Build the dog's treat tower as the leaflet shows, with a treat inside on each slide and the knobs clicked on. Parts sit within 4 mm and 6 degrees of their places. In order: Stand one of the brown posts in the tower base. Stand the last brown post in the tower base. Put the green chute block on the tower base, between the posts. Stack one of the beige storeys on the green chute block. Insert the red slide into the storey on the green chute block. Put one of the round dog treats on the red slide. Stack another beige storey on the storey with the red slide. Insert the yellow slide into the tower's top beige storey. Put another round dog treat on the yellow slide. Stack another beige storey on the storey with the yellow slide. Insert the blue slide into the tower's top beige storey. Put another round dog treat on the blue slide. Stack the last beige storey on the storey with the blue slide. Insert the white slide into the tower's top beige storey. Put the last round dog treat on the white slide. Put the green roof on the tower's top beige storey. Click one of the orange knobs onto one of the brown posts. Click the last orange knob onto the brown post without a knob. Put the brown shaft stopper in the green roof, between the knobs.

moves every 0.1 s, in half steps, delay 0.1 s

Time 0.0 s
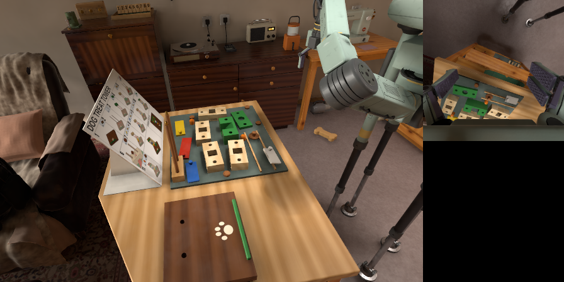C539 R593594459500600500551500414120e578566376

hold
B503502497
B510507490
B521515479
B532522469
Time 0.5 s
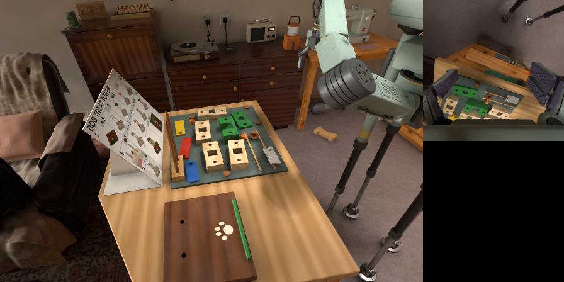C539 R593594458500600500549500413120e577566376

B541528460
B548532452
B552535448
B556537445
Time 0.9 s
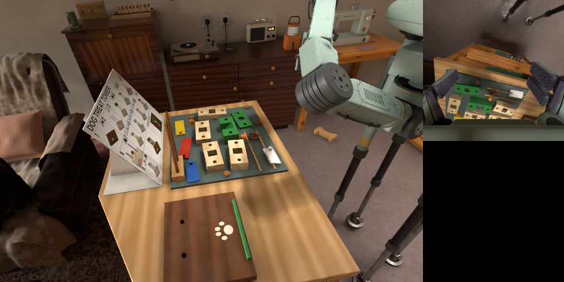C539 R586594452500600500538500408120e562566373

B557538444
B554535448
B551533450
B544529456
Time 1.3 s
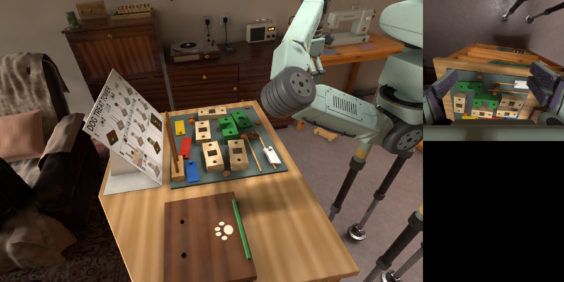C539 R577594446500600500523500403120e541566371

B535524465
B526518474
B515511484
hold
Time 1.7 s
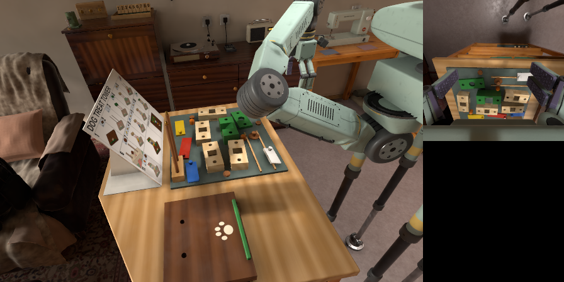C539 R571594443500600500514500401120e527566372

hold
hold
hold
hold
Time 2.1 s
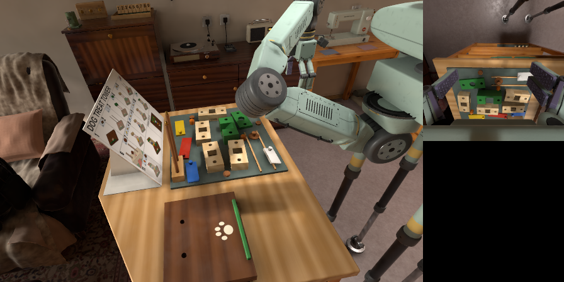C539 R572594443500600500514500401120e526566372

hold
R477502487501500503460
R450504471499500504460e496514456
R417506451499500509460e504506416
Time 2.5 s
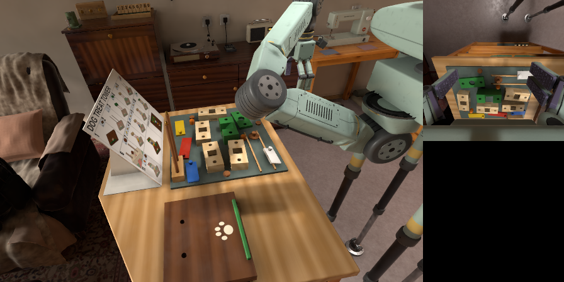C539 R568595441499600500514500401119e526567371

R398506440498500511460e518492391
R386506432498500513460e531486380
R381506429498500513460e536490387
R383506430498500513460e536498404
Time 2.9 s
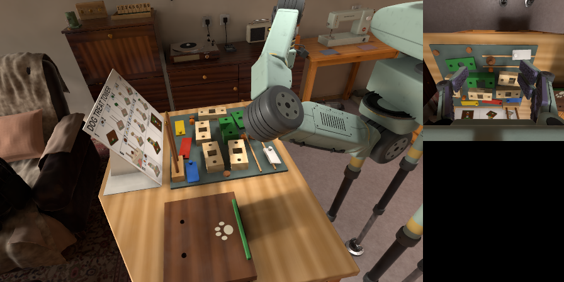C539 R547596429492600499513500401087e528567351

R380506431498500513460e538500412
R383508430498500513460e532510428
R383506430497500515466e541496433
R380508431497498515500e537500443
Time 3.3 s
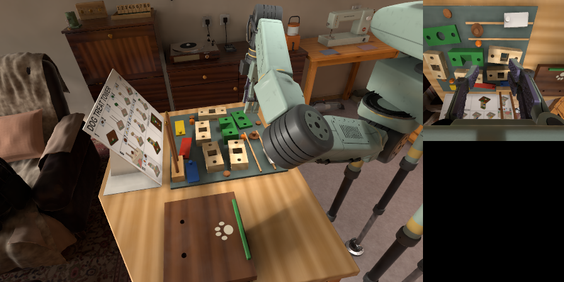C539 R523598414484599498513500401051e535568332

R380506431497498515500e526510455
R382506432498500513500
R380506431498500513500
R385506434498500513500
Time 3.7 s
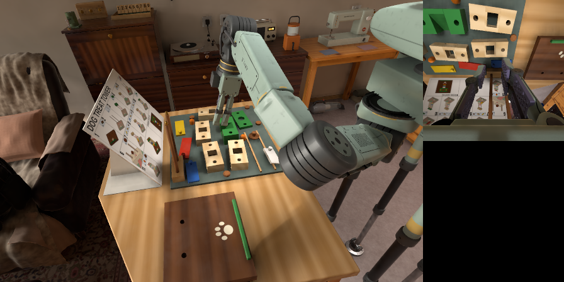C539 R499599399475597497513500401030e541571322

R390508437498500513500
R410506448498500513500
R434504462
R466500482498500506500
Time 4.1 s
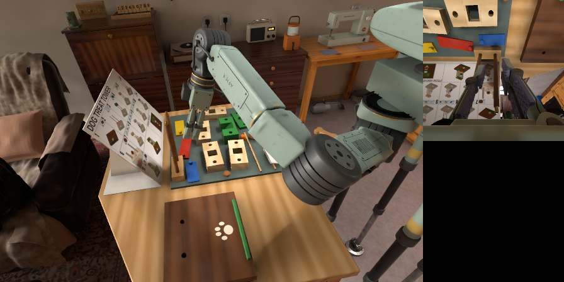C539 R478600387468595496513500401030e542575318

R488500497
hold
hold
hold
hold
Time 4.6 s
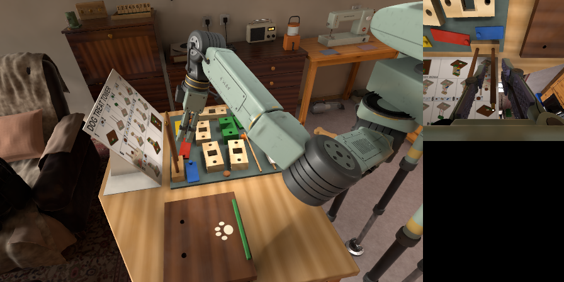C539 R476600386466594495513499401030e542575318

hold
R502500501
hold
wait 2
R481500499
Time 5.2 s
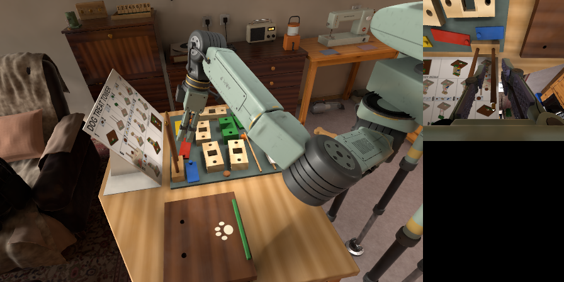C539 R476600386466594495514500401030e542575318

R463502497
R451506493
R451508493
R458506493
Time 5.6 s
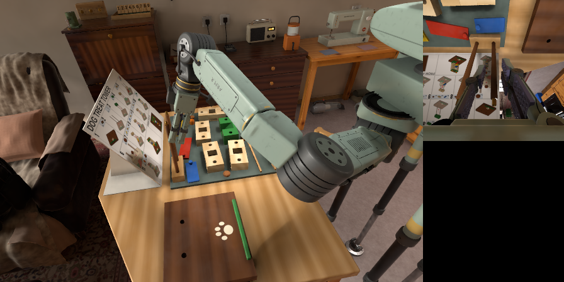C539 R468601385467594495514500401030e540575320

R472504498
R487502498
R496500499
hold
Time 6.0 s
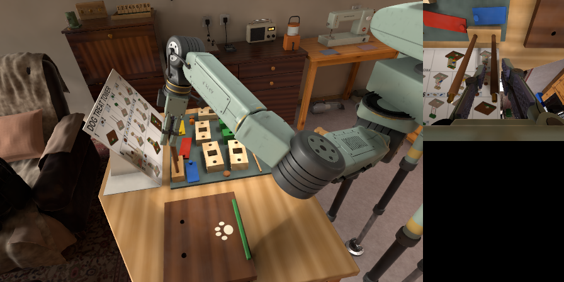C539 R463602384467594495513499401030e538576322

hold
R500500500502500501470
hold
hold
hold
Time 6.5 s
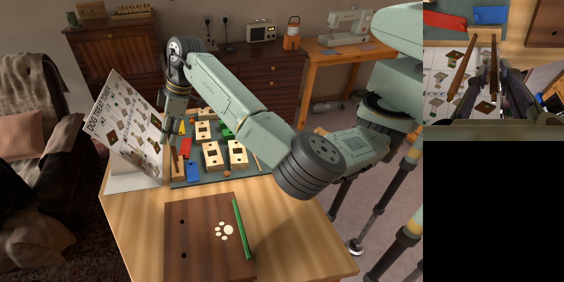C539 R463602384466594496513500401020e538576322

hold
hold
hold
hold
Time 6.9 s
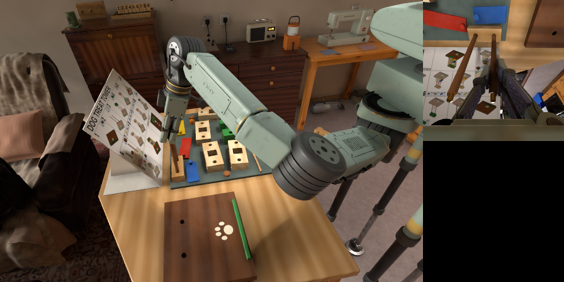C539 R463602384466594496513500401011e538576322

R500486500
R500462500
R502436497
R502424489
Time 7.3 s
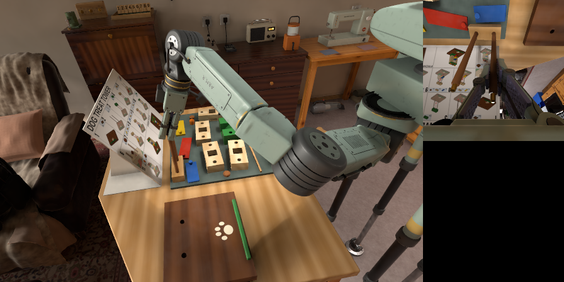C539 R463597384466594496513500401011e538574323

R505424467
R510442432
R514464398e538498451
R518488377e545516434
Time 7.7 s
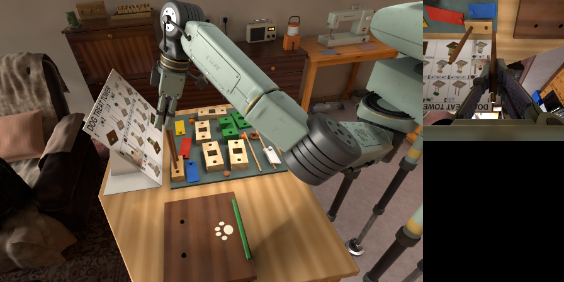C539 R465583375466594496513500401011e542568323

R521504367e554524428
R521512362498500499500e556526432
R522516365
R521518369e570508444
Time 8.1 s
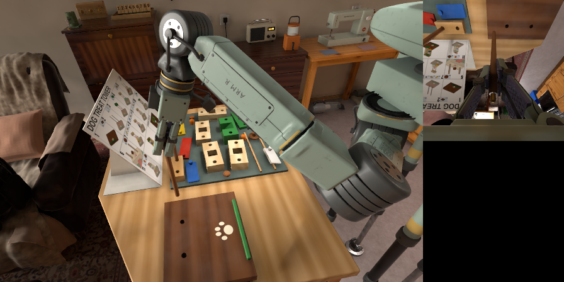C539 R469584347466594496513500401011e553572308

R520524375e570504451
R518528389
R514536412
R508538438
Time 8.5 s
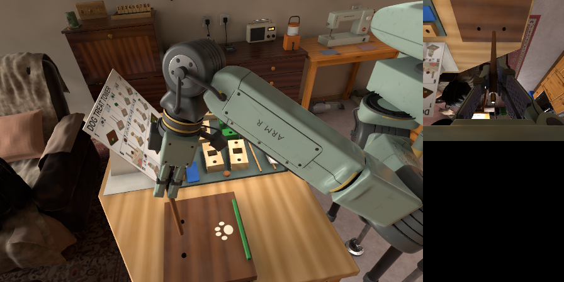C539 R473589323466594496513500401011e566575298

R507528461
R504512483
R501502496
hold
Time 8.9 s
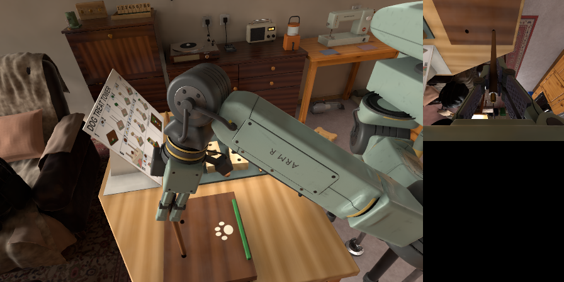C539 R474594316466594495513500401011e571579294

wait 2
R499508502
R497518501
R498522499502500501500
R498520499
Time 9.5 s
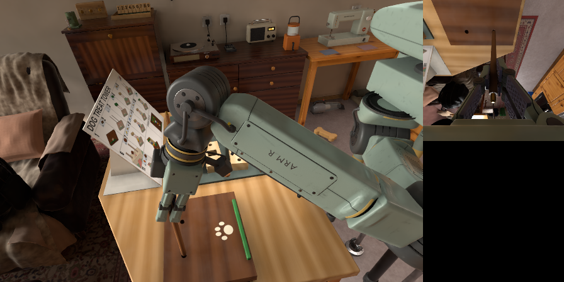C539 R474595316466594495513500401011e571580294

R500522500
R500524500
R500524500
R500520500
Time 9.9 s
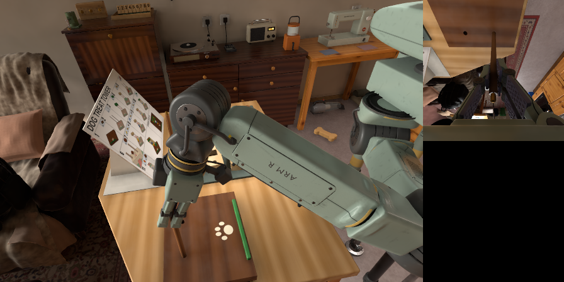C539 R474600316466594496513500401011e572583293

R500512500
hold
hold
hold
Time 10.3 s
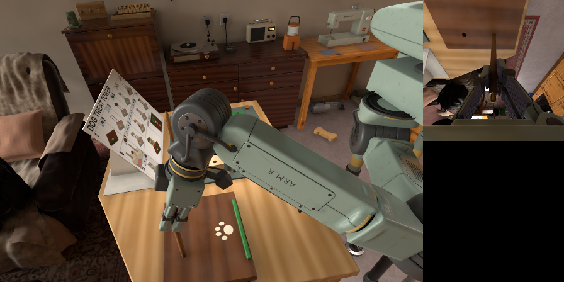C539 R474603316466594496513501401011e572585292

R500502500500500500510
R500502500500500500504
hold
hold
hold
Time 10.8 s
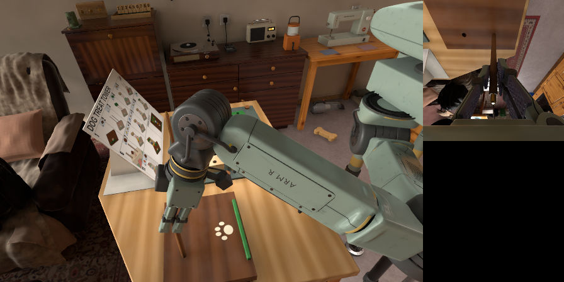C539 R474603316466594496513501401015e572585292

hold
R524498504500500500515
R550498508
R574500509
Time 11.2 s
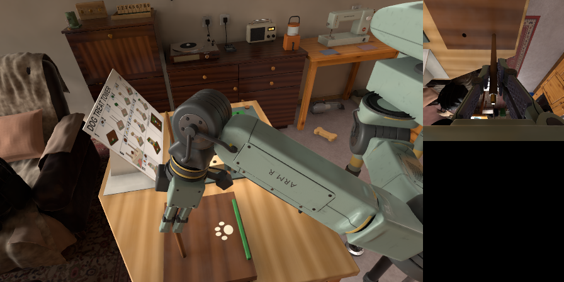C539 R475603316466594496513501401015e573585291

R576500516
R560498543e540486491
R536498575e515460506
R506498605
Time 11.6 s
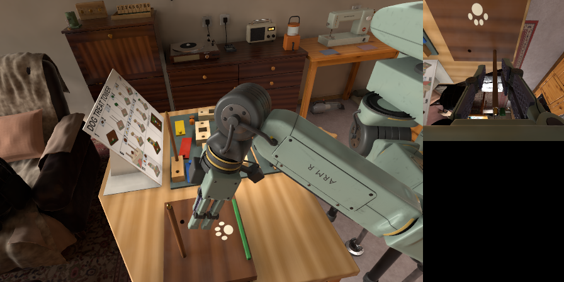C539 R490602320465594496513501401030e584585288

R481498620
R468498628
R468496633
R470496630e408478556
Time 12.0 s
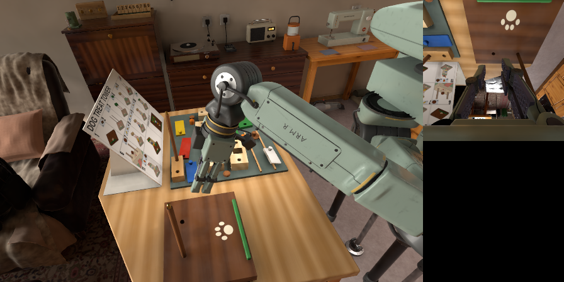C539 R487602344466594496513500401030e574576293

R469496627e408484563
R468496628500502500500
R470496630
R471494628
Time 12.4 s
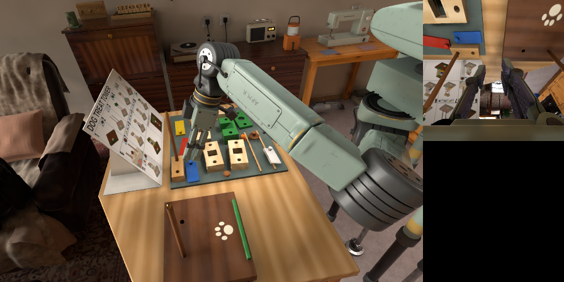C539 R481601371466594495513500401030e555571307

R471496621
R474498598
R483498571
R492498536
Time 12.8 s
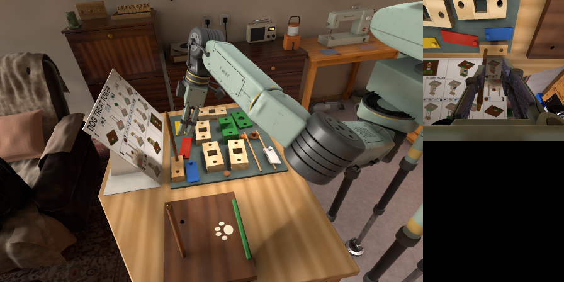C539 R475600395467594495513499401030e542566324

hold
R498500499
hold
hold
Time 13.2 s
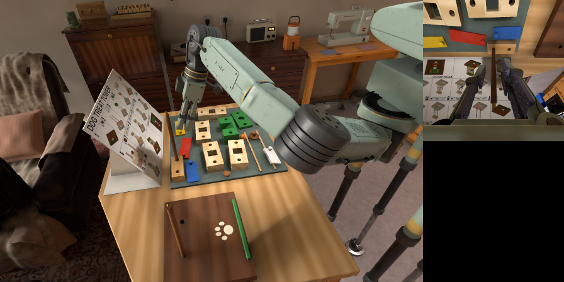C539 R474600400466594495513500401030e540566328

hold
hold
R499500497
hold
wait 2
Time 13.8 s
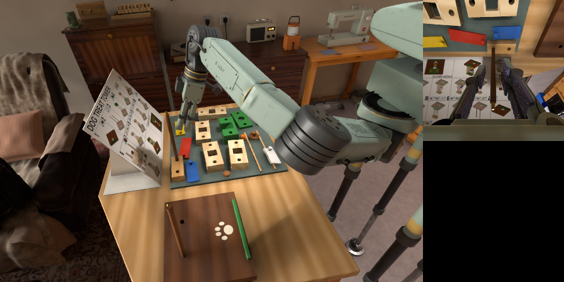C539 R474600400466594496513500401030e540566327

R482502498
R465506495
R451508493
R450508495
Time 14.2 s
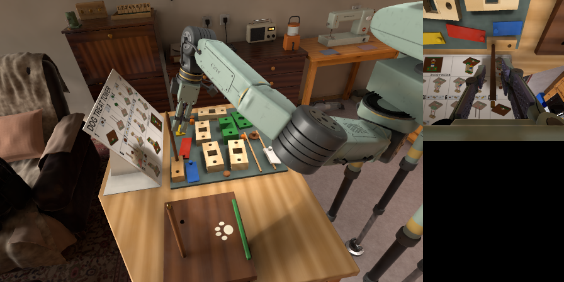C539 R469601399466594496513500401030e539566328

R460506495
R472504498
R485502497
R496500499
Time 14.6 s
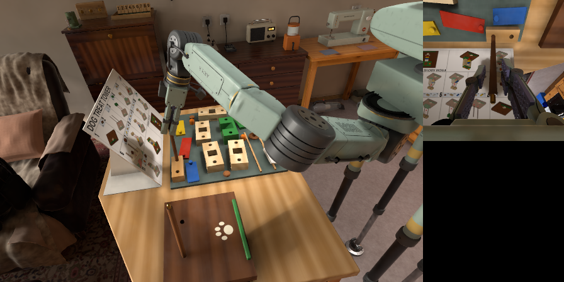C539 R462602398466594496513500401030e536568332

hold
hold
hold
R500500500500500500470
hold
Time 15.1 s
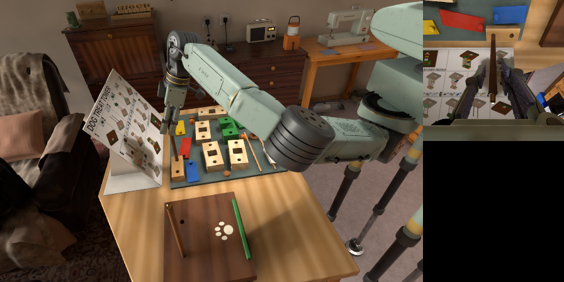C539 R461602398466594496513500401030e536568332

hold
hold
hold
hold
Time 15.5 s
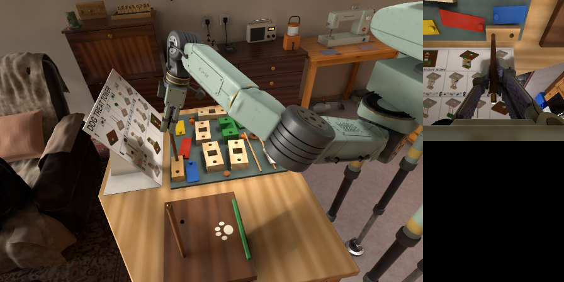C539 R461602398466594496513500401012e536568332

hold
hold
R500496500
R500478500
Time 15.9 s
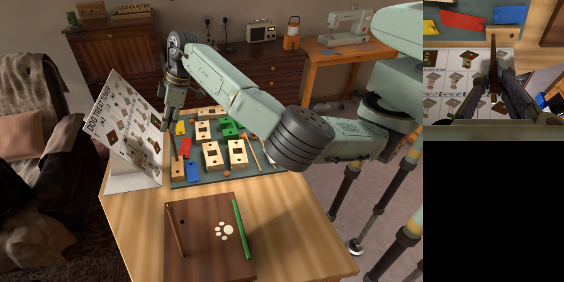C539 R461602398466594496513500401011e536568332

R500456500
R502438494
R504432481
R508434450
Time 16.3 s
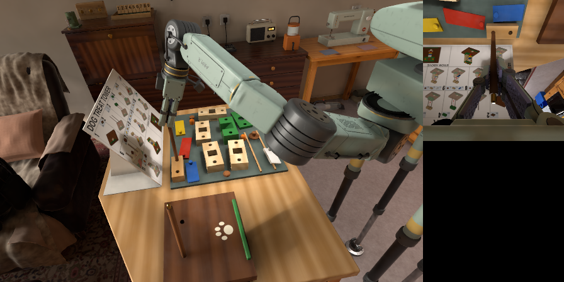C539 R461594397466594496513500401011e537565333

R512446419
R516464395
R517482386
R519496380
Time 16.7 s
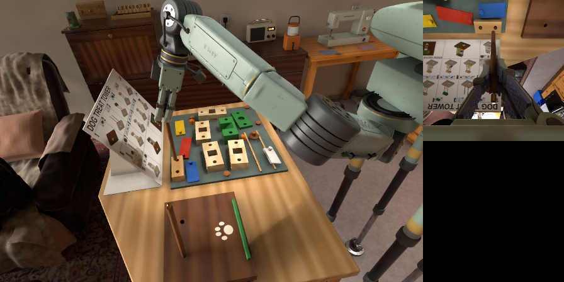C539 R464583383466594496513500401011e543561326

R519508383
R519518383
R517528386
R514536405e539538447
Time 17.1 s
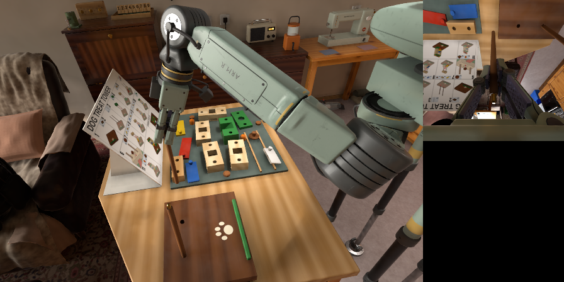C539 R468584358466594496513500401011e554565311

R510540425
R509538444
R507530458
R504518476
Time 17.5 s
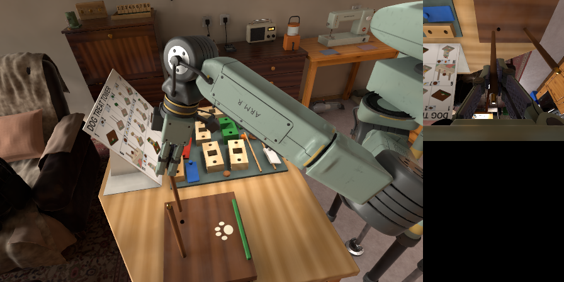C539 R470592341466594496513500401011e562572302

hold
hold
hold
hold
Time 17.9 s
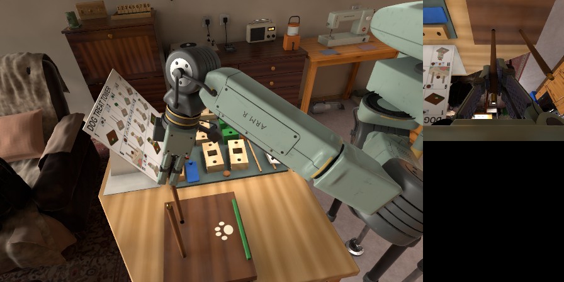C539 R471594338466594496513500401011e563574300

R500510500
R499518502498498499500
R500522500
R500518500499500502500
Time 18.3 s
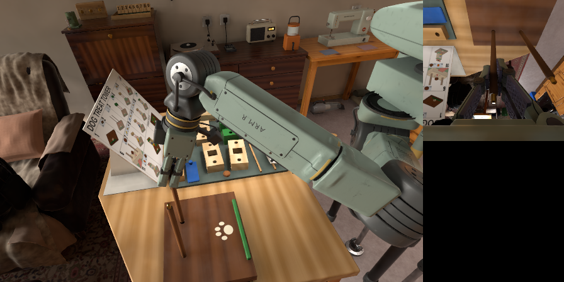C539 R471596338466594495514499401011e563574300

R500520500
R500524500
R500524500
R500520500
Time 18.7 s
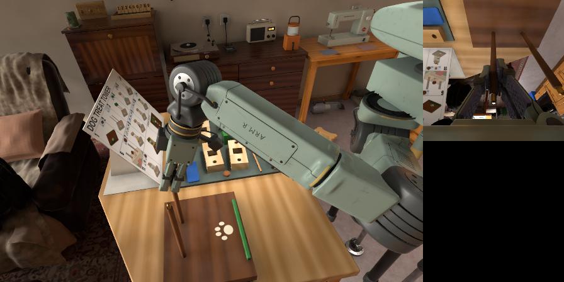C539 R471601338466594494513499401011e564576299

R500512500
hold
hold
R500500500501500498510
R500500500501500498504
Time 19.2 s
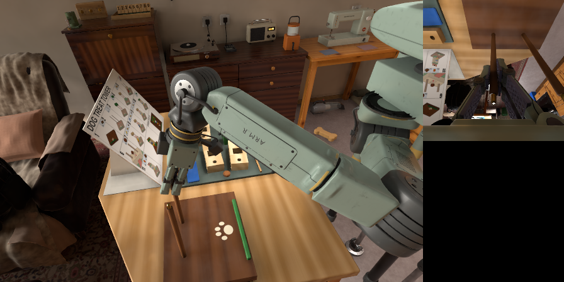C539 R471603338465594495513499401011e564578298

hold
hold
hold
hold
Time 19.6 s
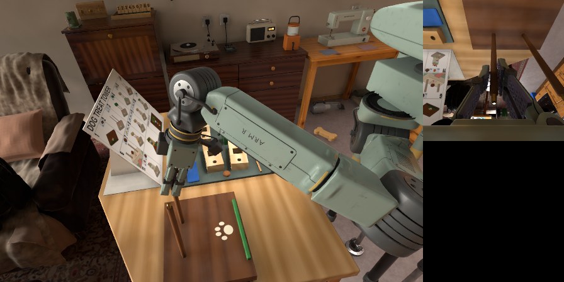C539 R471603338466594495513500401015e564578298

R523500501500500500536
R549500507
R569500508
R576502513500496500500
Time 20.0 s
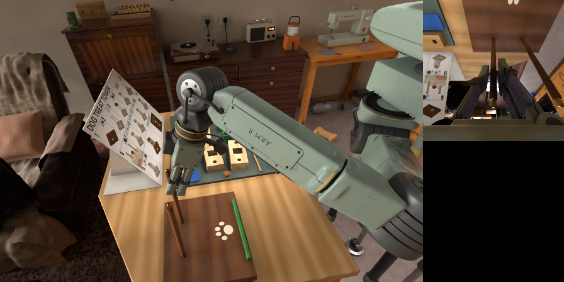C539 R475603339466594495513500401019e567578296

R571506531499480502500
R558508554499460502500
R534514579499438502500
R515518595498422503500
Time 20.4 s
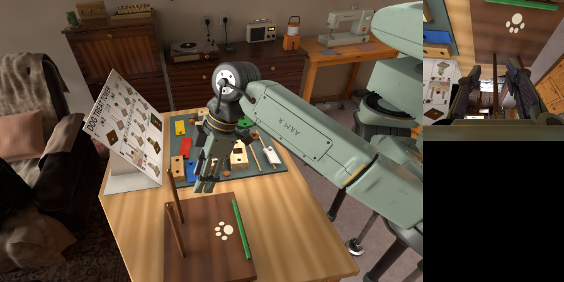C539 R490604345465593489527499404051e574575294

R507520604497412505500
R505518603497412505500e400454597
R506518601497412505500e391484603
R508522602496412502500e399488613
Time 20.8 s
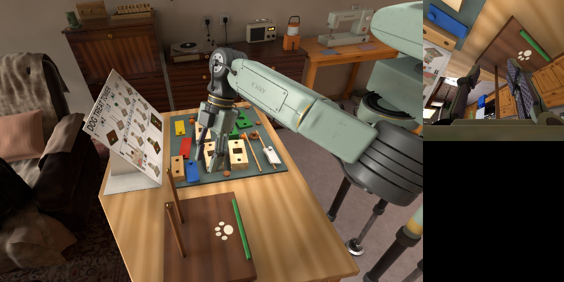C539 R492608366475592469576499435051e558562310

R509520600496412502500e416484620
R508518602493412503500
R508518602494414501500
R508520605494412501500
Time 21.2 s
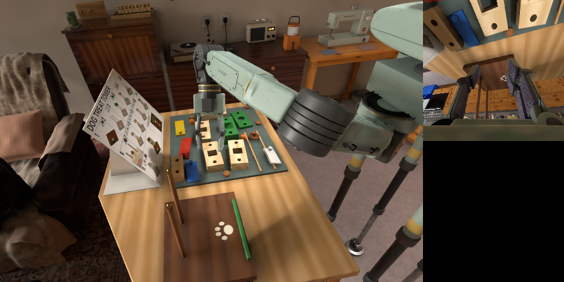C539 R494612386498590456600499492051e540559334

R508520605496412499500e455512609
R508520605494412498500e466512603
R509520608494410498500e472518595
R508522605497414498500e476528578
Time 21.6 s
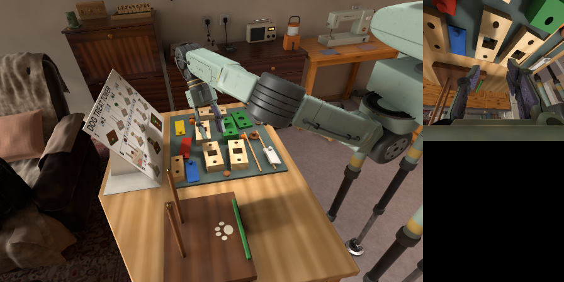C539 R495616408526588460585499553051e529562358

R507522604498414496500
R506520605498412496500
R507520604498414496500
R506520601501416496500
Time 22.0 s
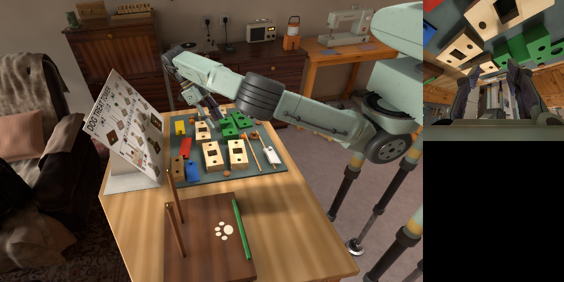C539 R497620430548585480538500592051e525568373

R504516580502432497500
R502510554502452497500
R501506527501476498500
hold
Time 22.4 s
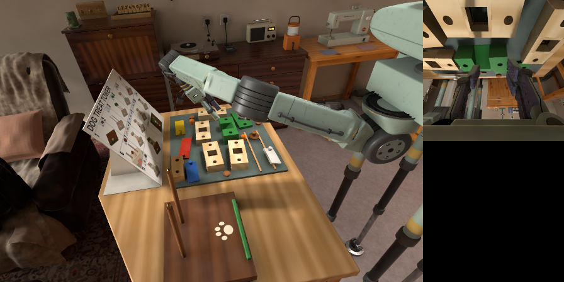C539 R498623447554584504491501600051e524571376

hold
R498500499502500501500
R500502500
R507518500
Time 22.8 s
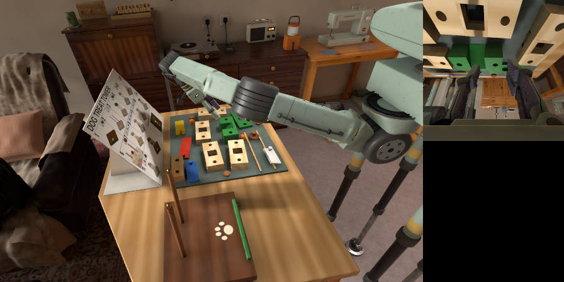C539 R498623448554584507487500599051e524572376

R516538501
R521552502
R521554502e497510483
R518542502e498506489
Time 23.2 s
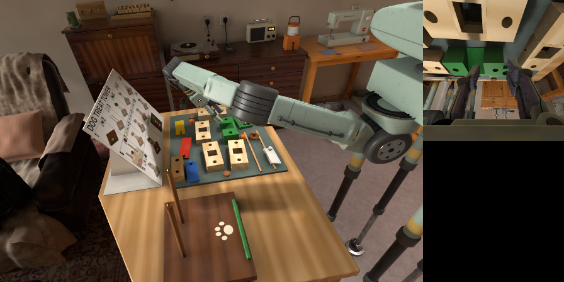C539 R500630449554584507487500599051e523573373

R512528501e500504490
R504514501e500504493
Re500500500
hold
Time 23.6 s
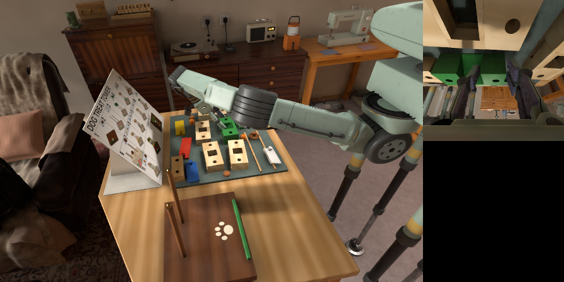C539 R503636449554584507487500599051e522574372

hold
R500500500500500500460
R500500500500500500460
R500500500500500500460
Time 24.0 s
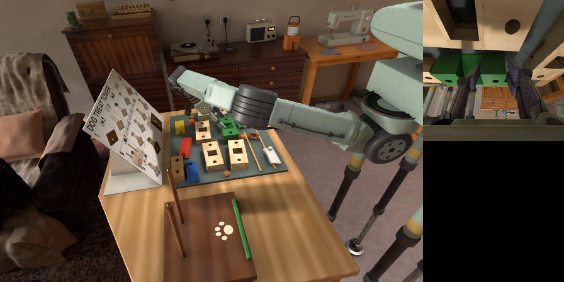C539 R503636449554584507487500599051e522574372

R500500500500500500460
R500500500500500500490
R500500500500500500490
R500496500500500500490
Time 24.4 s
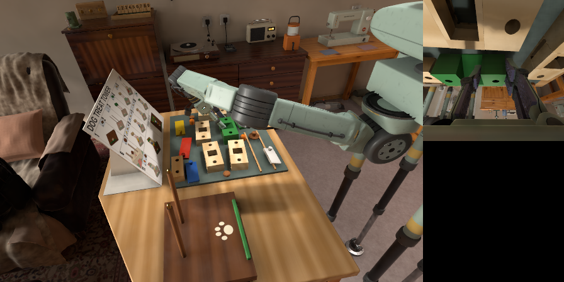C539 R503636449554584507487500599042e522574372

R501476498
R501450496502502501500
R498428482499514504500
R497424462499530509500e514472490
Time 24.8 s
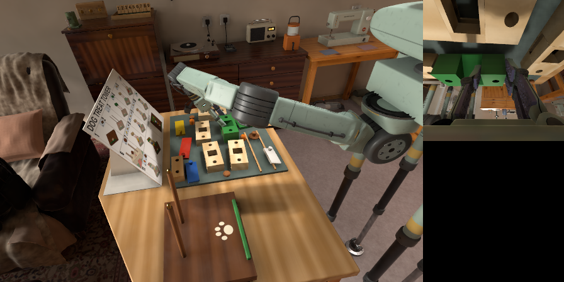C539 R503632449554584507488500599042e523572372

R497430430499552519500e515468471
R494444402504572527500e520464446
R492450388507584529500e522474421
R490454387511586527500e526480404
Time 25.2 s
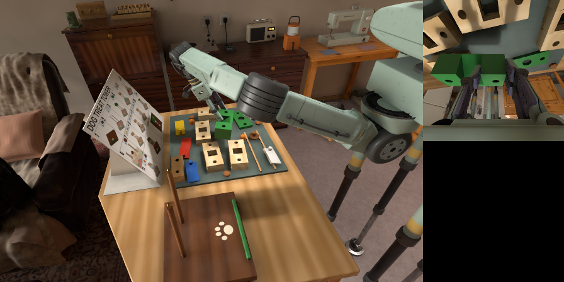C539 R502618435541591492522499597042e527565365

R488454386515588525500
R491454385517588521500
R493452382517590514500
R493452382513590509500
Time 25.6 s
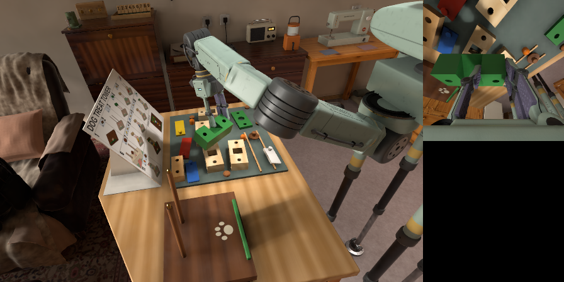C539 R500608412515598484575500566042e534561343

R492452381508592503500e550514406
R492452381500592500500e551512418
R493452379494592498500e547512431
R493452382487590501500e547510438
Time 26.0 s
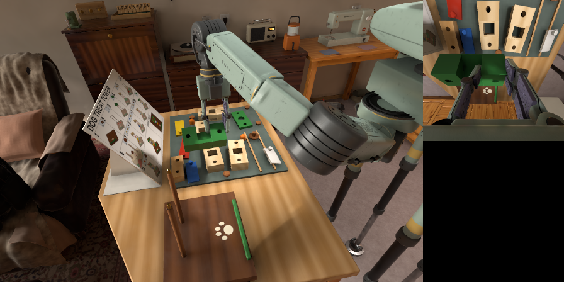C539 R499598388500599486600501506042e545563322

R492454381479590505500e558502440
R491452382476590510500e578486442
R492454388474586516500e593488438
R491454390475586522500e592516429
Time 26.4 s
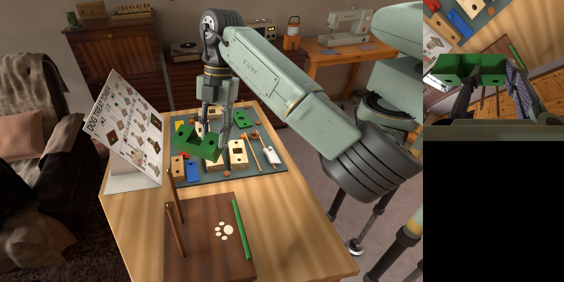C539 R497589363485597479583501445042e558564309

R487454384480586525500e599540422
R482458384485582526500e604548428
R475468398490564522500e586540448
R464478410493548517500e554542464
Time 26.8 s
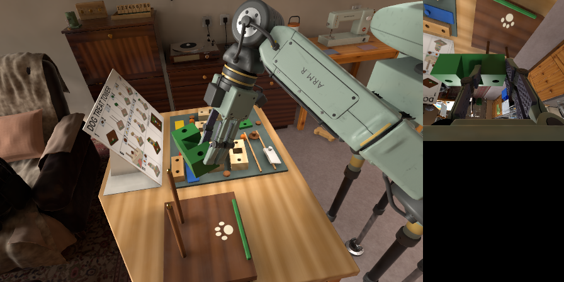C539 R495580340457589484537501407042e578569295

R454490425497528512500
R449500436498514506500
R453504449498506503500
R459506460
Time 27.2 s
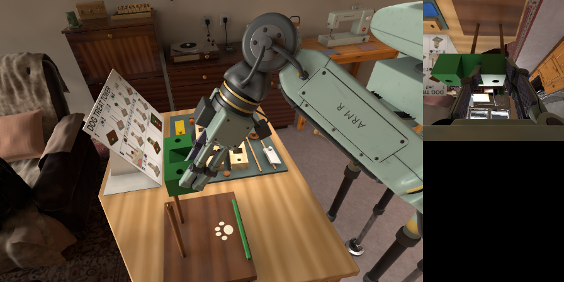C539 R486577323447584493514500401042e583576290

R475504476
hold
hold
hold
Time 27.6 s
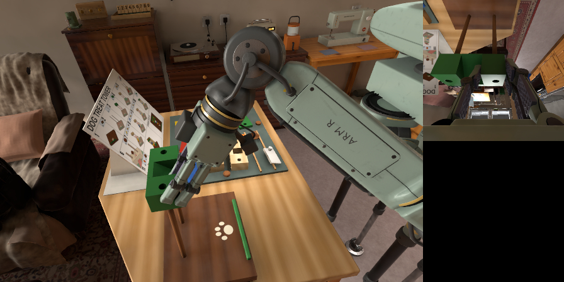C539 R480578317446584493513500401042e581577290

hold
hold
R501498503502500501500
hold
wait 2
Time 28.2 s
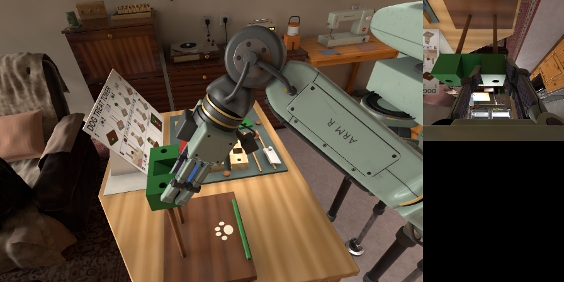C539 R481578318446584493513500401042e581578290

R500506500
R500514500
R500520500
R500520500
R501518498
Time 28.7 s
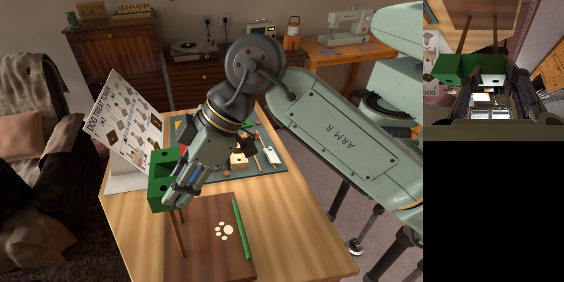C539 R481580318446584493513500401042e582579290

R501516498
R500510500
hold
hold
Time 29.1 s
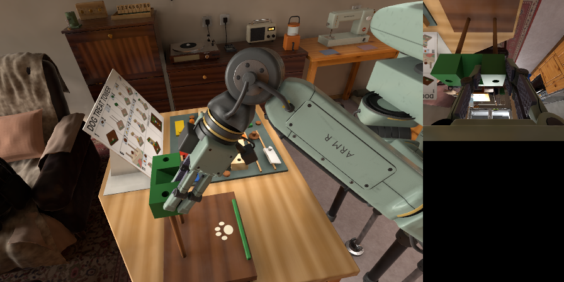C539 R481584318446584493513500401042e583581289

hold
R502530501
R502562501
R501584498
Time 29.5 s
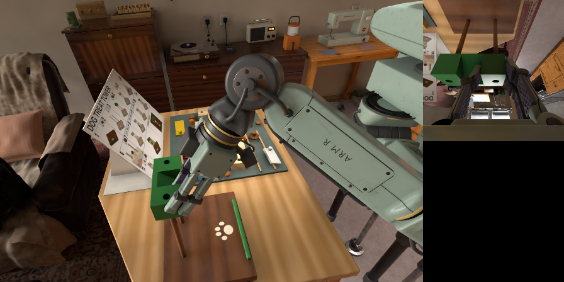C539 R481588318446584493513500401042e583582289

R501592498
R501592498
R502594501
R502592501e513558492
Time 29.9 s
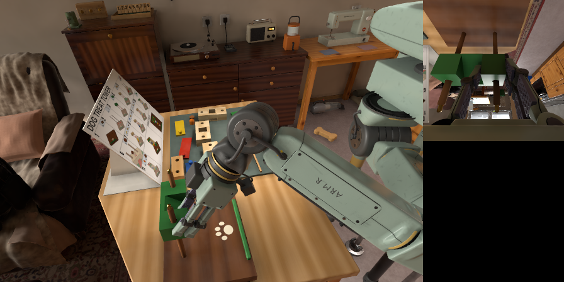C539 R481607318446584493513500401042e587593285

R502594501e516562491
R500586500e513552495
R500574500
R502552501
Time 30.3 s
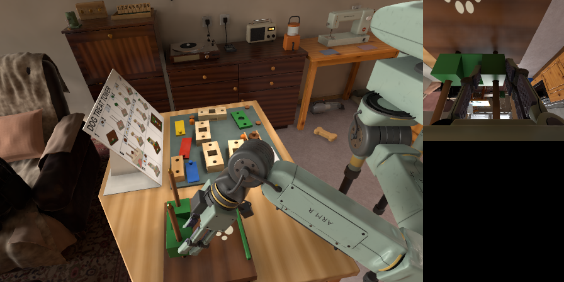C539 R481626318446584493513500401042e590604284

R502528501
R503512499
hold
R500500500500500500500
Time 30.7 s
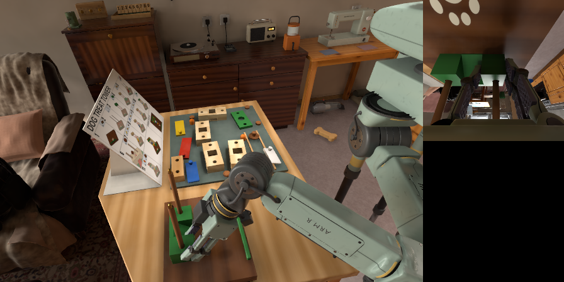C539 R481631318446584493513500401042e591608284

hold
R500500500500500500510
R500500500500500500506
hold
hold
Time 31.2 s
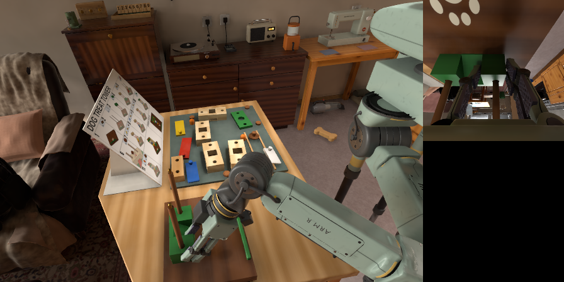C539 R481631318446584493513500401049e591608284

hold
hold
R513480502500498500520
R528460509
R541448525499490497500
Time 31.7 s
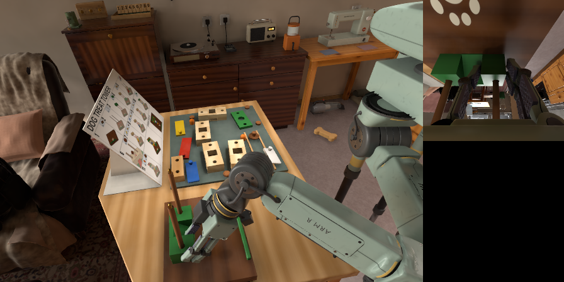C539 R482630318446584493514500401048e591608284

R545454548501478491500
R545472584504462483500e445440513
R543490611507450478500e412424530
R539502624510442478500e404398546
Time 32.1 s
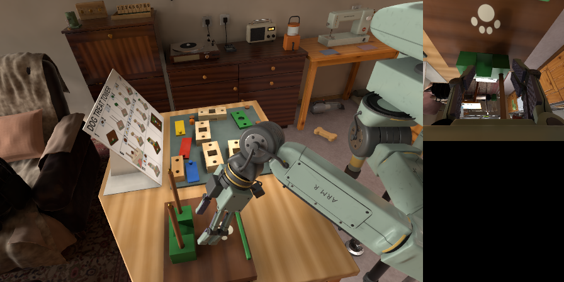C539 R491621327452587486528500404068e588598284

R541504625510440478500e406394557
R543504626514440480500e416396566
R543508626516440480500e418422570
R541510627520440482500
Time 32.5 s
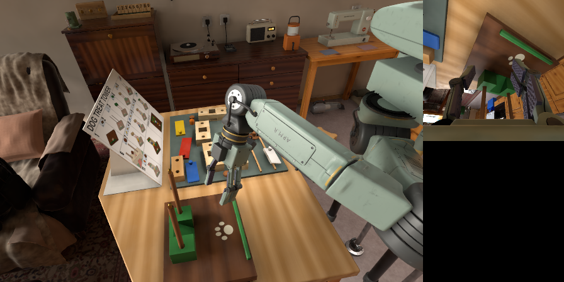C539 R499622353473593477564500424068e570578295

R540512626520440485500e415492561
R540516629523440487500
R540518629524440490500
R540518626524440492500
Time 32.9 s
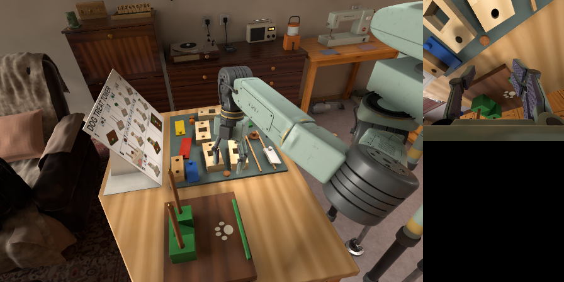C539 R507624378492598483590500457068e553572308

R537518620523444494500
R530516595519454496500
R522512571514468497500e470518523
R513506538510482500500
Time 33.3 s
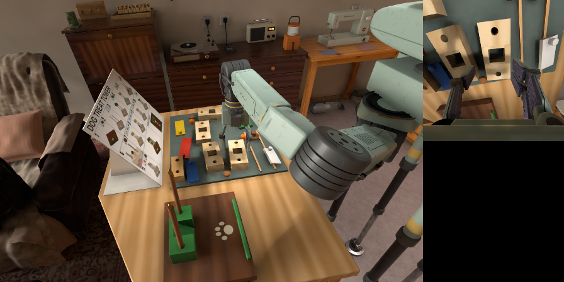C539 R514627402499600496600500495068e544570319

hold
R499500502
hold
R500504500
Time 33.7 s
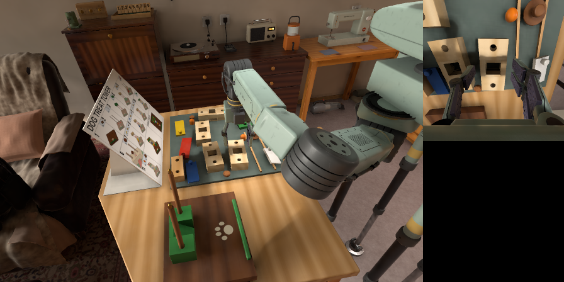C539 R516628407500600500600500503068e541573320

R500524500
R498544499
R497546501
R500534500
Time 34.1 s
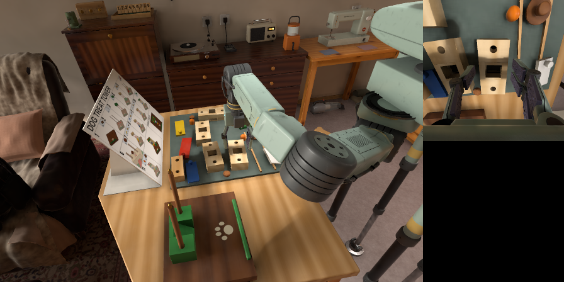C539 R516633407500600500600500502068e541575320

R502518501
hold
hold
R500500500
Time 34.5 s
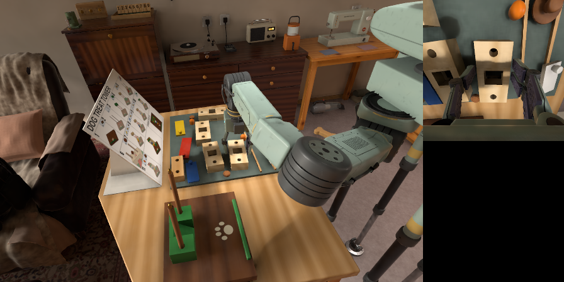C539 R516637407500600500600500502068e540577319

R500500500500500500460
R500500500500500500460
R500500500500500500460
R500500500500500500460
R500500500500500500490
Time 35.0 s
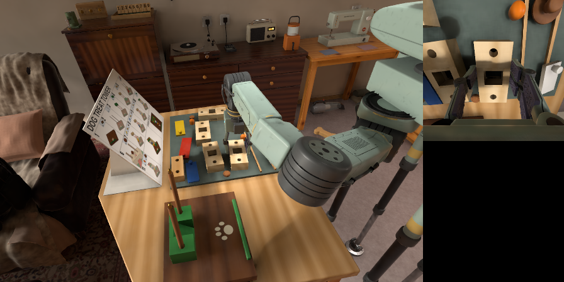C539 R516637407500600500600500502058e540577319

R500500500500500500490
R498496499500500500490
R499476497500498500500
R497454493500492500500
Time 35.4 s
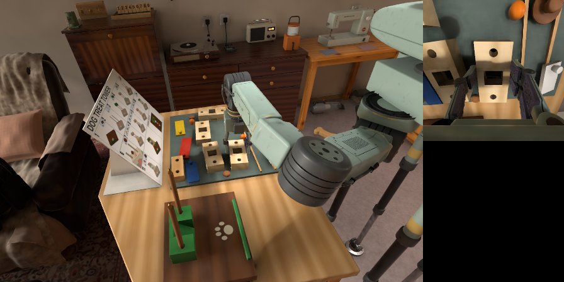C539 R516637407500600500600500502058e540577319

R489440480500470500500
R480436465500446500500e524482482
R474440449500428500500e525494474
R472448442499418497500
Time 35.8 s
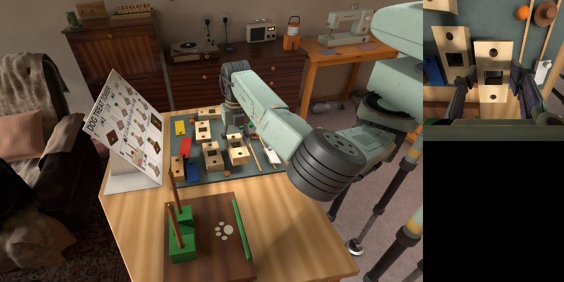C539 R514626403499600500597500523057e544572317

R468452440498412499500
R470454441500414500500e531486480
R468452440499412502500e529492479
R470454438500412500500
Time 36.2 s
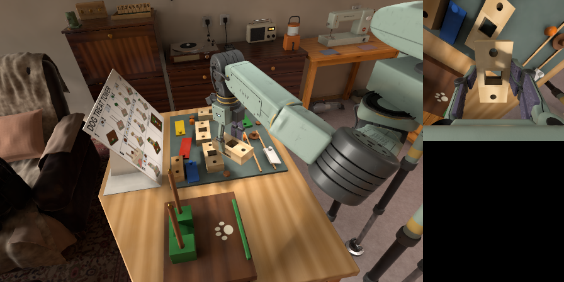C539 R508616391500600500567500574057e551568312

R468452440498412499500e533468491
R468452440498414499500e521486490
R470454441498414499500e521482495
R470454441499414502500e526474498
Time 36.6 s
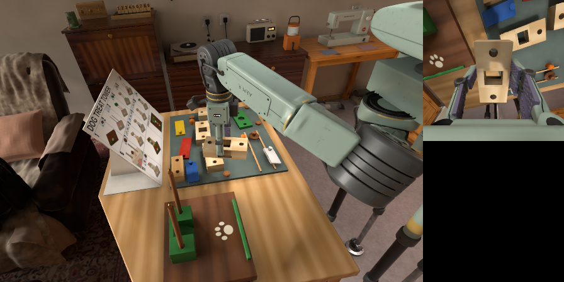C539 R501606378500600501510499599057e557565309

R470450441499412502500e516484498
R470452441500414500500e512484501
R468456440498414499500e514474507
R470454441497414501500e507484507
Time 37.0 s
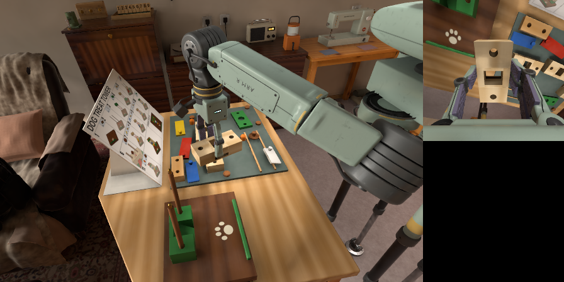C539 R495596366500600501450499586057e561561309

R470452441499412502500e503486509
R468454440500414500500e505476513
R464452432500412500500e500476517
R464456429499418502500e488492514
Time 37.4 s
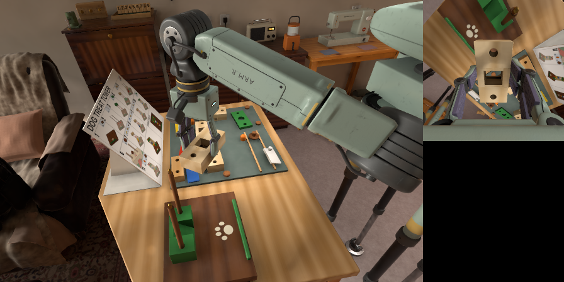C539 R488587353500600500408500540057e562557311

R461466425499432502500e484498513
R462478428498452499500
R464488432498472499500
R466494433499484502500
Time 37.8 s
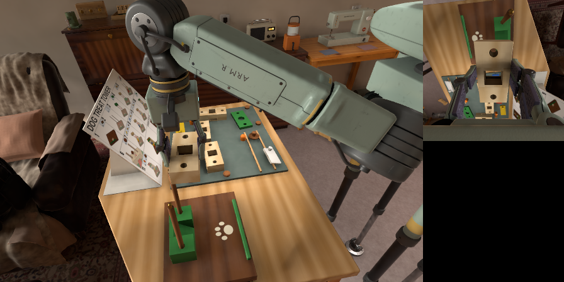C539 R481579338500600500400500493057e559556314

R470500441
R475502451
R485502473
hold
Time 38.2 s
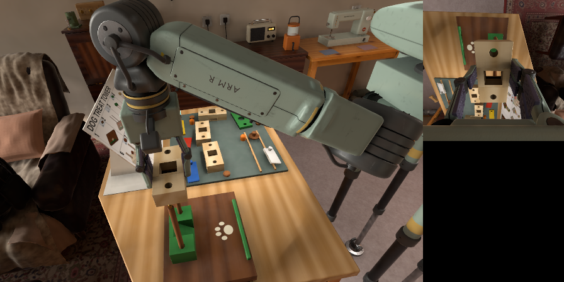C539 R475579325500600501401500485057e556557316

hold
hold
R499506502
R499514502
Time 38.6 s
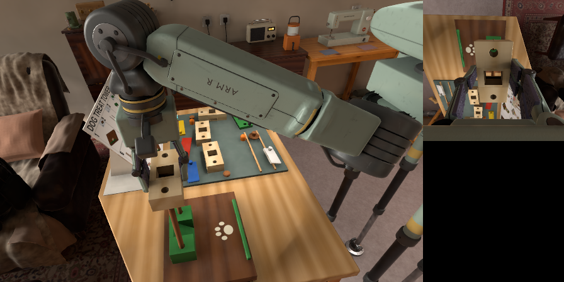C539 R474579324500600500401500485057e555557316

R499520502
R500520500
R500518500
R500516500
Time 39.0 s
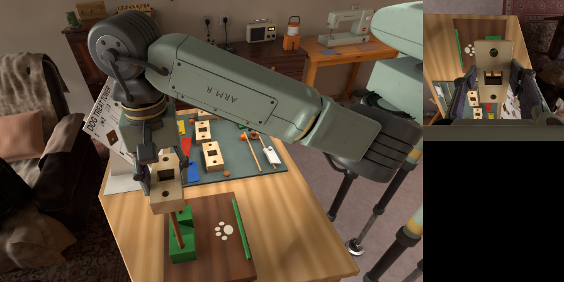C539 R474583324500600500401500486057e556558315

hold
R500506500
hold
hold
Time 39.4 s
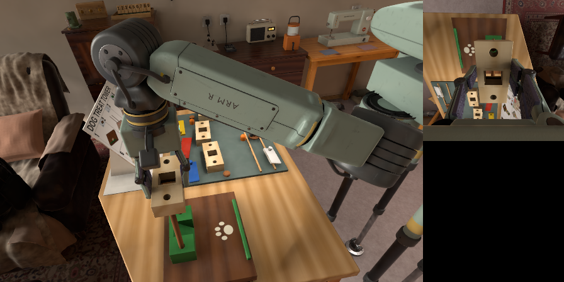C539 R474584325499600501401500486058e556559314

R500496500
R498490499
R497490498
R495494497500502500500
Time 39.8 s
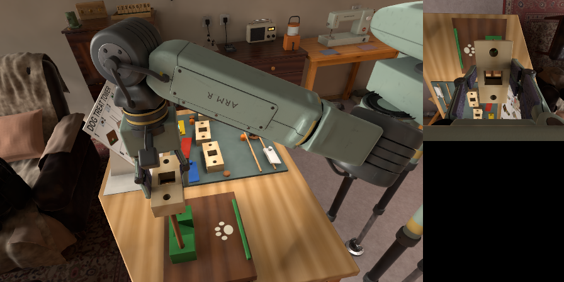C539 R474584324500600500401500486057e556559314

R498498496
hold
R506498499
R507498500
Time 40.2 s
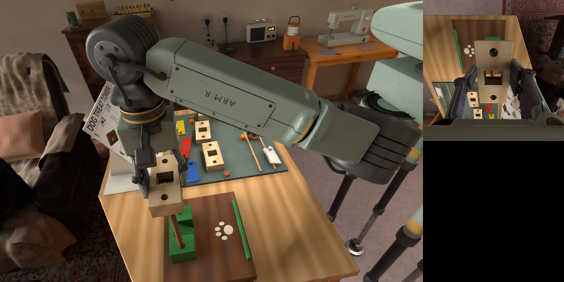C539 R473583324500600500401500486057e555559315

hold
R502500504
R501500506
R501498506
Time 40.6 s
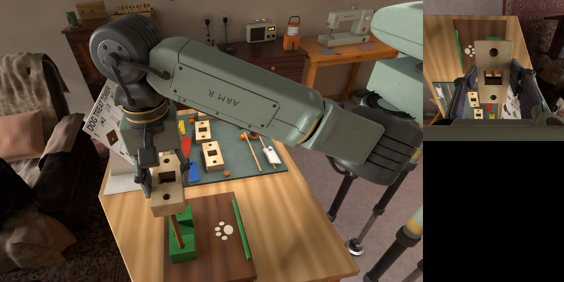C539 R474583324500600500401500486057e556559314

R499498504
R497498505
R493500503
hold
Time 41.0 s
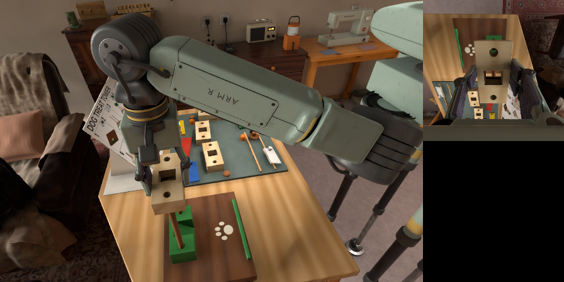C539 R474583325500600500401500486057e556558314

R495500497
R496498495
R499500494
R501500496
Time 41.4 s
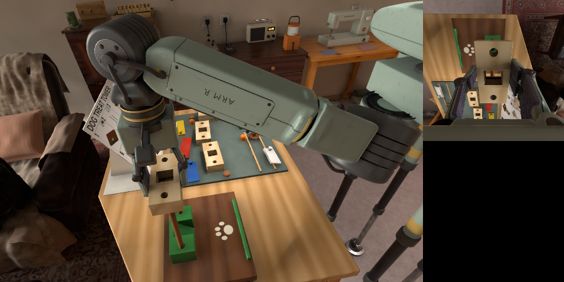C539 R473583325500600500401500486057e555559315

R502498497
R504498498
R504498501
R502500504
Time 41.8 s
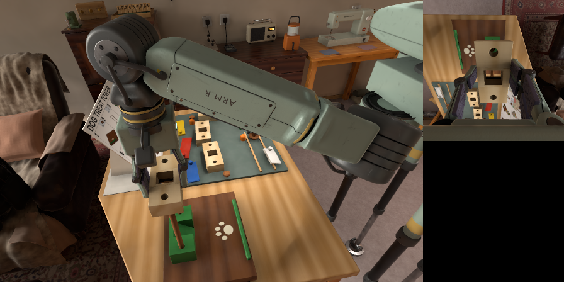C539 R473583324500600500401500486057e556559315

hold
hold
R500502500
R500506500
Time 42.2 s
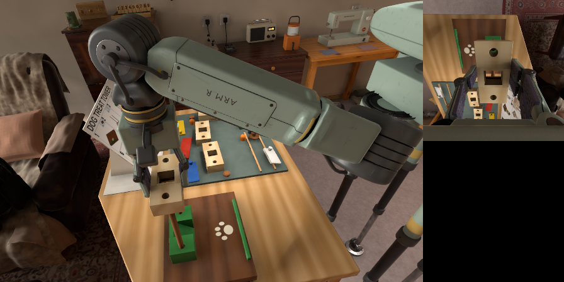C539 R473583324500600500401500486057e556559315

R500508500
R501508498
hold
hold
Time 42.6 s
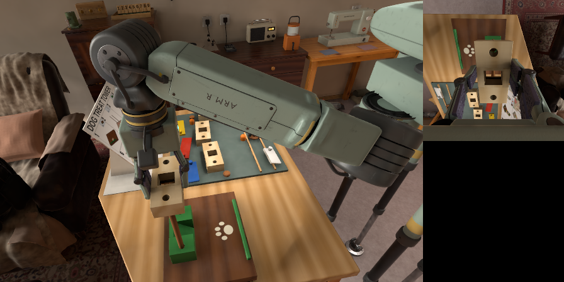C539 R474585324500600500401500486057e556559314

hold
R501528503
R501560503
R500584500
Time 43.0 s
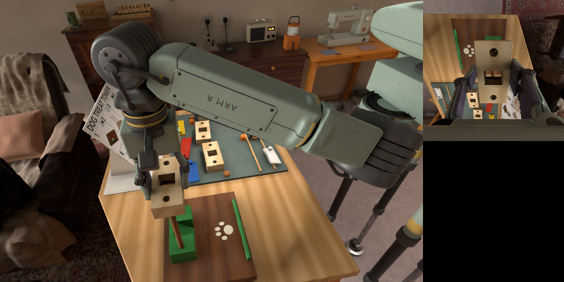C539 R474586325500600500401500487057e556560313

R499588497
R501592498
R500592500
R500580500
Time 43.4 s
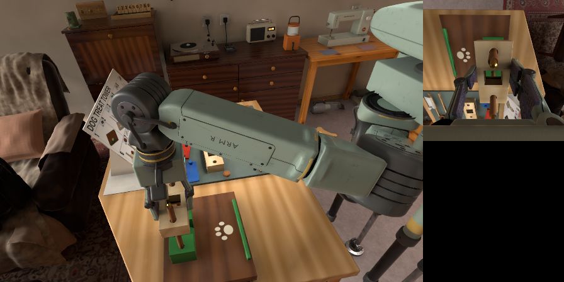C539 R474605324500600500401500487057e559567306

R502572501
R500548500
R500528500
R500510500
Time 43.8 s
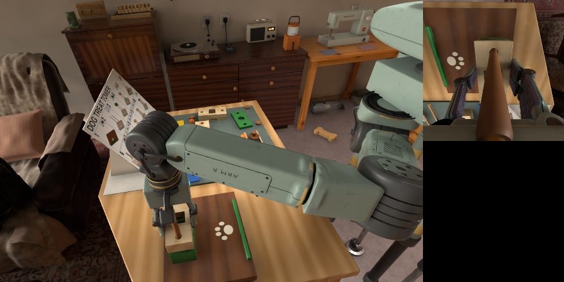C539 R474620324500600500401500486057e560574302

hold
hold
R500502500500500500510
R500502500500500500506
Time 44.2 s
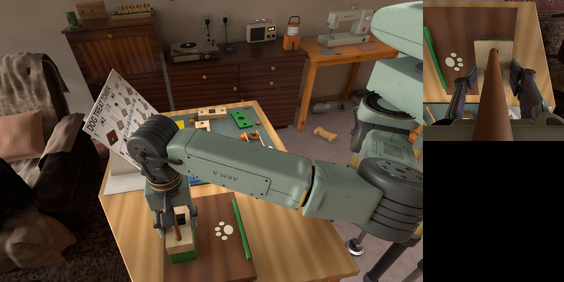C539 R474621325500600500401500487057e560574302

hold
hold
hold
hold
R500474500
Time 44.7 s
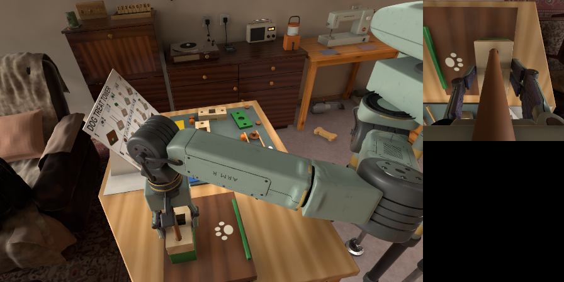C539 R474621325500600500401500487064e560574302

R499448504500506500500
R499430523500522500500
R498432545500542500500
R494442569500566500500e471488529
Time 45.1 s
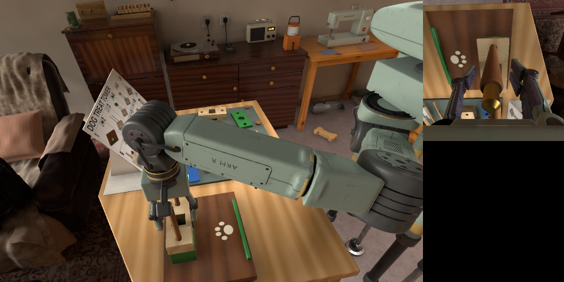C539 R474612326500600500400500493064e559571304

R493456585500584500500
R493470592500592500500
R494476595500594500500
R491484591500592500500
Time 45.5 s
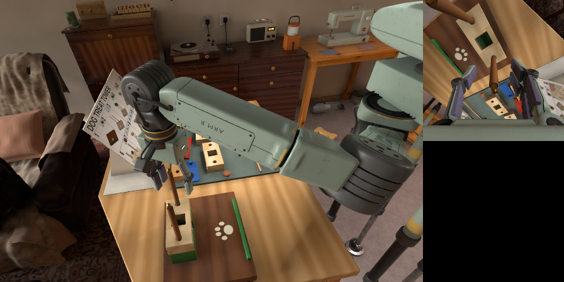C539 R472602342500600500411500546064e553569311

R492492589500592500500
R492500586500590500500
R494508588500592500500
R493516585500592500500
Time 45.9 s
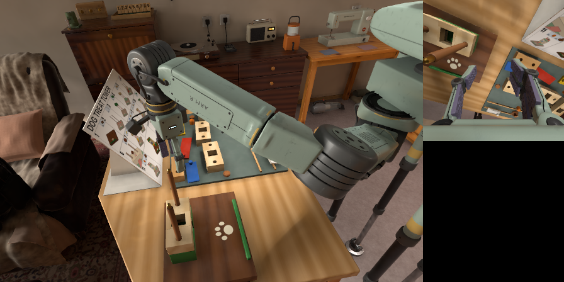C539 R471600361500600500458500591064e545569318

R494524583500594500500
R493532582500594500500
R494540580500592500500
R495550579500592500500e472518534
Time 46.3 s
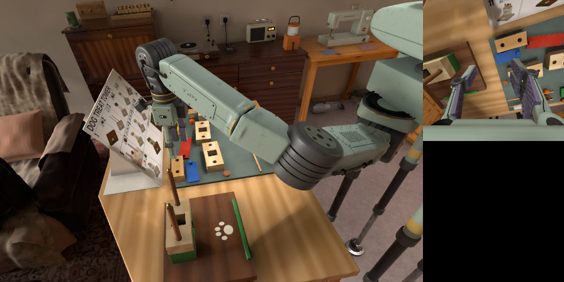C539 R469605378500600500524500597064e537573326

R494556576500590500500e475518534
R494560576502592501500e471526536
R493564578503594499500
R494562573500592500500
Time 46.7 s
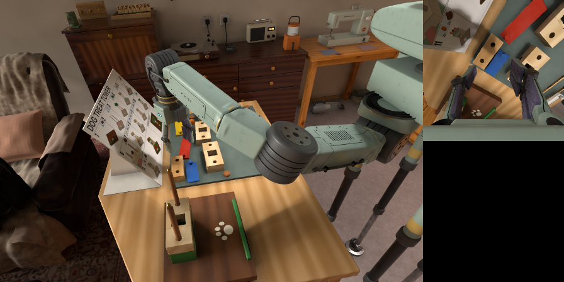C539 R468616395500600500579500562064e530578334

R495560572500588500500
R496548555502568501500
R497534537502548501500
R498516521502526501500
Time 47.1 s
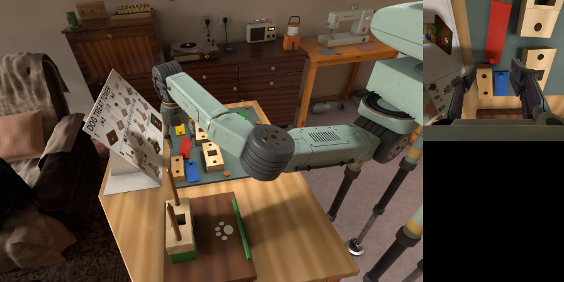C539 R467628409500600500600500507064e525585342

hold
R500500500500500500500
hold
hold
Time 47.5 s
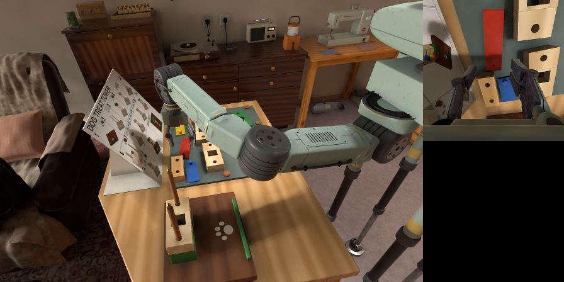C539 R467630411500600500600500495064e524587344

hold
R500516500500500500483
R500534500
R500546500500498500500
R502544501
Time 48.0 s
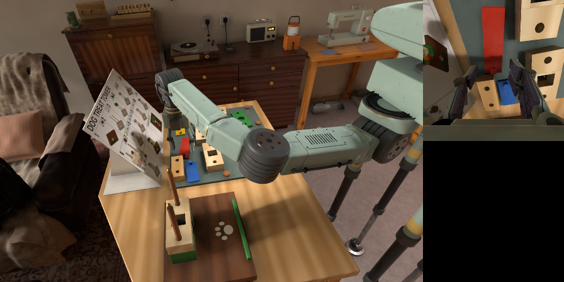C539 R467635411500600500600500495055e524588343

R502536501
R500526500
R498512499
hold
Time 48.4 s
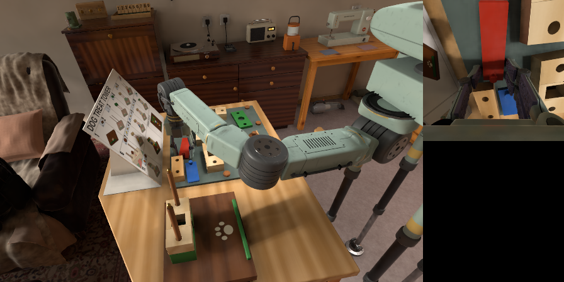C539 R467642411500600500600500496047e523592342

hold
hold
R500500500500500500460
R500500500500500500460
R500500500500500500460
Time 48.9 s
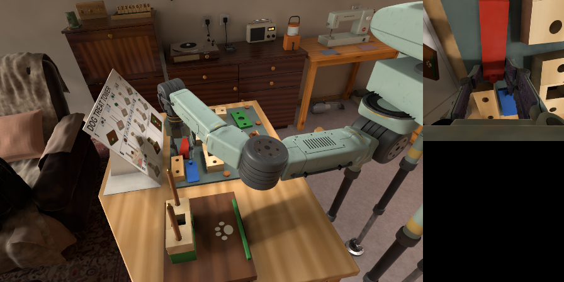C539 R467642411500600500600500496043e523592342

R502500501500500500461
hold
R500500500
R500488500
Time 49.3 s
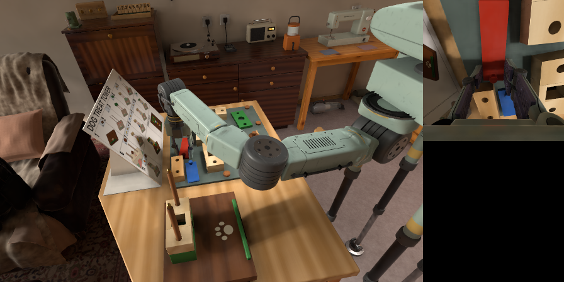C539 R467642411500600500600500496038e523592342

R500464500
R506442492500494500500
R516432477500486500500
R534438453500470500500
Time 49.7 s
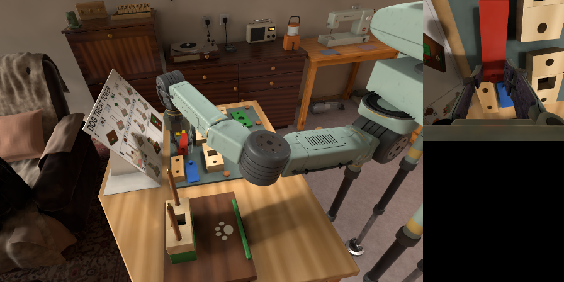C539 R468634410500600500600500499038e524589342

R555456426500454500500e548452422
R570472405501440498500e566454400
R574480398501436498500
R574484398499434497500
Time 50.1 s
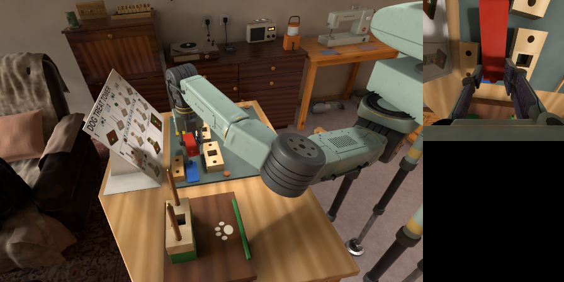C539 R479625395499600500595501533038e533580327

R578484396499432497500
R578482396501432496500
R579482394499432497500
R578484393499432497500
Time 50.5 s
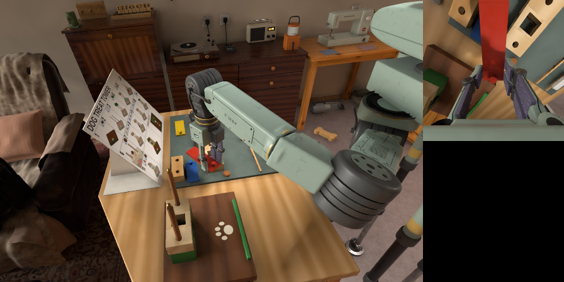C539 R495621373499600500569500573038e551576308

R574486395501432498500e607502435
R568488389501430498500e612506443
R562492385499428497500e615502452
R541502390499432497500
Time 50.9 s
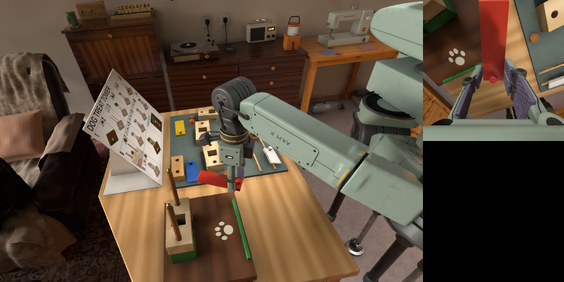C539 R510619351499600501527500596038e575574294

R510516396499436497500
R482526420498452499500
R463528458498476499500
R466522486
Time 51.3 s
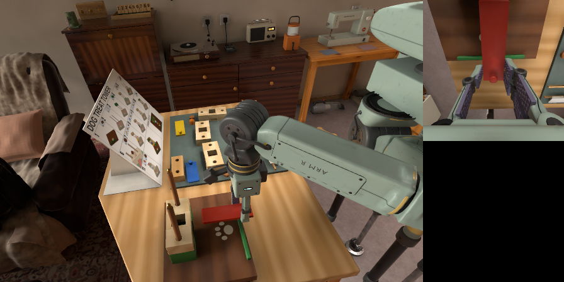C539 R511622333501600500488500599038e589575289

R481512496499500502500
hold
hold
hold
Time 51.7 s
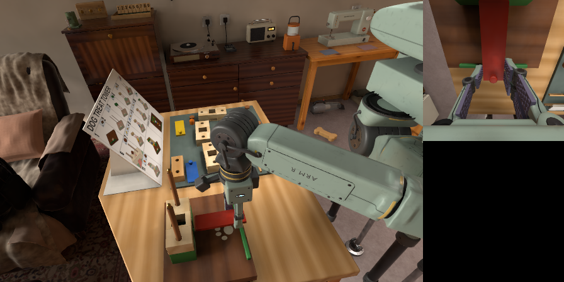C539 R508624332500600500487500599038e587576290

R493500500
R484500499
R479500498
R475500498
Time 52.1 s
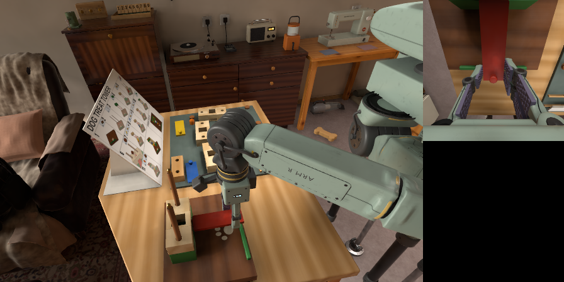C539 R506624332500600500487500599038e585576290

R468500497
R460500495
R457500495
R460500495
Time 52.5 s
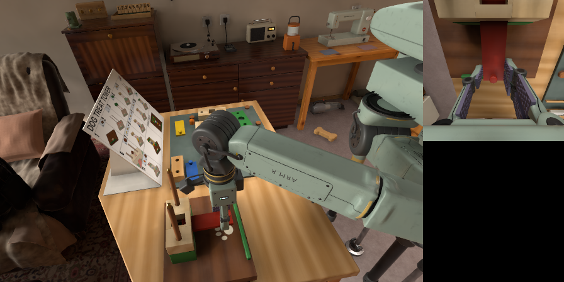C539 R499624331501600500487500599038e580576292

R469500496
R478500497
hold
hold
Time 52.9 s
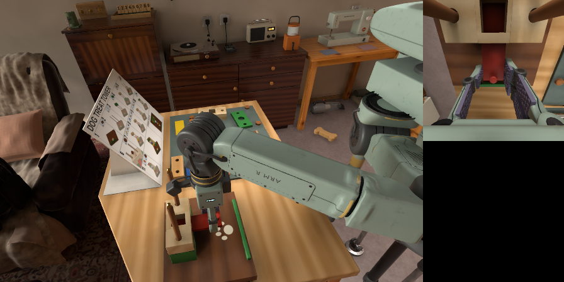C539 R493624330500600500487500599038e575576293

hold
R500500500500498500510
R500500500500498500507
hold
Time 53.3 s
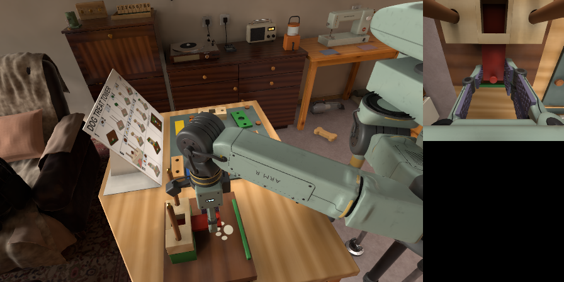C539 R493624330500600500486500599041e574576294

hold
hold
hold
R500478500
R501454503500504500500
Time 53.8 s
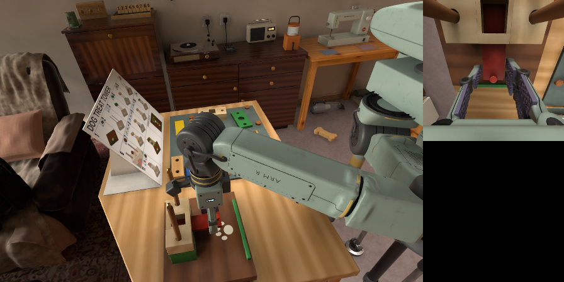C539 R493624330500600500486500599045e574576294

R504440519500512500500
R508442542500524500500
R516468576500542500500
R522496602500558500500
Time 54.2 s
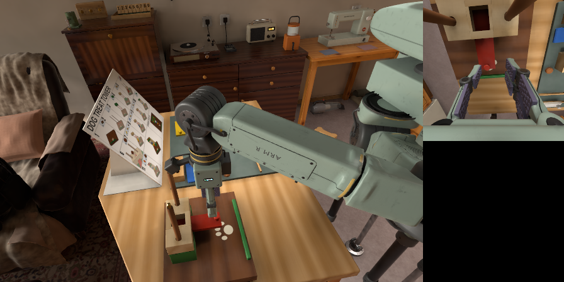C539 R494612336500600500498500600045e573571296

R525518616500568500500
R525530616501570498500
R524540613501570498500
R524546611501570498500
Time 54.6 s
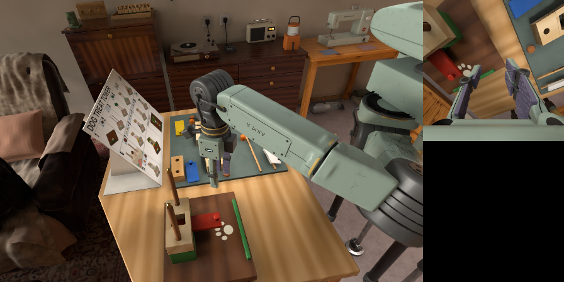C539 R499616359500600500544500590045e566573299

R522552607500568500500
R520552596502562501500
R517544574503550499500
R511532551503534499500
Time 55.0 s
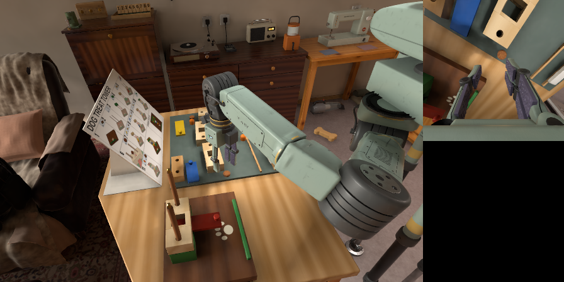C539 R503627380500600499580501560045e554578305

R505516525500518500500
hold
R500500500
hold
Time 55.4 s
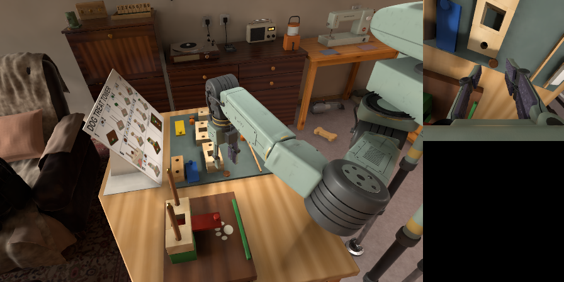C539 R504630385500600499587500550045e549581308

R500504500503500499487
R500518500
R499534502500500500500
R499544502
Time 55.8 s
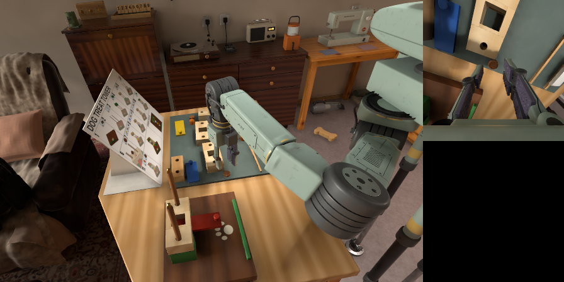C539 R504632385500600501587499550034e549582307

R500544500
R500538500e496526495
R498524499
R500512500
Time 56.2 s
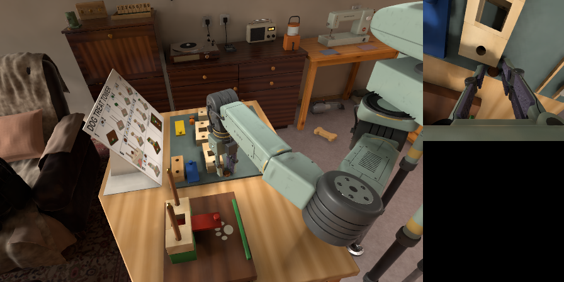C539 R504641385500600500587500550032e548586307

hold
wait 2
R500500500500500500489
hold
hold
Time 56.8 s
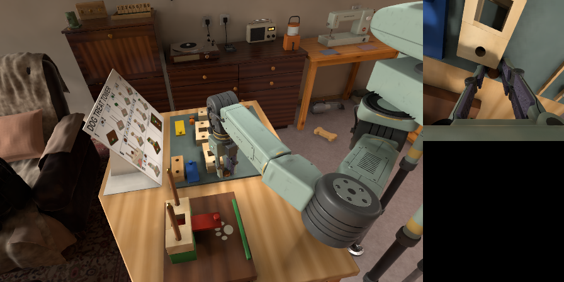C539 R504642385500600500587500550032e548587307

hold
hold
hold
R498488499
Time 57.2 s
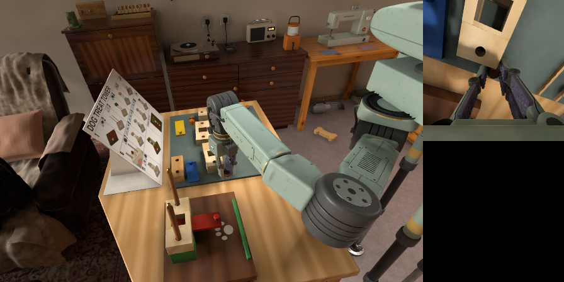C539 R504642385500600500587500550022e548587307

R499464497
R497442483
R492428458500502500500
R488424429500504500500
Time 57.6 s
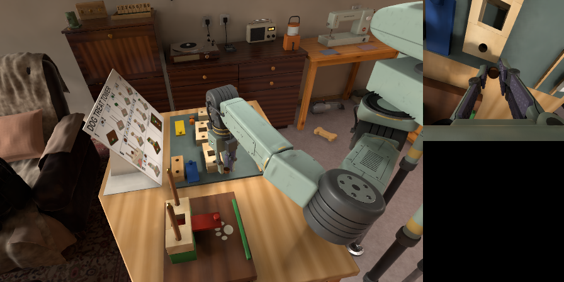C539 R504635384500600500587500550022e549584306

R484426409500504500500
R482430396499504502500e563464468
R479436389499506502500e565458472
R479446384499506502500e555474477
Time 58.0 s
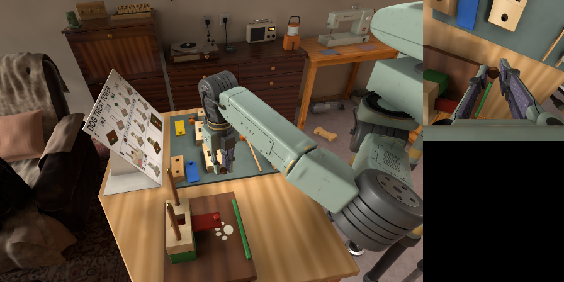C539 R501620367499600500588500547022e560579300

R477460381498506499500e545496477
R462478385498506499500
R436490398499506502500
R411502418499506502500
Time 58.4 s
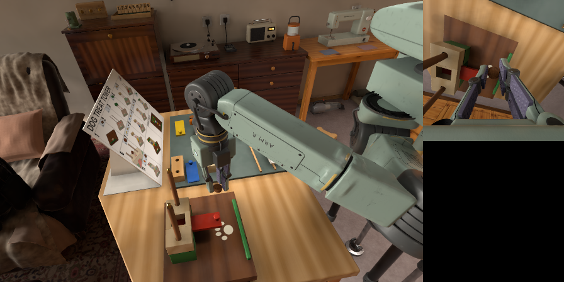C539 R496611342499600501590500543022e569576296

R391512443497506501500
R402522470496504502500
R434534487
R469532496498502503500
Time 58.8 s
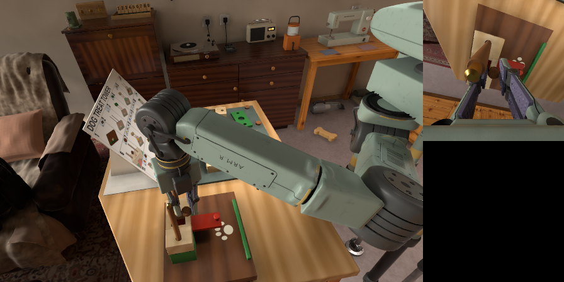C539 R476612329499600501592500540022e559578301

hold
hold
hold
R499510502
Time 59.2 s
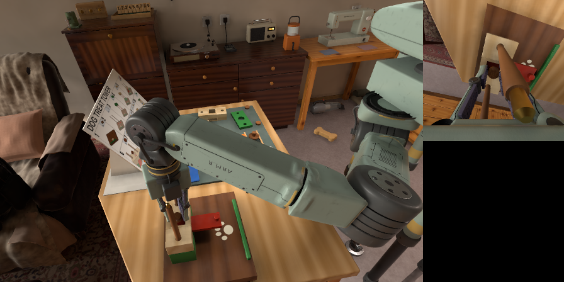C539 R473615329498600499592502539022e556579303

hold
hold
R499510502503502499500
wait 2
R498502499500500500500
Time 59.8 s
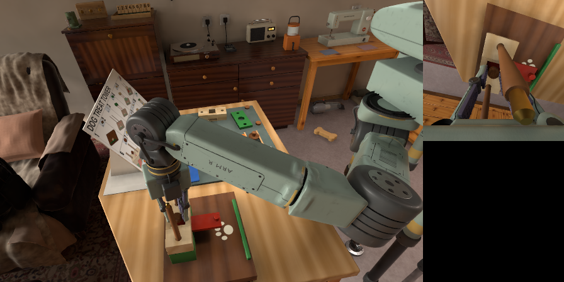C539 R473615328498600498592503538022e556579303

hold
hold
R501500503
hold
R499502502500500500503
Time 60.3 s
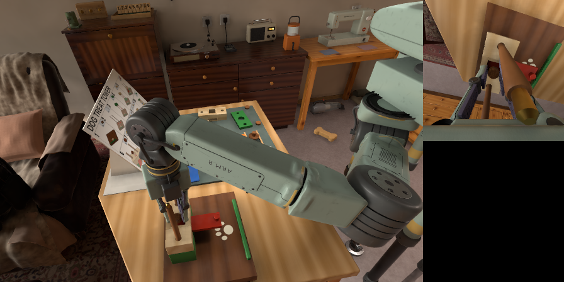C539 R473615328498600498592503538022e556579303

hold
hold
hold
hold
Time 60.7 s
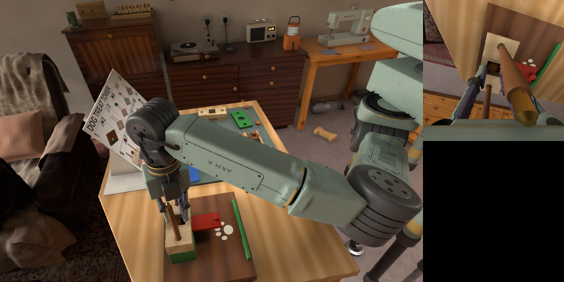C539 R472615328498600498592503538025e556579303

hold
R507498505503498499535
R514494507504496498500
R522494507504496498500
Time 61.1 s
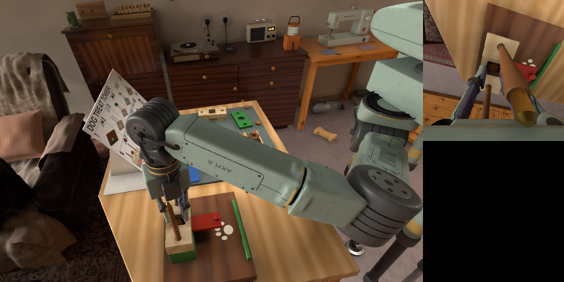C539 R473615329498600498592502538026e557579303

R526496508501494498500
R529500510499492497500
R529502510501492496500
R520512506
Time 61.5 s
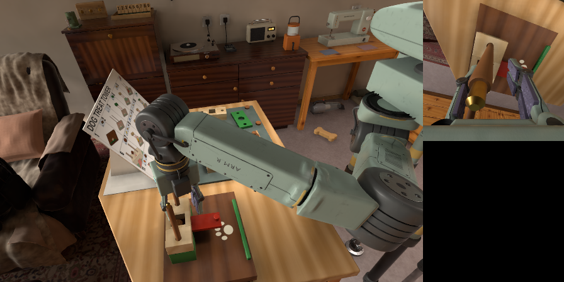C539 R478614331499600499591501542058e560579301

R509520504e512498493
R504516501e509494497
hold
R500500500
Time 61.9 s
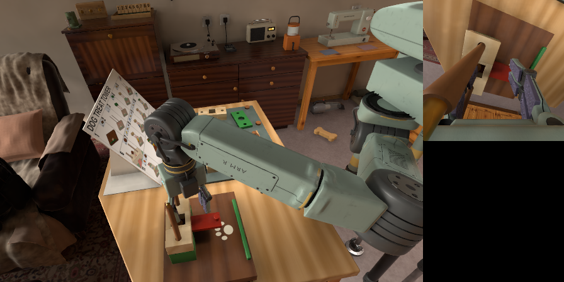C539 R481617331501600500590499544060e562578299

hold
hold
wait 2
R498502499
hold
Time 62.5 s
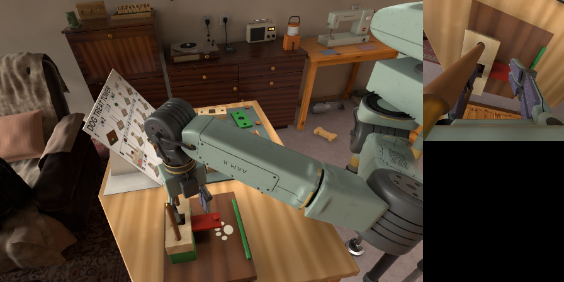C539 R481617331501600500590499544060e562578299

hold
hold
R501508498497498501500
R502514497
R499516497
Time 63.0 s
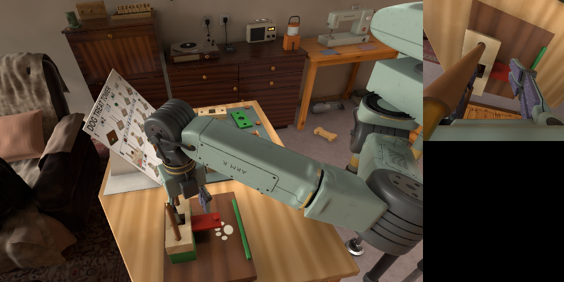C539 R481618331501600499590500545060e562578299

R500512500
hold
R502502501
R503502502
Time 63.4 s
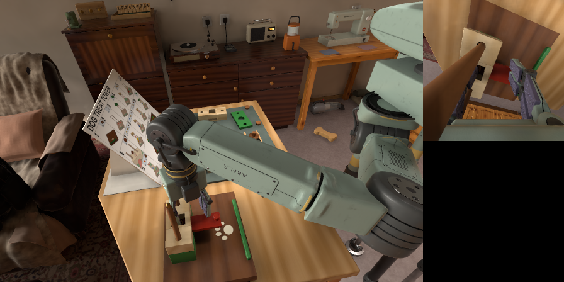C539 R481620331501600499589500545060e562579299

R504502505
hold
R501500503
R500496500
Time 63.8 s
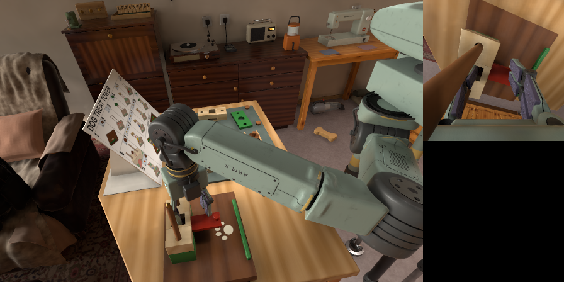C539 R481620332500600499589500545060e563579299

R500488500
R500476500
R501468498
R506470492
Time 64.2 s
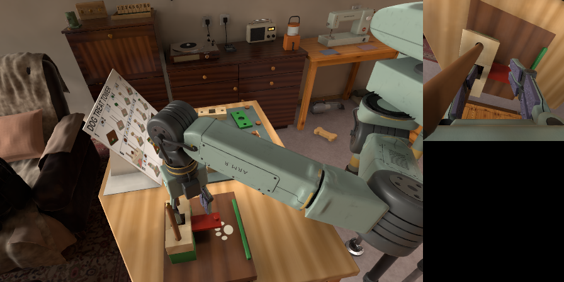C539 R481618332501600499589500545060e562578299

R510478485
R509488487
hold
hold
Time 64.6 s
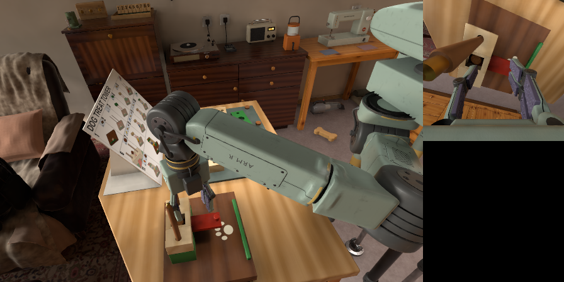C539 R483613330501600499589500545060e564576299

hold
R510484500500498500508
R524470507500494500500
R548472535500484500500
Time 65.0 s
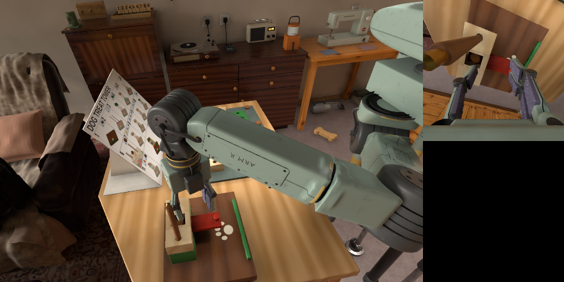C539 R484611330501600499589500546062e564575299

R565490568500474500500
R559504598500468500500
R536512614500468500500
R515516627501470498500
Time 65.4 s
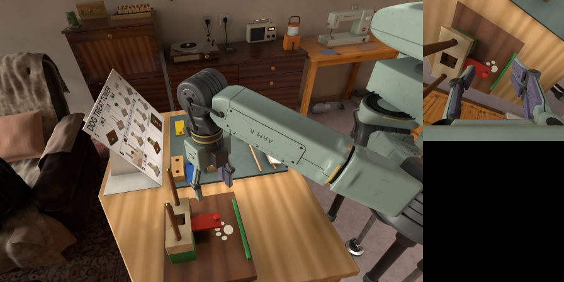C539 R495609345500600499579501561068e570571298

R504518626501472498500
R498518627503474499500
R495518628503474499500e426506551
R494518629502474501500e422512558
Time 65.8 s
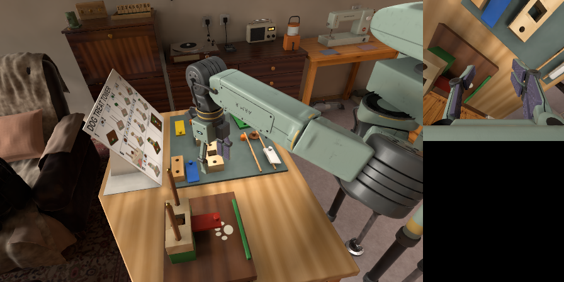C539 R496613371501600499565500576068e560566306

R492520625502474501500e427508564
R495518625502474501500e426516570
R495518628502474501500e427516579
R496520623502474501500
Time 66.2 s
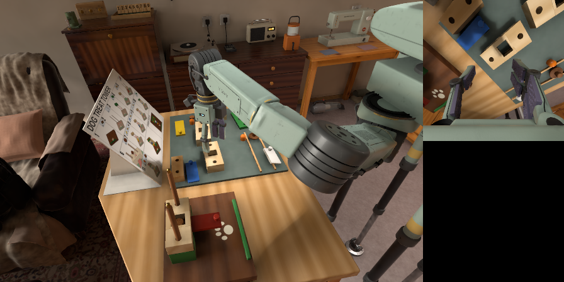C539 R495617397501600499550500587068e544569320

R496520623502474501500
R495516625502474501500e445514595
R493518624502474501500e444528600
R493520624502474501500e456520603
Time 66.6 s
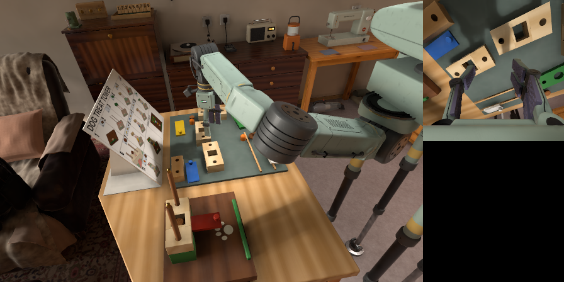C539 R494620423501600499532500595068e531570339

R495520625502474501500e467508608
R495516625501476503500
R494518626501474503500
R494518622502474501500
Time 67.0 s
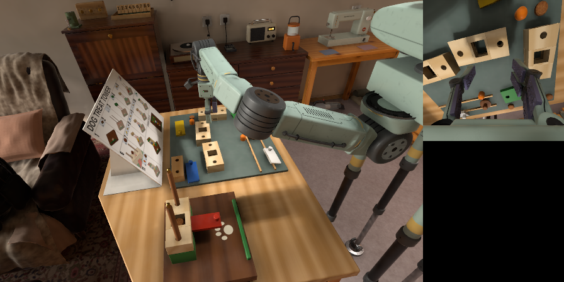C539 R493625449501600499514501599068e524573362

R495518618502476501500
R495514593501482503500
R497510565501486503500
R496504531
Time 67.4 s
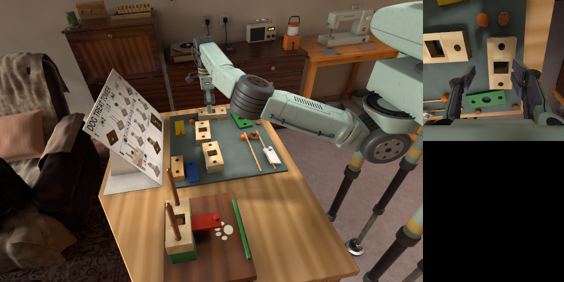C539 R492628471501600499499501600068e523575385

hold
hold
hold
R506514502
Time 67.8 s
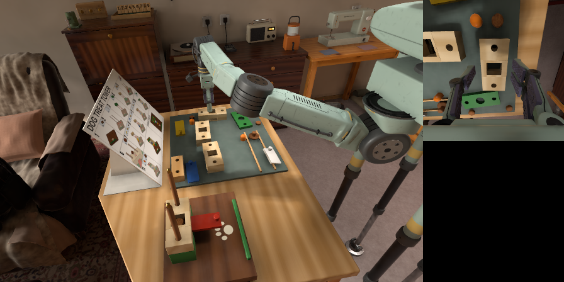C539 R492628473500600499497501600068e523576389

R513528502
R513540499
R508542498
R504536501
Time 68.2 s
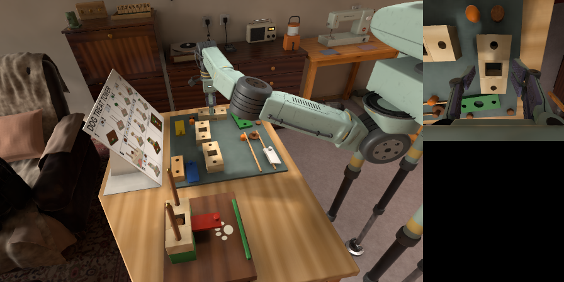C539 R494634473500600499497501600068e523577388

R502524501
R500512500
hold
hold
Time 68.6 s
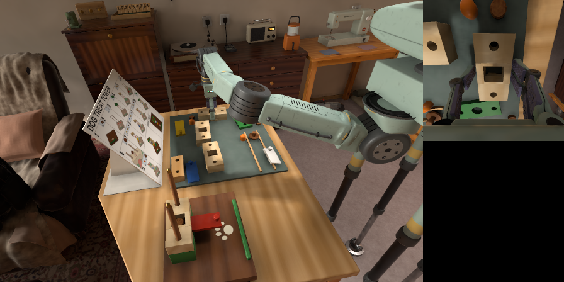C539 R494639473500600499497501600068e522580387

hold
R500500500500500500460
R500500500500500500460
R500500500500500500460
R500500500500500500460
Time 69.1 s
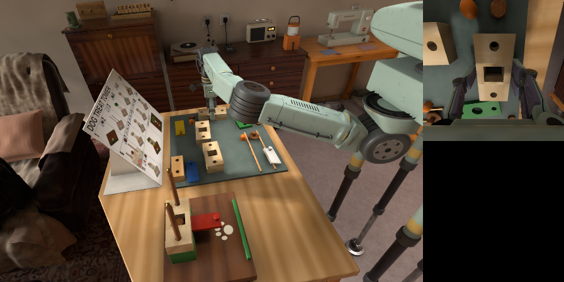C539 R494639473500600500497500600058e522580387

R500500500500500500490
R500500500500500500490
R501486498500500500490
R501462496500498500500
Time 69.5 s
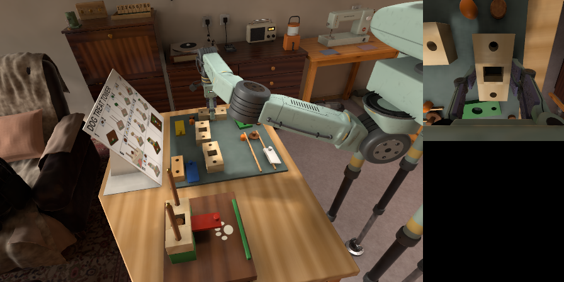C539 R494639473500600500497500600058e522580387

R497442476500490500500
R489432444500478500500
R486434411500468500500
R483438389500460500500
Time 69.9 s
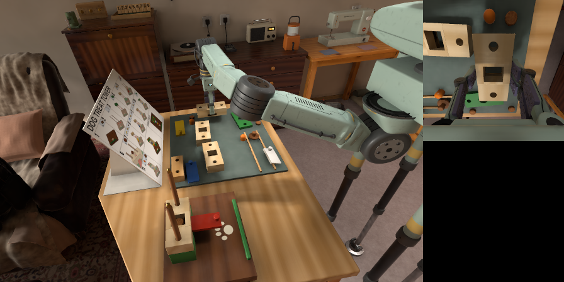C539 R493627466500600500486500599057e523575383

R483442379500454500500e509480395
R481444376499452497500e511492399
R481446378499454497500e520488407
R481444378498454499500
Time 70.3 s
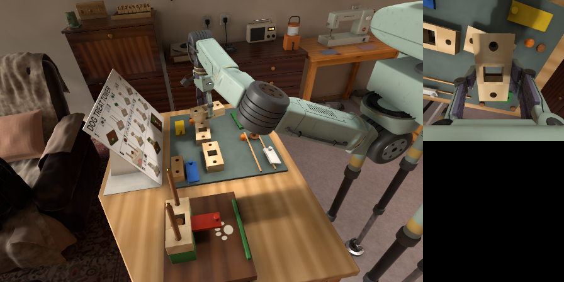C539 R489615441500600501456499590057e525569361

R482442377498452499500
R482444377498454499500
R482446377498454499500
R483444379500454500500e533494433
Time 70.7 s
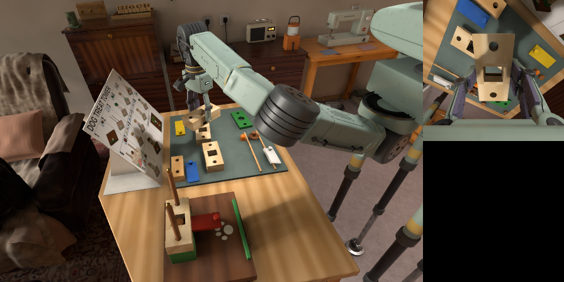C539 R486604416500600500429500571057e533563343

R482442377498452499500e530502438
R480446380498454499500
R480446380498454499500
R482444377500454500500
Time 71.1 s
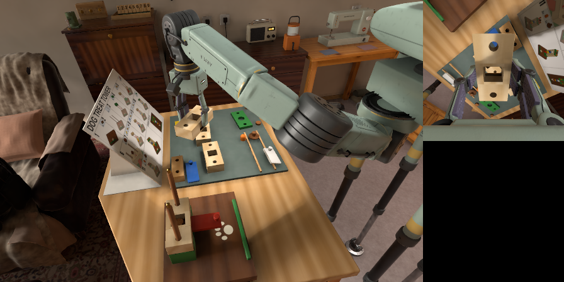C539 R482592391500600500410500543057e540561330

R482444377500454500500
R483446379498454499500
R482450381498456499500
R481454376497458501500
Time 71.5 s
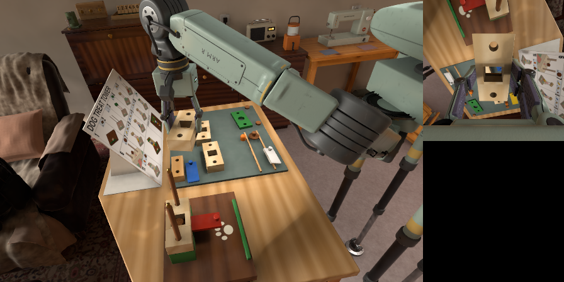C539 R479581366500600500401500511057e549557323

R482468381499466502500
R485486401499476502500
R486502413498486499500
R486514421498492499500
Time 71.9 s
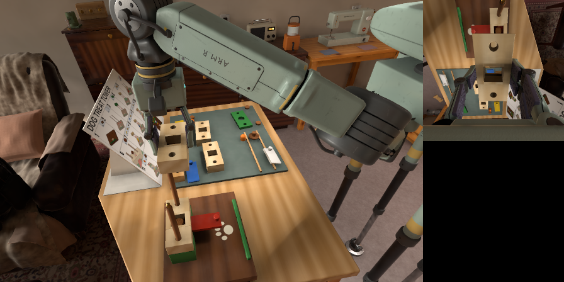C539 R476576343500600500401500489057e553554321

R489520427
R490522437
R493516457499500502500
hold
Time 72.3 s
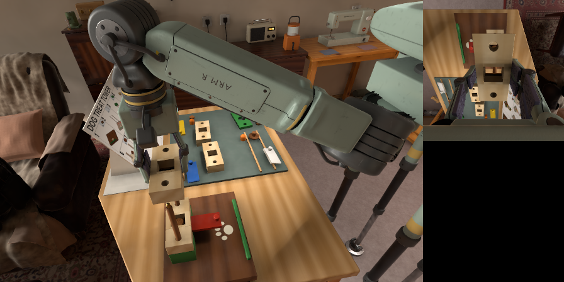C539 R473580328501600500401501487057e554557318

R499500497
hold
hold
R500508500
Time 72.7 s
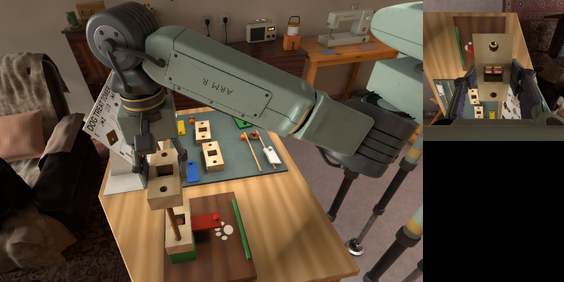C539 R473580327500600500401500487057e554558317

R500514500
R501518498
R500518500
R500518500
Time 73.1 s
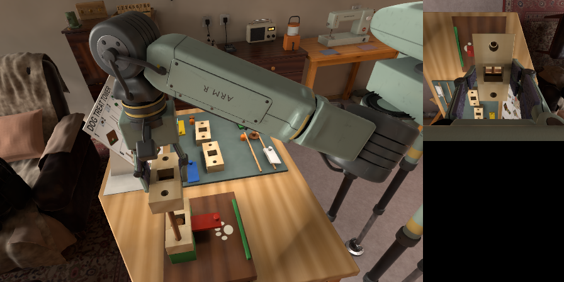C539 R473583327500600500401500487057e555559316

R500516500e500514490
R500510500
R500504500
hold
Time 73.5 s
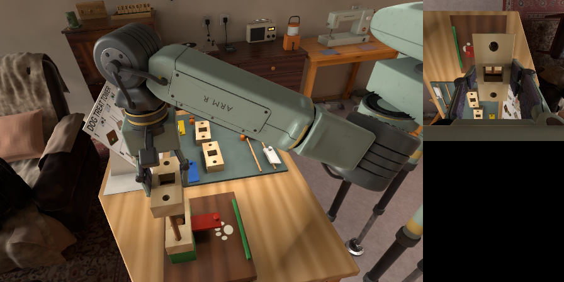C539 R473586327500600500401500487057e555561314

hold
R500530500
R500562500
R501584498
R501588498
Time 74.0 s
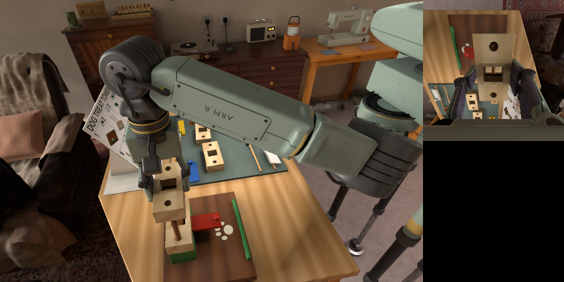C539 R473592327500600499401500487057e556564311

R503586499502498501500
R501574498
R500552500
R500528500
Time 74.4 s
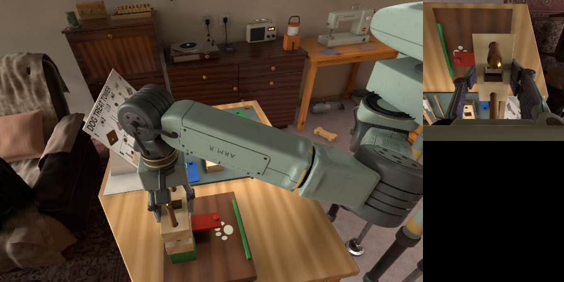C539 R473610327500600500401500486057e558571305

R500510500
hold
hold
R500500500500500500510
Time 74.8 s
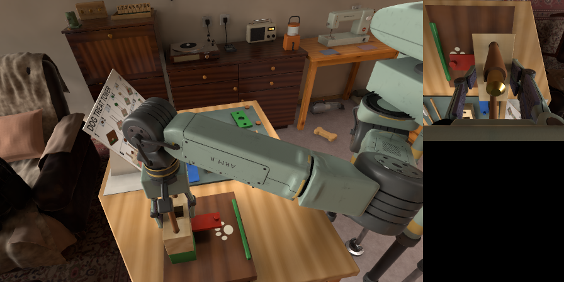C539 R473614327500600500401500486057e559573304

R500500500500500500506
hold
hold
hold
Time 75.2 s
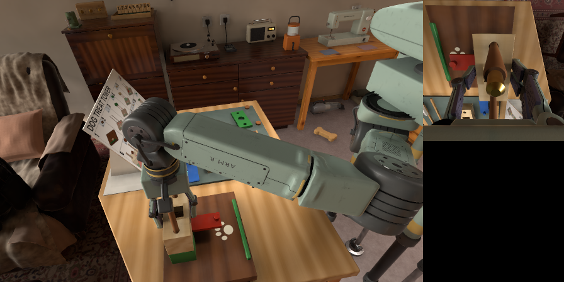C539 R473614327500600500401500486064e559573304

hold
R502476501
R501454506500504500500
R498442528500518500500
R494450552500538500500
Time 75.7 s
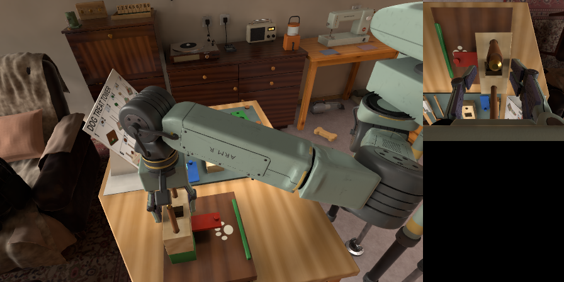C539 R473607328500600500401500488064e558571305

R488470586500562500500
R487496607498576499500
R488512620498584499500
R487514622500586500500
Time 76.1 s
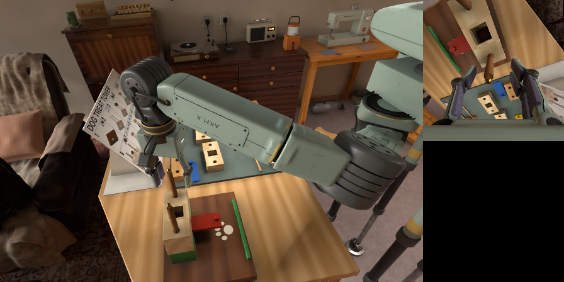C539 R471603346500600500406500533064e552568312

R487514622500588500500
R487514619500588500500
R487518619500588500500
R487522619503586499500
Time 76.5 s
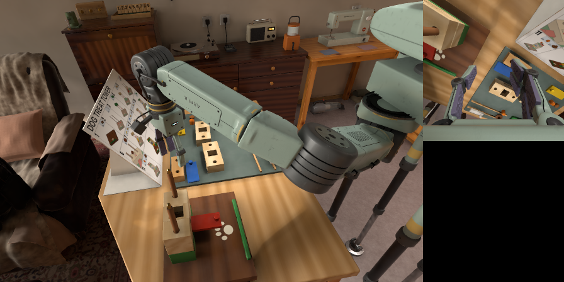C539 R468606371500600499444501583064e541571321

R487526619502586501500e448528566
R487528619502588501500
R488532617500588500500
R488534613500586500500
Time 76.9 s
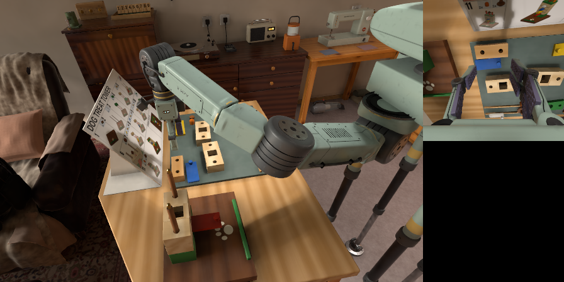C539 R466611396500600500503500600064e530576336

R487540615502588501500
R487540615502588501500
R487542615502586501500
R487544615501588503500
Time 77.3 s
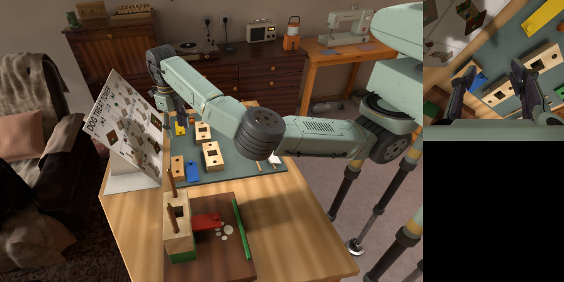C539 R463619419501600500561500580064e523581353

R488544613502588501500
R488542606502582501500
R491532584502564501500
R493524560501546503500
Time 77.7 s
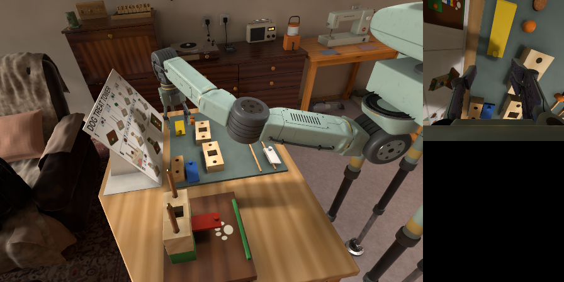C539 R461628442501600500595499531064e519586374

R494510530501524503500
hold
hold
hold
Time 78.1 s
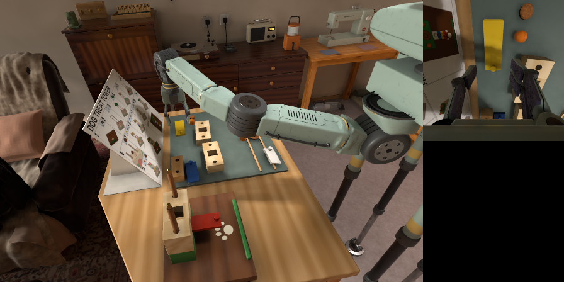C539 R460630447500600500599500516064e519587382

R500516500500500500483
R500534500
R500548500
R500546500
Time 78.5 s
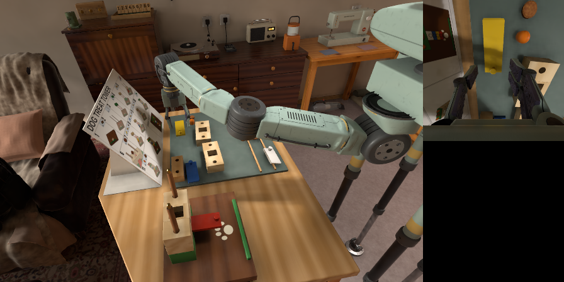C539 R460635448500600500599500516056e519589381

R500536500
R500524500
R500512500
R500504500
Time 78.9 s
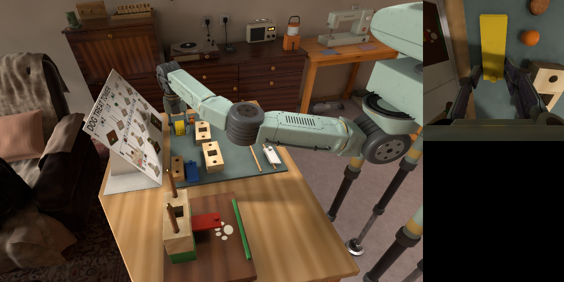C539 R460641448500600500599500516047e518592380

hold
hold
R500500500500500500460
R500500500500500500460
R500500500500500500460
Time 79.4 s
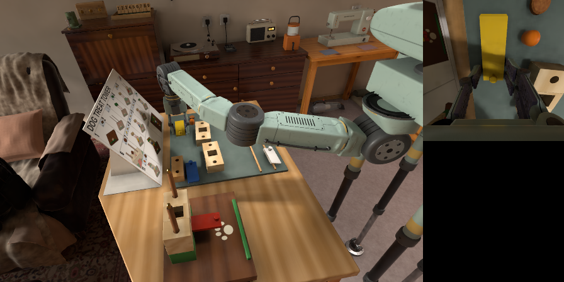C539 R460642447500600500599500516043e518593380

R500500500500500500460
hold
hold
R500488500500498500500
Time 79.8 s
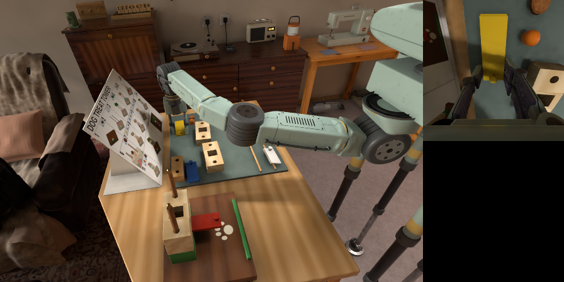C539 R460642447500600500599500516038e518593380

R499466497
R509450480500492500500
R523448448500480500500
R536456415500466500500
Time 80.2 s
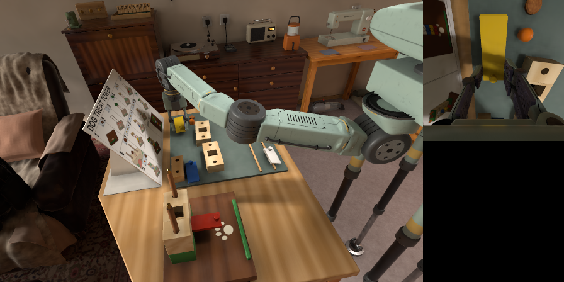C539 R461635445500600500598500521038e519590379

R545466395501458498500
R552472385501454498500e522476368
R552474381499452497500e536466372
R554474382499452497500e545466381
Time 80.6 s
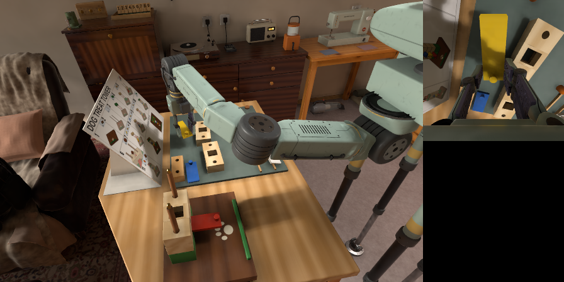C539 R470627424498600500587501549038e521585354

R552478385499452497500
R551476382499452497500
R552474385499452497500
R553474383499452497500
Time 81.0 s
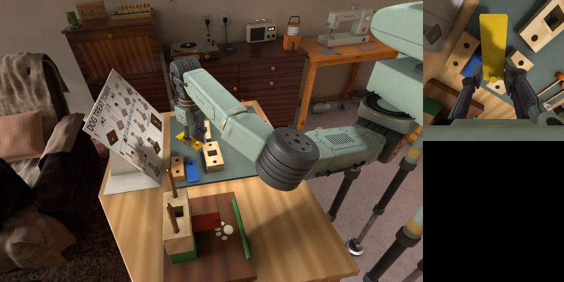C539 R481622400499600500566501575038e532579330

R553474383499452497500
R552474381499452497500
R551476382499452497500
R551476382499452497500
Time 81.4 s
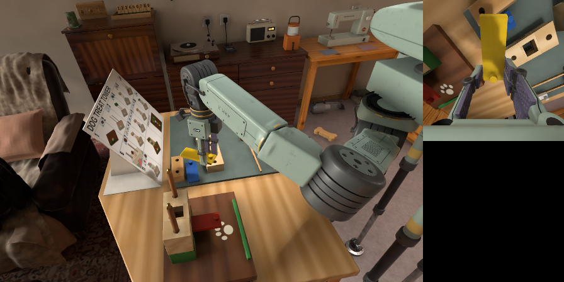C539 R492617376499600500538500593038e548576311

R551474382499452497500
R553474383499452497500
R551476382500452500500e597498450
R537486392500460500500
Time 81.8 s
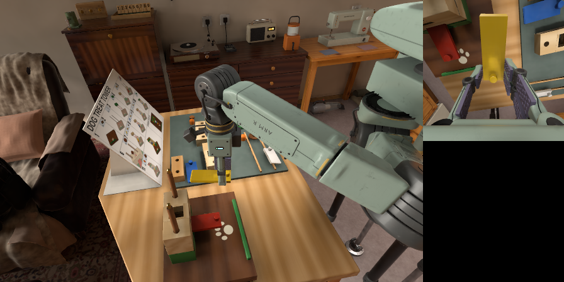C539 R503612352500600500504500600038e568573298

R516504405498472499500
R497518423499482497500
R486526447
R483522464
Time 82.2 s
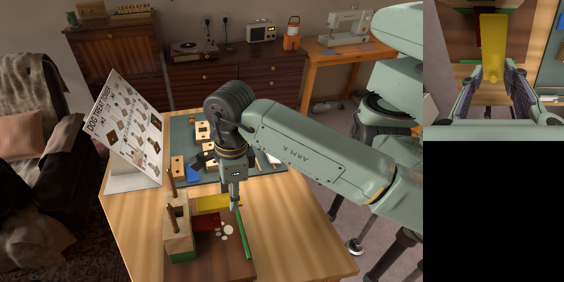C539 R505613334501600501486499599038e581575292

R491512484
hold
hold
hold
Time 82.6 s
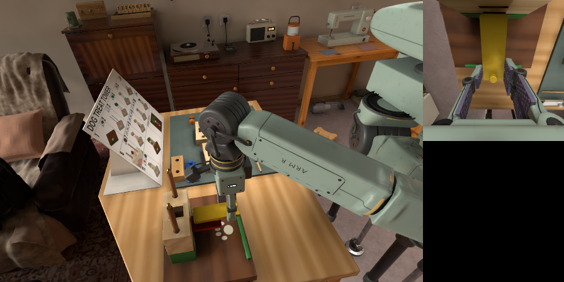C539 R504615331501600500486500599038e581577291

R492500497
R485500497
R479500498
R475500498
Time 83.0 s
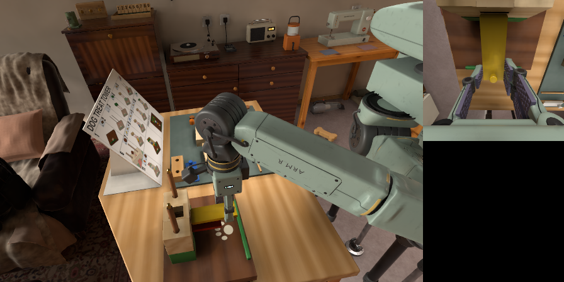C539 R502615331501600500486500599038e580577291

R467500495
R460500495
R457500495
R460500495
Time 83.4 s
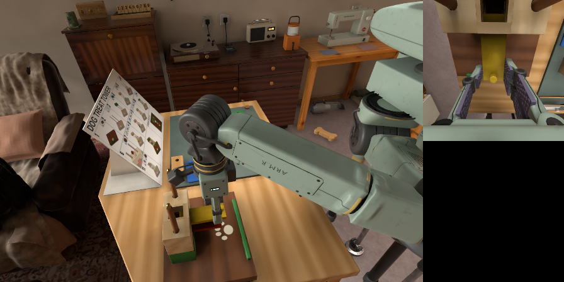C539 R495615330501600501486500599038e575577293

R469500496
R481500496
R491500499
hold
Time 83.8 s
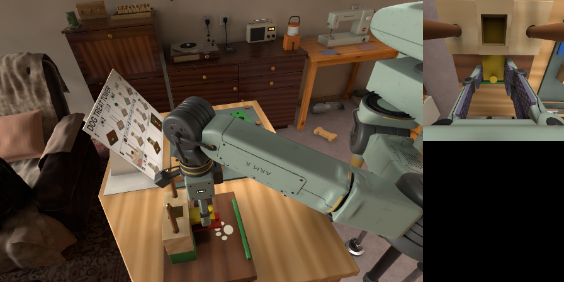C539 R489616329501600500486500599038e570577295

hold
R500500500500500500510
R500500500500500500507
hold
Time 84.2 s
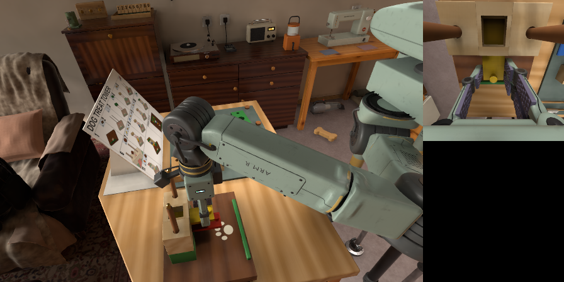C539 R489616329501600500486500599042e570577295

hold
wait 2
R501476503
R505454511
R518450544
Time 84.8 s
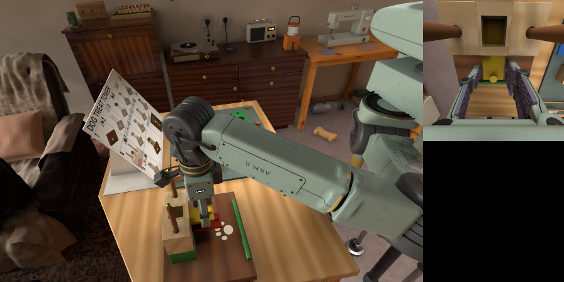C539 R489614329501600500486500599045e570576296

R535470577
R543484604
R549494616
R552500620
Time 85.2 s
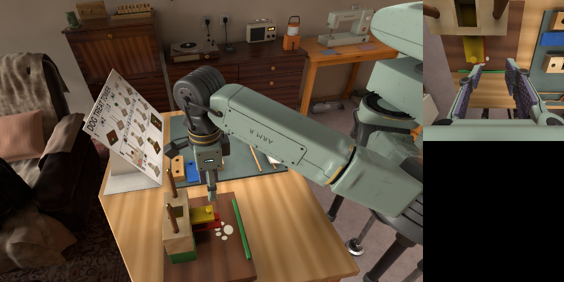C539 R495607343500600500486500599045e569571298

R552502623
R552502620e468482529
R552504623
R552510620e446500536
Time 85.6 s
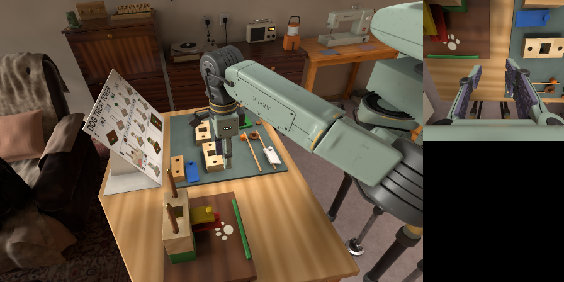C539 R505607368500600500486500599045e565566303

R552514623e436506544
R550520621e431510552
R550524621e426514563
R550530619e428510570
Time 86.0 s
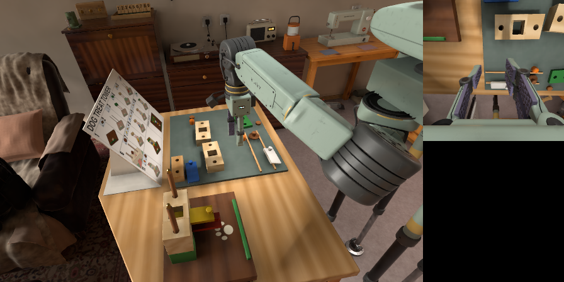C539 R516609393500600500486500599045e553565312

R550534619e422522580
R549536613e430518585
R549540613e439512594
R549542613e437524603
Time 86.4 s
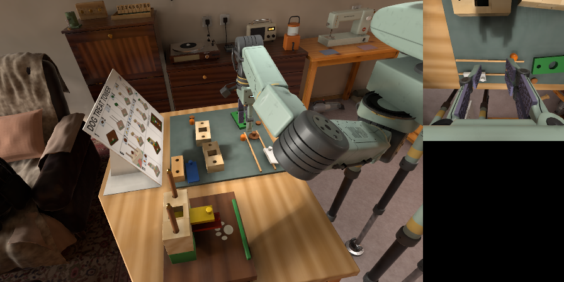C539 R526616417500600500486501599045e537568329

R548542615502500501500e443524612
R548542615e458512614
R545540608e473502610
R535532587e476518592
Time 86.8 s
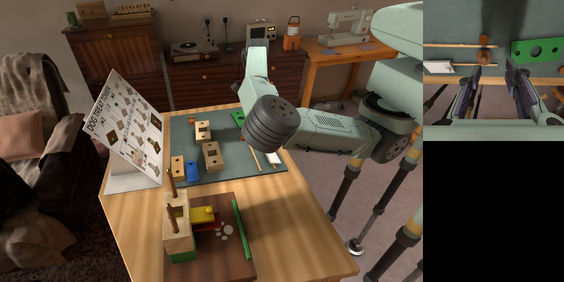C539 R536625441500600499486501599045e526571351

R525524563e478534567
R512512532e485530536
hold
hold
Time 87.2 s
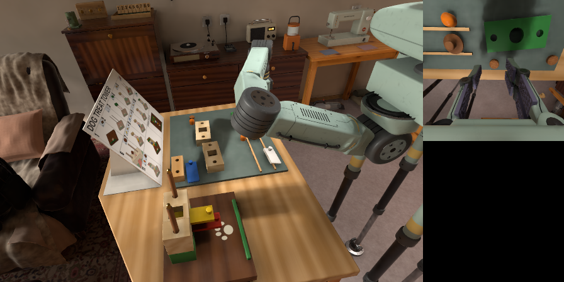C539 R542630454500600499486501599045e522576367

hold
R498518499500502500487
R501534498
R501546498
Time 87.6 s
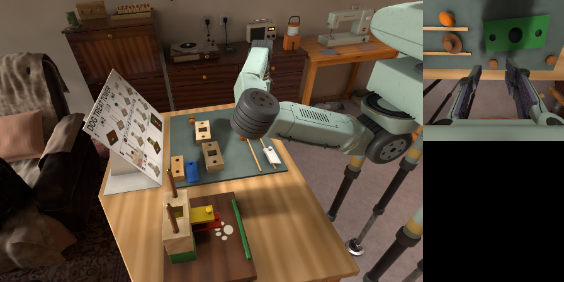C539 R542631454500600500486500599044e522577366

R500544500
R500536500
R500526500
R500514500
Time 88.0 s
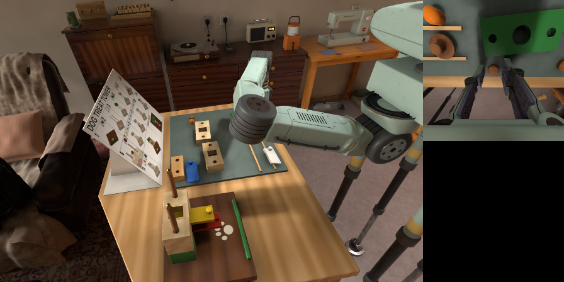C539 R542640454500600500487500599032e521580366

R500504500
hold
hold
R500500500500500500489
hold
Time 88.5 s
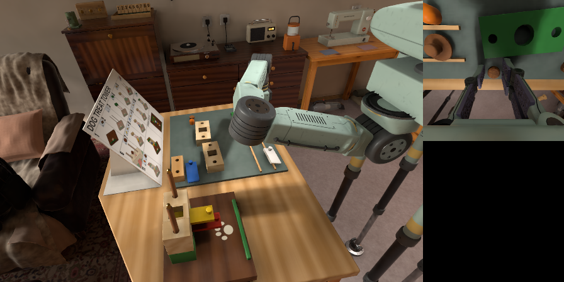C539 R542642454500600500487500599032e521581366

hold
hold
hold
hold
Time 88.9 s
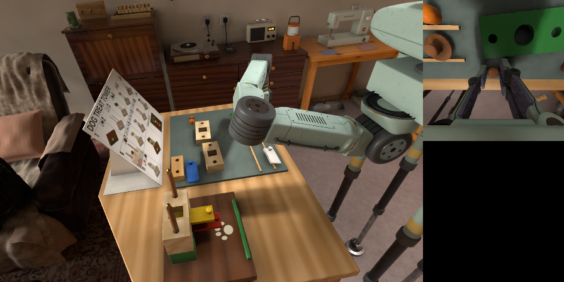C539 R542642454500600500487500599023e521581366

R498486499
R498464496
R490448476500506500500
R475446444500516500500
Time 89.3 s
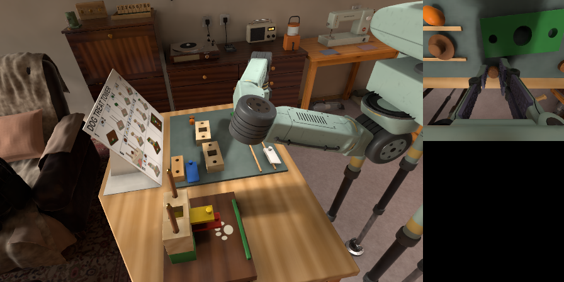C539 R542638454500600500487500599022e521579366

R462456414500524500500e513506410
R453464395500528500500e519518394
R449468383498530499500e526524387
R447470379497532501500e542506386
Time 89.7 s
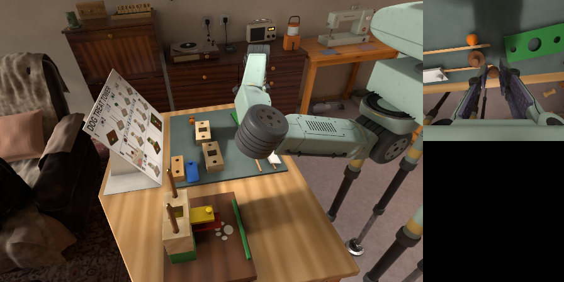C539 R535629438500600501502499600022e524579349

R447470379497534501500e555490387
R447470382497534501500e564482396
R446470381497532501500e568484404
R447472382497532501500e570486415
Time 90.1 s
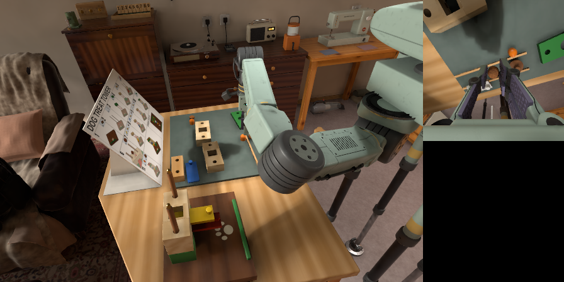C539 R524622414499600500525500597022e535579326

R447470382498532499500e572486423
R447470379498534499500e572484433
R446470381497532501500e570482444
R448470385499532502500e564484456
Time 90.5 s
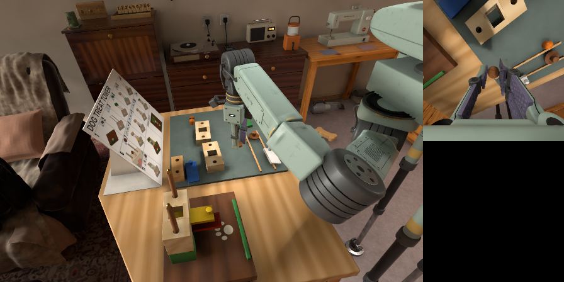C539 R513616389500600500547500589022e550577309

R449470383499532502500e559484463
R447470379499532502500e549496468
R446470381497534501500e539490478
R442472383497534501500e531488487
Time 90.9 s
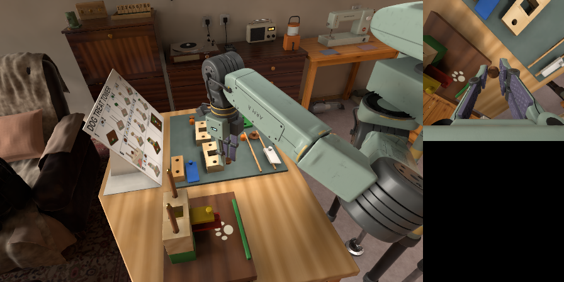C539 R503610365499600500565500576022e562574301

R437474387498534503500e513492495
R431478392498534503500
R418486403497536501500e479492517
R402496416497538501500e460484533
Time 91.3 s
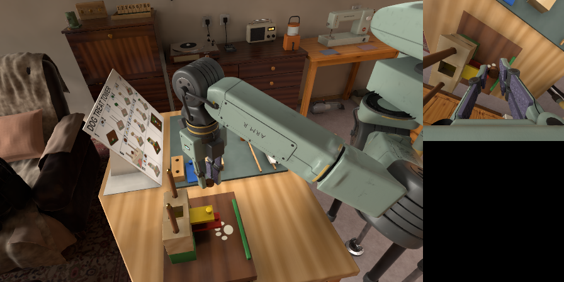C539 R490604341498600500581501558022e565574299

R410510444499530502500
R440528474498518503500
R470532494498508503500
R489518502
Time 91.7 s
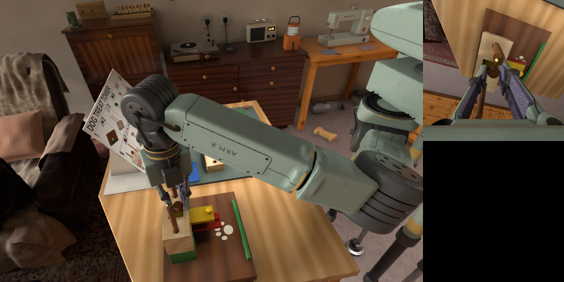C539 R474606328499600501592501540022e557574304

hold
hold
hold
hold
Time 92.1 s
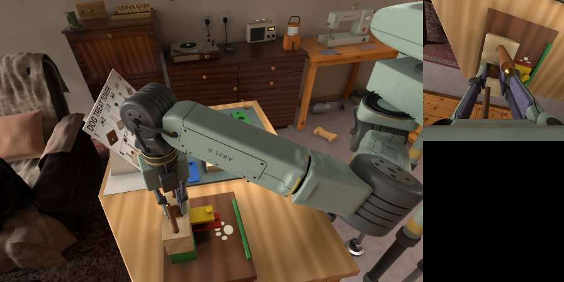C539 R473608328498600500592502539022e557575304

R500500500500500500503
hold
hold
hold
hold
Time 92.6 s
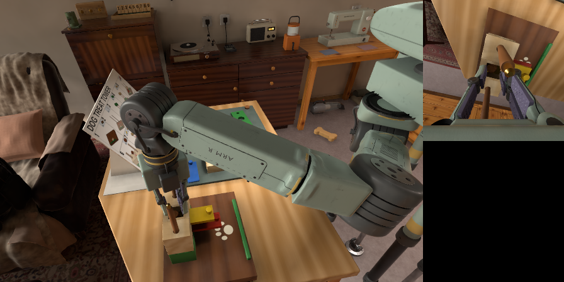C539 R473608328498600500592502539025e557575304

hold
R509496501503504499509
R519494501507506500500
R527494499509506501500
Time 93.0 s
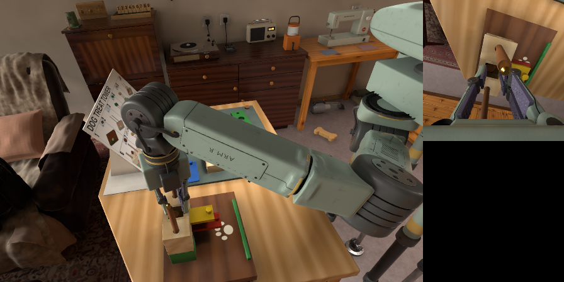C539 R474607329498600501593502537026e557575304

R527500499509508501500
R516512501507506500500
R506524502
R500522500
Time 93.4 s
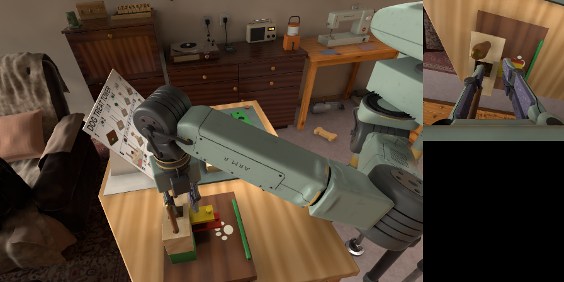C539 R478609329497600507594500534034e562577300

R500514500
R500506500
hold
R506502499
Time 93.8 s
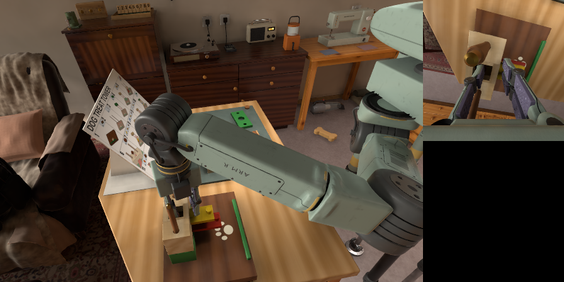C539 R478611329497600507594500534034e562578299

R508502498
hold
R502500501
R502496501
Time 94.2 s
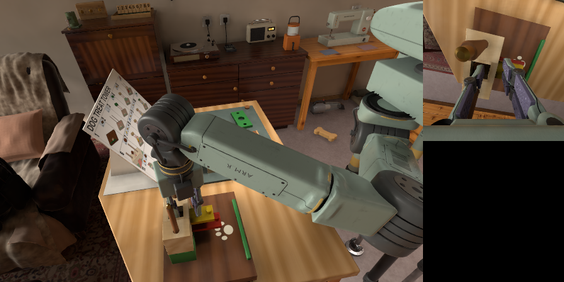C539 R479611328497600507594500534034e563578299

R502490501
R500482500
R496478499
R482482495
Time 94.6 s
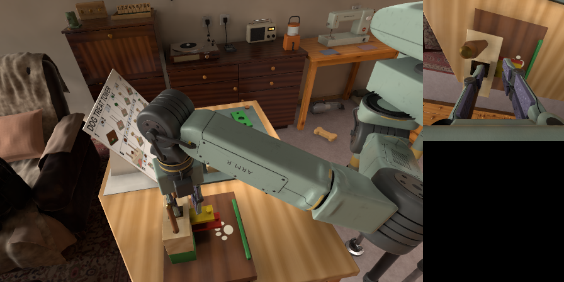C539 R479609329498600507594500534034e563578299

R468490490
R474498492
R488500497
hold
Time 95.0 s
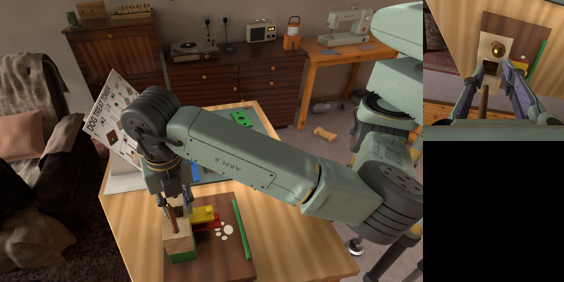C539 R475607327498600507594500534034e559576302

hold
R515500506
R528504512
R523514509
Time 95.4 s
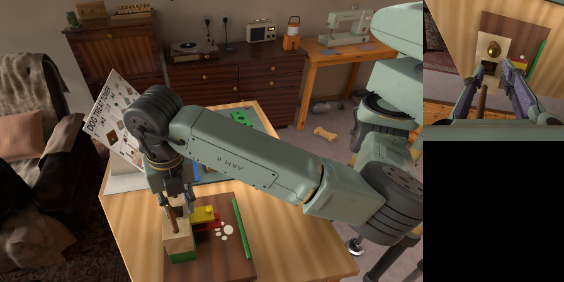C539 R476607328498600507594500534034e559576302

R509522504
R500522500
R498516499
hold
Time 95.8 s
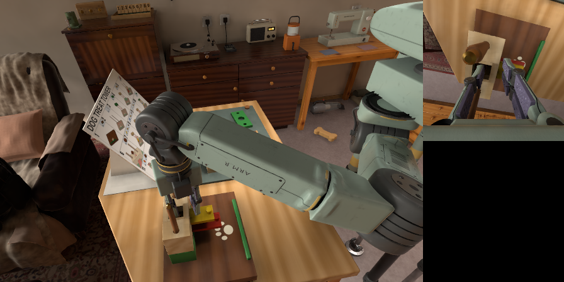C539 R478611329497600507594500534034e562578299

hold
R503502499
R506502499
R506500499
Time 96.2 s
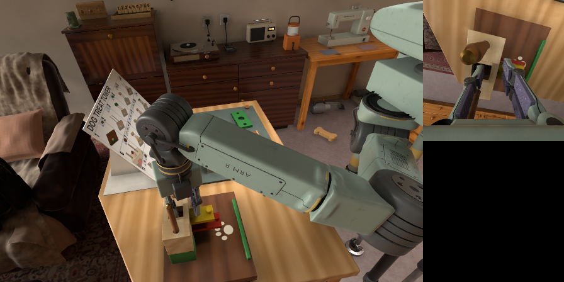C539 R479611328497600507594500534034e562578299

hold
R500496500
R500490500
R500482500
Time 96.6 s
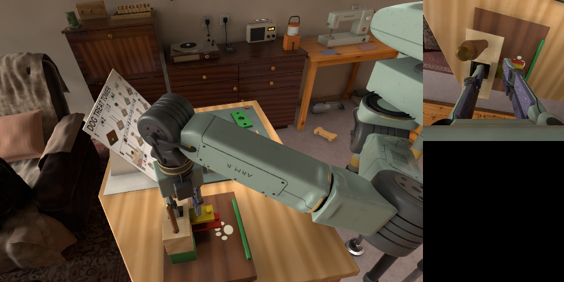C539 R479611328498600507594500534034e563578299

R497478501
R483482496
R470490491
R474498492
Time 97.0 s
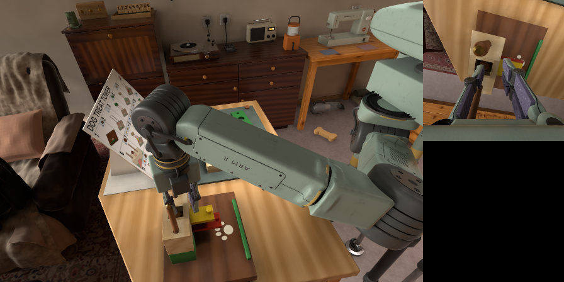C539 R477607328498600507594500534034e561576300

hold
hold
hold
R512484501500500500534
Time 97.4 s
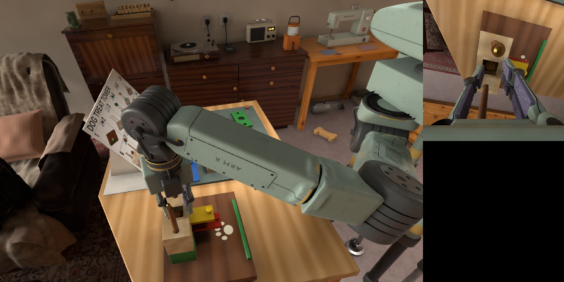C539 R475607327498600507594500534034e559576302

R527470506
R560476529497504501500
R587496554497506501500
R591516579497508498500
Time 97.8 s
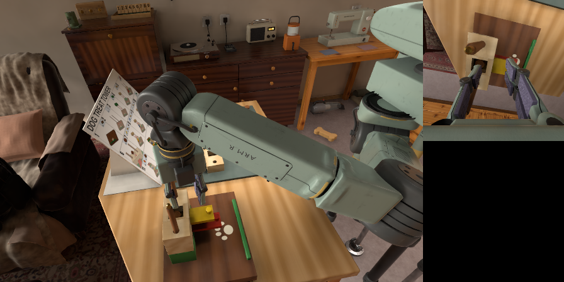C539 R483603331497600506595501532049e563574300

R581526594499508497500
R569534608499508497500
R561536609499506497500
R556538613499506497500
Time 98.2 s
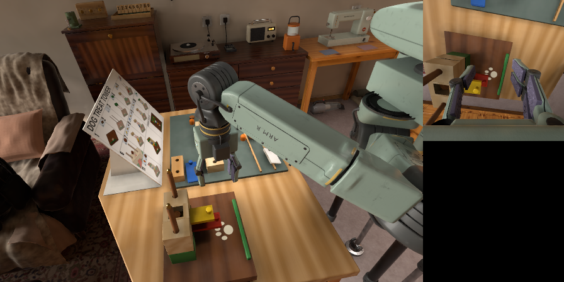C539 R499609351498600504596501527068e570574296

R552538613499506497500
R551538617499508497500
R554538616499508497500
R553540614498506499500
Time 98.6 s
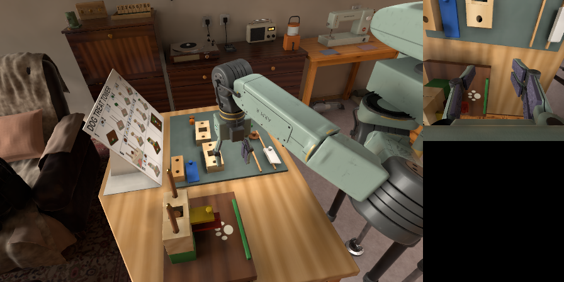C539 R510616374499600502597500523068e564573300

R552540615498506499500
R552538615500508500500e426510556
R549536609501508498500e422524558
R540530587e438514555
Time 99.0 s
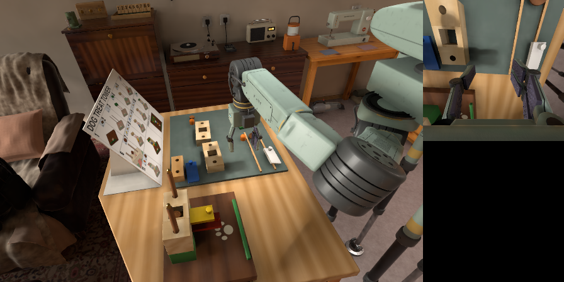C539 R521624397499600500598501518068e552571310

R527520560500502500500e462498545
R515510532500502500500
hold
hold
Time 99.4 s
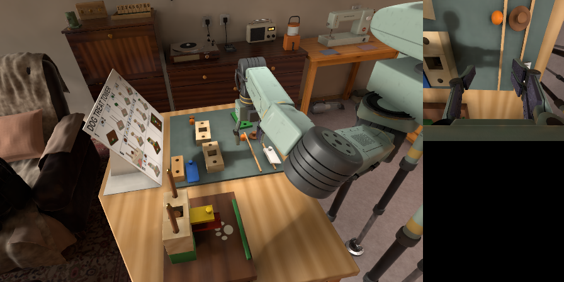C539 R526628408500600499599500516068e542572319

hold
R475500498
R447500493
R412500486
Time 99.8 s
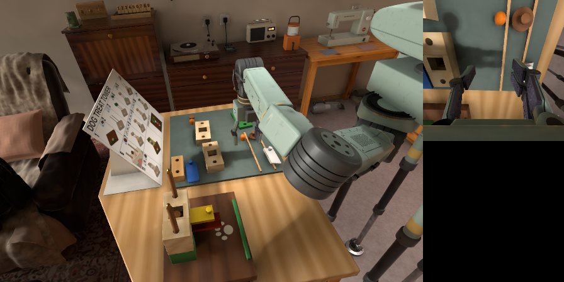C539 R523628408500600500599500516068e542572319

R390500483
R383506483
R393514483
R426536488
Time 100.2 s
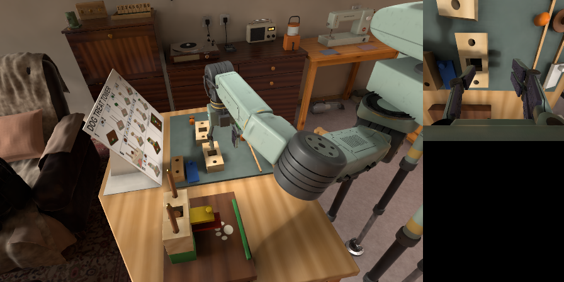C539 R501629404501600500599499516068e539576322

R463552494
R488550499
R497538501
R500518500
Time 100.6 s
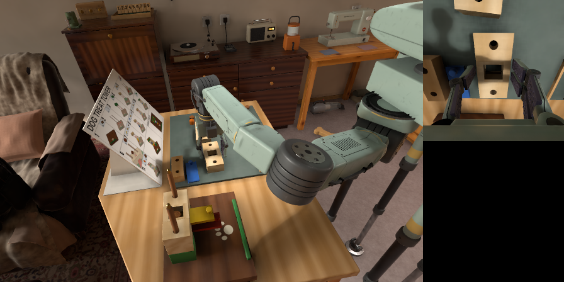C539 R493638403501600500599500516068e536581323

hold
R500500500
hold
R500500500500498500460
R500500500500498500460
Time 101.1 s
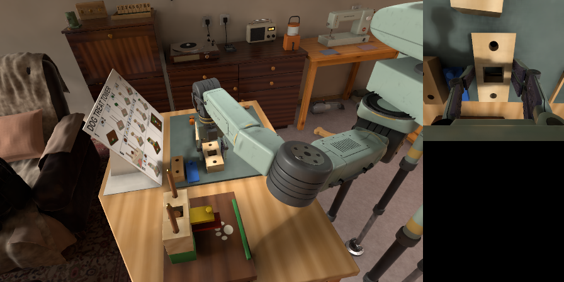C539 R494640403500600500599500516068e535582323

R500500500500500500460
R500500500500500500460
R500500500500500500490
R500500500500500500490
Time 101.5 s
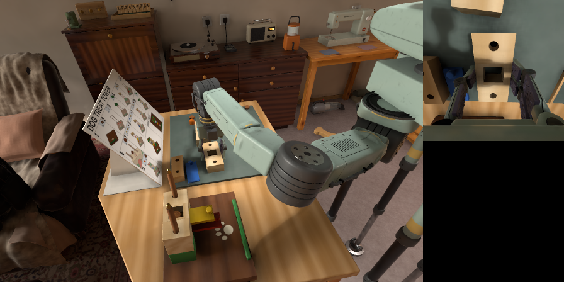C539 R494639403500600500599500517058e536582323

R500496500500500500490
R499476497500498500500
R500452493500492500500
R501436474500470500500
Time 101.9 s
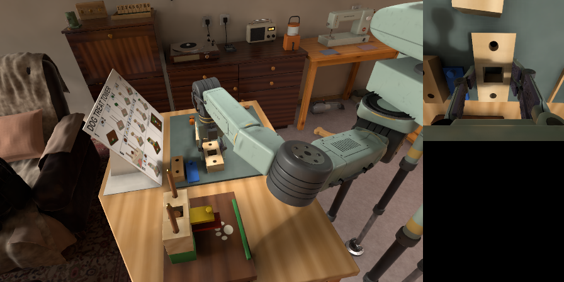C539 R493638403500600500599500517058e536581323

R500434454500444500500
R498438438500426500500
R498444431500416500500
R499446427500410500500e542480463
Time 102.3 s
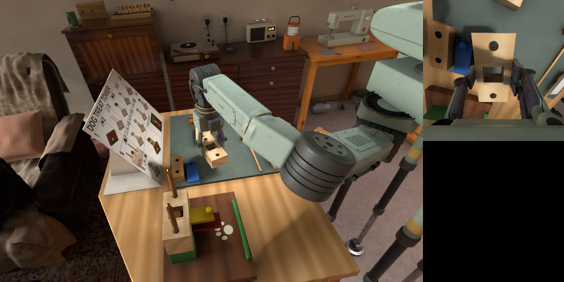C539 R493625395500600500587500549058e542573319

R499448427498412499500e537490467
R499450427499410497500
R501450428498412499500e547468477
R499446427500410500500e541484475
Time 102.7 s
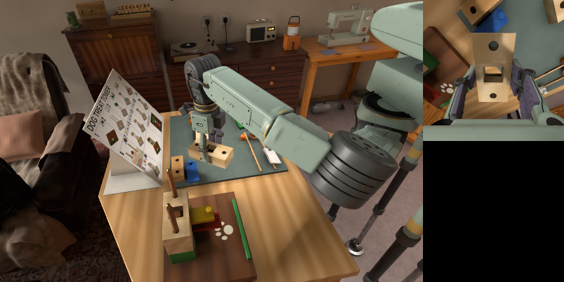C539 R493614380500600500540500592058e551568312

R498448428500412500500e538484480
R499450427498412499500e541472487
R501448428498412499500e533482486
R500448430500412500500e531486487
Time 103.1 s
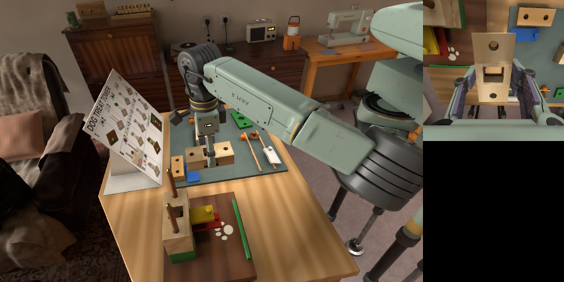C539 R493603364500600500476500597058e561563308

R497448426500410500500e536474493
R498448428498412499500e534470499
R499448427498410499500e524484497
R496448425500410500500e522482500
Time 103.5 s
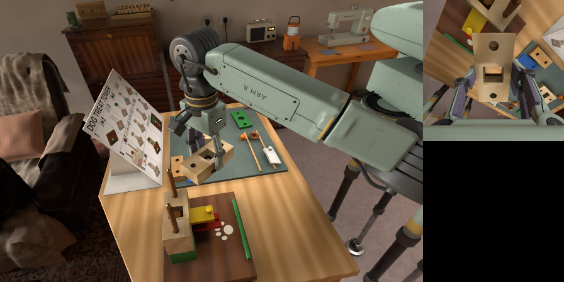C539 R493592349500600501423500564058e567559306

R489452427500414500500e518472510
R473458433498422499500e494484515
R456468444498436499500e465502520
R439486458498460499500e449508528
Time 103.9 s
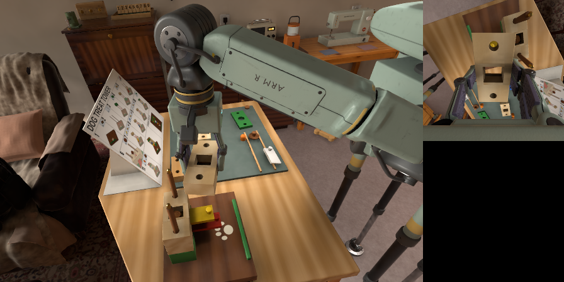C539 R491582334500600501400500507058e570555307

R429496473499476502500e441506537
R431502487
R442504492
R466504496
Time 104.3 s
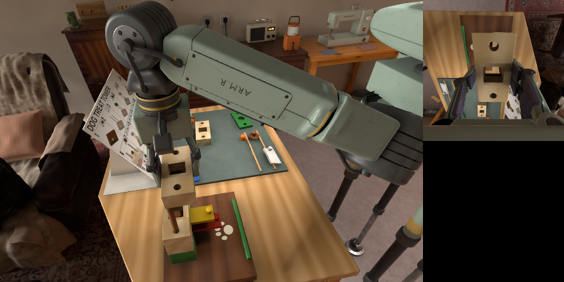C539 R478580327500600501401501486058e558557314

hold
hold
R499500502
R499502502
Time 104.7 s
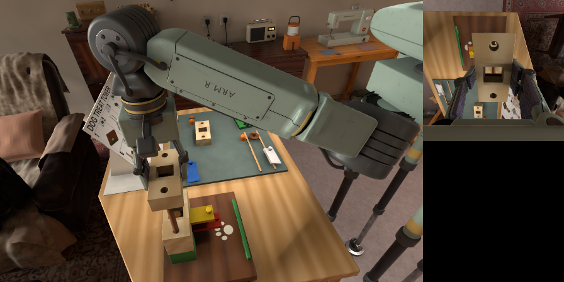C539 R474581327500600500401500486058e555558316

R499508502
R499514502500498500500
R499518502
R500520500
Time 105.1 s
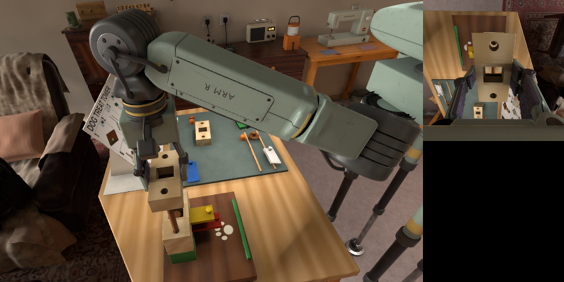C539 R473582327500600500401500486058e555558316

R500518500
R500516500
R500510500
hold
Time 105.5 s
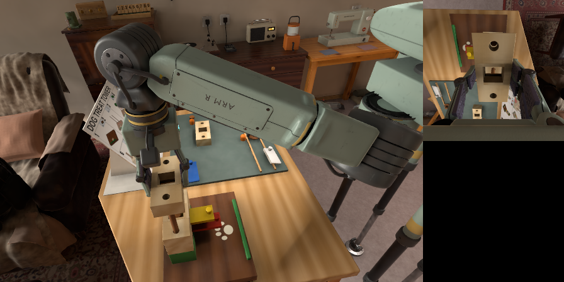C539 R473586327500600500401500485058e556560314

hold
hold
R500530500
R500564500
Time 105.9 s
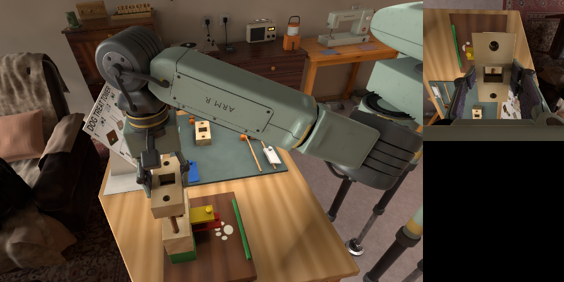C539 R473587327499600500401500485058e556560313

R501582498
R500576500
R502556501
R500532500
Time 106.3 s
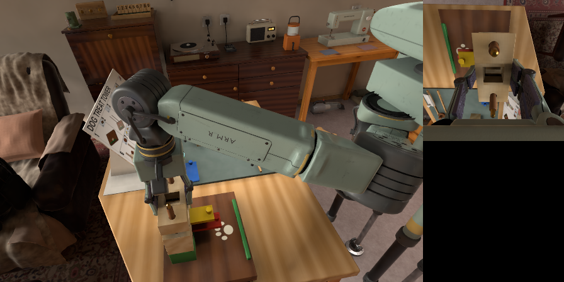C539 R473603327500600500401500485058e558566308

R500512500
hold
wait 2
R500500500500500500510
R500500500500500500506
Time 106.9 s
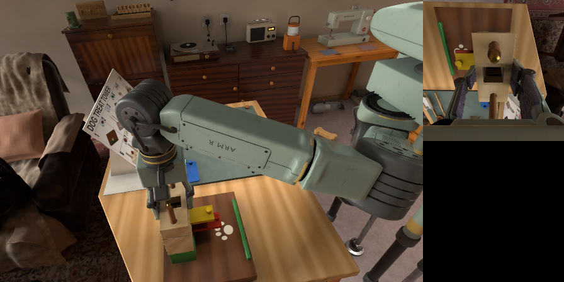C539 R473606327500600500401500485058e558568306

hold
hold
hold
hold
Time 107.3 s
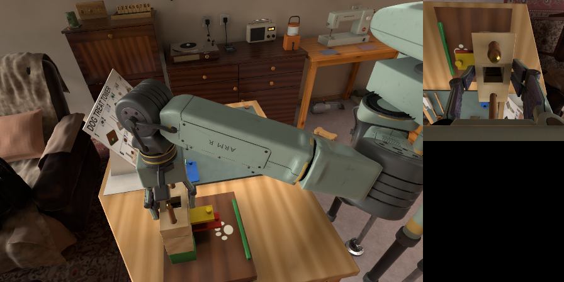C539 R473606327500600500401500485068e558568306

hold
hold
R500478500
R500452500500502500500
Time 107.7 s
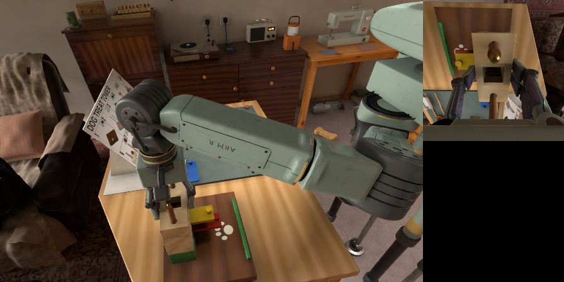C539 R473606327500600500401500485064e558568306

R500430507500504500500
R501430520498510499500
R501450549498528499500
R501478580500546500500
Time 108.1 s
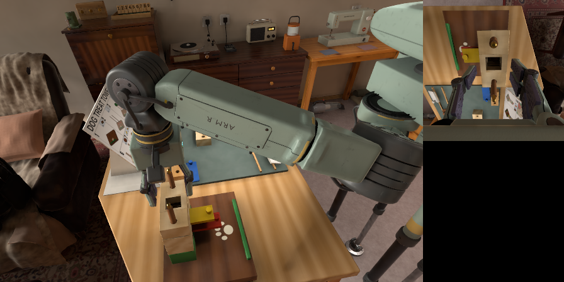C539 R473594329500600500401500489064e557562311

R501512602500558500500
R501538612500564500500
R501556612500566500500
R501562612500568500500e459538513
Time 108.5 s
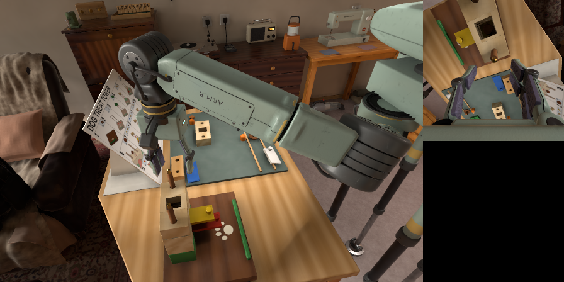C539 R473594348500600500404500527064e552563315

R502566608500568500500
R502570608503568499500
R501576602503566499500
R502578600500566500500
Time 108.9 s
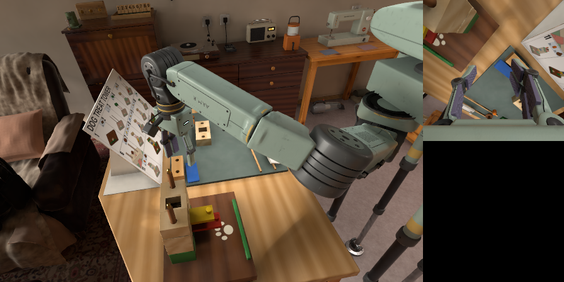C539 R474608371500600500428500569064e544570319

R502580596500566500500
R501576590502562501500
R500562570502550501500
R501542549502534501500
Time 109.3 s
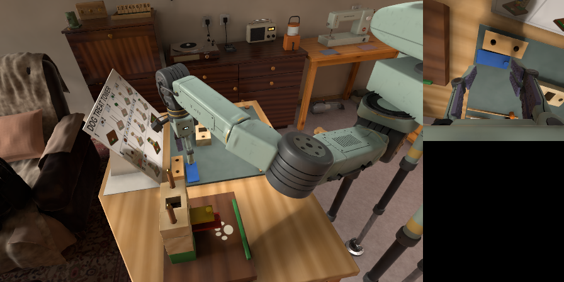C539 R474624391500600500467501594064e534579326

R500520524500518500500
hold
R500500500
hold
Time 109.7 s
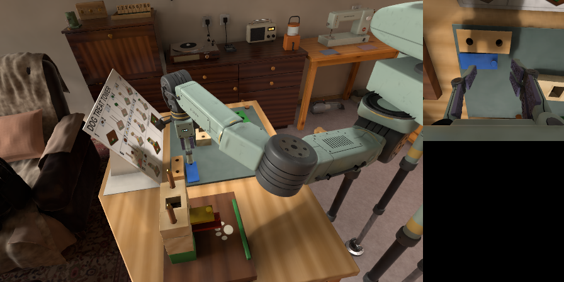C539 R474630398500600499483501599064e531582329

R500504500502500501460
R499524502
R500544500
R500548500
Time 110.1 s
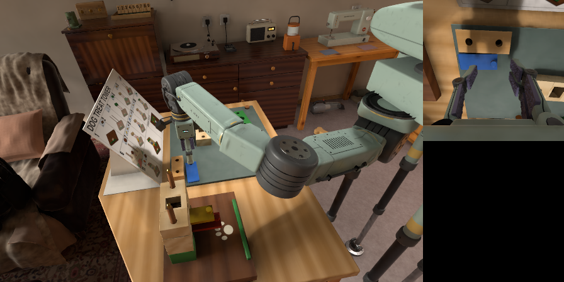C539 R474632398500600500483500599058e531583329

R500538500
R500520500
hold
hold
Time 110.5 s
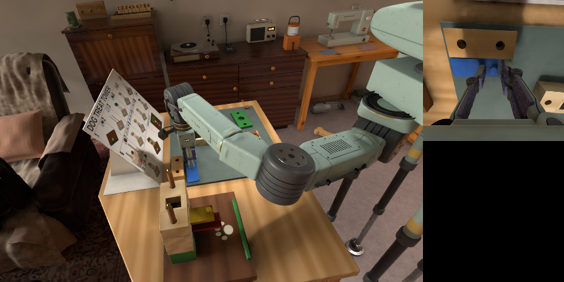C539 R474640398500600500483500599024e531587328

hold
R500500500500500500476
hold
hold
hold
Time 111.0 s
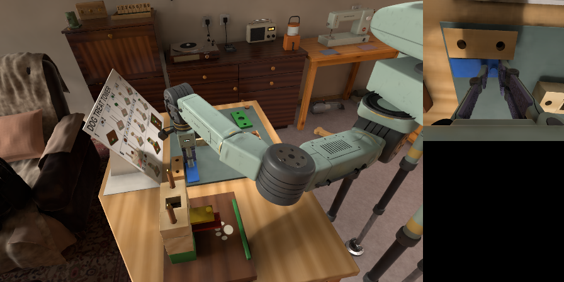C539 R474640398500600500483500599016e531587328

hold
hold
hold
hold
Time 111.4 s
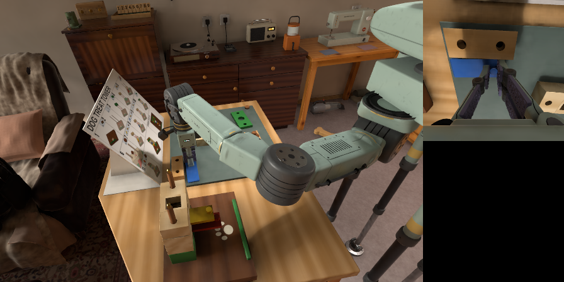C539 R474640398500600500483500599013e531587328

R501488498
R501466498
R510446485500510500500
R528438463498528499500
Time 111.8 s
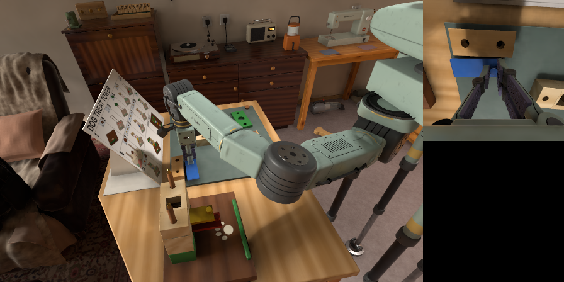C539 R474635397500600500484500599012e531585328

R543438437500544500500e542484446
R557440420500556500500e553488432
R564442410499564497500e571468427
R567444408499566497500e579464430
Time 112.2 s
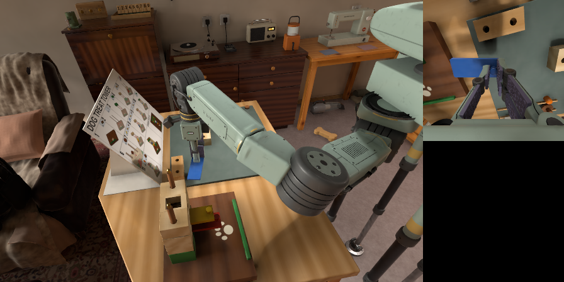C539 R484623384499600500517500599012e539581318

R569444406498566499500e577484434
R567446405498568499500e585478439
R564446406499568497500e586480445
R565446404499570497500e593472452
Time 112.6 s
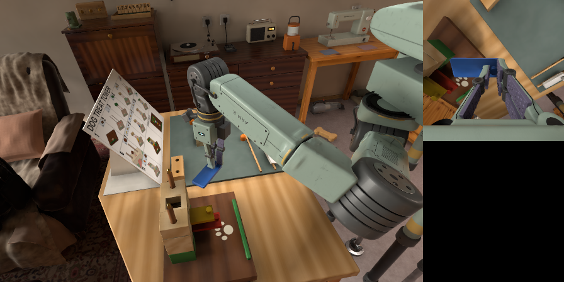C539 R497611365499600500560501580012e556576304

R559452400499570497500e593482457
R550458394498574499500e592482464
R530474395498572499500e577490472
R502496405498564499500e547498484
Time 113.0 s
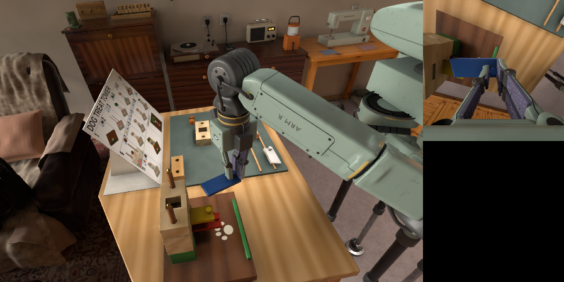C539 R509602344499600501591501540012e576572295

R476514428499546497500e513512492
R461524461498522499500
R466520486
R481512496
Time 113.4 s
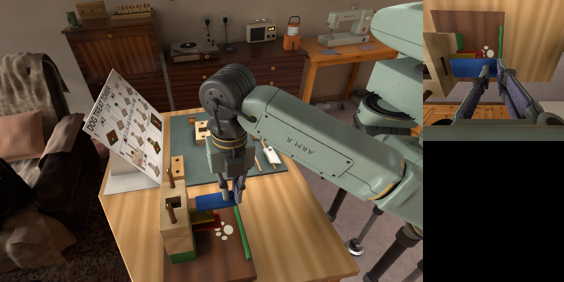C539 R504604331500600501599499514012e580574292

hold
hold
hold
R494500498504500501500e503498499
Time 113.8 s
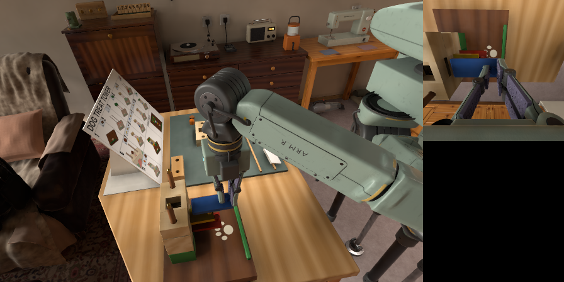C539 R503605331500600500599500514012e579574293

R487500498508502503500e504494501
R481498496e502488504
R478498497e494484508
R469500496e482488512
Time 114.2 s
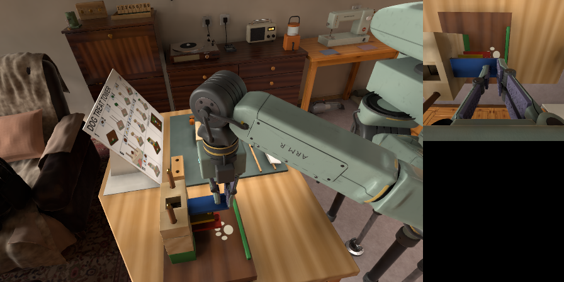C539 R500605331499600504599501514012e579573293

R460500495
R456500494
R457500495
R466500496
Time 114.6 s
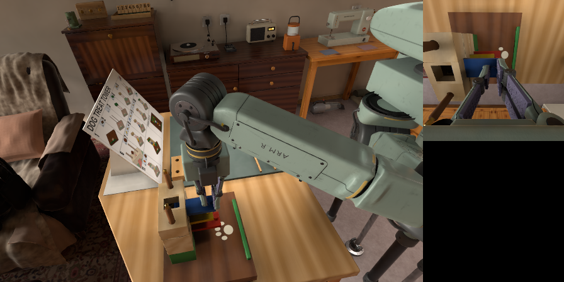C539 R492605330499600504599500514012e574571296

R479500498
R491500499
hold
hold
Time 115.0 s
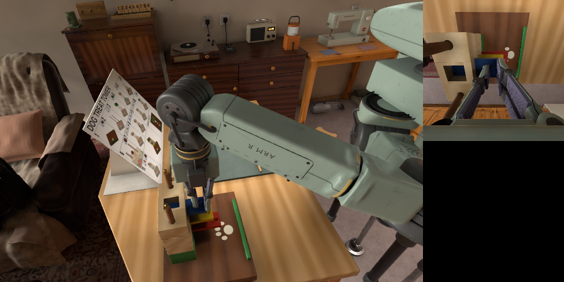C539 R488605329499600503599501514012e570571298

R500500500500500500510
R500500500500500500508
hold
hold
hold
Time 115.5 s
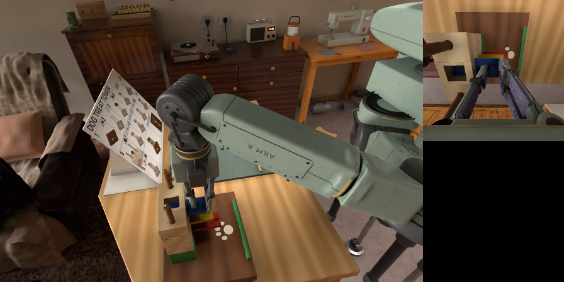C539 R488605329499600503599501514020e570571298

hold
R500500500500500500495
hold
hold
hold
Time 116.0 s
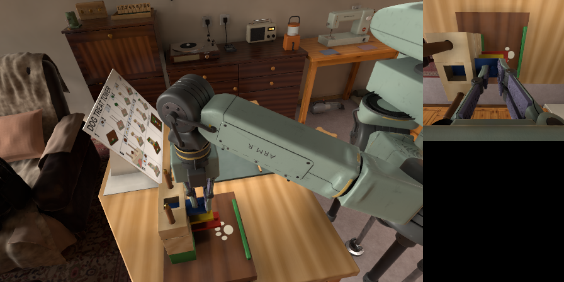C539 R488605329499600503599501514015e570571298

R498500499
R496500499
R496500499
R496500499
R496500499
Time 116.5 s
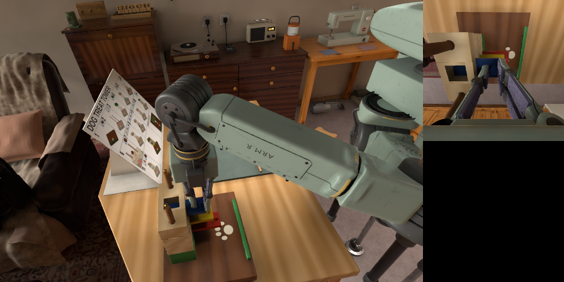C539 R487605329499600503599501514015e569571298

R496500499
hold
hold
hold
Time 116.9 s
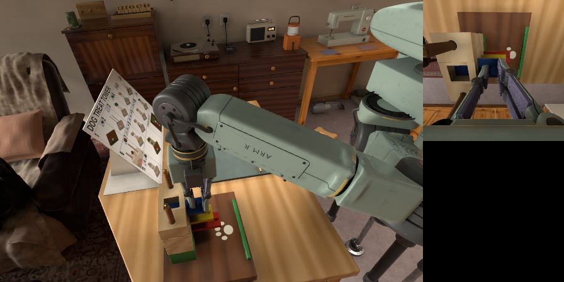C539 R487605329499600503599501514016e569571298

R503474499500500500517
R514454505
R540456530500502500500
R563480557
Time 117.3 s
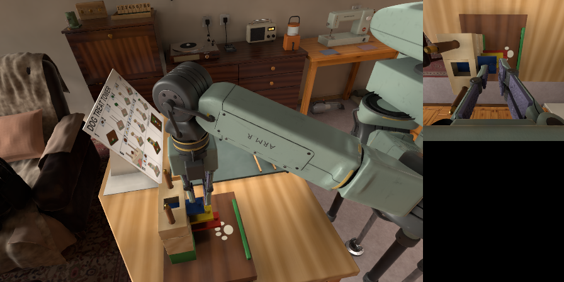C539 R489599330499600503599501514023e569569299

R550502590500504500500
R524518618498504499500
R496528633498504499500
R482532633
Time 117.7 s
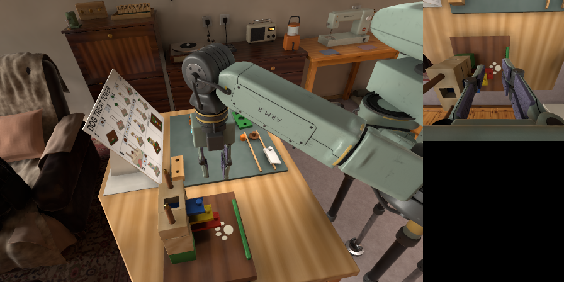C539 R497600349499600502599501511033e571566300

R475532633501504498500
R473530632
R472530633500504500500e410520565
R473532632e411526570
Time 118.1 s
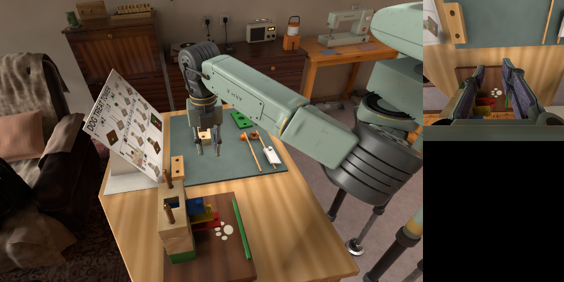C539 R492606376500600501600500509033e556565310

R473534629502504501500
R472530626
R472530631502504501500
R473530629
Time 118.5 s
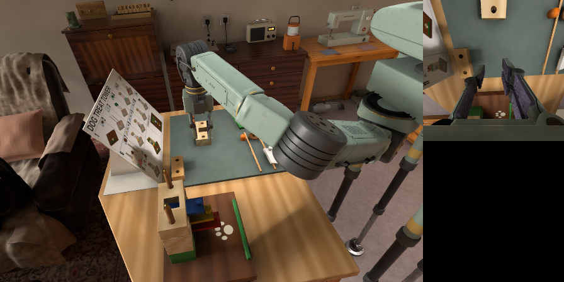C539 R486613403500600501600500507033e539568327

R472532631500502500500
R472532631499502502500
R472532631499504502500
R471530628
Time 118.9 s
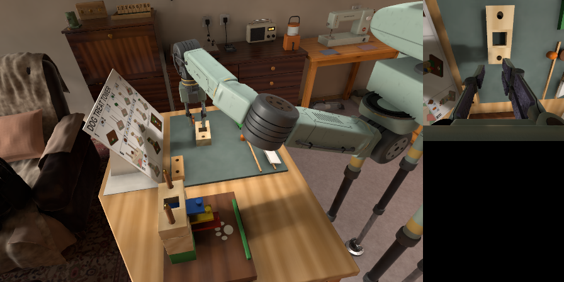C539 R480619430501600500600499505033e527571350

R471530628501504503500
R473532629
R473532629501504503500
R471530621
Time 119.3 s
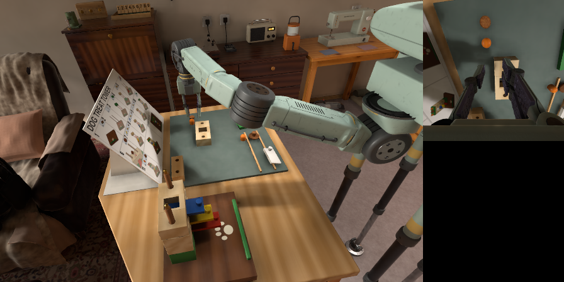C539 R475626457501600500600499502033e522576377

R478524596
R484516569501502503500
R489508534
hold
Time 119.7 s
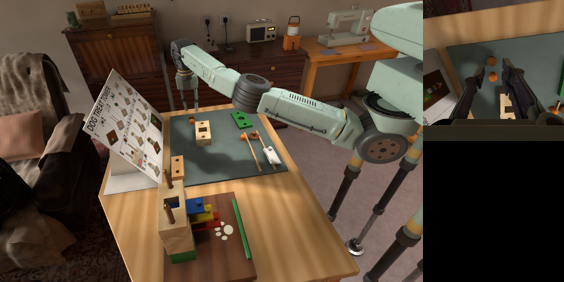C539 R471630475501600499600499500033e526582403

hold
hold
hold
hold
R497500501
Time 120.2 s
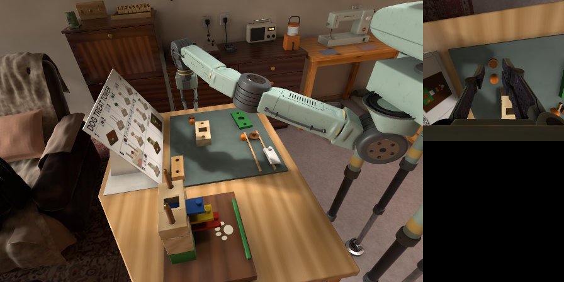C539 R471630475500600500600500500033e526583405

hold
R499500502
hold
hold
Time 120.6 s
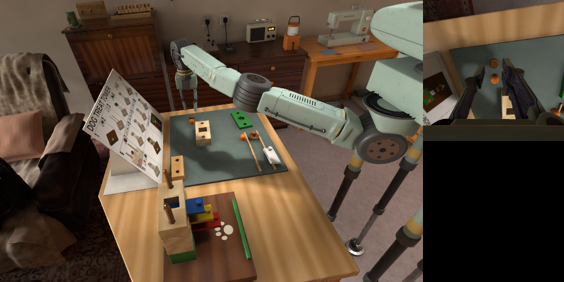C539 R470630475500600500600500500033e526583406

R501516498
R501534498
R501546498
R500546500
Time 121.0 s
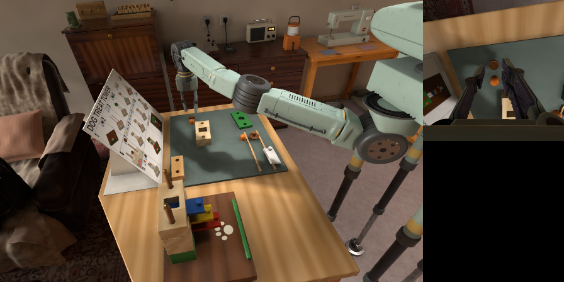C539 R470633475500600500600500500033e526584404

R500538500
R500526500
R500512500
hold
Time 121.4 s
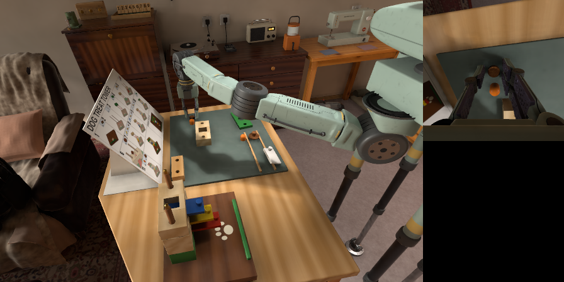C539 R470641475500600500600500500033e524587403

hold
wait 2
R500500500500500500489
Re502492501
hold
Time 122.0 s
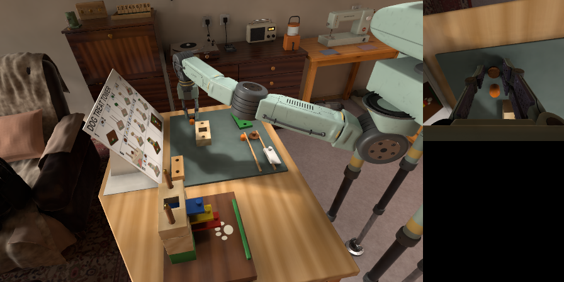C539 R471642475500600500600500500030e524588403

hold
hold
hold
R501488498
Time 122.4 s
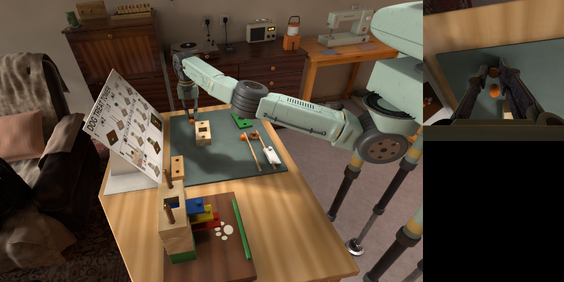C539 R470641475500600500600500500022e524587403

R501464496
R504446476500500500497
R511444442500500500496
R514452408500502500509
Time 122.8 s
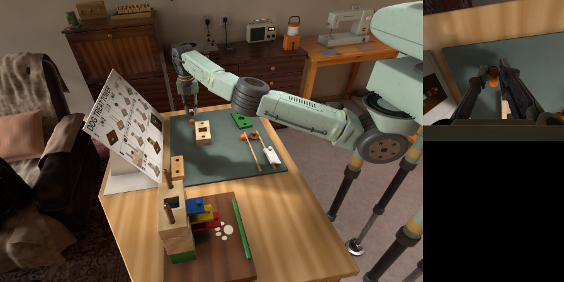C539 R471634472499600500600501500022e524583401

R517456383501502498490
R520462375499502497510
R522464372499502497500
R522464372499502497490
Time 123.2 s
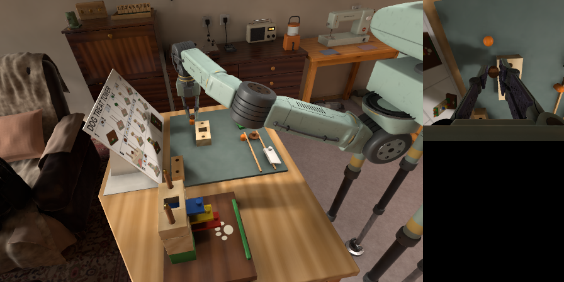C539 R475625449499600500600501499023e522575375

R521466374499502497496
R520464371
R519470394499502497500
R508484445
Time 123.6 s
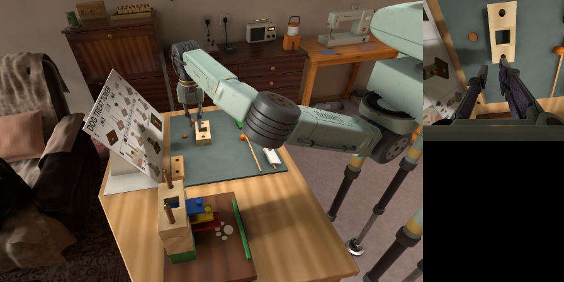C539 R479618423499600501600501498022e528569350

R502498487
hold
R500502500498500499500
R500500500500500500500
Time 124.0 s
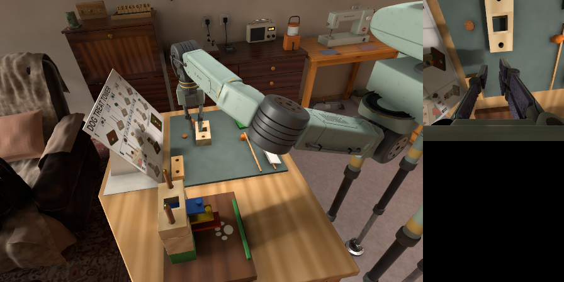C539 R480617419500600501600500497022e530568344

R500500500
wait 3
R498502503500500500510
R491508513500502500500
R480518530500504500500
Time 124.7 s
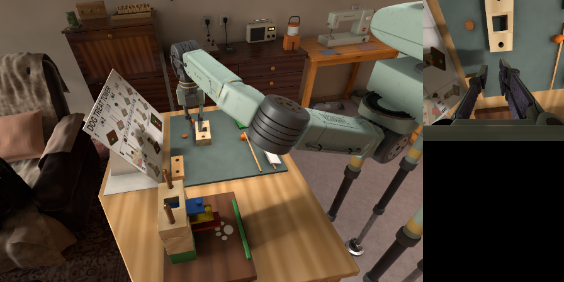C539 R480617419500600501600500497022e530569344

R466530550500506500500
R457538567500508500500
R453544572499510502500
R454542571499510502500
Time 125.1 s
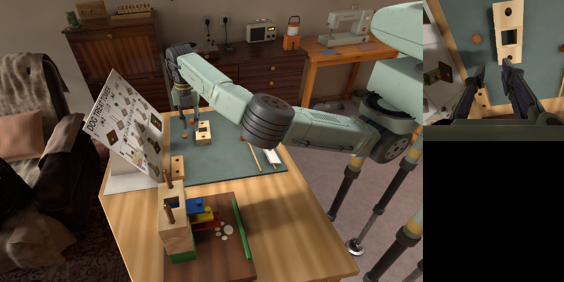C539 R474622428500600501600500493032e525573355

R463532555499508502500
R473524540502506501500
R485512519
R495504507
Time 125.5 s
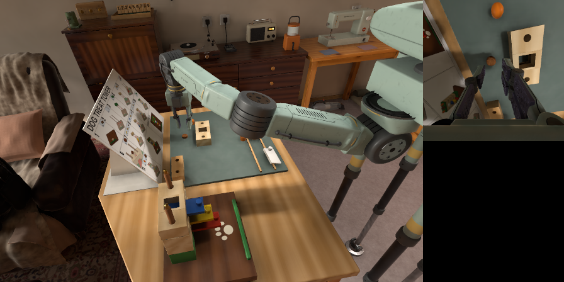C539 R466630440501600500599499487032e521578369

R500498500499500502500
hold
hold
R498500499500482500500
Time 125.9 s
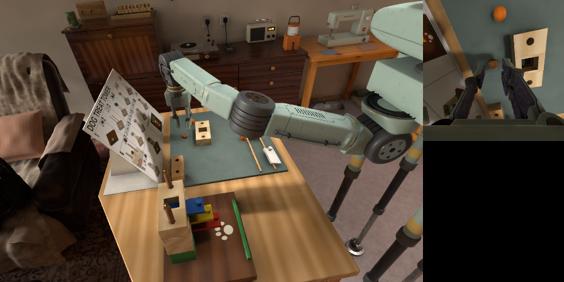C539 R465630441500600500599500487032e521579370

R497500498500462500500
R497500498500438500500
R497500498500420500500
R497500498500410500500
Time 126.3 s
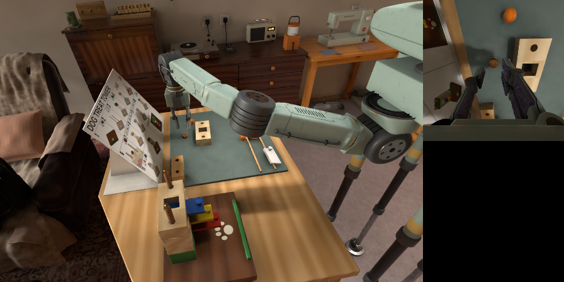C539 R465630440500600500599500512032e521578370

R497502498500408500500
R497504498500408500500
R495510497500416500500
R497532498500438500500
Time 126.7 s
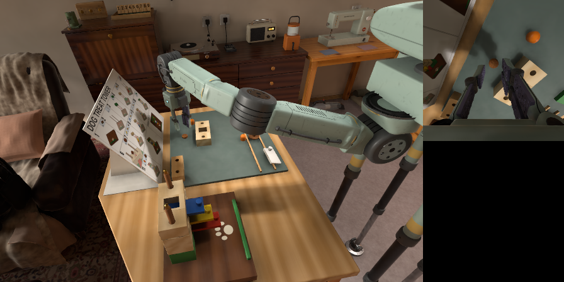C539 R464630440500600500572500569032e522577371

R498554499500460500500
R500554500500482500500
R498540499
R500520500
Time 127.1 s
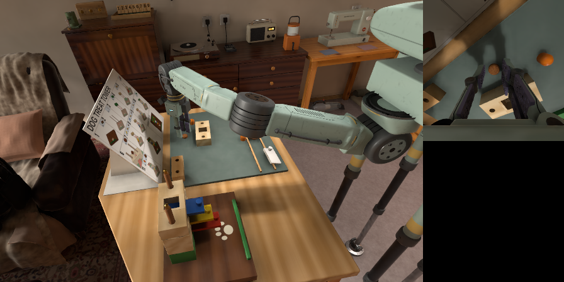C539 R464639440500600500546500589032e521579370

R500506500
hold
hold
hold
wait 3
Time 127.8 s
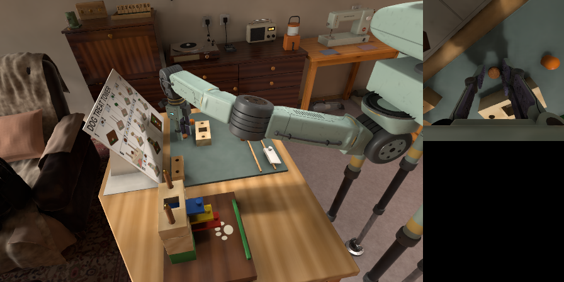C539 R464642440500600500546500589032e521580369

R502500501500500500490
hold
R500500500
hold
R501488498
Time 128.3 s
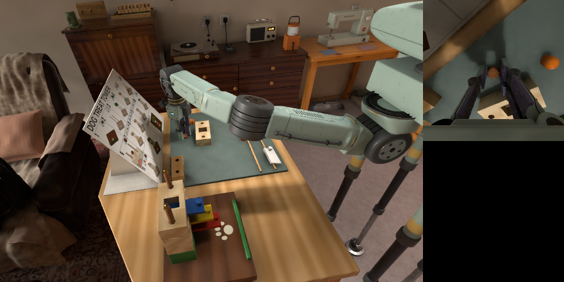C539 R464642440500600500546500589023e521580369

R502466497
R505448479500504500497
R512442450500508500496
R522444418500512500509
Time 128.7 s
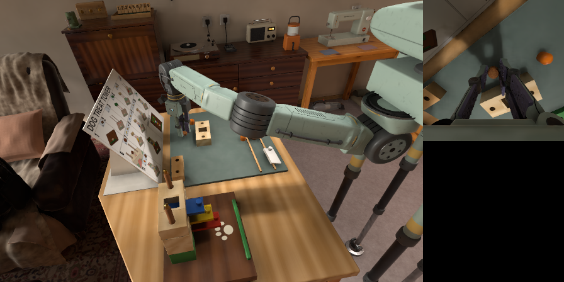C539 R464636438500600500547500588022e521578368

R528450398500516500500
R533454384500518500500e529486389
R534456383499518497500e534494393
R532458382499516497500
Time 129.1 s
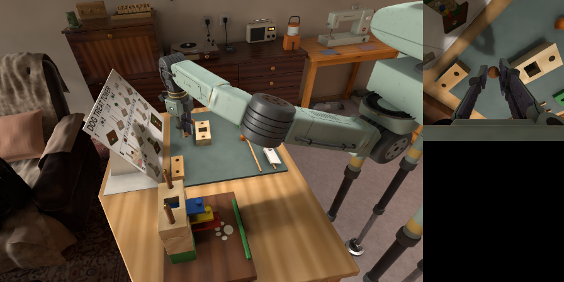C539 R470625419499600500556500583022e527571349

R531458383498518499500
R532456382498518499500
R532456382499518497500
R532456382499518497500
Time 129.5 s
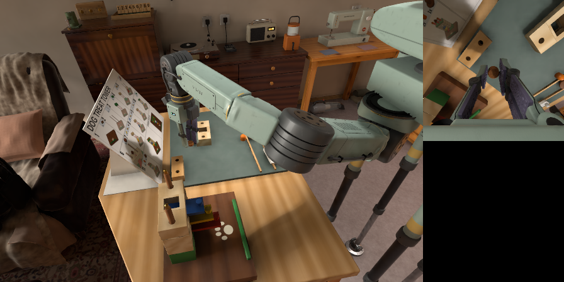C539 R476616395499600500565501576022e537568329

R532458382499518497500
R532456382498518499500
R533458384498518499500
R531458380498518499500
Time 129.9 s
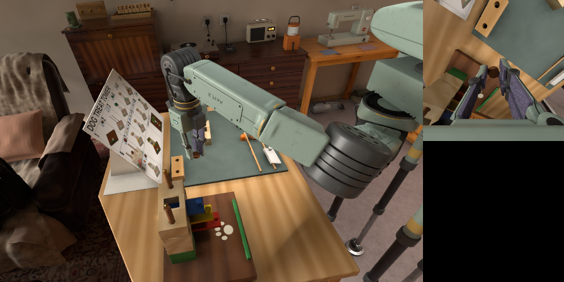C539 R483607371499600500574500567022e551566314

R526458380499518497500
R509460380499520497500e547496469
R487464380498524499500e529494486
R456476398498524499500
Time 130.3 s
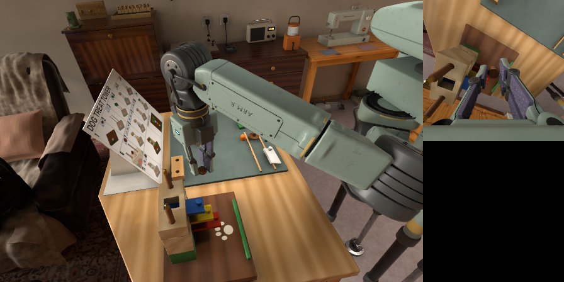C539 R488598346500600500583500556022e563566304

R421490420500524500500
R418510454498518499500
R443528478497510501500
R471530493
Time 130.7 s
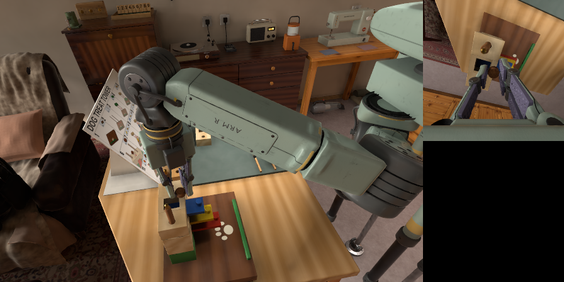C539 R476596329501600501591499542022e557567308

R488518499499502502500
hold
R499500502
hold
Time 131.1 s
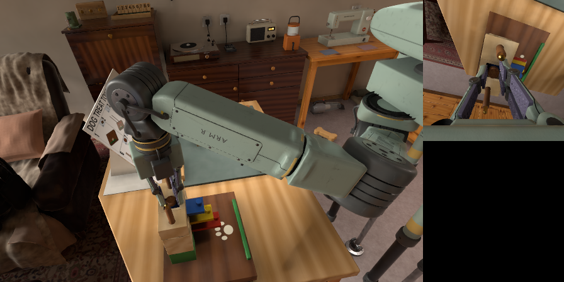C539 R472600329500600500592500540022e554569309

R500500500500500500503
R500500500
hold
hold
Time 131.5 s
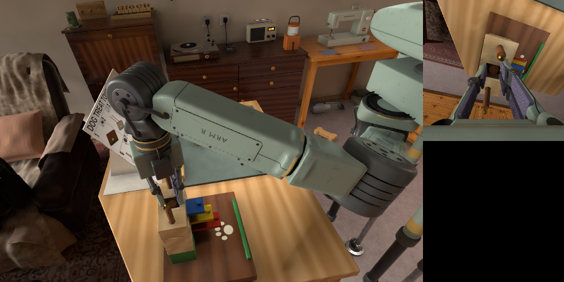C539 R472600329500600500592500540025e554569309

hold
hold
hold
R511496498503514502503
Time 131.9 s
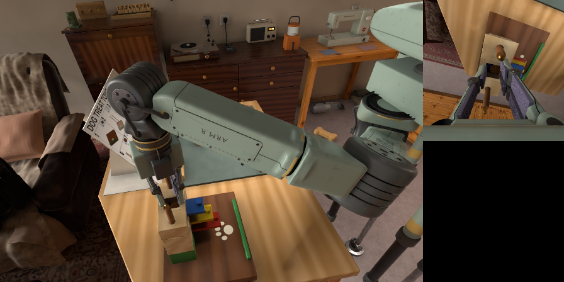C539 R472600329500600500592500540025e554569309

R524494497508528503500
R531494494509536504500
R529500496509534501500
R518512498507522500500
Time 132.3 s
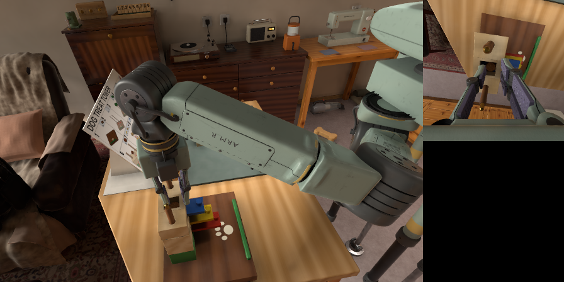C539 R476599328498600504597501525028e558571305

R507522500503508499500
R500524500
R500516500
hold
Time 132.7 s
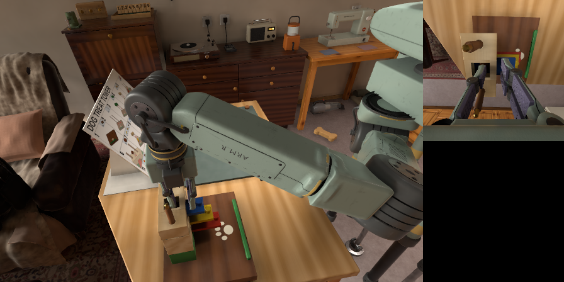C539 R478602328499600507599500515028e560574302

R500502500
R494502498
R490500500
R491500499
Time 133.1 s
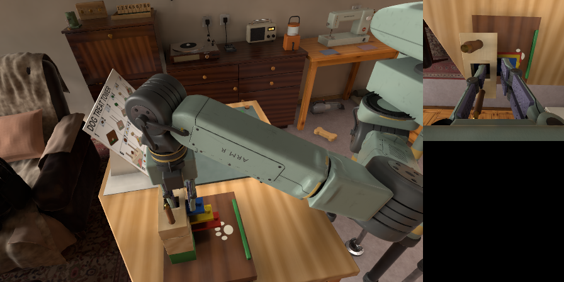C539 R478603328499600507599500516028e560574302

hold
R500496500
R500490500
R499482502
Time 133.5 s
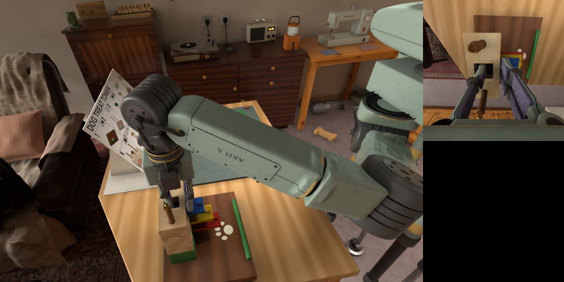C539 R477603327499600507599500516028e559574303

R497478501
R487484498
R476492496
R481498496
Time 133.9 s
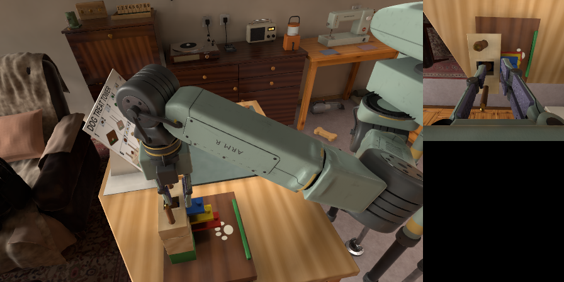C539 R476599327499600507599500516028e558572305

hold
hold
hold
R512484501500500500540
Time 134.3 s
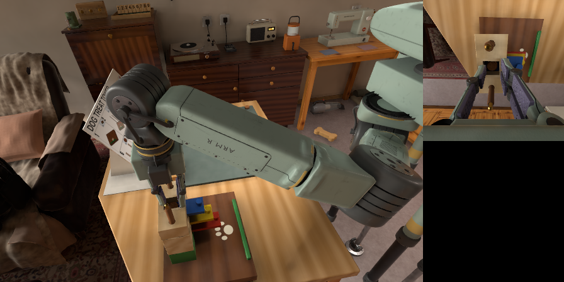C539 R473598327499600507599500516028e556572306

R527470506
R562474526500502500500
R587494550497504501500
R582514578
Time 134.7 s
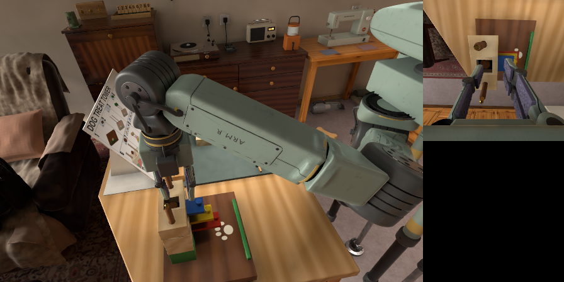C539 R479594329499600507599500515043e560570304

R563524603498504499500
R531534618
R510538623499504497500
R497540629
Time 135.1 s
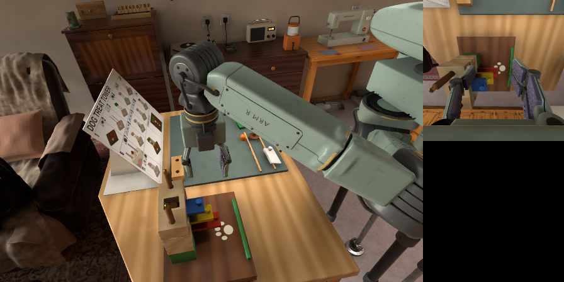C539 R492598348498600504599501513068e565569301

R490540624499502497500
R489540626498502499500
R488540625
R488540625500504500500
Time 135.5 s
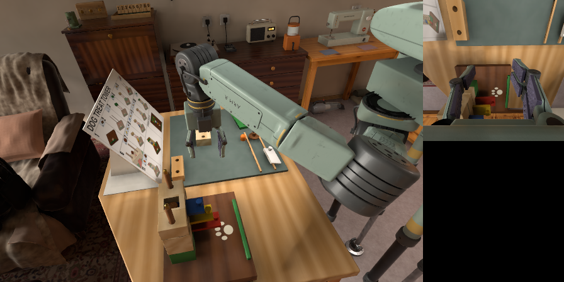C539 R491607374500600503599500511068e553569310

R488540625
R486540624499502502500
R487540622499502502500
R488540625
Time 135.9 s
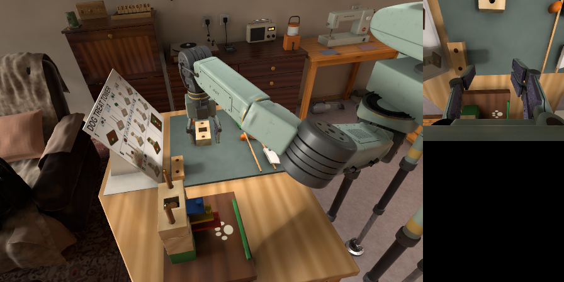C539 R488615399500600502600500510068e540569325

R487540622500504500500
R486540624
R488538617499502502500
R490530593
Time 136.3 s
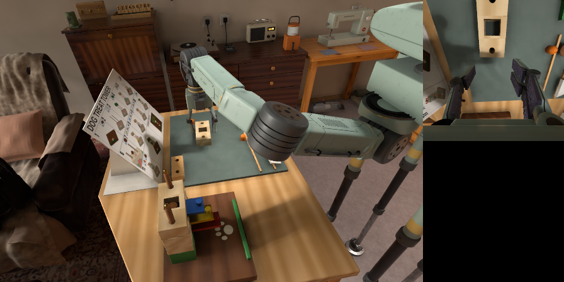C539 R486623424501600500600499507068e528572345

R493522568501502503500
R496510534
hold
R500500500
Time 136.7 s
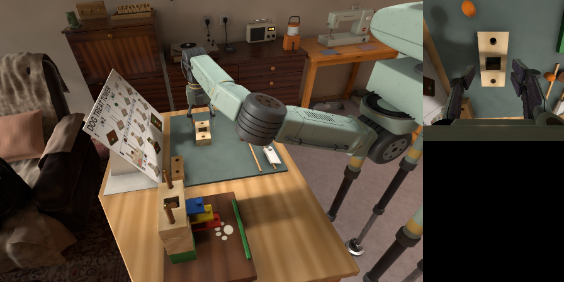C539 R484628439500600500600500506068e524574358

hold
R500504500
R498518499
R498534499
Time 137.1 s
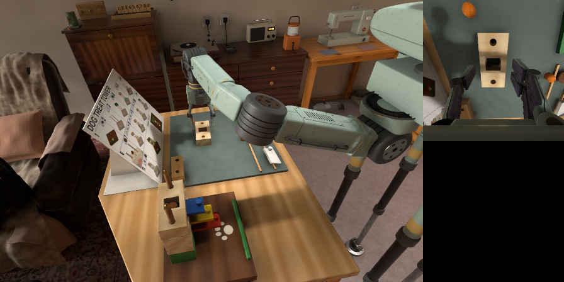C539 R484628439500600500600500506068e524574358

R497544501
R499546502
R500536500
R501526498
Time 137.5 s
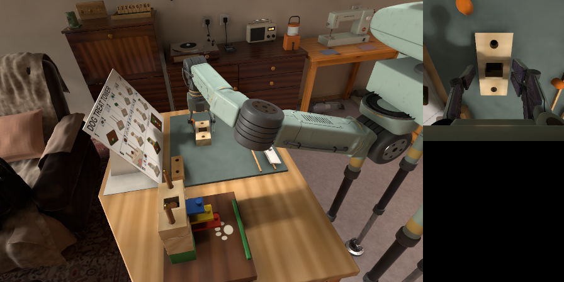C539 R484636439500600500600500506068e523578357

R500512500
hold
hold
hold
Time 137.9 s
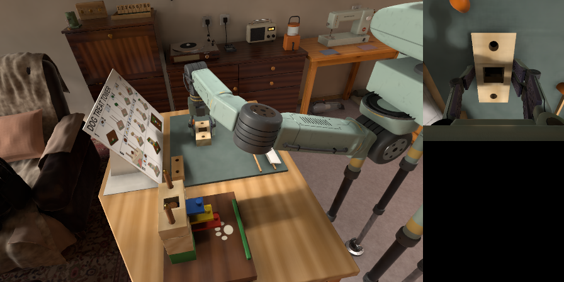C539 R484640439500600500600500506068e522580357

R500500500500500500460
R500500500500500500460
R500500500500500500460
R500500500500500500460
R500500500500500500490
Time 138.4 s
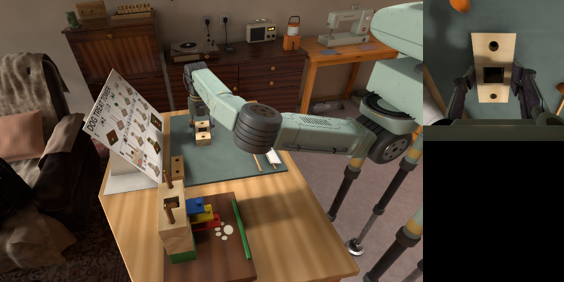C539 R484640439500600500600500506058e522580357

R500500500500500500490
R501486498500500500490
R501464496
R500442478
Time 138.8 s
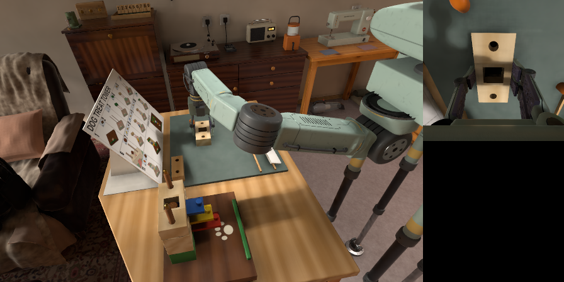C539 R484639439500600500600500506058e522579357

R500430450
R500430418
R502434397500498500500
R501436385
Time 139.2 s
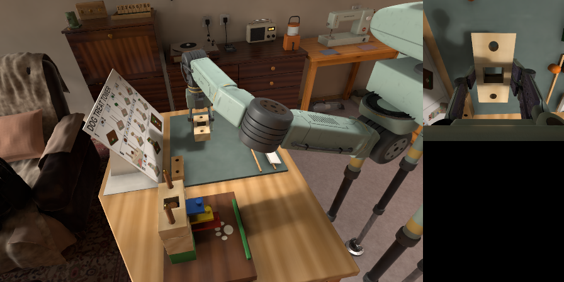C539 R484626430499600500600501506058e526573350

R502438383499498497500
R502438383
R502438383498498499500
R502438383498498499500
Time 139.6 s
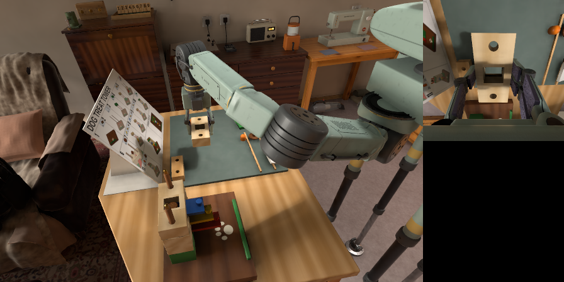C539 R485613406500600501600500508058e536568332

R501438382498498499500
R501438382
R501436382498498499500
R501438385
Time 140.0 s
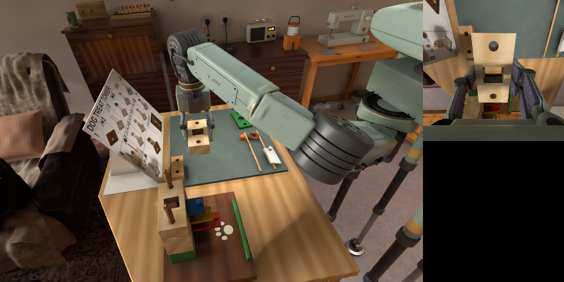C539 R485600382499600500600500509058e546565320

R502438383498498499500
R499440384
R495442383500498500500
R485452391
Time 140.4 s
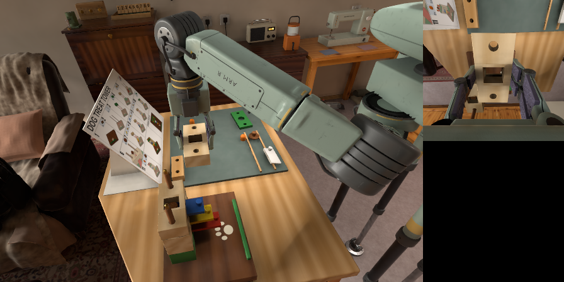C539 R486588358500600500600500510058e556562313

R475470405
R463484419497498501500
R454496432
R450502442e475496522
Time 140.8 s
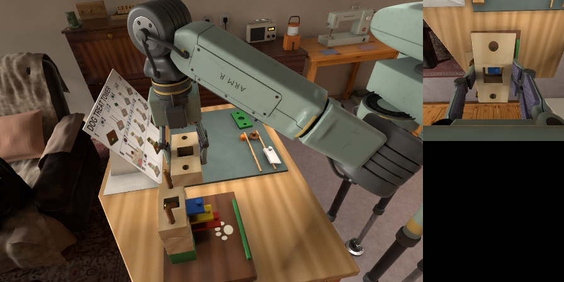C539 R481580338500600501599500511058e557561312

R455508452e475498522
R466506468e482498516
R483504486
hold
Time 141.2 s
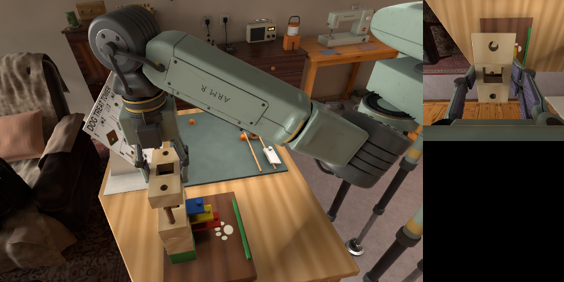C539 R473581328500600501599500511058e553561316

hold
hold
hold
R500508500
R500516500
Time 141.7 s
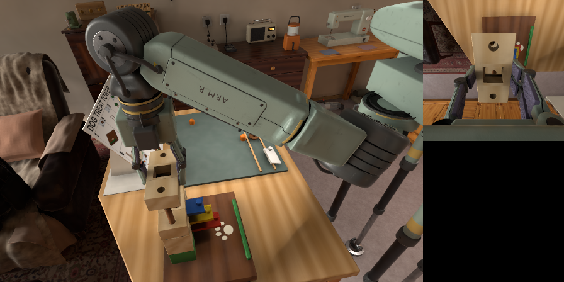C539 R472581327500600500599500511058e552561316

R501520498
R503516499
R504508501500498500500
R506502499
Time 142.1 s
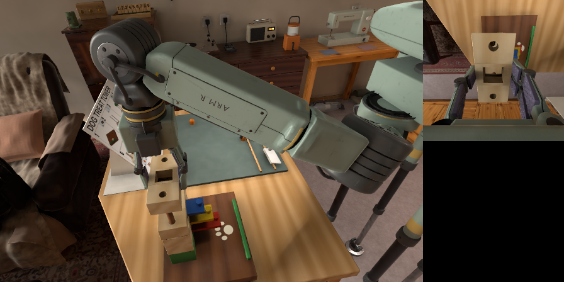C539 R472585327500600500599500512058e553562314

R507498497500498500500
hold
hold
hold
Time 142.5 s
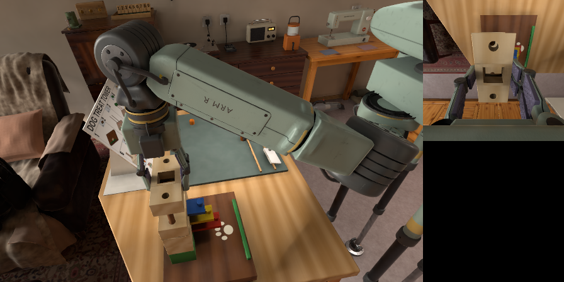C539 R473585327499600500599501513058e554563313

R500500500
R497502501
R497506501
R499512502
hold
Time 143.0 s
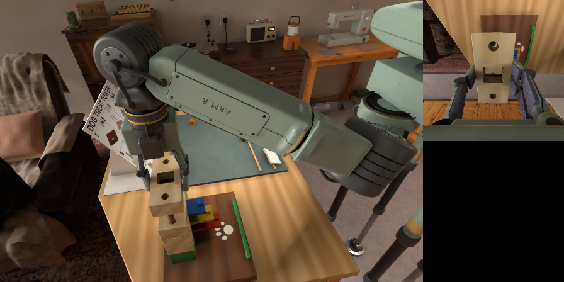C539 R473586327500600500599500513058e554563313

hold
hold
R500498500
R500492500
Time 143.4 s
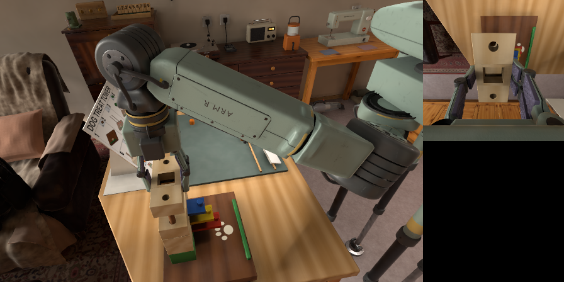C539 R473586327499600501599501513058e554563312

R497490498
R495494497
R498498496
R502500497
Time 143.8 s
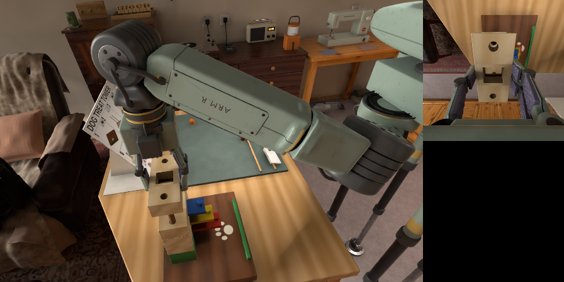C539 R473585327500600500599500513058e554563314

R506500499
R506498502
hold
R503498502
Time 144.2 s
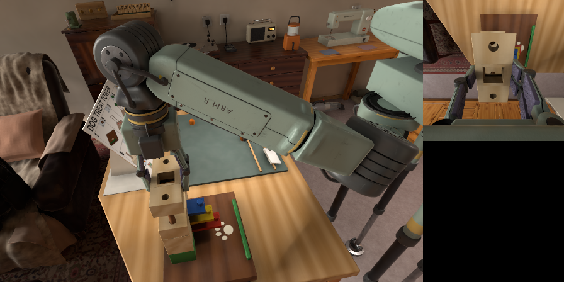C539 R473585326499600500599501513058e554563313

R502500504
R501500506
R498500506
R497498505
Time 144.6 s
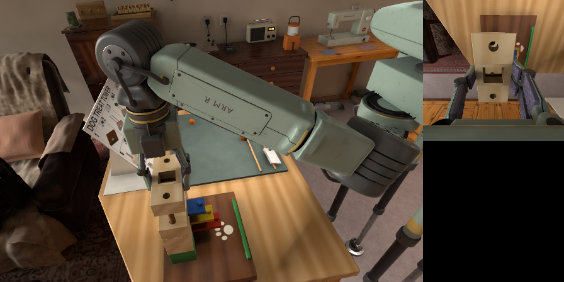C539 R474585327499600500599501513058e555563313

R496498502
R496498499
R497500498
R496500495
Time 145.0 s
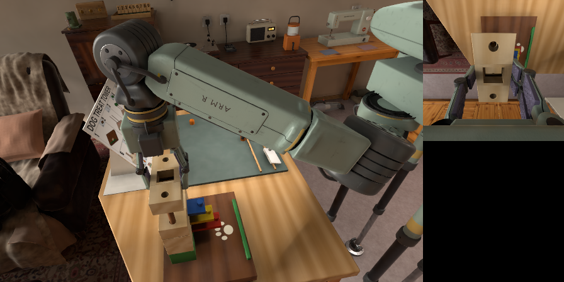C539 R473585328500600500599500513058e554563313

hold
R501500496
R502500497
R503498495
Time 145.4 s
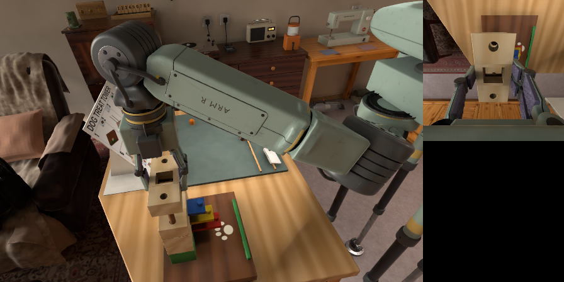C539 R473585327500600500599500513058e553563314

R503498499
R502498504
hold
R501500503
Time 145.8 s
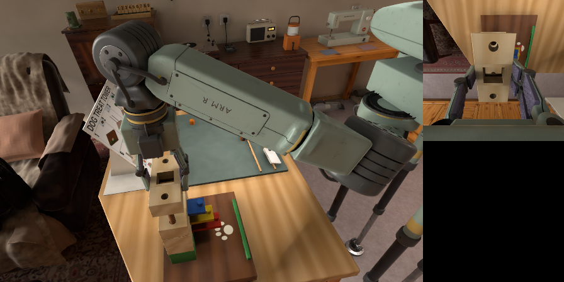C539 R473585327500600500599500513058e554563313

R502504501
R500508500
R500508500
R500506500
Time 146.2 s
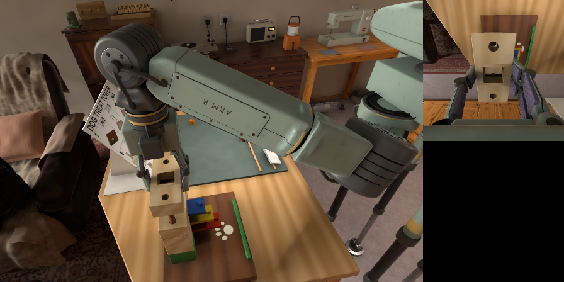C539 R473586327500600500599500513058e554563313

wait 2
R500500500
hold
R500504500
R501520498
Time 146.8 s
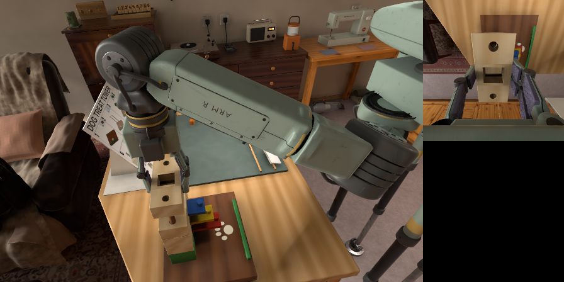C539 R473587327500600500599500513058e554563312

R501538498
R501546498
R502540501
R502526501
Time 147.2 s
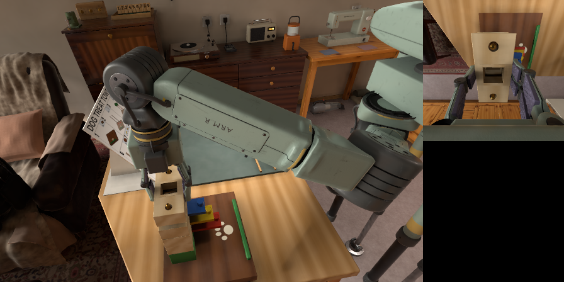C539 R473595327500600500599500513058e555567309

R500516500
R500508500
hold
hold
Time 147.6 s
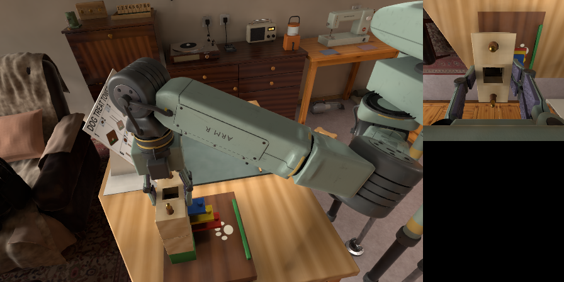C539 R473598327500600499599500513058e556568308

R500502500502498501510
R500502500502498501506
hold
hold
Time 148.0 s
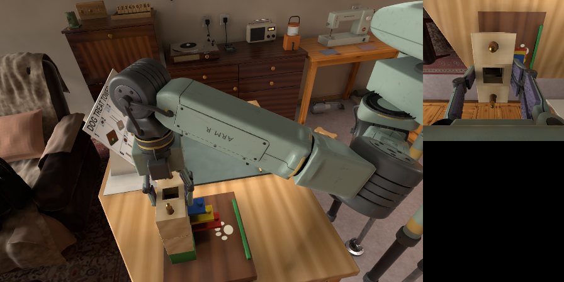C539 R473598327499600500599501514064e556568308

hold
hold
R500474500
R502448501
R507430507
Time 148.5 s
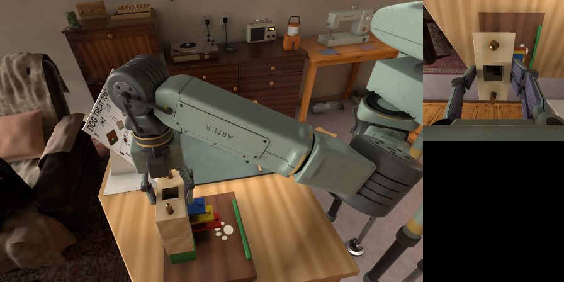C539 R473594327499600500599501514064e556568308

R516430518
R540446541499500504500
R560474565499500509500
R579504580499500509500
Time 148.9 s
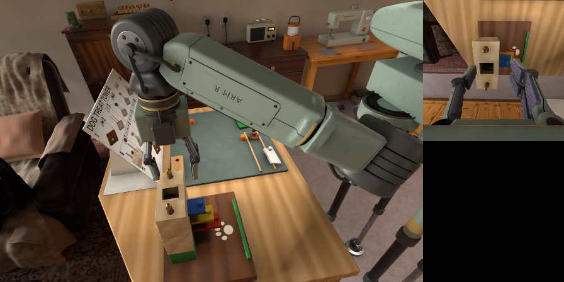C539 R479582333497600500599503514064e557561311

R586522590499498509500
R588534594500498510500
R590536595500498510500
R590536595502500508500
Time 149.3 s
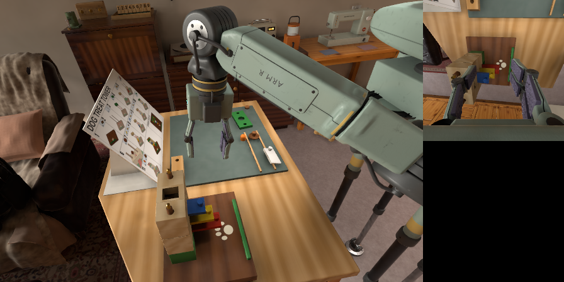C539 R496587351489599498598511515064e569560304

R587536593502500508500e516510487
R589536597502498508500e498516492
R587534593502498508500e494506501
R590536595502500508500e476508508
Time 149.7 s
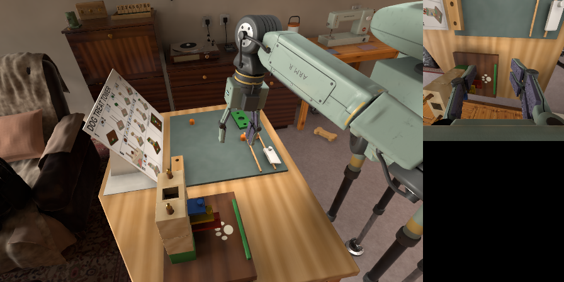C539 R514594371482598497597519516064e574561301

R590536595502500508500e464502517
R590536595500500510500e445502531
R588536594499498509500e438492545
R588536594500498507500e421490562
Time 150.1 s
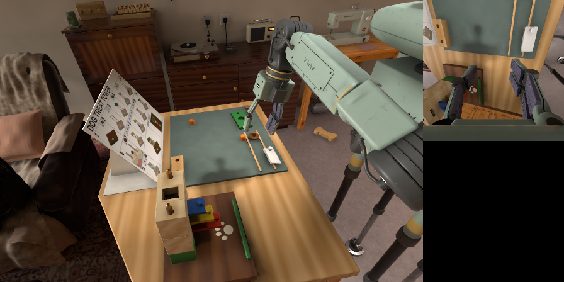C539 R532601390474596496595526516064e568561304

R583534591500498507500e407492580
R567526572501500506500e417498579
R549520553502500504500e436502565
R527510528502500501500e465504537
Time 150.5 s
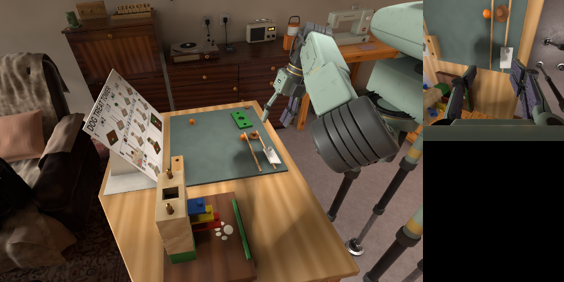C539 R547607406469595495593532517064e551558319

hold
hold
R500500500
R500502500
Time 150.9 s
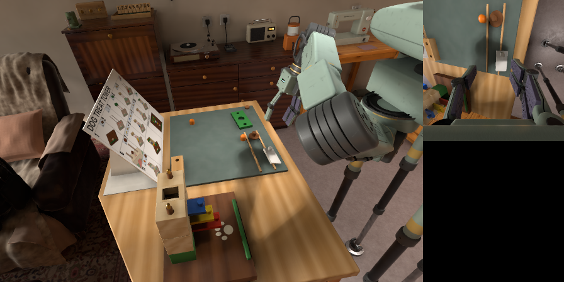C539 R550608409468595495593532517064e547559324

R500510500e498510499
R500524500e500524500
R500540500e500540500
R500552500e500548500
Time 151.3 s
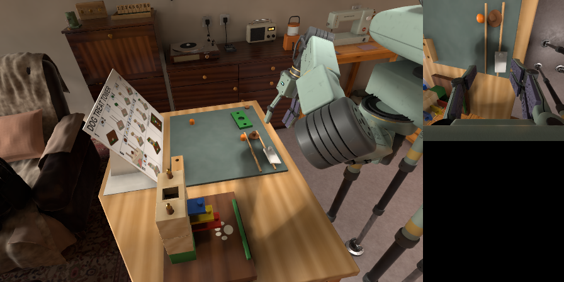C539 R550611409468595496593532517064e547561324

R500560500e498550499
R500552500e498546499
R500544500e500544500
R500540500e500544500
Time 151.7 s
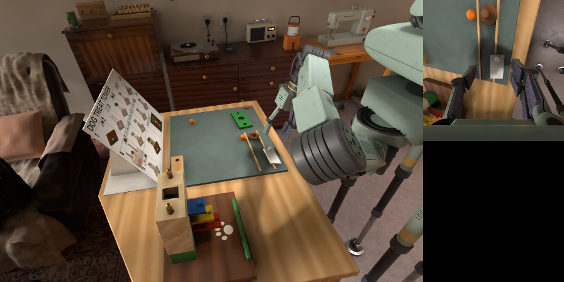C539 R550622409468595496593532517064e547571324

R500544500e500546500
R498534499e500542500
R500520500e502530501
R500504500
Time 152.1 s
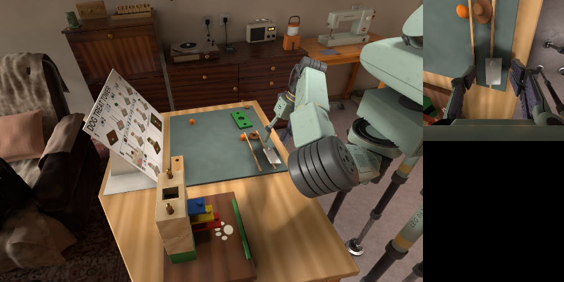C539 R549630408468595496593532517064e547580324

hold
hold
hold
R496514499500500500460
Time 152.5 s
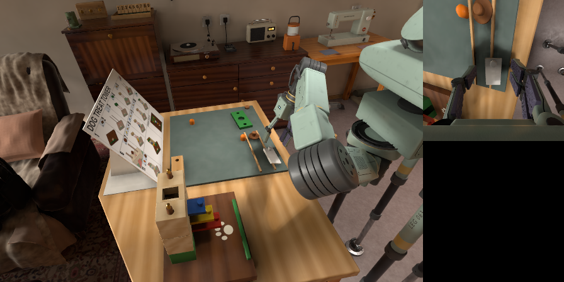C539 R550630409468595496593532517064e547581324

R493524500
R491530499502502501500
R491528499
R491524499
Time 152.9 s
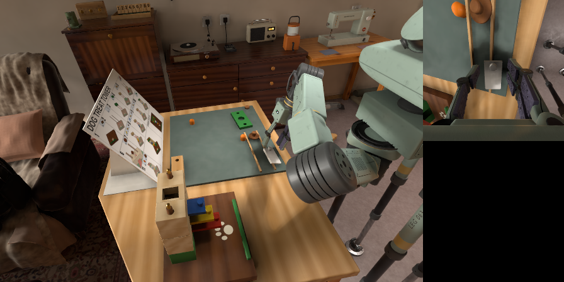C539 R548635408468595496593532516048e546583323

R493522500
R496512499
hold
hold
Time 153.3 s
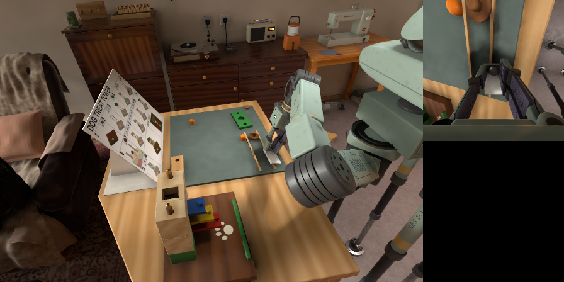C539 R547639408468595496593532516024e546585323

R500500500500500500476
hold
hold
hold
hold
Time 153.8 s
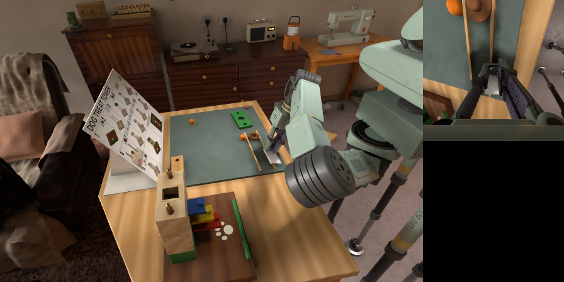C539 R547638408468595496593532516013e546585322

hold
hold
hold
R500496500
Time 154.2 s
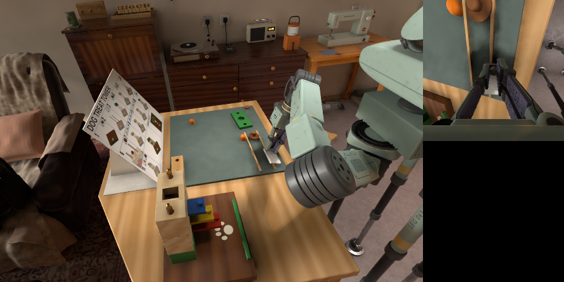C539 R547638408468595496593532516012e546585322

R500484500e499484502
R500466500e499466502
R500452500e499454502
R501446498e502452501
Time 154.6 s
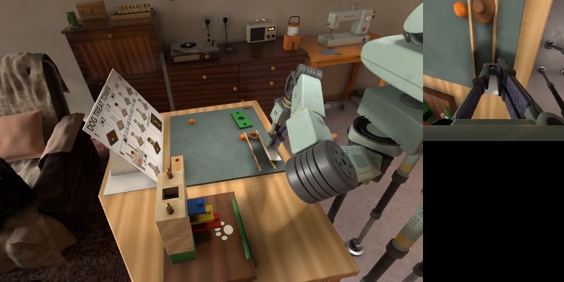C539 R547633408468595496593532516012e546581323

R500448500e502452501
R500454500e500454500
R500460500e499456502
R500470500e497460501
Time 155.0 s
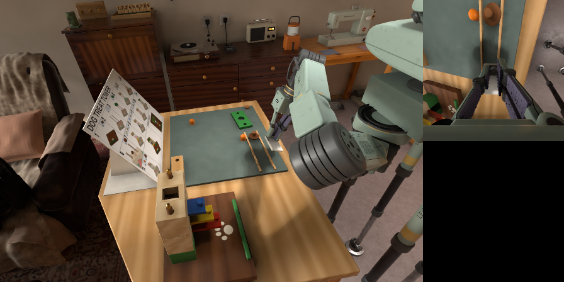C539 R547623408468595496593532516012e546572322

hold
R500498500
hold
hold
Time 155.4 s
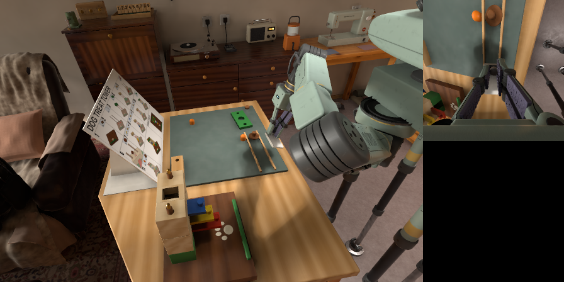C539 R547620408468595496593532516012e545567323

hold
R489492480499512497500
R478484458499526494500
R462474428500542490500e546576403
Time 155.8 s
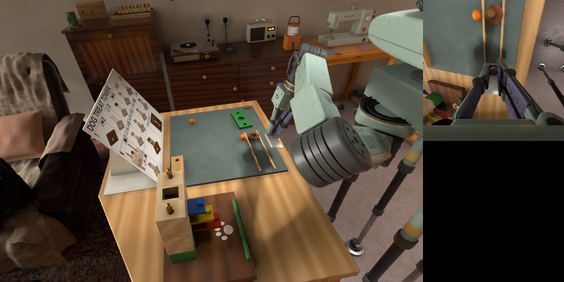C539 R546619406469595498594531511012e546568321

R450466410498552489500e590556389
R445462400498558489500e609542397
R446462398495562489500e603526423
R444462397492562490500e596500447
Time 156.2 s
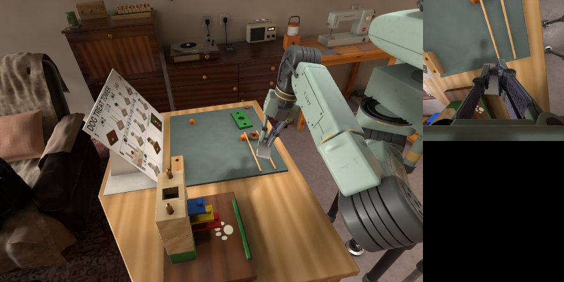C539 R536612387478597508594523475012e561582300

R443462396492564490500e581488466
R443460396491564492500e567470483
R443460396491564492500e545468494
R443462398488560492500e527464504
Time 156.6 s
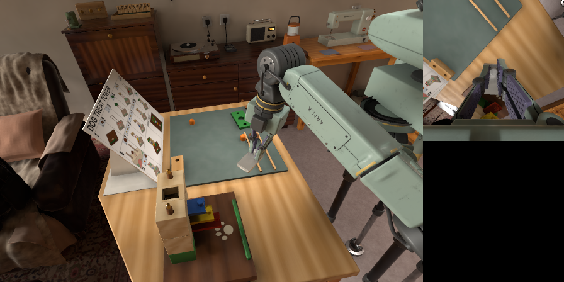C539 R524604366490599511575515436012e578581292

R441462395487562494500e515462510
R443462396486562495500e502464516
R442462397485562497500e492464519
R442472412487554498500e485470519
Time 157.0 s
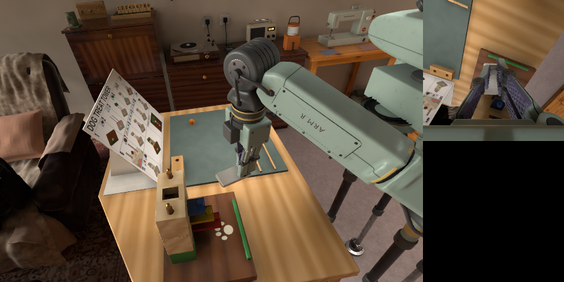C539 R513596344499600507540507409012e581575293

R441486426488544499500e474486516
R448506452492528502500
R454520478494512501500
R472518495
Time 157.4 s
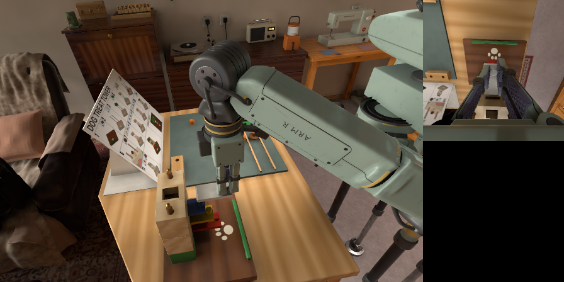C539 R502595330500600502515502401012e577572296

hold
hold
hold
R491500503
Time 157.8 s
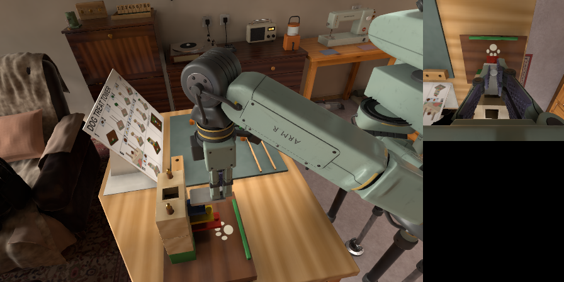C539 R499597330500600501515501401012e575573297

R482500502500498500500
R476500500
R470500499
R460500495
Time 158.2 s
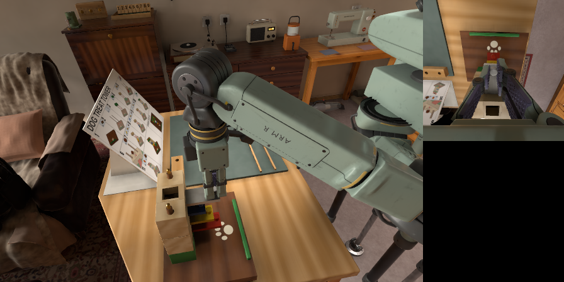C539 R496597330501600501516501401012e572573298

R455500496
R462500496
R475500498
R487500498
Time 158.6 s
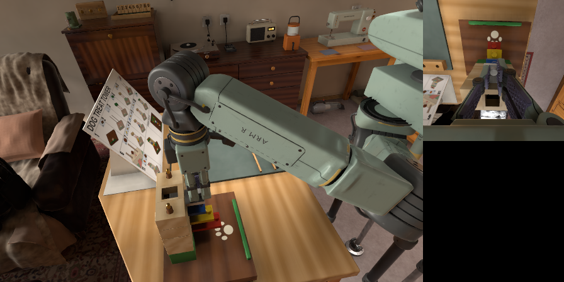C539 R487597329501600501516501401012e565573301

hold
hold
hold
R500500500500500500510
R500500500500500500508
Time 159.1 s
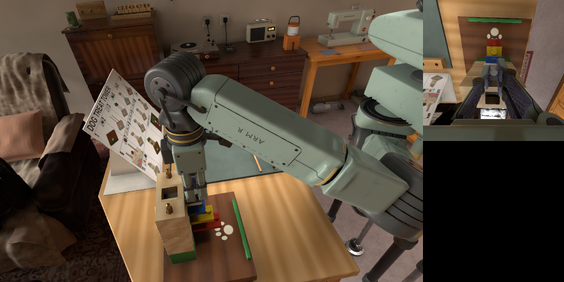C539 R486597329500600501516501401012e564573302

hold
hold
R512500501
R529500503
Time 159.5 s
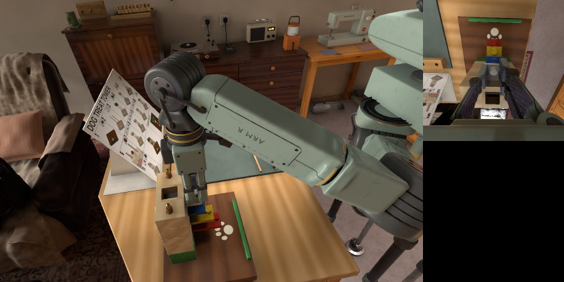C539 R486597329500600501516501401020e564573302

R534500496
R525500481
R505500475
R485500483
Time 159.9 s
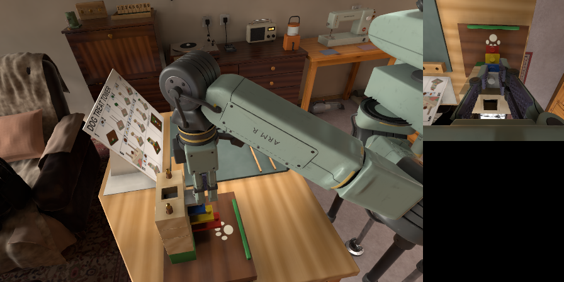C539 R492597328500600501516501401020e569573299

R477500491
R481500496
R491500499
R500500500
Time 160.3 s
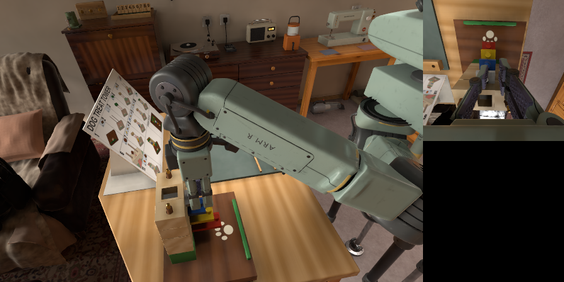C539 R489597325500600501516501401020e567573300

hold
hold
hold
R502478504500500500512
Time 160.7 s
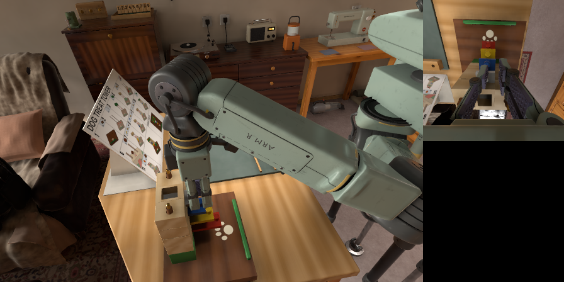C539 R489597325500600501516501401020e567573300

R504458512
R513462545
R524488579500498500500
R531512603e501488506
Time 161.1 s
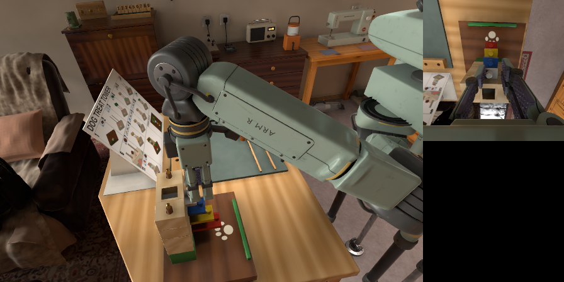C539 R490591329500600501516501401032e566570302

R534524613500498500500
R535530619
R535532619501498498500
R536532621501498498500
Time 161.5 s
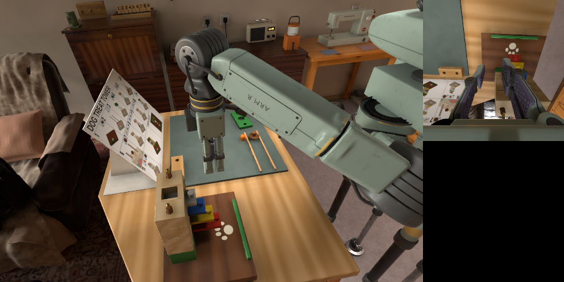C539 R496595351500600500517500401032e565568304

R538532622e473484530
R538532622503498499500
R537532620503496499500e452502538
R536532621e436516544
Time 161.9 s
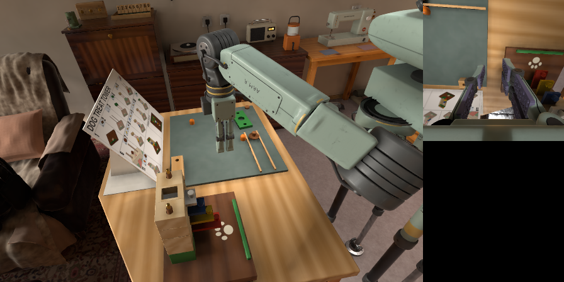C539 R504601376500600500518500402032e559565310

R535532623e434512554
R534532620500498500500e430518561
R536532621e433514570
R535532619502498501500e438514577
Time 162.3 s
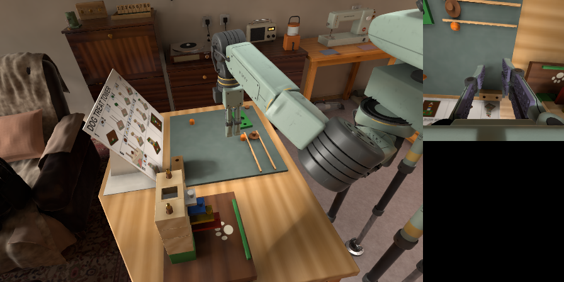C539 R511608401500600500520499402032e546568321

R537530620502498501500e438520584
R535530619503498499500e444514590
R534532620503498499500e456502596
R534530617e455518602
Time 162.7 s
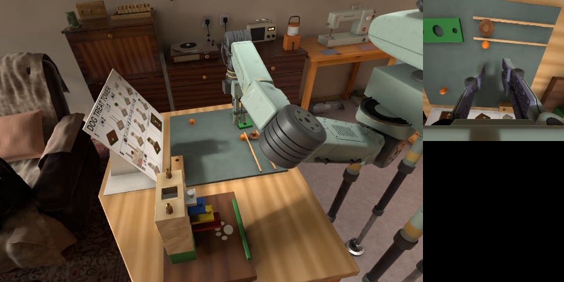C539 R519614426500600500522500402032e533571339

R537530620502498501500e456528611
R535532619
R535532619502498501500
R536530621502498501500
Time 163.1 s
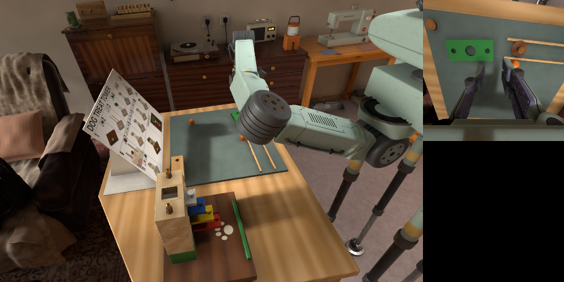C539 R526621450500600500523499403032e525574361

R534530617
R534530617503498499500
R533530615
R526524590502498501500
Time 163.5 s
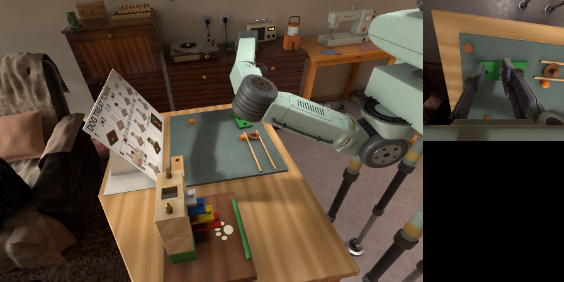C539 R533627475500600499524499403032e525575386

R518516563
R507508532
hold
hold
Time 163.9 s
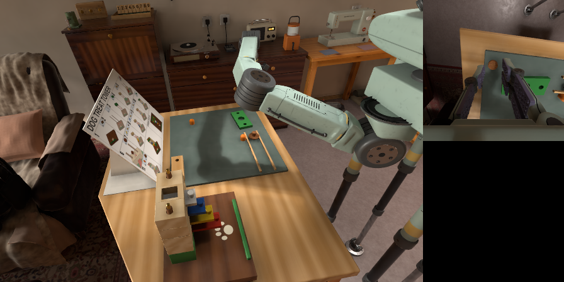C539 R538631489500600499525499403032e527577400

hold
R498526499
R497550498
R497556498
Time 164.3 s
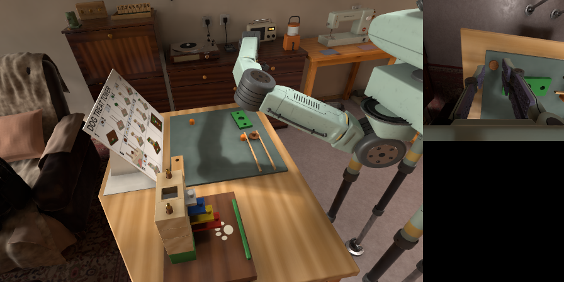C539 R537632489500600500525500403032e527578399

R498540499
R500522500
hold
hold
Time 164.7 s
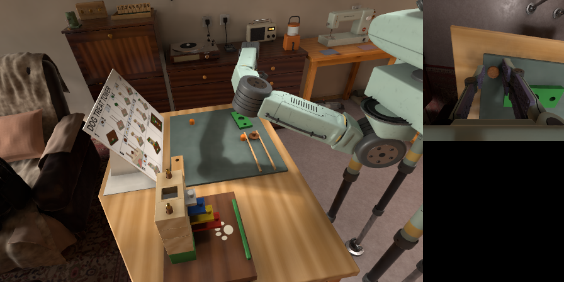C539 R537641489500600500525500403032e525582399

hold
R500500500500498500489
R500500500
R500500500500500500500
hold
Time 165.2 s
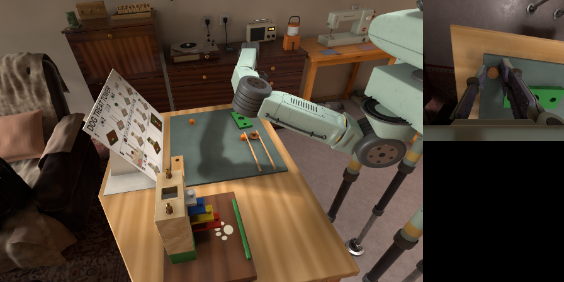C539 R537642489500600500526500403024e525582399

hold
hold
R499486497
R498462496
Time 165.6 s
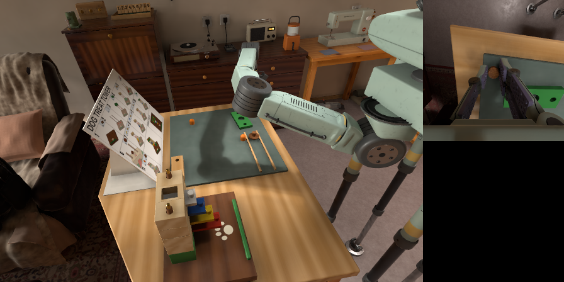C539 R537641489500600500526500403022e525582399

R491444474500494500500
R482442442500484500500
R471450408500478500500
R464458386500472500500e487486387
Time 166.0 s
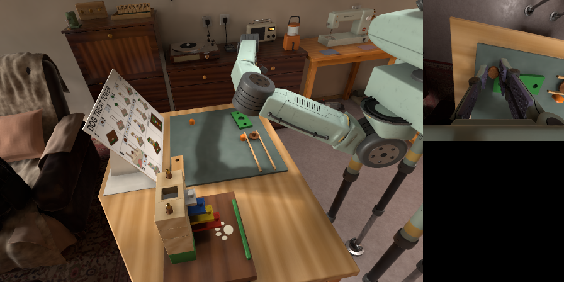C539 R534631481500600500532500405022e525577393

R461460376498470499500e487504380
R461464376498470499500e496504381
R459462375498470499500
R460462371498468499500
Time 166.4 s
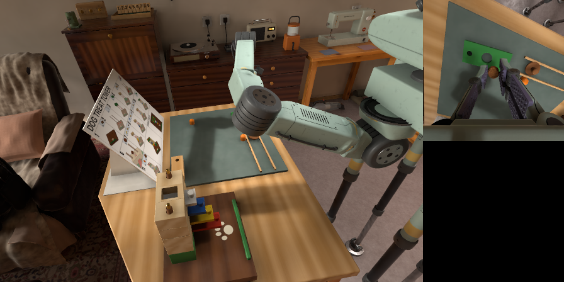C539 R527623456499600501551501414022e523576369

R460462374498470499500
R461464376498470499500
R459462375498470499500
R460462371498468499500
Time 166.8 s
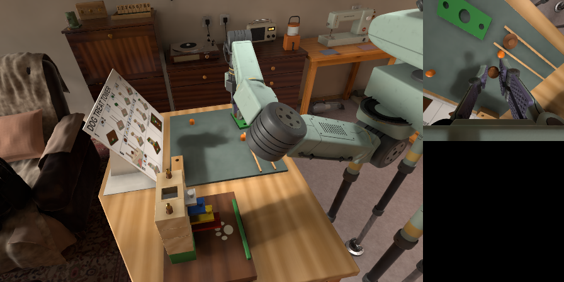C539 R518614430500600501569501427022e529574344

R461462376498470499500
R461462376498470499500e561484418
R461462376498470499500e565482426
R459462375497470501500
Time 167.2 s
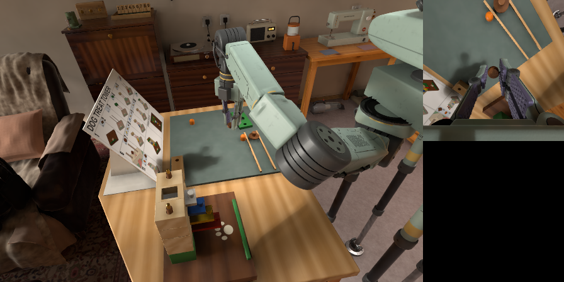C539 R510606404500600501583501444022e540572324

R459462375497468501500
R459462373498468499500
R462462375498470499500
R459462375497470501500
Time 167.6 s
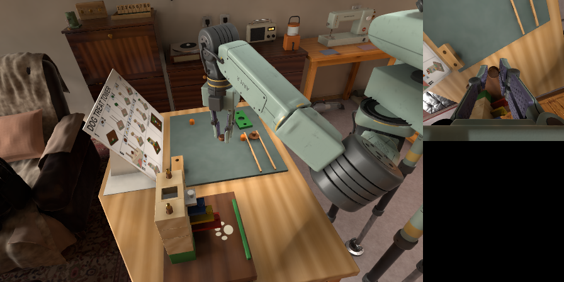C539 R502599378500600501593500463022e552571312

R457462374499468502500
R458464377499470502500
R452466378498468499500
R442468379498466499500e508480506
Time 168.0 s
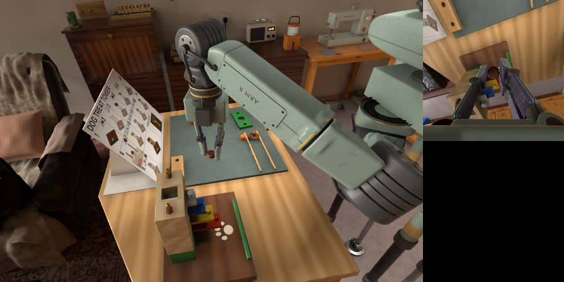C539 R494591352500600501599500485022e560570306

R428478393497466501500e488478521
R410488408497466501500e464482538
R413506436497472501500e455496542
R439528468498482503500
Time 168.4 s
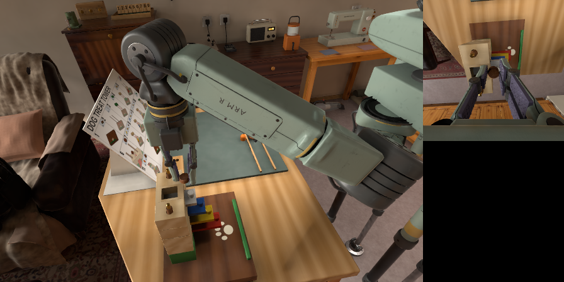C539 R479586331501600501600499509022e558567310

R468532490
hold
hold
hold
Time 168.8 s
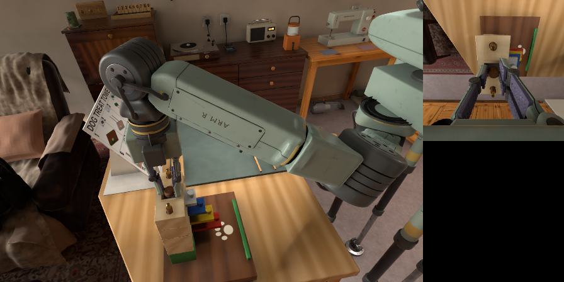C539 R473591328500600500599500514022e553568313

hold
R497502501
R496502502
hold
hold
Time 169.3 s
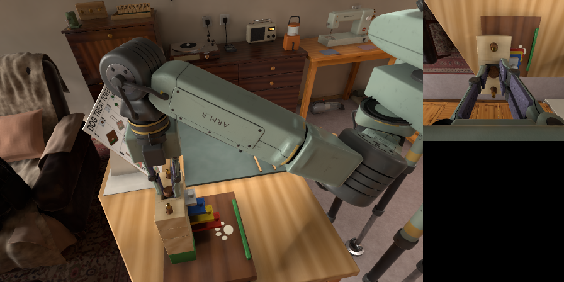C539 R472591328499600500599501514022e553569313

hold
R500500500500500500503
hold
hold
hold
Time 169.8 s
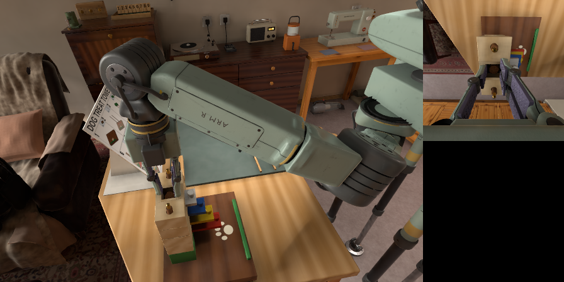C539 R472591328499600500599501514025e553569313

hold
hold
R510496500504500501527
R520494499507500500500
R525496495510500500500
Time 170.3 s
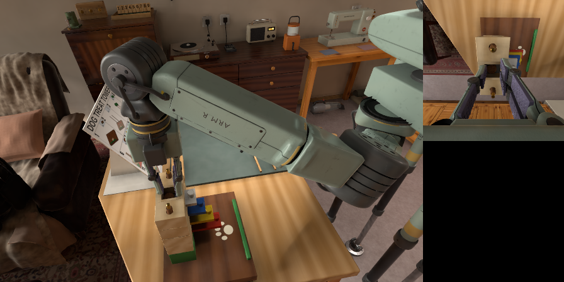C539 R473591329499600502599501514027e553569312

R527498496512500501500
R527500496513500502500
R526500498511500502500
R516512498507500500500
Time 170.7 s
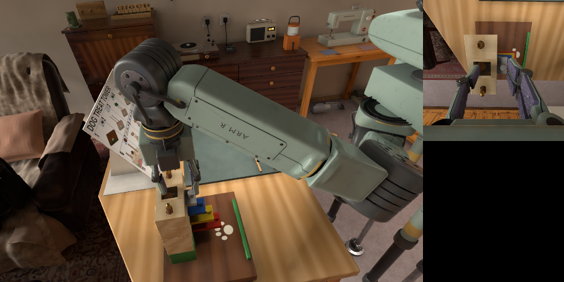C539 R479590328498599510599500514052e558570307

R506524499
R500524500
R500514500
hold
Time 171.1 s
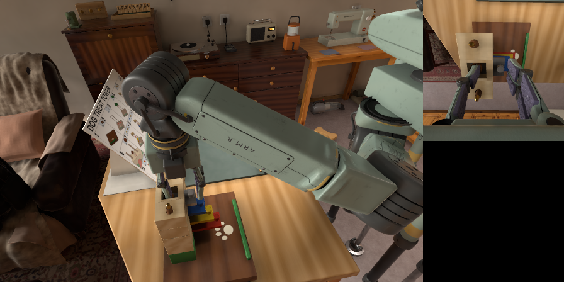C539 R480594328498599512599500514052e561573304

hold
R503502502
R508502503
hold
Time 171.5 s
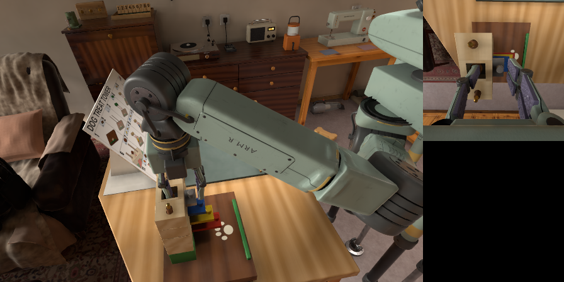C539 R481594328498599512599500514052e561573304

R502500501
R499496502
R500490500
R500482500
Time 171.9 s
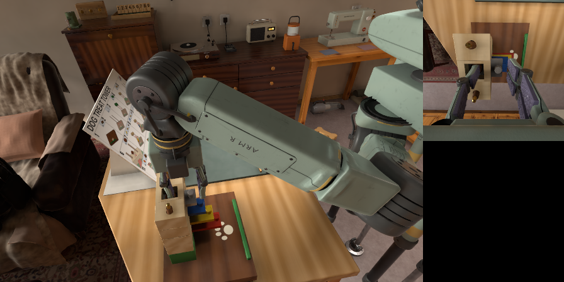C539 R481594328498599512599500514052e562573303

R497478501
R482484498
R468492493
R472498495
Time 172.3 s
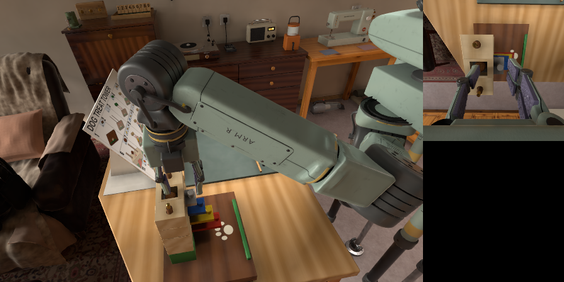C539 R479590328498599512599500514052e560571306

hold
hold
hold
R512484501499500502516
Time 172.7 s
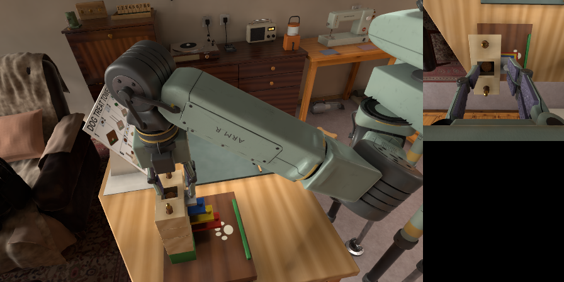C539 R477590327498599512599500514052e557571308

R526470508
R558476532
R579498561498498499500
R580520586497496498500
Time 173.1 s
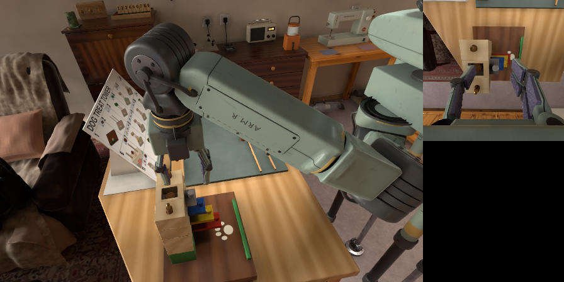C539 R484586332497599511599501514068e561569306

R566530605
R550536614498498499500
R539538616498498499500
R535542623499498497500
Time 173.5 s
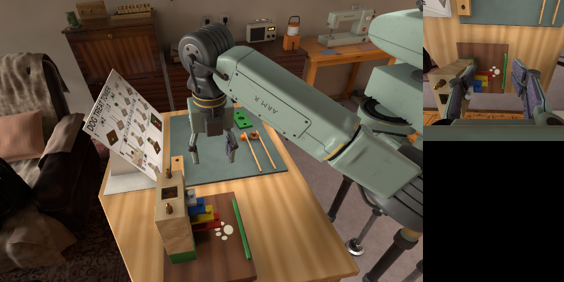C539 R497592353497600508599501516068e568569302

R532542623499498497500e472484527
R532542623e466484532
R532542621498498499500e445508535
R530542620498498499500e435514543
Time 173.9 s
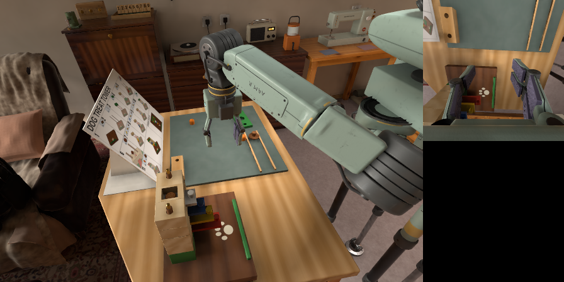C539 R504601378498600506598501518068e562566307

R530542620498498499500e427520550
R532540621e428518560
R532542623500498500500e428516570
R532542621498498499500e424524579
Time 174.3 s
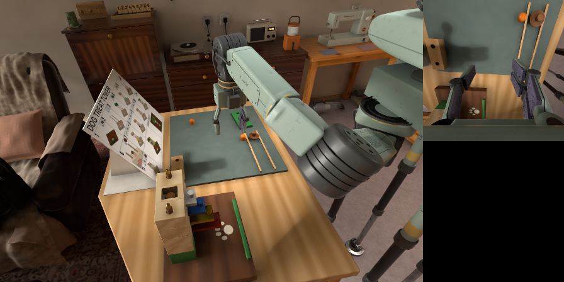C539 R510610403499600504598500519068e548569317

R530542620498498499500e431518586
R530542620498498499500e444504593
R530540620e447512599
R533540619500498500500e445528605
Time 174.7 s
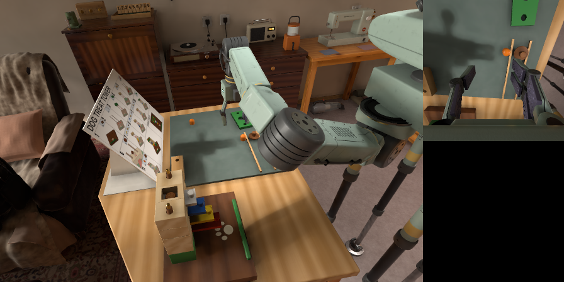C539 R516618427499600502598500521068e534572336

R532544621500498500500e454526614
R530542620497498501500
R528538611
R523530591500498500500
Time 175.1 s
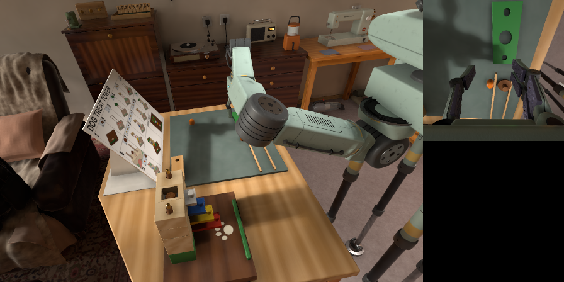C539 R523627452500600500598500522068e525576359

R517522565
R507510532
hold
R497500501
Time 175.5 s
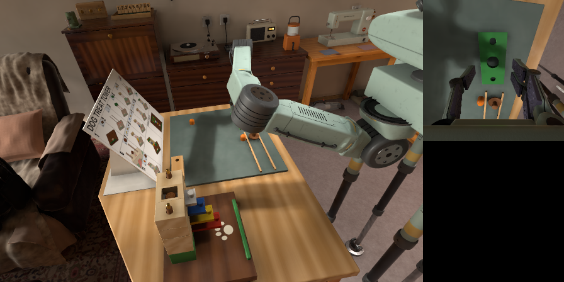C539 R526631463500600500597500523068e523577373

hold
hold
hold
R500516500
R500534500
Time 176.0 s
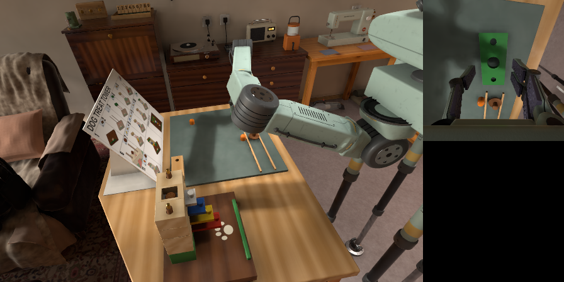C539 R526631463500600500597500523068e523577373

R500544500
R500542500
R499534502
R500526500
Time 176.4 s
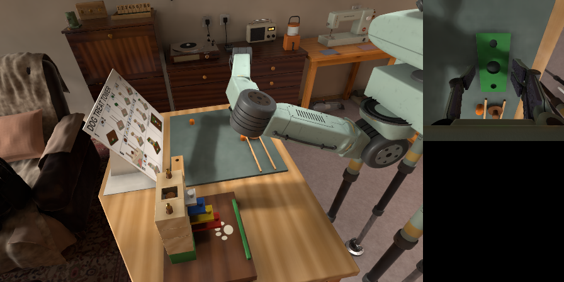C539 R526639463500600500597500523068e522580373

hold
hold
hold
R500500500500500500460
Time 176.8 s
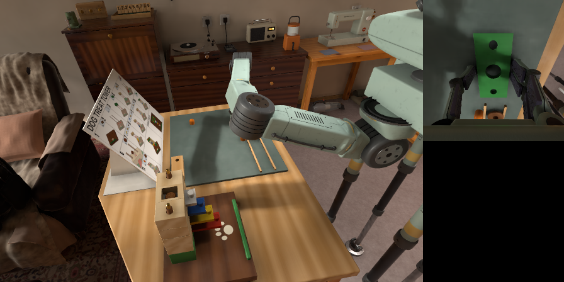C539 R526642463500600500597500523068e521582373

R500500500500500500460
R500500500500500500460
R500500500500500500460
R500500500500500500490
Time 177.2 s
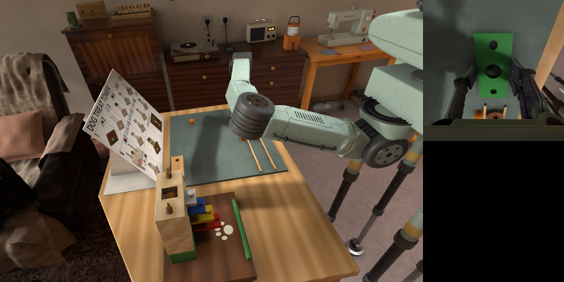C539 R526642463500600500597500523058e521581373

R500500500500500500490
R498488499500500500490
R498464496
R490444479
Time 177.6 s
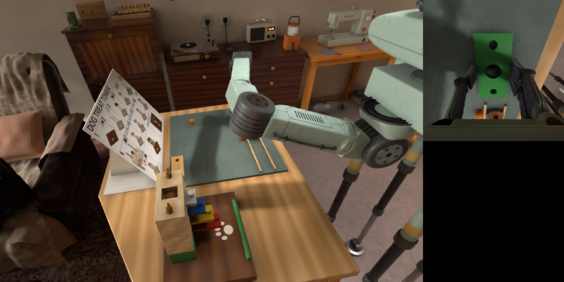C539 R526640463500600500597500523057e522581373

R481436450
R469442421500502500500
R460446398
R457450389498502499500
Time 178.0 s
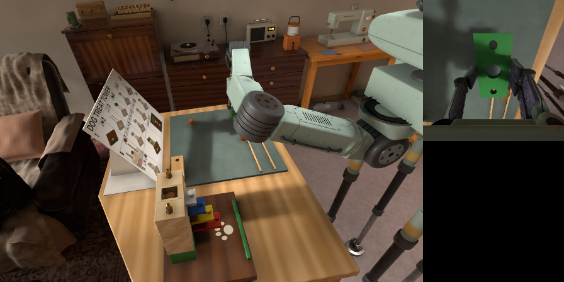C539 R521628451500600501598500522057e524576363

R455450385498502499500
R456454388497502501500
R456454388497504501500
R455452385e532506420
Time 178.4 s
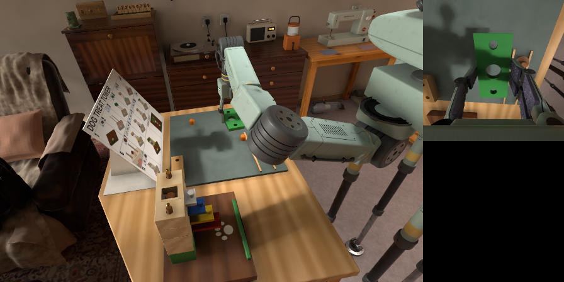C539 R512618428499600501598500521057e529574343

R456452388498502499500e534506429
R454452389498502499500e537502435
R452450385
R455452385500502500500
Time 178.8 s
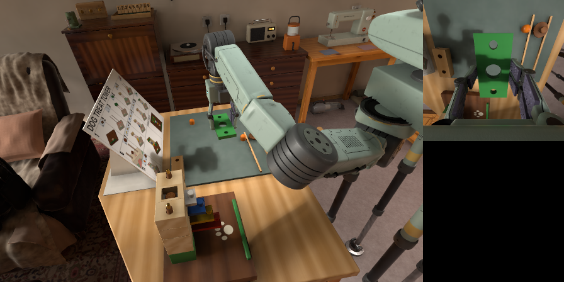C539 R503608404500600501598500519057e537575327

R456454388500504500500e549478453
R455452385e550468462
R454450386497502501500
R456452388497502501500
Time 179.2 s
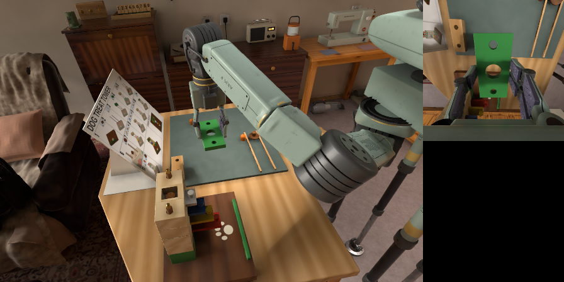C539 R494598380500600501599500517057e547572317

R454452386
R454452386499502502500e523478491
R456456388499504502500e524466500
R458466394e521464505
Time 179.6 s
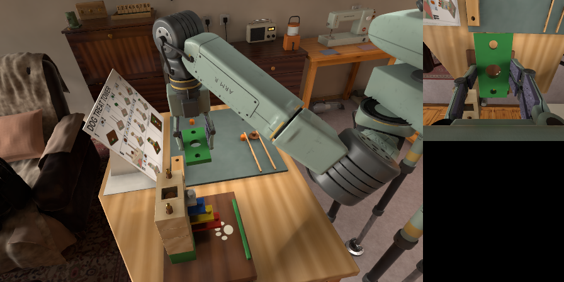C539 R485588357500600501599500515057e552569314

R461478408e512474508
R466488421e504484508
R469496425e499492509
R470500431e496496509
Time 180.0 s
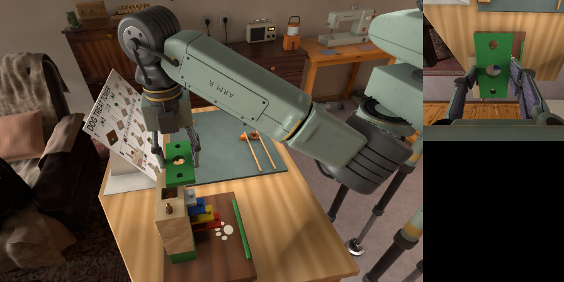C539 R477583338500600501599500514057e554564315

R473504440e492500509
R482504459e494500505
R492502480
hold
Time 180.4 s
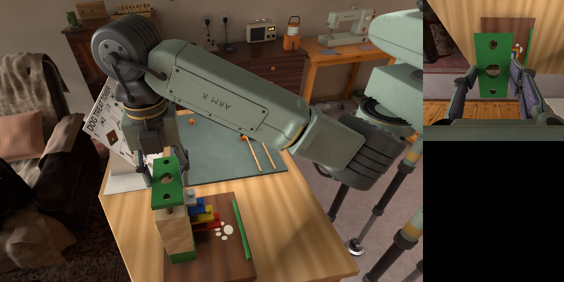C539 R473584327500600501599500514057e553564316

hold
hold
hold
R499508502
R499516502
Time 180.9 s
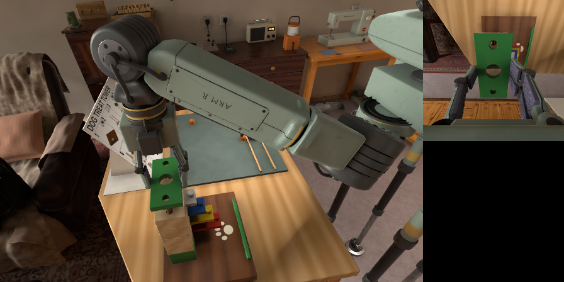C539 R473584327500600500599500514057e553563317

R500520500
R500518500
R500518500
R500516500
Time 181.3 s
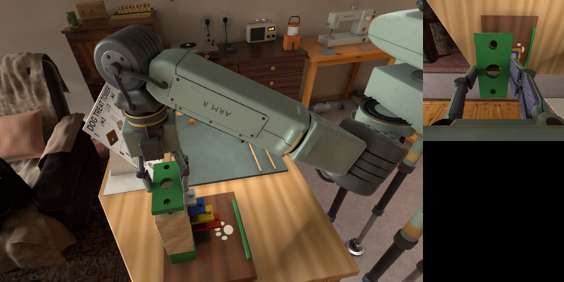C539 R473587327500600500599500514057e554565315

R500510500
hold
hold
hold
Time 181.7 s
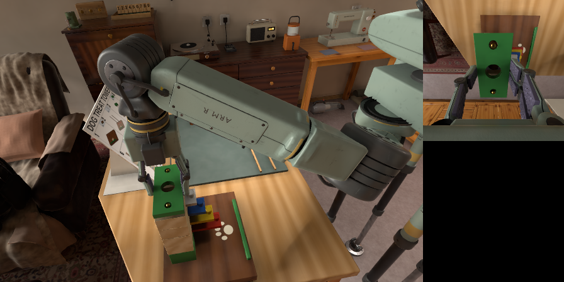C539 R473589327500600500599500514057e554566314

R501508498500502500500
R504514498
R504512498500502500500
hold
hold
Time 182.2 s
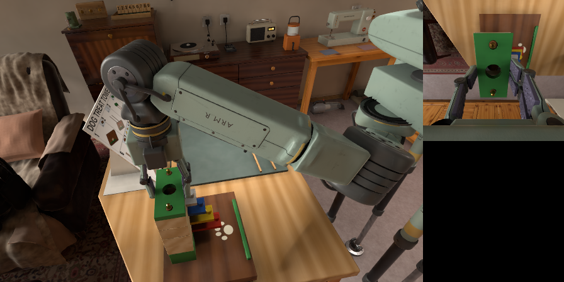C539 R473591327500600500599500513057e555567312

R500502500500500500510
R500502500500500500507
hold
hold
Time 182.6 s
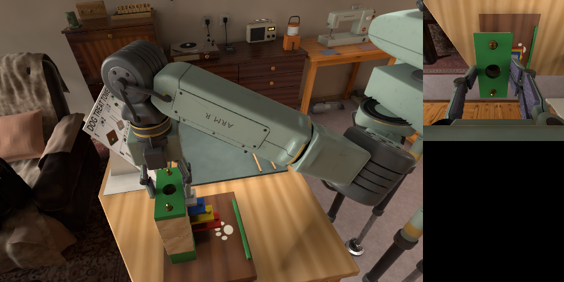C539 R473592327500600500599500513061e555567312

hold
hold
R499476502
R500452507
R500444532
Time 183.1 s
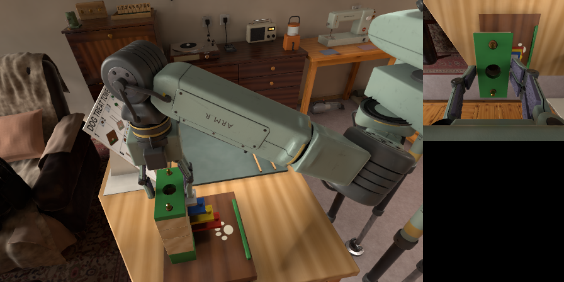C539 R473590327500600500599500513064e555567313

R499458558
R499488591
R497514614e487492523
R499530625
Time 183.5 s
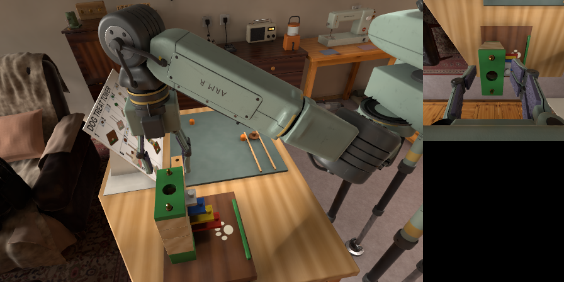C539 R473582338500600500599500513064e552562319

R499532623
R498532624
R497534626
R498536627
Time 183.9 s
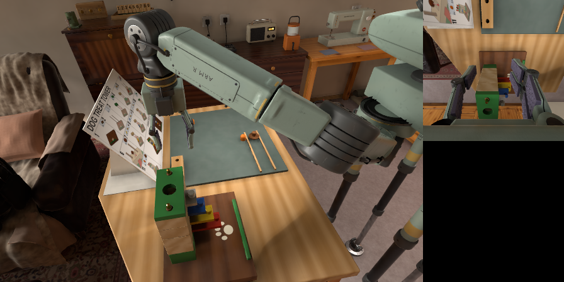C539 R473588364500600500599500513064e547562325

R499536623
R499540623
R498542620
R499546618
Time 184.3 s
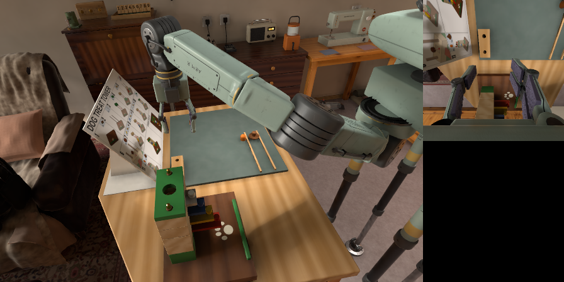C539 R472596390500600500599500513064e538564336

R498548617
R499552615
R499554615
R499558618
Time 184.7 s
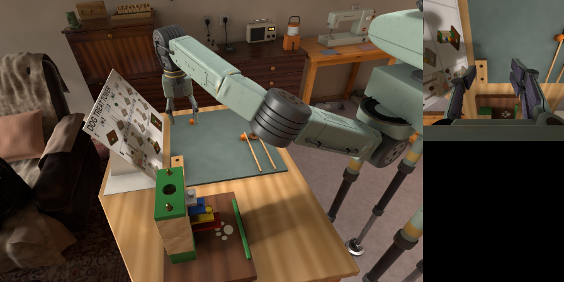C539 R472606414500600500599500513064e531568349

R499558615
R498558613
R497556611
R497556611
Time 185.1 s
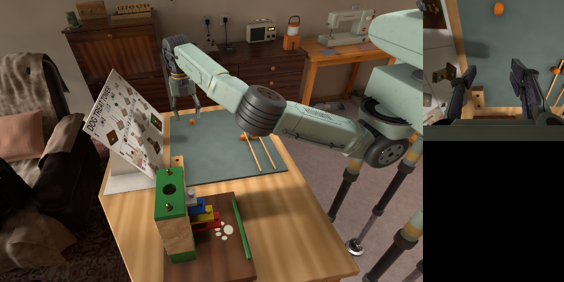C539 R472618438500600500599500513064e524574367

R499554608
R498544585
R498530559
R497514529
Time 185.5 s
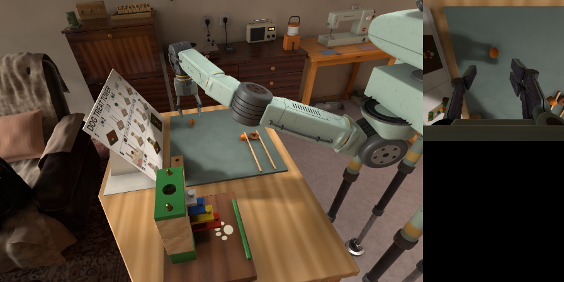C539 R472629460500600500599500513064e523581387

hold
hold
hold
hold
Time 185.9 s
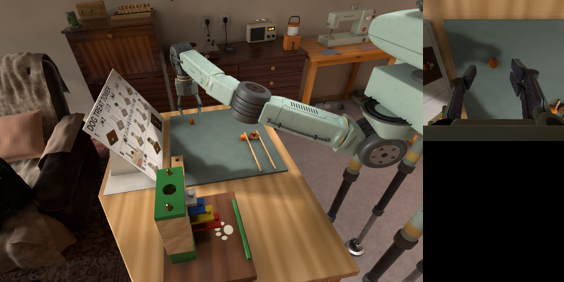C539 R471631464500600500599500513064e523582391

R500526500500500500467
R499548497
R499554497
R499540497
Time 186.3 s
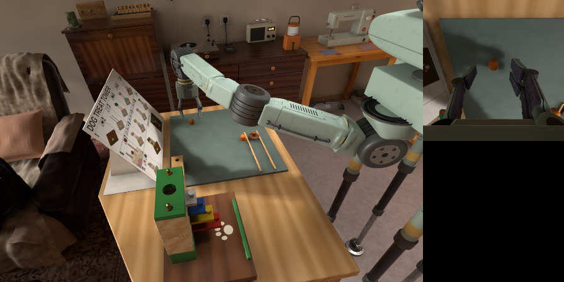C539 R471636464500600500599500513061e522584389

R500520500
hold
R500500500
hold
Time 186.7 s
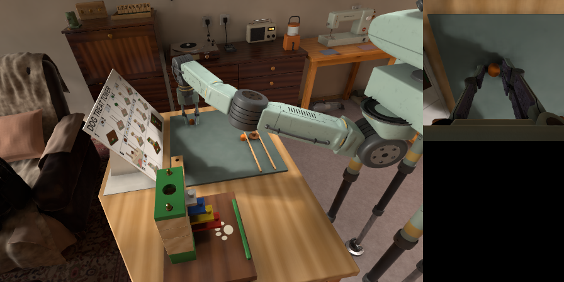C539 R471641463500600500599500513031e521587388

R500500500500500500469
hold
hold
hold
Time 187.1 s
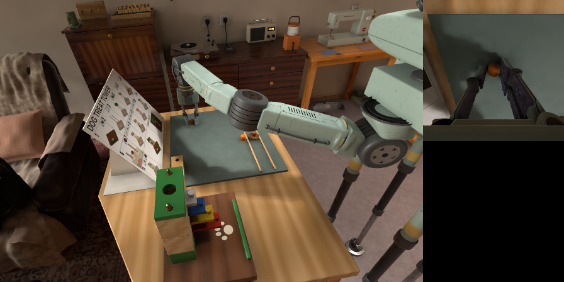C539 R471641463500600500599500513024e521587388

hold
hold
R500496500
R499478497
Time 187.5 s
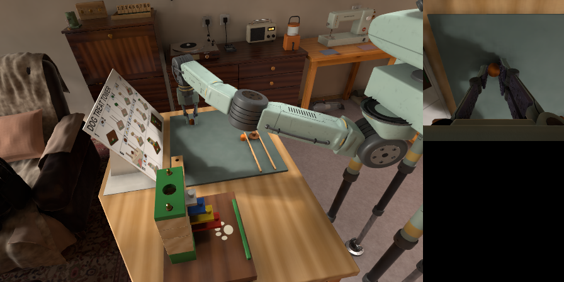C539 R471641463500600500599500513020e521587388

R501454491
R501438467
R501434438
R500436411
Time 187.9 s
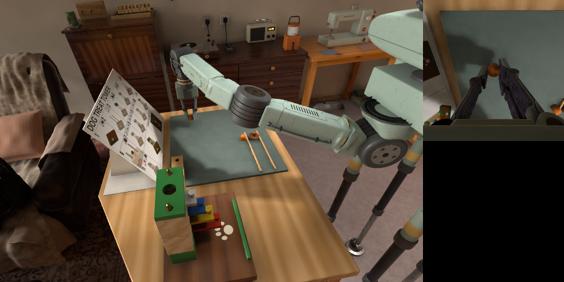C539 R471631459499600500599501513020e522583386

R501438392
R503442386
R504442384
R504442384
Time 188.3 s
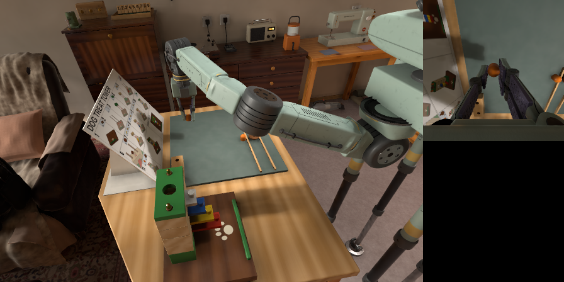C539 R472619437499600500599501513020e524575367

R502440383
R502440383e536466423
R503442386
R502440383
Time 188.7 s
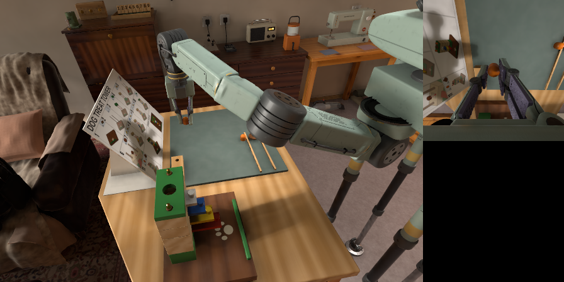C539 R472607414499600500599501513020e530569350

R502442383
R501442385
R503444386
R502446383
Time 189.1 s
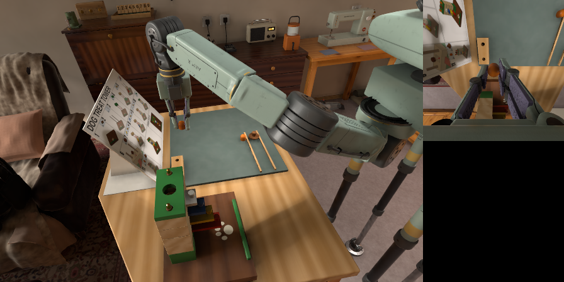C539 R473595390499600500599501513020e538564336

R502452380
R501460377
R503466379
R503474379
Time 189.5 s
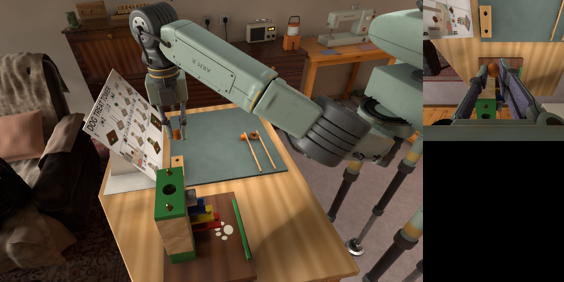C539 R474585365499600501599500513020e546561327

R503478374
R501486370
R502492373
R503500379e522500479
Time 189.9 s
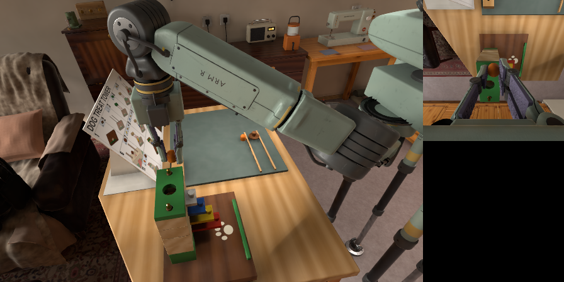C539 R474581339500600501599500513020e552561320

R503504386e520498482
R502512412
R500518440
R499516470
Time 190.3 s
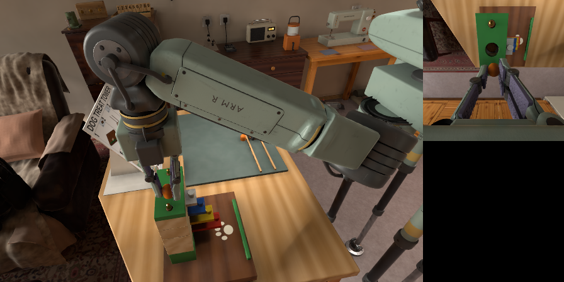C539 R475582318500600501599500513020e556562316

hold
hold
hold
R499508502
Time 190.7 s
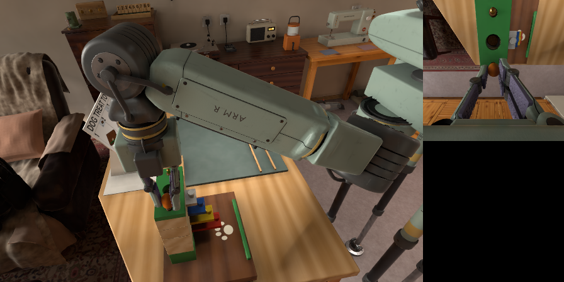C539 R475584315500600500599500513020e556563314

R499516502
R499520502
R500518500
R500516500
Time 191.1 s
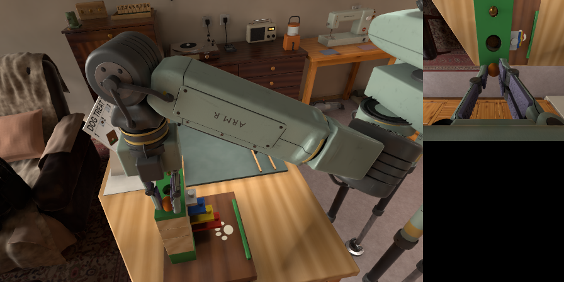C539 R475587316500600500599500513020e557564313

R501516498
R498520499
R497522498
hold
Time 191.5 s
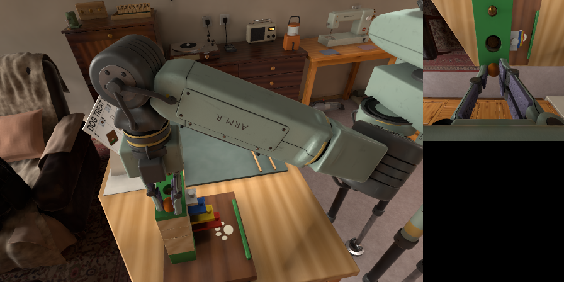C539 R475587316499600500599501513020e557564312

R498516499
R498508499
R498500499
R498498499
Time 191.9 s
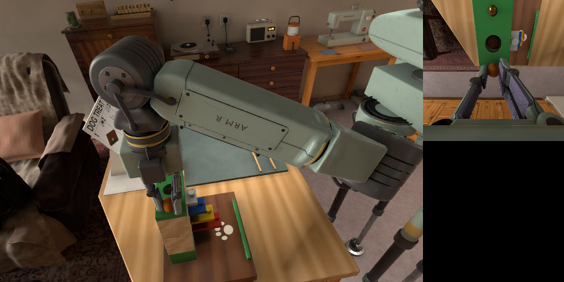C539 R475587316499600500599501513020e557564312

hold
hold
hold
R500500500500500500510
R500500500500500500506
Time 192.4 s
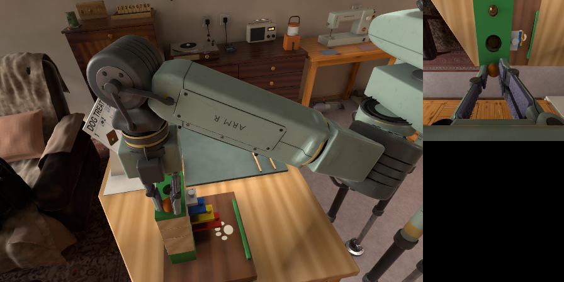C539 R475587316500600500599500513020e557564312

hold
hold
hold
hold
R500476500500500500505
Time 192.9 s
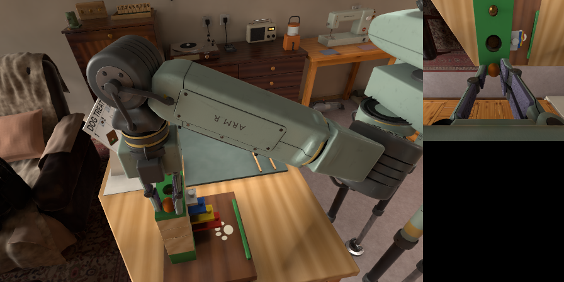C539 R475587316500600500599500513026e557564312

R503454507500498500500
R513448531498488499500e504466527
R524464557496478499500
R535492584494468498500
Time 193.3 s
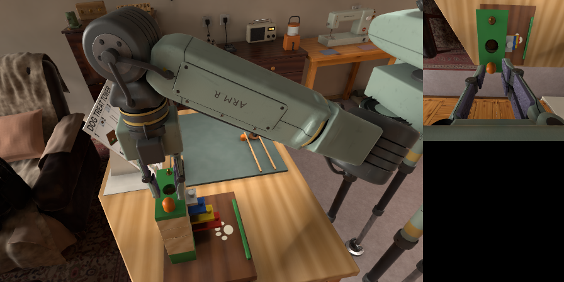C539 R476579320500600499598500518031e556560316

R544520602494462498500e527492485
R549536616495456497500e520500485
R549538616495456497500e509500494
R549538613495456497500e499500502
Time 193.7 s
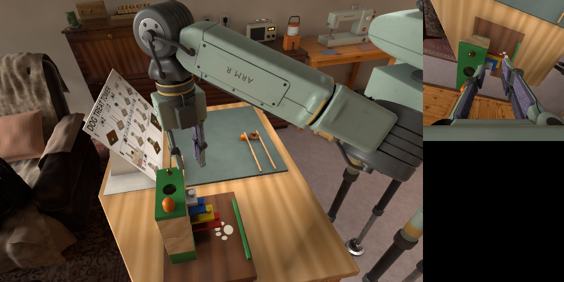C539 R485583341502600494589501545031e562557314

R548542615496458495500e487502508
R548546618497456493500e479504513
R548548615497456493500e465514515
R548552615497456493500e453530516
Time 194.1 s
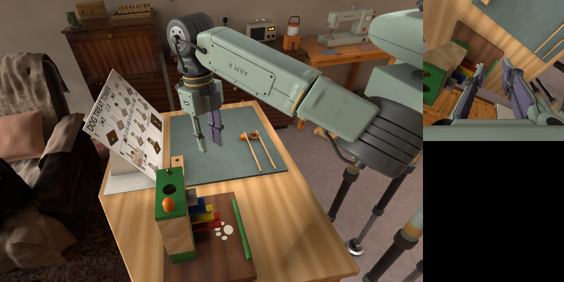C539 R495592364507599492572501570031e560557316

R547554612497456493500e447536522
R547558609497456493500e448530527
R546560611497456493500e447530532
R543562607499456494500e454522536
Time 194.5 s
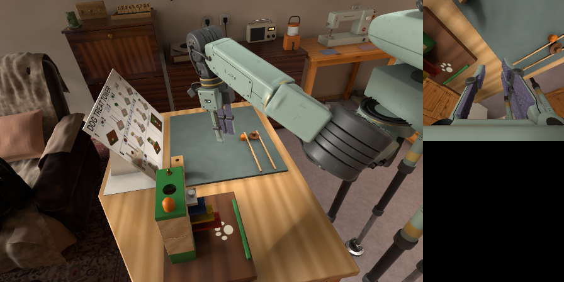C539 R505603387514599492547501589031e550562321

R544566605500456493500e447536539
R546566606500456493500e449532543
R542566606500456493500e450538546
R543566607500456493500e450542548
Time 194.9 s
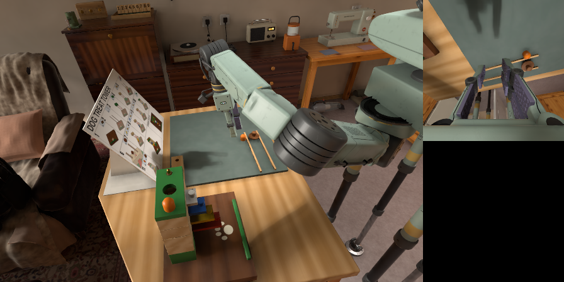C539 R514616409520598495517501598031e540568329

R542564601503458492500e457536548
R533550580503466495500e467532538
R522534556502476497500e472538527
R512518532e481532514
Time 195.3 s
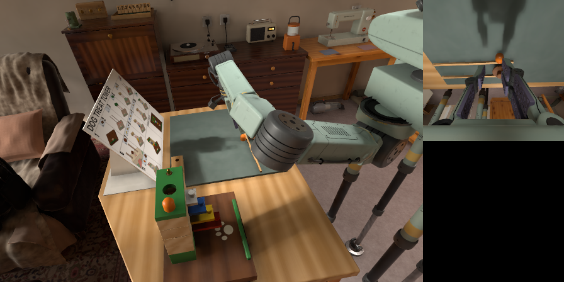C539 R522628427525597501491501600031e531575339

R504506512503496499500
hold
hold
R498528499
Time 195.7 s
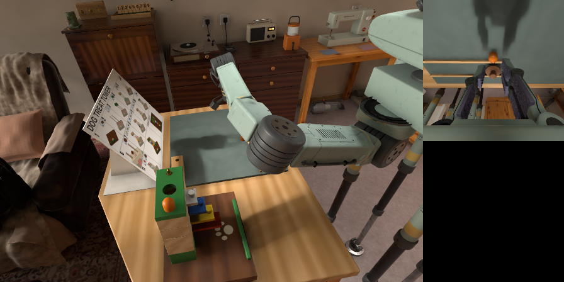C539 R523629430525597503487500599031e529579341

R499552497
R501558498
R500542500
R500520500
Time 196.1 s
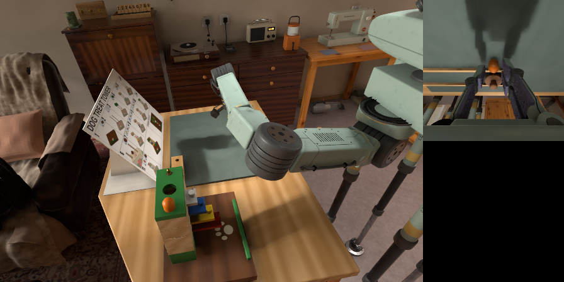C539 R523638430526597503487500599031e528582340

hold
hold
R500500500
R500500500500500500469
hold
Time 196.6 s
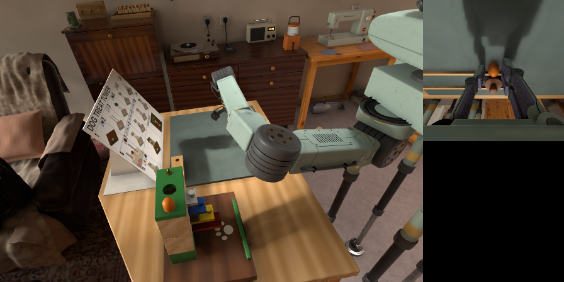C539 R523640430525597503487500599031e527583340

hold
hold
hold
hold
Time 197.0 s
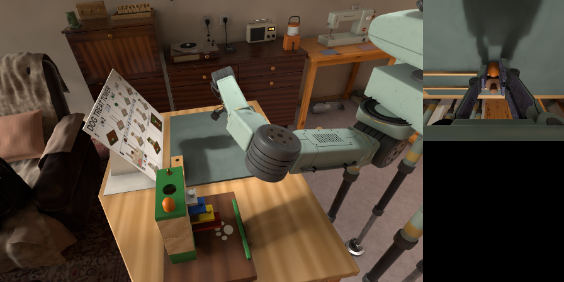C539 R523640430525597503487500599021e527583340

R500496500
R500478500500498500500
R497456493500496500500
R484438470500482500500
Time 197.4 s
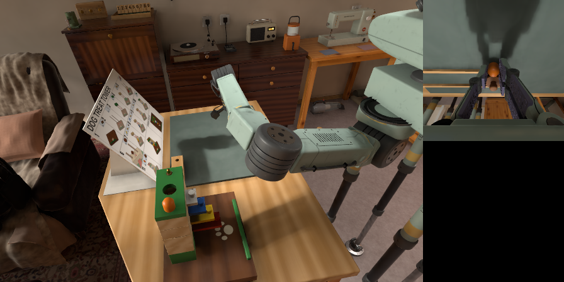C539 R523637430525597503487500599021e528583340

R469434445500468500500
R456436422500454500500
R450440410498446499500
R447440404498442499500
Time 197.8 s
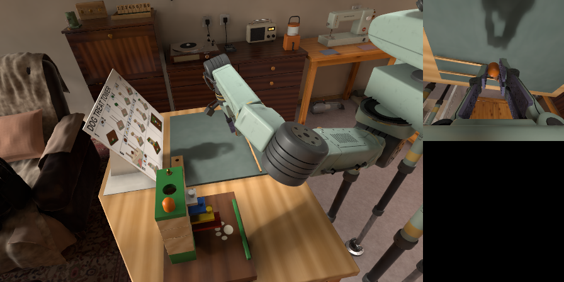C539 R516624417523597510462500593021e535576330

R445440400498440499500e557484435
R447442401500440500500e544506443
R445444402500442500500e541506450
R445444402498442499500
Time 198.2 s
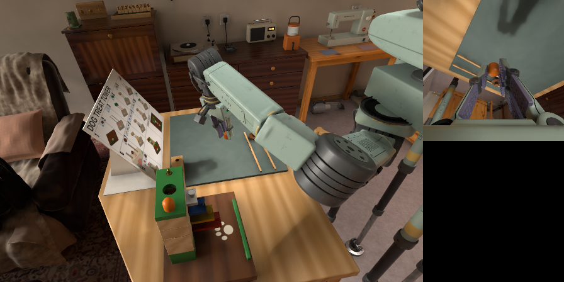C539 R505612397518597519427500568021e546573316

R444442401498440499500
R447442404499442502500
R447442404499442502500
R445442402497442501500e521490490
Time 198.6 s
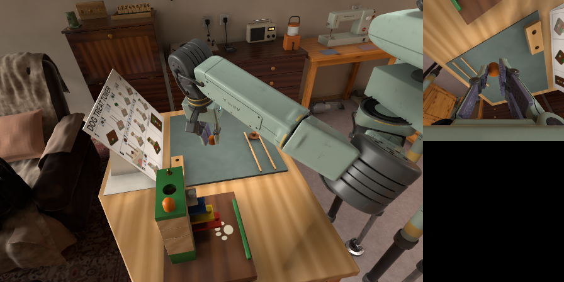C539 R494599376508597525405500532021e556569310

R444442401498442499500e508498496
R444444401500442500500e508488503
R444444404499442502500
R448450406497444501500
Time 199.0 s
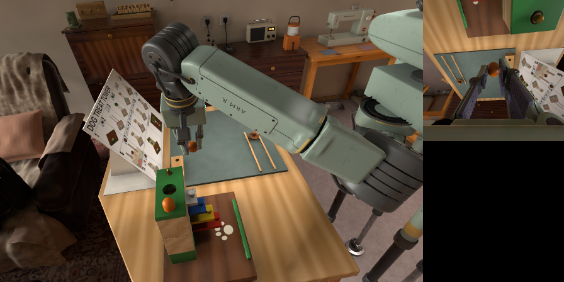C539 R482587356498596526400501491021e560566309

R451460411497452501500
R460488431499470502500
R471510454499486502500
R484516477
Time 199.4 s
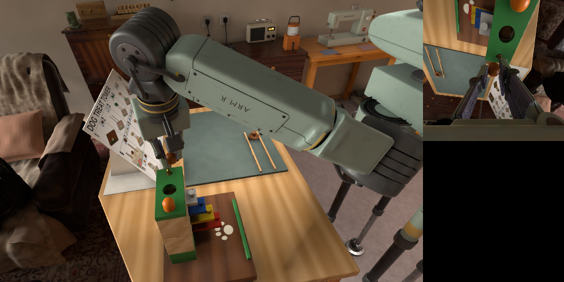C539 R474581339491597524407500463021e559562312

R495508494
R498502499
hold
R500502500
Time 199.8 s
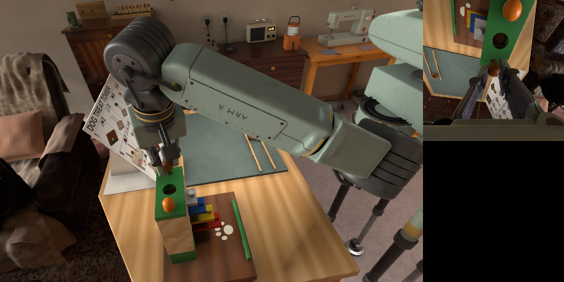C539 R472583337490597524407500462021e559563312

R500508500
R502514501500498500500
R500520500
R500518500
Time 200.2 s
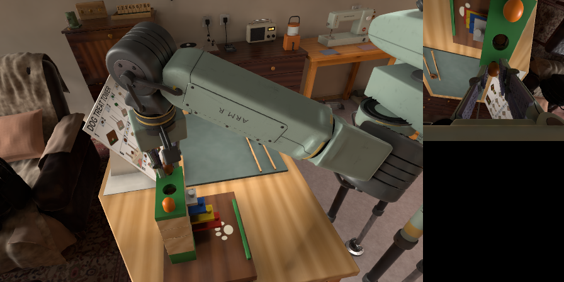C539 R472585337490597523408500461021e559564311

R500518500
R500516500
R500518500
R498522499
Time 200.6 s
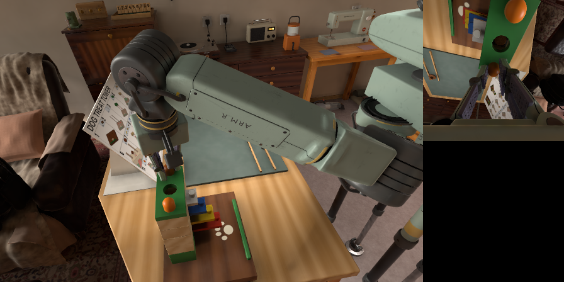C539 R473586337489597524408499461021e560565310

hold
R498516499
R497508498
R497500498
R498500499
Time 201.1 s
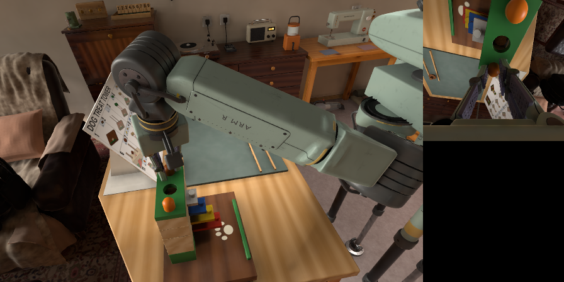C539 R473587337490596524408500461021e560565310

hold
hold
R500500500500500500510
R500500500500500500505
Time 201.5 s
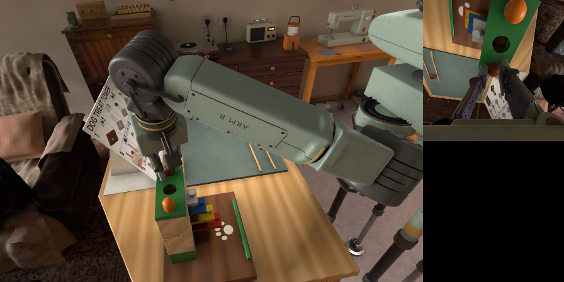C539 R472587337490597524408500461021e560565310

hold
hold
hold
hold
R500476500
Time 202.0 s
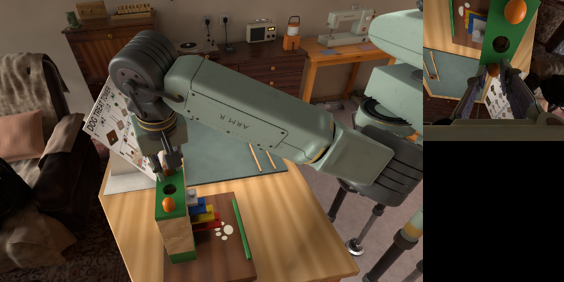C539 R472587337490597524408500461026e560565310

R506454502498502499500
R529446507498508499500
R556460517496516499500
R578488538494524498500
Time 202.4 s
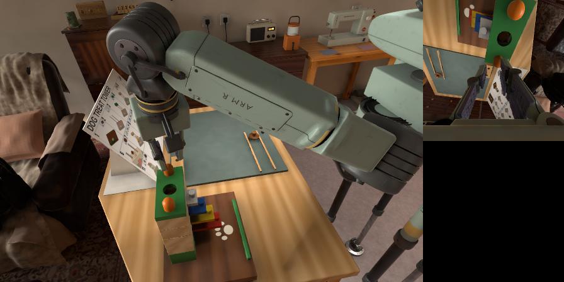C539 R476578338492597523406500465026e560561312

R587518564492532497500
R580542581492534497500e532512471
R570550589494534498500
R562556593495534497500e488534482
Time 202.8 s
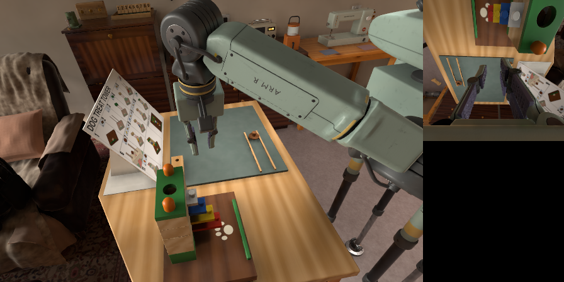C539 R493582352496598518401499486026e569560307

R558560600495534497500e471540490
R553560599494532498500e467532499
R551560600494532498500
R552560598496530499500
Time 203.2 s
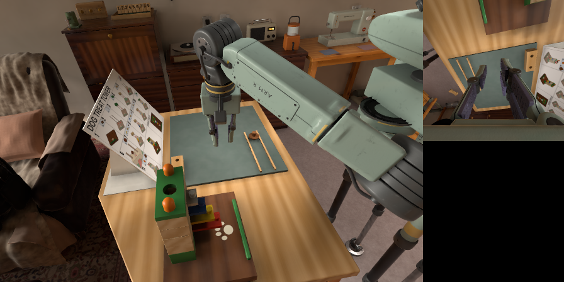C539 R504594372501599514400500509026e566566305

R552562598494532501500
R552560598494532501500e455506530
R552560601494532501500e431530538
R551560600494530501500e425534546
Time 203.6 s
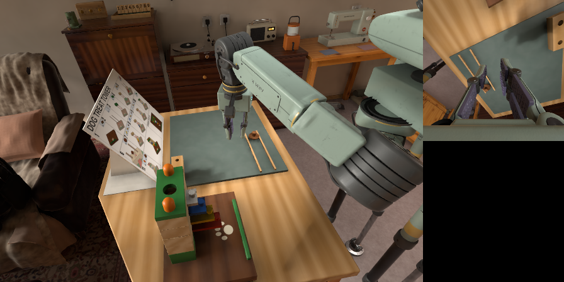C539 R515607392503600508405500531026e558567310

R549560599496530502500e431522555
R550560597496530502500
R551558595495530504500e442502572
R550560597495532504500e428526584
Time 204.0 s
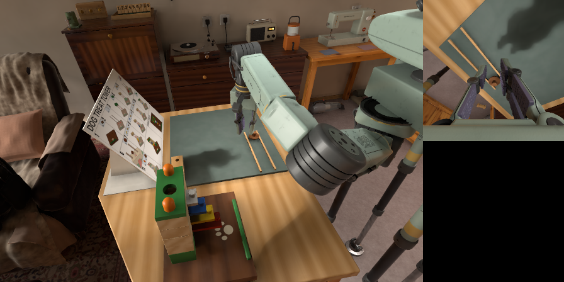C539 R525619412503600503414501551026e544571321

R546554592496530502500e433532588
R536544571498522503500e454520571
R527530550498516503500
R514514526
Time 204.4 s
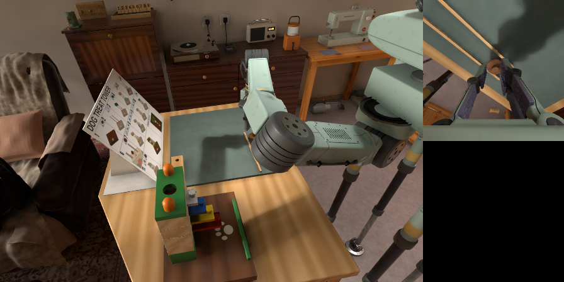C539 R534630429500600499425501566026e531575338

hold
hold
hold
R498520499
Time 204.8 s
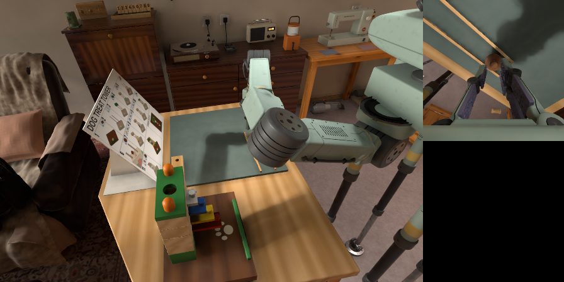C539 R535631431500600499426501568026e530575342

R498538499
R498540499
R500528500
R500516500
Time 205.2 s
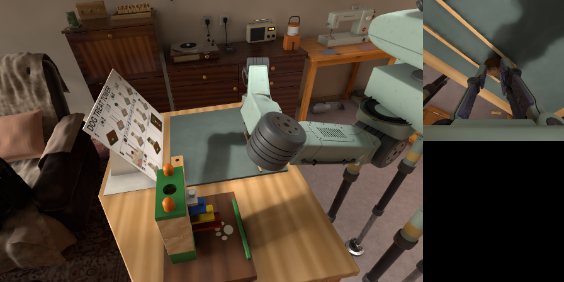C539 R535637431500600499426501567026e529577341

hold
hold
hold
R500498500500500500474
hold
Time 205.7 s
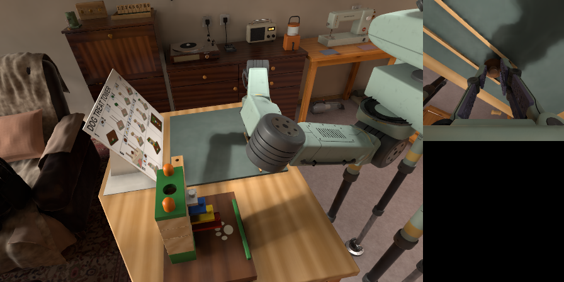C539 R535639431500600499426501567026e528578341

R500500500
hold
hold
hold
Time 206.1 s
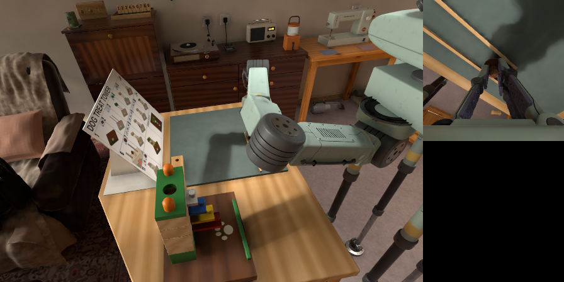C539 R535638431500600499426501567016e529578341

R499488497
R498466496
R491446482
R479438457500496500500e524490458
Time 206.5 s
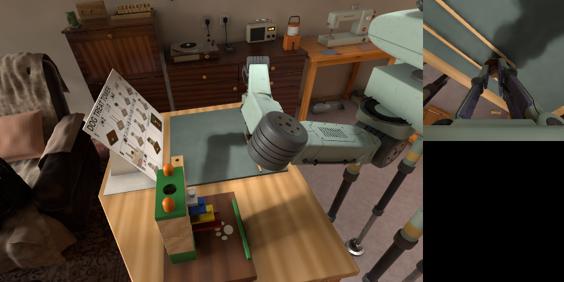C539 R534634431500600499426500568015e529577341

R464438429500492500500e532498435
R454442408500490500500
R451448401498490499500
R447448396498490499500
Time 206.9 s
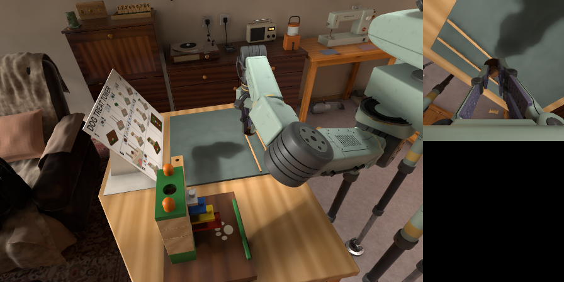C539 R527621415500600500423500563015e536575329

R449448397498490499500
R447446394499490502500e547508442
R448446395499490502500
R449448397497490501500e556476461
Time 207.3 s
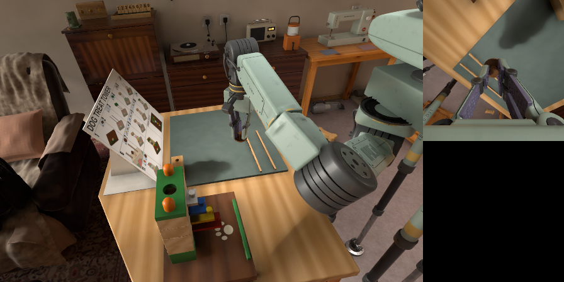C539 R516610394500600500418500558015e546576314

R447448396498490499500e557464469
R447446396497490501500e546476475
R447448396499490502500
R447448396499490502500
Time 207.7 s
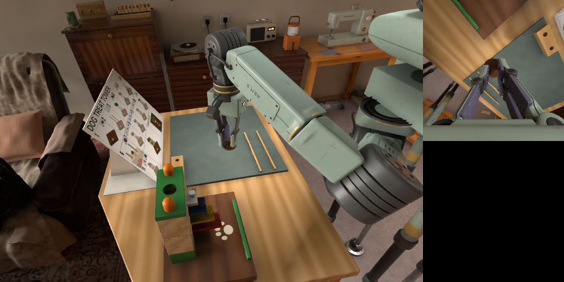C539 R506599372500600500415500552015e557572307

R446448395497490501500
R444450397497490501500e514474505
R439452398497490501500e513462513
R434454397499488502500e506456523
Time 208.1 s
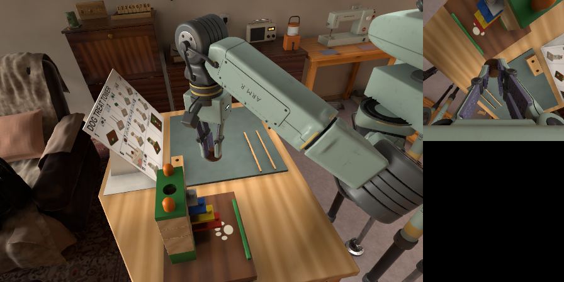C539 R495589351501600500411501546015e561570306

R429462406499490502500e492460533
R420474414498490503500e472470544
R424492431496492502500e464484543
R441510455
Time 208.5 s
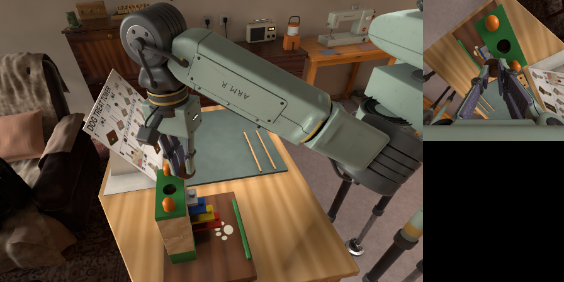C539 R480582332501600501408501539015e559562313

R464516475
R482512490
hold
hold
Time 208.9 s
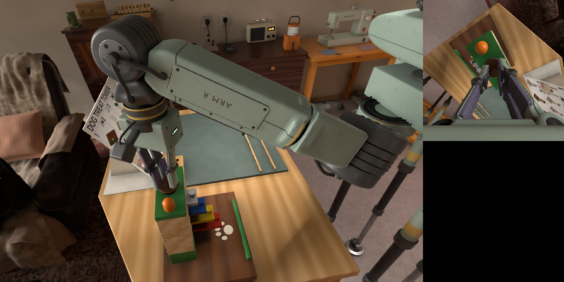C539 R473584327500600499408501538015e554563317

hold
R499498502492500502500
R501494503485500504500
R501494503487500505500
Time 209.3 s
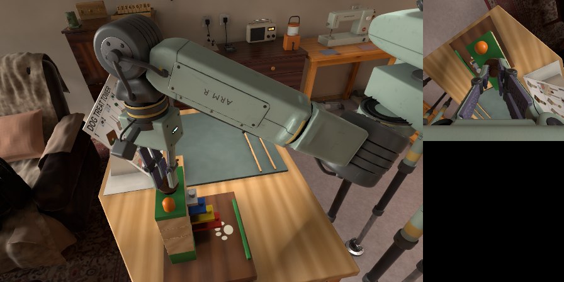C539 R473583327500600496408501538015e554562317

hold
hold
hold
R500506500
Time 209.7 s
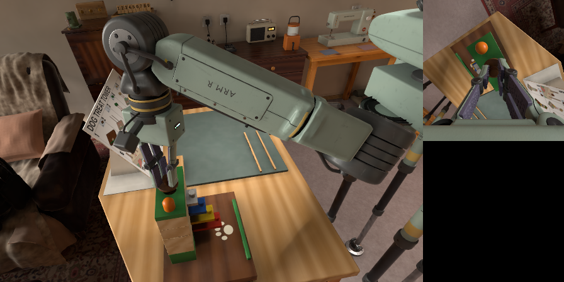C539 R473583327498600491408501538015e555561317

R500510500
R500514500
R500514500
R500512500
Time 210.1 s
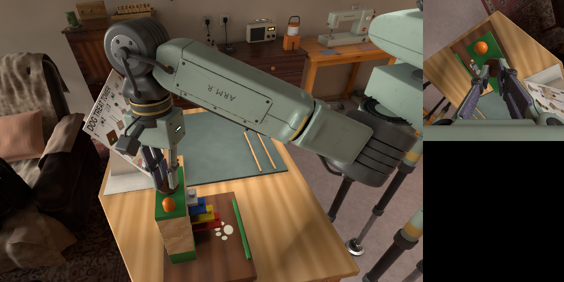C539 R473585327498600491408501538015e555561316

R500508500
hold
hold
R500500500500500500510
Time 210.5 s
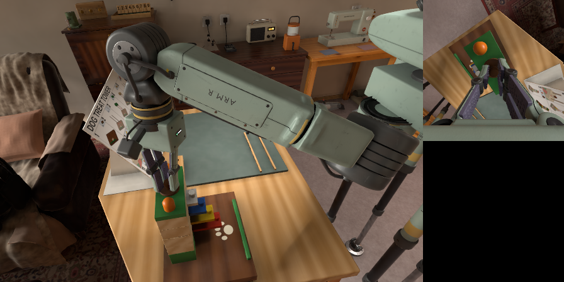C539 R474586327498600491408501538015e556562315

R500500500500500500507
hold
hold
hold
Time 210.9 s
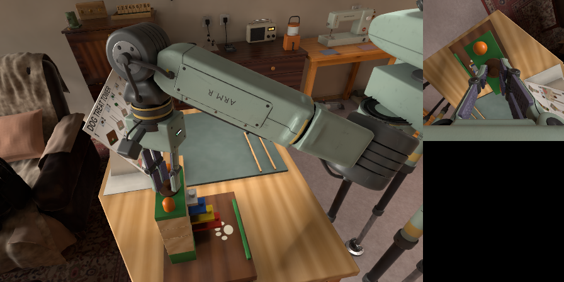C539 R474586327498600491408501538023e556562315

hold
R501474498500500500537
R503452492
R512448465
R525464432
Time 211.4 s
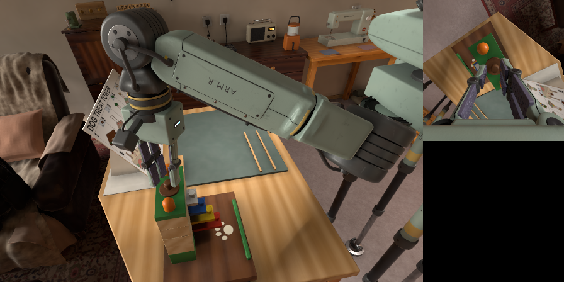C539 R474580326498600492408501538029e555560317

R535488398
R541508383
R543518377
R540518384
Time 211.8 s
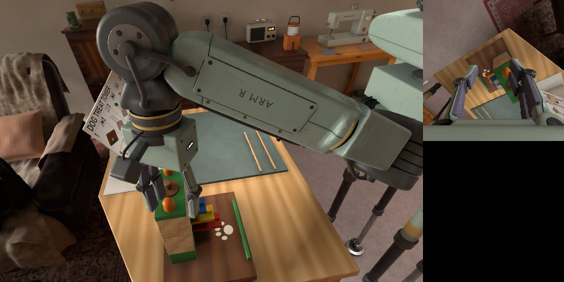C539 R481578305497600492408501538060e562559312

R535516403
R526512430
R514506466
hold
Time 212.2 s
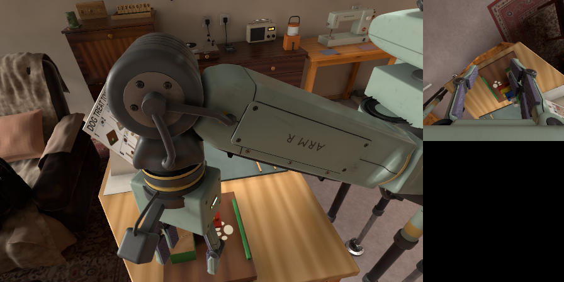C539 R488581287497600492408501538060e568562306

hold
hold
hold
hold
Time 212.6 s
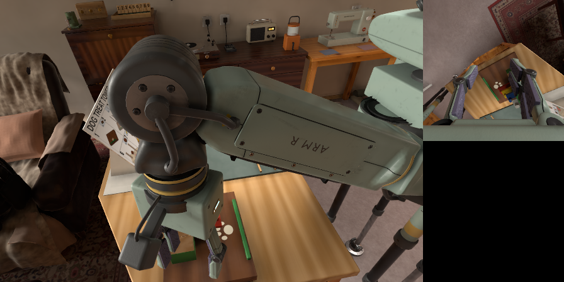C539 R488581287498600491408501538060e569562306

hold
hold
hold
hold
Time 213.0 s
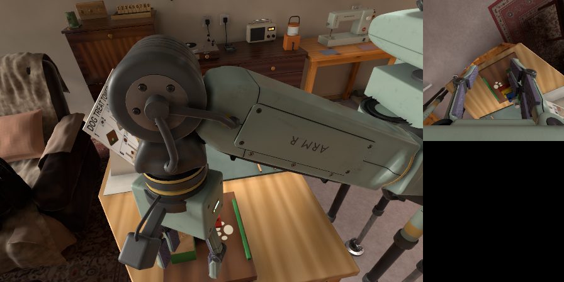C539 R488581287498600491408501538060e569562306

hold
hold
hold
hold
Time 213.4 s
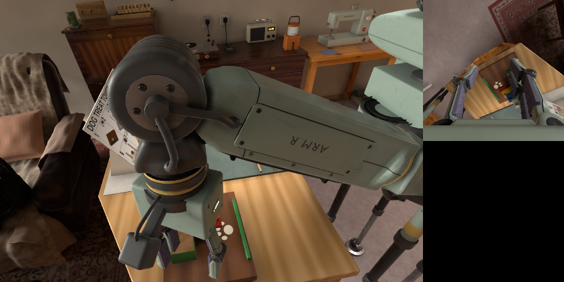C539 R488581287498600491408501538060e569562306

done
